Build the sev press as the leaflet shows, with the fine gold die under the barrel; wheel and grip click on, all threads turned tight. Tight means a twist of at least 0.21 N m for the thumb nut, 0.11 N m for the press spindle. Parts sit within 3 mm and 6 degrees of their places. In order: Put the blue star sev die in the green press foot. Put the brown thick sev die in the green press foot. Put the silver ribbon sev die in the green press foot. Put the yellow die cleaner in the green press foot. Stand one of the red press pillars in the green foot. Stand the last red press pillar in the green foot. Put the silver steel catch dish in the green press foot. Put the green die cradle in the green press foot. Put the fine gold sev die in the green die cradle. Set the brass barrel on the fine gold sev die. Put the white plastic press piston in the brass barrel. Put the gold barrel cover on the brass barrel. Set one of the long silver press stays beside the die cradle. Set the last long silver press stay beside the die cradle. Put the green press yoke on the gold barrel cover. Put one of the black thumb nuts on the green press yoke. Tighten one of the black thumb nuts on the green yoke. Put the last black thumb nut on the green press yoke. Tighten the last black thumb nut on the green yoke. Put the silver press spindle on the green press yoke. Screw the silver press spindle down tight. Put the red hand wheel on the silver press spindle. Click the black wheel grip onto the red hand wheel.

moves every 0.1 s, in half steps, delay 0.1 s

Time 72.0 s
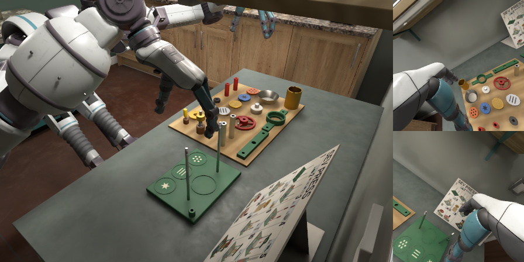C536 R493581377500600500583500445119t521486652i530630654m506630655e381590356 L553575515500600500417500555119t522514652i530370654m506370654e521583626

hold
B499498500
B495494498
B490488497
B485481495
B481475494
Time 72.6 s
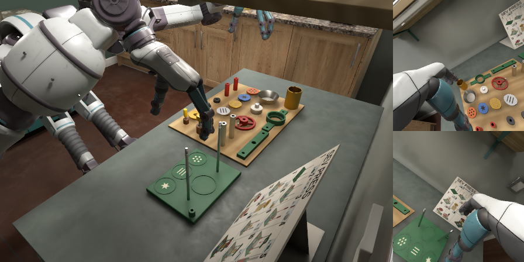C536 R489581375500600500583500444119t521486652i530630654m506630655e378590355 L550576513500600500417500556119t522514652i530370654m506370654e519583625

B478470492
B475467491
B472464490
B471463490
B471463490
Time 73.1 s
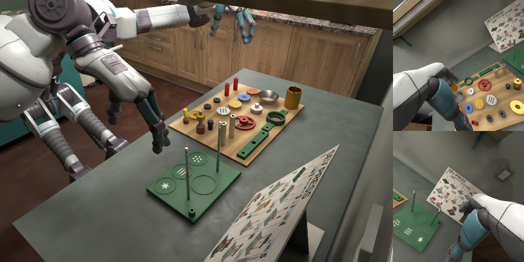C536 R465581365500600500581500442119t521486652i530630654m506630655e355590349 L530576501500600500419500558119t522514652i530370654m506370654e503583614

B472464491
B473465491
B475468492
B479472492
B483478494
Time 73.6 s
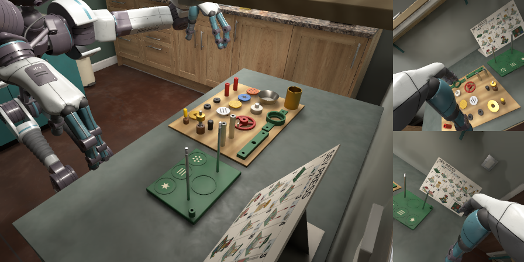C536 R437581355501600500579500439119t521486652i530630654m506630655e327590343 L507575489500600500421500561119t522514652i530370654m506370654e484583603

B487483496
B492490498
hold
hold
hold
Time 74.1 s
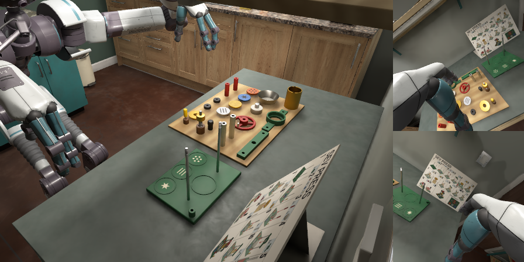C536 R428581352501600500579499438119t521486652i530630654m506630655e315590340 L499575485500600500421500562119t522514652i530370654m506370654e476583598

hold
hold
hold
hold
Li501500500m501500500
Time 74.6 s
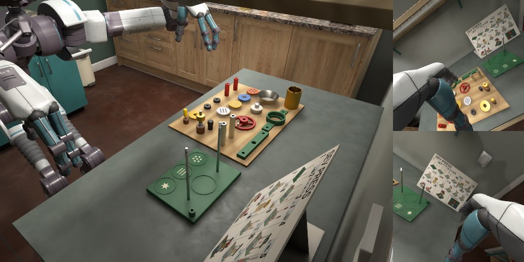C536 R429581352500600500579500438119t521486652i530630654m506630655e316590340 L499575485500600500421500562119t522514652i530370654m506370654e476583598

Li503500500m502500500
Lm503500500
Li503500500
hold
hold
hold
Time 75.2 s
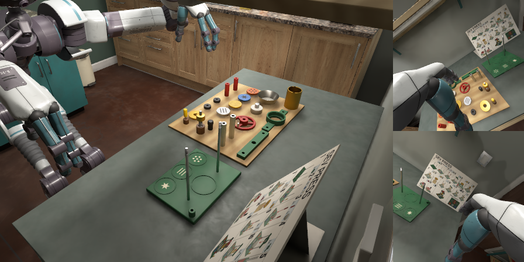C536 R429581352500600500579500438119t521486652i530630654m506630655e316590340 L499575485500600500421500562119t522514652i534371654m509370654e476583598

L502502501i500501500
L516510506500504500500t500497501i500506501m500504500
L533520514500508500500t500493501i500510501m500507500
L556540523500512500500t500490501i500511500m500510500
L572560529500516500500t500489501i500511500m500511500
L585576533500520500500t500490500i500510500m500511500
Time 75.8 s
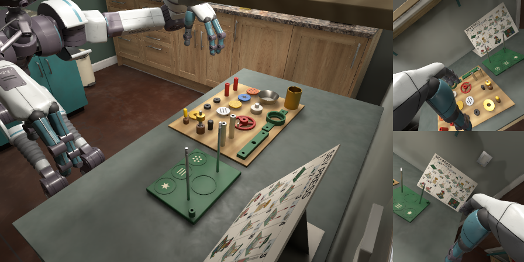C536 R429581352500600500579500438119t521486652i530630654m506630655e316590340 L507581488500600500425500567105t522505653i534383655m509378654e474584602

L590580536498522501500t500490500i500511500m500511500
L593584538498522499500t500489500i500511500m500511500
L593586538498522499500t500489500i500505500m500512500
L590586536499520498500t500490500i500504500m500505500
L590586536499520498500t500497500i500503500m500505500e494508508
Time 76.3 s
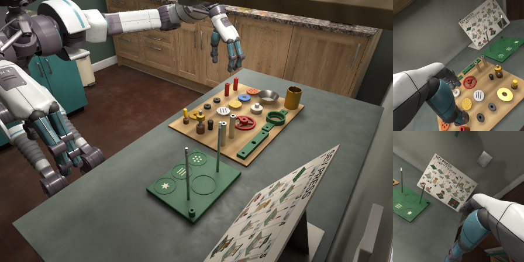C536 R429581352500600500579499438119t521486652i530630654m506630655e316590340 L530602497500600500440500580073t522490653i534396655m509396654e467588613

L587588533499520498500t500497500m500503500
L581588533500518500500t500498500
L567590528500516500500t500484499i499507500m500508499
L554588523499512498500t500499500i500501500m500501500
L532572512499508498500t500501500
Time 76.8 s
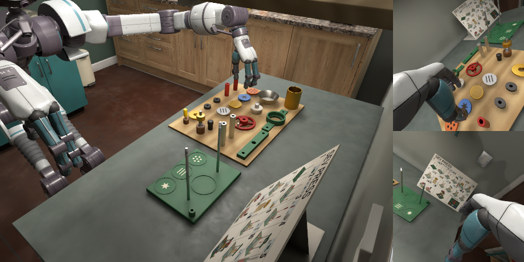C536 R429581352500600500579500438119t521486652i530630654m506630655e316590340 L550624505499600500453500589057t522479653i533402655m509402654e467593612

L516550504
L504526499
hold
L498500501t500501500
hold
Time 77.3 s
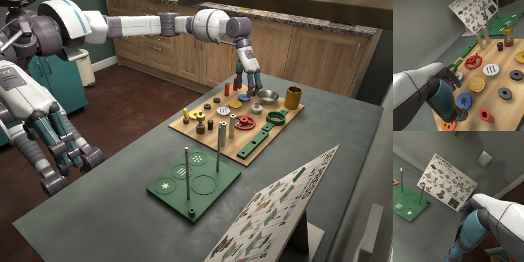C536 R429581352500600500579500438119t521486652i530630654m506630655e316590340 L553633506500600500456500590063t522484653i534400655m509400654e467596611

hold
L499512502
L499524504
L499532504
L501532502
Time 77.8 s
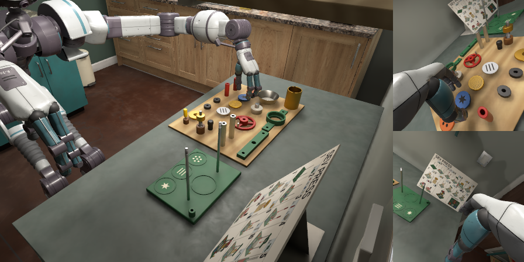C536 R429581352500600500579500438119t521486652i530630654m506630655e316590340 L553636507500600500455500590064t522484653i534400655m509400654e467596612

L500528500
L500522500
hold
L500504500
hold
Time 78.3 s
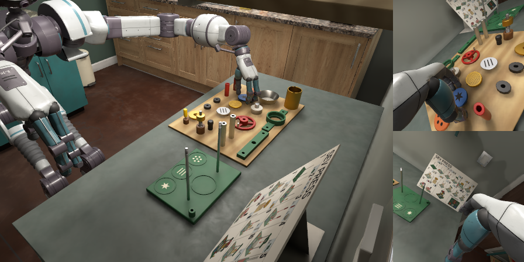C536 R429581352500600500579500438119t521486652i530630654m506630655e316590340 L553642507500600500455500590064t522484653i534400655m509400654e466597613

hold
L501498498t500496500i500503500m500503500
L501496498t500495500i500505500m500505500
hold
Lt500496500i500505500m500505500
Lt500496500i500505500m500505500
Li500505500m500505500
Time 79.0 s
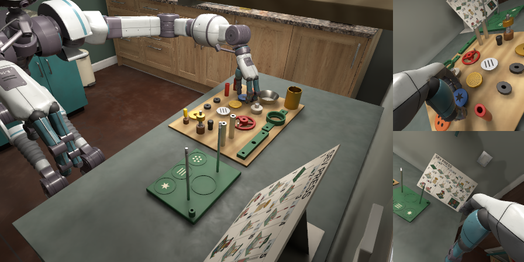C536 R429581352500600500579500438119t521486652i530630654m506630655e316590340 L554641507500600500455500590054t522479653i534405655m509405654e467597612

Lt500501500i500501500m500505500
Lt500496499i500502499m500501499
Lt500488498i500505499m500503499
Lt501480497i499508499m500506498
Lt501481497i499508499m500508498
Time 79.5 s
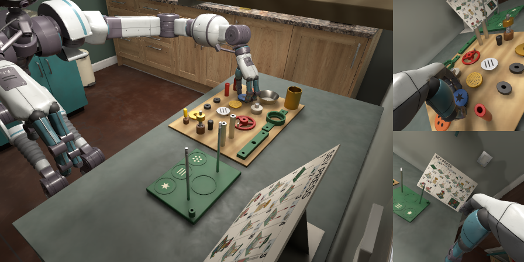C536 R429581352500600500579500438119t521486652i530630654m506630655e316590340 L554641507500600500455500590049t521478653i534408654m509408654e467597612

Lt502481497i499510499m500510498
L499496498i499511498
L499478496e502488499
L493456487
L476436463
L458430434
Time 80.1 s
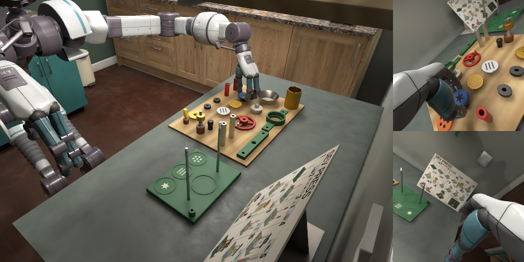C536 R429581352500600500579500438119t521486652i530630654m506630655e316590340 L553637506500600500455500589047t522477653i534409654m509410654e467596612

L446432411
L439442400
L434450391
L431454388e535504437
L428460382
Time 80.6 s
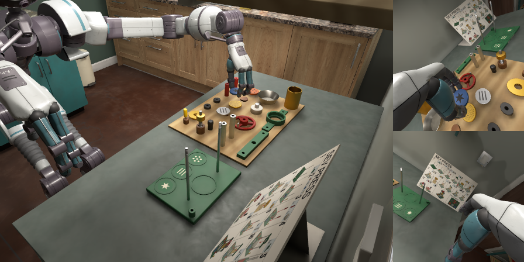C536 R429581352500600500579500438119t521486652i530630654m506630655e316590340 L538620481500600500455500589047t522477653i534409654m509410654e475597598

L425468381
L425480381
L427488381
L425500379e529512406
L425508379e526510402
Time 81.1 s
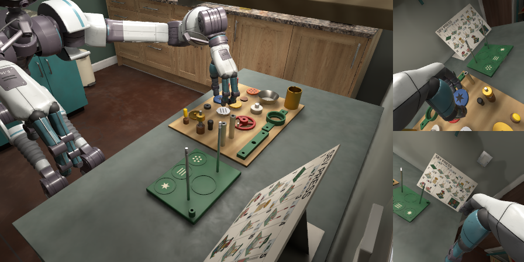C536 R429581352500600500579500438119t521486652i530630654m506630655e316590340 L521614455500600500455500589047t522477653i534409654m509410654e482600581

L425516381e521514399
L428524382e516520396
L430530384e510522398
L431532388e506520397
L432536392e501522401
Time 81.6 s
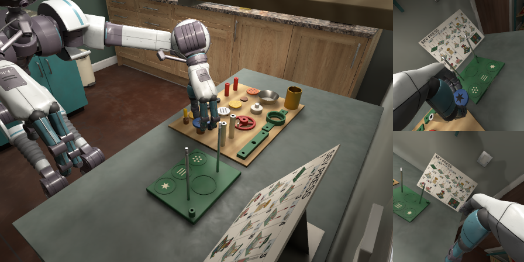C536 R429581352500600500579500438119t521486652i530630654m506630655e316590340 L503619424500600500455500589047t522477653i534409654m509410654e487604555

L435538395e497520402
L436542399
L439544402
L442544406
L449546414
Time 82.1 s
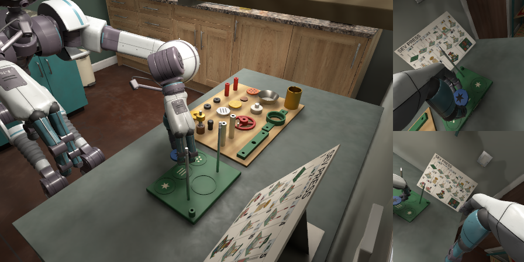C536 R429581352500600500579500438119t521486652i530630654m506630655e316590340 L486629398500600500455500589047t522477653i534409654m509410654e486610530

L460540436e485516442
L475532461498498501500
L490516484
L497506497
hold
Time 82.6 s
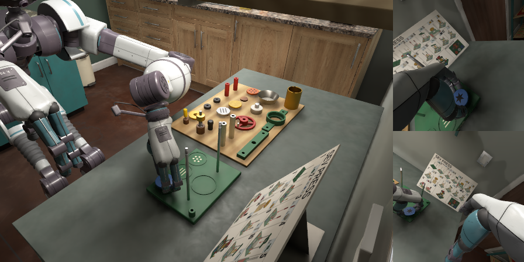C536 R429581352500600500579500438119t521486652i530630654m506630655e316590340 L477638383499600500455500589047t522477653i534409654m509410654e482614517

hold
hold
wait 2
L502500501
hold
hold
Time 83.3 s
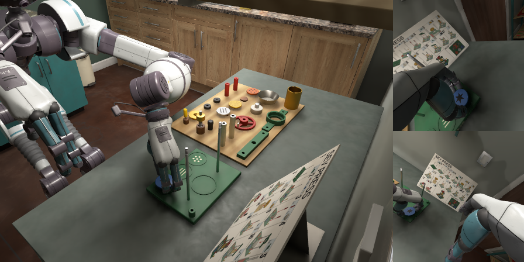C536 R429581352500600500579500438119t521486652i530630654m506630655e316590340 L477638383499600499455500589047t522477653i534409654m509410654e482614517

hold
L498504499
L498508499
L498512499
L500510500
hold
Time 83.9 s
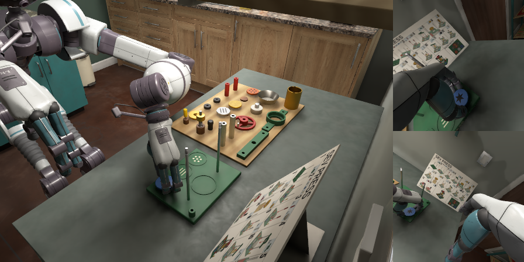C536 R429581352500600500579500438119t521486652i530630654m506630655e316590340 L477639383499600499455500589047t522477653i534409654m509410654e482615517

hold
hold
Lt501490499i499505500m500504499
Lt500501500i500501500m500501500
Li500499500m500499500
hold
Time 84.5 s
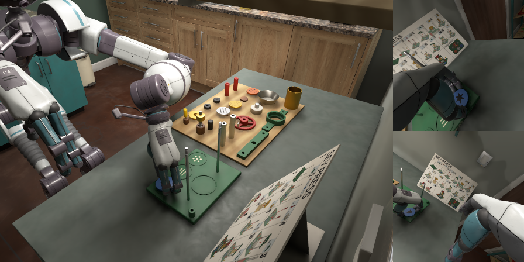C536 R429581352500600500579500438119t521486652i530630654m506630655e316590340 L477640383499600499455500589049t522479654i534409655m509409655e482615517

Lt500499500i500498500m500498500
Lt500503500i500496500m500495500
Lt500506500i500493500m500492500
Li500493500m500492500
Lm500495500
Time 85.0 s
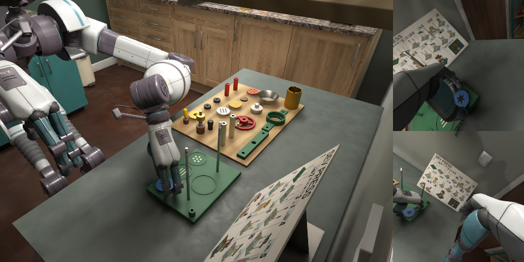C536 R429581352500600500579500438119t521486652i530630654m506630655e316590340 L477640383499600499455500589058t522482653i534404655m509403655e482615517

hold
Lt500501500
hold
L500490500
L500470500
L501444504
L507426513
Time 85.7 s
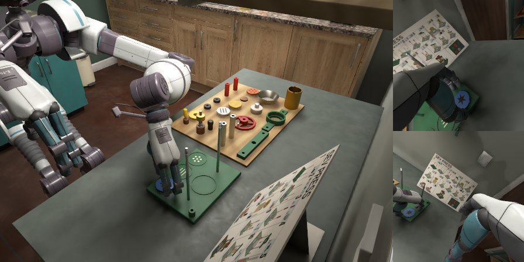C536 R429581352500600500579500438119t521486652i530630654m506630655e316590340 L477638383499600499455500589064t522485653i534400655m509400655e482614517

L518426530e515458519
L533440555
L544450573500498500500
L550456582
L553460585500494500500
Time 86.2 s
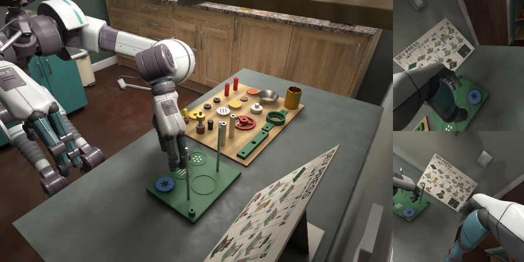C536 R429581352500600500579500438119t521486652i530630654m506630655e316590340 L484620395500600499454501589064t522485653i534400655m509400655e487606528

L556466589502490499500e511478580
L560472594502484499500e508478585
L563476597502480501500e504482588
L564486603501476502500e499488591
L567494605500472500500e495490590
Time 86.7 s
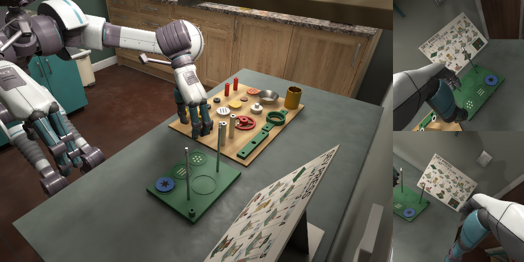C536 R429581352500600500579500438119t521486652i530630654m506630655e316590340 L499613419500600499444501583064t522485653i534400655m509400655e488602550

L570502608502466499500e491492591
L572510609502462499500e488494588
L573512611502460499500e484496589
L573512611500460500500e481494586
L573512611500460500500e480490580
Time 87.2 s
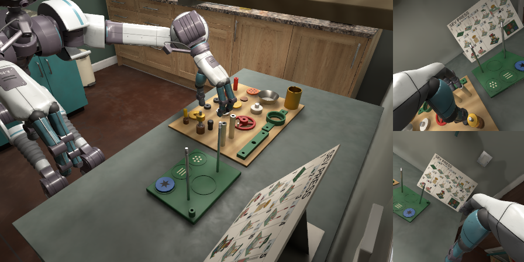C536 R429581352500600500579500438119t521486652i530630654m506630655e316590340 L515614444500600499423501564064t522485653i534400655m509400655e486601569

L573514611502458499500e479488576
L573512611502458499500
L573514611502460499500
L573514611502460499500
L573512611502460499500e477486556
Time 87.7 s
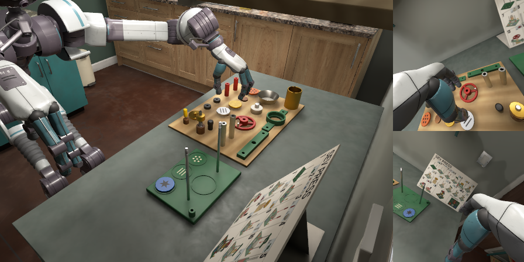C536 R429581352500600500579500438119t521486652i530630654m506630655e316590340 L534617472500600499405500532064t522485653i534400655m509400655e480598588

L573514611502460499500e478484551
L573514611502460499500e479488545
L570516610500460500500e481490538
L570518608499460498500e482492534
L566530601501462498500e486494526
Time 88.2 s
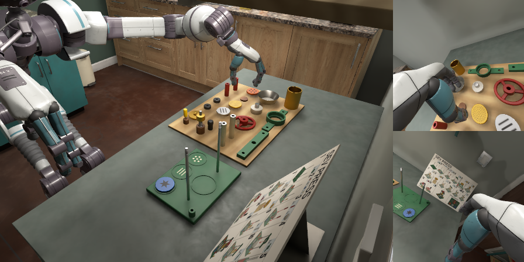C536 R429581352501600500579499438119t521486652i530630654m506630655e316590340 L552620500500600499400500497064t522485653i534400655m509400655e474595600

L558542588502468499500
L544550565502476499500
L524550535
L509536510501496498500
L501518502
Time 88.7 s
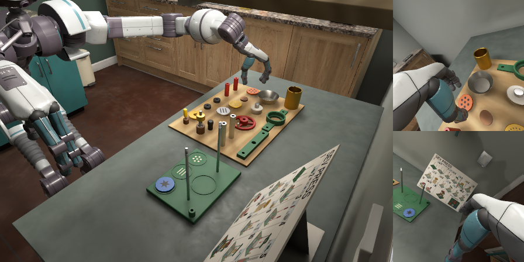C536 R429581352500600500579500438119t521486652i530630654m506630655e316590340 L565632520500600499404500473064t522485653i534400655m509400655e471596606

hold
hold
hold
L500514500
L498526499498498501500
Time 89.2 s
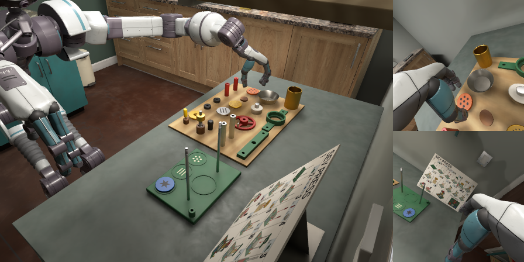C536 R429581352500600500579500438119t521486652i530630654m506630655e316590340 L565633520501600500404501473064t522485653i534400655m509400655e471596606

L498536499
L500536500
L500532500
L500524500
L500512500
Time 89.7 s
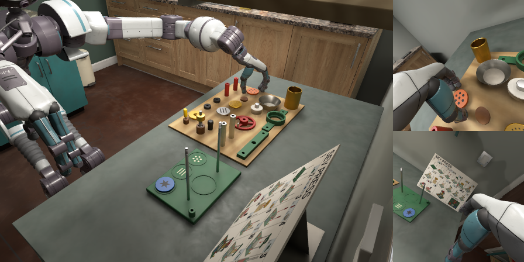C536 R429581352500600500579500438119t521486652i530630654m506630655e316590340 L565641520501600499404500472064t522485653i534400655m509400655e470598606

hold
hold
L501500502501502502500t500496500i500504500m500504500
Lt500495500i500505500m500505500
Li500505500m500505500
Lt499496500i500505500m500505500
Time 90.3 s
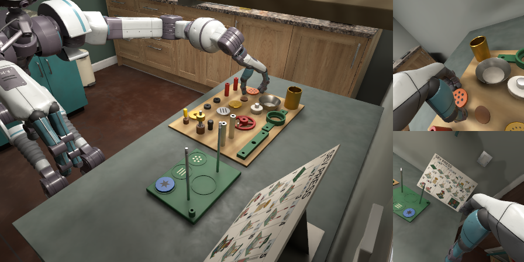C536 R429581352500600500579500438119t521486652i530630654m506630655e316590340 L565642520500600499404500473059t522482653i534403655m509402655e470598606

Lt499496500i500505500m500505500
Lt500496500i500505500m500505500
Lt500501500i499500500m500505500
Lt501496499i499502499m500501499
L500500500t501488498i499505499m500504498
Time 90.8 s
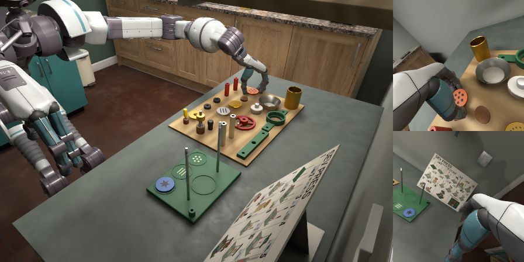C536 R429581352500600500579500438119t521486652i530630654m506630655e316590340 L565642520500600499404500473051t521480654i534408655m509409655e470598606

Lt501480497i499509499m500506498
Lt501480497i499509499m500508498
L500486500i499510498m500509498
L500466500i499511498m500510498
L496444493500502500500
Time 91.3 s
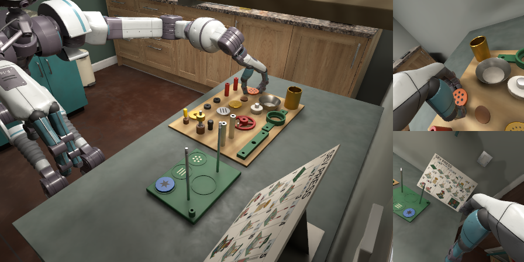C536 R429581352500600500579500438119t521486652i530630654m506630655e316590340 L565641520500600499404500473048t521477653i533408655m509408654e470598606

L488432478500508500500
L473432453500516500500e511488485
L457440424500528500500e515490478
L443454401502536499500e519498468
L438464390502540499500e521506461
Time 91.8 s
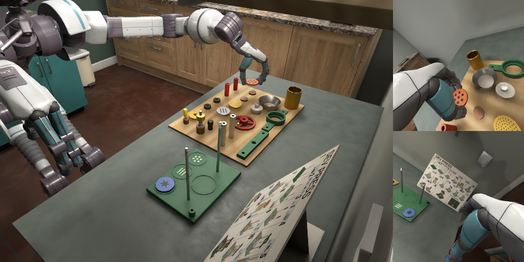C536 R429581352500600500579500438119t521486652i530630654m506630655e316590340 L560626512500600499401500483048t521477653i534409655m509409654e472595603

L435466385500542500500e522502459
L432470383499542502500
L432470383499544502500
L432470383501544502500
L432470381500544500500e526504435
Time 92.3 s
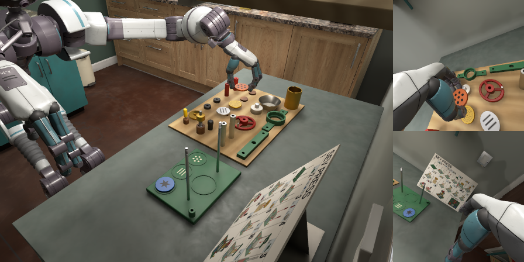C536 R429581352500600500579500438119t521486652i530630654m506630655e316590340 L543618483500600500402500520048t521477653i534409655m509409654e478597592

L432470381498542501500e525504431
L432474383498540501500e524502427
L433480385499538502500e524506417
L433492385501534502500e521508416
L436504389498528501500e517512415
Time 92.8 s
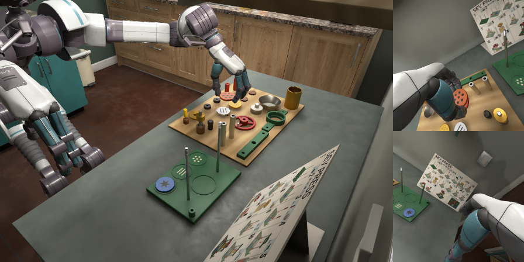C536 R429581352500600500579500438119t521486652i530630654m506630655e316590340 L526611453500600501416500554048t521477653i534409655m509409654e485598573

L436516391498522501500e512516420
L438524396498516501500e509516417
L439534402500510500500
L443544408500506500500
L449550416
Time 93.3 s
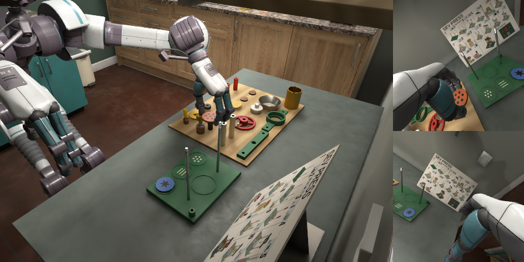C536 R429581352500600500579500438119t521486652i530630654m506630655e316590340 L509616424500600501427499568048t521477653i534409655m509409654e488603548

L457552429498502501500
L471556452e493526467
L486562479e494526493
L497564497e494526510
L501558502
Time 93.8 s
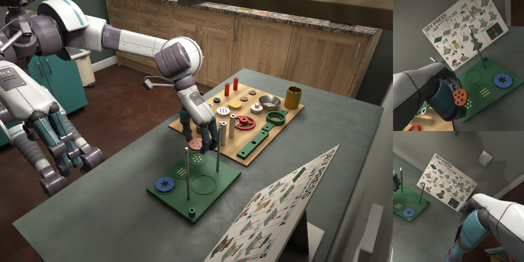C536 R429581352500600500579500438119t521486652i530630654m506630655e316590340 L501629411500600500428499569048t521477653i534409655m509409654e487609539

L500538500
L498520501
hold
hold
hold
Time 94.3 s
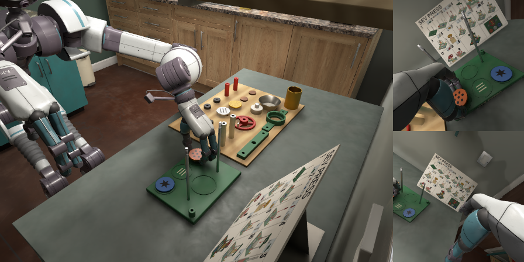C536 R429581352500600500579500438119t521486652i530630654m506630655e316590340 L501638411500600500428500569048t521477653i534409655m509409654e486613541

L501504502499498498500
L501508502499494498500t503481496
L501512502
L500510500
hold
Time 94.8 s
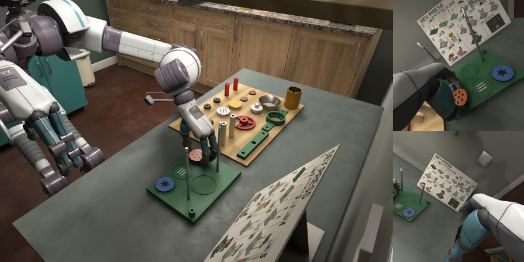C536 R429581352500600500579500438119t521486652i530630654m506630655e316590340 L501640411500600500426500567048t522477653i534409655m509409654e486614541

hold
L500504500t501485498i499508499m500506498
Lt500495500i500503500m500502500
Lt500501500i500499500m500499500
hold
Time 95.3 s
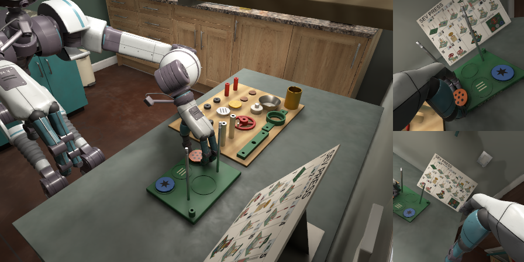C536 R429581352500600500579500438119t521486652i530630654m506630655e316590340 L501640411501600500426501567049t522479653i534409655m509409654e485614541

Li500499500
L500502500t500500499i500499500m500498501
Lt500502500i500497500m500496501
Lt500506500i500493500m500490501
Li500493500m500488501
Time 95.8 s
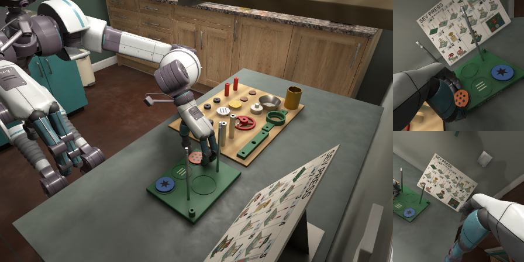C536 R429581352500600500579500438119t521486652i530630654m506630655e316590340 L501640411501600500426501567053t522480653i534406655m509408654e485614541

Lt499503500m500493500
hold
hold
L500496500m500501500
L500478500
L500456500
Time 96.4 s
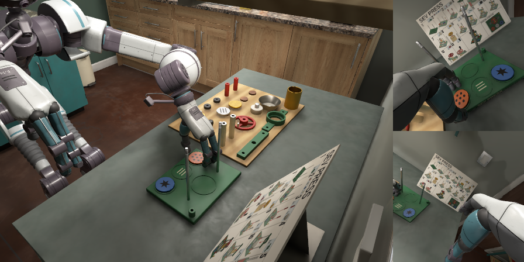C536 R429581352500600500579500438119t521486652i530630654m506630655e316590340 L501640411500600500426500567065t521485653i534400655m509399655e485614541

L499432511
L496422526e510460514
L500424554
L500438581500498500500
L507454599502492501500
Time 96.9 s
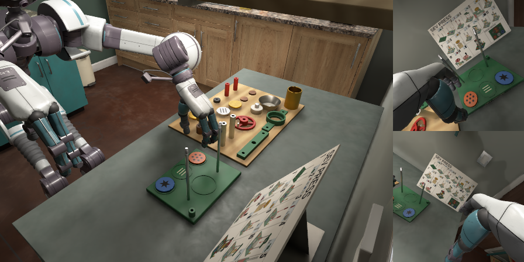C536 R429581352500600500579500438119t521486652i530630654m506630655e316590340 L500623418501600500426501567065t521485653i534400655m509399655e487607544

L518464607501488502500
L529480612501482502500e490478598
L541494615500476500500e485478601
L551512617502472501500
L559526615502468501500
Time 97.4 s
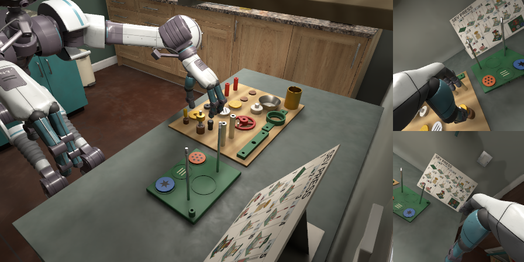C536 R429581352500600500579500438119t521486652i530630654m506630655e316590340 L507617446501600499417501556065t521485653i534400655m509399655e486602568

L566538611501464502500
L569544604500464500500e470494584
L567548598500466500500e471494572
L558546588502468499500e474494560
L541544564502478499500
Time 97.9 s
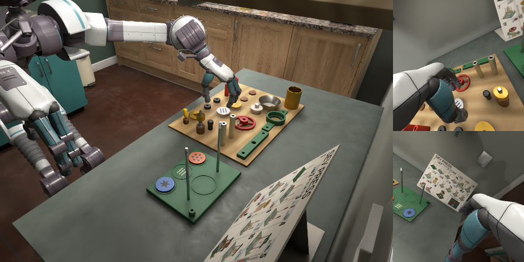C536 R429581352500600500579500438119t521486652i530630654m506630655e316590340 L523627473500600499404500529065t521485653i534400655m509399655e478601590

L524536535501488498500
L510522514
L503508503500498500500
L500500500
hold
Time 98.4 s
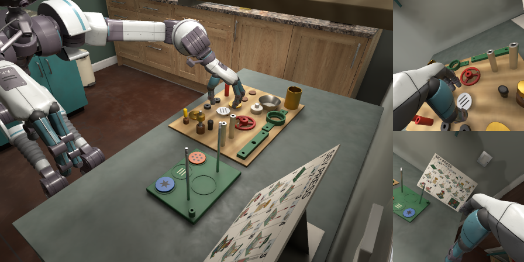C536 R429581352500600500579500438119t521486652i530630654m506630655e316590340 L528633480500600499402500520065t521485653i534400655m509399655e475601596

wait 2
L500510500
L500522500
L500532500502500499500
L502534499
L500528500
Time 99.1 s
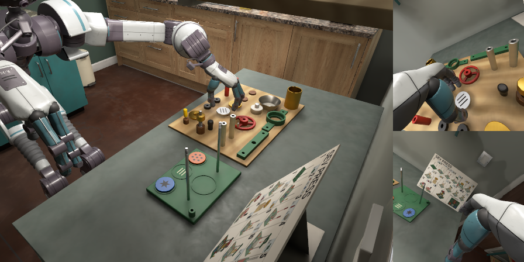C536 R429581352500600500579500438119t521486652i530630654m506630655e316590340 L528637480500600500402500520065t521485653i534400655m509399655e475602597

L500520500
hold
L500504500
hold
hold
L500500500498500499500t500496500i500504500m500504500
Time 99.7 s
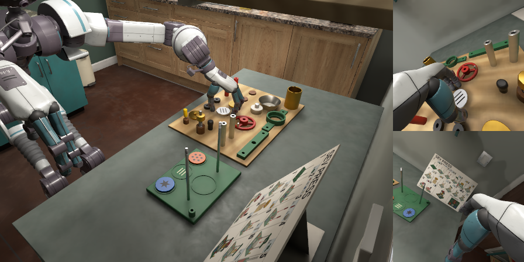C536 R429581352500600500579500438119t521486652i530630654m506630655e316590340 L528641480500600500402500520065t521485653i534400655m509399655e475604597

Lt500495500i500505500m500505500
Lt500495500i500505500m500505500
L500502500t500496500i500505500m500505500
L500502500t500496500i500505500m500505500
Li500505500m500505500
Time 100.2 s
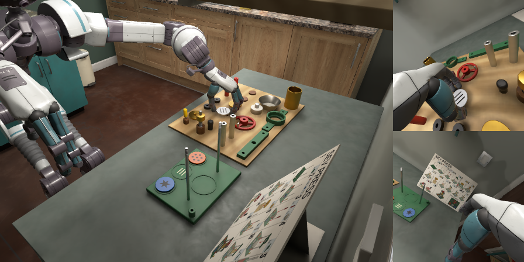C536 R429581352500600500579500438119t521486652i530630654m506630655e316590340 L528641480501600499402501520054t521480653i534405655m509405655e474604597

Lt500501500i500501500m500505500
Lt500497499i499502499m500502499
Lt501489499i499505499m500504499
Lt501480497i499508498m500506497
Lt501480497i499509499m500507498
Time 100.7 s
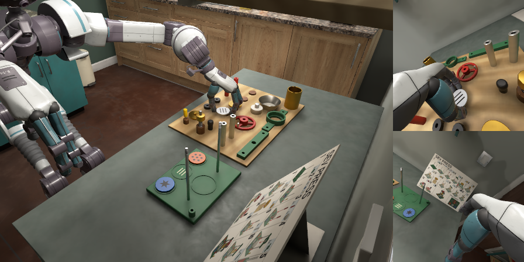C536 R429581352500600500579500438119t521486652i530630654m506630655e316590340 L528642480501600499402501520049t521478653i533409654m509409654e474604597

L499488498t501481497i499510499m500509498
L497468497
L488444485500506500500i499510498e511484485
L474424463500514500500t502481497e518482473
L457416439500524500500e524486457
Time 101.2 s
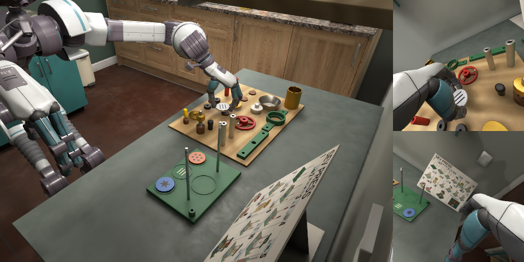C536 R429581352500600500579500438119t521486652i530630654m506630655e316590340 L527634478501600499403501523048t521477653i534409655m509409655e475603596

L444420420500530500500e528490443
L434432408500534500500
L430444400500536500500
L428460397500538500500
L425478394500540500500e524506417
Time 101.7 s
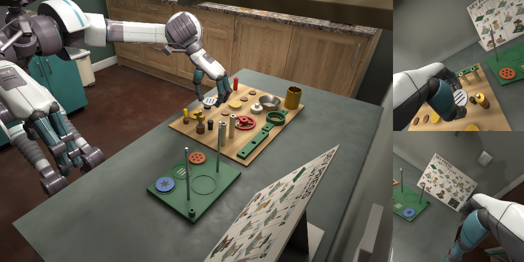C536 R429581352500600500579500438119t521486652i530630654m506630655e316590340 L511617456501600499413502549048t521478653i534410654m509409655e482601581

L424496392500540500500e520508412
L426516389501538502500e516518411
L434532389499532502500e510528413
L446546390498526501500e505530410
L463552392498520501500e501530411
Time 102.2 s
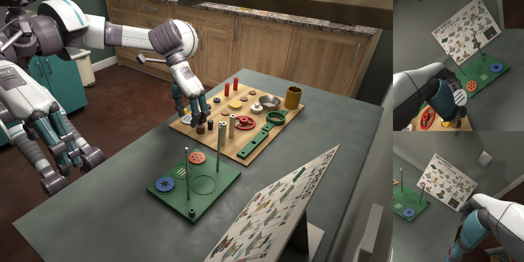C536 R429581352500600500579500438119t521486652i530630654m506630655e316590340 L492620426501600499434501575048t521478653i534410654m509409655e487606554

L476556395498516501500
L488554398498510501500
L495556402498506501500
L502550419
L504542445
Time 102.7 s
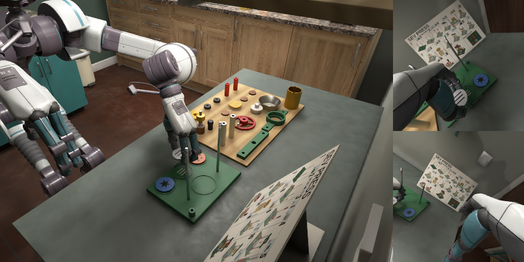C536 R429581352500600500579500438119t521486652i530630654m506630655e316590340 L488633402500600499441500581048t521478653i534410654m509409655e486612536

L503528472
hold
L502502499499500498500
L502500501499500498500
hold
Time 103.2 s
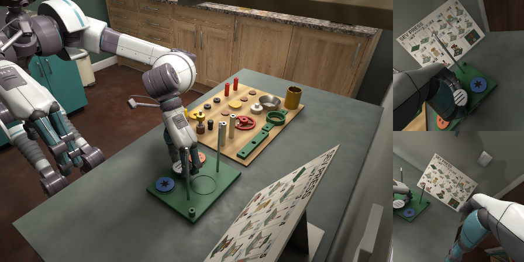C536 R429581352500600500579500438119t521486652i530630654m506630655e316590340 L489638397500600499441501581048t521478653i534410654m509409655e484615529

hold
L502504501
L502510501501498502500e501496502
L502512501
L500508500
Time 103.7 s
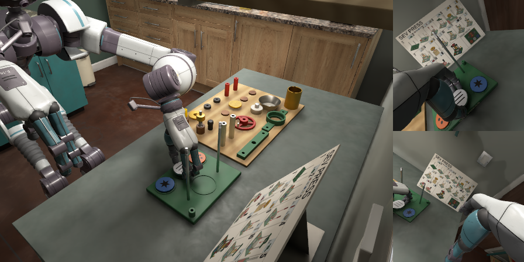C536 R429581352500600500579500438119t521486652i530630654m506630655e316590340 L489639397500600499440501580048t521478653i534410654m509409655e484615530

L498506501
hold
L500502500
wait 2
Lt501490499i500505500m500504499
Lt500499500i500500501m500501500
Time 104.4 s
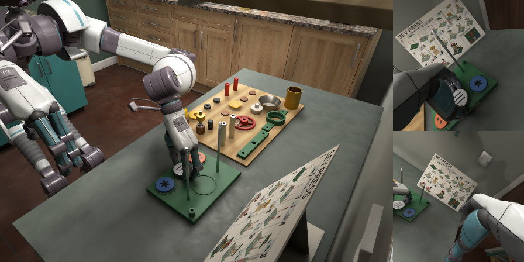C536 R429581352500600500579500438119t521486652i530630654m506630655e316590340 L489640397500600499440501580048t521478653i534410654m509409654e484615530

Lt500501500i500499500m500499500
hold
Lt500500499i500499499m500498500
Lt500501500i500498500
Lt500504500i500495500m500493500
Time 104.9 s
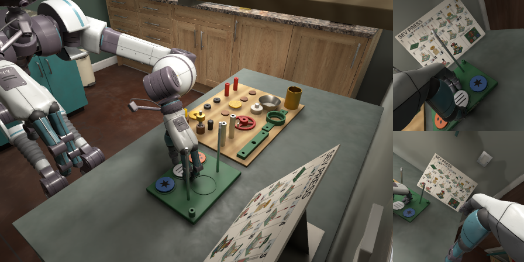C536 R429581352500600500579500438119t521486652i530630654m506630655e316590340 L489640397500600499440501580050t521479653i534408654m509409654e484615530

hold
Lt500502500i500496500m500494500
Lm500499500
L500492508
L500476523t500499500
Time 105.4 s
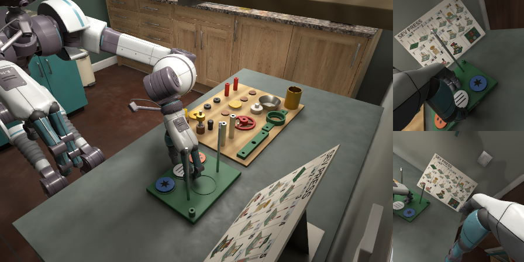C536 R429581352500600500579500438119t521486652i530630654m506630655e316590340 L489640397500600499440500580059t521482653i534403655m509402654e484615530

L501456545502498499500
L502438572502496499500
L502426595500496500500
L500424612500496500500e510462594
L503432621501494502500e505462604
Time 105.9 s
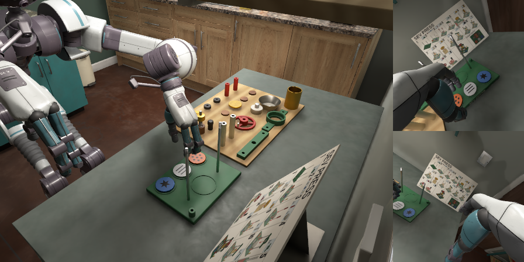C536 R429581352500600500579500438119t521486652i530630654m506630655e316590340 L489627413501600499438501579058t521481653i534403655m509403654e486611541

L502446628501494502500e497466615
L504466633e487472623
L503488636502496501500e478478636
L502506634502494501500
L502518628
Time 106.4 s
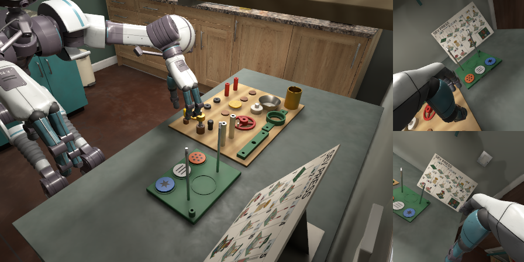C536 R429581352501600500579500438119t521486652i530630654m506630655e316590340 L490617446501600499435501576058t521481653i534403655m509403654e485603571

L502526603501496502500
L501530566
L500528531
L501516510
L500504500502500499500
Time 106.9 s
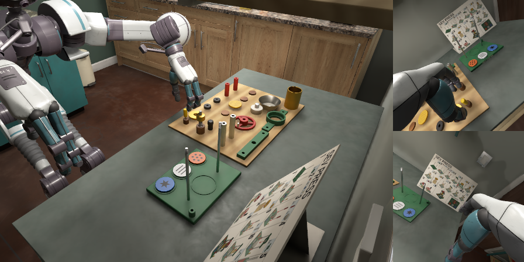C536 R429581352500600500579500438119t521486652i530630654m506630655e316590340 L490623465500600499433501574058t521481653i534403655m509403654e476600596

hold
L500500500
L501502502t500498500i500502500m500501500
L501512502t500495500i500505500m500505500
L501522502t500491500i500509500m500508500
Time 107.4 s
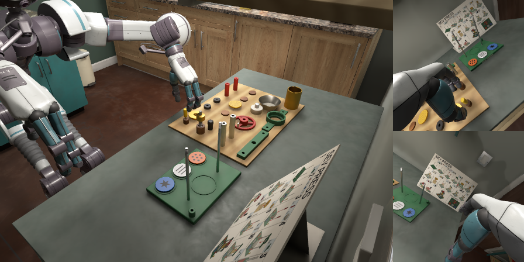C536 R429581352500600500579500438119t521486652i530630654m506630655e316590340 L490624465501600500433501574057t521481653i534404655m509403654e476600596

L500532500t500490500i500505500m500510500
L500534500t500496500i500505500m500504500
L500530500t500497500i500503500m500504500
L501522502t501500500i500502500m500501500
Lt501495499i499503499m500503499
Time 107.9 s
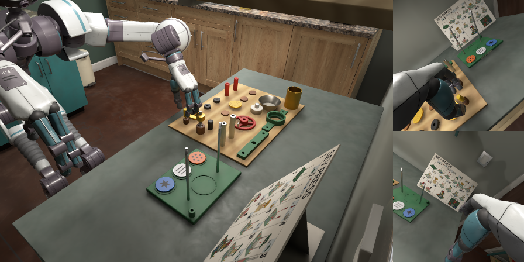C536 R429581352500600500579500438119t521486652i530630654m506630655e316590340 L490631465501600500433501574039t521472653i534413655m509413654e475602597

Lt500499500i500501500m500501500
L499500498t500497500i500502500m500501500
Lt500501501i500499501m500500501
Lt500498500i500501500m500501500
Lt500501500i500499500m500499500
Lt500498500i500502500m500501500
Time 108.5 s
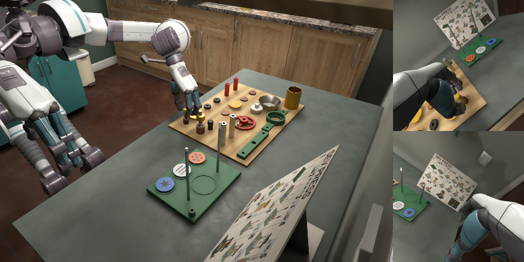C536 R429581352500600500579500438119t521486652i530630654m506630655e316590340 L490632465501600500433501574034t522469653i534414655m509414654e474603598

L501500502501500502500t500495500i500505500m500504500
Lt500495500i500505500
Lt500495500i500505500m500505500
Lt500496500i500505500m500504500
Lt500496500i500505500m500504500
Lt499496500i500505500m500505500
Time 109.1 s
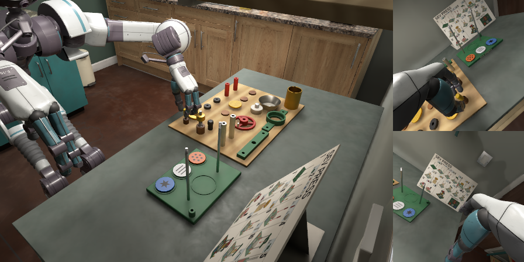C536 R429581352500600500579500438119t521486652i530630654m506630655e316590340 L490632465500600500433500574021t522463653i534421655m509420654e474603598

Lt499496500i500505500m500504500
Lt500496500i500505500m500505500
Lt500496500i500505500m500505500
Lt500496500i500506500m500505500
Lt500496500i500506500m500505500
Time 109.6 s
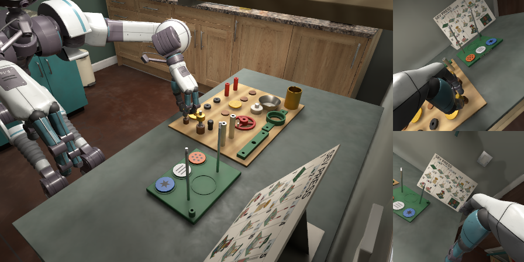C536 R429581352500600500579500438119t521486652i530630654m506630655e316590340 L490632465500600500433500574010t521458653i534428655m509427654e474603598

Lt500501500i500500499m500505500
Lm500502500
Lt501493498i499504499m500501499
Lt501487497i499507499m500502499
Lt501491498i499506499m500501499
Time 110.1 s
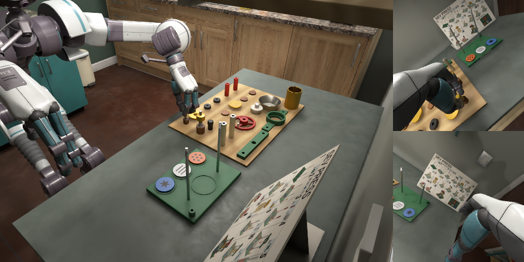C536 R429581352500600500579500438119t521486652i530630654m506630655e316590340 L490632465500600500433500574007t521458654i534430654m509431655e474603598

Lt501492498i499506498m500503498
Lt501491497i499507498m499504498
Lt501490497
Le501488502
Lm500504498e502472506
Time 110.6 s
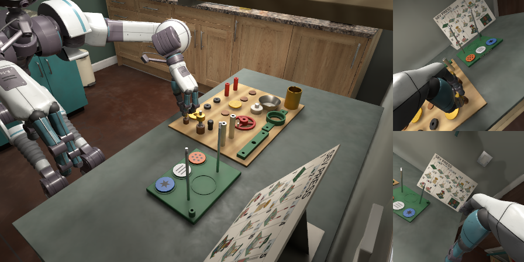C536 R429581352500600500579500438119t521486652i530630654m506630655e316590340 L490632465500600500433500574003t521455653i535432655m509430654e474603598

Le502462508
L500500500e503466503
Le502466508
Le502466506
Le501466504
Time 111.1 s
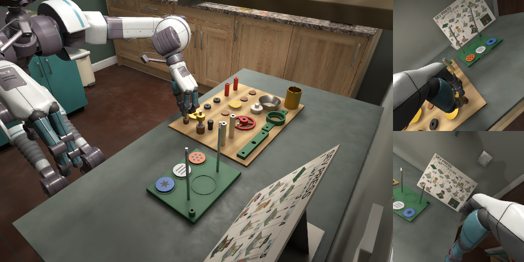C536 R429581352500600500579500438119t521486652i530630654m506630655e316590340 L490632465500600500433500574003t521455653i535432655m509431654e475595599

Le501468504
Le501468502
Le501470502
Li498507497e500470500
Le499470504
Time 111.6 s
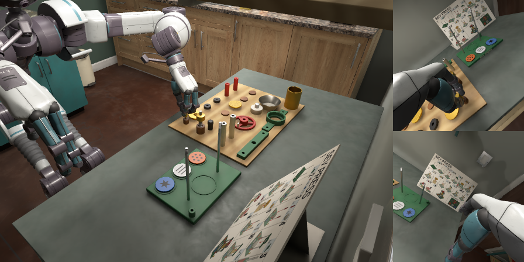C536 R429581352500600500579500438119t521486652i530630654m506630655e316590340 L490632465500600500433500574003t521455653i535432655m509431654e475585600

Le499470504
Le500474500
L500500500e499470498
Le499470502
Le499470502
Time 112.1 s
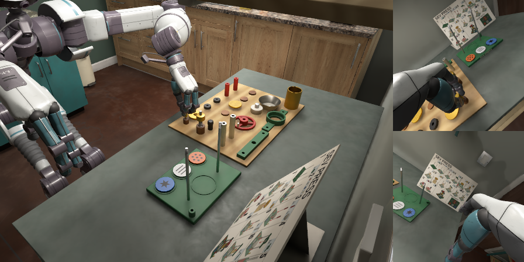C536 R429581352500600500579500438119t521486652i530630654m506630655e316590340 L490632465500600500433500574003t521455653i535432655m509431654e475580601

Le499472498
Le501470496
Re500498500 Le499470498
Le497470497
Lt503490497m500503499e497468497
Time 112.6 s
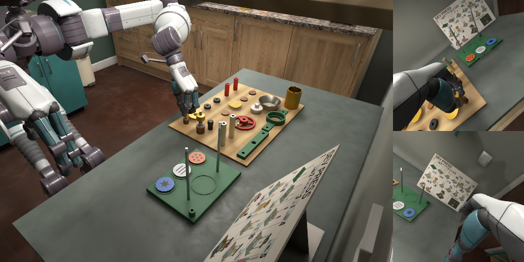C536 R429581352500600500579500438119t521486652i530630654m506630655e316590340 L490632465500600500433500574003t521455653i535432655m509431654e475572600

Lt503491497e497466497
hold
hold
hold
hold
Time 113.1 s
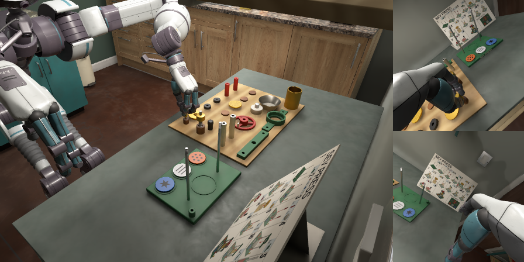C536 R429581352500600500579500438119t521486652i530630654m506630655e316590340 L490632465500600500433500574003t521455653i535432655m509431654e474566600

hold
L500480500
L499456498i497508497e498482499
L493436481500506500500e503468487
L485432458502514499500t502489497e516476465
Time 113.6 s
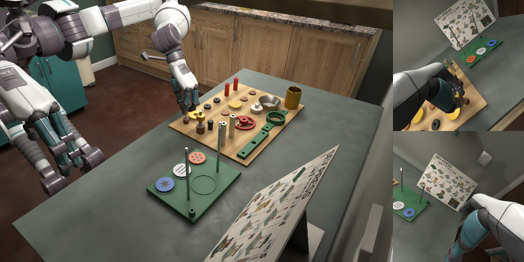C536 R429581352500600500579500438119t521486652i530630654m506630655e316590340 L490628465500600500433500574003t521455653i534432655m509431654e474565600

L476446426502526499500i498509497e529482437
L471464398502534499500e537478412
L465478381500538500500t503488497e537470397
L461484374501540502500i498510496m500504498e536472383
L458490372501542502500t503487496e531478382
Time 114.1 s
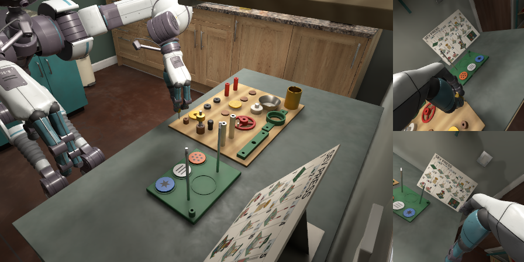C536 R429581352500600500579500438119t521486652i530630654m506630655e316590340 L484616445500600501452499588003t521455653i534432655m509431654e481558583

L460492372500542500500i497510496e526484377
L460496372500542500500e521494375
L462492369498544501500e514494370
L464492369498544501500
L467492368498544501500
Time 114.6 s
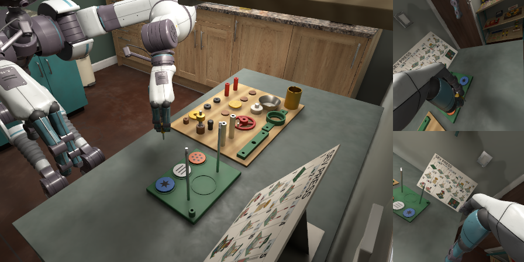C536 R429581352500600500579500438119t521486652i530630654m506630655e316590340 L473614413500600503487497599003t521455653i534432655m509431654e487554551

L480492367500544500500e496524360
L492492366500544500500e488526358
L508490366500544500500e478534353
L520488371498544499500e469538351
L536492383498540499500e461538357
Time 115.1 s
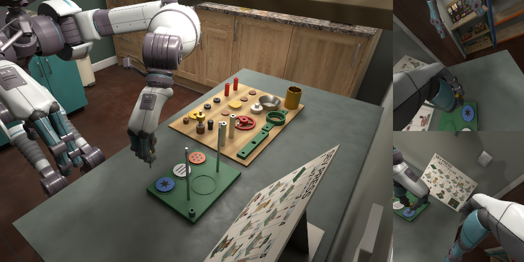C536 R429581352500600500579500438119t521486652i530630654m506630655e316590340 L469611379501600503526497596003t521455653i534432655m509431654e485560514

L547490397499536498500e449532362
L555498417499532498500e445528378
L561514443499530498500e445524392
L570526461499526498500e442522406
L573538487499520498500
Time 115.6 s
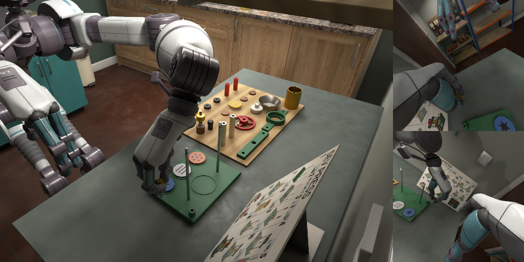C536 R429581352500600500579500438119t521486652i530630654m506630655e316590340 L480611355501600503556497583003t521455653i534432655m509431654e472568481

L573552518499514496500
L563556535501508496500
L544546534
L520528520
L506512507
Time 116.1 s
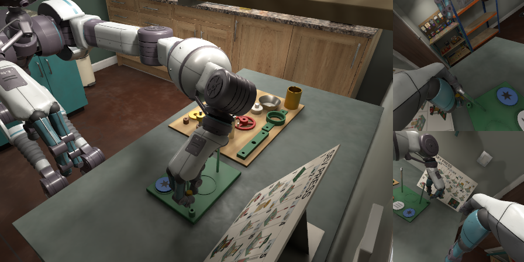C536 R429581352500600500579500438119t521486652i530630654m506630655e316590340 L497623358502600502565497576003t521455653i534432655m509431654e469576474

L500500500500500500500
hold
hold
L500502500
L498504501499500496500
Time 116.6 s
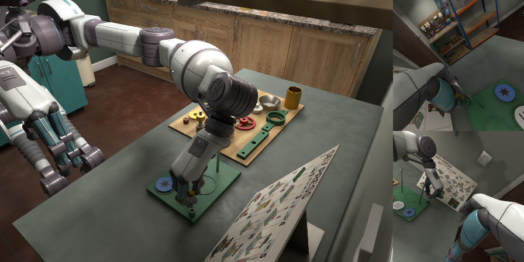C536 R429581352500600500579500438119t521486652i530630654m506630655e315590340 L497624358502600502565497576003t521455653i534432655m509431654e469576474

L496508501498500494500
L497508503
L500508500
L500508500
L499510498
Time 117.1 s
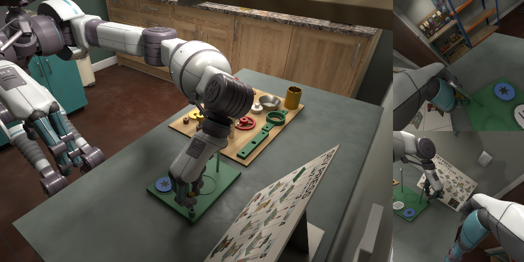C536 R429581352500600500579500438119t521486652i530630654m506630655e315590340 L497625359505600502565496576003t521455653i534432655m509431654e470577476

L500510500
L500512500
Le501498504
hold
hold
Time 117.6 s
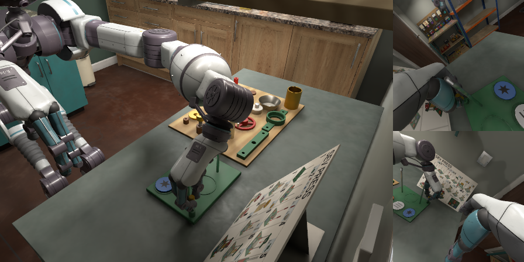C536 R429581352500600500579500438119t521486652i530630654m506630655e315590340 L496628358505600502565496576003t521455653i534432655m509431654e470578476

hold
L500506500
L498512501
L500514500
L501510502t502488497i498511496m499504499
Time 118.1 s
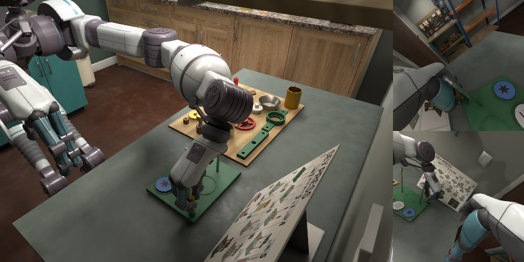C536 R429581352500600500579500438119t521486652i530630654m506630655e316590340 L496629358505600502565496576003t521455653i534432655m509431654e470578476

L501506502
L501504502
hold
hold
Lt502491497i498507497m500503499
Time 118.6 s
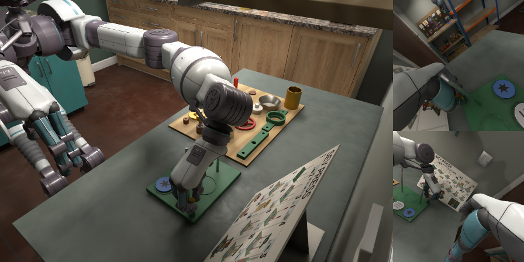C536 R429581352500600500579500438119t521486652i530630654m506630655e316590340 L496630359505600502565496576002t521455653i534433655m508431654e471579477

Lt501497499i499502499m500501499
Lt500501500i500499500m500499500
hold
Lt500501500i500499500m500499500
Lt500501500m500499500
Lt500503500i500497500m500496500
Lt500506500i500491499m500492500
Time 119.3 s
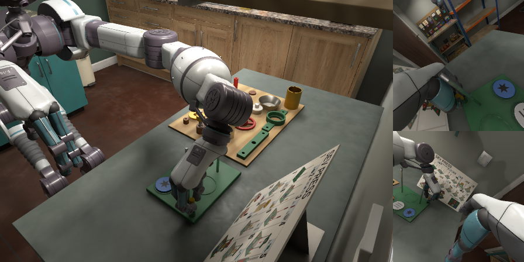C536 R429581352500600500579500438119t521486652i530630654m506630655e316590340 L496630359505600502565496576006t520457654i535430655m508429654e471579477

Lt501508500i500485500m500488500
Lt501510500i499487500m500488500
Lt501509500i499490500m501491500
Li499496500
hold
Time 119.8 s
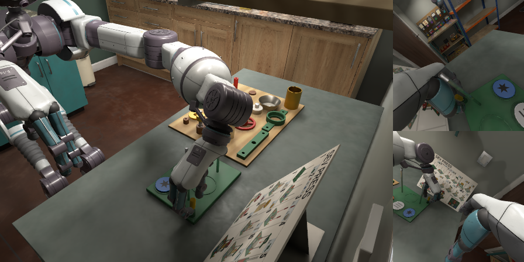C536 R429581352500600500579500438119t521486652i530630654m506630655e316590340 L496630359505600502565496576033t521468654i534415655m509415654e471579477

hold
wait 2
L500478500t500502500i500498500m500498500
L499456498
L494430493
L484420486e485454481
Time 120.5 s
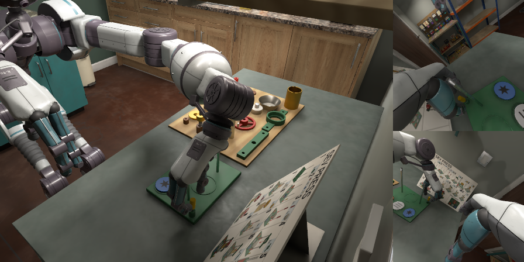C536 R429581352500600500579500438119t521486652i530630654m506630655e316590340 L497625359505600502565496576039t521472653i533412655m509412654e470577477

L464416472500498500500e481450476
L443426465500494500500e485454483
L426444484500488500500
L419458513500482500500
L428482550498476501500e560480604
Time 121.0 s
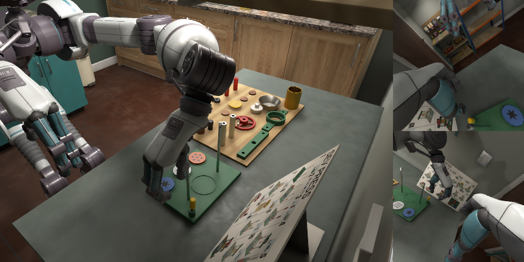C536 R428581352500600500579500438119t521486652i530630654m506630655e315590340 L483607353505600502560495580040t521472653i534412655m509412654e468567475

L438504578497474503500e565480628
L450520600497472503500
L463528617499470502500
L480528627499466502500
Re502500499 L502526634499466502500e534486654
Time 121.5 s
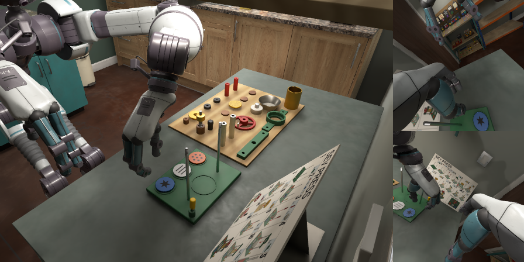C536 R429581352500600500579500438119t521486652i530630654m506630655e315590340 L470609375505600502539496592040t521472653i534412655m509412654e483561505

L521522635499466504500e523486651
L539516632499466504500e514492647
L550512628501466502500e505496639
L559510623501468502500e498502635
L562508620501470502500e491502624
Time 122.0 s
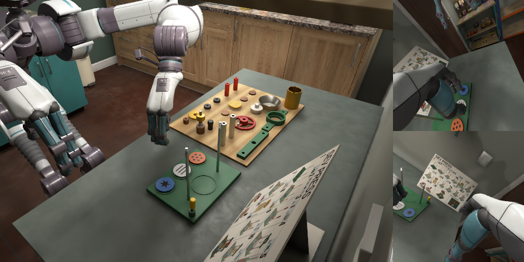C536 R429581352501600500579500438119t521486652i530630654m506630655e315590340 L478613408503600501510498600040t521472653i534412655m509412654e488559543

L564510620501470502500e485508626
L564506620500468500500
L562508620500468500500
L562508620500468500500e469518611
L564508618501470502500e464516609
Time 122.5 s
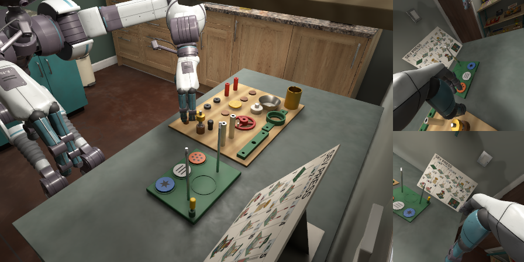C536 R429581352500600500579500438119t521486652i530630654m506630655e315590340 L494616439502600500482500598040t521472653i534412655m509412654e484562575

L564506618501470502500e461522603
L564508620502468499500e457522598
L564508620502468499500
L564506618500468500500
L562508618500470500500
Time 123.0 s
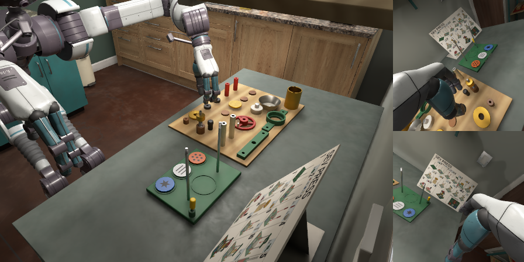C536 R429581352501600500579500438119t521486652i530630654m506630655e315590340 L512618472501600500453500588040t521472653i534412655m509412654e471569606

L562508620500470500500
L564508618500468500500
L564508618500468500500
L561510614500470500500
L557512607502472499500
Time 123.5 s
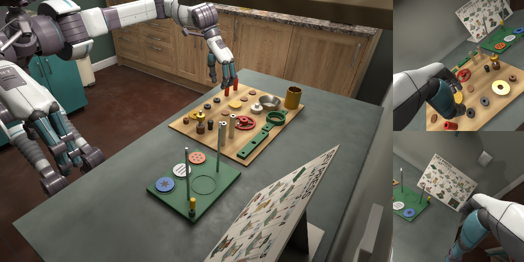C536 R429581352500600500579500438119t521486652i530630654m506630655e315590340 L526620499500600499433501574040t521472653i534412655m509412654e461575621

L549516591502476499500
L532520560502484499500
L517520533500492500500
L507512511
hold
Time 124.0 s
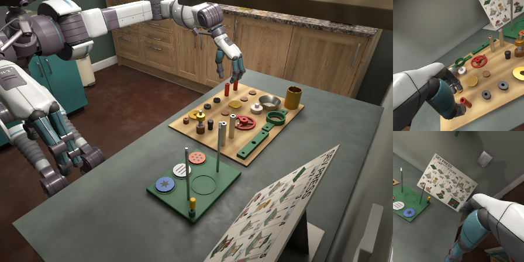C536 R429581352500600500579500438119t521486652i530630654m506630655e315590340 L535624516500600499423501563040t521472653i534412655m509412654e453579629

L499500498
hold
hold
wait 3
L498502499500498500500
hold
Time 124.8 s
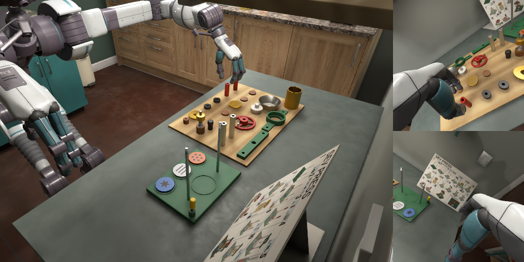C536 R429581352500600500579500438119t521486652i530630654m506630655e315590340 L535624516500600499423501563040t521472653i534412655m509412654e453579629

L500500500
hold
L500500500
L500512500
L501526502
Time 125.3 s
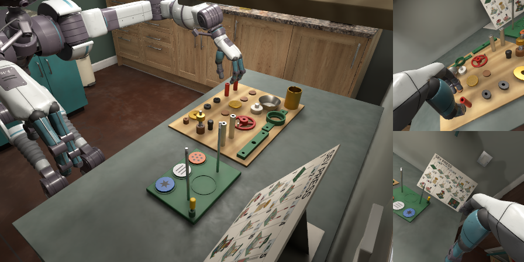C536 R429581352500600500579500438119t521486652i530630654m506630655e315590340 L535624516500600499422501563040t521472653i534412655m509412654e453579629

L501538502
L500542500
L500544500
L500544500
L501538502
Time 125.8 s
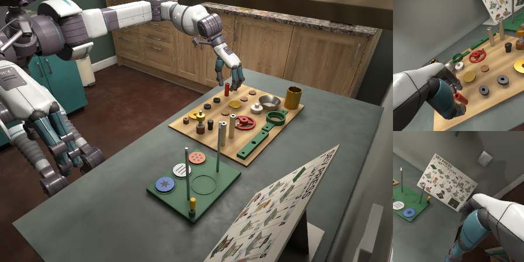C536 R429581352500600500579500438119t521486652i530630654m506630655e315590340 L535634516500600499422500563040t521472653i534412655m509412654e453580630

L501530502
L500516500
hold
hold
hold
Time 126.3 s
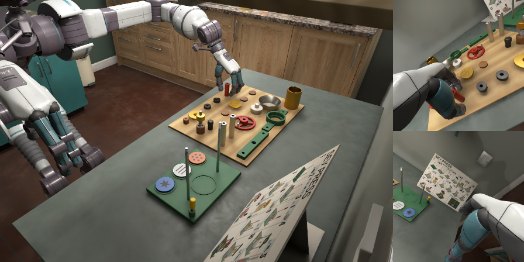C536 R429581352500600500579500438119t521486652i530630654m506630655e315590340 L535639516500600499422500563040t521472653i534412655m509412654e453581630

L500500500502502499500t500496500i500503500m500503500
Lt500494500i500505500m500505500
Lt500494500i500505500
Lt500495500i500506500m500505500
Lt500496500i500506500m500505500
Lt500496500i500506500m500505500
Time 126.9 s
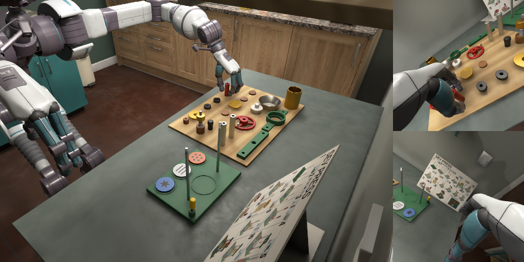C536 R429581352500600500579500438119t521486652i530630654m506630655e315590340 L535639516500600500423500563029t521466653i533417655m509417654e453581629

Lt500495500i500506500m500505500
Lt500495500i500506500m500505500
Lt500495500i500506500m500505500
Lt500495500i500506500m500505500
Lt500500499i500501500m500505500
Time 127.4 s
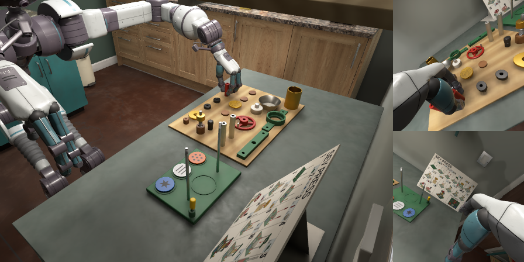C536 R429581352500600500579500438119t521486652i530630654m506630655e315590340 L535639516500600500423500563014t522460654i534426655m509425654e453581629

Lt500497499i500502499m500501500
Lt501491497i499505498m499502498
Lt501484496i499507498m499504498
Lt502486497m499505498
Lt502489497
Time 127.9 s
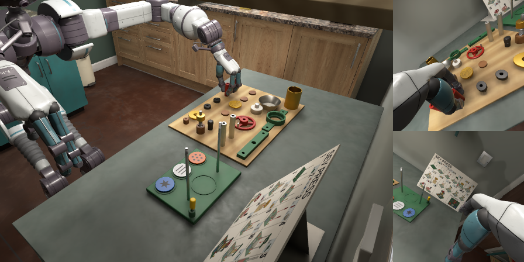C536 R429581352500600500579500438119t521486652i530630654m506630655e315590340 L535639516500600500423500563009t521457653i534428655m509427654e453581629

Li498507497
Li498508497m500505497
Lt503489496
L499488498
L497466497t503488496
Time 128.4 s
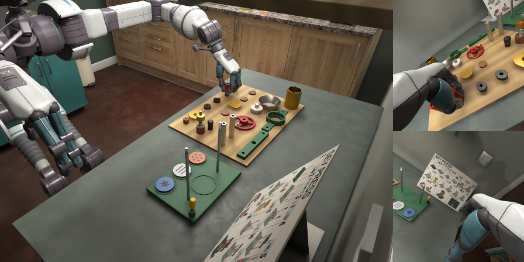C536 R429581352500600500579500438119t521486652i530630654m506630655e315590340 L535639516500600500423500563008t520457653i534428655m509428654e453581629

L495444481
L490428453m500505498
L486424421t503486496i498509497
L479432398m500506498
L476442386t503485496
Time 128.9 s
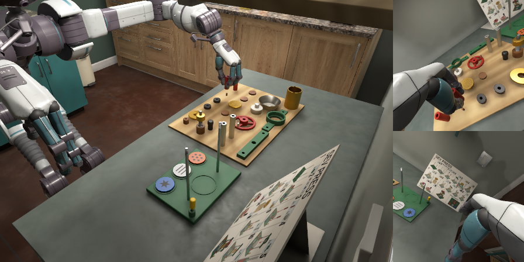C536 R429581352500600500579500438119t521486652i530630654m506630655e315590340 L533625508500600500423500563008t521456652i534428655m509428653e457578625

Re500502500 L474448379e562468420
L473450375e562462412
L473448373499500498500e560464404
L473450373e556468398
L475452372e551464394
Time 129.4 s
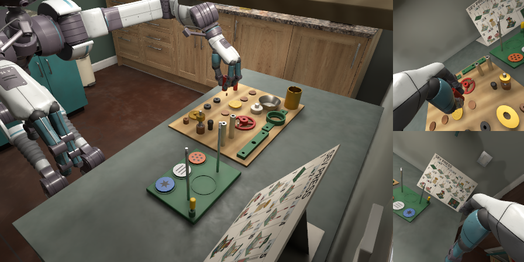C536 R429581352500600500579500438119t521486652i530630654m506630655e316590340 L527612477500600500423500563008t521456653i534428655m509427654e473571604

L475452372e545460389
L473452375e540462384
L473450373e532460386
L473450373e526460379
L473452375e520464379
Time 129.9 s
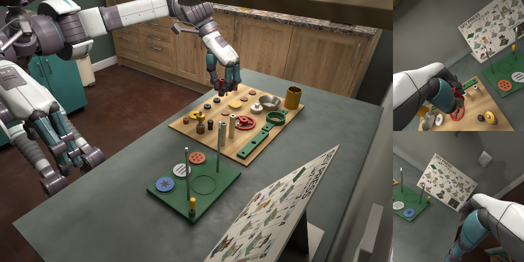C536 R429581352500600500579500438119t521486652i530630654m506630655e315590340 L520599445500600500423500563008t521456653i534428655m509427654e484561575

L473450373e512464381
L469456374e505464379
L466462377499500498500e499466378
L462468378e494472382
L458478381e489478385
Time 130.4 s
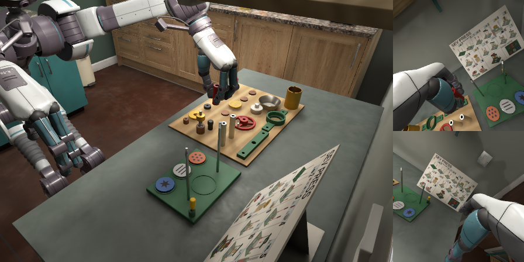C536 R429581352500600500579500438119t521486652i530630654m506630655e316590340 L512587410500600501423500563008t521456653i534428655m509427654e486550538

L453492384e485486386
L450498387e480488393
L447506394e477490396
L445512401t504486495i498510496e475494403
L452518420e478500423
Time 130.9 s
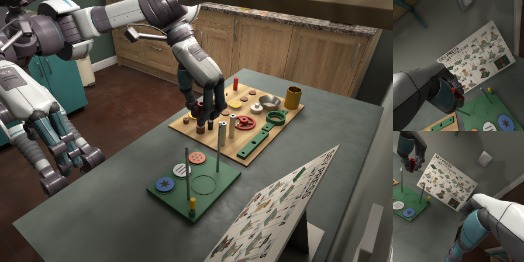C536 R429581352500600500579500438119t521486652i530630654m506630655e316590340 L501585384501600501423500563008t521456653i534428655m509427654e482547515

L467520445
L485516473
L496508491
hold
hold
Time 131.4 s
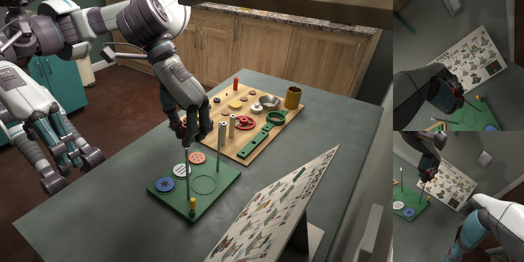C536 R429581352500600500579500438119t521486652i530630654m506630655e316590340 L493589371501600500423500563008t521456653i534429654m509428654e479548503

hold
L500502500
L499506502497500497500
L499510502494500493500
L499510502
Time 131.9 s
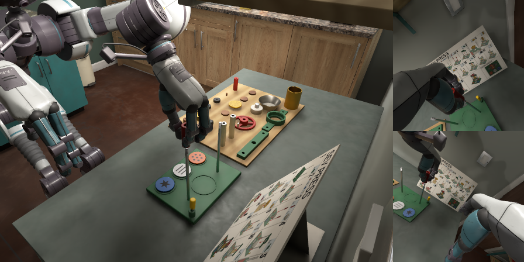C536 R429581352500600500579500438119t521486652i530630654m506630655e315590340 L493590371502600500423502563008t521456652i534429654m509428654e479549503

L500508500
L500508500
L500510500
L500510500
L500510500
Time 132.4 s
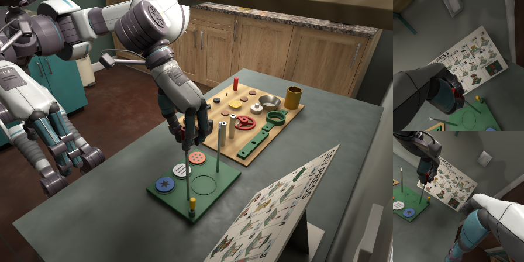C536 R429581352500600500579500438119t521486652i530630654m506630655e315590340 L493592371504600498423505563008t521456652i534429654m509428654e480550505

L500508500
hold
hold
hold
L501512502
L501524502
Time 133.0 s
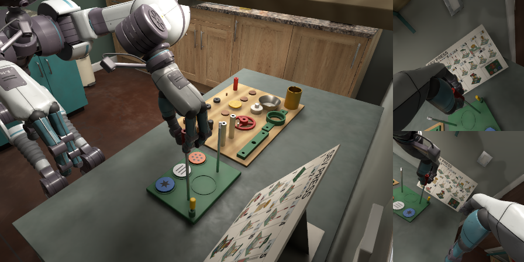C536 R429581352500600500579500438119t521486652i530630654m506630655e315590340 L493594371504600498423505563008t521456652i534429654m509428654e480551505

L501536502495500503500e509520510
L502538501490500509500e514528521
L503542505483502515500e519538534
L504544507480502518500
L504552507478502518500t505486496
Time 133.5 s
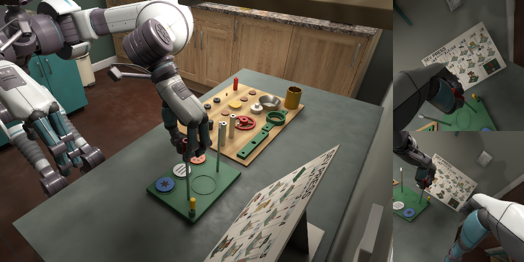C536 R429580352501600500579499438119t521486652i530630654m506630655e315589340 L493601371499600491423505563008t521456652i534429654m509428654e483556508

L505548505476500519500
L504552507475502521500
L503556505476502521500e516562543
L503562503483500515500e510548529
L500566500t501487496i497512496m500508496e505536517
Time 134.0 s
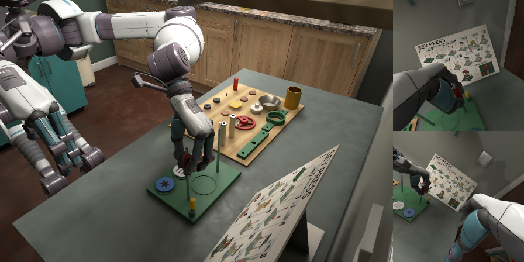C536 R429581352500600500579500438119t521486652i530630654m506630655e316590340 L494614372483595472423505564008t523456653i535427655m509427654e488572520

L498570501
L498570501
L498564501
L500554500
L498540499
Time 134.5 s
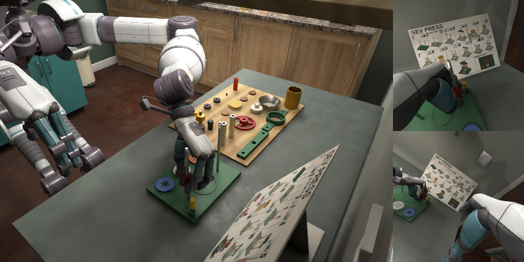C536 R429581352500600500579500438119t521486652i530630654m506630655e315590340 L494631372481593469422505563009t523456653i534427655m509427654e488581521

L498528501e500510500
L498516501t501489497i497511496m500507497
L500510500t501487496i497512496m500508497
hold
hold
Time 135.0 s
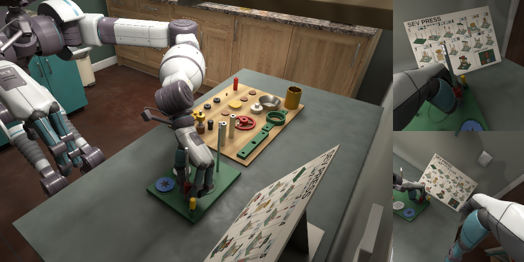C536 R429581352500600500579500438119t521486652i530630654m506630655e315590340 L494638372481593469422505563009t522456653i534427655m509427654e488584521

hold
Lt501490498i498509497m500506498
Lt500497499i499503499m500502499
Lt500501500i500499500m500499500
hold
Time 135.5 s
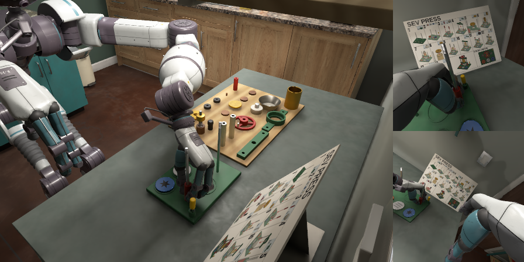C536 R429581352500600500579500438119t521486652i530630654m506630655e316590340 L494638372481593469422505563009t522456653i534427655m509426654e488584521

L500500500t500501500i500499500m500499500
Lm500498500
Lt500503500i500497500m500496500
Lt500508500i499492499m500492500
Lt500511500i499489499m500490500
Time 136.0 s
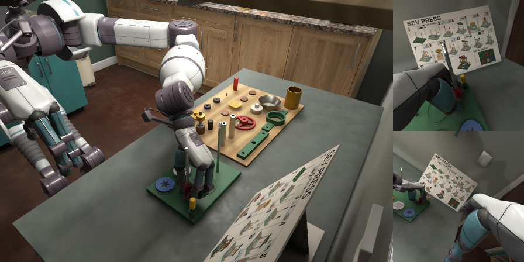C536 R429581352500600500579500438119t521486652i530630654m506630655e316590340 L494638372480593469422504563014t522458653i535425655m509424654e488584521

Lt500512500i499488499m500489500
Li500493500m500494500
hold
hold
hold
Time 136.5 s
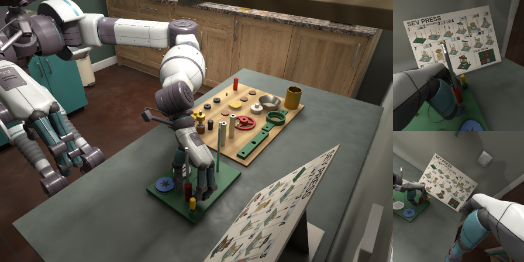C536 R429581352500600500579500438119t521486652i530630654m506630655e316590340 L494638372480593469422504563040t522472653i534412655m509412654e488584521

L500496500
L500478500
L500452500
L500420500e500458500
L500400500e499448496
L500382500501500498500e497438497
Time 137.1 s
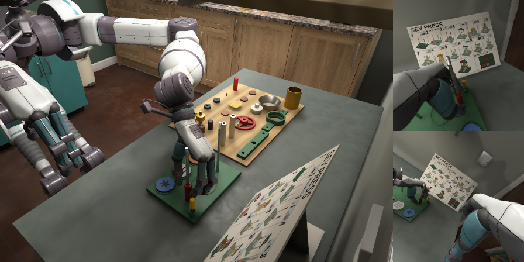C536 R429581352500600500579500438119t521486652i530630654m506630655e316590340 L494629372480593469422504563040t522472653i534412655m509412654e488580522

L500380500e495436497
L502372501503500497500
L506372509506500498500
Re500502500 L519388541507498496500e495442522
L531420581509498496500e501450558
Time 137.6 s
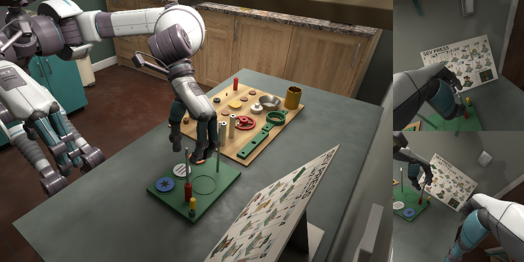C536 R429581352500600500579500438119t521486652i530630654m506630655e316590340 L495595373482594471422504563040t522472653i534412655m509412654e487561522

L542462613509496496500e507476591
L544496627507498496500e509502607
L545520631507498496500e507514614
L543530631508498498500e502518617
L542532630508498498500e495518617
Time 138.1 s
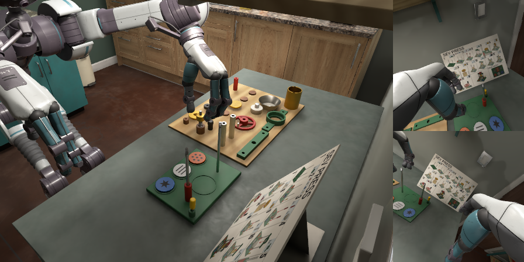C536 R429581352500600500579500438119t521486652i530630654m506630655e316590340 L504589399487596476421504561040t522472653i534412655m509412654e488559543

L543532631507498496500e491522614
L543532631509498496500e484520614
L543532631510498497500e479522611
L542532630508498498500e475524608
L542530630508498498500e469520603
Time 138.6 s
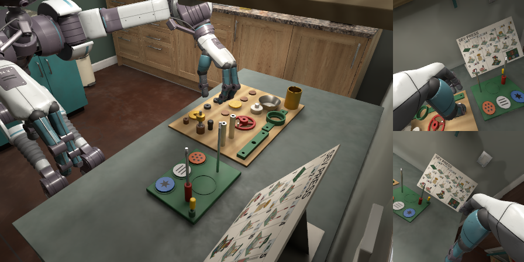C536 R429581352501600500579500438119t521486652i530630654m506630655e316590340 L515597433491598482420503560040t522472653i534412655m509412654e485565572

L542530628508498498500
L540530630508498498500
L540532630507498496500
L542532630509498496500e455522590
L542530630509498496500e453516583
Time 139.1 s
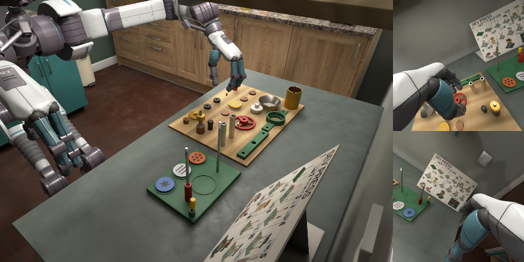C536 R429581352500600500579500438119t521486652i530630654m506630655e316590340 L525605466494599488419502559040t522472653i534412655m509412654e476571598

L542530628508498498500e450516579
L542530630507498496500e447518576
L542532630507498496500
L542530628507498496500
L541532626508498498500
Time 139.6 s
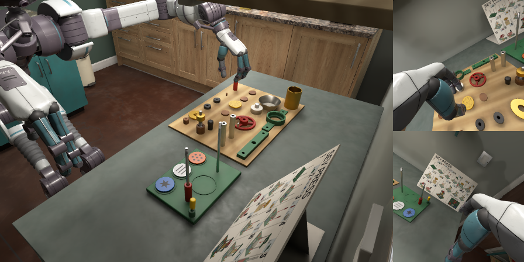C536 R429581352500600500579500438119t521486652i530630654m506630655e316590340 L536613499498600494418502557040t522472653i534412655m509412654e463576618

L540532620508498498500
L535534609505498497500
L524532576505498497500
L514530546
L506518515
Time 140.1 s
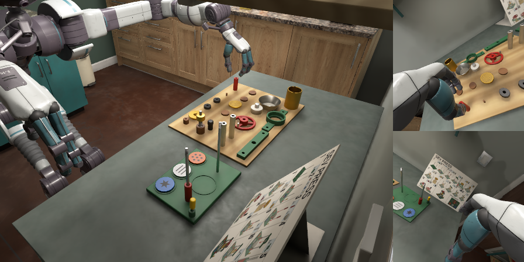C536 R429581352500600500579500438119t521486652i530630654m506630655e316590340 L545621528500600499417501556040t522472653i534412655m509412654e451579631

L503508503
hold
hold
L500514500
L499530498500502500500
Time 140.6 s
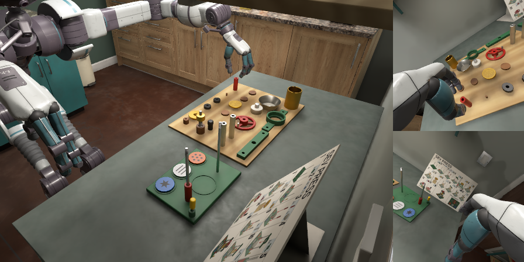C536 R429581352500600500579500438119t521486652i530630654m506630655e316590340 L546624530500600500417500556040t522472653i534412655m509412654e451580631

L499542498
L500544500
L500546500
L500546500
L500536500
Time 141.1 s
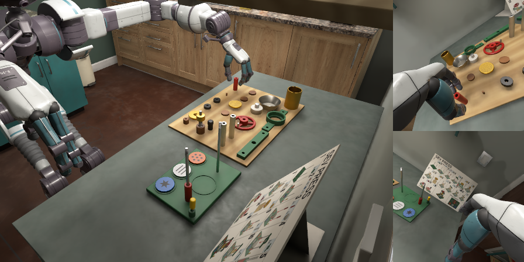C536 R429581352500600500579500438119t521486652i530630654m506630655e316590340 L546635529500600500418500557040t522472653i534412655m509412654e450580632

L500528500
L500514500
hold
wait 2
Lt500497500i500504500m500503500
L500498500500498500500t500495500i500505500m500504500
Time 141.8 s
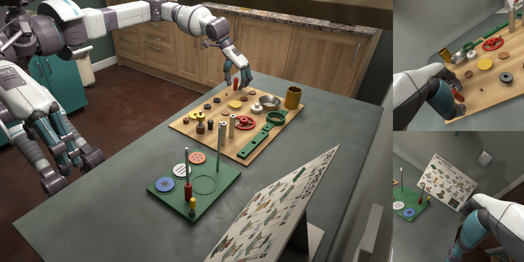C536 R429581352500600500579500438119t521486652i530630654m506630655e316590340 L546639529500600500418500557040t522472653i534412655m509412654e450581632

Li500505500m500504500
Lt500496500i500505500m500504500
Lt500497500i500505500m500504500
Lt499497500i500505500m500504500
Lt499497500i500505500m500504500
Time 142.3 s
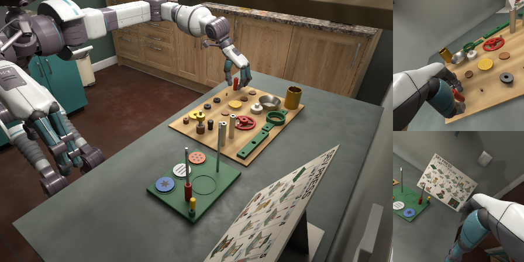C536 R429581352500600500579500438119t521486652i530630654m506630655e316590340 L546639529500600500417500556027t522466653i534420655m509418654e450581632

Lt500497500i500505500m500504500
Lt500497500i500505500m500504500
Lt500496500i500506500m500504500
Li500506500m500504500
Lt500496500i500506500m500504500
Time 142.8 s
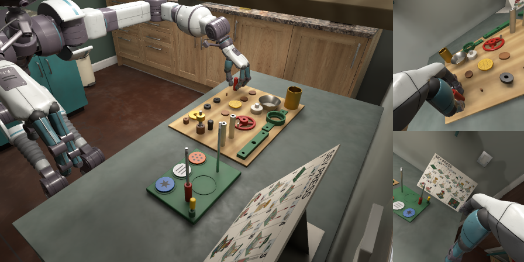C536 R429581352500600500579500438119t521486652i530630654m506630655e316590340 L546639529500600500417500556015t521462653i534427655m509424654e450581632

Lt500496500m500504500
Lt500501500i499500499m500505500
Lt500499500i499503499m501500500
Lt501493498i499506498m500502498
Lt501487497i499508498m500503498
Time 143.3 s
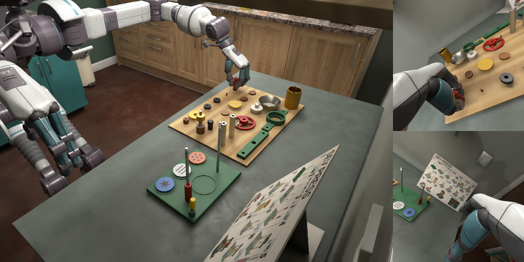C536 R429581352500600500579500438119t521486652i530630654m506630655e316590340 L546639529500600500417500556012t521461653i534430655m509428655e450581632

Lm499504498
Lt502488497i498507498m499505498
L498490501
L500468500i498508497
L495444483
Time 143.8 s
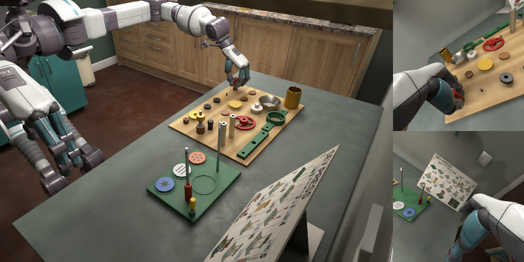C536 R429581352500600500579500438119t521486652i530630654m506630655e316590340 L546639529500600500417500556008t520458653i534431655m508428654e450581632

L486426456500502500500t503487496i498509497m500505498
L476424424500504500500t503486496m500506498
L473430404502506499500
Re500498500 L469440390502506499500e554480445
L465446383501506502500e556476436
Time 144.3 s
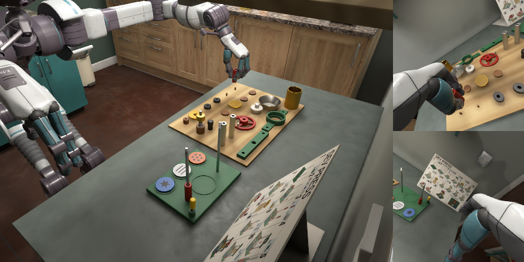C536 R429581352500600500579500438119t521486652i530630654m506630655e316590340 L542622517500600500418501558008t521458653i534432655m509429654e456579626

L463444375501506502500t503490497i498507497m500504498e562470430
L460446372501508502500t503488497i498508497m500505498e560472420
L464450377502506499500t503489497m500504498e555472419
L464450377500506500500i499507497e552470414
L464450377500506500500e550468408
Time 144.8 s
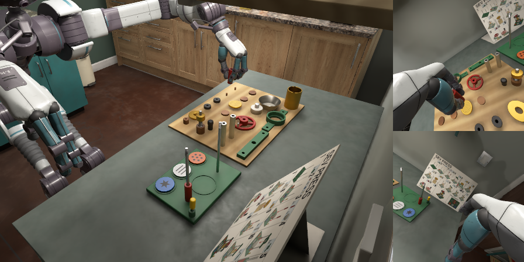C536 R429581352500600500579500438119t521486652i530630654m506630655e316590340 L533609486500600501422499562008t521459653i534432655m509429654e470573608

L462448380500506500500e546466405
L462448378500506500500e542466400
L462450378500508500500e537466397
L466450377500508500500e533464390
L466452377500506500500e527464390
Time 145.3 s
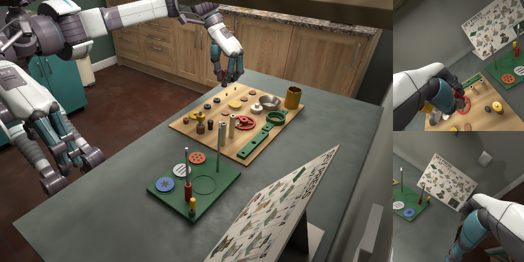C536 R429581352500600500579500438119t521486652i530630654m506630655e316590340 L523596455499600501425499566008t521459653i535432655m509429654e482564583

L468458376500504500500e522468387
L472468377500504500500e516468386
L480476375498504501500e511472383
L486490377499504498500t503487496i498508498e506482383
L491500380499504498500t503485496m499505498e502490388
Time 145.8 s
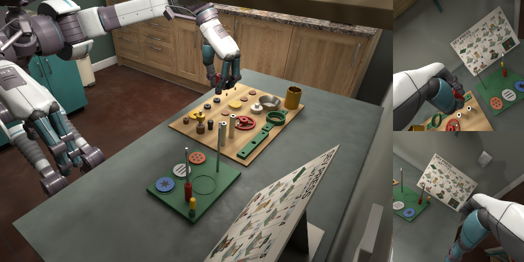C536 R429581352500600500579500438119t521486652i530630654m506630655e316590340 L516586424498600502428498570008t521459653i535432655m509429654e487555554

L497508385t503484495i497509497m499506497e497492393
L502514404i497510496
L504520437
L505520470
L504510493
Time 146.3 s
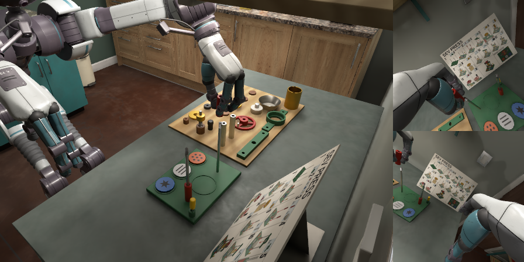C536 R429581352500600500579500438119t521486652i530630654m506630655e315590340 L515588398499600502430497571007t521458653i534431655m508429654e486554529

hold
hold
hold
L499500498498500501500
L500502500496500499500
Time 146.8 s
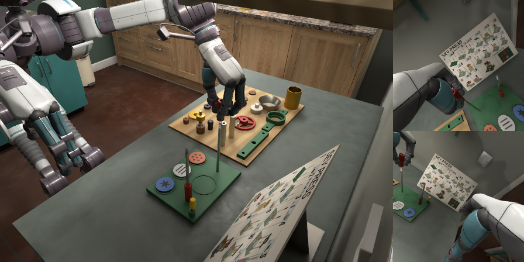C536 R429581352500600500579500438119t521486652i530630654m506630655e315590340 L515589397499600502429498571007t521458653i534432655m508429654e486555528

L499504502492500500500
L499506502489500499500
L501506502491500498500
L500508500496500499500
L500508500
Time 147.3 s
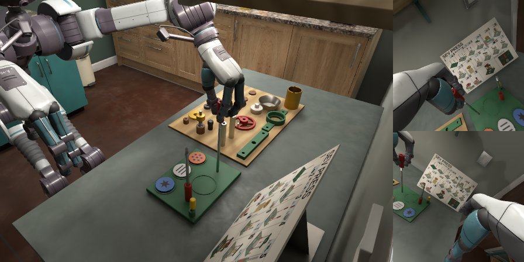C536 R429581352500600500579500438119t521486652i530630654m506630655e315590340 L515590397500600495430503571007t521458653i534432655m508429654e487557531

L500508500
L500508500
L500510500
L500510500
L500508500
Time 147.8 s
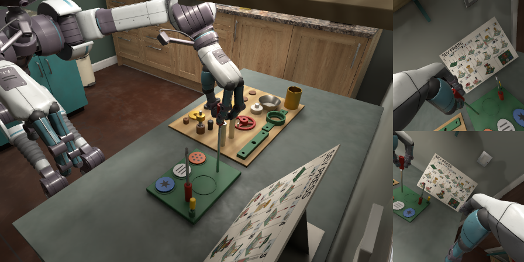C536 R429581352500600500579500438119t521486652i530630654m506630655e315590340 L515593396500600495429504571007t521458653i534432655m508429654e488558532

hold
hold
hold
L501510502
L502522501498500501500
L503534503495500505500e505516513
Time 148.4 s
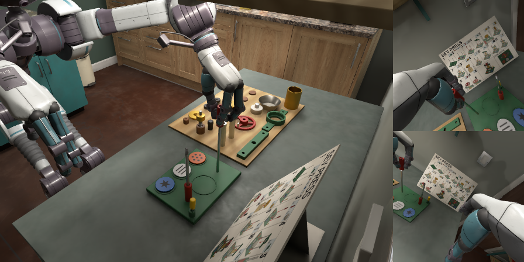C536 R429581352500600500579500438119t521486652i530630654m506630655e315590340 L515594396500600495429504571007t521458653i534432655m508429654e488559532

L505538503490500511500
L505542505486500516500
L505546505480502518500
L506550507478502520500
L505552505477500523500i497511496m500505498
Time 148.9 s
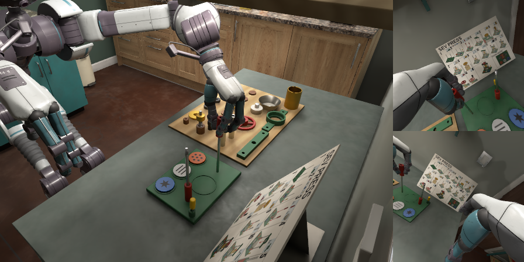C536 R429581352500600500579500438119t521486652i530630654m506630655e316590340 L516605397489598484430504571007t521458653i535431655m508429653e490570539

L505554505477500523500e503552536
L505558503479502522500e501550535
L503562503485502514500e501544520
L502568499e500540515
L502572499e500532506
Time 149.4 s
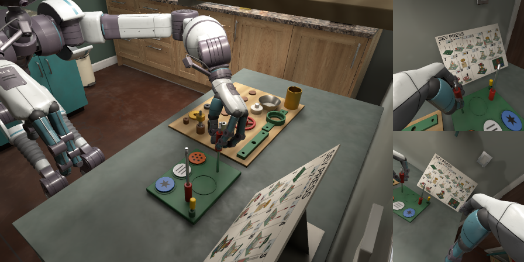C536 R429581352500600500579500438119t521486652i530630654m506630655e315590340 L516617397474592470430504571008t522458653i535431655m508428654e490580546

L500570500
L500562500t502487496i497511496m501505499
L500554500t502490497i497510496m501503499
L499540498
L499528498
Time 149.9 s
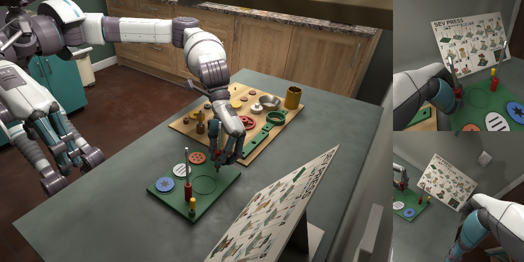C536 R429581352500600500579500438119t521486652i530630654m506630655e316590340 L516633397474592469430504571008t521458653i535431655m509428654e490587546

L500516500t502489497
L500510500
L500506500
hold
hold
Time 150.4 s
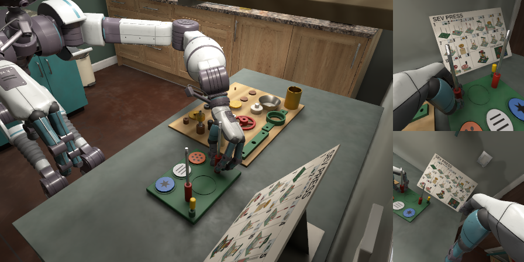C536 R429581352500600500579500438119t521486652i530630654m506630655e316590340 L516637397474592469430504571009t521459653i534431655m509428654e490590546

hold
Lt501494499i499505499m500502500
Lt500501500i501500500m500501500
Li500499500m500499500
hold
Lt500501500i499499500m500498500
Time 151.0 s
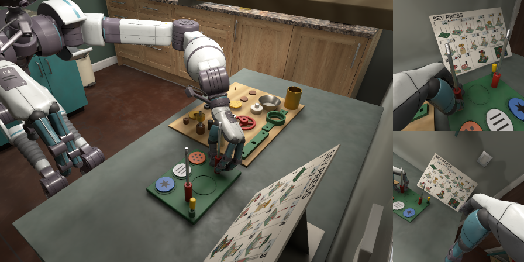C536 R429581352500600500579500438119t521486652i530630654m506630655e316590340 L516638397474591469430504571011t521460653i535430656m509428654e490590546

Li499499500m500498500
Lt500505500i499495499m500494500
Lt500508500i500488499m500490500
Lt500511500i500483499m500489500
Lt500511500i500485500m500489500
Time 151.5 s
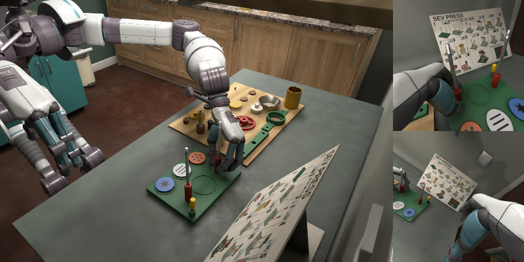C536 R429581352500600500579500438119t521486652i530630654m506630655e316590340 L516638397474591469430504571029t521468653i534419655m509418654e490590546

Lt501511500i500488500m500489500
Lt501512500i500490500m500489500
Lt500512500i500490500m500488500
Lt500512500i500489500m500488500
Lt500512500i500489500m500488500
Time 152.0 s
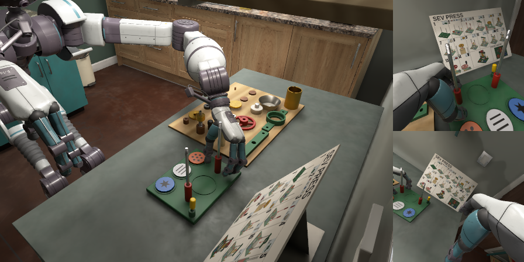C536 R429581352500600500579500438119t521486652i530630654m506630655e316590340 L516638397474591469430504571061t521483653i534403655m509402654e490590546

Lt500512500i500489500m500489500
Lt500512500i500489500m500489500
Lt500512500i500489500m500489500
Lt500509500i500490500m500491500
hold
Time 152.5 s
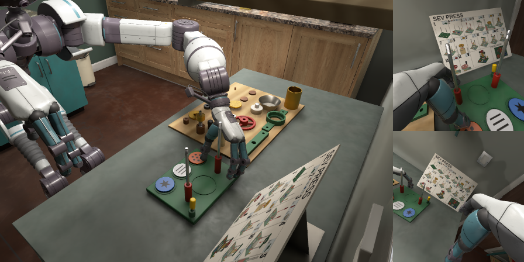C536 R429581352500600500579500438119t521486652i530630654m506630655e316590340 L516638397474591469430504571096t521502653i534385655m509385654e490590546

Lt500501500
Lt500499500
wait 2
L500498500
hold
L500488500
L500470500e501482498
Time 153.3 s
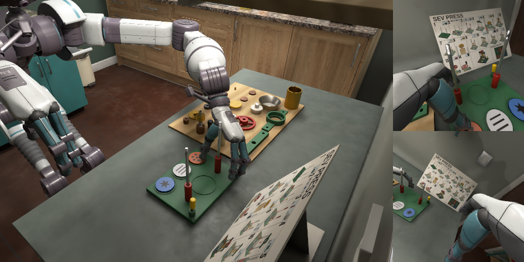C536 R429581352500600500579500438119t521486652i530630654m506630655e316590340 L516637397474591469430504571102t521503653i534381655m509381654e490590546

L501442502e502470499
L503418505e502460501
L515416525502500499500e502460514
L535428553505500497500
L552450581509498494500
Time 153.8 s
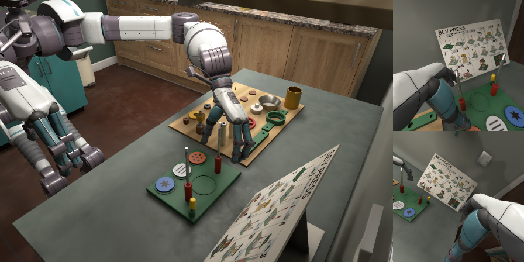C536 R429581352500600500579500438119t521486652i530630654m506630655e316590340 L518621400474592469430504571102t521503653i534381655m509381654e490582548

L563470599510498491500e492480566
L570482608512500491500e492484564
L572488609512500491500e490488565
L571494612513500493500e487492568
L573494611512498491500e487492561
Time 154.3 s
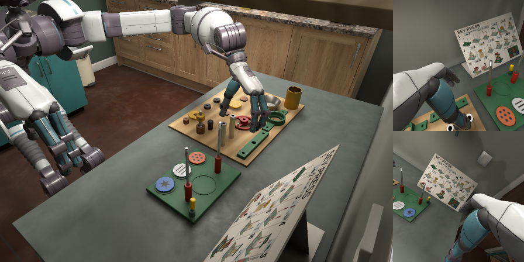C536 R429581352500600500579500438119t521486652i530630654m506630655e316590340 L535615426482596478429503570102t521503653i534381655m509381654e488578563

L573494613512498491500e486492557
L573496613512498491500e487494551
L573492611512500491500e483494554
L573494611512500491500e485496545
L573498611512498491500e484498543
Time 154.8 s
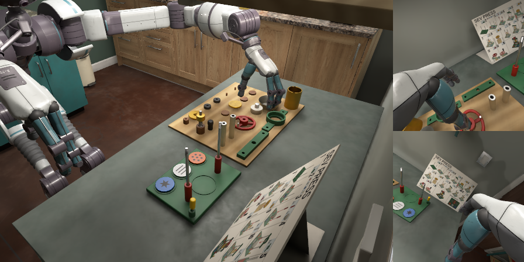C536 R429581352500600500579500438119t521486652i530630654m506630655e315590340 L554613455490599487429502570102t521503653i534381655m509381654e485576578

L572494609512498491500e485494539
L568510610512500491500e487500537
L567520605512500491500
L561540590510498491500
L545568569507498494500
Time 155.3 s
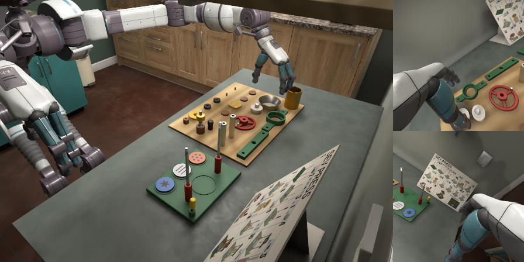C536 R429581352500600500579500438119t521486652i530630654m506630655e316590340 L573617485499600497428501570102t521503653i534381655m509381654e481577589

L528578544505500497500
L514566521
L503542505
hold
L499504498
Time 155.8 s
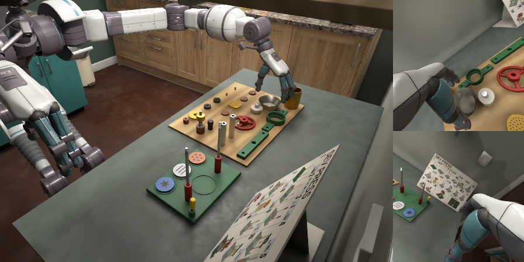C536 R429581352500600500579500438119t521486652i530630654m506630655e316590340 L577631491500600499428500570102t521503653i534381655m509381654e480582591

hold
hold
L500518500500498500500e499498502
L498534501e497502505
L498542501
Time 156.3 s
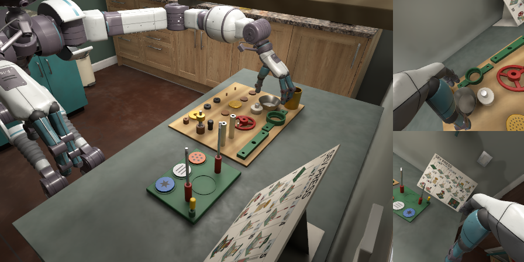C536 R429581352500600500579500438119t521486652i530630654m506630655e316590340 L577633491500600500428500569102t521503653i534381655m509381654e480582591

L500534500
L502520499
hold
hold
hold
hold
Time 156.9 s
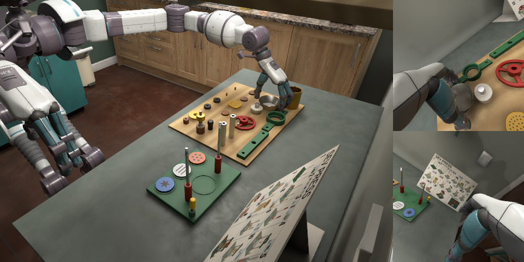C536 R429581352500600500579500438119t521486652i530630654m506630655e316590340 L577638491500600499428500569102t521504653i534381655m509381654e480583592

Lt500498500i500501500m500502500
L498500499499500498500t500495500i500504500m500506500
hold
Lt500495500i500504500m500505500
Lt500496500i500504500m500505500
Lt500496500i500504500m500505500
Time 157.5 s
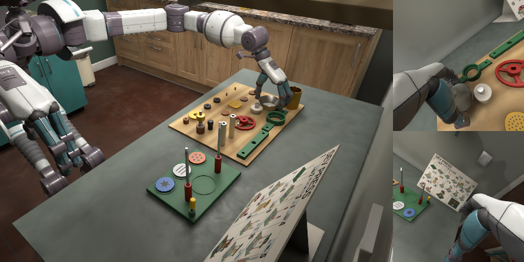C536 R429581352500600500579500438119t521486652i530630654m506630655e316590340 L577638491501600499428501569090t521497653i534386655m509388654e479583592

Lt500496500i500504500m500505500
Lt500496500i500504500m500505500
Lt500501500i500504500m500500501
Lt500501500i500504500
Li500504500m500499500
Li500505500
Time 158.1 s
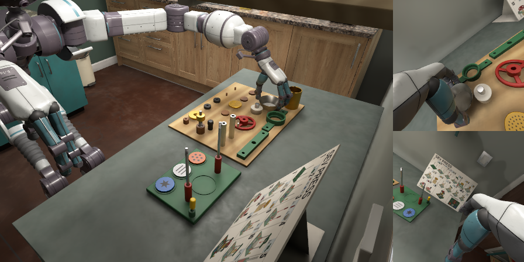C536 R429581352500600500579500438119t521486652i530630654m506630655e316590340 L577638491501600499428501569084t521496653i534392655m509391655e479583592

Lt500495500i500501500m500502499
Lt500488500i499503500m500505499
Lt501483500i499505500m500507499
L500488500t501486500
L500468500t501485500i500509500m500509500
L497444497
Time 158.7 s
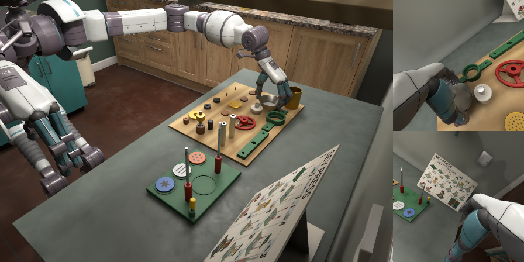C536 R429581352500600500579500438119t521486652i530630654m506630655e316590340 L577637491501600499428501569079t522492653i534393655m509392654e479583592

L490430492
L473428474500504500500e501474498
L447434448500506500500e501474496
L425446427500508500500e505480488
L413452413500510500500e505484486
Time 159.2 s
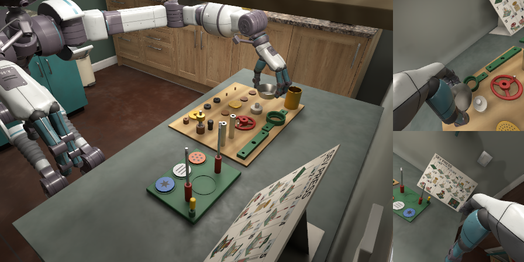C536 R429581352500600500579500438119t521486652i530630654m506630655e315590340 L567620482501600499430502571079t522493653i534394655m509393655e480577591

L408460410500512500500e510486477
L405462407501512502500e513488470
L403468407501512502500e514488465
L402468404500512500500e516484457
L403474406500510500500e516484452
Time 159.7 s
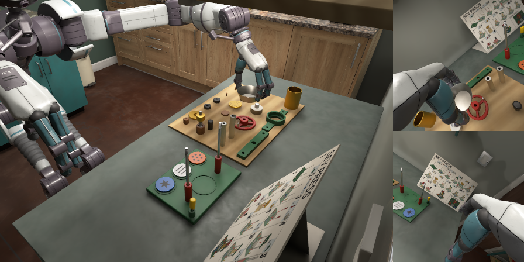C536 R429581352500600500579500438119t521486652i530630654m506630655e316590340 L546611461501600499437501578079t522493653i534394655m509393655e482575586

L400482404501510502500e516486450
L400496404501512502500e518490442
L402498402500512500500e517490438
L400510404500512500500e516498436
L400514404498512501500e515496430
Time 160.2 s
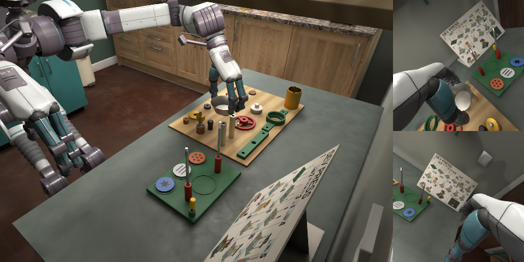C536 R429581352500600500579500438119t521486652i530630654m506630655e316590340 L520609436502600500444501583079t522493653i534394655m509393655e486572572

L400524404499512502500e514498426
L404528403501512502500
L413534399500510500500
L433538394500510500500e508510403
L461548392498508501500e504516398
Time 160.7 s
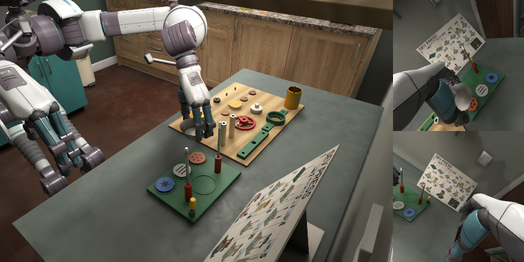C536 R429581352500600500579500438119t521486652i530630654m506630655e316590340 L497615411501600500453501588079t522493653i534394655m509393655e489572552

L495554394498508501500e500524399
L527562404e497530410
L552558416e494528421
L556552438e493528442
L543542460e494524462
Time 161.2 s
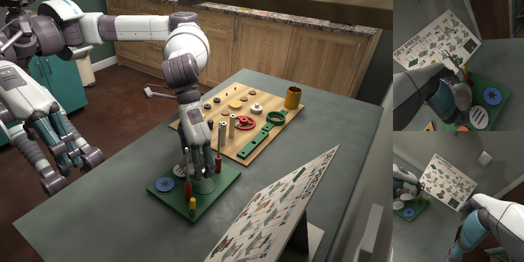C536 R429581352500600500579500438119t521486652i530630654m506630655e316590340 L500629387500600500457500590079t522493653i534394655m509393655e489577528

L528526480
hold
hold
hold
hold
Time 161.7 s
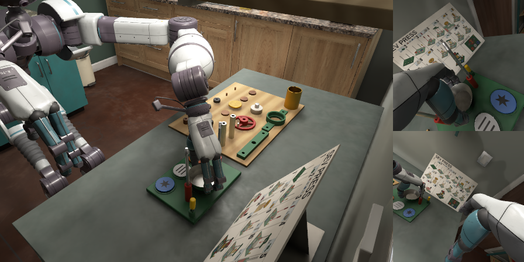C536 R429581352500600500579500438119t521486652i530630654m506630655e315590340 L504634383501600499457501590079t522493653i534394655m509393655e488581522

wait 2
L502508501502502499500
L504514501504502499500
L502518501
L500514500
L500510500
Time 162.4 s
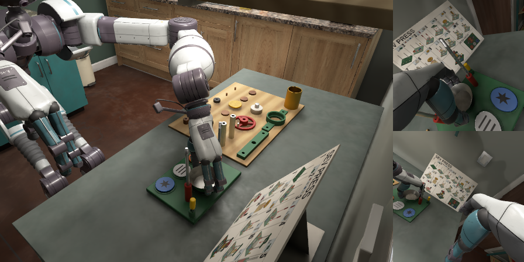C536 R429581352500600500579500438119t521486652i530630654m506630655e315590340 L505636383501600501458500591079t522493653i534394655m509393655e488582522

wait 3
Lt500492500i499504500m500504499
Lt501500500i500500501m500500501
Lt500501500i500499500m500499500
Li500499500m500499500
Lt500501500
Li500499500m500499500
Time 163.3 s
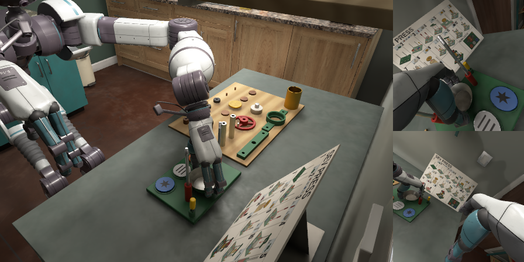C536 R429581352500600500579500438119t521486652i530630654m506630655e315590340 L505637383501600501457500591083t522495653i534392655m509392655e488582522

Lt500505500i500495500m500494500
Lt500509500i500490500m500490500
Li500490500m500490500
Lt500504500
hold
Li499499500
L500490500
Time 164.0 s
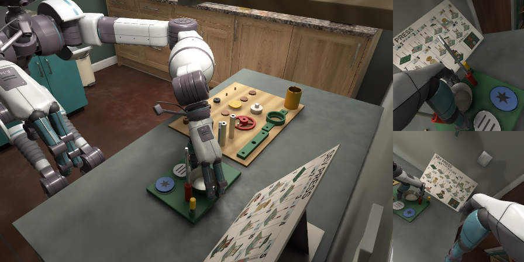C536 R429581352500600500579500438119t521486652i530630654m506630655e315590340 L505637383501600501457500591102t522503653i534381655m509381655e488582522

L500470500
L503444505
L507428513e502462514
L518426530
L533438553
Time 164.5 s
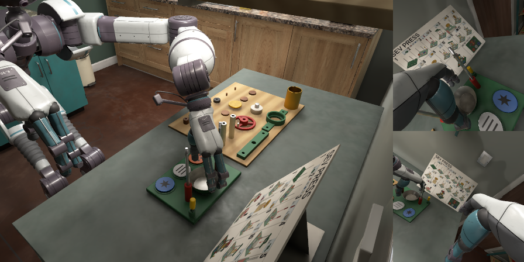C536 R429581352500600500579500438119t521486652i530630654m506630655e316590340 L506626385501600501458500591102t522503653i533381655m509381655e489576524

L546450575
L553460583500496500500e506486571
L557464584500494500500e504484569
L562470585501490502500e501484568
L568480588501486502500
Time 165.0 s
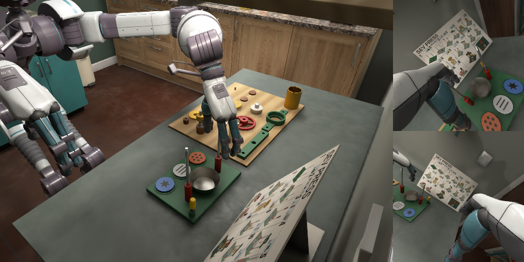C536 R429581352500600500579500438119t521486652i530630654m506630655e316590340 L517615402502600500456501590102t522503653i533381655m509381655e490573538

L573492590500482500500
L580502591500476500500e496502565
L584512592500472500500e495504561
L588522591500468500500e495506553
L590532590500466500500e494510549
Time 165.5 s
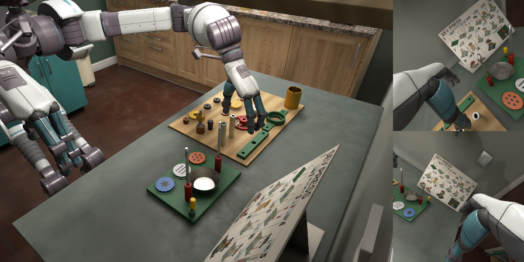C536 R429581352500600500579500438119t521486652i530630654m506630655e316590340 L535613424501600500441500580102t522503653i533381655m509381655e489573555

L592534590500464500500e493510545
L592536590500462500500e494512539
L592538590500462500500e495514530
L591538586500464500500e494510526
L586538583499466498500e497512519
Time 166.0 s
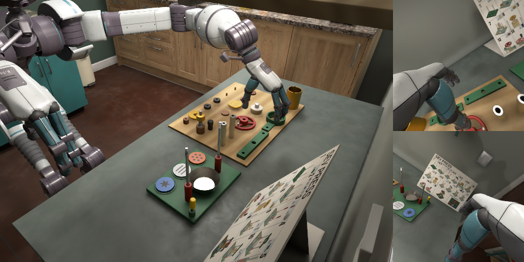C536 R429581352500600500579500438119t521486652i530630654m506630655e316590340 L559622447500600500418500558102t522503653i533381655m509381655e488576566

L580538578499468498500e498512515
L564536562499474498500
L541534539499484498500
L519524516501492498500
L505512505
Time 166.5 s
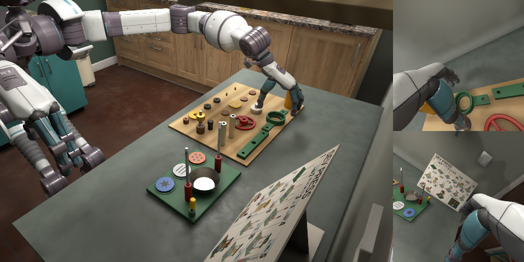C536 R429581352500600500579500438119t521486652i530630654m506630655e315590340 L577631465500600499407500536102t522503653i533381655m509381655e487579570

hold
L498500499500500500500
hold
L500504500t500498500m500501500
L500518500t500495500i500504500m500504500
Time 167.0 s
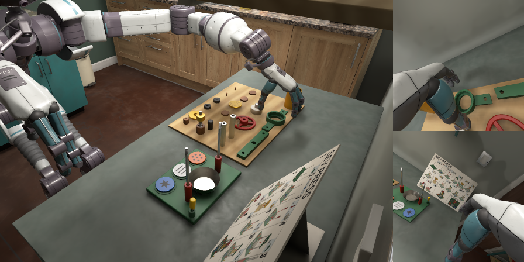C536 R429581352500600500579500438119t521486652i530630654m506630655e315590340 L577633465500600499406501535102t522503653i533381655m509381655e487580570

L500534500t500495500i500507500
L500540500t499495500i500509500m500504500
L499534498t499495500i500503500m500504500
L499520498i500503500m500505500
Li501500500m500501500
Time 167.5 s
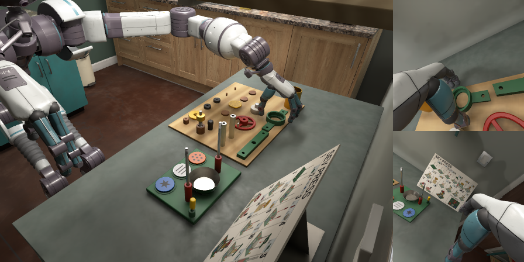C536 R429581352500600500579500438119t521486652i530630654m506630655e315590340 L577640465500600500406500535089t521497653i533389655m509386655e487582570

Lt500489500i500505500m500504499
Lt500499500i500501500m500501500
Lt500494500i500503500m500504499
L501500502501502502500t500501500m500502500
Lt500496500i500503500m500505500
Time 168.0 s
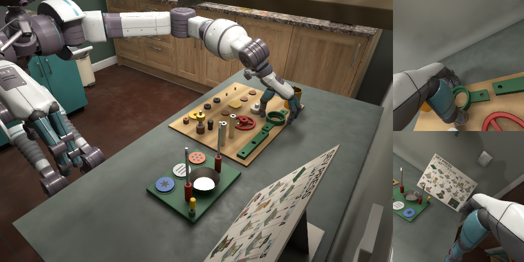C536 R429581352500600500579500438119t521486652i530630654m506630655e315590340 L577641465500600499406501535079t521490653i534391655m509390654e487583570

Lt500496500i500504500m500505501
Lm500505500
Lt500496500i500504500m500505500
Lt500501500i500504500m500505500
Li500504500m500505500
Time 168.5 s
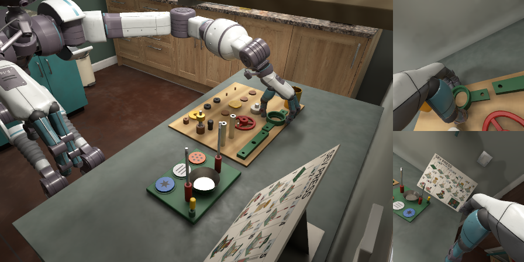C536 R429581352500600500579500438119t521486652i530630654m506630655e315590340 L577641465500600500407500536069t521486653i534396655m509397654e487583570

Li500504500m501500500
Lt500495500i500502500m500502500
Lt501484499i499505500m500506499
Lt502474497i499510499m499511498
Lt502473496i499511498m500512497
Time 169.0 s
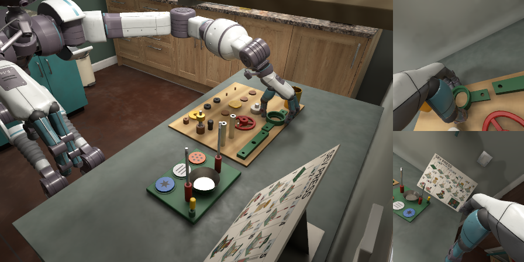C536 R429581352500600500579500438119t521486652i530630654m506630655e315590340 L577641465500600500407500536065t521485653i533399655m509400655e487583570

Lt502473496i499514498m500514497
L500496500m500515497
L500478500e499486502
L499456498e500478500
L495432495e500472500
L486420487e501474496
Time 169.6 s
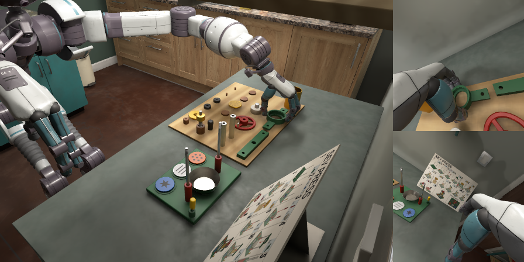C536 R429581352500600500579500438119t521486652i530630654m506630655e315590340 L577637465500600500407500536063t522484653i534400655m509401654e487581570

L467414469e502472491
L447418448e503468481
L430424431e505468470
L422426423e505464464
L417432418e505466457
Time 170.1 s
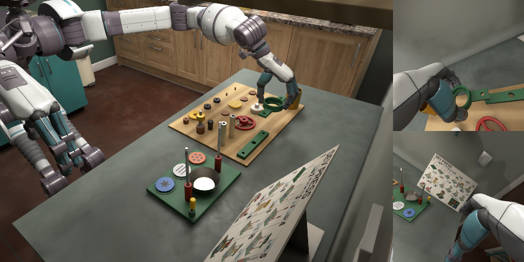C536 R429581352500600500579500438119t521486652i530630654m506630655e315590340 L566616454500600499407500536063t522484653i534400655m509401654e488572565

L414434417e506468451
L414430415e505470447
L414432417t500473496m500514497e503464441
L414434415e501462434
L414432415500498500500e499462432
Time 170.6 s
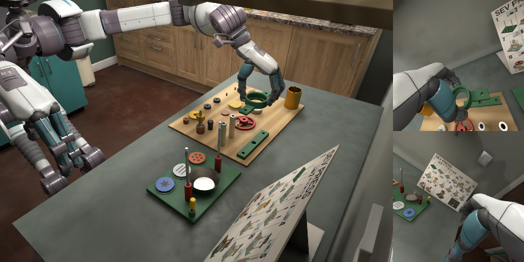C536 R429581352500600500579500438119t521486652i530630654m506630655e316590340 L546602435500600500407500536063t522484653i534400655m509401654e489566555

L413444413e497468426
L417452410e494468423
L419464405e492470413
L423470404e489474410
L427484403e486480407
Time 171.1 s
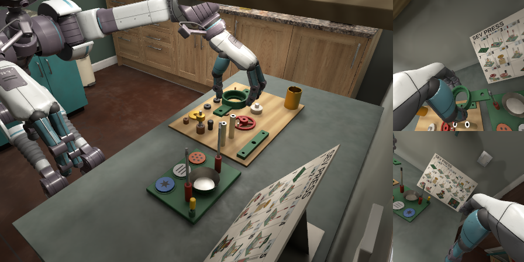C536 R429581352500600500579500438119t521486652i530630654m506630655e316590340 L525589413500600500406500535063t521484653i534400655m509401655e488557535

L430496405e484488407
L436504405e481488410
L442510412e480496416
L458516434e484502440
L475516461e490504463
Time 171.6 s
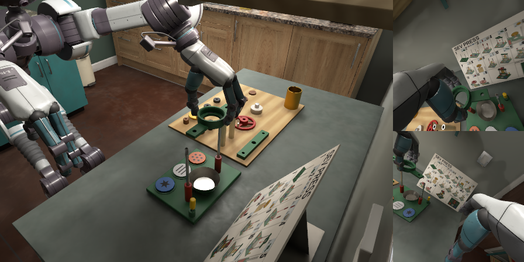C536 R429581352500600500579500438119t521486652i530630654m506630655e315590340 L508588389500600500406500535063t521484653i534400655m509401655e483554512

L492510486
hold
hold
hold
hold
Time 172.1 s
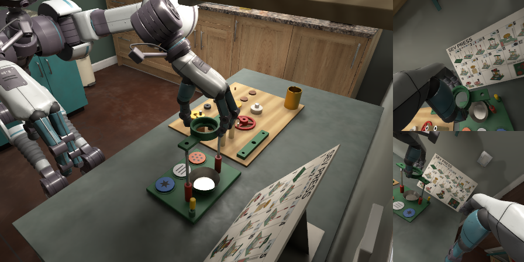C536 R429581352500600500579500438119t521486652i530630654m506630655e316590340 L505591384500600500406500535063t521484653i534400655m509401655e482554508

L498508501501500502500
L499518502502500501500
L501522502
L500514500t502473496
hold
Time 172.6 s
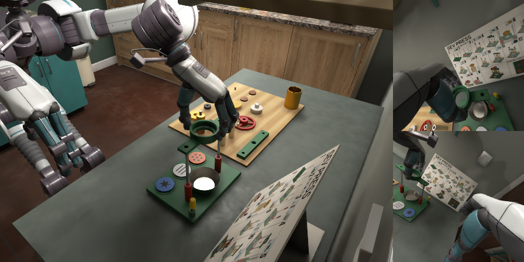C536 R429581352500600500579500438119t521486652i530630654m506630655e316590340 L504594384499600501406499535063t521484653i534400655m509401655e482556507

L498498501
hold
hold
hold
L501512502500502500500
L501530502
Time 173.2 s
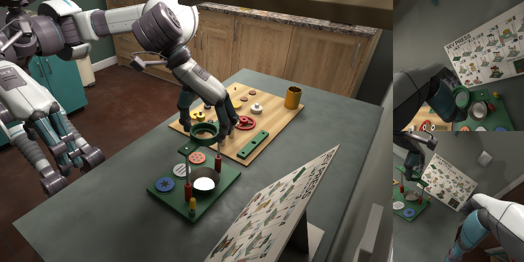C536 R429581352500600500579500438119t521486652i530630654m506630655e316590340 L504595384499600501406499535063t521484653i534400655m509401655e482557508

L501556502e506522507
L500572500
L500582500
L498586501
L500574500e505532505
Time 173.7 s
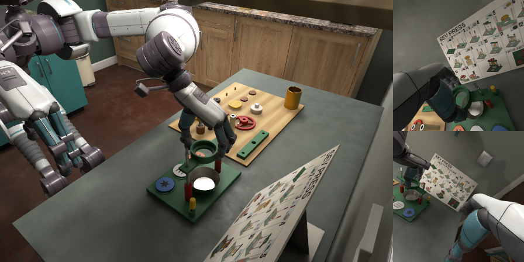C536 R429581352500600500579500438119t521486652i530630654m506630655e315590341 L505614384499600501407499536063t521484653i534400655m509401655e484566509

L500558500
L500536500
L498520501
hold
hold
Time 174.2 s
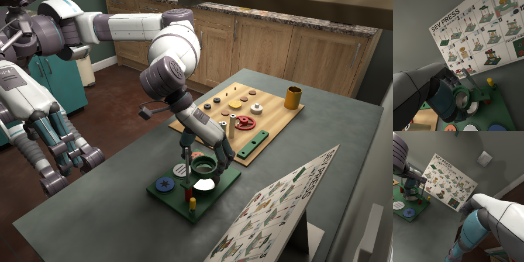C536 R429581352500600500579500438119t521486652i530630654m506630655e316590340 L505624384499600501407499536063t521484653i534400655m509401655e485570509

L501498502
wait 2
L500500500t501486499i499507500m500507499
Lt501500500i500501500m500501500
Lt500501500i500499500m500499500
hold
Lt499500500i500499500m500499500
Li500499500m500499500
Lt500504500i500495500m500495500
Lt500508500i500491500m500491500
Lt501509500m500491500
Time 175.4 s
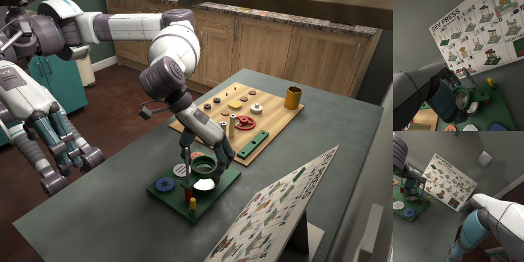C536 R429581352500600500579500438119t521486652i530630654m506630655e316590340 L505624384499600501407499535072t521488654i534396655m509396655e485571509

Lt500505500i500496500m500495500
hold
hold
L500490500t500499500
L500468500
L510460516
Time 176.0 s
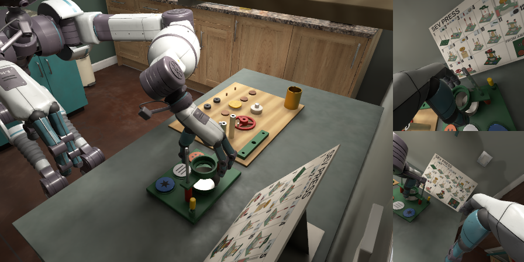C536 R429581352500600500579500438119t521486652i530630654m506630655e316590340 L505623384499600501407499535085t521495654i534390655m509390655e485570509

L529474548e511482549
L546494579
L553498594
L553500600e517508595
L552500604e512504602
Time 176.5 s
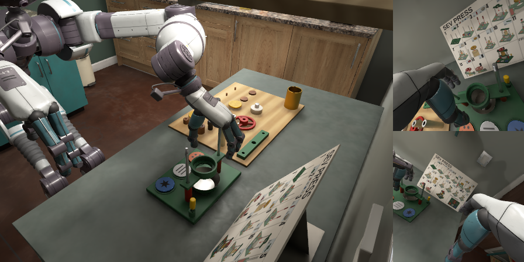C536 R429581352500600500579500438119t521486652i530630654m506630655e315590340 L512618397499600501407499535084t521494654i534390655m509390655e488568522

L549502609e508500608
L548500613
L544502621
L540504628e491512624
L535506633500506500500e484510628
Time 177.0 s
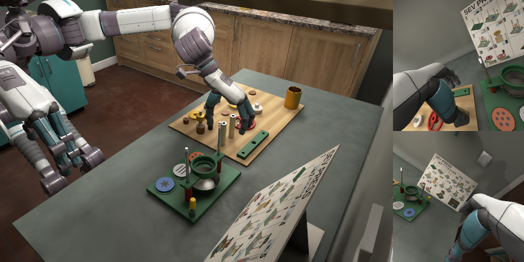C536 R429581352500600500579500438119t521486652i530630654m506630655e315590340 L526619428500600501407499536084t521494654i534390655m509390655e489571556

L533508634500514500500e475514635
L533514634501524502500e467518635
L533520634501534502500e456520640
L533526634500546500500e449524635
L533532632498556501500e444522624
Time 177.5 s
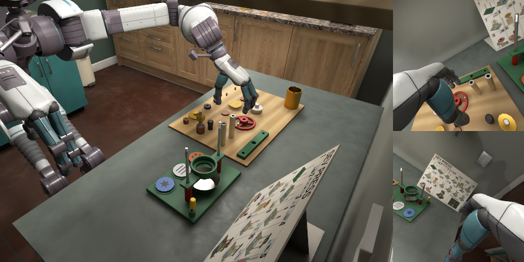C536 R429581352500600500579500438119t521486652i530630654m506630655e316590340 L533621459500600501413500550084t521494654i534390655m509390655e483574584

L531536626499558502500
L531534618498558501500
L525538595498548501500
L518536559498530501500
L509526527501514502500
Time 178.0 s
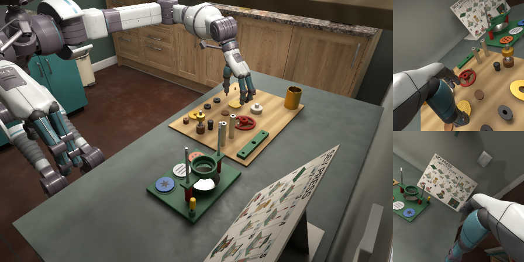C536 R429581352500600500579500438119t521486652i530630654m506630655e315590340 L541630489501600500446501584084t521494654i534390655m509390655e469579610

L502514508501506502500
L500504500
hold
hold
L500518500i500501500m500502500
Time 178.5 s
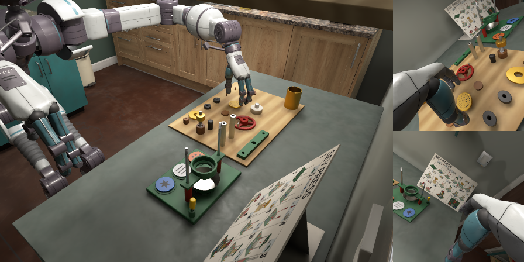C536 R429581352500600500579500438119t521486652i530630654m506630655e315590340 L542633493500600499452501588084t521494654i534390655m509390655e468580611

L500536500t500496500i500505500m500505500
L500544500t500493500i500508500
L502534499502498499500t500491500i500505500m500505500
L500520500t500497500i500505500m500505500
L500506500500500500500t500497500i500504500m500505500
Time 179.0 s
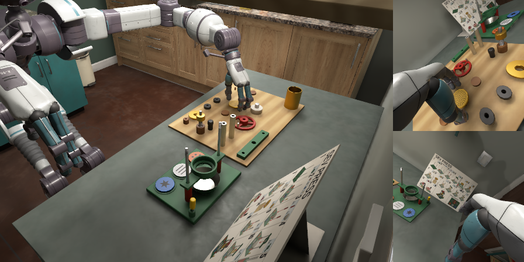C536 R429581352500600500579500438119t521486652i530630654m506630655e315590340 L542641493500600500451500587071t521487654i534396655m509395655e469582611

Lt500501500i500501500m500501500
Lt500495500i500502500m500502500
Lt501488499i499505500m500505499
Lt500498500i500504500m500504500
Lt500498500i500505500m500505500
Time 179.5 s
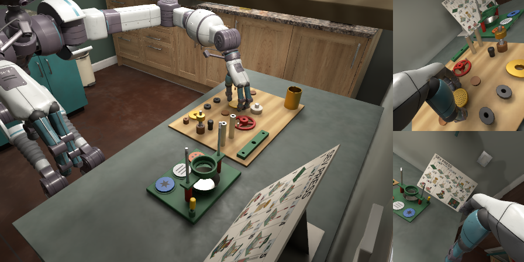C536 R429581352500600500579500438119t521486652i530630654m506630655e315590340 L542642493500600500452500588058t522480653i533401655m509401654e469582611

L499498498t499498500i500505500m500505500
Lt500496500i500505500m500505500
Lt500496500i500505500m500505500
Lt500501500i500505500m500505500
Lt500498500i500501500m500501500
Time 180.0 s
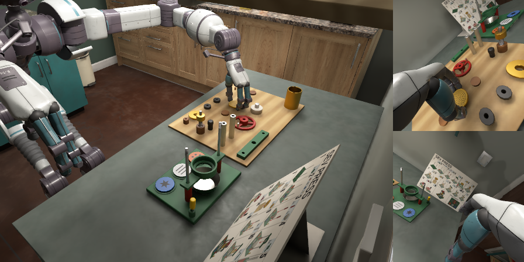C536 R429581352500600500579500438119t521486652i530630654m506630655e315590340 L542641493500600500452500587051t521479653i534407655m509407655e469582611

Lt501490499i500504499m500503499
Lt501482497i499506498m500505498
Lt502480496i499509498m500508497
hold
L500496500t501481497i499511499m500509498
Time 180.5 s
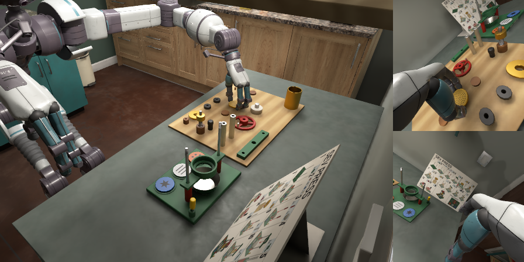C536 R429581352500600500579500438119t521486652i530630654m506630655e315590340 L542641493500600500452500587048t522477653i534408654m509408654e469582611

L497478497
L493458489
L476440465e508482490
L459434438e518478475
L444438413
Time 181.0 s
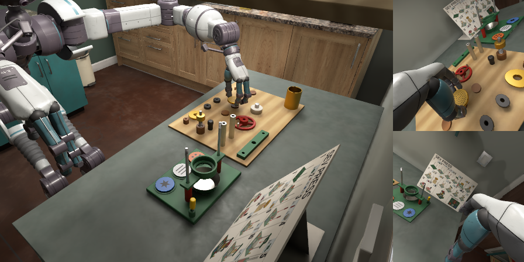C536 R429581352500600500579500438119t521486652i530630654m506630655e315590340 L539633488500600500452500587048t521477653i534409655m509409654e469580610

L439450400
L434458391
L430460390e535480435
L427462389e536476424
L427462389e536476416
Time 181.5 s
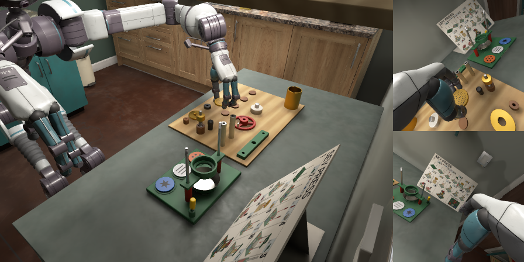C536 R429581352500600500579500438119t521486652i530630654m506630655e316590340 L523621463500600500451500587048t521477653i534409655m509409654e477576597

L429466388e535482412
L429464388e531476407
L429462388e528470402
L429460388e524470401
L431464388e521472389
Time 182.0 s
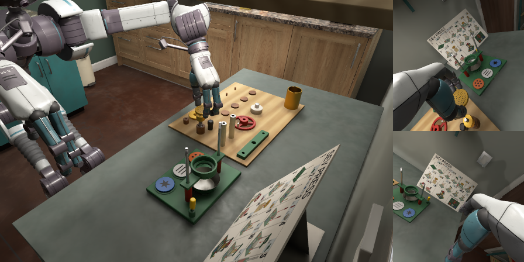C536 R429581352500600500579500438119t521486652i530630654m506630655e316590340 L504611434500600500452500587048t521477653i534409655m509409654e485570574

L437466384e516474386
L450480381e511480383
L470490378e505486379
L498508383e501494384
L525526390
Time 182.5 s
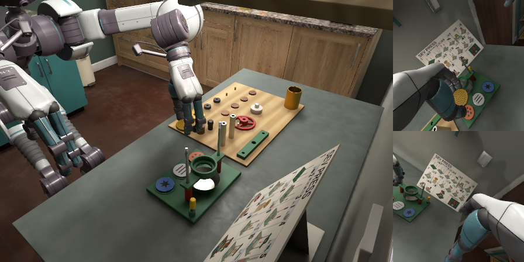C536 R429581352500600500579500438119t521486652i530630654m506630655e316590340 L492606404500600501452499587048t521477653i534409655m509409654e489564545

L550540406
L561546424498498499500
L553542451e496520453
L534534472
L518518491498500499500
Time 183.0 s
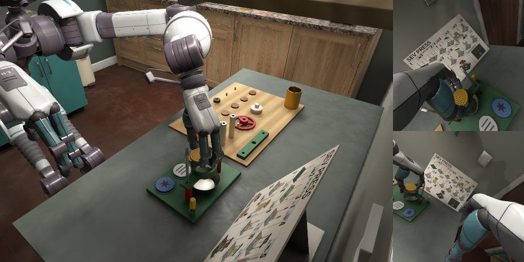C536 R429581352500600500579500438119t521486652i530630654m506630655e316590340 L503615384499600501451499587047t521477653i534409655m509409654e488568523

hold
hold
hold
L500500500
L500502500
L502508499t502480496
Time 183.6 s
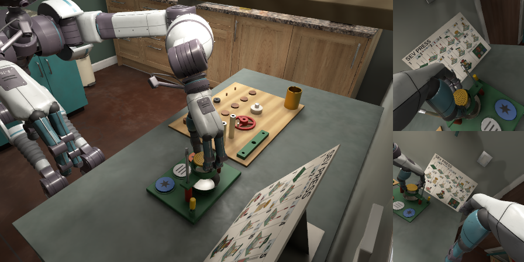C536 R429581352500600500579500438119t521486652i530630654m506630655e316590340 L505617384500600500451500587047t521477653i534409655m509409654e488569522

L504512501
L502512501501500502500
L500508500
L500502500
hold
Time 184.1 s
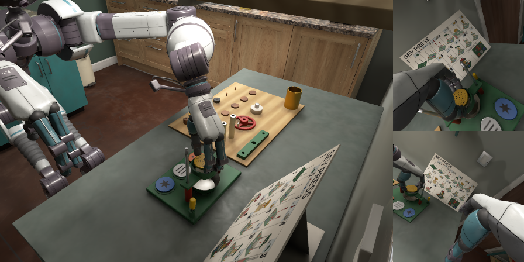C536 R429581352500600500579500438119t521486652i530630654m506630655e316590340 L505620384499600500451500587047t521477653i534409655m509409654e488571522

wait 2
L500500500t501490499i499505499m500504499
Lt500501500i500501500m500501500
Li500499500m500499500
hold
Lt500501500i500498500m500498500
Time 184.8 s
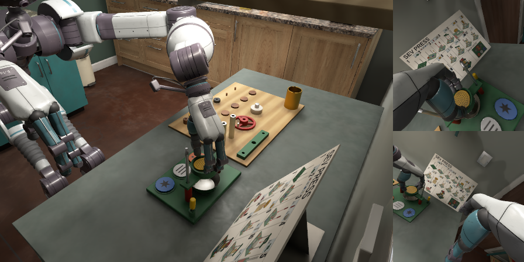C536 R429581352500600500579500438119t521486652i530630654m506630655e316590340 L505619384499600500451500587049t521478653i534409655m509409654e488571522

Lt500504500i500495500m500495500
Lt500507500i500492500m500492500
Lt500509500i500490500m500490500
Lt500506500
hold
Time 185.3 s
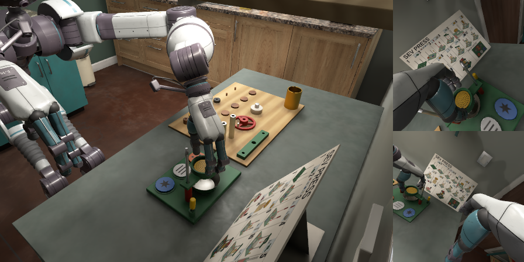C536 R429581352500600500579500438119t521486652i530630654m506630655e316590340 L505619384499600500451500587066t521485653i534399655m509399654e488571522

hold
hold
L503490505
L512472513
L529460534500498500500
L553464561500494500500e505484552
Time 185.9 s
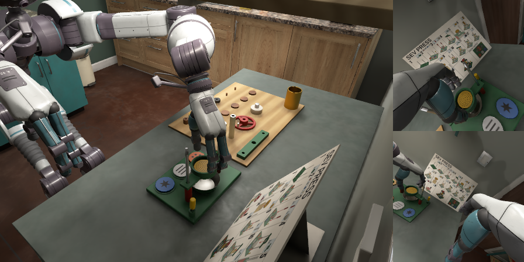C536 R429581352500600500579500438119t521486652i530630654m506630655e316590340 L506616385499600500451500587069t521487653i534397655m509397654e488570523

L576476585500492500500e507490575
L588486599500492500500e507498581
L591498604500492500500e505504581
L591502604500490500500e502510580
L591504604500490500500e499508577
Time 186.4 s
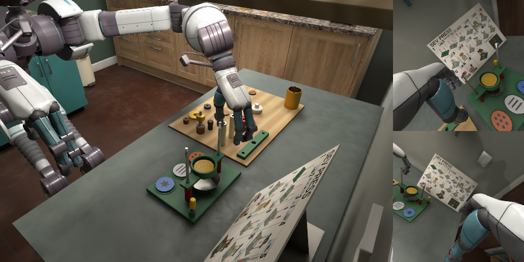C536 R429581352500600500579500438119t521486652i530630654m506630655e315590340 L526612408499600499445500584069t521487653i534397655m509397654e490568540

L594506606500490500500e498510571
L596502605500492500500e495508567
L594506606500492500500e494514564
L592504606500492500500e494508555
L592506606502490499500e492506550
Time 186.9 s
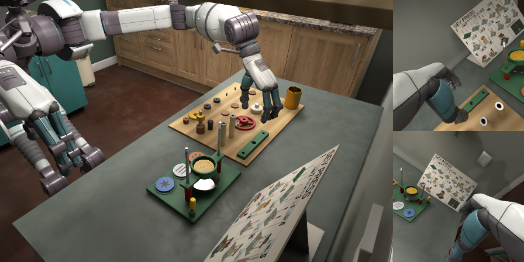C536 R429581352500600500579500438119t521486652i530630654m506630655e316590340 L552613437499600499438500579069t521487653i534397655m509397654e488572561

L593502604501490498500e493508543
L591508604501490498500e493508537
L594506606500490500500e494510533
L593500604500492500500e493504527
L592510608502492499500e496508518
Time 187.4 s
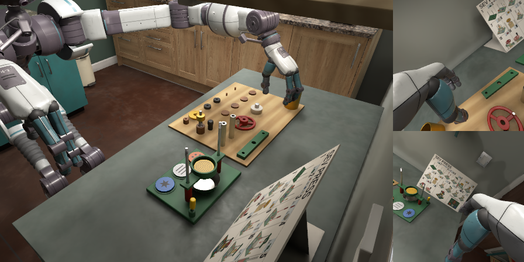C536 R429581352501600500579499438119t521486652i530630654m506630655e315589340 L574614461499600499433500574070t521487653i534397655m509397654e487573569

L593502602499490498500e495502514
L588508601499490498500e502508501
L585510596501492498500e502508493
L568514577502494499500e505506486
L544520549501494498500e504506493
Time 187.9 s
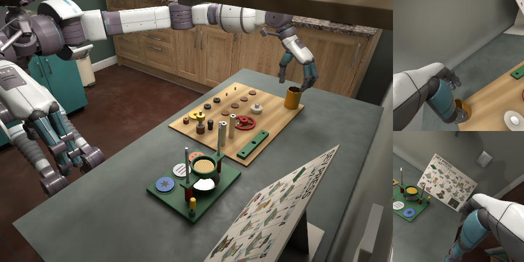C536 R429581352500600500579499438119t521486652i530630654m506630655e315590340 L596616487500600499427500569070t521487653i534397655m509397654e487575571

L522520521e501504498
L508510508e502504499
Le502500499
L498500501500500500500
hold
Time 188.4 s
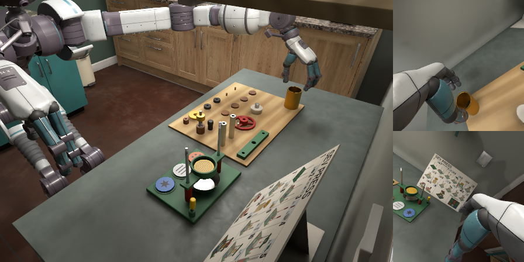C536 R429581352500600500579500438119t521486652i530630654m506630655e316590340 L600619492500600499426501567070t521487653i534397655m509397654e487576570

hold
L499512498
L499524498
L499536498
L500538500
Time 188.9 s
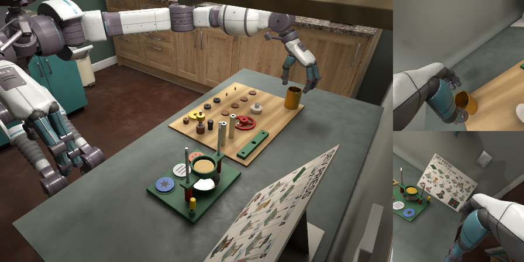C536 R429581352500600500579500438119t521486652i530630654m506630655e316590340 L600622492500600499426501567070t521487653i534397655m509397654e487577570

L500532500
L500522500
L499512498
hold
hold
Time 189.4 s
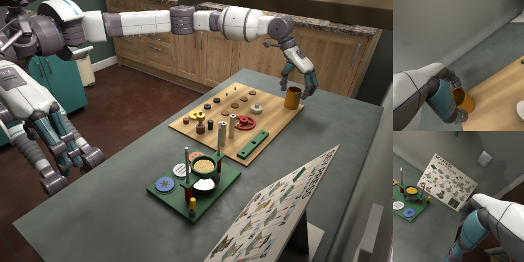C536 R429581352500600500579500438119t521486652i530630654m506630655e316590340 L600628491500600499426501567070t521487653i534397655m509397654e487580571

hold
L499500502t500496500i500501500m500502500
Lt500493500i500504500m500505500
L499500502
Li500504500m500505500
Lt500497500i500505500m500505500
Lt500497500i500505500m500505500
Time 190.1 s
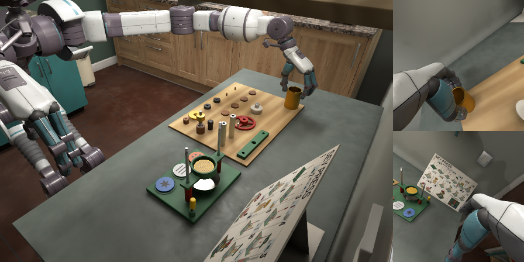C536 R429581352500600500579500438119t521486652i530630654m506630655e316590340 L600628492500600499426501567059t521481653i534401655m509402654e487580571

Lt500497500i500506500m500505500
Lt500496500i500506500m499500500
Lt500499500i499502500m500501500
Lt501487498i499507499m500506499
Lt502474494i498513497m500513496
Lt503464491i498518496m499517495
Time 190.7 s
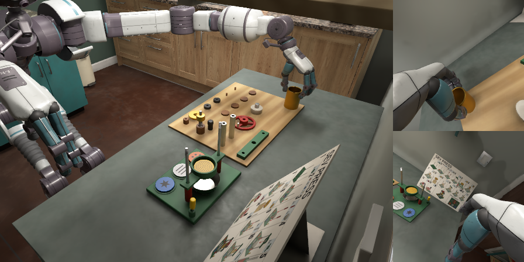C536 R429581352500600500579500438119t521486652i530630654m506630655e316590340 L600628492500600499426501567052t521479653i534406655m509406655e487580571

Lt503466491
L500488500t503465490i498519496m499518495
L498466499
L481442484
L453426463500502500500e492468519
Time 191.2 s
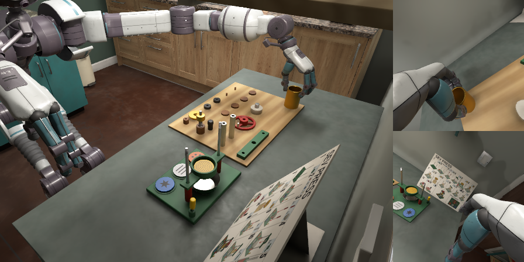C536 R429581352500600500579500438119t521486652i530630654m506630655e316590340 L600626492500600500426500567049t522476653i534407655m508407654e487580571

L423428442e491466527
L407440429500504500500e489472530
L397456422e495482520
L393468416501504502500t501465491e493484514
L390468413e499484502
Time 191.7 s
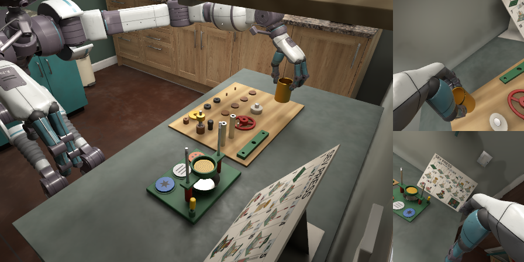C536 R429581352500600500579500438119t521486652i530630654m506630655e316590340 L579611476501600500428501569049t522476653i534407655m508407654e485572578

L388468412500504500500e499482496
L386472414501504502500e503488489
Re500498500 L388466413499504502500e506482482
L389474415501504502500e507488471
L392464412498504501500e506476469
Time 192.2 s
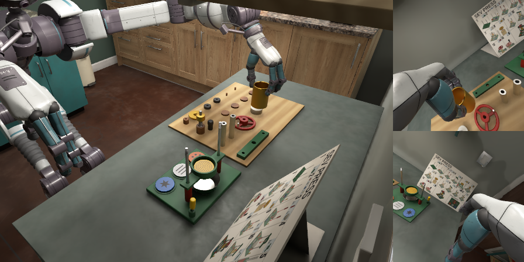C536 R429582352500600500579500438119t521486652i530630654m506630655e316591340 L553605456500600500429500571049t521477653i534407655m508407654e485570576

L386472414501504502500e508478459
L388468413501504502500e508476452
L388468413500504500500e509478446
L391470415500504500500e508478442
L389472415501504502500e507476432
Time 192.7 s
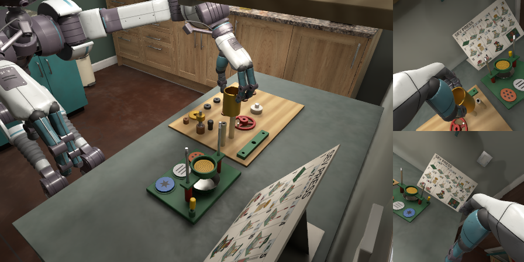C536 R429581352500600500579500438119t521486652i530630654m506630655e316590340 L523597432501600500432501573049t521477653i534408655m508407654e487563562

L388468413501504502500e504468422
L395472408500504500500e503472417
L404480401500504500500e500476407
L433498394e498484397
L471516388500504500500e495496396
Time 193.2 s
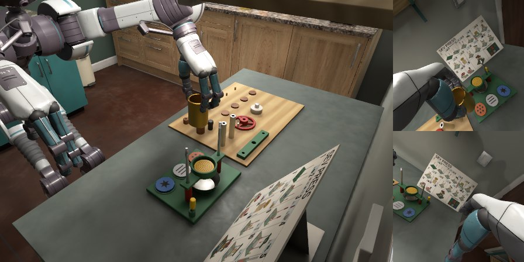C536 R429581352500600500579500438119t521486652i530630654m506630655e316590340 L499592411500600500434500575049t521477653i534408655m508407654e488557545

L513534393e495510400
L544546408498502501500e495524419
L555546432e496522439
L545540459
L528524480
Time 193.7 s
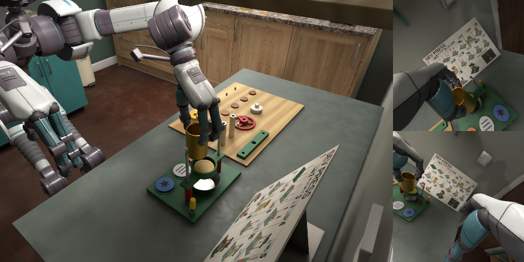C536 R429581352500600500579500438119t521486652i530630654m506630655e316590340 L501601386499600501436499576049t521477653i534408655m508407654e486560521

hold
hold
hold
L500498500
L500500500
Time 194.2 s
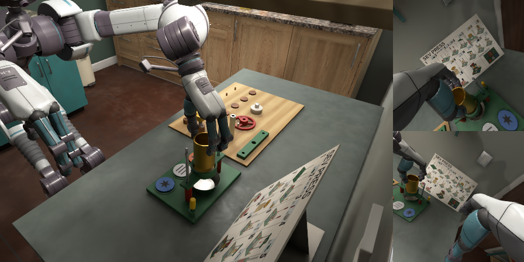C536 R429581352500600500579500438119t521486652i530630654m506630655e316590340 L504604384500600500436500576049t521477653i534408655m508407654e486562519

L498508501
L498514501
L498516501
L500510500
L500504500
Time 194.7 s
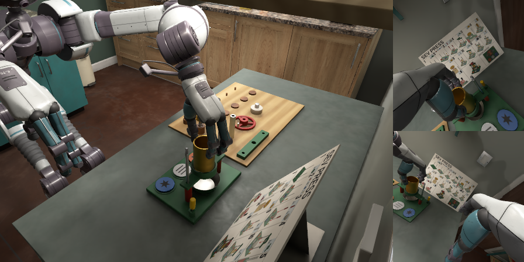C536 R429581352500600500579500438119t521486652i530630654m506630655e316590340 L504607384500600500435500576049t521477653i534408655m508407654e487563519

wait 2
L500500500t500482497i499510499m500509498
Lt499500500i500501500m500501500
Lt500501500i500499500m500499500
hold
Lt500499500i500499500m500499500
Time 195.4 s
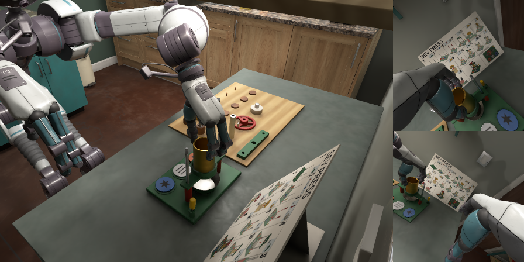C536 R429581352500600500579500438119t521486652i530630654m506630655e316590340 L504608383500600499435500576053t521479653i534406655m508406655e487564519

Lt500500499i500499500m500499500
Lt500504500i500495500m500495500
Lt500508500i499491500m500490500
Lt500510500i500490500m501489500
Lt500506500i500495500m501494500
Lt500502500m501500500
hold
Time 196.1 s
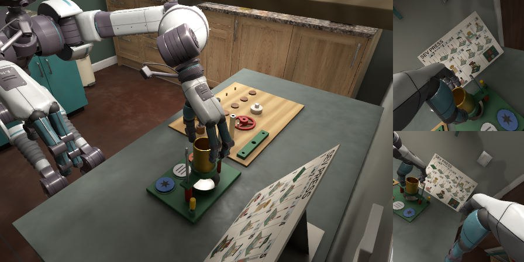C536 R429581352500600500579500438119t521486652i530630654m506630655e316590340 L504608384500600500436500576073t521488653i534396655m509395655e487564519

L500488500t501499500
L500470500
L503450505
Re500502500 L508440516e496468509
L520448538
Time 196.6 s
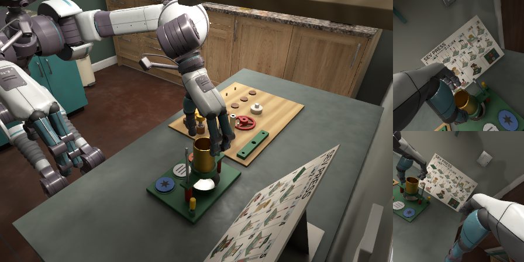C536 R429581352500600500579500438119t521486652i530630654m506630655e316590340 L505601384500600500436500576071t522488653i534396655m509397655e486562519

L537470563
L551496584
L557506592e511510580
L558508594e507508583
L556508595e504512588
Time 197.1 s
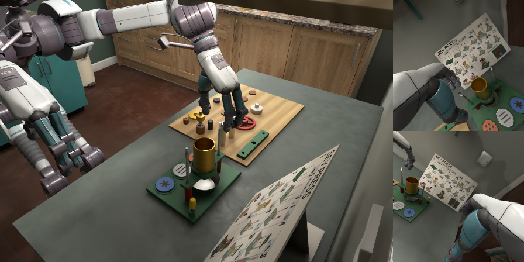C536 R429581352500600500579500438119t521486652i530630654m506630655e316590340 L516596402500600499436501576071t522488653i534396655m509397655e488561534

L557512599e501516589
L560514602502498501500e498516585
L563518606e495516584
L561522608500498500500e492522587
L562524610500498500500e489522585
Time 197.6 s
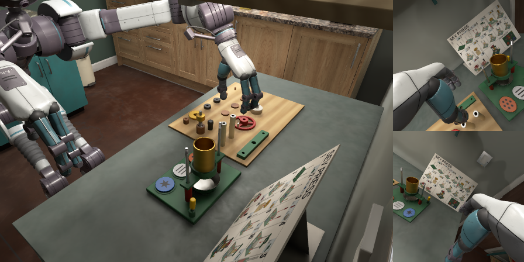C536 R429581352500600500579500438119t521486652i530630654m506630655e316590340 L532600431500600500435500576071t522488653i534396655m509397655e488565561

L562526612e485520585
L564528611500498500500
L564528611500498500500
L562530612
L564530609500498500500e479516563
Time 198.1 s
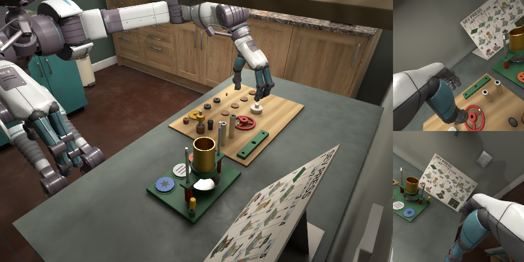C536 R429581352500600500579500438119t521486652i530630654m506630655e316590340 L547607456500600500434500575071t522488653i534396655m509397655e484570578

L561534606e477510562
L557540601500498500500
L545554583502498499500
L530562552
L515562525
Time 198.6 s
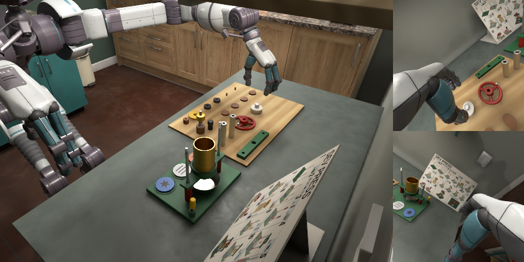C536 R429581352500600500579499438119t521486652i530630654m506630655e315590340 L560617480500600500433500574071t522488653i534396655m509397655e479575593

L504554509
L501536502
L499518498
hold
hold
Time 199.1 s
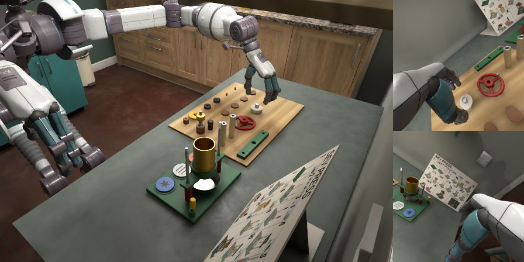C536 R429581352500600500579500438119t521486652i530630654m506630655e315590340 L562627482500600500433500574071t522488653i534396655m509397655e478579595

hold
L499510498498500501500t500496500i500503500m500504500
L499524498t500493500i500506500m500507500
L500534500t500490500i500509500m500510500
L500534500t500489500i500510500m500511500
L500528500t500490500i500511500m500511500e499500502
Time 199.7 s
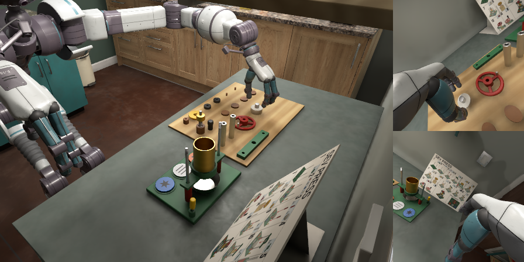C536 R429581352500600500579500438119t521486652i530630654m506630655e315590340 L562632482500600499433501574056t522480653i534403655m509405655e478580595

L500520500t500491500i500511500m500511500
L499508498t500491500i500507500m500505500
Lt500498500i500506500m500504500
Lt500497500m500502500
Lt499500500
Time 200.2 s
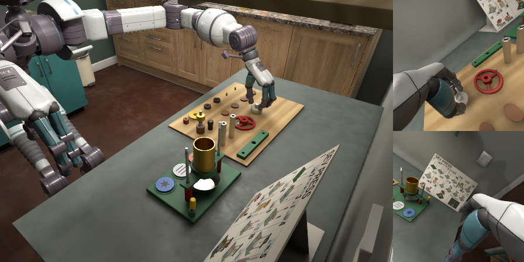C536 R429581352500600500579500438119t521486652i530630654m506630655e315590340 L561636482500600499433501574033t522469653i534416655m509416655e478580595

Lt500495499i499504499m500503499
L502494499t500498500i500501500m500501500
L504480499t500498500
L508464498m500499500
L511450495i500499500
L513458495
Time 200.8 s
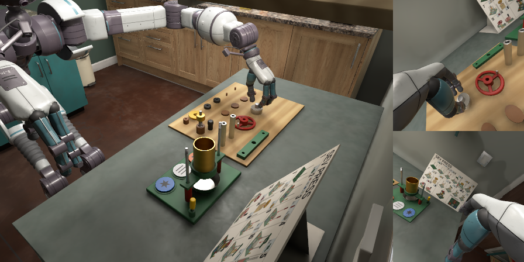C536 R429581352500600500579500438119t521486652i530630654m506630655e315590340 L562632482500600499433501574028t522467653i534418655m509418655e478580594

L510484497
L506506500
hold
hold
hold
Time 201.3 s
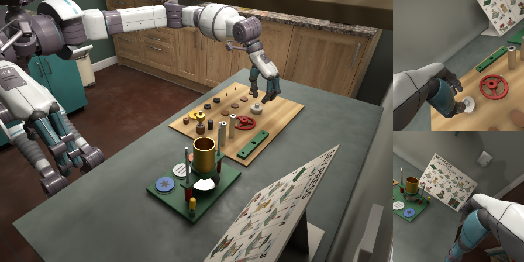C536 R429581352500600500579500438119t521486652i530630654m506630655e315590340 L564628481500600499433501574028t522467653i534418655m509418654e479579592

L492488502500498500500
L486480504
L485492506
L489512505
L495518503
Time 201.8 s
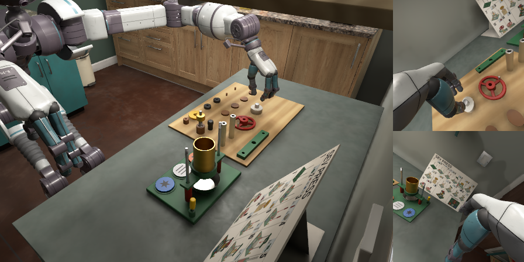C536 R429581352500600500579500438119t521486652i530630654m506630655e315590340 L562625482500600499432501573028t522467653i534418655m509418654e478578594

hold
hold
hold
hold
hold
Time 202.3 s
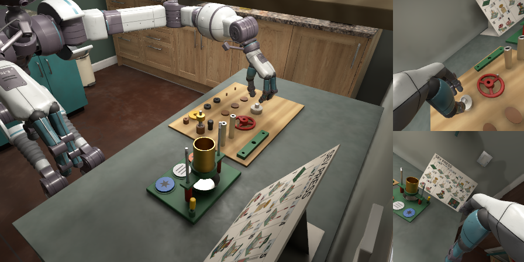C536 R429581352500600500579500438119t521486652i530630654m506630655e315590340 L561628482500600499432501573028t522467653i534418655m509418654e478579595

L502518499
L501536498502502499500
L502544499e500504500
L500534500
L501520502
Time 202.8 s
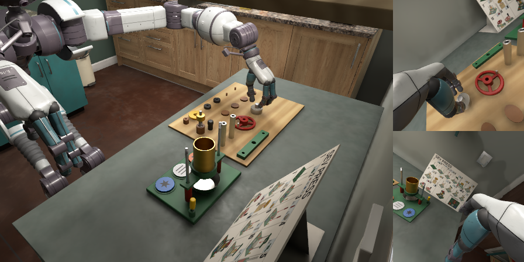C536 R429581352500600500579500438119t521486652i530630654m506630655e315590340 L562634482500600500433500574028t522467653i534418655m509418654e478580594

hold
L500500500
hold
hold
L502486499
L504472499
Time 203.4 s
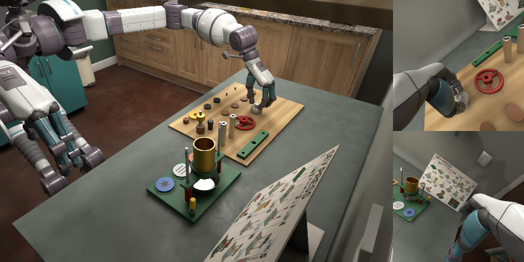C536 R429581352500600500579500438119t521486652i530630654m506630655e316590340 L562636482500600500433500574028t522467653i534418655m509418654e478580594

L509454496
L511452493
L511470493498500501500
L507496496
L504510501
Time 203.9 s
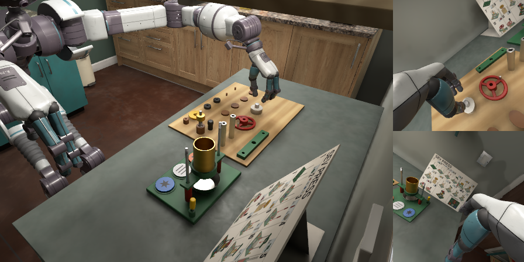C536 R429581352500600500579500438119t521486652i530630654m506630655e316590340 L564627481500600499433501574028t522467653i534418655m509418654e479579592

L502504499
hold
hold
hold
L493490504
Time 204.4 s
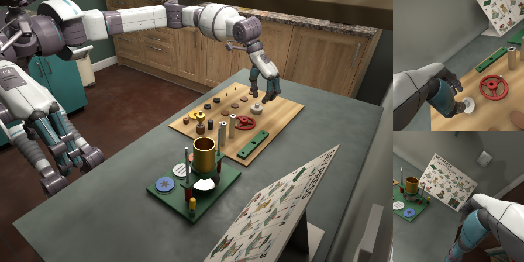C536 R429581352500600500579500438119t521486652i530630654m506630655e316590340 L564627481500600499433501574028t522467653i534418655m509418654e479579592

L487482507502500499500
L486492508
L491510506
L497518503
hold
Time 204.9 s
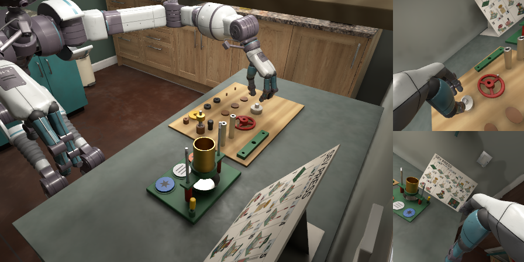C536 R428581352500600500579500438119t521486652i530630654m506630655e316590340 L562627482501600500433500574028t522467653i534418655m509418654e478579594

hold
hold
L498516501
L498534501e497502505
L498544501
L500534500498498501500
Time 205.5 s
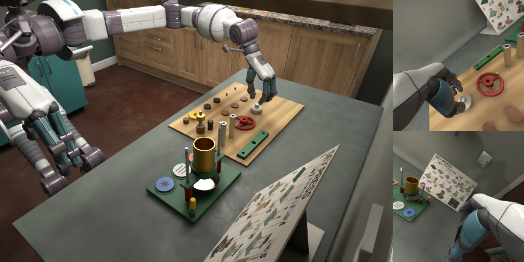C536 R429581352500600500579500438119t521486652i530630654m506630655e316590340 L561631482500600500433500574028t522467653i534418655m509418654e478580595

L500520500
L500508500
hold
hold
L502486499
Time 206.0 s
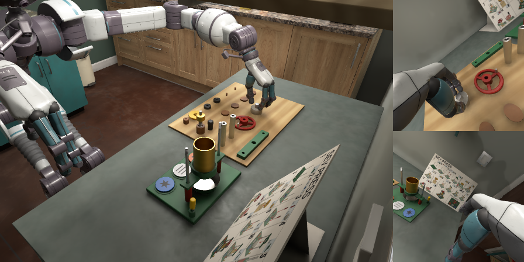C536 R429581352500600500579500438119t521486652i530630654m506630655e316590340 L561636482500600499432501573028t522467653i534418655m509418654e478581595

L504472499500502500500
L509454496
L511452493
L509470494
L507496496
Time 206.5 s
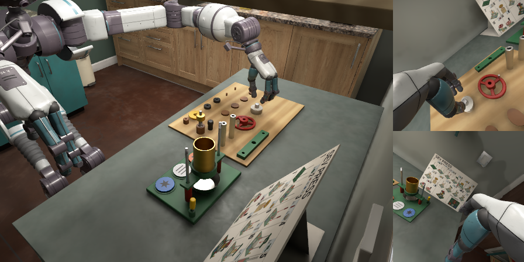C536 R429581352500600500579500438119t521486652i530630654m506630655e316590340 L563627481500600499433501574028t522467653i534418655m509418654e479579593

L504508499
hold
hold
hold
L493488504
L487482507
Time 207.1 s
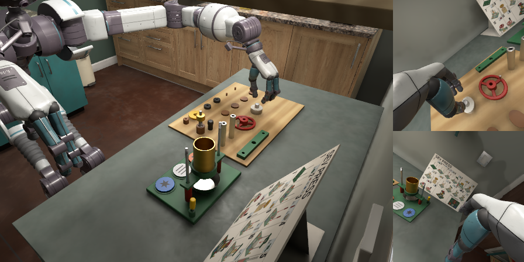C536 R429581352500600500579500438119t521486652i530630654m506630655e316590340 L563627481500600499433501574028t522467653i534418655m509418654e479579593

L487492507502500499500
L491512506
L496516501
L500510500
hold
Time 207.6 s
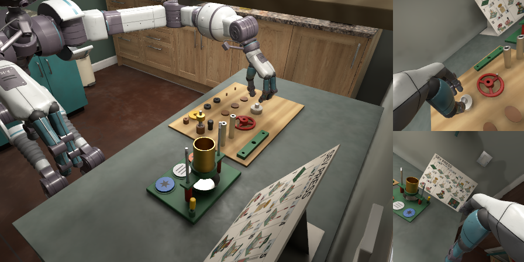C536 R429581352500600500579500438119t521486652i530630654m506630655e316590340 L561627482500600500433500574028t522467653i534418655m509418654e478579595

hold
hold
L500518500e500498500
L500536500498500501500e497504505
L500542500e497508505
L500534500
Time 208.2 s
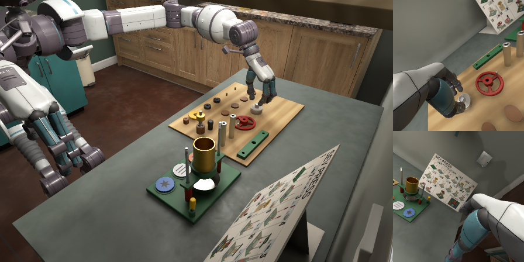C536 R429581352500600500579500438119t521486652i530630654m506630655e316590340 L561632482500600500433500574028t522467653i534418655m509418654e478579595

L499520498
hold
hold
hold
hold
L502488499
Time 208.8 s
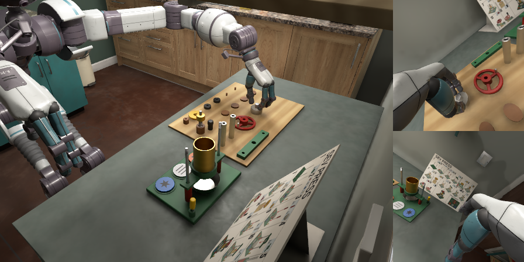C536 R429581352500600500579500438119t521486652i530630654m506630655e316590340 L561636482500600499433501574028t522467653i534418655m509418654e478581595

L506472498
L509454496
L511450495
L512470497
L508496498
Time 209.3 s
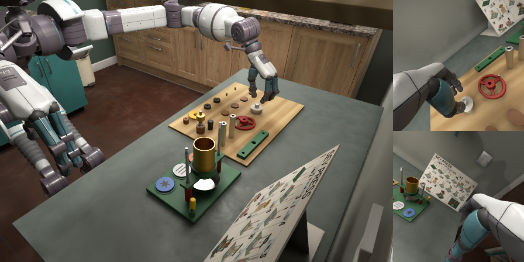C536 R429581352500600500579500438119t521486652i530630654m506630655e316590340 L563627481500600499433501574028t522467653i534418655m509418654e479579593

L504508499
hold
hold
hold
L493490504
L487482507501500498500
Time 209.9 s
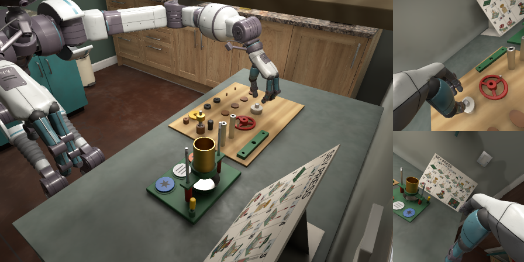C536 R429581352500600500579500438119t521486652i530630654m506630655e316590340 L564627481500600499433501574028t522467653i534418655m509418654e479579592

L487492507
L491512504500500500500
hold
hold
hold
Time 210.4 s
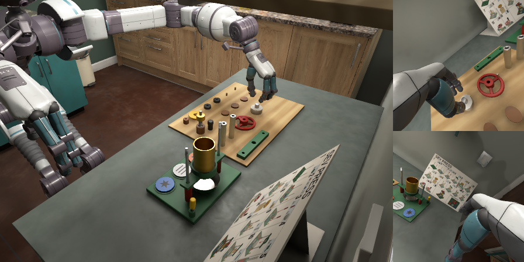C536 R429581352500600500579500438119t521486652i530630654m506630655e315590340 L562627482501600500433501574028t522467653i534418655m509418654e478579595

L500500500
hold
L500508500
L499518498e499498502
L498528499
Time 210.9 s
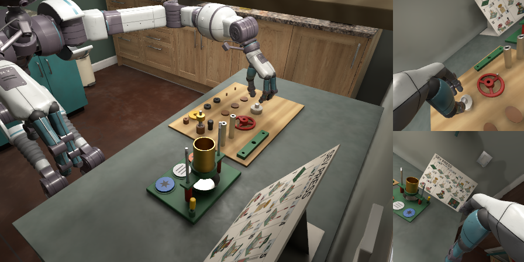C536 R429581352500600500579500438119t521486652i530630654m506630655e316590340 L562628482501600500433501574028t522467653i534418655m509418654e478579595

L500532500
L500530500
L500524500
L500516500
hold
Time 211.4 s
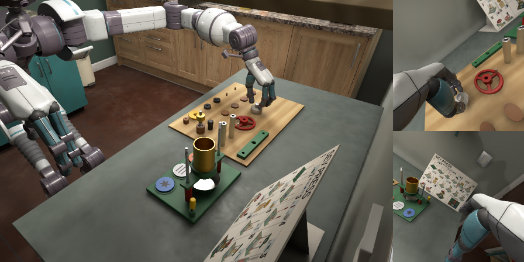C536 R429581352500600500579500438119t521486652i530630654m506630655e316590340 L561635482501600500433501574028t522467653i534418655m509418654e478581595

hold
hold
L500498500501498502500t500497500i500505500m500503500
Lt500495500i500506500m500505500
Li500506500
Lt500496500i500506499m500505500
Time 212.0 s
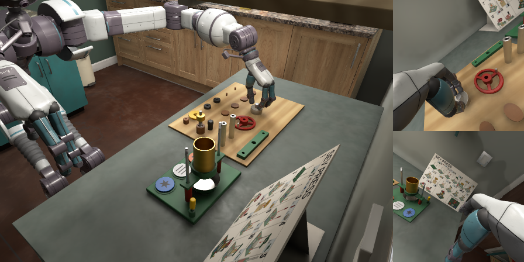C536 R429581352500600500579500438119t521486652i530630654m506630655e316590340 L562636482500600500432500573023t522464653i534421655m509420654e478581595

Lt500496500i500506500m500505500
Lt500496500i500506500m500505500
Lt500496500i500505500m500505500
Lt500496500i500506500m500505500
Lt500499500i500502500m500501500
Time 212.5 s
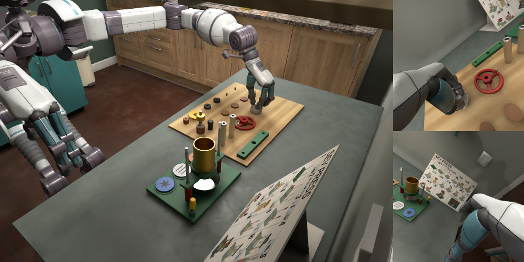C536 R429581352500600500579500438119t521486652i530630654m506630655e316590340 L562636482500600500432500573011t522459653i534429655m509427654e478581595

Lt500494498i499503499m500501499
Lt501490497i499504498m499503498
Lt501487496i498505497m499505497
hold
L500488500i499507498m500506498
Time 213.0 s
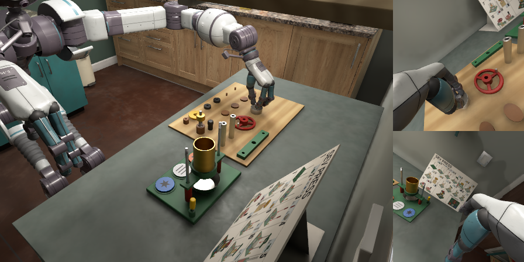C536 R429581352500600500579500438119t521486652i530630654m506630655e316590340 L562636482500600500432500573008t522457653i534431655m509428654e478581595

L498464499
L487440483
L467424459e509474481
L447422433e511470472
L435426416502502501500e515470463
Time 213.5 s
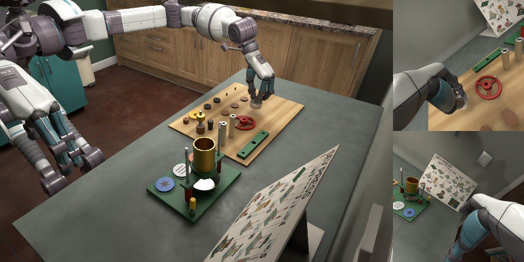C536 R429581352500600500579500438119t521486652i530630654m506630655e316590340 L559626479500600500432500573007t522457653i534432655m509429654e479578593

Re498496501 L428436405e520472451
L420448401502502501500e521478445
L419442395500502500500e521470437
L417448398501502502500e521474430
L419444395501502502500e520466425
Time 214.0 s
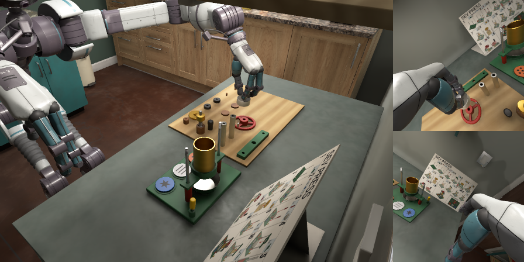C536 R429581352500600500579500438119t521486652i530630654m506630655e316590340 L540610455499600501433499574007t522457653i534432655m509429654e483571581

L417448396e518466419
L417448396502504501500e515466413
L419448395e511462408
L424454392e508468405
L431458388e504464396
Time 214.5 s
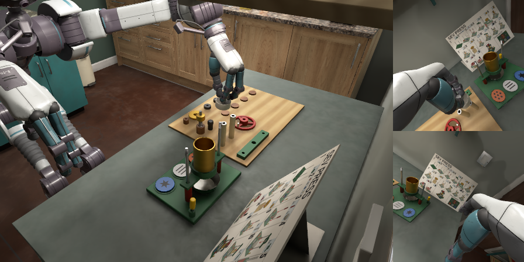C536 R429581352500600500579500438119t521486652i530630654m506630655e316590340 L519596429498600502435497576007t522457653i534432655m509429654e488563560

L442472383500502500500e500472390
L455480377e496478381
L468494378e491486380
L481508381e487492386
L493516401
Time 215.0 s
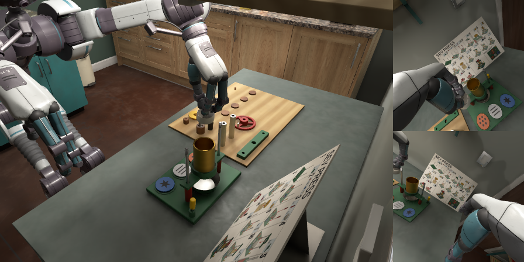C536 R429581352500600500579500438119t521486652i530630654m506630655e316590340 L505590399498600503435496576007t522457653i534432655m509429654e487556531

L499520432
L503518466
hold
hold
L501498502
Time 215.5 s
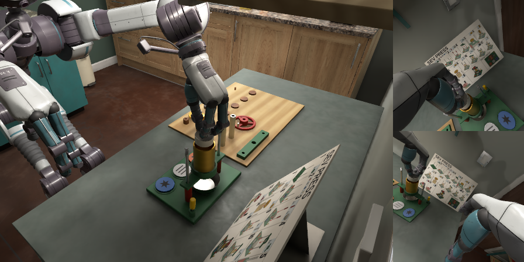C536 R429581352500600500579500438119t521486652i530630654m506630655e316590340 L505593383498600503435497576007t522457653i534432655m509429654e485557516

hold
hold
L500502500
L498506501501500498500
L498510501
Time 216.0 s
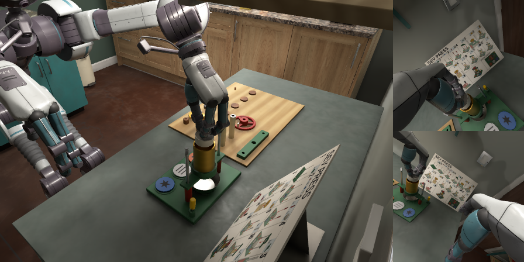C536 R429581352500600500579500438119t521486652i530630654m506630655e316590340 L505593383498600502435497576007t522457653i534432655m509429654e485557516

L498510499
L500510500
L500512500
L502512499
L502512499
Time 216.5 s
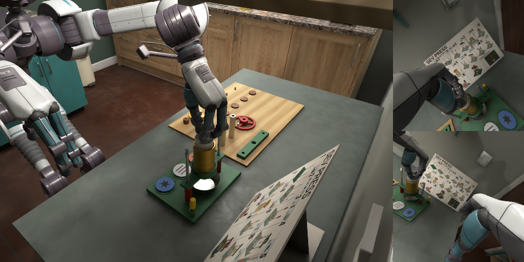C536 R429581352500600500579500438119t521486652i530630654m506630655e316590340 L504596383499600503435497576007t522457653i534432655m509429654e485558516

L500512500
L500512500
L500512500
L500512500
L500512500
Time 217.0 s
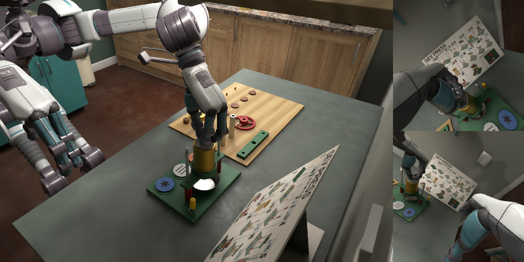C536 R429581352500600500579500438119t521486652i530630654m506630655e316590340 L505599383499600503435497576007t522457653i534432655m509429654e485560516

L500508500
hold
hold
hold
Lt501494499i499503499m500503499
Lt500499500i500501500m500501500
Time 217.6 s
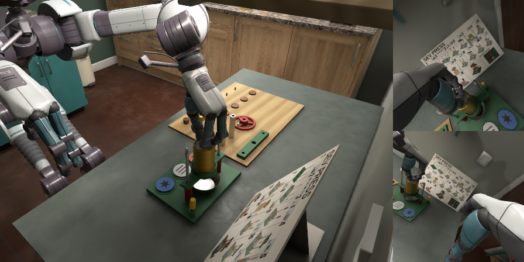C536 R429581352500600500579500438119t521486652i530630654m506630655e316590340 L504601383499600503435497576007t522457653i534432655m509429655e486561517

Lt500501500i500499500m500499500
hold
Lt500501500i500499500m500499500
Li500498500m500499500
Lt500505500i500494500m500494500
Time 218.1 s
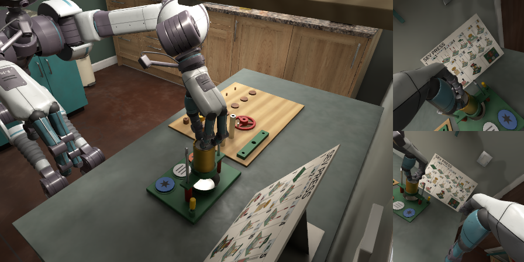C536 R429581352500600500579500438119t521486652i530630654m506630655e316590340 L505601383499600503435497576011t522459653i535430655m509427655e486561517

Lt500509499i499488499m500491499
Lt500511500i499486500m500489500
Lt500511500i499487500m500489500
Lt500511500i500489500m500489500
Lt500511500i500489500m500489500
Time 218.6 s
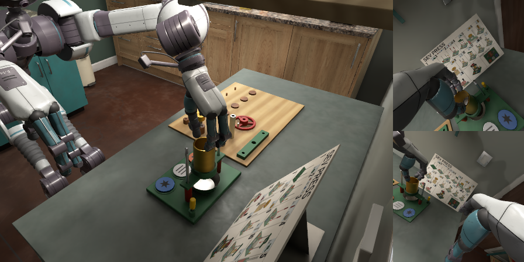C536 R429581352500600500579500438119t521486652i530630654m506630655e316590340 L505601383499600503435497576037t521471653i534414655m509414655e486561517

Lt500512500i500489500m500489500
Lt500512500i500489500m500489500
Lt500508500i500492500
Lt500503500
hold
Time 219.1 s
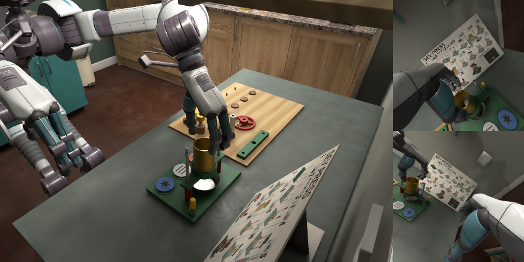C536 R429581352500600500579500438119t521486652i530630654m506630655e316590340 L504601383499600503435497576068t521487653i534399655m509398655e486561517

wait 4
L500498500
L500488500
L500468500e496480499
L498450509e496472507
L498440523e498468515
L497454550e505482542
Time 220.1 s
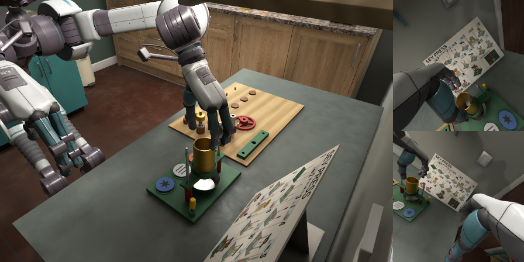C536 R429581352500600500579500438119t521486652i530630654m506630655e316590340 L504595384499600503435497576068t521487653i534398655m509398654e485557517

L495478582e512492576
L493510607e515508606
L495516615501498502500e512512617
L494524619501496502500e508518616
L492532620501496502500e503526621
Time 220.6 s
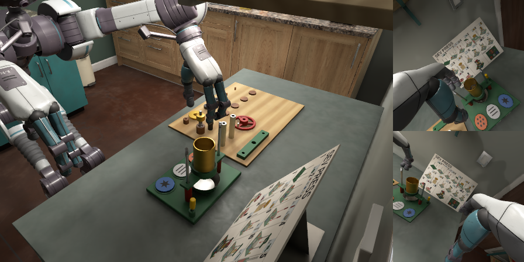C536 R429581352501600500579500438119t521486652i530630654m506630655e316590340 L503591404500600502435498576068t521487653i534398655m509398654e488556537

L493538622500496500500e497526621
L493548624500494500500e489528625
L494554626501494502500
L496558627501494502500
L498556625500494500500
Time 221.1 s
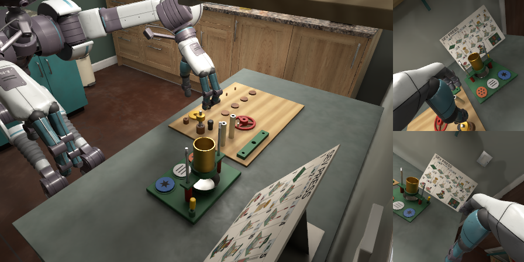C536 R429581352500600500579500438119t521486652i530630654m506630655e315590340 L501602435500600501432499573068t521487653i534398655m509398654e486563568

L495558623500494500500e460534624
L494562619501494502500e453532620
L494566613501494502500e449532613
L497572592500494500500e453532591
L499576560e466528561
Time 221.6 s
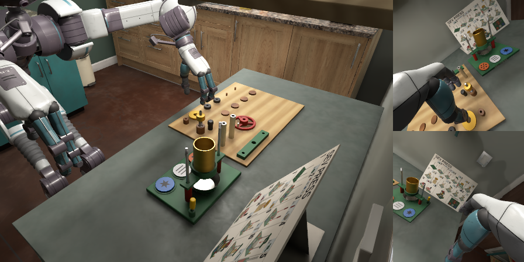C536 R429581352501600500579500438119t521486652i530630654m506630655e315590340 L500617466500600500428500569068t521487653i534398655m509398654e476573599

L499570529
L499560511
L499540502
L500520500
hold
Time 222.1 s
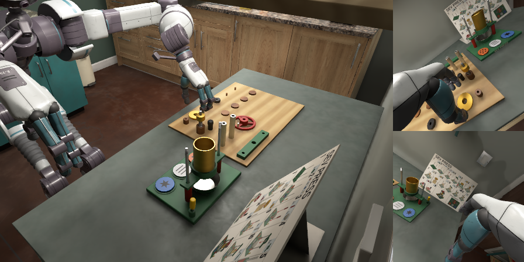C536 R429581352500600500579500438119t521486652i530630654m506630655e316590340 L500633474501600500427500568068t521487653i534398655m509398654e471578608

hold
hold
L501512498498500501500
L501524498
L502536499
L500536500499498498500
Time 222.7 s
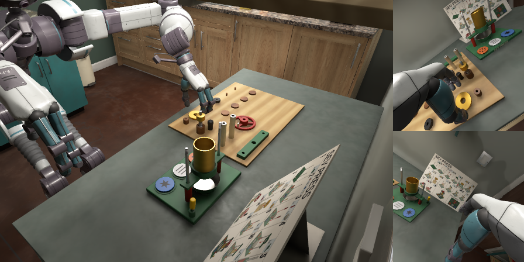C536 R429581352500600500579500438119t521486652i530630654m506630655e316590340 L500636474500600499427501568068t521487653i534398655m509398654e471579608

L500530500
L500522500
L500510500
hold
hold
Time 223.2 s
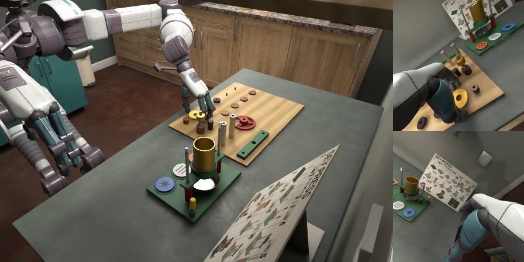C536 R429581352500600500579500438119t521486652i530630654m506630655e316590340 L500642474501600499426502567068t521487653i534398655m509398654e471581608

hold
L501502502501502502500t500495500i500503500m500503500
Lt500494500i500505500m500505500
Lt500494500
Lt500495500i500505500m500505500
L502504499i500505500m500505500
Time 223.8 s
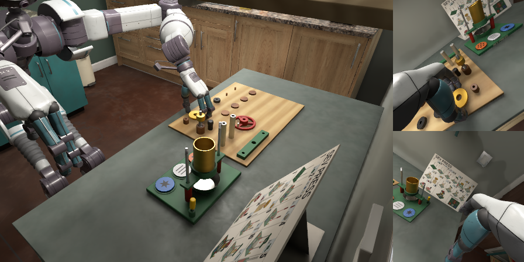C536 R429581352500600500579500438119t521486652i530630654m506630655e316590340 L500642474500600499427501568061t521483653i534401655m509402654e471581608

Lt500496500i500505500m500505500
Lt500496500i500506500m500505500
Lt500495500i500506500m500501500
Lt500495500i500506500m500499500
Lt500499500i500501500m500501500
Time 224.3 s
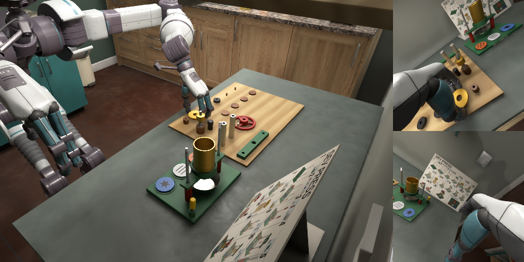C536 R429581352500600500579500438119t521486652i530630654m506630655e316590340 L500642474500600499427501568054t521482653i534408655m509408654e471581608

Lt501494499i499503499m500504499
Lt501487498i499506498m500507498
Lt501483497i499508498m500507498
Lt501483498
Lt501483498i499508499m500506499
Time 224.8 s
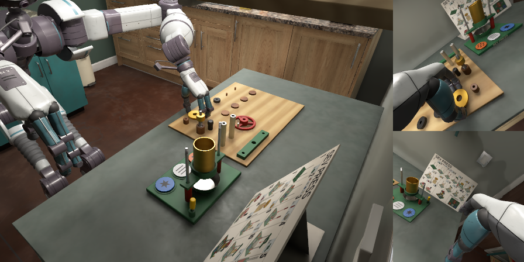C536 R429581352500600500579500438119t521486652i530630654m506630655e316590340 L500642474500600499427500568050t521480653i534410654m509410654e471581608

L502492499
L502474499
L502444493e501480498
L500418484e509472485
L501402465499502498500e519470470
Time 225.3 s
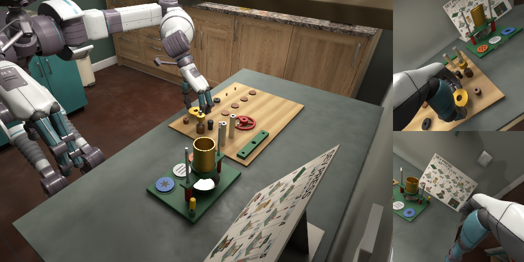C536 R429581352500600500579500438119t521486652i530630654m506630655e316590340 L501635473500600499427501568050t521479653i534409655m509409654e471580608

L500404446e530470449
L505408426500504500500e538466426
L504416412e543464410
L503424402500506500500e544464400
L503426394500506500500e540464390
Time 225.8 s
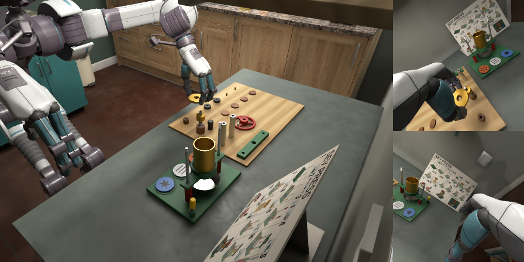C536 R429581352500600500579500438119t521486652i530630654m506630655e316590340 L501612457500600499428501570050t521479653i534409655m509409654e478571594

L506432389500506500500e534460386
L505434385500506500500e528458385
L505438385500506500500
L505444385500506500500
L506454383499506498500
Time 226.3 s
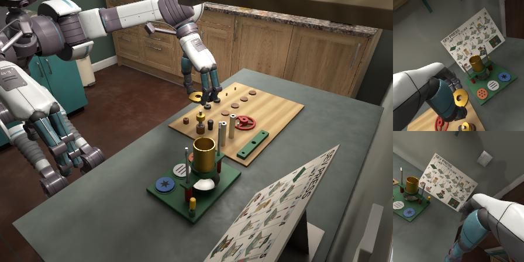C536 R429581352500600500579500438119t521486652i530630654m506630655e316590340 L502596428499600500433499574050t521479653i534409655m509409654e487562565

L506470381e505474383
L506488383498504499500e500480388
L507506384
L508524390
L509536399
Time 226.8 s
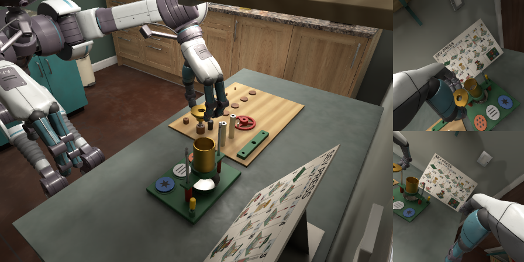C536 R429581352500600500579500438119t521486652i530630654m506630655e316590340 L504591398499600500435499576050t521479653i534409655m509409654e487556535

L508540419499500498500
L505536449e496514453
L504526476e499506480
L502514493
hold
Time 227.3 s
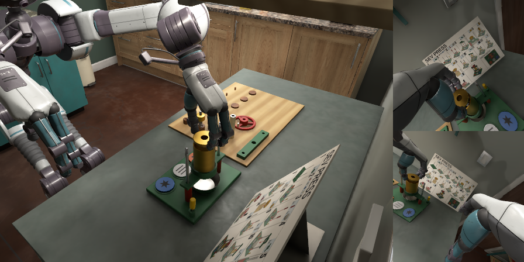C536 R429581352500600500579500438119t521486652i530630654m506630655e316590340 L505600383499600500435499576050t521479653i534409655m509409654e486560518

hold
hold
L501506502
L499514504498500501500
L499518504m499508498
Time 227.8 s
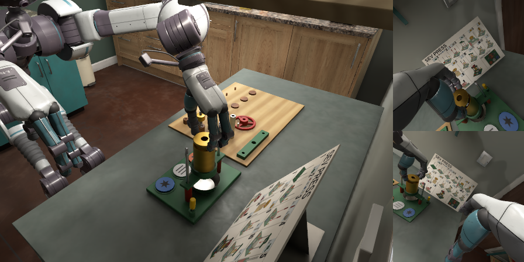C536 R429581352500600500579500438119t521486652i530630654m506630655e315590340 L505601383500600500435500576050t521479653i534409655m509409654e486560518

L501514502
hold
hold
hold
hold
L500500500t501488499i500507499m500505499
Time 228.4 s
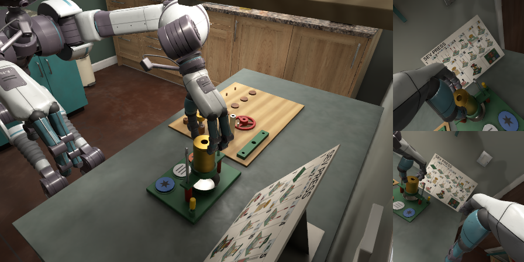C536 R429581352500600500579500438119t521486652i530630654m506630655e315590340 L505603383499600499435500576050t521479653i534409655m509409654e486562519

Lt500496500i500502500m500502500
Lt500501500i500499500m500499500
hold
Li500499500m500499500
Lt500501500i500499500m500499500
Lt500503500i500497500m500497500
Lt500506500i500492500m500491500
Lt500506500i500491500m500491500
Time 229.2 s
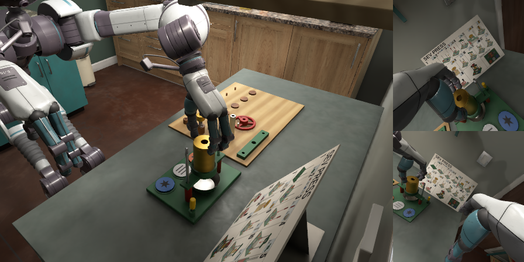C536 R429581352500600500579500438119t521486652i530630654m506630655e316590340 L505603383499600499435500576059t521484653i534405655m509405655e486562519

Lt500503500
hold
Lt501499500
L500498500
L500482500
L501460502
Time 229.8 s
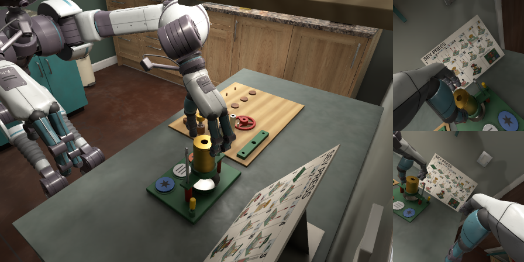C536 R429581352500600500579500438119t521486652i530630654m506630655e316590340 L505603384499600499435500576068t522487653i534398655m509398655e486562519

L504442509e495470505
L512438522
L529458546
L543484571
L554506589e512510586
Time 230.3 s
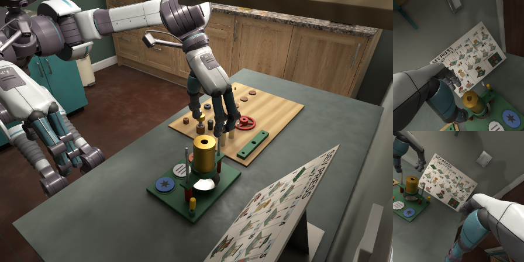C536 R428581352501600500579500438119t521486652i530630654m506630655e316590340 L508591390500600499435501576068t522486653i534398655m509398655e486557522

L552510594e510512586
L546514597500502500500e507514591
L541524601e506526594
L533538603502502499500e501526599
L520560600502504499500e497536600
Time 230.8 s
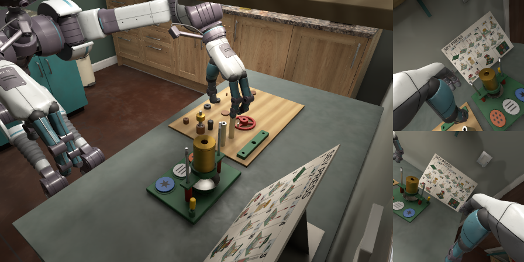C536 R429581352501600500579500438119t521486652i530630654m506630655e315590340 L521595414500600499436501577068t522486653i534398655m509398655e489561545

L507578583e496538586
L503584559e495536561
L500574531502502501500
L501550510
L498528501
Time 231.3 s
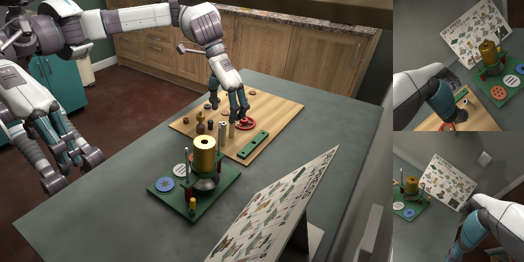C536 R429581352500600500579500438119t521486652i530630654m506630655e315590340 L522614430500600500438500579068t522486653i534398655m509398655e488571564

hold
hold
hold
L500500500
L500504500t500498500i500501500m500502500
L500516500t500494500i500505500m500505500
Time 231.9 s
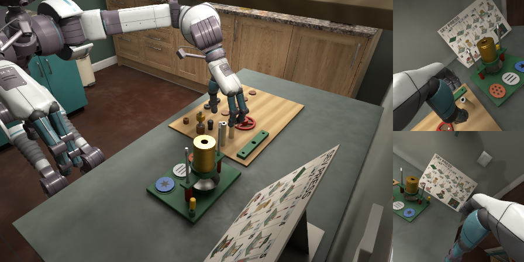C536 R429581352500600500579500438119t521486652i530630654m506630655e315590340 L522615430500600500438500578068t522486653i534398655m509398655e488571564

L500530500498498501500t500491500i500508500m500509500
L500542500t500489500i500511500m500511500
L500546500t500499500i500501500m500501500
L500548500t500494499i499504499m500503499e501512502
L500548500t499500500i500503500m500502500
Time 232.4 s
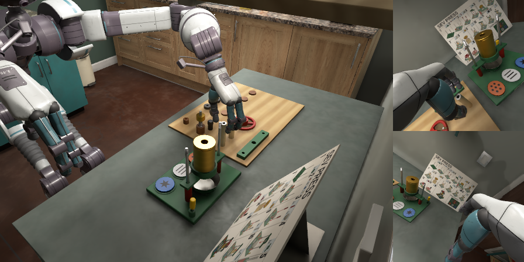C536 R429581352500600500579500438119t521486652i530630654m506630655e315590340 L522624430500600499437501578050t522477653i534406655m509407655e488575565

L500546500t500497500i500505500m500505500
L500546500t500497500i500504500
L500540500t500493499m500503499
L500530500t500499500i500501500m500501500
L498516501
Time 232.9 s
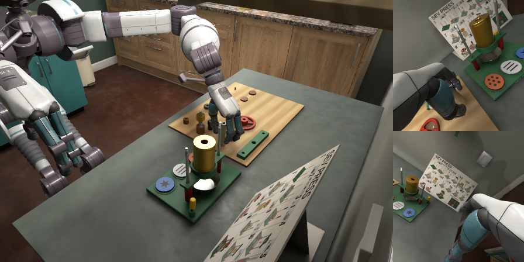C536 R429581352500600500579500438119t521486652i530630654m506630655e316590340 L522635430500600499437501578039t522472653i533412654m509412654e488579565

Lt500495499i500504499m500503499
Lt500500501i501500500m501500500
Li500499500
Lt500503501m500498501
L502500499t500497500i500503500m500503500
L502500499502502499500t500493499i500504500m500505500
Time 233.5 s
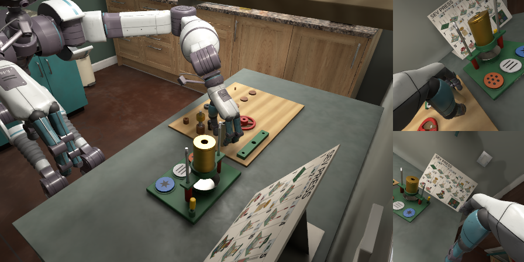C536 R429581352500600500579500438119t521486652i530630654m506630655e316590340 L522636430500600499437501578040t521472654i534412654m509412654e488580565

Lt500494500i500505500
Lt500495500i500504500m500504500
Lt500496500i500504500m500504500
Lt500496500i500504500m500504500
Lt500496500i500505500m500504500
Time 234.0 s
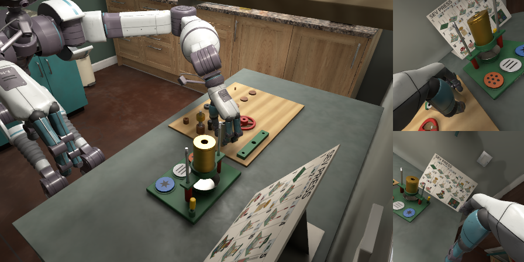C536 R429581352500600500579500438119t521486652i530630654m506630655e316590340 L522636430500600500438500578026t522465653i534418654m509418654e488580565

Lt500496500i500505500m500505500
Lt500496500i500505500
Lt500495500i500505500m500505500
Lt500495500i500505500m500505500
Lt500495500i500505500m500505500
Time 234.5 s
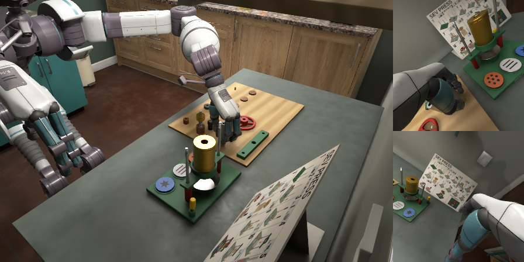C536 R429581352500600500579500438119t521486652i530630654m506630655e316590340 L522636430500600500438500578013t522459654i534426655m509426654e488580565

Lt500497499i499501500m500501500
Lt500490496i499504498m499503498
Lt501483494i498507497m499506496
Lt501481494i499508497m499508496
Li498509497
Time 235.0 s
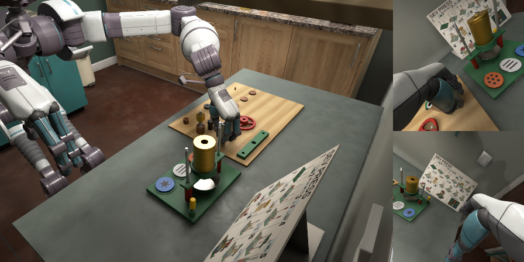C536 R429581352500600500579500438119t521486652i530630654m506630655e316590340 L522637430500600500438500578008t522456653i534427654m509427654e488580565

hold
hold
L499480498
L497456497e500478494
L485430483e501468489
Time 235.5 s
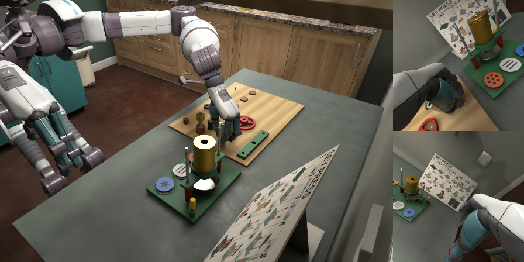C536 R429581352500600500579500438119t521486652i530630654m506630655e316590340 L522636430500600500438500578008t522455653i533427654m508427654e488580565

L473414470500502500500e503460472
L457412453e504464462
L449408441499502498500e504458451
L442416435499502498500e503456441
L438414429499504498500
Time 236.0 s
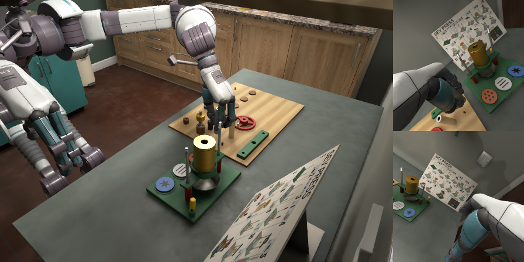C536 R429581352500600500579500438119t521486652i530630654m506630655e316590340 L515616422500600500439501579007t522455653i533427654m508427654e489571558

L435418426
L438420421
L445428415500502500500e492454413
L451436407t500484495e487454404
L462448401499502498500e484464399
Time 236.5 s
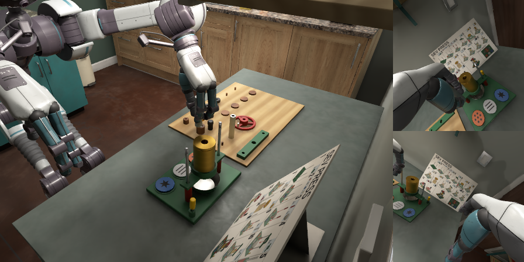C536 R429581352500600500579500438119t521486652i530630654m506630655e316590340 L499595403501600499441501580007t522455653i533427654m508427654e488560538

L473458396499502498500e480474393
L485474396e477482396
L493482401e475486403
L498500428e481500428
L503506456e489504459
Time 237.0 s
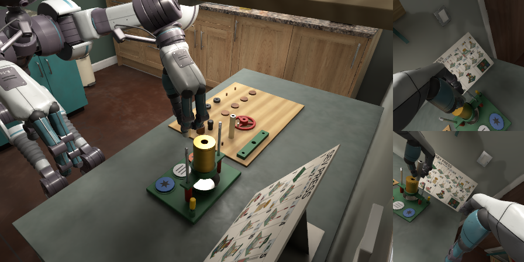C536 R429581352500600500579500438119t521486652i530630654m506630655e316590340 L493586377501600500442501581008t522455653i533427654m508427654e483553512

L504508484e496502486
L503502497
hold
hold
hold
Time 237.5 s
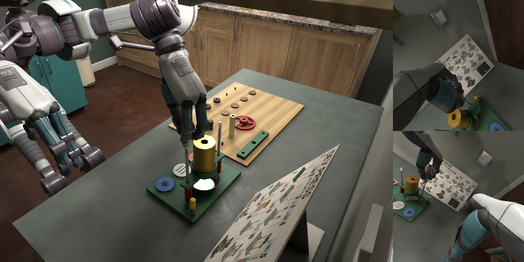C536 R429581352500600500579500438119t521486652i530630654m506630655e316590340 L493587371502600500442501581008t522455653i533427654m508427654e481553506

L500502500498500501500
L500506500494500502500
L501510502495500503500
L502510501
L500508500
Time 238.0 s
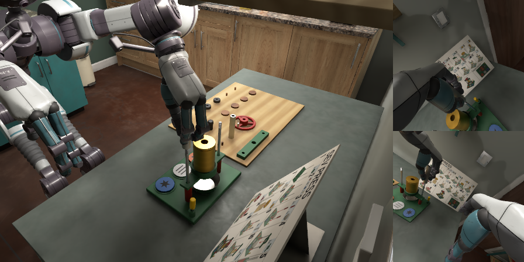C536 R429581352500600500579500438119t521486652i530630654m506630655e316590340 L493588371501600497441503581008t522455653i533427654m508427654e482555508

L499508498
L498510501
L500510500
L500508500
L500504500
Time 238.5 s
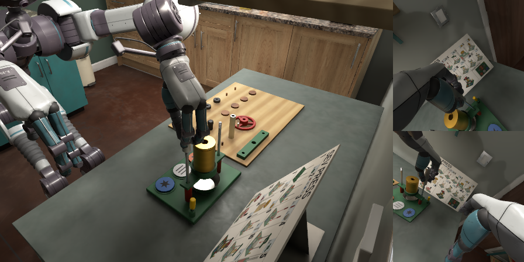C536 R429581352500600500579500438119t521486652i530630654m506630655e316590340 L493590371500600497442503581008t522455653i533427654m508427654e482556508

L500502500t499485495
hold
hold
L498514501
L498530501
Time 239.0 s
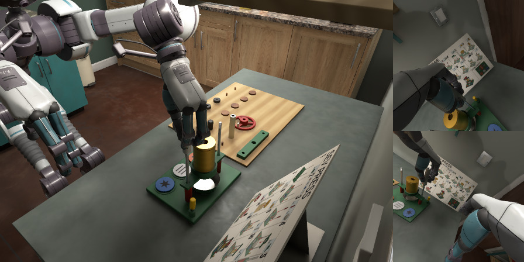C536 R429581352500600500579500438119t521486652i530630654m506630655e316590340 L493591371500600497442503581008t521455653i533427654m508427654e483556508

L501554502
L502570501e508532506
L500582500e508536506
L499580498e506534509
L500572500e505532505
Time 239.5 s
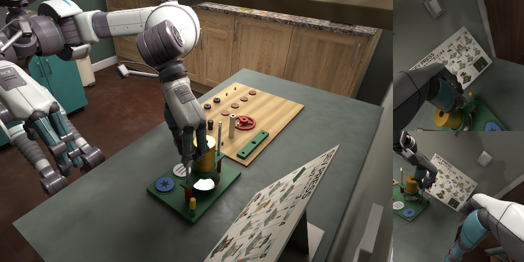C536 R429581352500600500579500438119t521486652i530630654m506630655e316590340 L493607371500600497442503581008t521455653i533427654m508427654e484565509

L500554500e504524507
L501540502
L502522499
hold
hold
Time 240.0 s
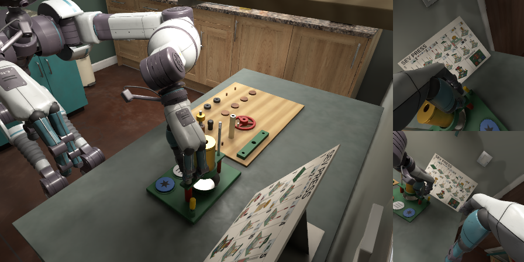C536 R429581352500600500579500438119t521486652i530630654m506630655e316590340 L493618371500600497441503581008t521455653i533428654m508427654e485569510

hold
hold
L500500500t500488496i499506498m500506497
Lt500496499i500502499m500502499
Lt500501500i500499500m500499500
hold
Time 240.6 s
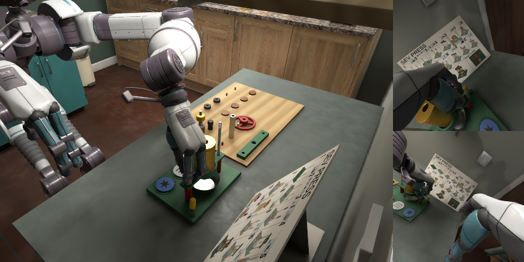C536 R429581352500600500579500438119t521486652i530630654m506630655e316590340 L493618371500600497441503581009t521456653i534427654m508426654e485569510

Lt500501500i500499500m500499500
Lm500499500
Lt500503500i500497500m500497500
Lt500508500i499493500m500493500
Lt500511500i499488500m500488500
Lt501512500i500488500m500488500
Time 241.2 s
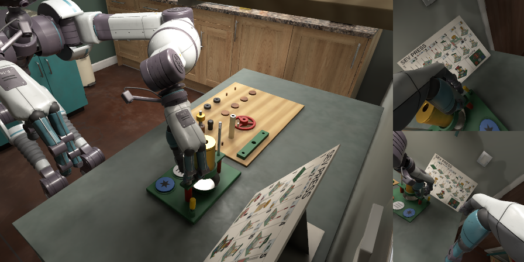C536 R429581352500600500579500438119t521486652i530630654m506630655e316590340 L493618371500600497441503581017t521460653i533423654m508422654e485569510

Li501492500m501493500
hold
hold
Lt500501500
L500496500
L500480500
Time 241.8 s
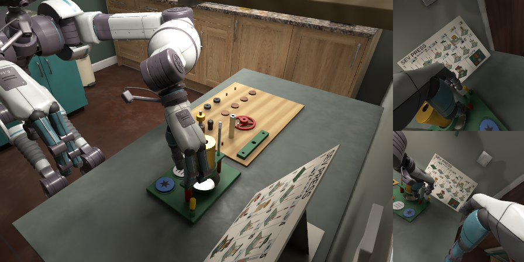C536 R429581352500600500579500438119t521486652i530630654m506630655e316590340 L493618371500600497441503581040t521472653i534412655m509412654e485569510

L500456500
L498430499e495468497
L498414501e493458498
L500404500e491450496
L503404503e490452501
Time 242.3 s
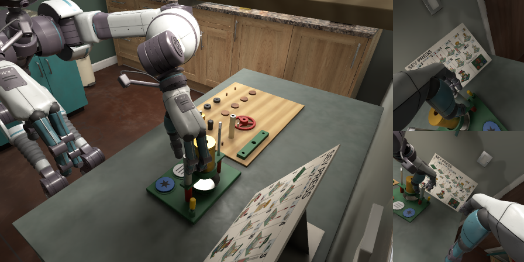C536 R429581352500600500579500438119t521486652i530630654m506630655e315590340 L493603371500600497442503581040t521472653i534412655m509412654e484561509

L512412524e496458518
L528426551500498500500
L546444581500496500500
L555470601502496499500e516492587
L562496612502494501500e518504599
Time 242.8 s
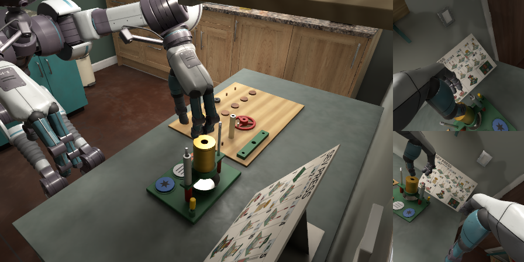C536 R429581352500600500579500438119t521486652i530630654m506630655e315590340 L498585380501600496441503580040t521472653i534411655m509412654e484554517

L563508614e516514608
L563526614502494501500e513524604
L562540610502494501500e508530603
L559554607502494501500e505534598
L558562603502496501500e501538597
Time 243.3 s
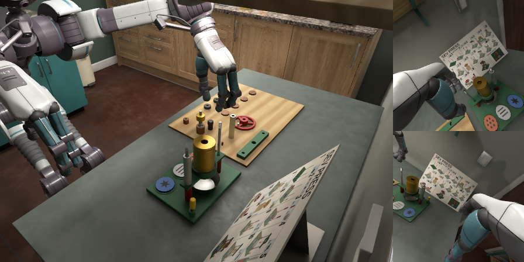C536 R429581352500600500579500438119t521486652i530630654m506630655e316590340 L513588409501600498437502577040t521472653i534411655m509412654e488559543

L553570598502496499500e496536588
L551578592502494499500e494536580
L547572583502494499500
L540570574502496501500
L528558553
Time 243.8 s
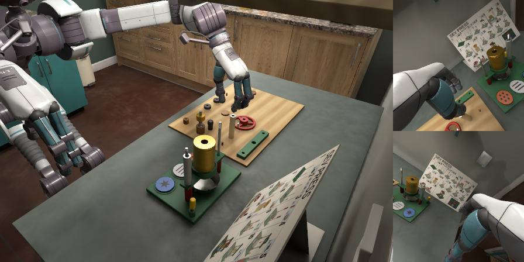C536 R429581352500600500579500438119t521486652i530630654m506630655e315590340 L527606433501600499433502574040t521472653i534411655m509412654e487568565

L516544529
L507524511500498500500
hold
hold
hold
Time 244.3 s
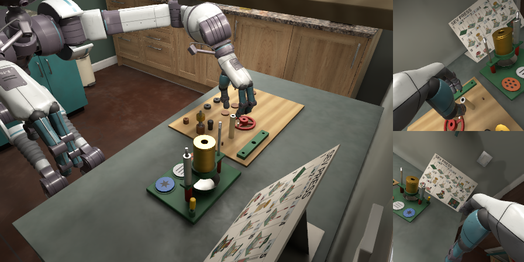C536 R429581352500600500579500438119t521486652i530630654m506630655e315590340 L531615441500600499432501574040t521472653i534411655m509412654e486573572

L500500500
L500510500
L499524498502500499500
L498538501
L498544501e501510502
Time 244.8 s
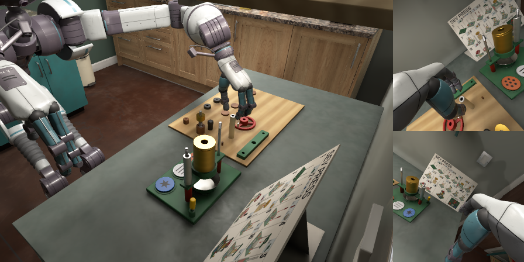C536 R429581352500600500579500438119t521486652i530630654m506630655e315590340 L531618440501600500432500573040t521472653i534411655m509412654e486573572

L501548502e501512502
L502546499e501514502
L500546500e499514504
L500548500
L500542500
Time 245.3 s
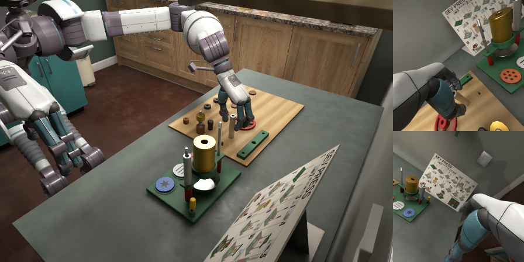C536 R429581352500600500579500438119t521486652i530630654m506630655e316590340 L531630441500600500432500573040t521472653i534411655m509412654e486577572

L500536500
L500522500
L500510500
hold
hold
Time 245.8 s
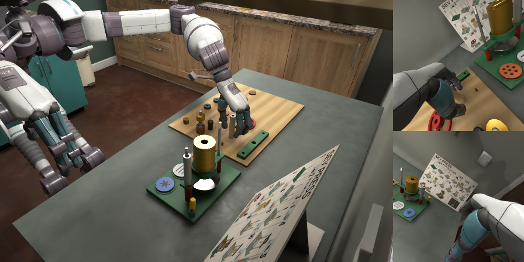C536 R429581352500600500579500438119t521486652i530630654m506630655e315590340 L531636441501600500432500573040t521472653i534411655m509412654e486580572

Lt500498500i500502500m500501500
L501502502501500502500t500495500i500505500m500505500
Lt500495500
Lt500495500i500505500m500505500
Lt500496500i500505500m500505500
Lt500496500i500505500m500505500
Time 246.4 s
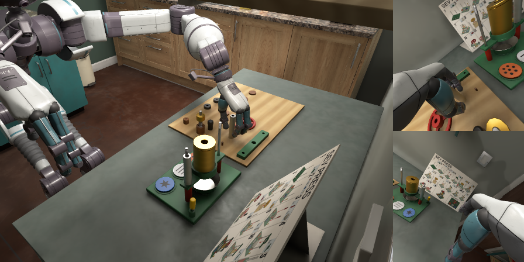C536 R429581352500600500579500438119t521486652i530630654m506630655e315590340 L531637441500600500432500573029t522467653i534417655m509417654e486580572

Lt500496500i500505500m500505500
Lt500496500i500505500m500505500
Lt500496500i500505500m500505500
Lt500496500i500505500m500505500
Lt499496500i500505500m500505500
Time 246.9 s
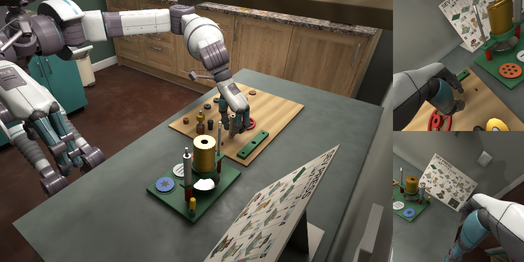C536 R429581352500600500579500438119t521486652i530630654m506630655e315590340 L531637441500600500432500573016t522461653i534425655m509425654e486580572

Lt499495500i500505500m500505500
Lt500497499i499502499m500501499
Lt501490497i499504498m499504498
Lt502483494i498506497m499507496
Lt502482494i498508497m499508496
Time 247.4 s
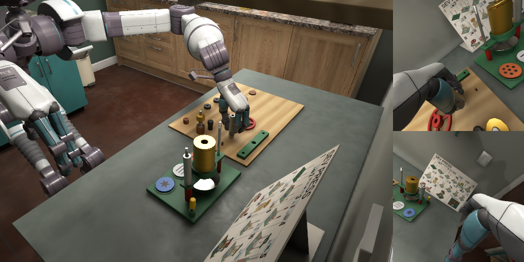C536 R429581352500600500579500438119t521486652i530630654m506630655e315590340 L531637441500600500432500573010t522458653i534428654m509427654e486580572

Lt501483494i498509497m499509496
hold
hold
L500480500m500508497
L498456499
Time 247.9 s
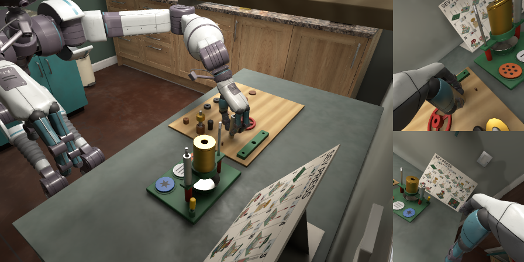C536 R429581352500600500579500438119t521486652i530630654m506630655e315590340 L531637441500600500432500573007t523456652i533428654m508428654e486580572

L491428490e502472491
L482410480e502460485
L471398468500498500500
L463394460
L457396453502498499500t499485495e506456453
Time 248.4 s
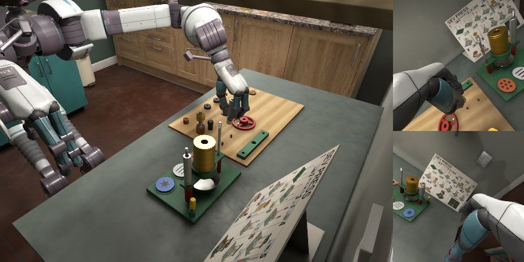C536 R429581352500600500579500438119t521486652i530630654m506630655e316590340 L527616436500600500432500573008t523456652i533428654m509428654e487573570

L457396447502498499500e506448445
L458402434502496499500e505450431
L463412423e503454418
L470432411500498500500e501460411
L480446402e498464399
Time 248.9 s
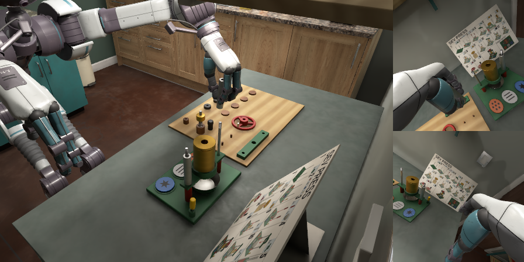C536 R429581352500600500579500438119t521486652i530630654m506630655e316590340 L517592421500600501430499571008t522456652i533428654m509428654e488561554

L490464397e495474396
L497480403e493482403
L502496429e494492429
L503504458e496500462
L502510483e499504488
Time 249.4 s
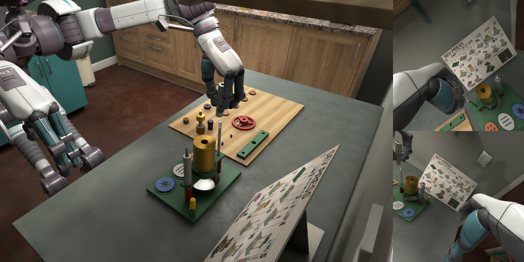C536 R429581352500600500579500438119t521486652i530630654m506630655e316590340 L515586398499600501430499571008t522456652i533428654m509428654e487555530

hold
hold
hold
hold
L500502500498500499500
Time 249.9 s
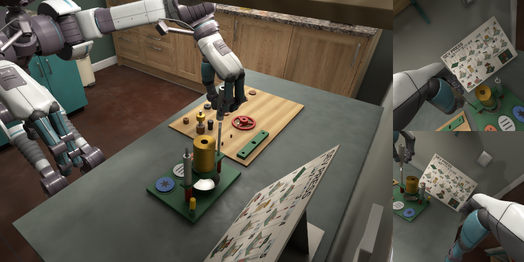C536 R429581352500600500579500438119t521486652i530630654m506630655e315590340 L515587397500600500430500571008t522456652i533428654m509428654e487555528

L501506502496500499500
L501510504494500500500
L501510502t498485495
L500510500
L499508498
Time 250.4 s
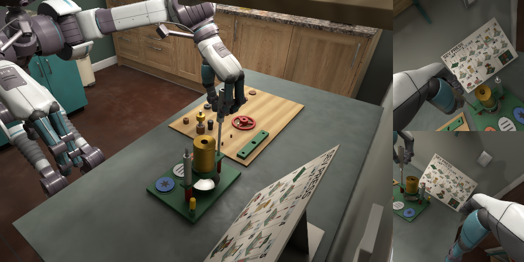C536 R429581352500600500579500438119t521486652i530630654m506630655e315590340 L515588397500600497430502571008t522456652i533428654m509428654e487557531

L500510500
L500510500
L500510500
L500506500
hold
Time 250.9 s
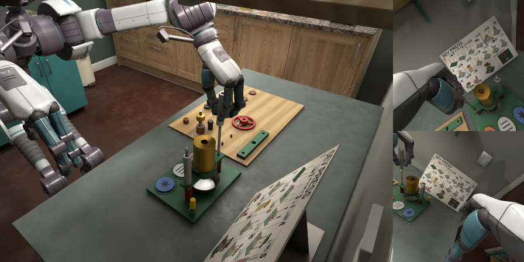C536 R429581352500600500579500438119t521486652i530630654m506630655e315590340 L515591397500600497430502571008t521456652i533428654m509428654e488558531

hold
L500514500
L500530500
L500554500
L500570500e505524503
L500582500
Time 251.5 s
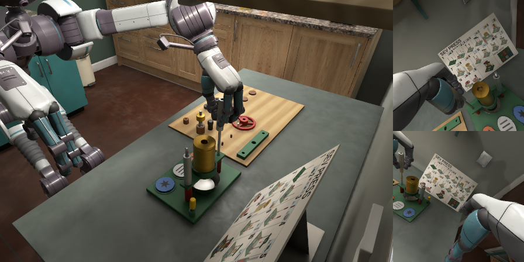C536 R429581352500600500579500438119t521486652i530630654m506630655e315590340 L515597397500600497430502571008t521456652i533428654m509428654e488562531

L500580500
L501570502
L500556500
L500536500e501508498
L500522500e501504502
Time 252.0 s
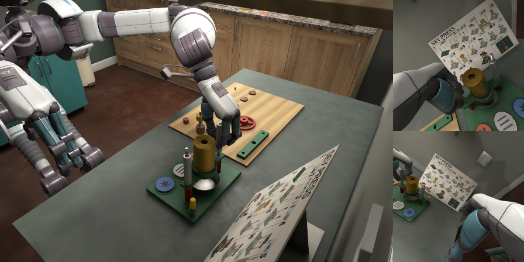C536 R429581352500600500579500438119t521486652i530630654m506630655e315590340 L515615397500600497430502571008t521456652i533428654m509428654e489570533

L500506500m500509495
hold
hold
L500500500t499489497i499506498m500507497
Lt500496499i500502499m500503499
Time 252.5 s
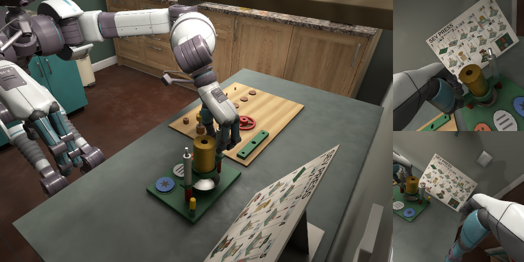C536 R429581352500600500579500438119t521486652i530630654m506630655e315590340 L515618397500600497430502571008t521457652i533429654m509428654e489570533

Lt500501500i500499500m499500500
Lm500499500
Li499499500m500499500
Lt500500499i500499500m500499500
Lt500502500i500497500m500497500
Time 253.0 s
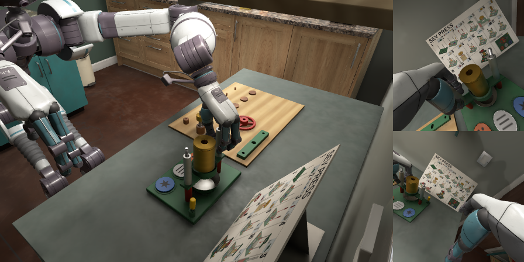C536 R429581352500600500579500438119t521486652i530630654m506630655e315590340 L515618397500600497430502571012t522459653i533427654m509427654e489570533

Lt500507500i500492500m500492500
Lt500512501i500488500m500487500
Lt500513500i500487500m500487500
hold
Lt500504500
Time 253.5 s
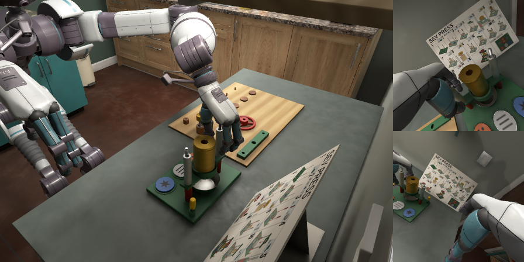C536 R429581352500600500579500438119t521486652i530630654m506630655e315590340 L515618397500600497430502571034t521469653i533415654m509415654e489570533

hold
hold
L500498500
L500482500
L500460500
L500434500
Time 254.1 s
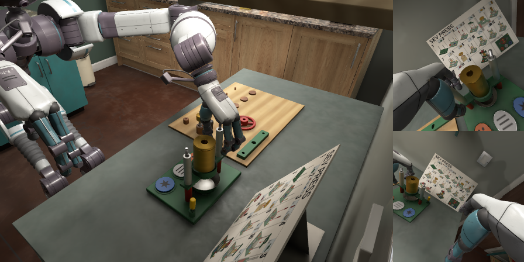C536 R429581352500600500579500438119t521486652i530630654m506630655e315590340 L515616397500600497430502571042t521473653i533411654m509411654e489570533

Re500498500 L500420500e495460495
L502416499
L513428503
L548466516502496499500
L581504534502494499500e502502516
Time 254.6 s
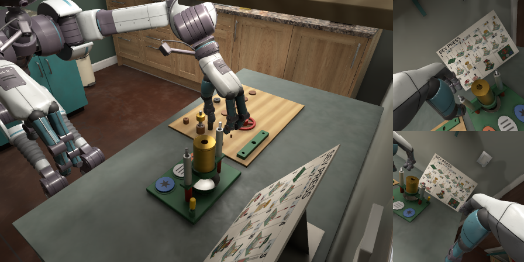C536 R428581352500600500579500438119t521486652i530630654m506630655e315590340 L517597397501600497430502571042t521473653i533411654m509411654e488562532

L599532553502492501500e504516532
L594544566502492501500e505524544
L578562570502492499500e506532548
L562576571502494499500e505536552
L548586566500496500500e504540555
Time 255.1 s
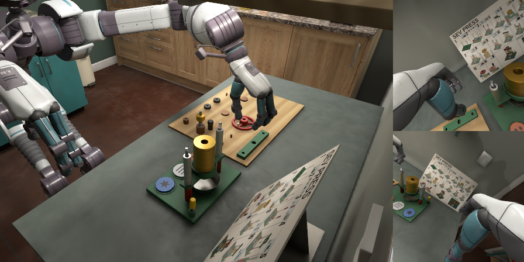C536 R429581352500600500579500438119t521486652i530630654m506630655e316590340 L539608412500600499425500566042t521473653i533411654m509411654e489566539

L541590564500496500500e503540551
L536590559e501540545
L532580552e499532542
L520562536
L512544522
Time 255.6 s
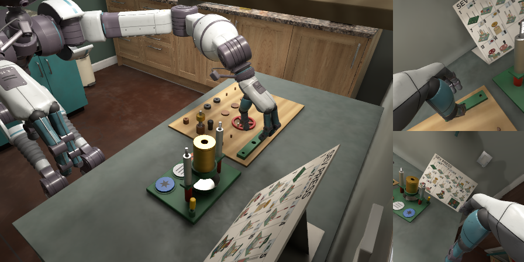C536 R429581352500600500579500438119t521486652i530630654m506630655e315590340 L548629427500600500424500565042t521473653i533411654m509411654e490576552

L504524509
L502508501
hold
hold
hold
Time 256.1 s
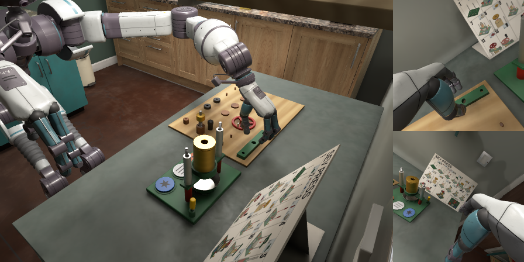C536 R429581352500600500579500438119t521486652i530630654m506630655e315590340 L549633428500600500424500565042t521473653i533411654m509411654e490578554

L498512501
L498524501499502498500
L498534501
L500534500
L500530500
L499522498
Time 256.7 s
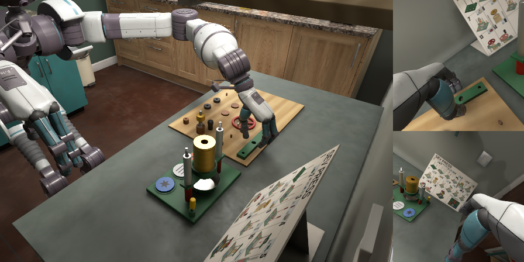C536 R429581352500600500579500438119t521486652i530630654m506630655e315590340 L549639429501600499424501565042t521473653i533411654m509411654e490581555

hold
L500504500
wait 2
Lt500496500i500503500m500503500
Lt500494500i500504500m500504500
Li500504500m500504500
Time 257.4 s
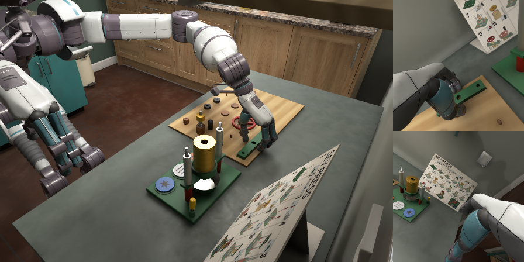C536 R429581352500600500579500438119t521486652i530630654m506630655e315590340 L549642428501600499424501565041t521473653i533411654m509411654e490582554

Lt500495500i500504500m500504500
Lt500495500i500504500m500504500
Li500504500m500504500
Lt500495500i500504500m500505500
Lt500495500i500499500m501500500
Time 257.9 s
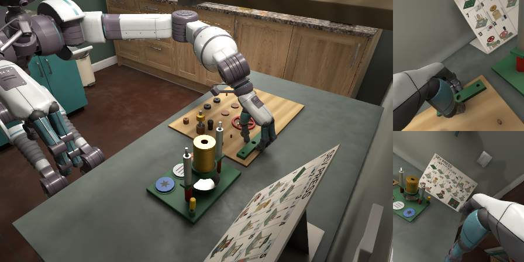C536 R429581352500600500579500438119t521486652i530630654m506630655e315590340 L549642428501600499424501565029t521467653i533417654m509417654e490582554

Lt500496499i500501500m500501500
Lt501488497i499505499m500504498
Lt502481494i499510497m499509496
Lt502479494i499510497m499510496
Lt502479494i499511497m499511496
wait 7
L502480499
L499454498e499476504
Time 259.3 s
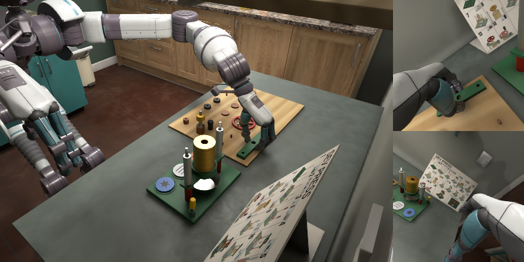C536 R429581352500600500579500438119t521486652i530630654m506630655e315590340 L549642428501600500424501565024t521464653i534419654m509419654e490582554

L492414494e500460500
L479386489e500452494
L468368481500498500500e499448488
L460368475e497444482
L455368470e496444478
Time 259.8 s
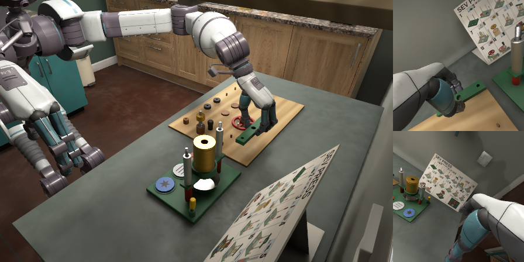C536 R429581352500600500579500438119t521486652i530630654m506630655e316590340 L546622427501600499424501565024t521464653i534419654m509420654e489574554

L448372466e496446470
L436380459e494444462
L425390451e493442456
L414426434e493454442
L412460416e493468427
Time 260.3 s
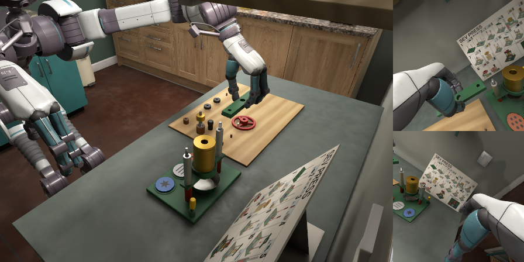C536 R429581352500600500579500438119t521486652i530630654m506630655e316590340 L531591417501600499424501565024t521464653i534419654m509420654e488560546

L416492402e493480411
L424504398e491488409
L433516402e489496410
L441514408e486496415
L458518433e488498437
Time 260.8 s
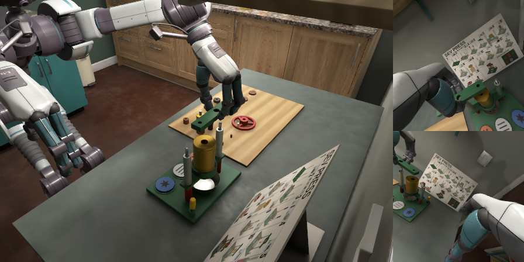C536 R429581352500600500579500438119t521486652i530630654m506630655e315590340 L511588394500600500424501565024t521464653i534419654m509420654e486555525

L472516458
L489508482
hold
hold
hold
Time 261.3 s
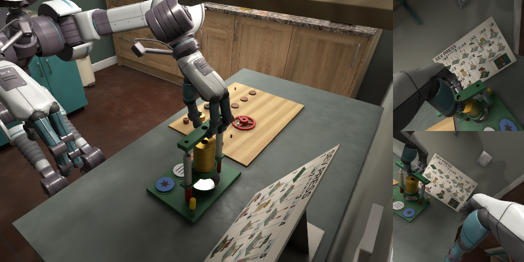C536 R429581352500600500579500438119t521486652i530630654m506630655e316590340 L505592383500600500424501565024t521464653i534419654m509420654e484555515

hold
L498500501
L499502502501500502500
L499504502
L501506502
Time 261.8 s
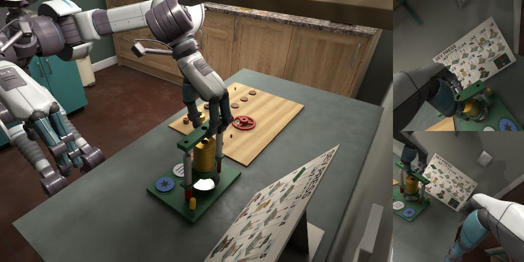C536 R429581352500600500579500438119t521486652i530630654m506630655e316590340 L504593383500600500424500565024t521464653i534419654m509420654e484555516

L498508501
L498510501
L498508501
L500508500
L500508500
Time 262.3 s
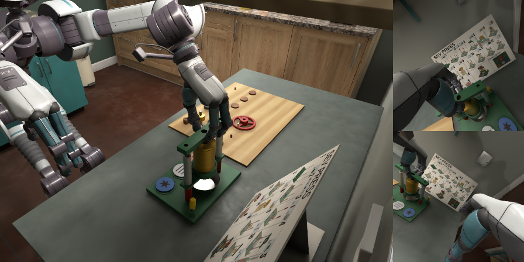C536 R429581352500600500579500438119t521486652i530630654m506630655e316590340 L504595384500600500424500565024t521464653i534419654m509420654e485557516

L500510500
L499508502t501479494m500509497
L499508502
L500508500
L500510500
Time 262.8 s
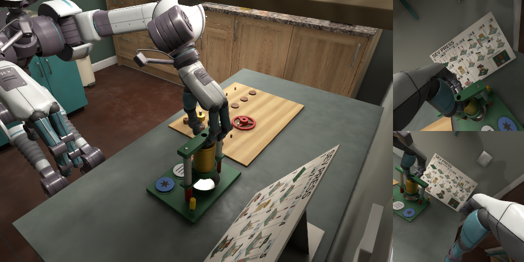C536 R429581352500600500579500438119t521486652i530630654m506630655e316590340 L504598384500600500424500565024t521464653i534419654m509419654e485559516

L500498500
hold
L500498500
hold
hold
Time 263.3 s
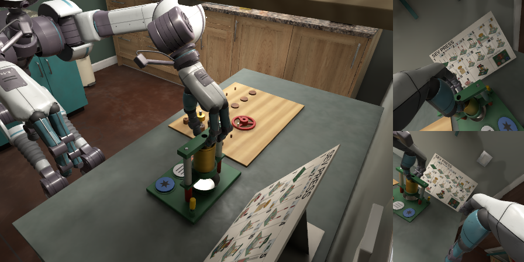C536 R429581352500600500579500438119t521486652i530630654m506630655e316590340 L505599384500600500424500565024t521464653i534419654m509419654e485559516

hold
L500502500
L500508500498502499500
L501508502
L501506502500502500500
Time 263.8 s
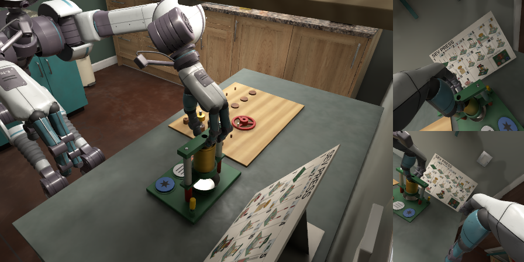C536 R429581352500600500579500438119t521486652i530630654m506630655e316590340 L505599384500600499424501565024t521464653i534420654m509419654e485560516

hold
hold
hold
L500498500500500500500
hold
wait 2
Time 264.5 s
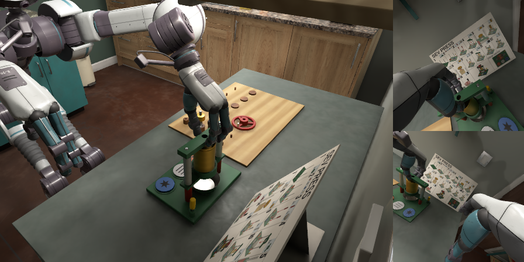C536 R429581352500600500579500438119t521486652i530630654m506630655e316590340 L505599384500600499424501565024t521464653i534419654m509419654e486560517

L500496500
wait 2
Lt503479494m499510496
L500500500t502485496i499507498m499507497
Lt500496499i500502499m500502499
Lt499500500i500499500m500499500
Lt500501500
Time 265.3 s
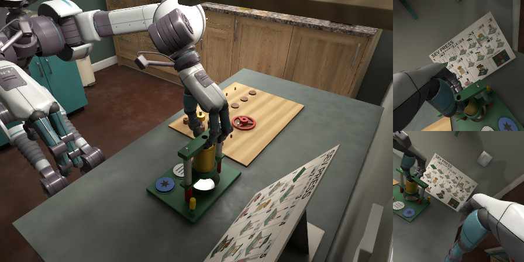C536 R429581352500600500579500438119t521486652i530630654m506630655e316590340 L505600384500600499424501565026t521465653i534419654m509419654e486560517

Li500499500m500499500
Lt500501500i500499500m500499500
Lt500503500i500497500m500497500
Lt500507500i500493500m500493500
Lt500508500i500493500m500493500
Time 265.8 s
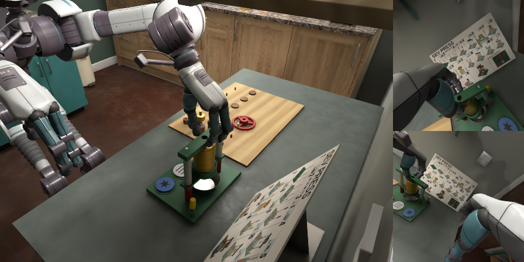C536 R429581352500600500579500438119t521486652i530630654m506630655e316590340 L505599384500600499424501565031t521468653i534416654m509416655e486560517

hold
hold
Lt500501500
L500496500
L500482500
L499466502
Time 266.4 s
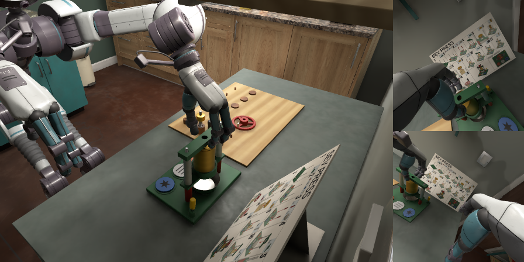C536 R429581352500600500579500438119t521486652i530630654m506630655e316590340 L505598384500600499424501565045t521475653i534410654m509410655e485559517

L499448513
L497446530
L498464563e507482558
L497494590e513494588
L499514608e514508602
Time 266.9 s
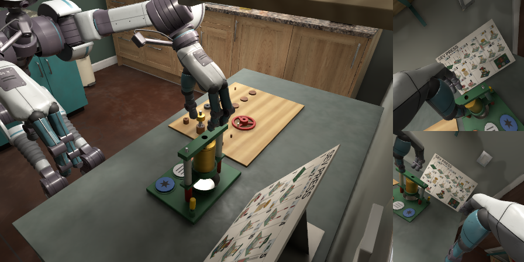C536 R429581352500600500579500438119t521486652i530630654m506630655e316590340 L504588390500600499424501565045t521475653i534410654m509410655e486556522

L500520610501498502500e511518607
L502530611e508524608
L505536612502498501500e502526611
L508544616502498501500e496526613
L510552617502496501500e491530616
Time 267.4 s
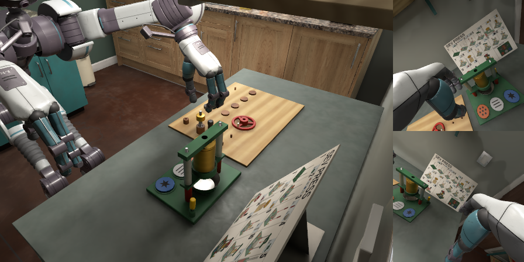C536 R429581352501600500579499438119t521486652i530630654m506630655e315590340 L504594417501600498424502564045t521475653i534410654m509410655e488560549

L512556617e485534618
L514560616501496502500e480536615
L514560616e472534615
L513560614501496502500
L513560614502496499500
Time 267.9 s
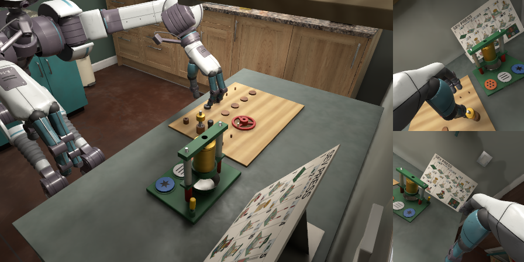C536 R429581352500600500579500438119t521486652i530630654m506630655e316590340 L507608447500600498422501562045t521475653i534410654m509410655e484568579

L513560614502496499500
L513560614
L514558610501496502500
L514558602
L511554588
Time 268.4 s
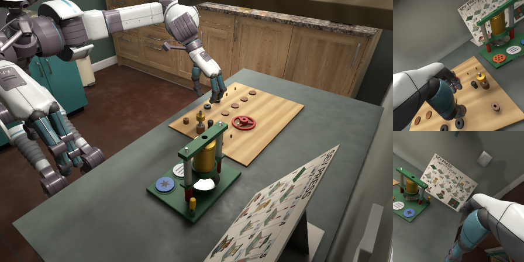C536 R429581352500600500579500438119t521486652i530630654m506630655e316590340 L511625478501600499419501559045t521475653i534410654m509410655e469579611

L507546560500498500500
L503536534
L501520512
L501508502
hold
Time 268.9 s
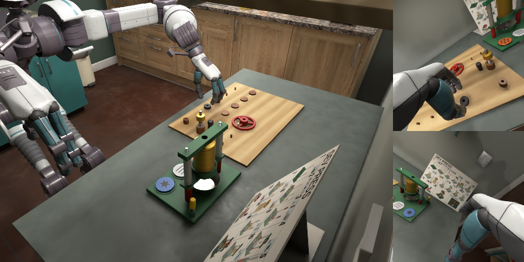C536 R429581352500600500579500438119t521486652i530630654m506630655e316590340 L513634489501600499419501559045t521475653i534410654m509410655e463581618

hold
L500502500
L498518501502498501500e503494497
L498534499
L498538499
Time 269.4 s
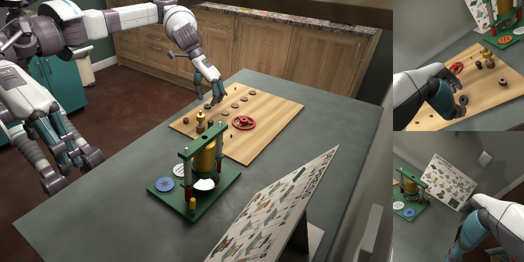C536 R429581352500600500579500438119t521486652i530630654m506630655e316590340 L512636490500600500418500558045t521475653i534410654m509410655e464581618

L498536501
L498520501
L500506500
hold
hold
Lt500495500i500503500m500504500
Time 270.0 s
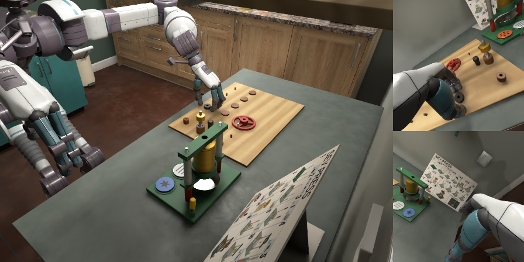C536 R429581352500600500579500438119t521486652i530630654m506630655e316590340 L512641489500600500418500558045t521475653i534410654m509410655e464581617

Lt500494500i500505500m500505500
Lt500494500m500505500
Lt500495500i500505500m500505500
Lt500495500i500505500m500505500
Lt500495500i500505500m500505500
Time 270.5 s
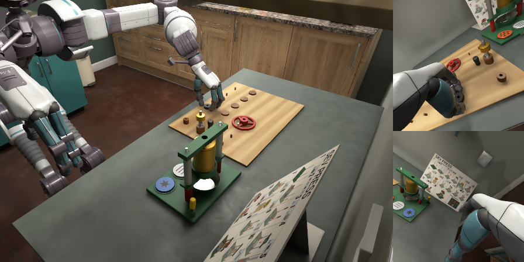C536 R429581352500600500579500438119t521486652i530630654m506630655e316590340 L512641489500600500418500558031t521468653i534416655m509416655e464581617

Lt500496500i500505500m500505500
Lt500495500i500505500m500505500
Lt500500499i500505500m500500499
Lt500498499i500501500m500502499
Lt501491498i499502499m499504498
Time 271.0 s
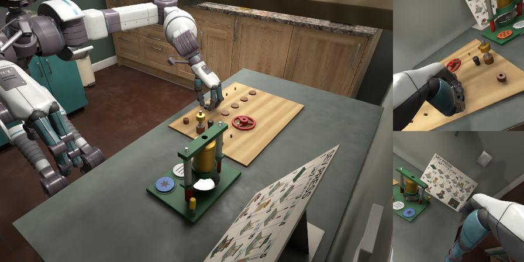C536 R429581352500600500579500438119t521486652i530630654m506630655e316590340 L512641489500600500418500558024t521466654i534422655m509420655e464581617

Lt502484496i499504498m499507498
Lt501485497i499505498
Lt501487497
Lt501488497
L500488500
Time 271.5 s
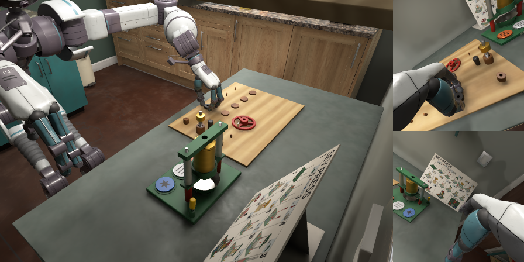C536 R429581352500600500579500438119t521486652i530630654m506630655e316590340 L512641489500600500418500558022t522463653i534421654m509420655e464581617

L499468498
L497446482
L490430455500502500500
L485424427t500487497i499506499m500507498
L480432406500502500500t500488497e553472420
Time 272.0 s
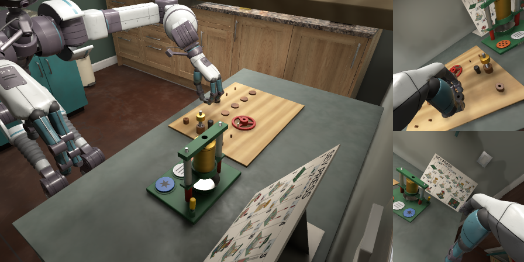C536 R429581352500600500579500438119t521486652i530630654m506630655e316590340 L511630484500600500419500558022t522463653i534421654m509421655e466580615

L476440393500502500500e558468404
L474444385i499506498e558470396
L473448381500502500500e554470389
L472450379500504500500e547466380
L472448377499504498500e541468380
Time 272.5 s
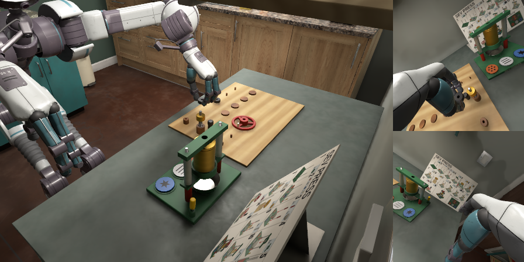C536 R429581352500600500579500438119t521486652i530630654m506630655e316591340 L505615456500600500420500560021t521463653i534422654m509420655e480573590

L472450379e534468377
L472450379500502500500e525466376
L474448377500504500500e518464373
L474450379e511466377
L474454379e505470377
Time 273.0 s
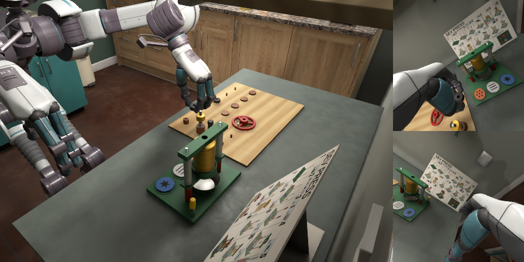C536 R429581352500600500579500438119t521486652i530630654m506630655e316590340 L498602425499600501422499562021t521463653i534422654m509420655e488564559

L477456380498502499500e497470379
L481460379t501486496i499506498m500508497e491474380
L487470379499502498500t501485496i499507498m500509497e486480384
L491474380t501483495i499508498m499510496e479478381
L496482383e474482387
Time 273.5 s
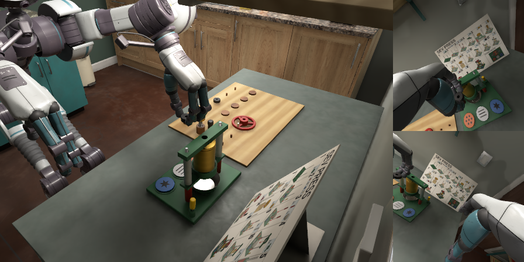C536 R429581352500600500579500438119t521486652i530630654m506630655e316590340 L493592394500600501422499563021t521463653i534422654m509421655e487557527

L500488388e472492394
L503496408498502499500e475498413
L503508439
L505510470498500499500
L504506491
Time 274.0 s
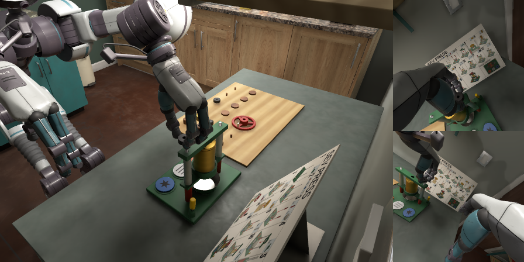C536 R429581352500600500579500438119t521486652i530630654m506630655e316590340 L492591371500600501423499564021t521463653i534422654m509421655e480554503

Lt501489497i499505498m500507497
hold
hold
L504512499t501488497i499505499m500506498
L506520500
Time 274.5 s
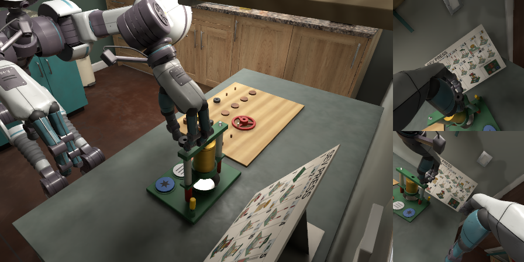C536 R429581352500600500579500438119t521486652i530630654m506630655e316590340 L493591371500600500423500564021t521464653i534422654m509421654e480555502

L506522500
L504516501
L500508500
Lt501485496m500507497
Lt501484495i499506498m500508497
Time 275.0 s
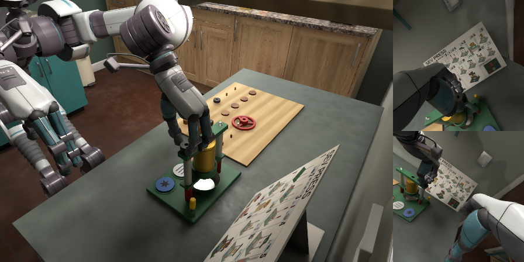C536 R429581352500600500579500438119t521486652i530630654m506630655e316590340 L493595371500600500423500564022t521464653i533422654m509421654e481557502

Lt501482495i499507498
hold
Lt501491498i499503499m500504499
Lt500501500i500499500m499500500
Lm500499500
Lt500501500i500499500
Li500499500m500499500
Lt500501500i500498500m500499500
Lt500503500i500496500m500496500
Lt500503500i500497500
Lm500498500
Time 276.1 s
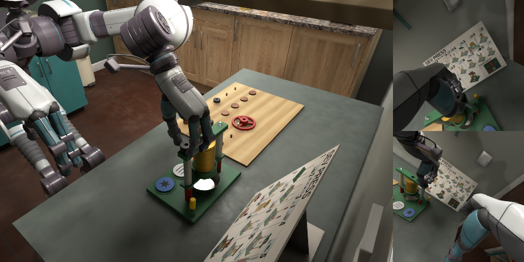C536 R429581352500600500579500438119t521486652i530630654m506630655e316590340 L493595371500600500423500564027t521467653i534419654m509419654e481557502

Li500499500
L511498512t500499500
L531496533e511498534
L531496546e514496546
L503498543
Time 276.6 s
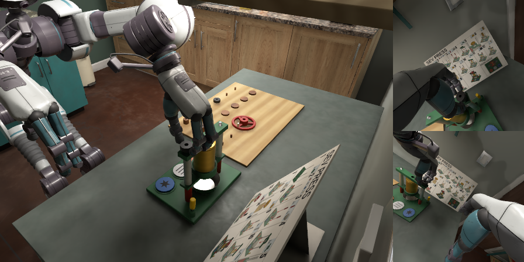C536 R429581352500600500579500438119t521486652i530630654m506630655e316590340 L496595373500600500423500564031t521468653i534417654m509417654e482557505

L477500514
L470500481
L471500460
L463500454i501502500m500499500
L456502458i501506499e485494458
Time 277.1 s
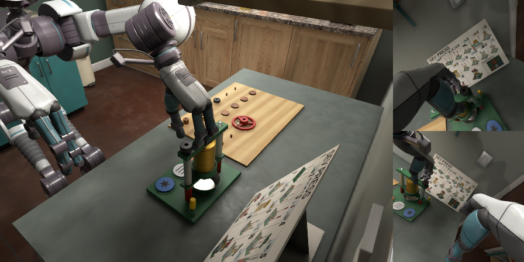C536 R429581352500600500579500438119t521486652i530630654m506630655e316590340 L495595376500600500422500563033t521468653i533411655m509417654e482557507

Re500500500 L455500464i500507499e485492465
L469498467m500505499e486492469
L497504472i500501500m500510498
L526498474i500499500m500510498
L540500477498500501500m500504499
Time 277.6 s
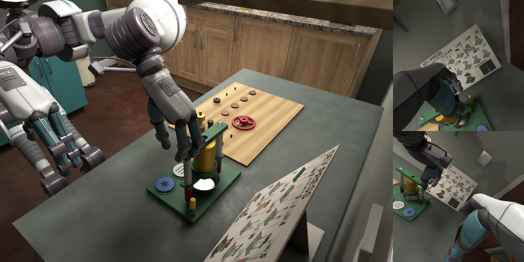C536 R428581352500600500579500438119t521486652i530630654m506630655e316591340 L487595366500600500423500564031t521468653i534418654m509415655e479556498

L537502490m500499500
L528500513
L522500529
L526500537e514496538
L534502535t493499499
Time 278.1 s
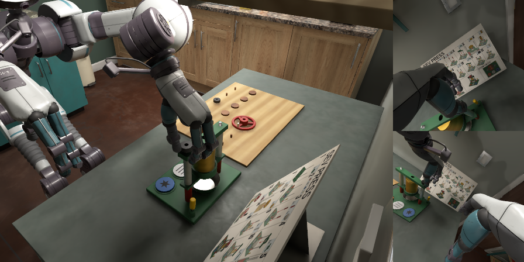C536 R428581352500600500579500438119t521486652i530630654m506630655e316591340 L494595366500600499423500564032t527469654i534417654m509417654e479558498

L542502534t489496499
L534504535t488490498
L508504537t493487498
L481502536t499495499
L465498532t503500500
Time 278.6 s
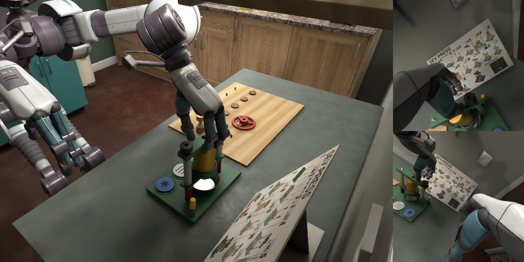C536 R429581352500600500579500438119t521486652i530630654m506630655e316590340 L500595376500600499423500563029t517466653i534417654m509417654e483558509

L466496511
L471502485t503502501e494494483
L474504463e486488464
L465502453
L455502456i500507499
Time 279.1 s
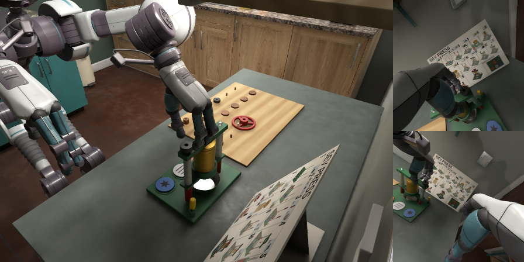C536 R429581353500600500579500438119t521486652i530630654m506630655e316590340 L495595376500600499422501563033t521467653i533411655m509417654e482557507

L455500462i500508499
L469500467i500503500
L497500472i500500501m500510498
L527498476i500498501m500509498
L540500477i500499500m500504499
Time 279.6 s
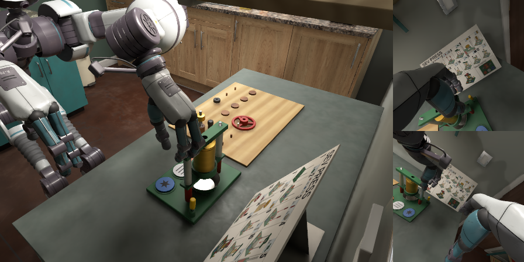C536 R428581352500600500579500438119t521486652i530630654m506630655e316590340 L487595366500600500423500564031t521467653i534418655m509415655e479557498

L537502490m500499500e497498495
L528502511
L522498529
L526498537
L532500537t493499499
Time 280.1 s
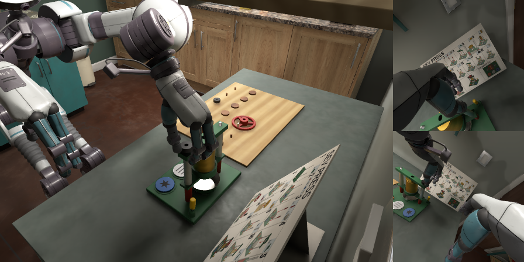C536 R428581352500600500579500438119t521486652i530630654m506630655e316591340 L494595365500600500423500564031t527468654i534417655m509417654e479557498

L542502534t489496498
L534504535t488491498
L510504537t492488497
L487500530t499495499
L486496518t503500500
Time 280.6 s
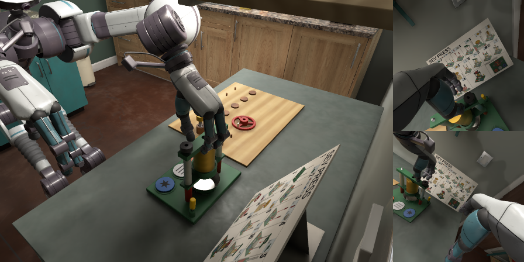C536 R429581352500600500579500438119t521486652i530630654m506630655e317591340 L501596375500600499423500563030t518467653i534417655m509417654e482558507

Lt504502501
Lt503502501
hold
hold
hold
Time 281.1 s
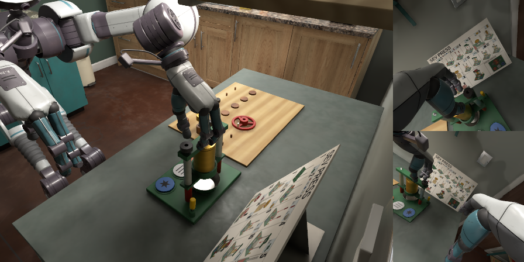C536 R429581352500600500579500438119t521486652i530630654m506630655e316591340 L499595377500600499423500564031t521468653i534417655m509417654e483558509

Le499490502
L498500499
hold
hold
hold
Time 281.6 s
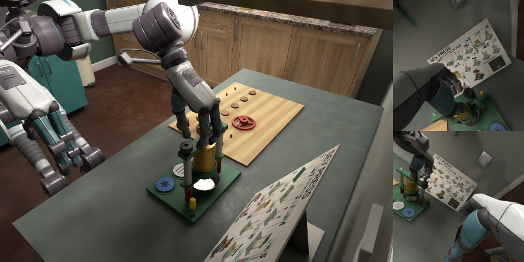C536 R429581352500600500579500438119t521486652i530630654m506630655e316590340 L498595377500600499423500564031t521468653i534417655m509417654e483557508

hold
L487496512
L474496517
L471496499
L474500474
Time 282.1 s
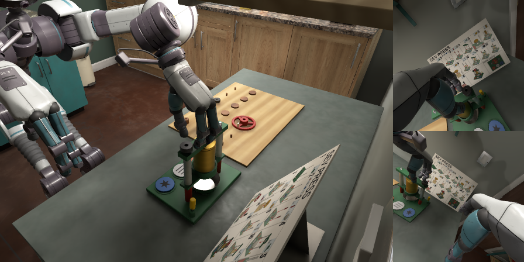C536 R429581352500600500579500438119t521486652i530630654m506630655e316590340 L496595378500600499423501564031t521468653i534416655m509417654e483557510

L468500457
L459500453i500505499
L454500458i500509498e484490463
L458500466i500507498
L482502472i500502500m501508498
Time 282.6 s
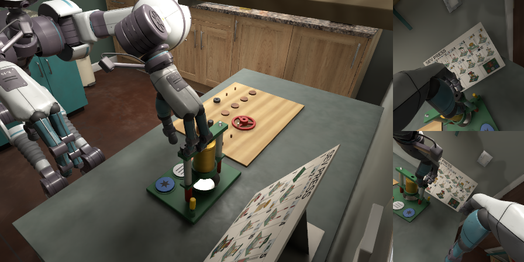C536 R429581352500600500579500438119t521486652i530630654m506630655e316590340 L490595370500600499422501563035t521468653i534416654m509409656e480556502

L512502476i500499501m500510498
L538502478i500498501m500507498
L541502481m500501500
L533502500i500499500m500498500
L524500521
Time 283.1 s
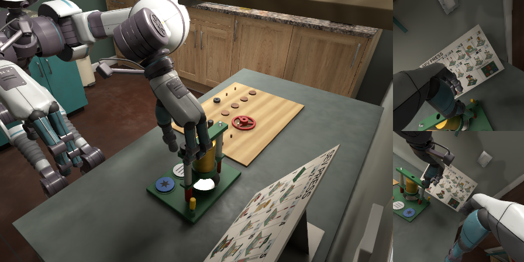C536 R429581352500600500579500438119t521486652i530630654m506630655e316590340 L492595364500600500423500564029t521468653i534417655m509419654e478557496

L521498534e514498536
L529500538e514498538
L538502535t491498499e513500534
L542504534t489494499
L522504536t490489498
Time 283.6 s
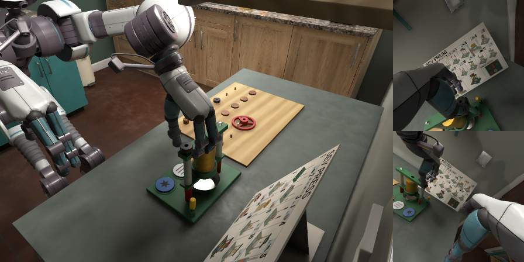C536 R428581352501600500579499438119t521486652i530630654m506630655e316590340 L497594370500600499423500564039t527476654i534416655m509416654e481557502

L493506537t495491498
L469500533t501498500
L465498526t504501501
L468498498e497490495
L474502474
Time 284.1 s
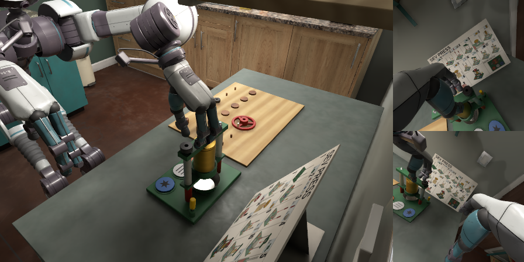C536 R429581352500600500579500438119t521486652i530630654m506630655e316590340 L496595378500600499423501564030t519466653i534416655m509416654e483558510

L468502457t501501500
L459502453i501506499
L456500458i500509499
L458500466i500508499
L482502472i500501500m500508499e488496470
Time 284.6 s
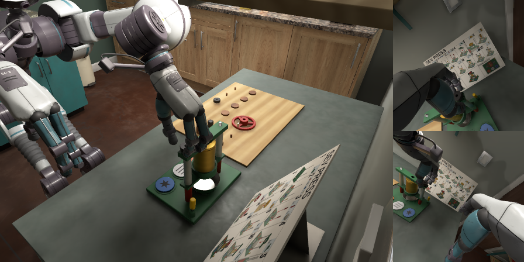C536 R429581352500600500579500438119t521486652i530630654m506630655e316590340 L489595369500600499423501563034t521468653i534417655m509409656e480557500

L514502476m500510498e491496480
L538498478i500497500m500507499
L541502481m500501500
L533500500m500498500
L524500521
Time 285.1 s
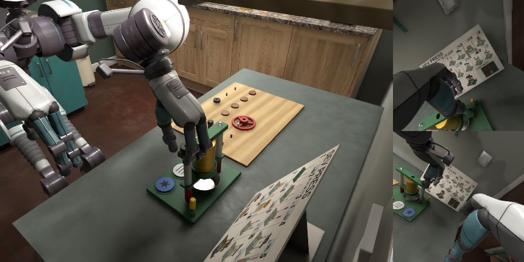C536 R429581352500600500579500438119t521486652i530630654m506630655e316590340 L492595364500600500423500564030t521468653i534417654m509419654e478557496

L521500534
L529500538t495499499
L536502536t491498499e513502534
L540504535t488493498e512496536
L521504534t490489498e512498536
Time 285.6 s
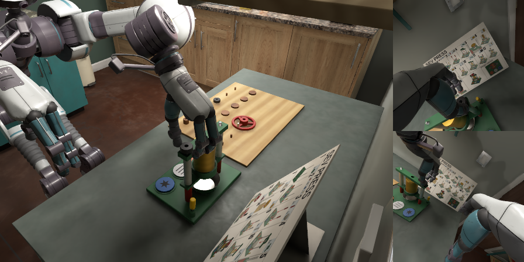C536 R428581352501600500579499438119t521486652i530630654m506630655e316590340 L497595370500600499423500564039t526476654i534416654m509416654e481558502

L497504534t495491498
L483500523t502499500
hold
Lt504503501
L502502499t502502501
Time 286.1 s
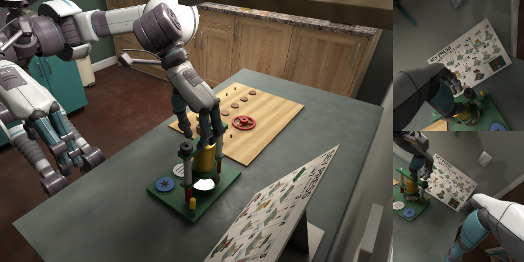C536 R429581352500600500579500438119t521486652i530630654m506630655e316590340 L499595377500600499423501564029t519466652i534416654m509416654e483558509

hold
hold
L484498510
L471500516
L469500500
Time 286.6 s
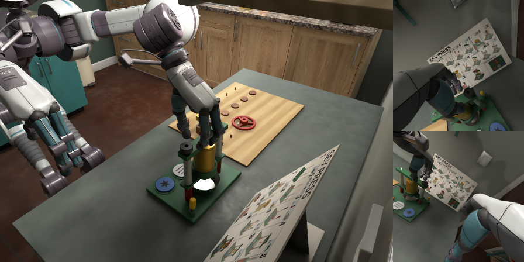C536 R429581352500600500579500438119t521486652i530630654m506630655e316590340 L498595377500600499423500564031t521468653i534416654m509416654e483558509

L473502474
L468502457i500505499e485492460
L459502453i500507499e484492455
L456500460i500510499e485494458
Re500502500 L458500466i499508499m500503500e485496465
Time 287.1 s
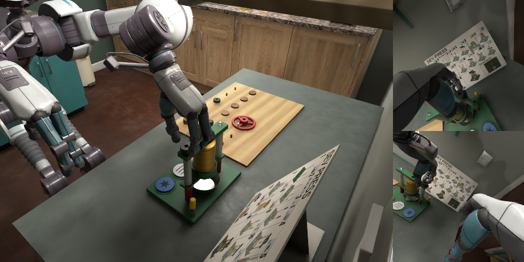C536 R429581352500600500579500438119t521486652i530630654m506630655e315589340 L491595371500600500422500563035t521468653i534415655m509411655e480556502

L483504474i500502500m500509499
L514504476i500498500m500511498
L538498478m500508498
L541500481m500502499
L533502500m500498500
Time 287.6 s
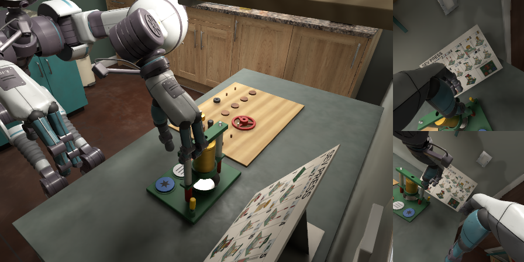C536 R429581352500600500579500438119t521486652i530630654m506630655e316590340 L490595365500600500423500564030t521468653i534417654m509419654e478557497

L524500521
L521500534e514498536
L529502538e514496538
L536502536t491497499
L540504535t489493498
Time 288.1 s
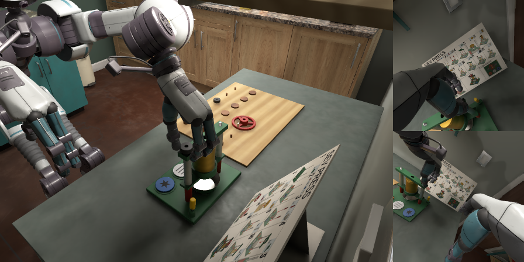C536 R428581352501600500579499438119t521486652i530630654m506630655e315590340 L496595369500600499423500564038t528475654i534417654m509417654e481557502

L521506534t491489498
L495506536
L470500535t502499500
L465498526t503502500
L468498498e497492497
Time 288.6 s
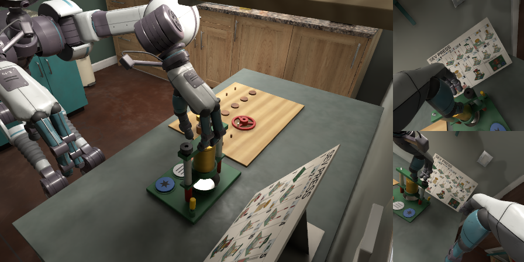C536 R429581352500600500579500438119t521486652i530630654m506630655e316590340 L498596377500600499423501563028t518465653i534417654m509417654e483558510

L474502472t502502500e489488474
L468502457
L458500451i501505499
L451498455i501508499
L455498464i500509499
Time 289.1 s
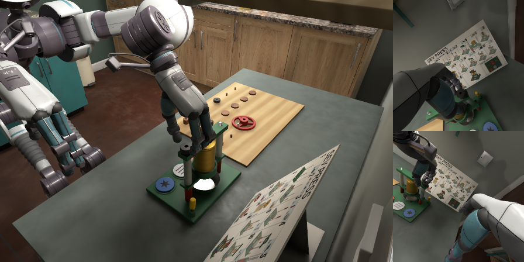C536 R429581352500600500579500438119t521486652i530630654m506630655e316591340 L492596373500600499422500563034t521468653i534411655m509416654e481557504

L477500467i500503500
L504500468i500499500m501511497
L533500475m500509498
L539500482i500498500m500503499e494500485
L533502502m500499500e501498504
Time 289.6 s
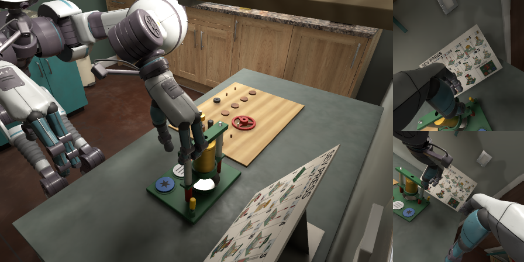C536 R428581352500600500579500438119t521486652i530630654m506630655e316591340 L490595364500600500423500564030t521468653i534417654m509417654e478557496

L525498523m500498501
L521500534
L528500536t494500500
L536504536t489502501
L541504539t487503501
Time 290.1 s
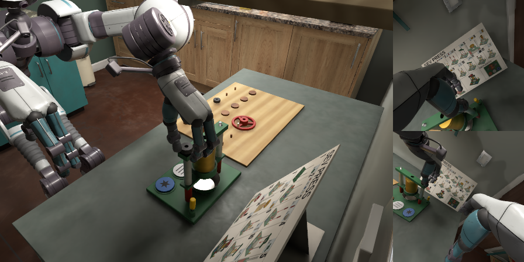C536 R428581351501600500579500438119t521486652i530630654m506630655e315590340 L495595367500600499423500564029t534466652i534417654m509416655e480558500

L527506547t480503501e514498544
L509510549t476502501
L486516516t476500500
L465504470t494499499
L465498460t503498500
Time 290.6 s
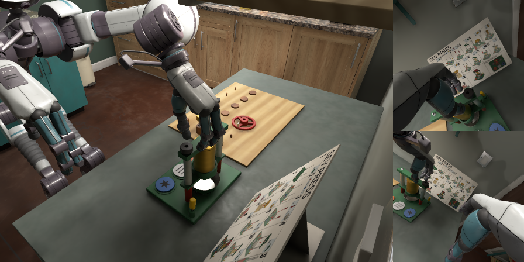C536 R430581353500600500579500439119t521486652i530630654m506630655e317591340 L499596376500600499422500563032t517469654i534417654m509417655e483558508

Lt507499500
hold
hold
L503500503
hold
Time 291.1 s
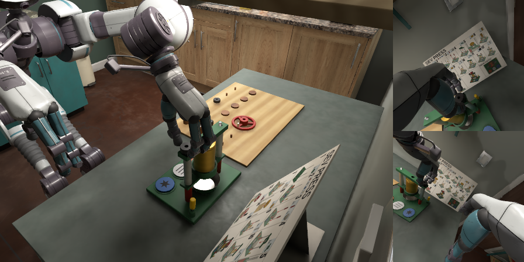C536 R429581352500600500579500438119t521486652i530630654m506630655e316591340 L494596371500600499423500564031t521468653i534417654m509417655e481558503

hold
L495500497
hold
L499502498
hold
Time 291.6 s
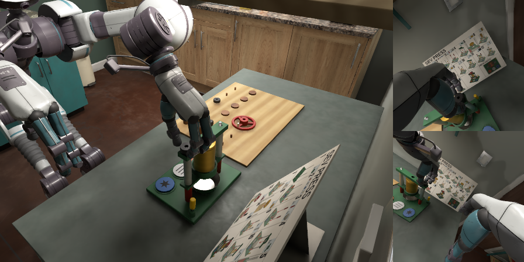C536 R429581352500600500579500438119t521486652i530630654m506630655e316591340 L493596370500600499423500564031t521468653i534417654m509417655e481558502

hold
hold
L499498502t500497500i500502500m500503500
Lt500495500i500504500m500506500
Lt500495500
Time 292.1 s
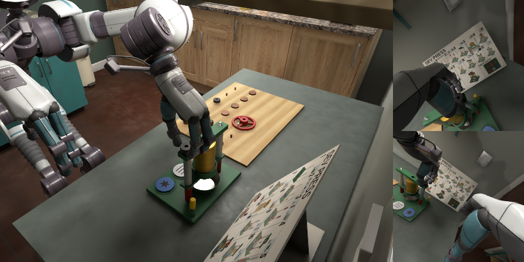C536 R429581352500600500579500438119t521486652i530630654m506630655e316591340 L493596371500600499423500564027t521466653i534418654m509419655e481558502

Lt500499500i500504500m500506500
Li500504500m500500499
Li500504500
Lt500493498i500501499m500505498
Lt501482495i499505498m499510497
Lt502476493i498509497m499513496
hold
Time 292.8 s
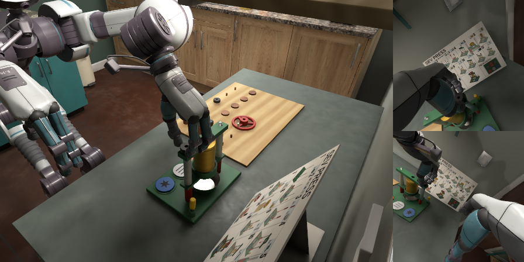C536 R429581352500600500579500438119t521486652i530630654m506630655e316591340 L493596371500600499423500564022t521464653i534422654m509421655e481558502

hold
Lt502479494
L501500502
L503500503
hold
L503500503t502476493i499510497m499513495
Lt502473491i498512496m499514494
Lt502471490i498513496m499516494
Lt502470489
L503500503500504500500
L503500503500518500500m499516493
L505500503500532500500e509510520
L505502503500540500500
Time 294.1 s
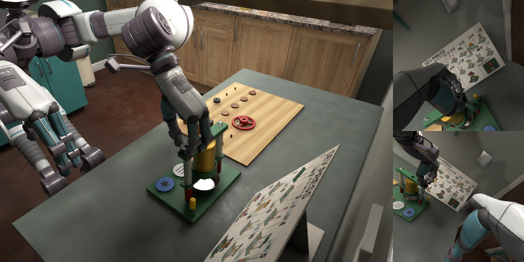C536 R429581352500600500579500438119t521486652i530630654m506630655e316591340 L493596371500600499428501570020t523463653i534422654m509422655e482559505

L503500503500542500500
L502500501500542500500t498471490i498515495m499514494
L502500501500542500500
L502500501501542502500e505518513
L502500501501542502500t494473490i497516495m500512495
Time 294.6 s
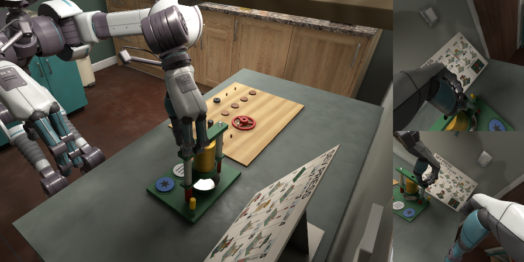C536 R429581352500600500579500438119t521486652i530630654m506630655e316590340 L494596371501600500454501589018t528461653i534421655m508425654e484563508

L502500499500544500500
L500500500498540501500t491474490
L500500500498530501500
L500500500500520500500t490474490i498517494m501511495
L500500500500516500500
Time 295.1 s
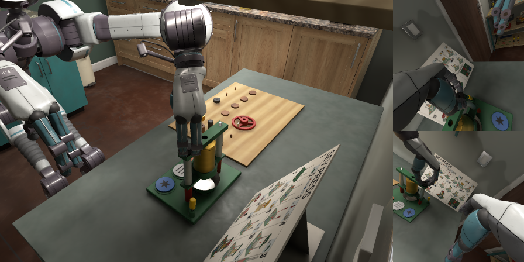C536 R429581352500600500579500438119t521486652i530630654m506630655e316590340 L494596371500600499485501599017t529461653i533420655m508426654e484568508

L500500500500516500500t488474490
L498500501501516502500
L498500501500516500500e498500494
L498500501500516500500
L498500501500516500500t488474489m500510495
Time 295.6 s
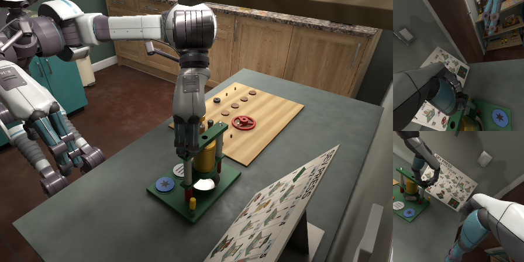C536 R429581352500600500579500438119t521486652i530630654m506630655e316590340 L494596371500600499497501600017t527461653i534421655m508425654e484569507

L498500501500516500500
L498500501500516500500t487474489
L498500501502516499500
L498500501502516499500
L498500501500516500500
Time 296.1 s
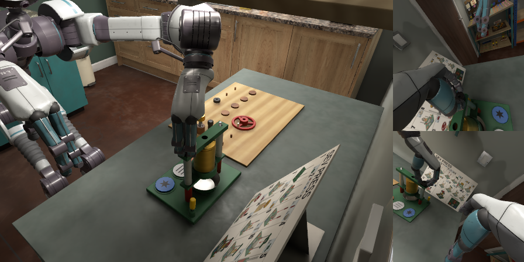C536 R429581352500600500579500438119t521486652i530630654m506630655e316590340 L494596371500600499509501600018t523461653i534421654m508425654e484570505

L499500502501516502500
L499500502500516500500
L498500501500516500500
L498500501500516500500
L498500501502516499500
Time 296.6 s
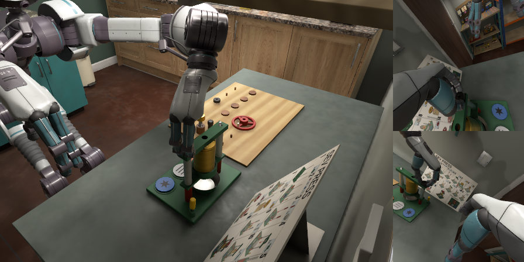C536 R429581352500600500579500438119t521486652i530630654m506630655e316590340 L494596371500600499521501598018t522461652i534420655m508425654e483572503

L500500500500498500500t491474490
hold
hold
hold
hold
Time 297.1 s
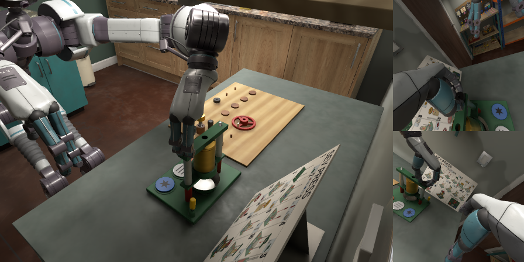C536 R429581352500600500579500438119t521486652i530630654m506630655e316590340 L494596371500600499521501598018t521461652i534421654m508425654e483572503

Lt494482494i498512496m500507497
Lt498495498i500503499m500502499
Lt500501500i500499500m500499500
hold
Lt499501500m500499500
L498500501i499500500m500499500
Lt499503500i500497500m500496500
Lt499507500i500493500m501489500
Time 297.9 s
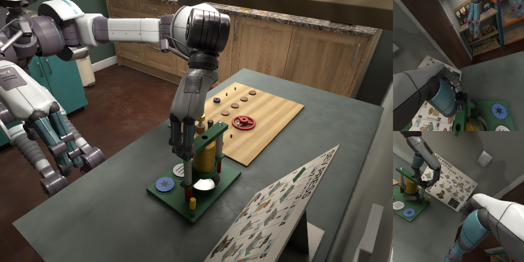C536 R429581352500600500579500438119t521486652i530630654m506630655e316590340 L494596371500600499522501598022t522464653i534418655m508423654e483572502

Lt499512500i500488499m501484500
Lt500509500i499492500
Lt500505500i499497500m500495500
Li500502500m500501500
L501496502i500502500
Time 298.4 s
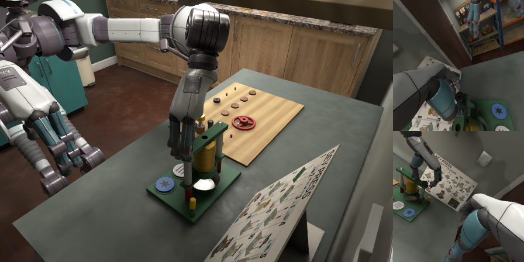C536 R429581352500600500579500438119t521486652i530630654m506630655e316590340 L494596371500600499522501598046t521474653i533408654m509408654e483572502

L498476509500496500500
L494458524500492500500
L485450560500486500500e518472568
L476460597500480500500
L482482627500474500500
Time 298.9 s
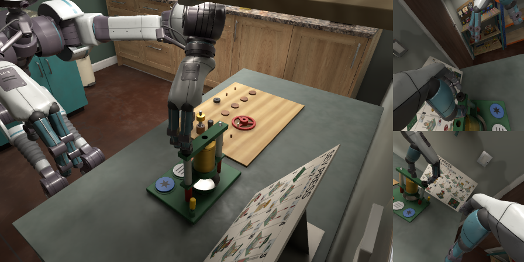C536 R429581352500600500579500438119t521486652i530630654m506630655e316591340 L492588379500600499515501599045t521475653i534410654m509410654e486568515

L491504639501472502500
L506526641501472502500e515510651
L519538636501472502500e506514647
L530546631501472502500e497520639
L536554629503472503500e490528635
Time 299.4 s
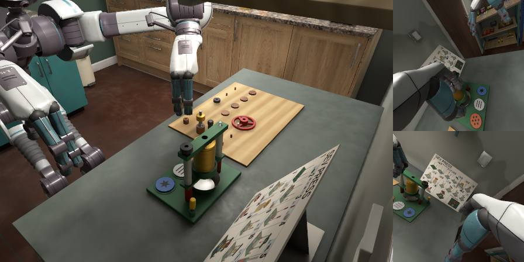C536 R429581352501600500579500438119t521486652i530630654m506630655e316590340 L492590409501600498493502600045t521475653i533410654m509410654e490570545

L542552628502472501500e482522629
L544554627502472501500e475524626
L543552625502472501500e468522624
L543554625502472501500e463518617
L543552623502472499500
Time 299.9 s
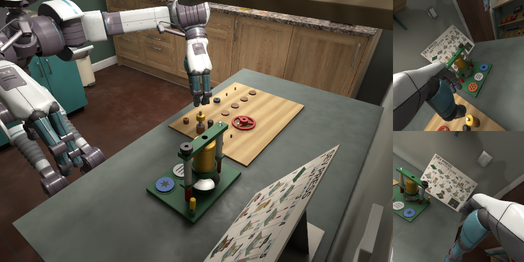C536 R429581352500600500579500438119t521486652i530630654m506630655e316590340 L502604442500600499468501595045t521475653i533410654m509410654e485576578

L541554626500472500500
L541552626500472500500
L543554625502472501500
L542554621502474499500
L542554619502474499500
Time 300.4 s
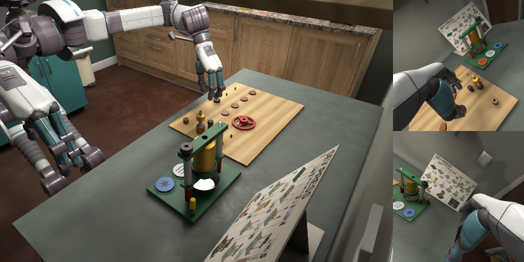C536 R429581352500600500579500438119t521486652i530630654m506630655e316590340 L513618474500600499446501584045t521475653i533410654m509410654e472581606

L538552614500474500500
L535550602500478500500
L525546572500484500500
L515538540502490499500
L505522513
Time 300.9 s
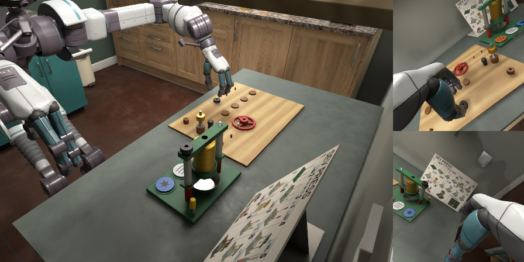C536 R429581352500600500579499438119t521486652i530630654m506630655e316590340 L522632501501600499430501571045t521475653i533410654m509410654e457582625

hold
hold
hold
L500502500
L502518499
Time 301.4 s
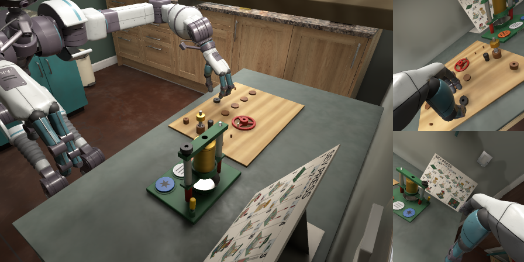C536 R429581352500600500579500438119t521486652i530630654m506630655e316590340 L523633502501600500429501570045t521475653i533410654m509410654e457582626

L502534499501502502500
L502542499
L502534501
L500520500
L498508501
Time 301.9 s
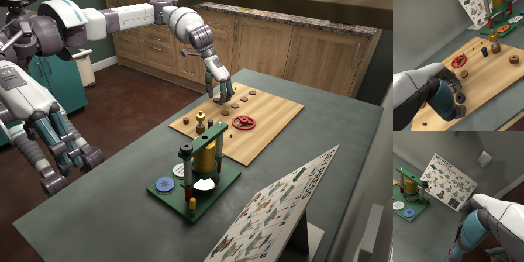C536 R429581352500600500579500438119t521486652i530630654m506630655e316590340 L523641502500600500429500571045t521475653i533410654m509410654e457583625

hold
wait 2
L502498499t500498500i500503500m500503500
L502498499500498500500t500496500i500505500m500504500
Lm500504500
Lt500497500i500505500m500504500
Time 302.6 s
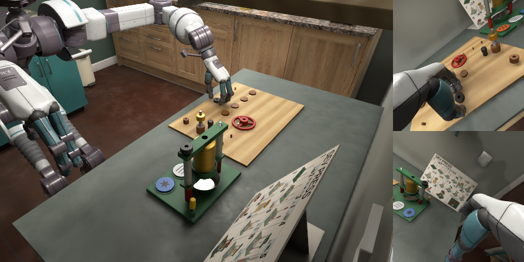C536 R429581352500600500579500438119t521486652i530630654m506630655e316590340 L523641502500600500429500571041t521473653i533412654m509412654e457583625

Lt500497500i500504500m500504500
Li500504500m500504500
Lt500497500i500505500m500504500
Lt500497500i500505500m500504500
Lt500497500i500505500m500504500
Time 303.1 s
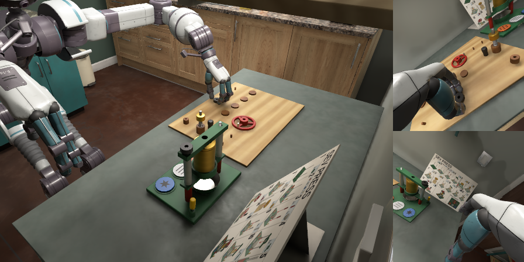C536 R429581352500600500579500438119t521486652i530630654m506630655e316590340 L523641502500600500429500570029t521469653i533420655m509419654e457583625

Lt500497500i500505500m500504500
Lt500496500i500502500m500504500
Lt500501500i500499500m500504500
Lt500499500i500501500m500499500
Lt501493499i499505499m500502499
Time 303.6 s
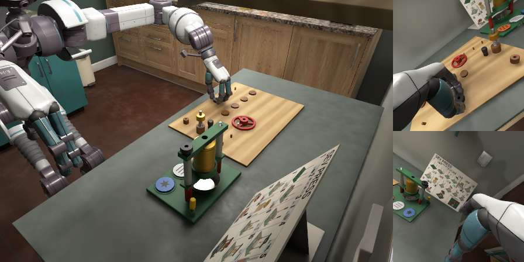C536 R429581352500600500579500438119t521486652i530630654m506630655e316590340 L523641502500600500429500570024t521467653i534423655m509423655e457583625

Lt501485497i499508498m500504498
L499490498t501489497i499506498
L498472494t501488497i499507498m500505498
L497454472
L493444440e537494461
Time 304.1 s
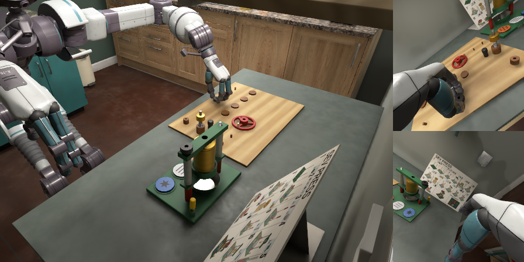C536 R429581352500600500579500438119t521486652i530630654m506630655e316590340 L523639502500600500429500570022t521466653i534424655m509423654e457583625

L491438411t502487497i499508498m499506498e554490438
L491434395
L488436390t502486497
L487438386
L487434386
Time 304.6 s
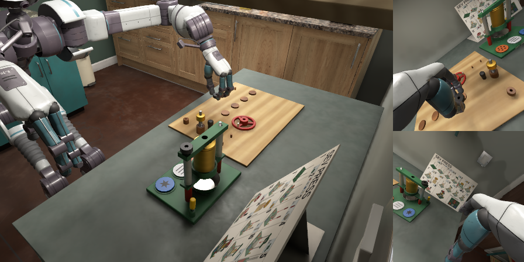C536 R429581352500600500579500438119t521486652i530630654m506630655e316590340 L520622478500600500429500570021t521466653i534424655m508424654e473581604

L487434386t502485496i499508497
L489434385m500506497e548474392
L488436383i498509497e543472389
L486436384e537470389
L487442386t502484496m500507497e532474384
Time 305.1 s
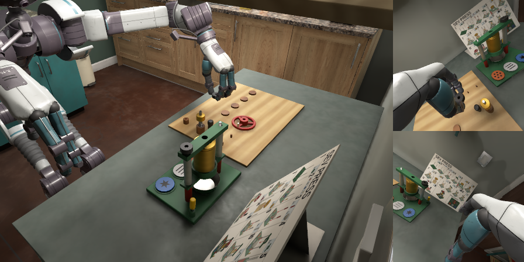C536 R429581352500600500579499438119t521486652i530630654m506630655e316590340 L518607451500600500429500570021t521465653i534424655m509424654e483576582

L490442385499502498500e524470386
L492452384e518472386
L496458383e511472385
L498470383e506474381
L501476386e500480390
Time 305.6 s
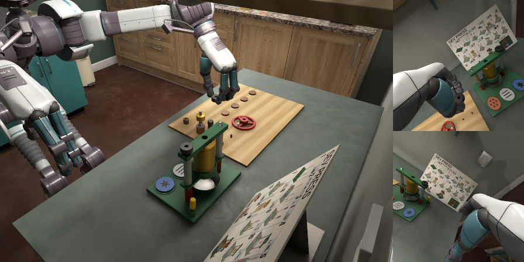C536 R429581352500600500579500438119t521486652i530630654m506630655e316590340 L515593419499600500429499571021t521465653i533424655m509424654e489568546

L505484391e495486396
L506496412e494494413
L505506439e494498446
L505510470
L504506491
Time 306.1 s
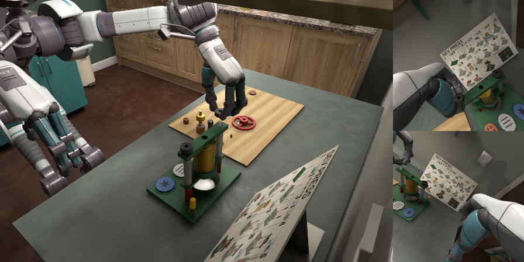C536 R429581352500600500579500438119t521486652i530630654m506630655e316590340 L515590397499600501430499571021t521465653i533424655m509424654e488565527

hold
hold
hold
L498510501
L499520502
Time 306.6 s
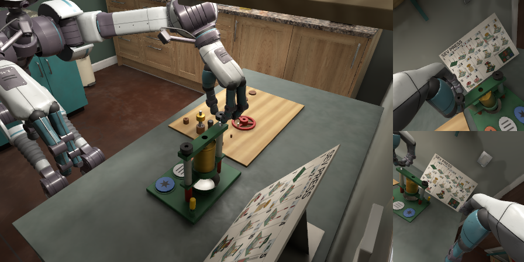C536 R429581352500600500579500438119t521486652i530630654m506630655e316590340 L516591396500600500429500571021t521465653i533424655m509424654e488565526

L499522502
L501516502
hold
hold
hold
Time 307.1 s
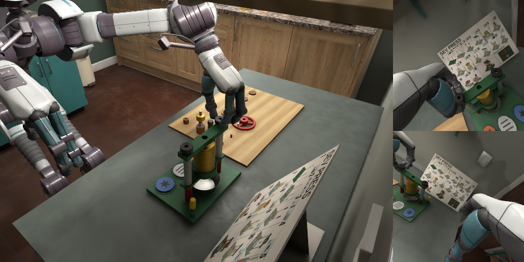C536 R429581352500600500579500438119t521486652i530630654m506630655e316590340 L516595396500600500429500571021t521465653i533424655m509424654e489568527

hold
Lt501492498i499505499m500503499
Lt499500500i500501500m500501500
Lt500501500i500499500m500499500
hold
Lt500501500i500499500m500499500
Li500499500m500499500
Lt500503500i500496500m500496500
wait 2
Lt501500500i500497500m500498500
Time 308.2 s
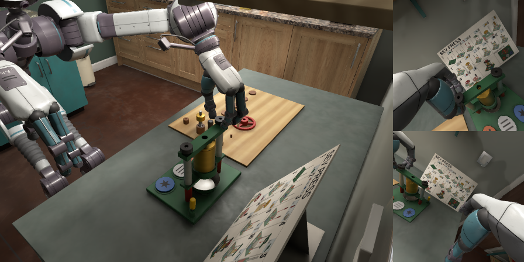C536 R429581352500600500579500438119t521486652i530630654m506630655e316590340 L516595396500600500429500571031t521470653i534419655m509419654e489568527

L511500512t501498500m500498500
L531498531
L530498544t500498500
L505500542e503496543
L478502518e501496520
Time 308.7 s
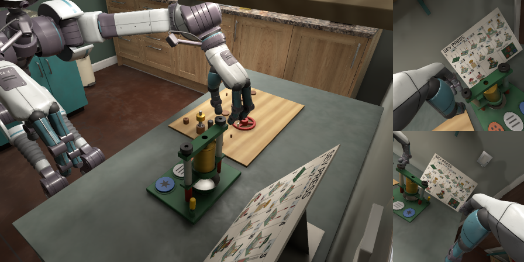C536 R429581352500600500579500438119t521486652i530630654m506630655e316590340 L520595403500600500429500571031t522468653i534416655m509417654e489569532

L469498485e498496494
L468500463e497498472
L459500455i501505499m500500501e496494462
L452500459i501509498e496494468
L452500467i500509498
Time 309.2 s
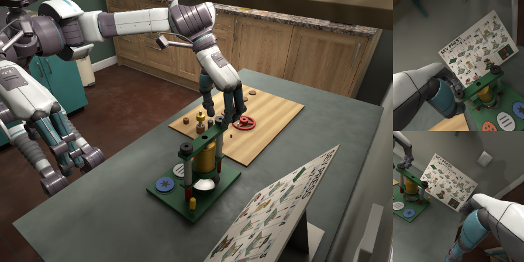C536 R429581352500600500579500438119t521486652i530630654m506630655e316590340 L514595398500600500429500570035t521468653i534412655m509413655e489567530

L465500470i500505499
L495504474i500499500m500510497
L524502475m500509497
L539500473m500504498
L537500484m500499500
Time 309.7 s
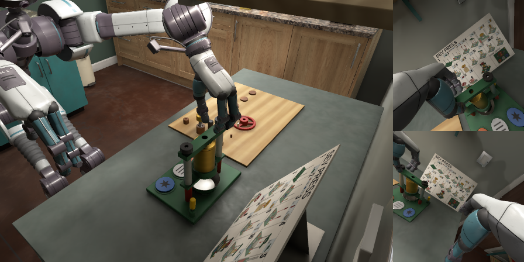C536 R428581352500600500579500438119t521486652i530630654m506630655e316590340 L511595391500600500429500571030t521468653i534417654m509418654e488567523

L527500507498500501500
L524500527
L528500536e506500530
L536502534t493499500e504494530
L544502532t489496499e504496522
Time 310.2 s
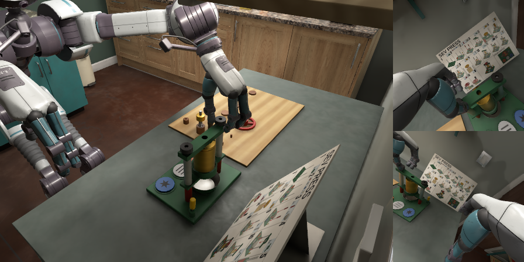C536 R428581352501600500579499438119t521486652i530630654m506630655e315590340 L517595393499600499430500571036t530473654i534417654m509417654e488568524

L535504532t488490498
L509506535t493488498
L483502538t499496499
L470498535t503501500
L469498516
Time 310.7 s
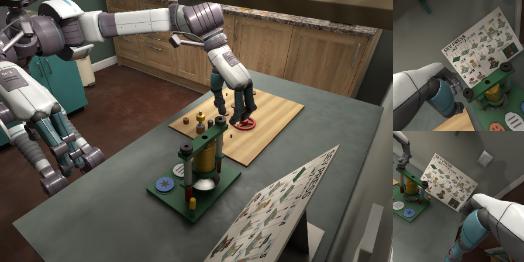C536 R429581352500600500579500438119t521486652i530630654m506630655e316590340 L520595403500600499429500571028t518465652i534417654m509417654e489568532

L472502487t503502501
L468502465i500503500
L459502455i500505500e496492462
L452502459i500509499e496492468
L452500467i500509499e496494470
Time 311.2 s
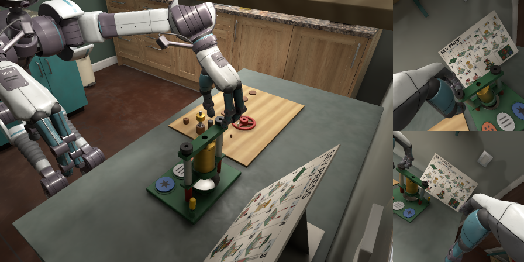C536 R429581352500600500579500438119t521486652i530630654m506630655e316590340 L514595398500600499429501570034t521468653i534413655m509414655e489568530

L466500472i500505499e496498470
L498504476i500499500m500510498e496496476
L526500474m500509498e495496474
L537500474m500504500
L535502485m500499500
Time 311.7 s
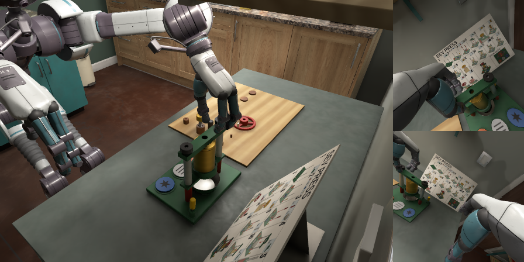C536 R428581352500600500579500438119t521486652i530630654m506630655e315590340 L512595391500600500429500571029t521468653i534417654m509418654e488567524

L529498507
L524500527
L528500534
L536502534t493499499
L544502532t489497498
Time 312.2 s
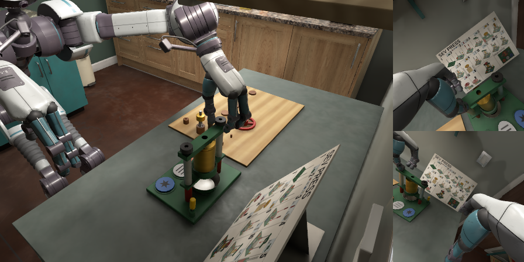C536 R428581352501600500579499438119t521486652i530630654m506630655e315590340 L517595393500600499430500571036t530473654i534417655m509417654e488568524

L536504534t488491498e504498530
L510504537t492488497
L490502532t499495499
L488498518t503500500
Lt504502501
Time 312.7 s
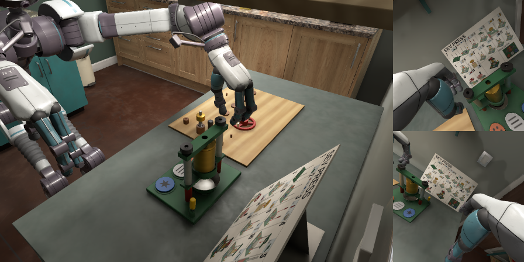C536 R429581352500600500579500438119t521486652i530630654m506630655e316590340 L521595402500600499429500571028t517466652i534417655m509417654e489568532

Lt503502501
hold
hold
hold
L498498501
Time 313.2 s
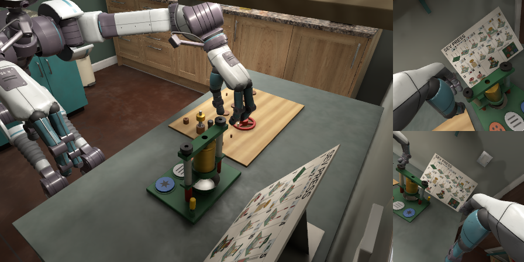C536 R429581352500600500579500438119t521486652i530630654m506630655e316590340 L521595402500600499429500571031t521468653i534417655m509417654e489568532

L498498501
hold
hold
L490500511
L477500516
L471500501
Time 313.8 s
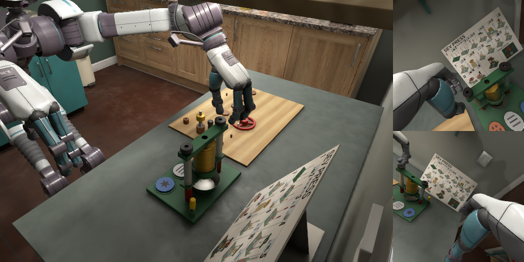C536 R429581352500600500579500438119t521486652i530630654m506630655e316590340 L520595403500600499429500571031t521468653i534417655m509416654e489568533

L471500477
L465502460
L455502456i501507499e495488466
L451500463i500510498e496490468
L455498470i500507499e496496470
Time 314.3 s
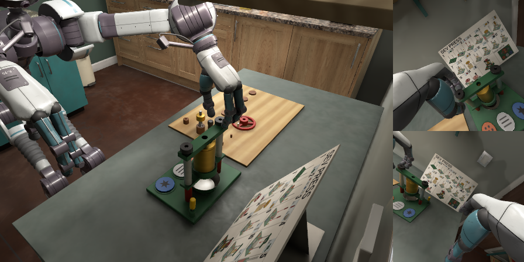C536 R429581352500600500579500438119t521486652i530630654m506630655e316590340 L514595398500600499429500570034t521468653i534413655m509414655e489568530

L481502474i500501500m501508499e497500472
L514500476i500498500m500510498
L535500474m500507498
L537502476i500498500m500501499
L532502496m500498500
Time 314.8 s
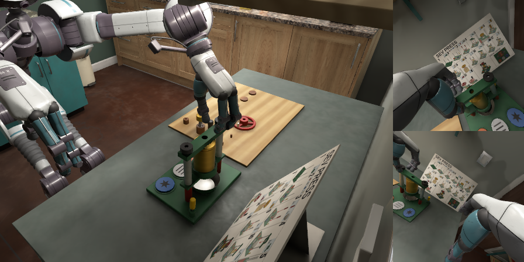C536 R429581352500600500579500438119t521486652i530630654m506630655e316590340 L513595391500600500429500571030t521468653i534417654m509419654e488567521

L523500519
L525498533
L532500535e504498532
L540502533t491498500
L544502532t488493499
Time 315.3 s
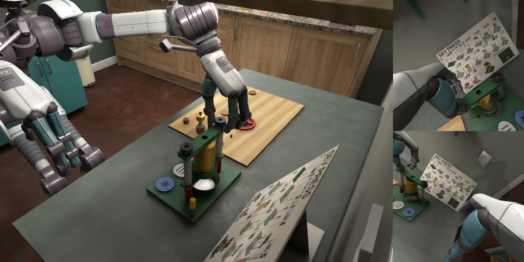C536 R428581352501600500579499438119t521486652i530630654m506630655e315590340 L518595394500600499430500571039t529476654i534416654m509416654e488567526

L525504533t490488498
L497504536t495490498
L475500538t501498500
L466498529t504502500
L469500502
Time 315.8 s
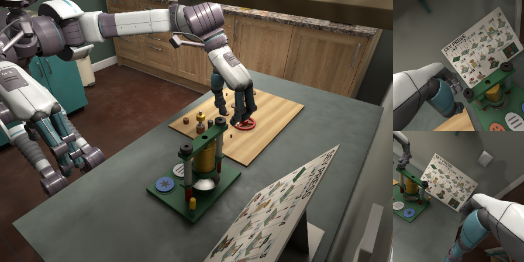C536 R429581352500600500579500438119t521486652i530630654m506630655e316590340 L521595403500600499429500571028t517465653i534416654m509416654e489569533

L471504475t502502500e498492476
L464504458i500504500e496488468
L455502456i500507499
L452502465i500510499
L455500470i500507499m500504500
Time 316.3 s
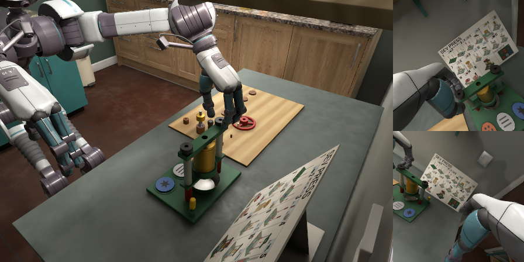C536 R429581352500600500579500438119t521486652i530630654m506630655e316590340 L514595398500600499429501570034t521468653i534413655m509413655e489567530

L483502474i500501500m500509499
L514502474i500498500m500510498
L534500472500500500500m500507498
L537500476m500501499
L530500496m500498500
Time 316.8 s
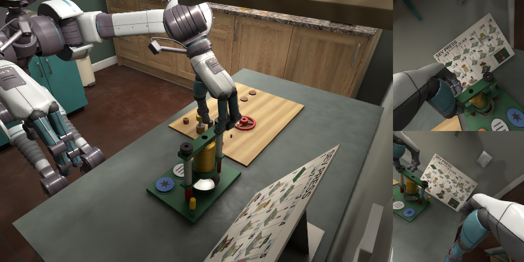C536 R429581352500600500579500438119t521486652i530630654m506630655e316590340 L512595391500600500429500571030t521468653i534417654m509418654e488568522

L523500519m500497501e503494518
L525500533e505498534
L532500535
L542504533t491498500
L545504532t488494499
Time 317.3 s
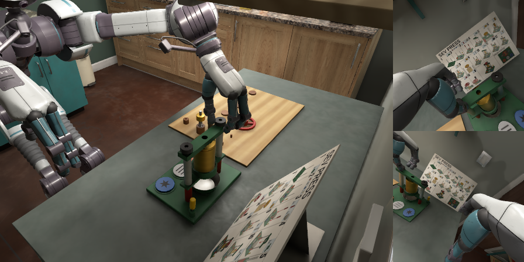C536 R428581352501600500579499438119t521486652i530630654m506630655e315590340 L517595393500600499430500571036t530472654i534417654m509416655e488568524

L526506535t489488498
L499504535t495490498
L486500526t501498500
Lt504501500
Lt504503501
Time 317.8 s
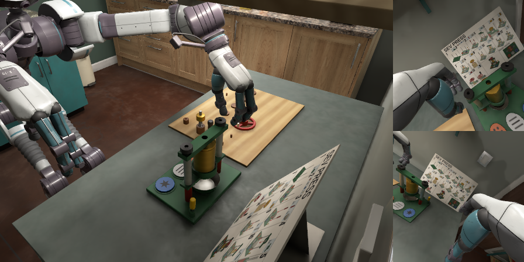C536 R429581352500600500579500438119t521486652i530630654m506630655e316590340 L521595402500600499429501571028t518465653i534417654m509416655e489569533

L502502499
hold
hold
L487498512
L474500519e501492520
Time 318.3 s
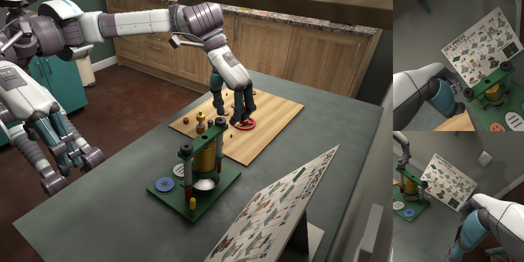C536 R429581352500600500579500438119t521486652i530630654m506630655e316590340 L521596402500600499429500571031t521468653i534417654m509416655e489569532

L469502502
L471500477
L465502460
L455500456i501506499
L451500461i501510499
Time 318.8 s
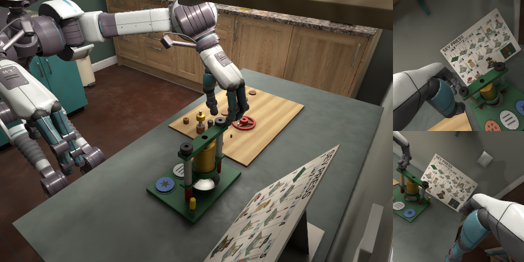C536 R429581353500600500579500438119t521486652i530630654m506630655e316590340 L516596401500600499429501570035t521468653i533409655m509416655e489568532

L455498468i500509499
L481502474i500502500m500509498
L512500476i500499500m500510497e496492476
L535500474i500497501m500508498
L537500476500500500500i500498500m500502499
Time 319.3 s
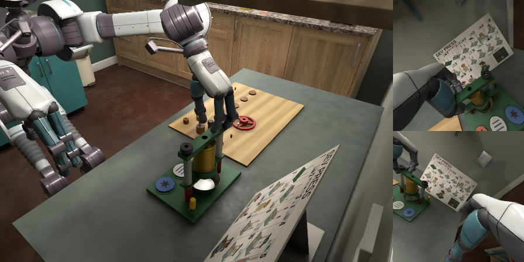C536 R428581352500600500579500438119t521486652i530630654m506630655e316590340 L510596393500600500429500571030t521468653i534419654m509416654e488568524

L532502496m500498501
L525500518
L525498533
L530500536
L540500533t491497499
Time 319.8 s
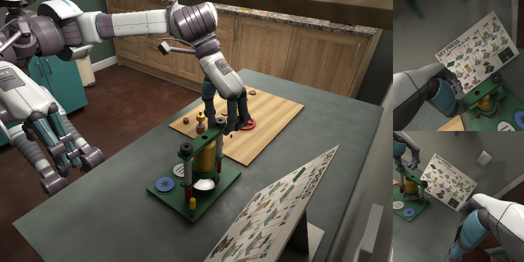C536 R428581352500600500579500438119t521486652i530630654m506630655e315590340 L516596392500600500430500571033t529470654i534417654m509417655e488568523

L544502532t488494498
L526504537t487489497e504498532
L501506535t490487497
L469500506t500497500
L454496473t503501501
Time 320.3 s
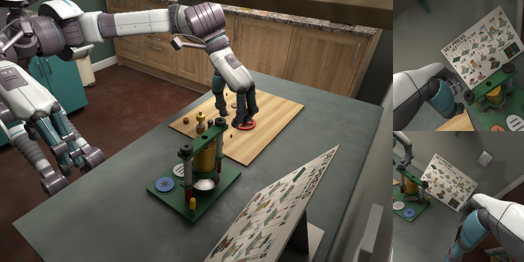C536 R429581352500600500579500438119t521486652i530630654m506630655e316590340 L522596401500600500429500571029t517466652i534417654m509417655e489568531

L465498468t504503501
hold
L502502499t501501500
hold
hold
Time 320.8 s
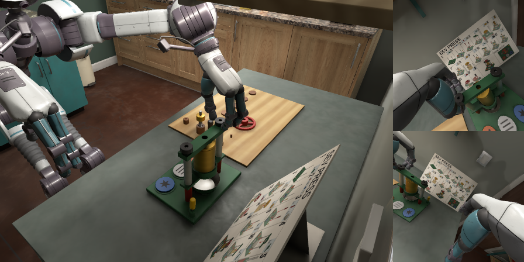C536 R429581352500600500579500438119t521486652i530630654m506630655e316590340 L516596396500600500429500571031t521468653i534417654m509417655e489568528

L498500501t501497500i500503500m500504500
L499500502t501495500i500504500m500505500
Li500504500m500505500
Lt500496500i500504500m500506500
Lt500497499i499502499m500503499
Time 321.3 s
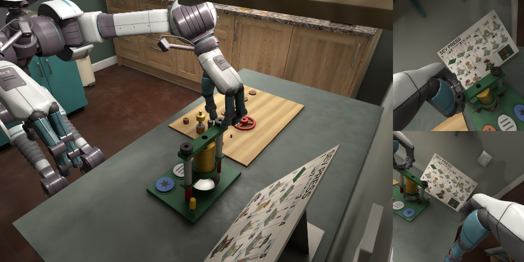C536 R429581352500600500579500438119t521486652i530630654m506630655e316590340 L516596397500600500429500571024t522464653i534419655m509420655e489568528

Lt501486496i498507498m499507497
Lt502475491i498512496m499512494
L499500502t502475491i498513496
Lt502481494i499511497m500509496
hold
Lt502479494i498512497m499511496
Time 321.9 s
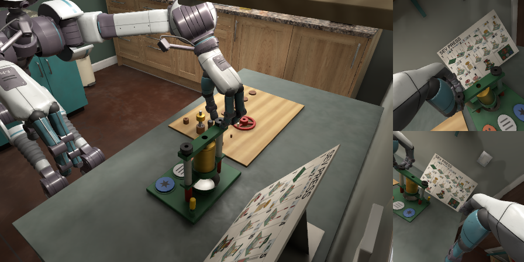C536 R429581352500600500579500438119t521486652i530630654m506630655e316590340 L515596397500600500429500571019t522461652i534421654m509423654e489569528

L500500500500508500500t501482495i498511497m499509496
L500500500500524500500
L501500502500536500500e503506510
L501500502500542500500t501480494m500510496
L500500500500542500500t500478492i498513496m500510496
L500500500500542500500t499475491i497515495m500512495
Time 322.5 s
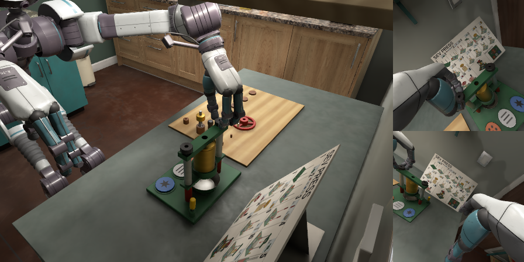C536 R429581352500600500579500438119t521486652i530630654m506630655e316590340 L516596397500600500449500586019t524461653i534420655m509423654e489571530

L500500500500542500500t499474490i497516495
L500500500501542502500
L498500501501542502500t498474491e499510490
L498500501500542500500
L498500501500542500500
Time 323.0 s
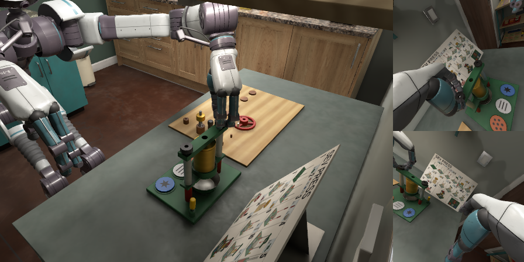C536 R429581352500600500579500438119t521486652i530630654m506630655e316590340 L516596397500600500479500598019t525461652i533420655m509423654e489574529

L498500501500542500500
L498500501500542500500t496475491
L498500501500544500500
L496500501501538502500
L496500501501528502500e496496478
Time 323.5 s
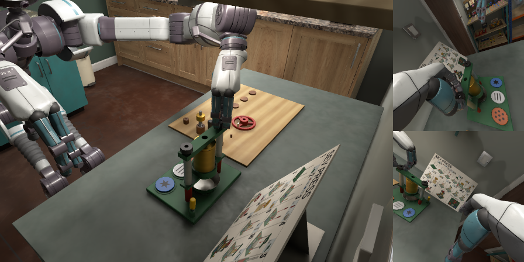C536 R429581352500600500579500438119t521486652i530630654m506630655e316590340 L516596397501600499515501599019t525461653i533420655m508424654e489577523

L496500501500518500500t494475490
L497498503500516500500
L497500503502516499500
L496500501502516499500
L496500501500516500500t493475490
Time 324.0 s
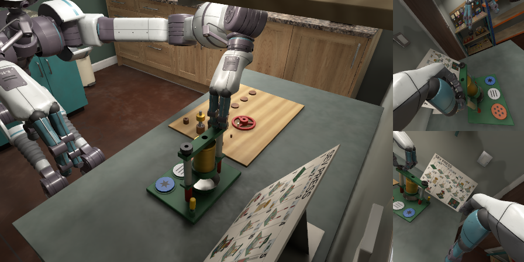C536 R429581352500600500579500438119t521486652i530630654m506630655e316590340 L516596397500600499531501595018t525460652i533419655m508424654e488577519

L497500503500516500500
L497500503502516499500t492475490
L495500503502516499500
L498498501500498500500
Lt491475491
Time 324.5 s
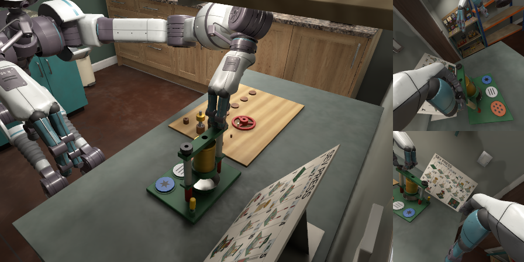C536 R429581352500600500579500438119t521486652i530630654m506630655e316590340 L516596397500600499542501591018t525461652i533419655m508424654e487577516

hold
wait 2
Lt495481494i499512497m500508497
Lt497493498i500504499m500503499
Lt500501500i500499500m500499500
hold
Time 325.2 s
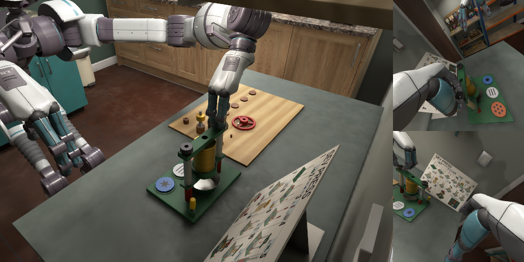C536 R429581352500600500579500438119t521486652i530630654m506630655e316590340 L516596397500600499538501592020t525462653i534419655m508423654e487577517

Lt499501500i499499500m500499500
Lt499501500m500499500
Lt499503500i500498500m500497500
Lt498508500i500494500m501490500
Lt497511500i500489499m501485499
Lt497510500m501484499
Li500496500m501493500
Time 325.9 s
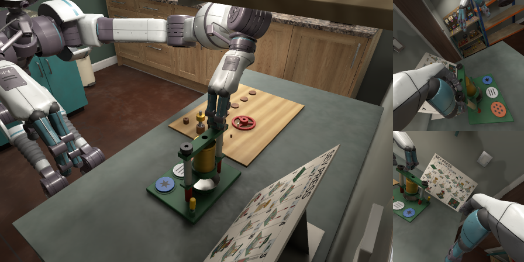C536 R429581352500600500579500438119t521486652i530630654m506630655e316590340 L516596397500600499539501592036t524470653i533412655m509414654e487577517

hold
L502498501m500502501
L501482504500498500500
L498466515500494500500
L490464548500476500500
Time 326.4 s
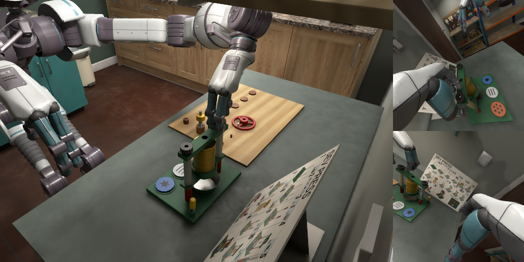C536 R429581352500600500579500438119t521486652i530630654m506630655e316590340 L516595397500600499539501592048t522476653i533408655m509407655e487577517

L481478584500456500500e517494630
L476500606500436500500
L473518610498422501500
L471534603499416502500
L472540598501416502500
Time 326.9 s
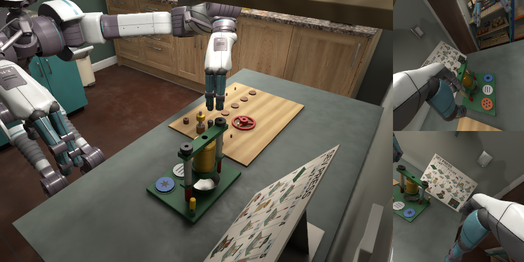C536 R429581352500600500579500438119t521486652i530630654m506630655e316590340 L512591417501600499497501600048t522476653i533408655m509407655e490575546

L471548601501420502500e481496617
L470556605501426502500
L472568598501450502500
L480576582501476502500
L492570550
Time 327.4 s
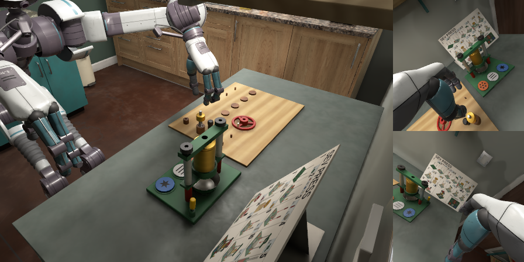C536 R428581352501600500579500438119t521486652i530630654m506630655e316590340 L505604443501600499438501578048t522476653i533408655m509407655e485577576

L501554520
L503528503
hold
hold
hold
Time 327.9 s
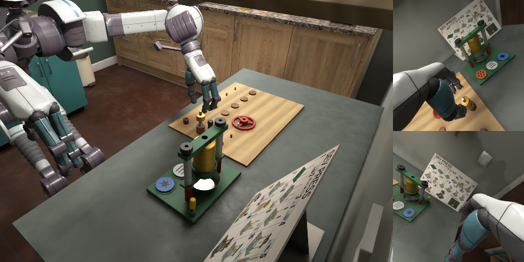C536 R429581352500600500579500438119t521486652i530630654m506630655e316590340 L504616449500600500436500577048t522476653i533408655m509407655e483582584

hold
L499502498
L499504498
L499516498
L501532498e499502498
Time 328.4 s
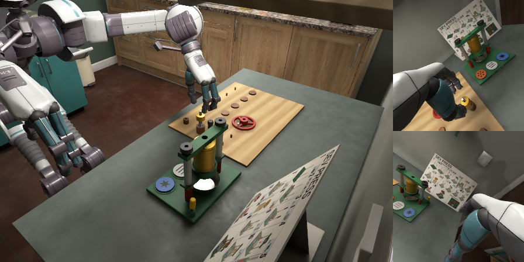C536 R429581352500600500579500438119t521486652i530630654m506630655e316590340 L504616449500600500436500577048t522476653i533408655m509407655e483582584

L501546498
L499548498
L500542500
L500532500
L500518500
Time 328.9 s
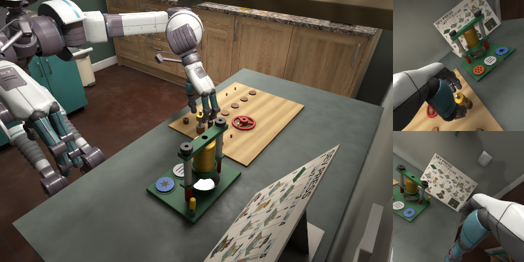C536 R429581352500600500579500438119t521486652i530630654m506630655e316590340 L504626449500600500436500577048t522476653i533408655m509407655e483584584

hold
L500500500
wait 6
Lt500497501i500504500m500504500
Lt500496501i500506500m500505500
L500498500t500496500m500505500
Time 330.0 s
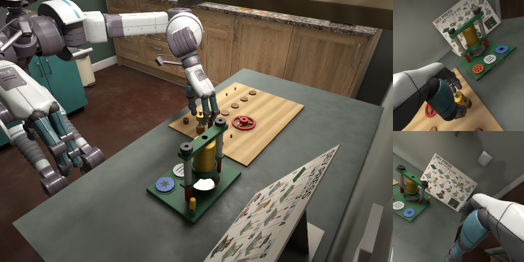C536 R429581352500600500579500438119t521486652i530630654m506630655e316590340 L504628449500600500436500577045t522475653i533410655m509409655e483585584

Lt500495500i500506500m500505500
Lt500495500i500506500m500505500
Li500506500m500505500
Lt500495500i500506500m500505500
Lt500495500i500506500m500505500
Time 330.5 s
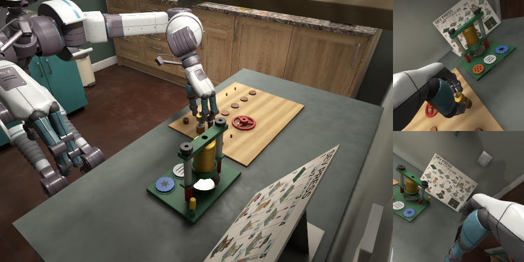C536 R429581352500600500579500438119t521486652i530630654m506630655e316590340 L504628449500600500436500577030t522468654i533419655m509417655e483585584

Lt499495500i500506500m500505500
Lt500500499i500501500m500505500
Lt500494499i500504499m500502499
Lt502484496i499508497m500505497
Lt502479495i499510497m500506497
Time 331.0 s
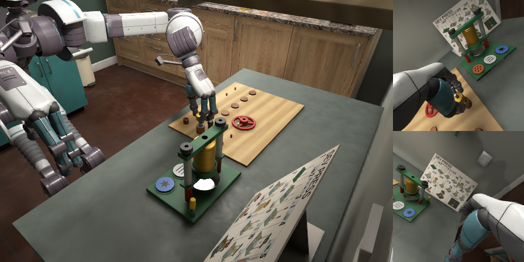C536 R429581352500600500579500438119t521486652i530630654m506630655e316590340 L504628449500600500436500577025t521467654i534422655m509421655e483585584

Lt502481495m500507497
Lm499508497
L500490500i498510497
L500470500
L501444498t502481495
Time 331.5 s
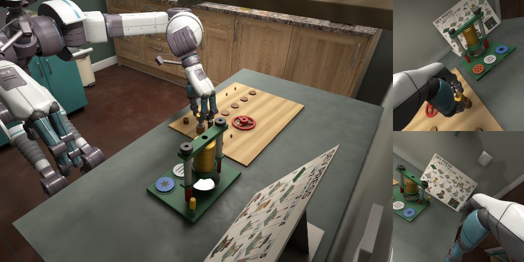C536 R429581352500600500579500438119t521486652i530630654m506630655e316590340 L504627449500600500436500577022t521465653i534423655m509422654e483585584

L500424494500498500500i498511497e506472484
L498412478500494500500t503478494m500509497e512462466
L499406457502492499500t503476493i498513496m500510496
L499404434502488499500t503475492i498514495
L498406420502484499500
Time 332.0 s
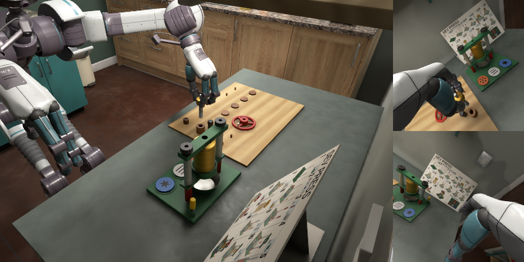C536 R429581352500600500579500438119t521486652i530630654m506630655e316590340 L504607443500600500433500574022t521465653i534423655m509422654e485578578

L497406410500482500500e519448392
L497410402500482500500
L498416397500484500500
L498428391499484498500
L501446386499486498500e491454372
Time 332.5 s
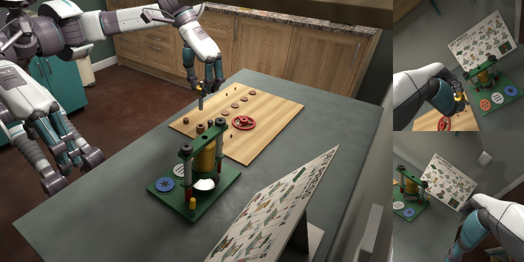C536 R429581352500600500579500438119t521486652i530630654m506630655e316590340 L504584419499600500423499563022t521464653i534423655m509422654e489566549

L504462381501490498500e485462374
L506478383499492498500e481472381
L507498386499494498500e478486386
L509510407e481496410
L506520436e487506443
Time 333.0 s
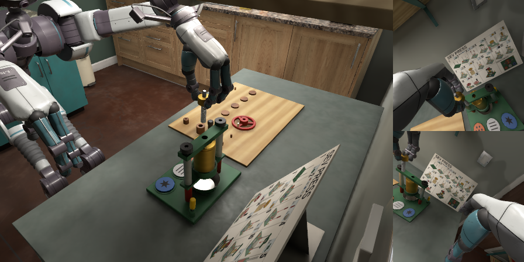C536 R429581352500600500579500438119t521486652i530630654m506630655e316590340 L504578390498600501418498557022t521464653i534423655m509421654e485558518

L504518468e495510474
Le499504496
hold
hold
L502500499
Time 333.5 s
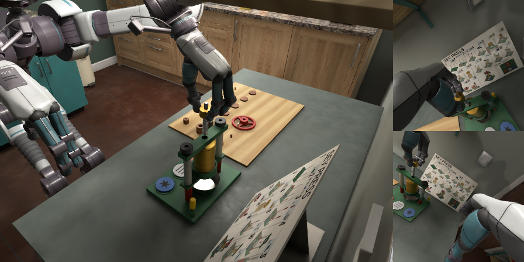C536 R429581352500600500579500438119t521486652i530630654m506630655e316590340 L505580384499600501418499557022t521464653i534423655m509422654e483559510

L502502499
L500510500496500501500
L498518499494500502500
L500520500
L500518500
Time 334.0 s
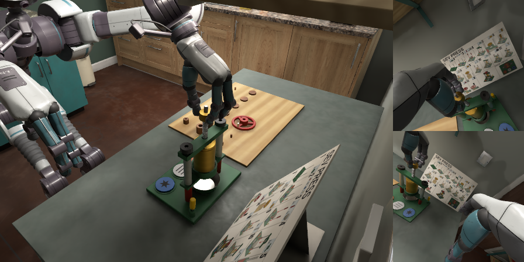C536 R429581352500600500579500438119t521486652i530630654m506630655e316590340 L505583384499600498418500557022t521464653i534423655m509422654e484561511

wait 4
L502504499t502487497i499507498m500505498
Lt499500500i500501500m500501500
Lt500501500i500499500m500499500
hold
Lt500500499i500499500m500499500
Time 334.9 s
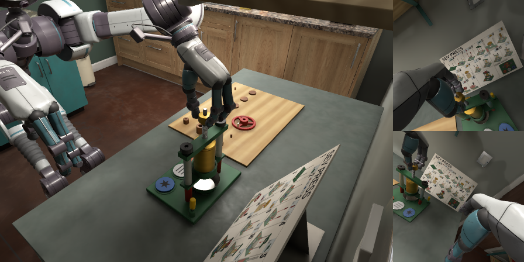C536 R429581352500600500579500438119t521486652i530630654m506630655e316590340 L505585384499600498418500557025t522468654i534422655m509422654e485562511

Li500498500m500498500
Lt500503500i500496500m500495500
Lt500503500i499495500
Lt500503500i500497500m500498500
Lt501500500i500498500
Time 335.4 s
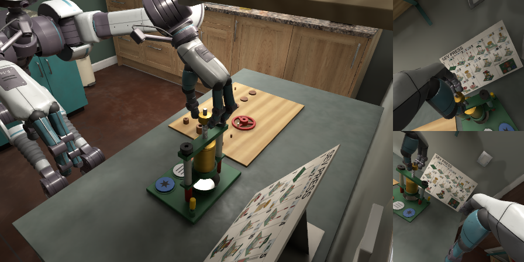C536 R429581352500600500579500438119t521486652i530630654m506630655e316590340 L505585384499600498418500557032t521470653i534418655m509417654e485562511

L507498513t500498500m500500501
L524494537t500497500m500499500
L523494548m500499500
L500496541e508496539
L474500513
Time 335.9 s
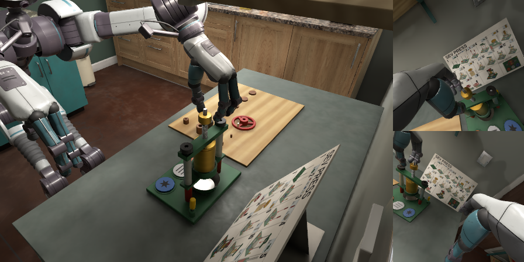C536 R429581352500600500579500438119t521486652i530630654m506630655e316590340 L508584390499600498418500557031t522468653i534416655m509416654e486563517

L472500480i499500500
L472504458
L468504448i500505499
L461504452i500508498
L458502459i500509498
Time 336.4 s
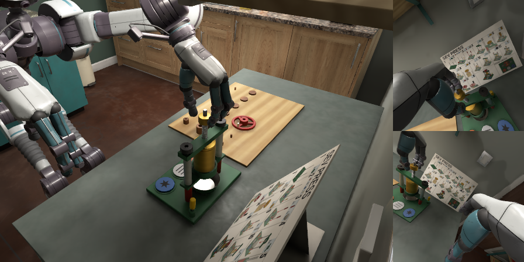C536 R429581352500600500579500438119t521486652i530630654m506630655e316590340 L503585385499600498417500556035t522468653i534413655m509413655e485562513

L471502466i500504499m501506499e489490468
L501502473i501500500m500510498e491492475
L528500480500500500500i500498501m500509498
L542504481m500504499
L539504492m500499500
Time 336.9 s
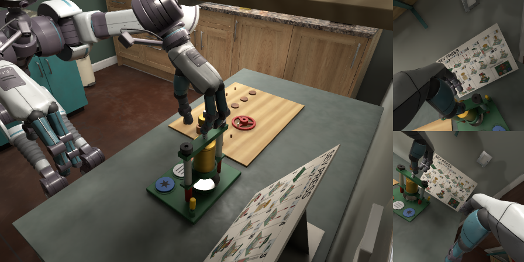C536 R428581352500600500579500438119t521486652i530630654m506630655e316590340 L502585378499600498418500557030t522468653i534417655m509418654e483561506

L526504512
L518502530
L523502540t496499500
L531504539
L539504537t489494499
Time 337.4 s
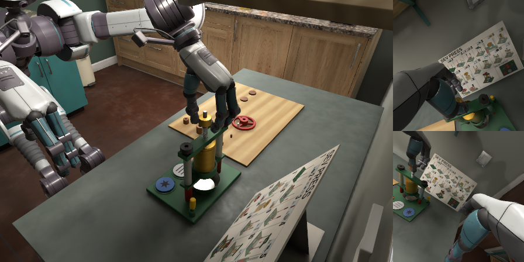C536 R428581352501600500579499438119t521486652i530630654m506630655e315590340 L507585381499600498418500557038t529475654i533417655m509417654e484562508

L530506536502500499500t489488498e508496531
L505504536t493485497
L476502533t500495499
L464498530t503501500
L465500509t504503501
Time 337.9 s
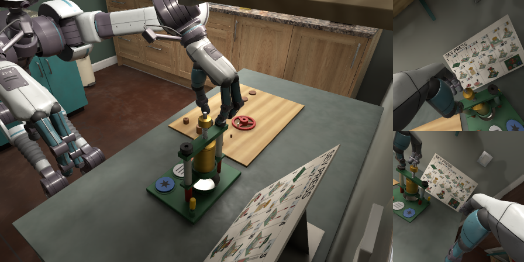C536 R429581352500600500579500438119t521486652i530630654m506630655e316590340 L509586390499600499418500557028t518465652i533417655m509417654e486563517

L475502482
L475506459
L466506449i501504499e488490454
L458504451i501508498
L458500459i500509498
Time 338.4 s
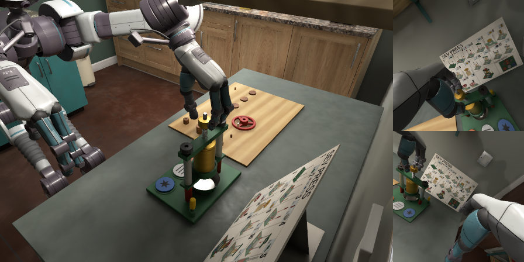C536 R429581352500600500579500438119t521486652i530630654m506630655e316590340 L503587385499600499417500556034t521467653i534413655m509413655e485562513

L472502466500502500500i500503499
L502502475i500499500m500510498
L528502480i500498501m500509498
L543502483m500503499
L539504492m500499500
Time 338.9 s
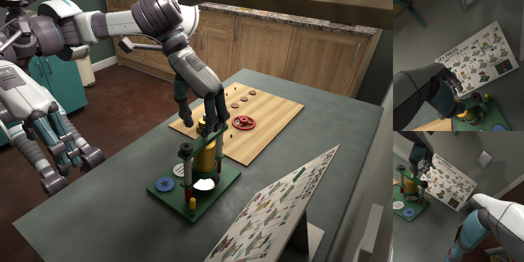C536 R428581352500600500579500438119t521486652i530630654m506630655e316590340 L502587377499600499418500557030t521468653i534417654m509418654e483562505

L526502514499500498500
L518502530e511500532
L522502538e512500536
L531504539t493498499e511502534
L539506537t490495499e511506532
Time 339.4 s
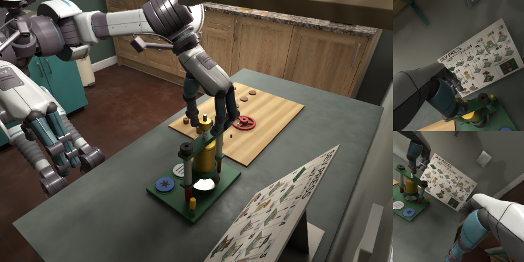C536 R428581352501600500579499438119t521486652i530630654m506630655e315590340 L507588381500600499418500557037t529475654i534417655m509417654e484562508

L530504537t489489498e510500537
L505504536t493485498e510504537
L485500529t499494499e508504529
L484502517t503500500e505506517
Lt504503501e501500504
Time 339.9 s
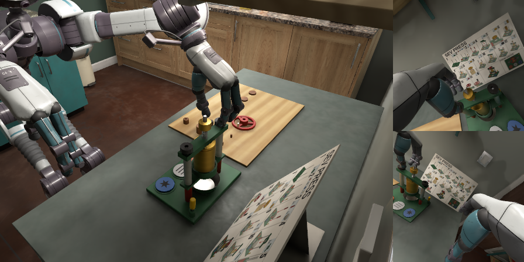C536 R429581352500600500579500438119t521486652i530630654m506630655e316590340 L510588390500600499418501557028t518465653i534417655m509417654e486564517

hold
hold
hold
hold
L484502510
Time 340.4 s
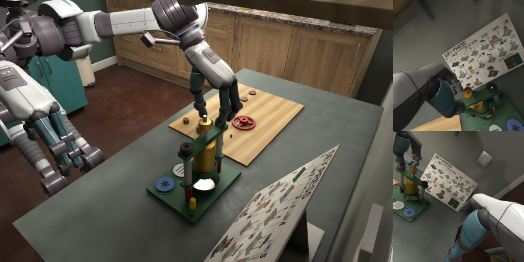C536 R429581352500600500579500438119t521486652i530630654m506630655e316590340 L509588390500600499418500557031t521468654i534417655m509417654e486564517

L473504513
L470506497
L474504472
L469506454i500504499e489490459
L462506448
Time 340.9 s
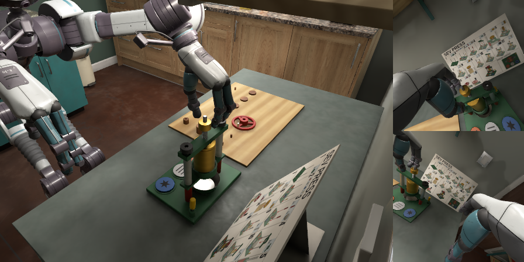C536 R429581353500600500579500438119t521486652i530630654m506630655e316590340 L505589389500600499417501556034t521468654i533409656m509417654e486564517

L457504455i500510498
L461502463i500509498
L484504471i500502500m500509499
L515502478i500498501m500511498
L536502480i500497501m499508498
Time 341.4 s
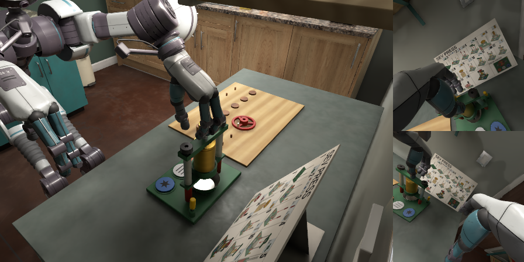C536 R428581352500600500579500438119t521486652i530630654m506630655e316590340 L499590379500600500418501557031t521468654i534419654m509414655e484563507

L542502485m500502499
L534504503500500500500m500499500
L523502523m500497501e508498521
L520502536e511498534
L527504539t495498499
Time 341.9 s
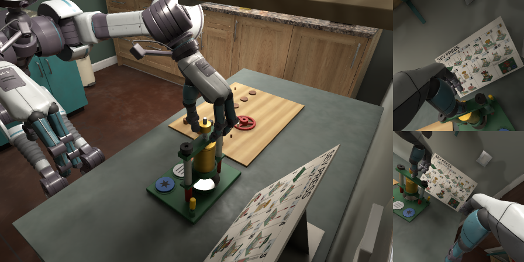C536 R428581352500600500579500438119t521486652i530630654m506630655e316590340 L506590379500600500418500557033t527470654i534417655m509417654e483564506

L534506536t491496498
L536506536t490491498
L518504537t492486497
L489502536
L467500531t502499500
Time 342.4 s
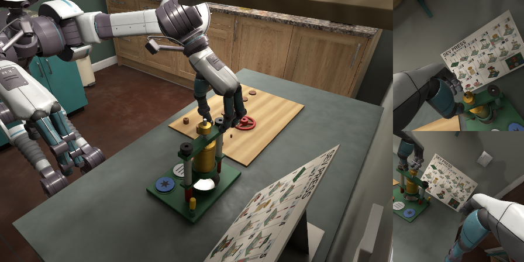C536 R429581352500600500579500438119t521486652i530630654m506630655e316590340 L511591388500600499418500557029t518466652i534417655m509416655e486565515

L464500522t504502501e504494522
L470502495t504503501
L475504469
L471506454
L462506450i500507499
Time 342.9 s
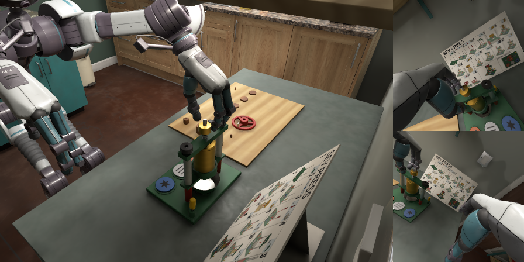C536 R429581353500600500579500438119t521486652i530630654m506630655e316590340 L505591389500600499417501556034t521467653i533410656m509416655e486565518

L457504455i500510498
L461502463i499509498e488492464
Re500500500 L484504469i500502499m501509497
L515504478i500498501m500511497
L537508482i500497501m500508498
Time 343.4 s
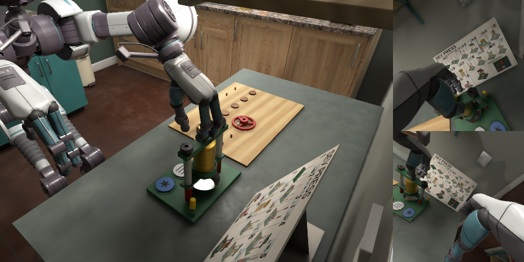C536 R428581352500600500579500438119t521486652i530630654m506630655e315590340 L499592379500600500418501557030t522468653i533419654m509414655e484564508

L543500484500500500500m500503499e495492487
L534502503m500499500e501498504
L521500524m500497501e508498521
L520504536
L527502539t494498500
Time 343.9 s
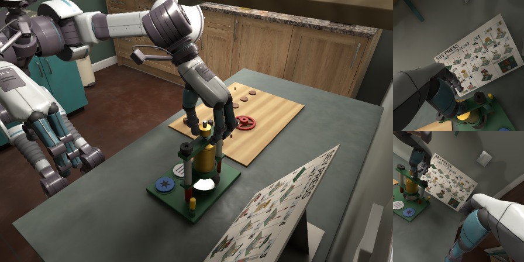C536 R428581352501600500579500438119t521486652i530630654m506630655e316590340 L506593380500600500418500557034t528471654i533417655m509417654e484565508

L534504536t491496499
L536506536t490491499
L517506535t492486498
L490504534t498491499
L481500523t502499500
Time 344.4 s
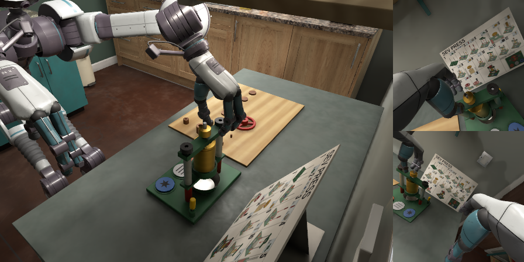C536 R429581352500600500579500438119t521486652i530630654m506630655e316590340 L511594388500600500418500557029t518466653i533417655m509417655e486566515

Lt504502500
hold
Lt502502500
hold
hold
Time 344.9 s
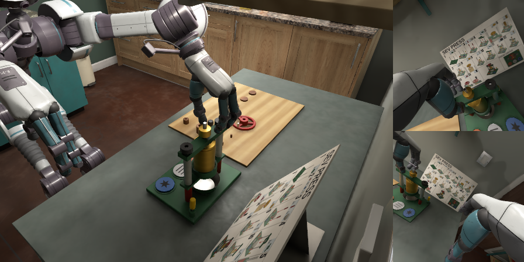C536 R429581352500600500579500438119t521486652i530630654m506630655e316590340 L509594390500600500418500557030t521467653i533417655m509417655e487567518

hold
L498498501
hold
hold
hold
L486502510
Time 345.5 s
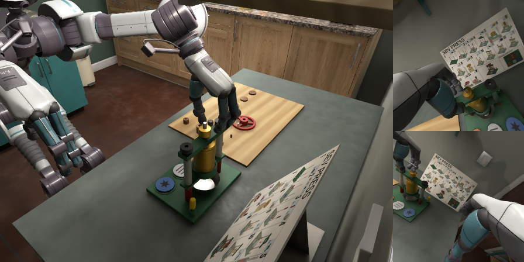C536 R429581352500600500579500438119t521486652i530630654m506630655e316590340 L509594390500600500418500557030t521468653i533417655m509417655e487567518

L473506513e502494516
L470506495e498494494
L475502469e493492473
L471504454e490498455
L462502448i501507499
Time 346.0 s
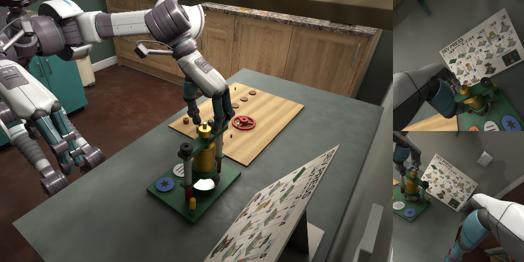C536 R429581353500600500579500438119t521486652i530630654m506630655e316590340 L505594389500600499417501556034t521468653i533410656m509417655e487566518

L457502455i501511498
L461500463i500509498
L484502471i500502499m500510497
L515502479i500498500m500511497
L539502482i500497501m500508497
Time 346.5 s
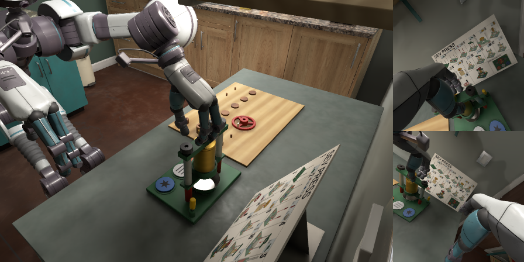C536 R428581352500600500579500438119t521486652i530630654m506630655e316590340 L499595379500600500418500557030t521468653i534419654m509415655e484565508

L543502484m500502499
L533502502m500498500e501496504
L521502524m500497501
L520500536
L525502539t495498500m500499501
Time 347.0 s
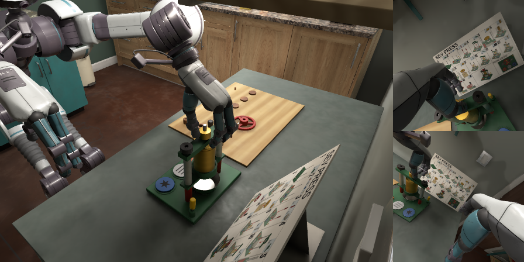C536 R428581352500600500579500438119t521486652i530630654m506630655e316590340 L506595379500600500418500557032t527470654i534417655m509417654e484565507

L534504536t491496500
L536504536t490491499
L517504535t492487498
L487502530t497491498
L465500499t502499499e499494498
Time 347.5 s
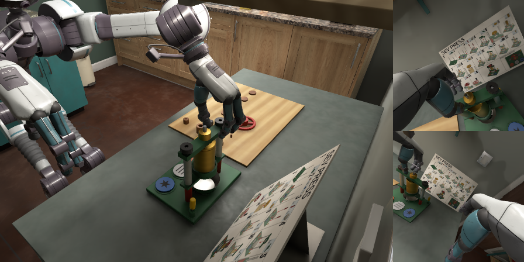C536 R429581352500600500579500438119t521486652i530630654m506630655e316590340 L511596388500600500418500557030t518466653i534417655m509416654e486567515

L460498467t503502500e491490467
L471500462e490492463
Lt502502501e495496483
hold
hold
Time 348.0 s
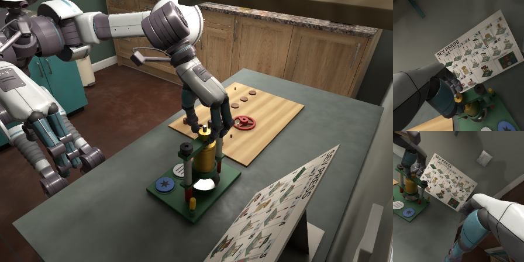C536 R429581352500600500579500438119t521486652i530630654m506630655e316590340 L505596383500600500418500557031t521468653i534416655m509416654e485566512

hold
hold
hold
L499502498
L499502498
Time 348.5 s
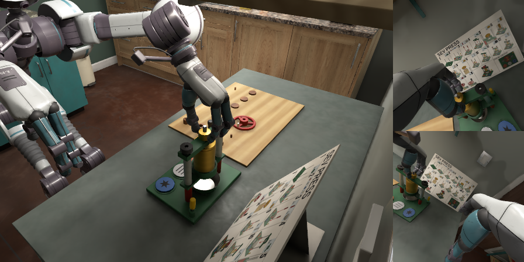C536 R429581352500600500579500438119t521486652i530630654m506630655e316590340 L505595384500600500418500557031t521468654i534416655m509416654e485566512

hold
hold
L517490525
L529482546
L516484552
L485494531
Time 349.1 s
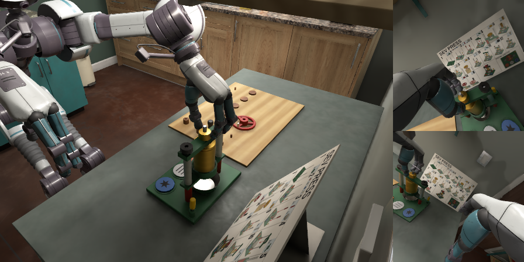C536 R429581352500600500579500438119t521486652i530630654m506630655e316590340 L508594388500600500418500557031t521468654i534416655m509416654e486566516

L472500495
L472500466e492488469
L473504451
L466506451
L466510457
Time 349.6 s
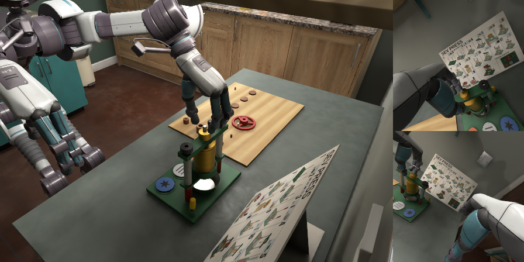C536 R429581352500600500579500438119t521486652i530630654m506630655e316590340 L504592387501600499417501556032t521468654i533415655m509416654e486565515

L465506460
L485508467m501506499
L514508474
L538504480m500504499e494496485
L542500485m499500500e495494489
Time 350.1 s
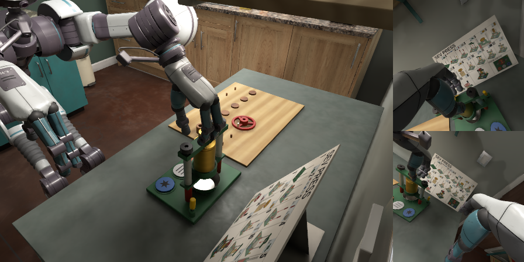C536 R428581352500600500579500438119t521486652i530630654m506630655e315590340 L500594378500600500418500557031t521468654i534417655m509417654e484565506

L532498504m500499500
L521502524
L519500534m500499500
L525502539t496500499
L530506537t492500499
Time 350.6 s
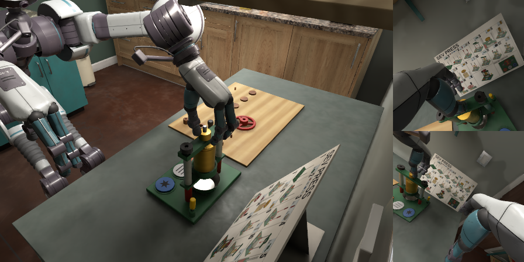C536 R428581352500600500579500438119t521486652i530630654m506630655e315590340 L506593379500600500418500557030t528467654i534417655m509417654e484565508

L534510536t490500499
L515512535t490498499
L491510537500500500500
L469500533t501500500e507494535
L462496522t503500501
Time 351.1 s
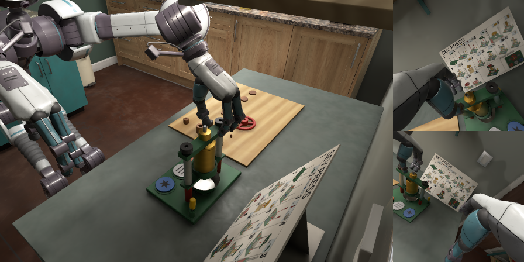C536 R429581352500600500579500438119t521486652i530630654m506630655e316590340 L511595389500600500417500556031t518468653i534417655m509416654e487567517

L467498494t504500501
L475502469
L471504454
L461504446i501503499
L456508450i501504499
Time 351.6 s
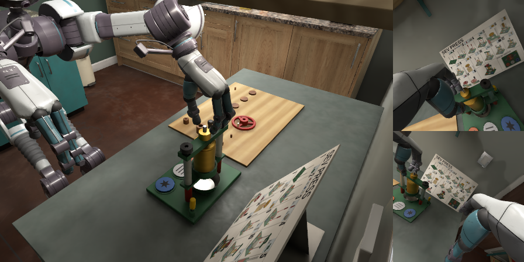C536 R430581353500600500579500438119t521486652i530630654m506630655e316590340 L505593388500600499417501555032t521468653i533413655m509416654e486565516

L462508458i501504499e489498459
L483510467i500501500m501506500e490498470
Re498498501 L516512475i500499501m501508499e494502479
L538504480e494498485
L542508485i500499500m500501500
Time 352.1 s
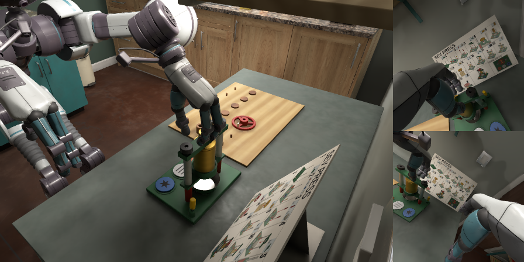C536 R428580352501600500579499438119t521486652i530630654m506630655e315589340 L500593378500600500418501557031t521468653i534417654m509417655e483564507

L533498502m500499500
L521502524m500498500
L520500536
L525502539t495501499
L533504539t489502499
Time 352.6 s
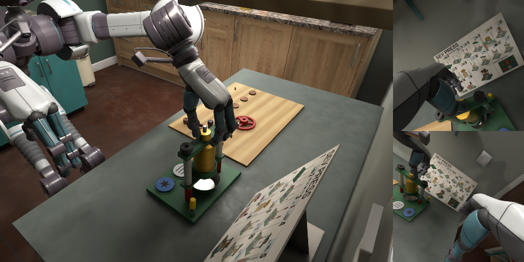C536 R428581352500600500579500438119t521486652i530630654m506630655e315590340 L506594379500600500418500557029t530466653i534416654m509416654e484566508

L535506540t487503500
L522512544t485501500
L499516542t486498499e511504543
L488508524t495499500e507500527
L488498509t501499500e502496508
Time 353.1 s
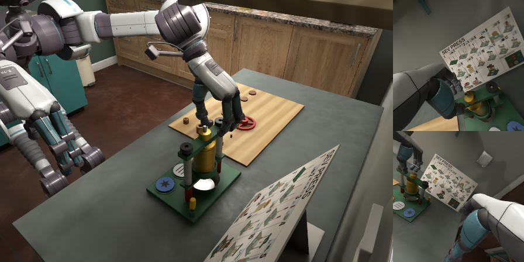C536 R430581353500600500579500438119t521486652i530630654m506630655e316591340 L510595390500600499417500556032t517469653i534416654m509416654e487567518

Lt505499501
hold
hold
Lt501500500
hold
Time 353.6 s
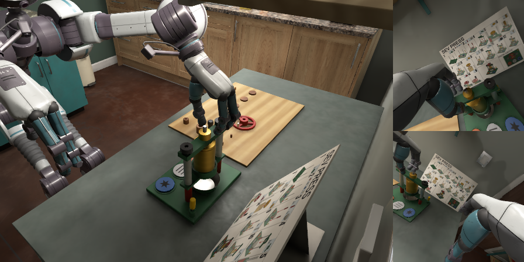C536 R429581352500600500579500438119t521486652i530630654m506630655e316590340 L509595390500600500417500556031t521468653i534416654m509416654e487567518

L502498501
hold
hold
hold
L490502486
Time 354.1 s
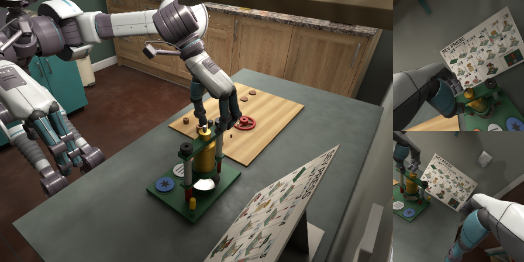C536 R429581352500600500579500438119t521486652i530630654m506630655e316590340 L510595390500600500418500557031t521468653i534416654m509416654e487567518

L481502474
L474504465
L478504471
L487504481
hold
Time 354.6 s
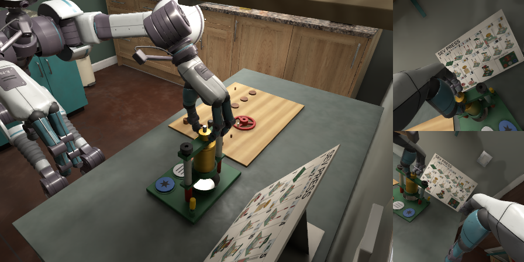C536 R429581352500600500579500438119t521486652i530630654m506630655e316590340 L505595384500600500418500557031t521468653i534416654m509416654e486567513

hold
hold
hold
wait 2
L498500501
hold
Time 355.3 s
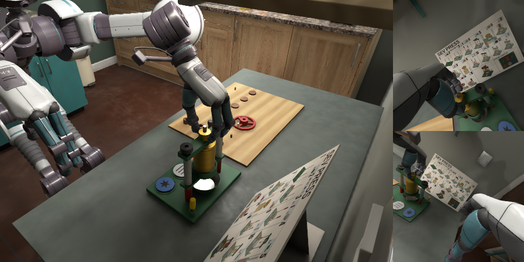C536 R429581352500600500579500438119t521486652i530630654m506630655e316590340 L505596384500600500418500557031t521468653i534416654m509416654e485567512

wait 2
Lt500496500i500503500m500503500
L498500501t500495500i500504500m500505500
Lt500495500i500504500
Lt500501500i500504500m500505500
Lt500495499i500502500m500502499
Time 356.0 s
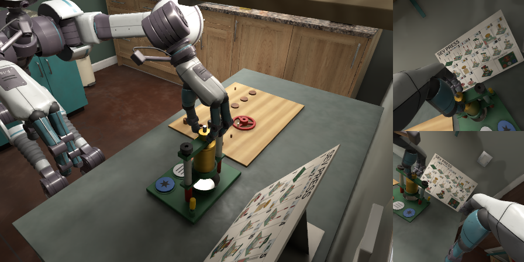C536 R429581352500600500579500438119t521486652i530630654m506630655e316590340 L505595384500600500417500557026t521466654i534420655m509420655e485567512

Lt501485496i499506498m499506497
Lt502475493i498509497m499510496
Lt503474491i498511496m499512495
Lt503477493i499510497m500511496
L502500501500508500500t502483495i499508498m500509497
L502498501500524500500e505502517
L502498501500536500500
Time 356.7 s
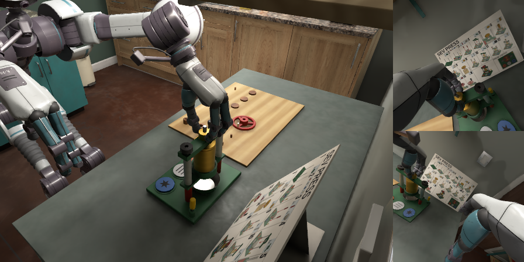C536 R429581352500600500579500438119t521486652i530630654m506630655e316590340 L504596384500600500419500558022t521463653i534421654m509420654e486567512

L502500501500542500500t501480494i499510497m499509496
L502500499498542501500t499477493i498511497m499510496
L500500500498542501500t498475492i498512496
L502498499500542500500t497475491e504510514
L502498499500542500500t496476492
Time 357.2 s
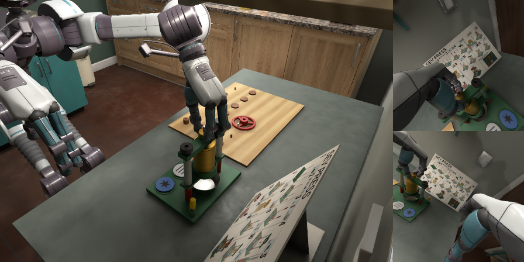C536 R429581352500600500579500438119t521486652i530630654m506630655e316590340 L505596384500600500442500582021t526463653i533420654m508422654e487571517

L500498500500536500500i499513496
L500498500499526502500
L499498498499520502500t492476492
L500500500500494500500
Lt489476492
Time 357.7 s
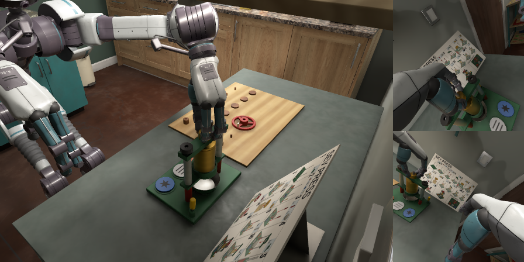C536 R429581352500600500579500438119t521486652i530630654m506630655e316590340 L505596384500600500466500594020t529462653i534420654m508423654e488573519

hold
L500500500
Lt489477491
Lt493487496i499507498m501505498
Lt499499500i500501500m500501500
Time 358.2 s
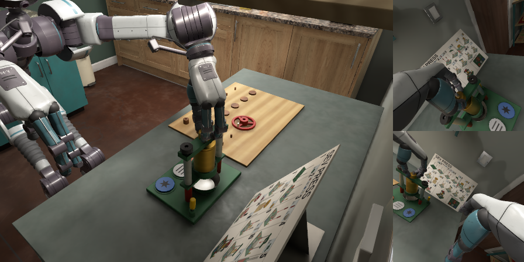C536 R429581352500600500579500438119t521486652i530630654m506630655e316590340 L505596384500600500460500592021t527462653i534419654m508422654e488573518

Lt500501500i500499500m500499500
hold
Lt499501500i500499500m500499500
Lm500499500
Lt499504500i500496500m500495500
Lt496510500i499491500m501489500
Lt495511500i499491500m501487500
Lt495507500i499495500m501492500
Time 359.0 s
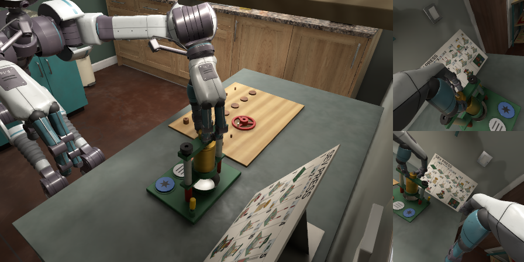C536 R429581352500600500579500438119t521486652i530630654m506630655e316590340 L505596384500600500461500592037t526470654i534412655m508414654e488573518

Lt497502500i500499500m501498501
Li500501500
L500490500m500501500
L500470500500498500500
L503450505t499500500
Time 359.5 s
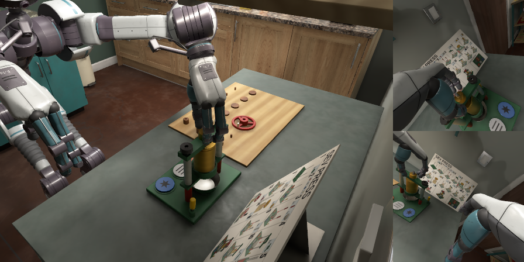C536 R429581352500600500579500438119t521486652i530630654m506630655e316590340 L505595384500600500461500592045t522474654i534409655m509409655e488572518

L508440514
L522448536e502470522
L537472563500498500500
L551498584500494500500
L556514595500492500500
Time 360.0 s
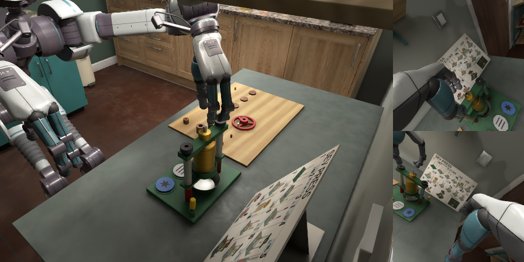C536 R428581352500600500579500438119t521486652i530630654m506630655e316590340 L509583391501600500460501591044t521474654i534409655m509409654e488567523

L556520595500486500500e509516589
L554526595500480500500e506512585
L552534596502474499500e502514586
L553544600502468499500e499520589
L551558600501460502500e496520588
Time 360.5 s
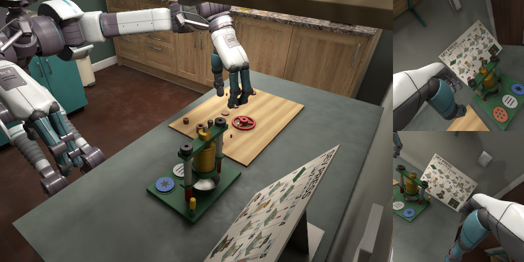C536 R429581352501600500579499438119t521486652i530630654m506630655e316590340 L523589415501600499447501585044t521474654i534409655m509409654e490571545

L551564598501454502500
L549570599500448500500
L546574597500446500500
L546578596502446499500e488522563
L545582592502448499500
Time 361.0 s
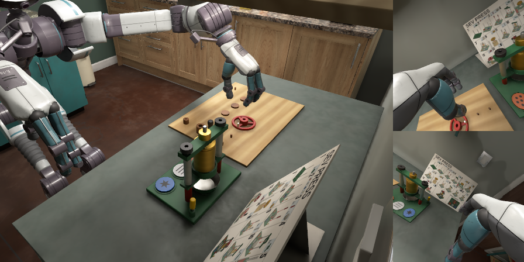C536 R429581352500600500579500438119t521486652i530630654m506630655e316590340 L537607443500600499415501552044t521474654i534409655m509409654e487579569

L540584582502452499500
L533588570500458500500
L526580551502470499500
L513564527502484499500e495516514
L504542509
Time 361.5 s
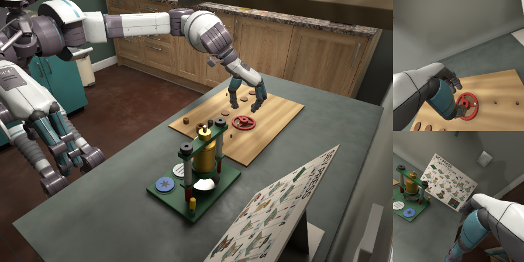C536 R429581352500600500579500438119t521486652i530630654m506630655e316590340 L545627460500600499402500521044t521474654i534410655m509409654e485585576

L500520500
hold
L500498500500500500500
hold
L500500500
hold
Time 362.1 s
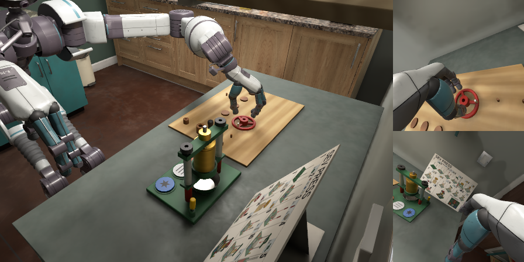C536 R429581352500600500579500438119t521486652i530630654m506630655e316590340 L546632461500600500402501518044t521474654i534410655m509409654e485586577

L499506498t500497500i500503500m500503500
L499516498t501492499
L499526498t500498500i500501500m501500500
L502532499t500498500i500502500m500501500
L500532500t499502500i500501500m500501500
L500526500
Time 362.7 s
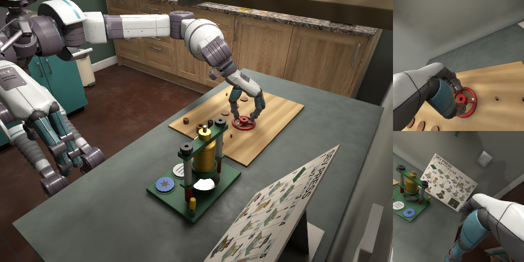C536 R429581352500600500579500438119t521486652i530630654m506630655e316590340 L546636461500600500402500518038t522470653i534412655m509411654e485588577

L500516500
hold
hold
hold
L501502502501502502500t500497500i500503500m500503500
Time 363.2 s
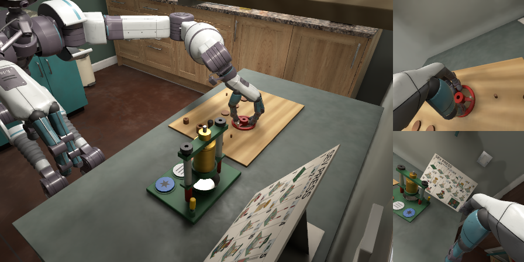C536 R429581352500600500579500438119t521486652i530630654m506630655e316590340 L546640461500600500402500518038t521471653i534413655m509413654e485589577

Lt500495500i500505500m500504500
Li500505500m500504500
Lt500496500i500505500m500504500
Lt500496500i500505500m500504500
Li500505500m500504500
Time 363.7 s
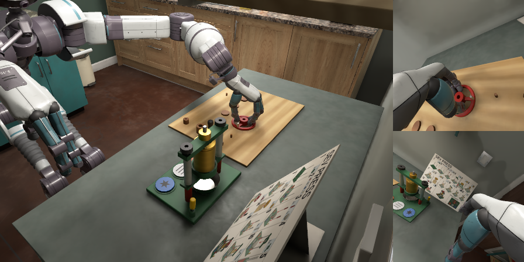C536 R429581352500600500579500438119t521486652i530630654m506630655e316590340 L546640461500600500402500519027t521466653i534419655m509418654e485589577

Lt500501500i500501500m500505500
Lm500504500
Lm500505500
Lt501491498i499506499m500502499
Lt502479495i499511497m500506497
L498490501t502480495i499510497
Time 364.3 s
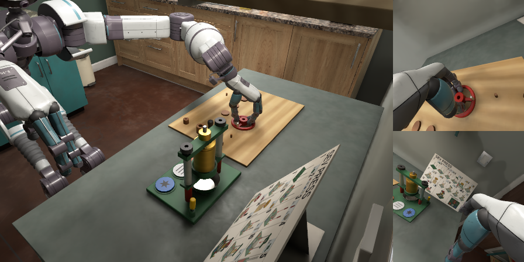C536 R429581352500600500579500438119t521486652i530630654m506630655e316590340 L546640461500600500402500519024t521467653i534421655m509423655e485589577

L500470500t502479494i498511497m500507497e501484502
L499446498t502476493i498513496m499509496e503478495
L497428495t503473491i497514495m499511495e503472495
L488418478t503470489i497517494m499513494e507472480
L481412458t504467487i497518493m499515493e512468460
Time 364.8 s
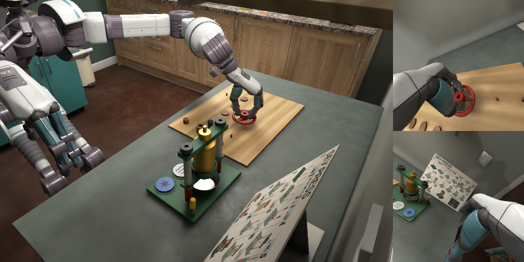C536 R429581352500600500579500438119t521486652i530630654m506630655e316590340 L545632461500600500402500519020t521463653i534422655m509423654e485586577

L471410435t504466487i497519493e515468440
L465410420e517464423
L459410414e516464417
L458412412e512458412
L458412410
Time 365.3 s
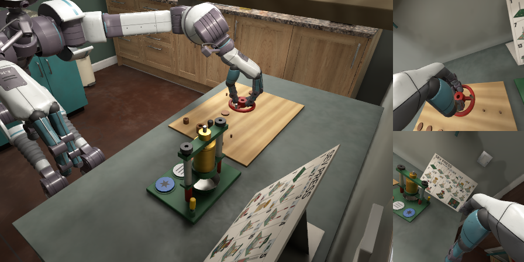C536 R429581352500600500579500438119t521486652i530630654m506630655e316590340 L538609445499600500402499519019t521462653i534422655m508423654e489577562

L457410408
L452418405
L451426401e494452398
L449442400e490458397
L446454398e485466396
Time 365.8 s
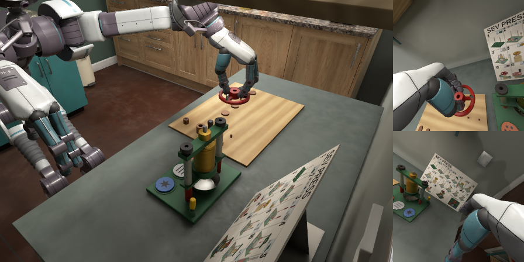C536 R429581352500600500579500438119t521486652i530630654m506630655e316590340 L526588421499600500402499519019t521462653i534422655m508423654e489566537

L442468397e482472399
L442482397499498498500e478476400
L441498402e475486405
L444508405e474494410
L453514423e477498429
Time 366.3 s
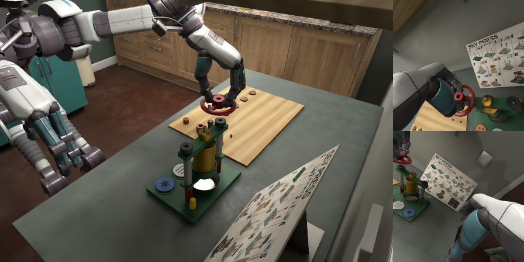C536 R429581352500600500579500438119t521486652i530630654m506630655e316590340 L512581396499600500402499518019t521462653i534422655m508423654e484560511

L468518448
L485514475
L496508491
hold
hold
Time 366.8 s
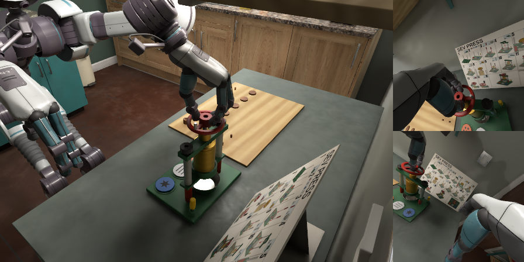C536 R429581352500600500579500438119t521486652i530630654m506630655e316590340 L505585383500600500402500518019t521462653i534422655m508423654e480560500

hold
L499500502500502500500
L497504503497506497500
L497506503497508497500
L497510503
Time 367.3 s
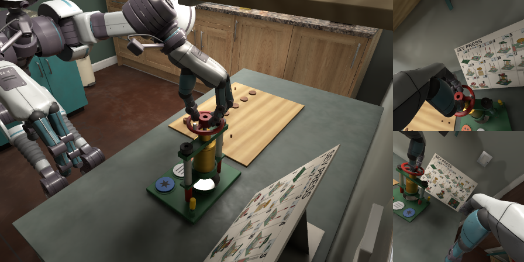C536 R429581352500600500579500438119t521486652i530630654m506630655e316590340 L504585384501600499402501521019t521462653i534422655m508423654e481561501

L498510501
L500512500
L502512499
L500512500
L500512500
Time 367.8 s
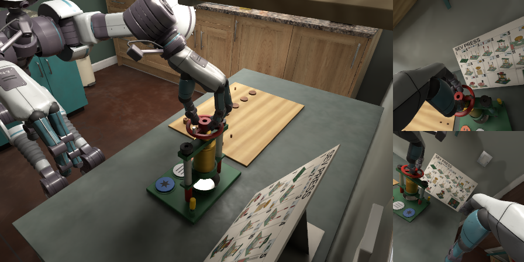C536 R429581352500600500579500438119t521486652i530630654m506630655e316590340 L504588384501600499402502522019t521462653i534422655m508423654e482563503

L500510500
L500508500
hold
Lt503467487i497520493
hold
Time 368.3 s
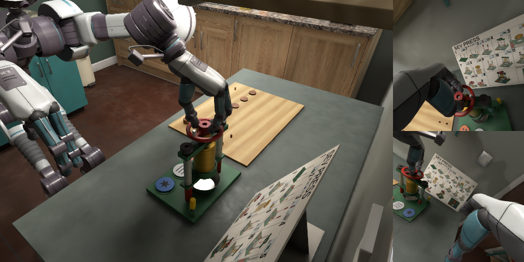C536 R429581352500600500579500438119t521486652i530630654m506630655e316590340 L504590384501600499402501522019t521462653i534422655m508423654e482564503

hold
L500500500
L500506500
L500510500
L500514500
L500520500500500500500
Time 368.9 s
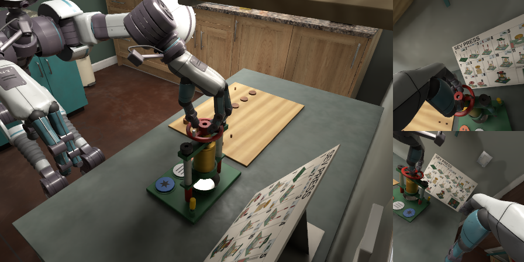C536 R429581352500600500579500438119t521486652i530630654m506630655e316590340 L504590384502600499402502522019t521462652i535423654m508423654e482564503

L500524500
L500528500
L502532499t504467487i496518494
L502538499
L502542499
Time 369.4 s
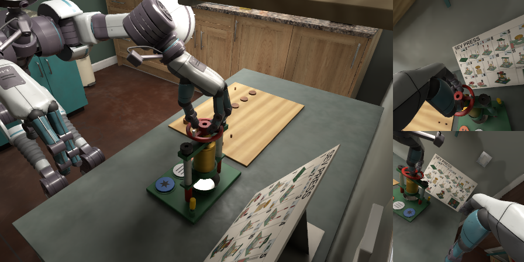C536 R428580352501600500579499438119t521486652i530630654m506630655e316590340 L504591384502600498402503522018t521461652i535423655m508423654e483565503

L502546499
L503504497501500502500
R505504497
hold
hold
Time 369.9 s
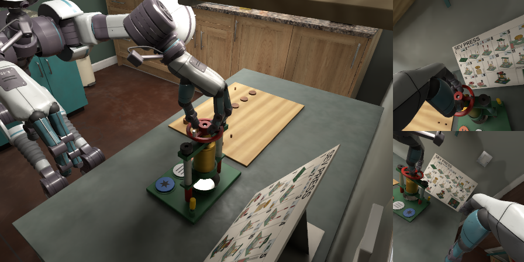C536 R429581352500600500579500438119t521486652i530630654m506630655e316590340 L504591384502600497403503522018t521461652i535423655m508422654e483566503

hold
hold
L502500499502500501500
L500498500
hold
hold
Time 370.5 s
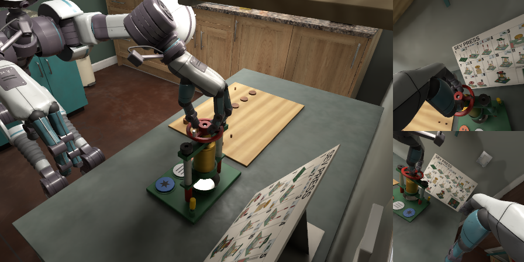C536 R429581352500600500579500438119t521486652i530630654m506630655e316590340 L504591384501600498402502522018t521461652i535422655m508422654e482565503

hold
Lt502483495i498509497m500508497
Lt500501500i500501500m500501500
Li500499500m500499500
hold
Lt500500499i500499500m500499500
Lm500499500
Lt500504500i499495500m500495500
Lt500508501i499490499m501490500
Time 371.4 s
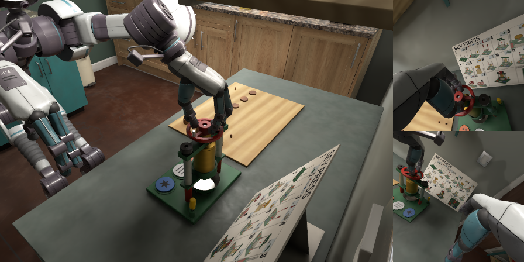C536 R429581352500600500579500438119t521486652i530630654m506630655e316590340 L504591384501600498402502522024t521464652i535420655m507420654e482565503

Lt501508501i499490499m501490500
Lt501504501i499496499m501496500
Lm501501500
L500500500t501502501i500502500
L500488500
L500468500
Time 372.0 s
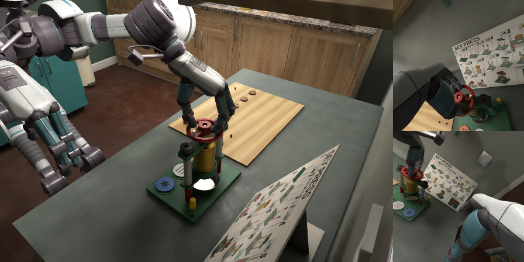C536 R429581352500600500579500438119t521486652i530630654m506630655e316590340 L504590384501600498402502522037t521470653i534412654m509413654e482565503

L499462521
L497478559500502500500e516490554
L498502596500506500500t500500499e529508596
L501516614500510500500e531516618
L506530618501514502500
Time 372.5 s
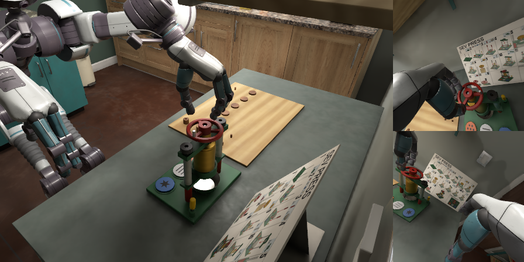C536 R428581352501600500579500438119t521486652i530630654m506630655e316590340 L504585394502600498403502524039t522472653i534412654m509413654e485563512

L508538618501520502500
L512552619503526503500
L519558619503532503500e505542654
L523568618503538503500e495542654
L527576617502540501500e484546653
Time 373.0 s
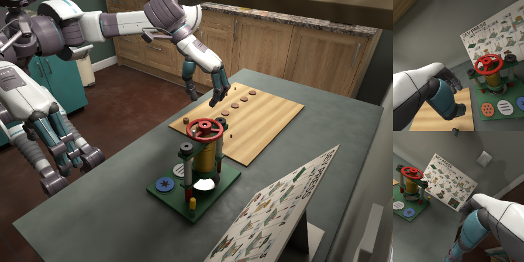C536 R429581352501600500579500438119t521486652i530630654m506630655e315590340 L506595423502600499409502542039t522472653i534412654m509413654e490573547

L527582611501540502500e474546645
L525586603501540502500
L520586584501532502500
L513586559501522502500
L508578529501512502500
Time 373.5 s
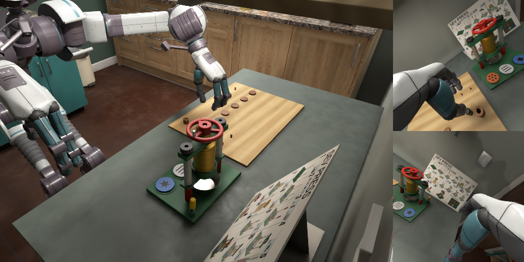C536 R429581352501600500579499438119t521486652i530630654m506630655e316590340 L512616450501600500428501569039t522472653i534412654m509413654e484583582

L503566512
L501544502e496510509
L500522500e499502502
Le500498500
hold
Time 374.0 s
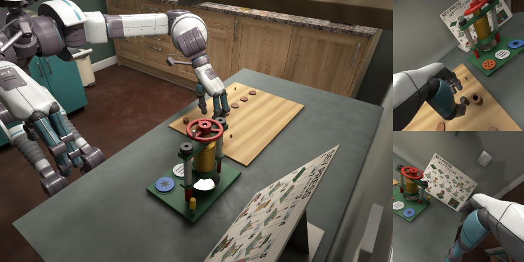C536 R429581352500600500579500438119t521486652i530630654m506630655e316590340 L513630454501600500432501573039t522472653i534412654m509413654e481588587

hold
L500514500
L500528500
L500540500
L500540500
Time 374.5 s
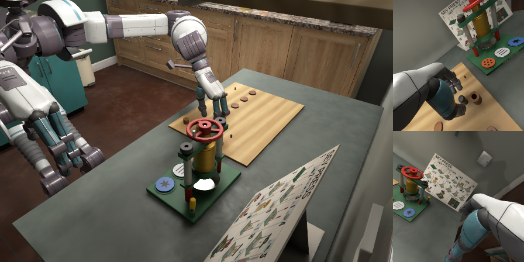C536 R429581352500600500579500438119t521486652i530630654m506630655e316590340 L513633454500600500432501573039t522472653i534412654m509413654e481589587

L500536500
L500526500
L500514500
hold
hold
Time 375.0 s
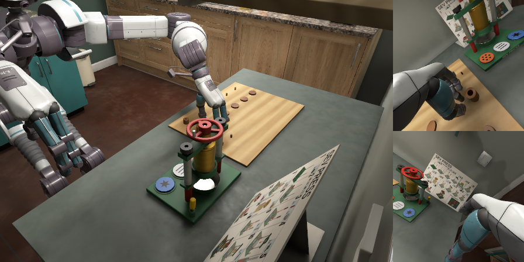C536 R429581352500600500579500438119t521486652i530630654m506630655e316590340 L513640454500600500432501573039t522472653i534412654m509413654e481592588

hold
Lt500498500i500502500m500503500
L500500500501500502500t500497500i500504500m500505500
hold
Lt500497500i500504500m500505500
Li500504500m500505500
Lt499498500i500504500m500505500
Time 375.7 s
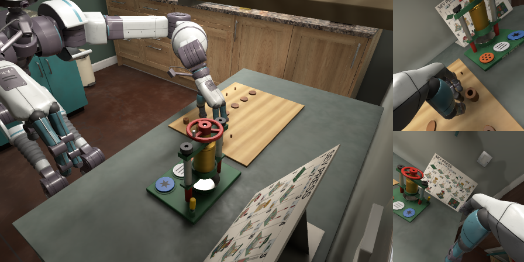C536 R429581352500600500579500438119t521486652i530630654m506630655e316590340 L513640454500600500432500573030t522468653i534417654m509419654e481592588

Lt499497500i500504500m500505500
Li500504500m500505500
Lt500497500i500504500m500505500
Lt500497500i500504500m500505500
Lt500497500i500504500m500505500
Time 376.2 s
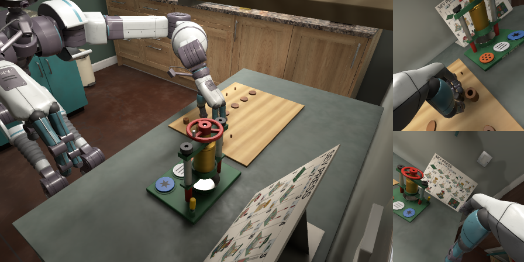C536 R429581352500600500579500438119t521486652i530630654m506630655e316590340 L513640454500600500432500573020t521465653i534423654m509426654e481592588

Lt500497500i500504500m500505500
Lt500496500i500504500m500505500
Lt500501500i500504500m500500499
Li500504500m500499499
Li500505500
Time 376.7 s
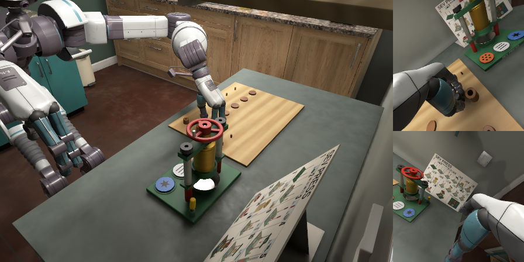C536 R429581352500600500579500438119t521486652i530630654m506630655e316590340 L513640454500600500432500573014t521464653i534429655m509430654e481592588

Lt501492499i499502499m500504499
Lt502478495i498507497m499510497
Lt503476493i498507496m499511496
L500490500t502475491i498511495m499512494
L500470500i497512495
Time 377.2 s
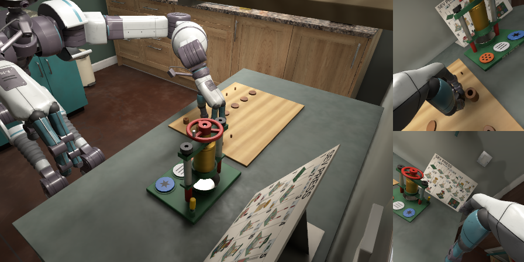C536 R429581352500600500579500438119t521486652i530630654m506630655e316590340 L513640454500600500432500573009t522460653i534430654m509432654e481592588

L497444488t501476492i497514495m499513494e507476488
L490422470501502502500
L484410448503502503500t502474491m498514493
L480410431505504503500t501476492m498513494
L476412417505504503500t502474491m498514493e529464406
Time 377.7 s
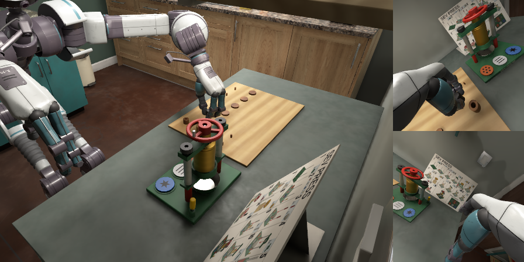C536 R429581352500600500579500438119t521486652i530630654m506630655e316590340 L511623447498600501432498574008t522460653i534430654m509432654e484587582

L474414410505504505500t501476492m499513494e526458396
L473414406505504505500m499512494e522458387
L471414404507506502500e516456386
L472416402507506502500e509452384
L474418399505506503500e503454384
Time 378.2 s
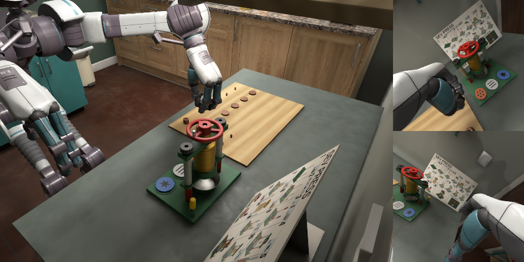C536 R429581352500600500579500438119t521486652i530630654m506630655e316590340 L503599422494600507436491577008t522460653i534430654m509432654e490574549

L477426396503504503500e496454381
L479436396503504503500e489458381
L484444392502502501500t501474491m499513493e483458378
L490456389502502501500t502471489i497515494m499515492e475462382
L496466389502502499500t502467487i497517493m499517491
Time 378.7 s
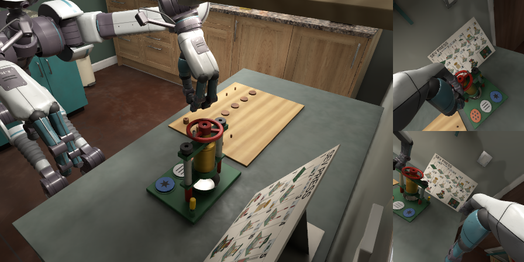C536 R429581352500600500579500438119t521486652i530630654m506630655e316590340 L499584398491599510439487578008t522460653i534430654m508432654e488566524

L501476392t502466486i496518493m499517490
L502496413i496517493
L505506439
L505510470
hold
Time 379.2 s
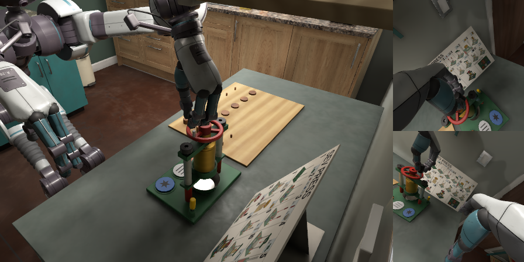C536 R429581352500600500579500438119t521486652i530630654m506630655e315590340 L498581375491599512440485578008t523460653i534431654m513432654e480560498

L502500501t500471489i497514494m495515491
Lt499476492i497511496m495513493
hold
hold
L501504502494500502500
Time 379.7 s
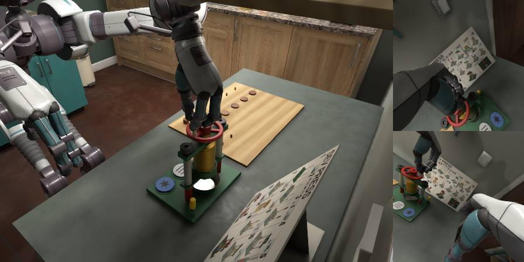C536 R429581352500600500579500438119t521486652i530630654m506630655e315590340 L499581375492599511439486578008t521460653i534430655m508432654e480561499

L501504504488500501500
L502506506484500502500
L502506506486498502500
L501508504492498500500
L498508501
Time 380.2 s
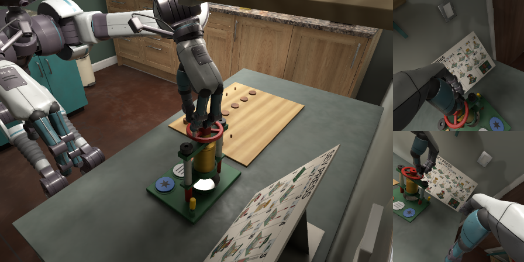C536 R429581352500600500579500438119t521486652i530630654m506630655e315590340 L499583376491600501439494579008t521460653i534430655m508432654e483565504

L498508499
L499508498
L502510499
L500512500
hold
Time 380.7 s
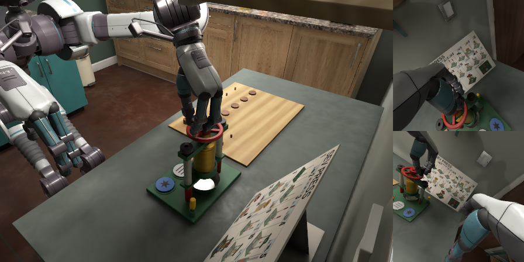C536 R429581352500600500579500438119t521486652i530630654m506630655e315590340 L499585376491600501439494579008t521460653i534430655m508432654e483566505

L500502500
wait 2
L500502500
L500506500
L500510500i497513495
L500512500
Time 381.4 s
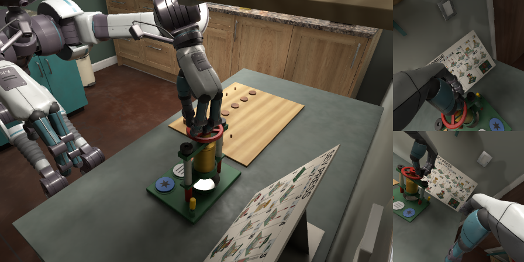C536 R429581352500600500579500438119t521486652i530630654m506630655e315590340 L499586376491600501439494579008t521460653i534430655m508432654e483567505

L500514500
L500514500t501475491m500514493
L501518502t502471489i497515493m500515492
L500522500t502468487i497517493m499517491
L500526500t502466486
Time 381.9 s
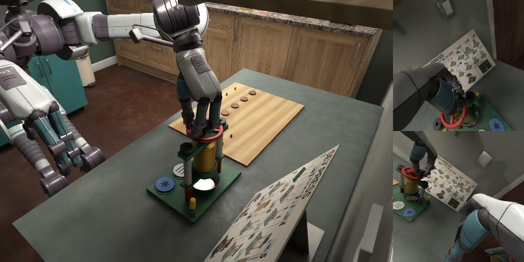C536 R429581352500600500579499438119t521486652i530630654m506630655e315590340 L499588376492600500439495579008t521460653i533431654m509433654e484568506

L500530500i497517493
L504532499t503468487i496518492
L507534496
L507538496t505469487i496517492m502509495
L507542496502500501500e502512508
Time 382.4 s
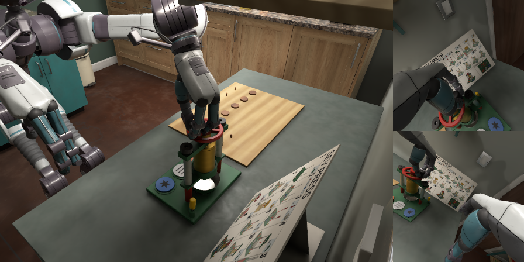C536 R428580353501600500579499438119t521486652i530630654m506630655e315590340 L498589376492600500439495579000t520456651i533431654m505440650e484570506

L507546496
L505506497500500500500
L507506494502500501500
hold
hold
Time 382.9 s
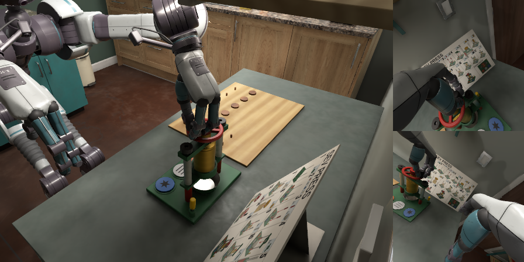C536 R429581352500600500579500438119t521486652i530630654m506630655e315590340 L498589376491600499439496579000t521456651i534430654m506441650e484569507

R500500500
hold
hold
L501504498
L501500498
hold
hold
L500500500
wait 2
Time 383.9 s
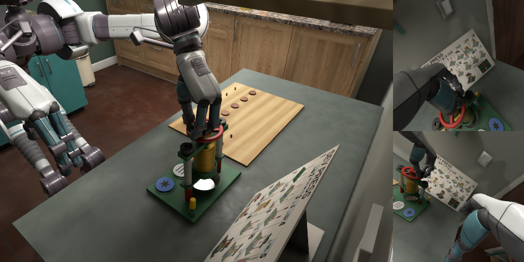C536 R429581352500600500579500438119t521486652i530630654m506630655e315590340 L499589376491600500439495579000t521455651i534430654m506440650e484569507

hold
hold
L500500500500500500500
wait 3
Lt501482493i498511496m501505497
Lt500497499i500502499m500501499
Lt500501500i500499500m500499500
hold
Lt500501500i499500500m500499500
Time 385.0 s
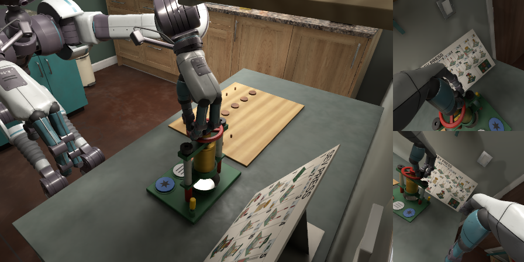C536 R429581352500600500579500438119t521486652i530630654m506630655e315590340 L499589376491600499439495579003t522457652i535428654m506439651e484569507

Li499499500m500499500
Lt500503500i499496500m499495500
Lt500509500i499491499m500483502
Lt500512501i500487500m500478503
Lt500512501i500485500m503473503
Lt500507501i500493501m504484502
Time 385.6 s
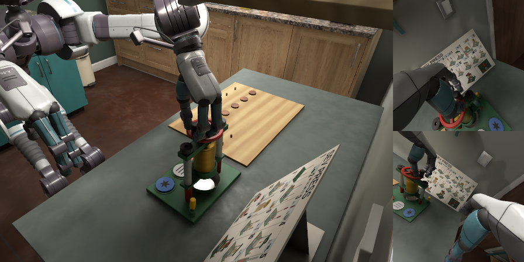C536 R429581352500600500579500438119t521486652i530630654m506630655e315590340 L499589376491600500439495579028t522467652i534416654m506421653e484569507

Lt500502501i500499500m503494501
L500492500m501502501
L502474499
L502448499
L501424504
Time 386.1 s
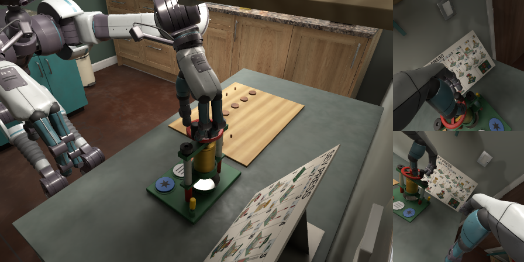C536 R429581352500600500579500438119t521486652i530630654m506630655e315590340 L499586376491600500439495579038t522471653i534413654m509413655e484568506

L498422523497500497500e500462515
L492444564494498491500e516480570
L491480601488496487500e530506616
L491506624486496485500e533528640
L491528631488498485500e525538653
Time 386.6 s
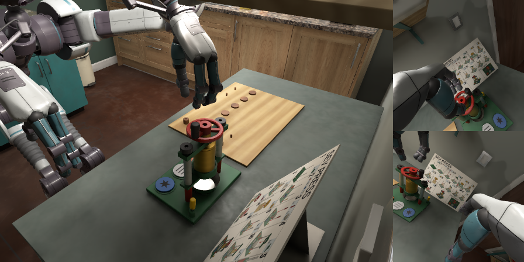C536 R429581352501600500579500438119t521486652i530630654m506630655e315589340 L498573389498600494438504578037t522471653i534413654m509413655e486562517

L488538629488498485500e515542653
L487538623488498485500e505540652
L488544619488498487500e495542640
L490540604491498488500e489534623
L493534574494498491500e488524588
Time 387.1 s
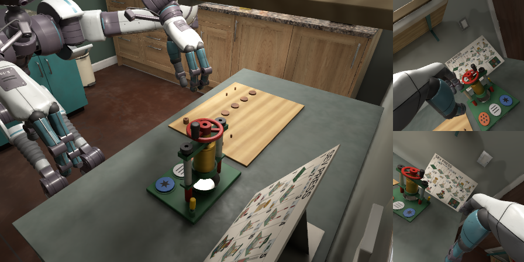C536 R429581352501600500579500438119t521486652i530630654m506630655e315590340 L496581420513597482438522575037t522471653i534413654m509413655e489572555

L495526545497498495500e490512556
L498514517e495508522
Le499504504
hold
hold
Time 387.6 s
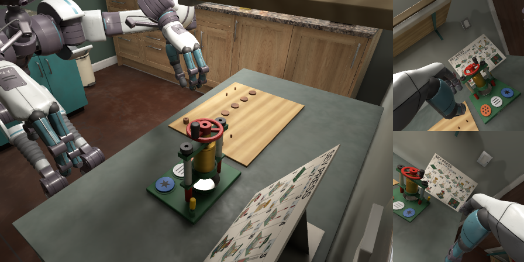C536 R429581352500600500579500438119t521486652i530630654m506630655e315590340 L495586428517596479438527574037t522471653i534413654m509413655e487576568

L500500500
hold
hold
hold
hold
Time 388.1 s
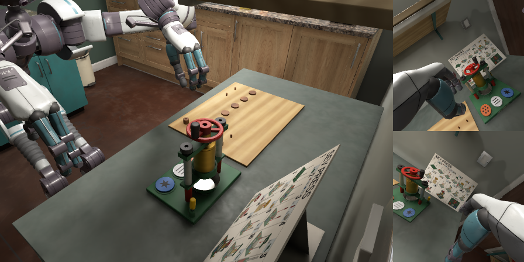C536 R429581352500600500579500438119t521486652i530630654m506630655e315590340 L495586428517596480438526574037t522471653i534413654m509413655e487576568

hold
hold
hold
hold
hold
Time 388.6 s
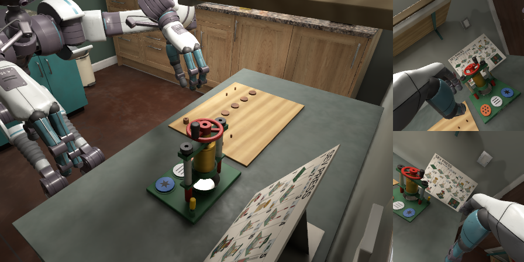C536 R429581352500600500579500438119t521486652i530630654m506630655e315590340 L495586428517596480438526574037t522471653i534413654m509413655e487576568

done
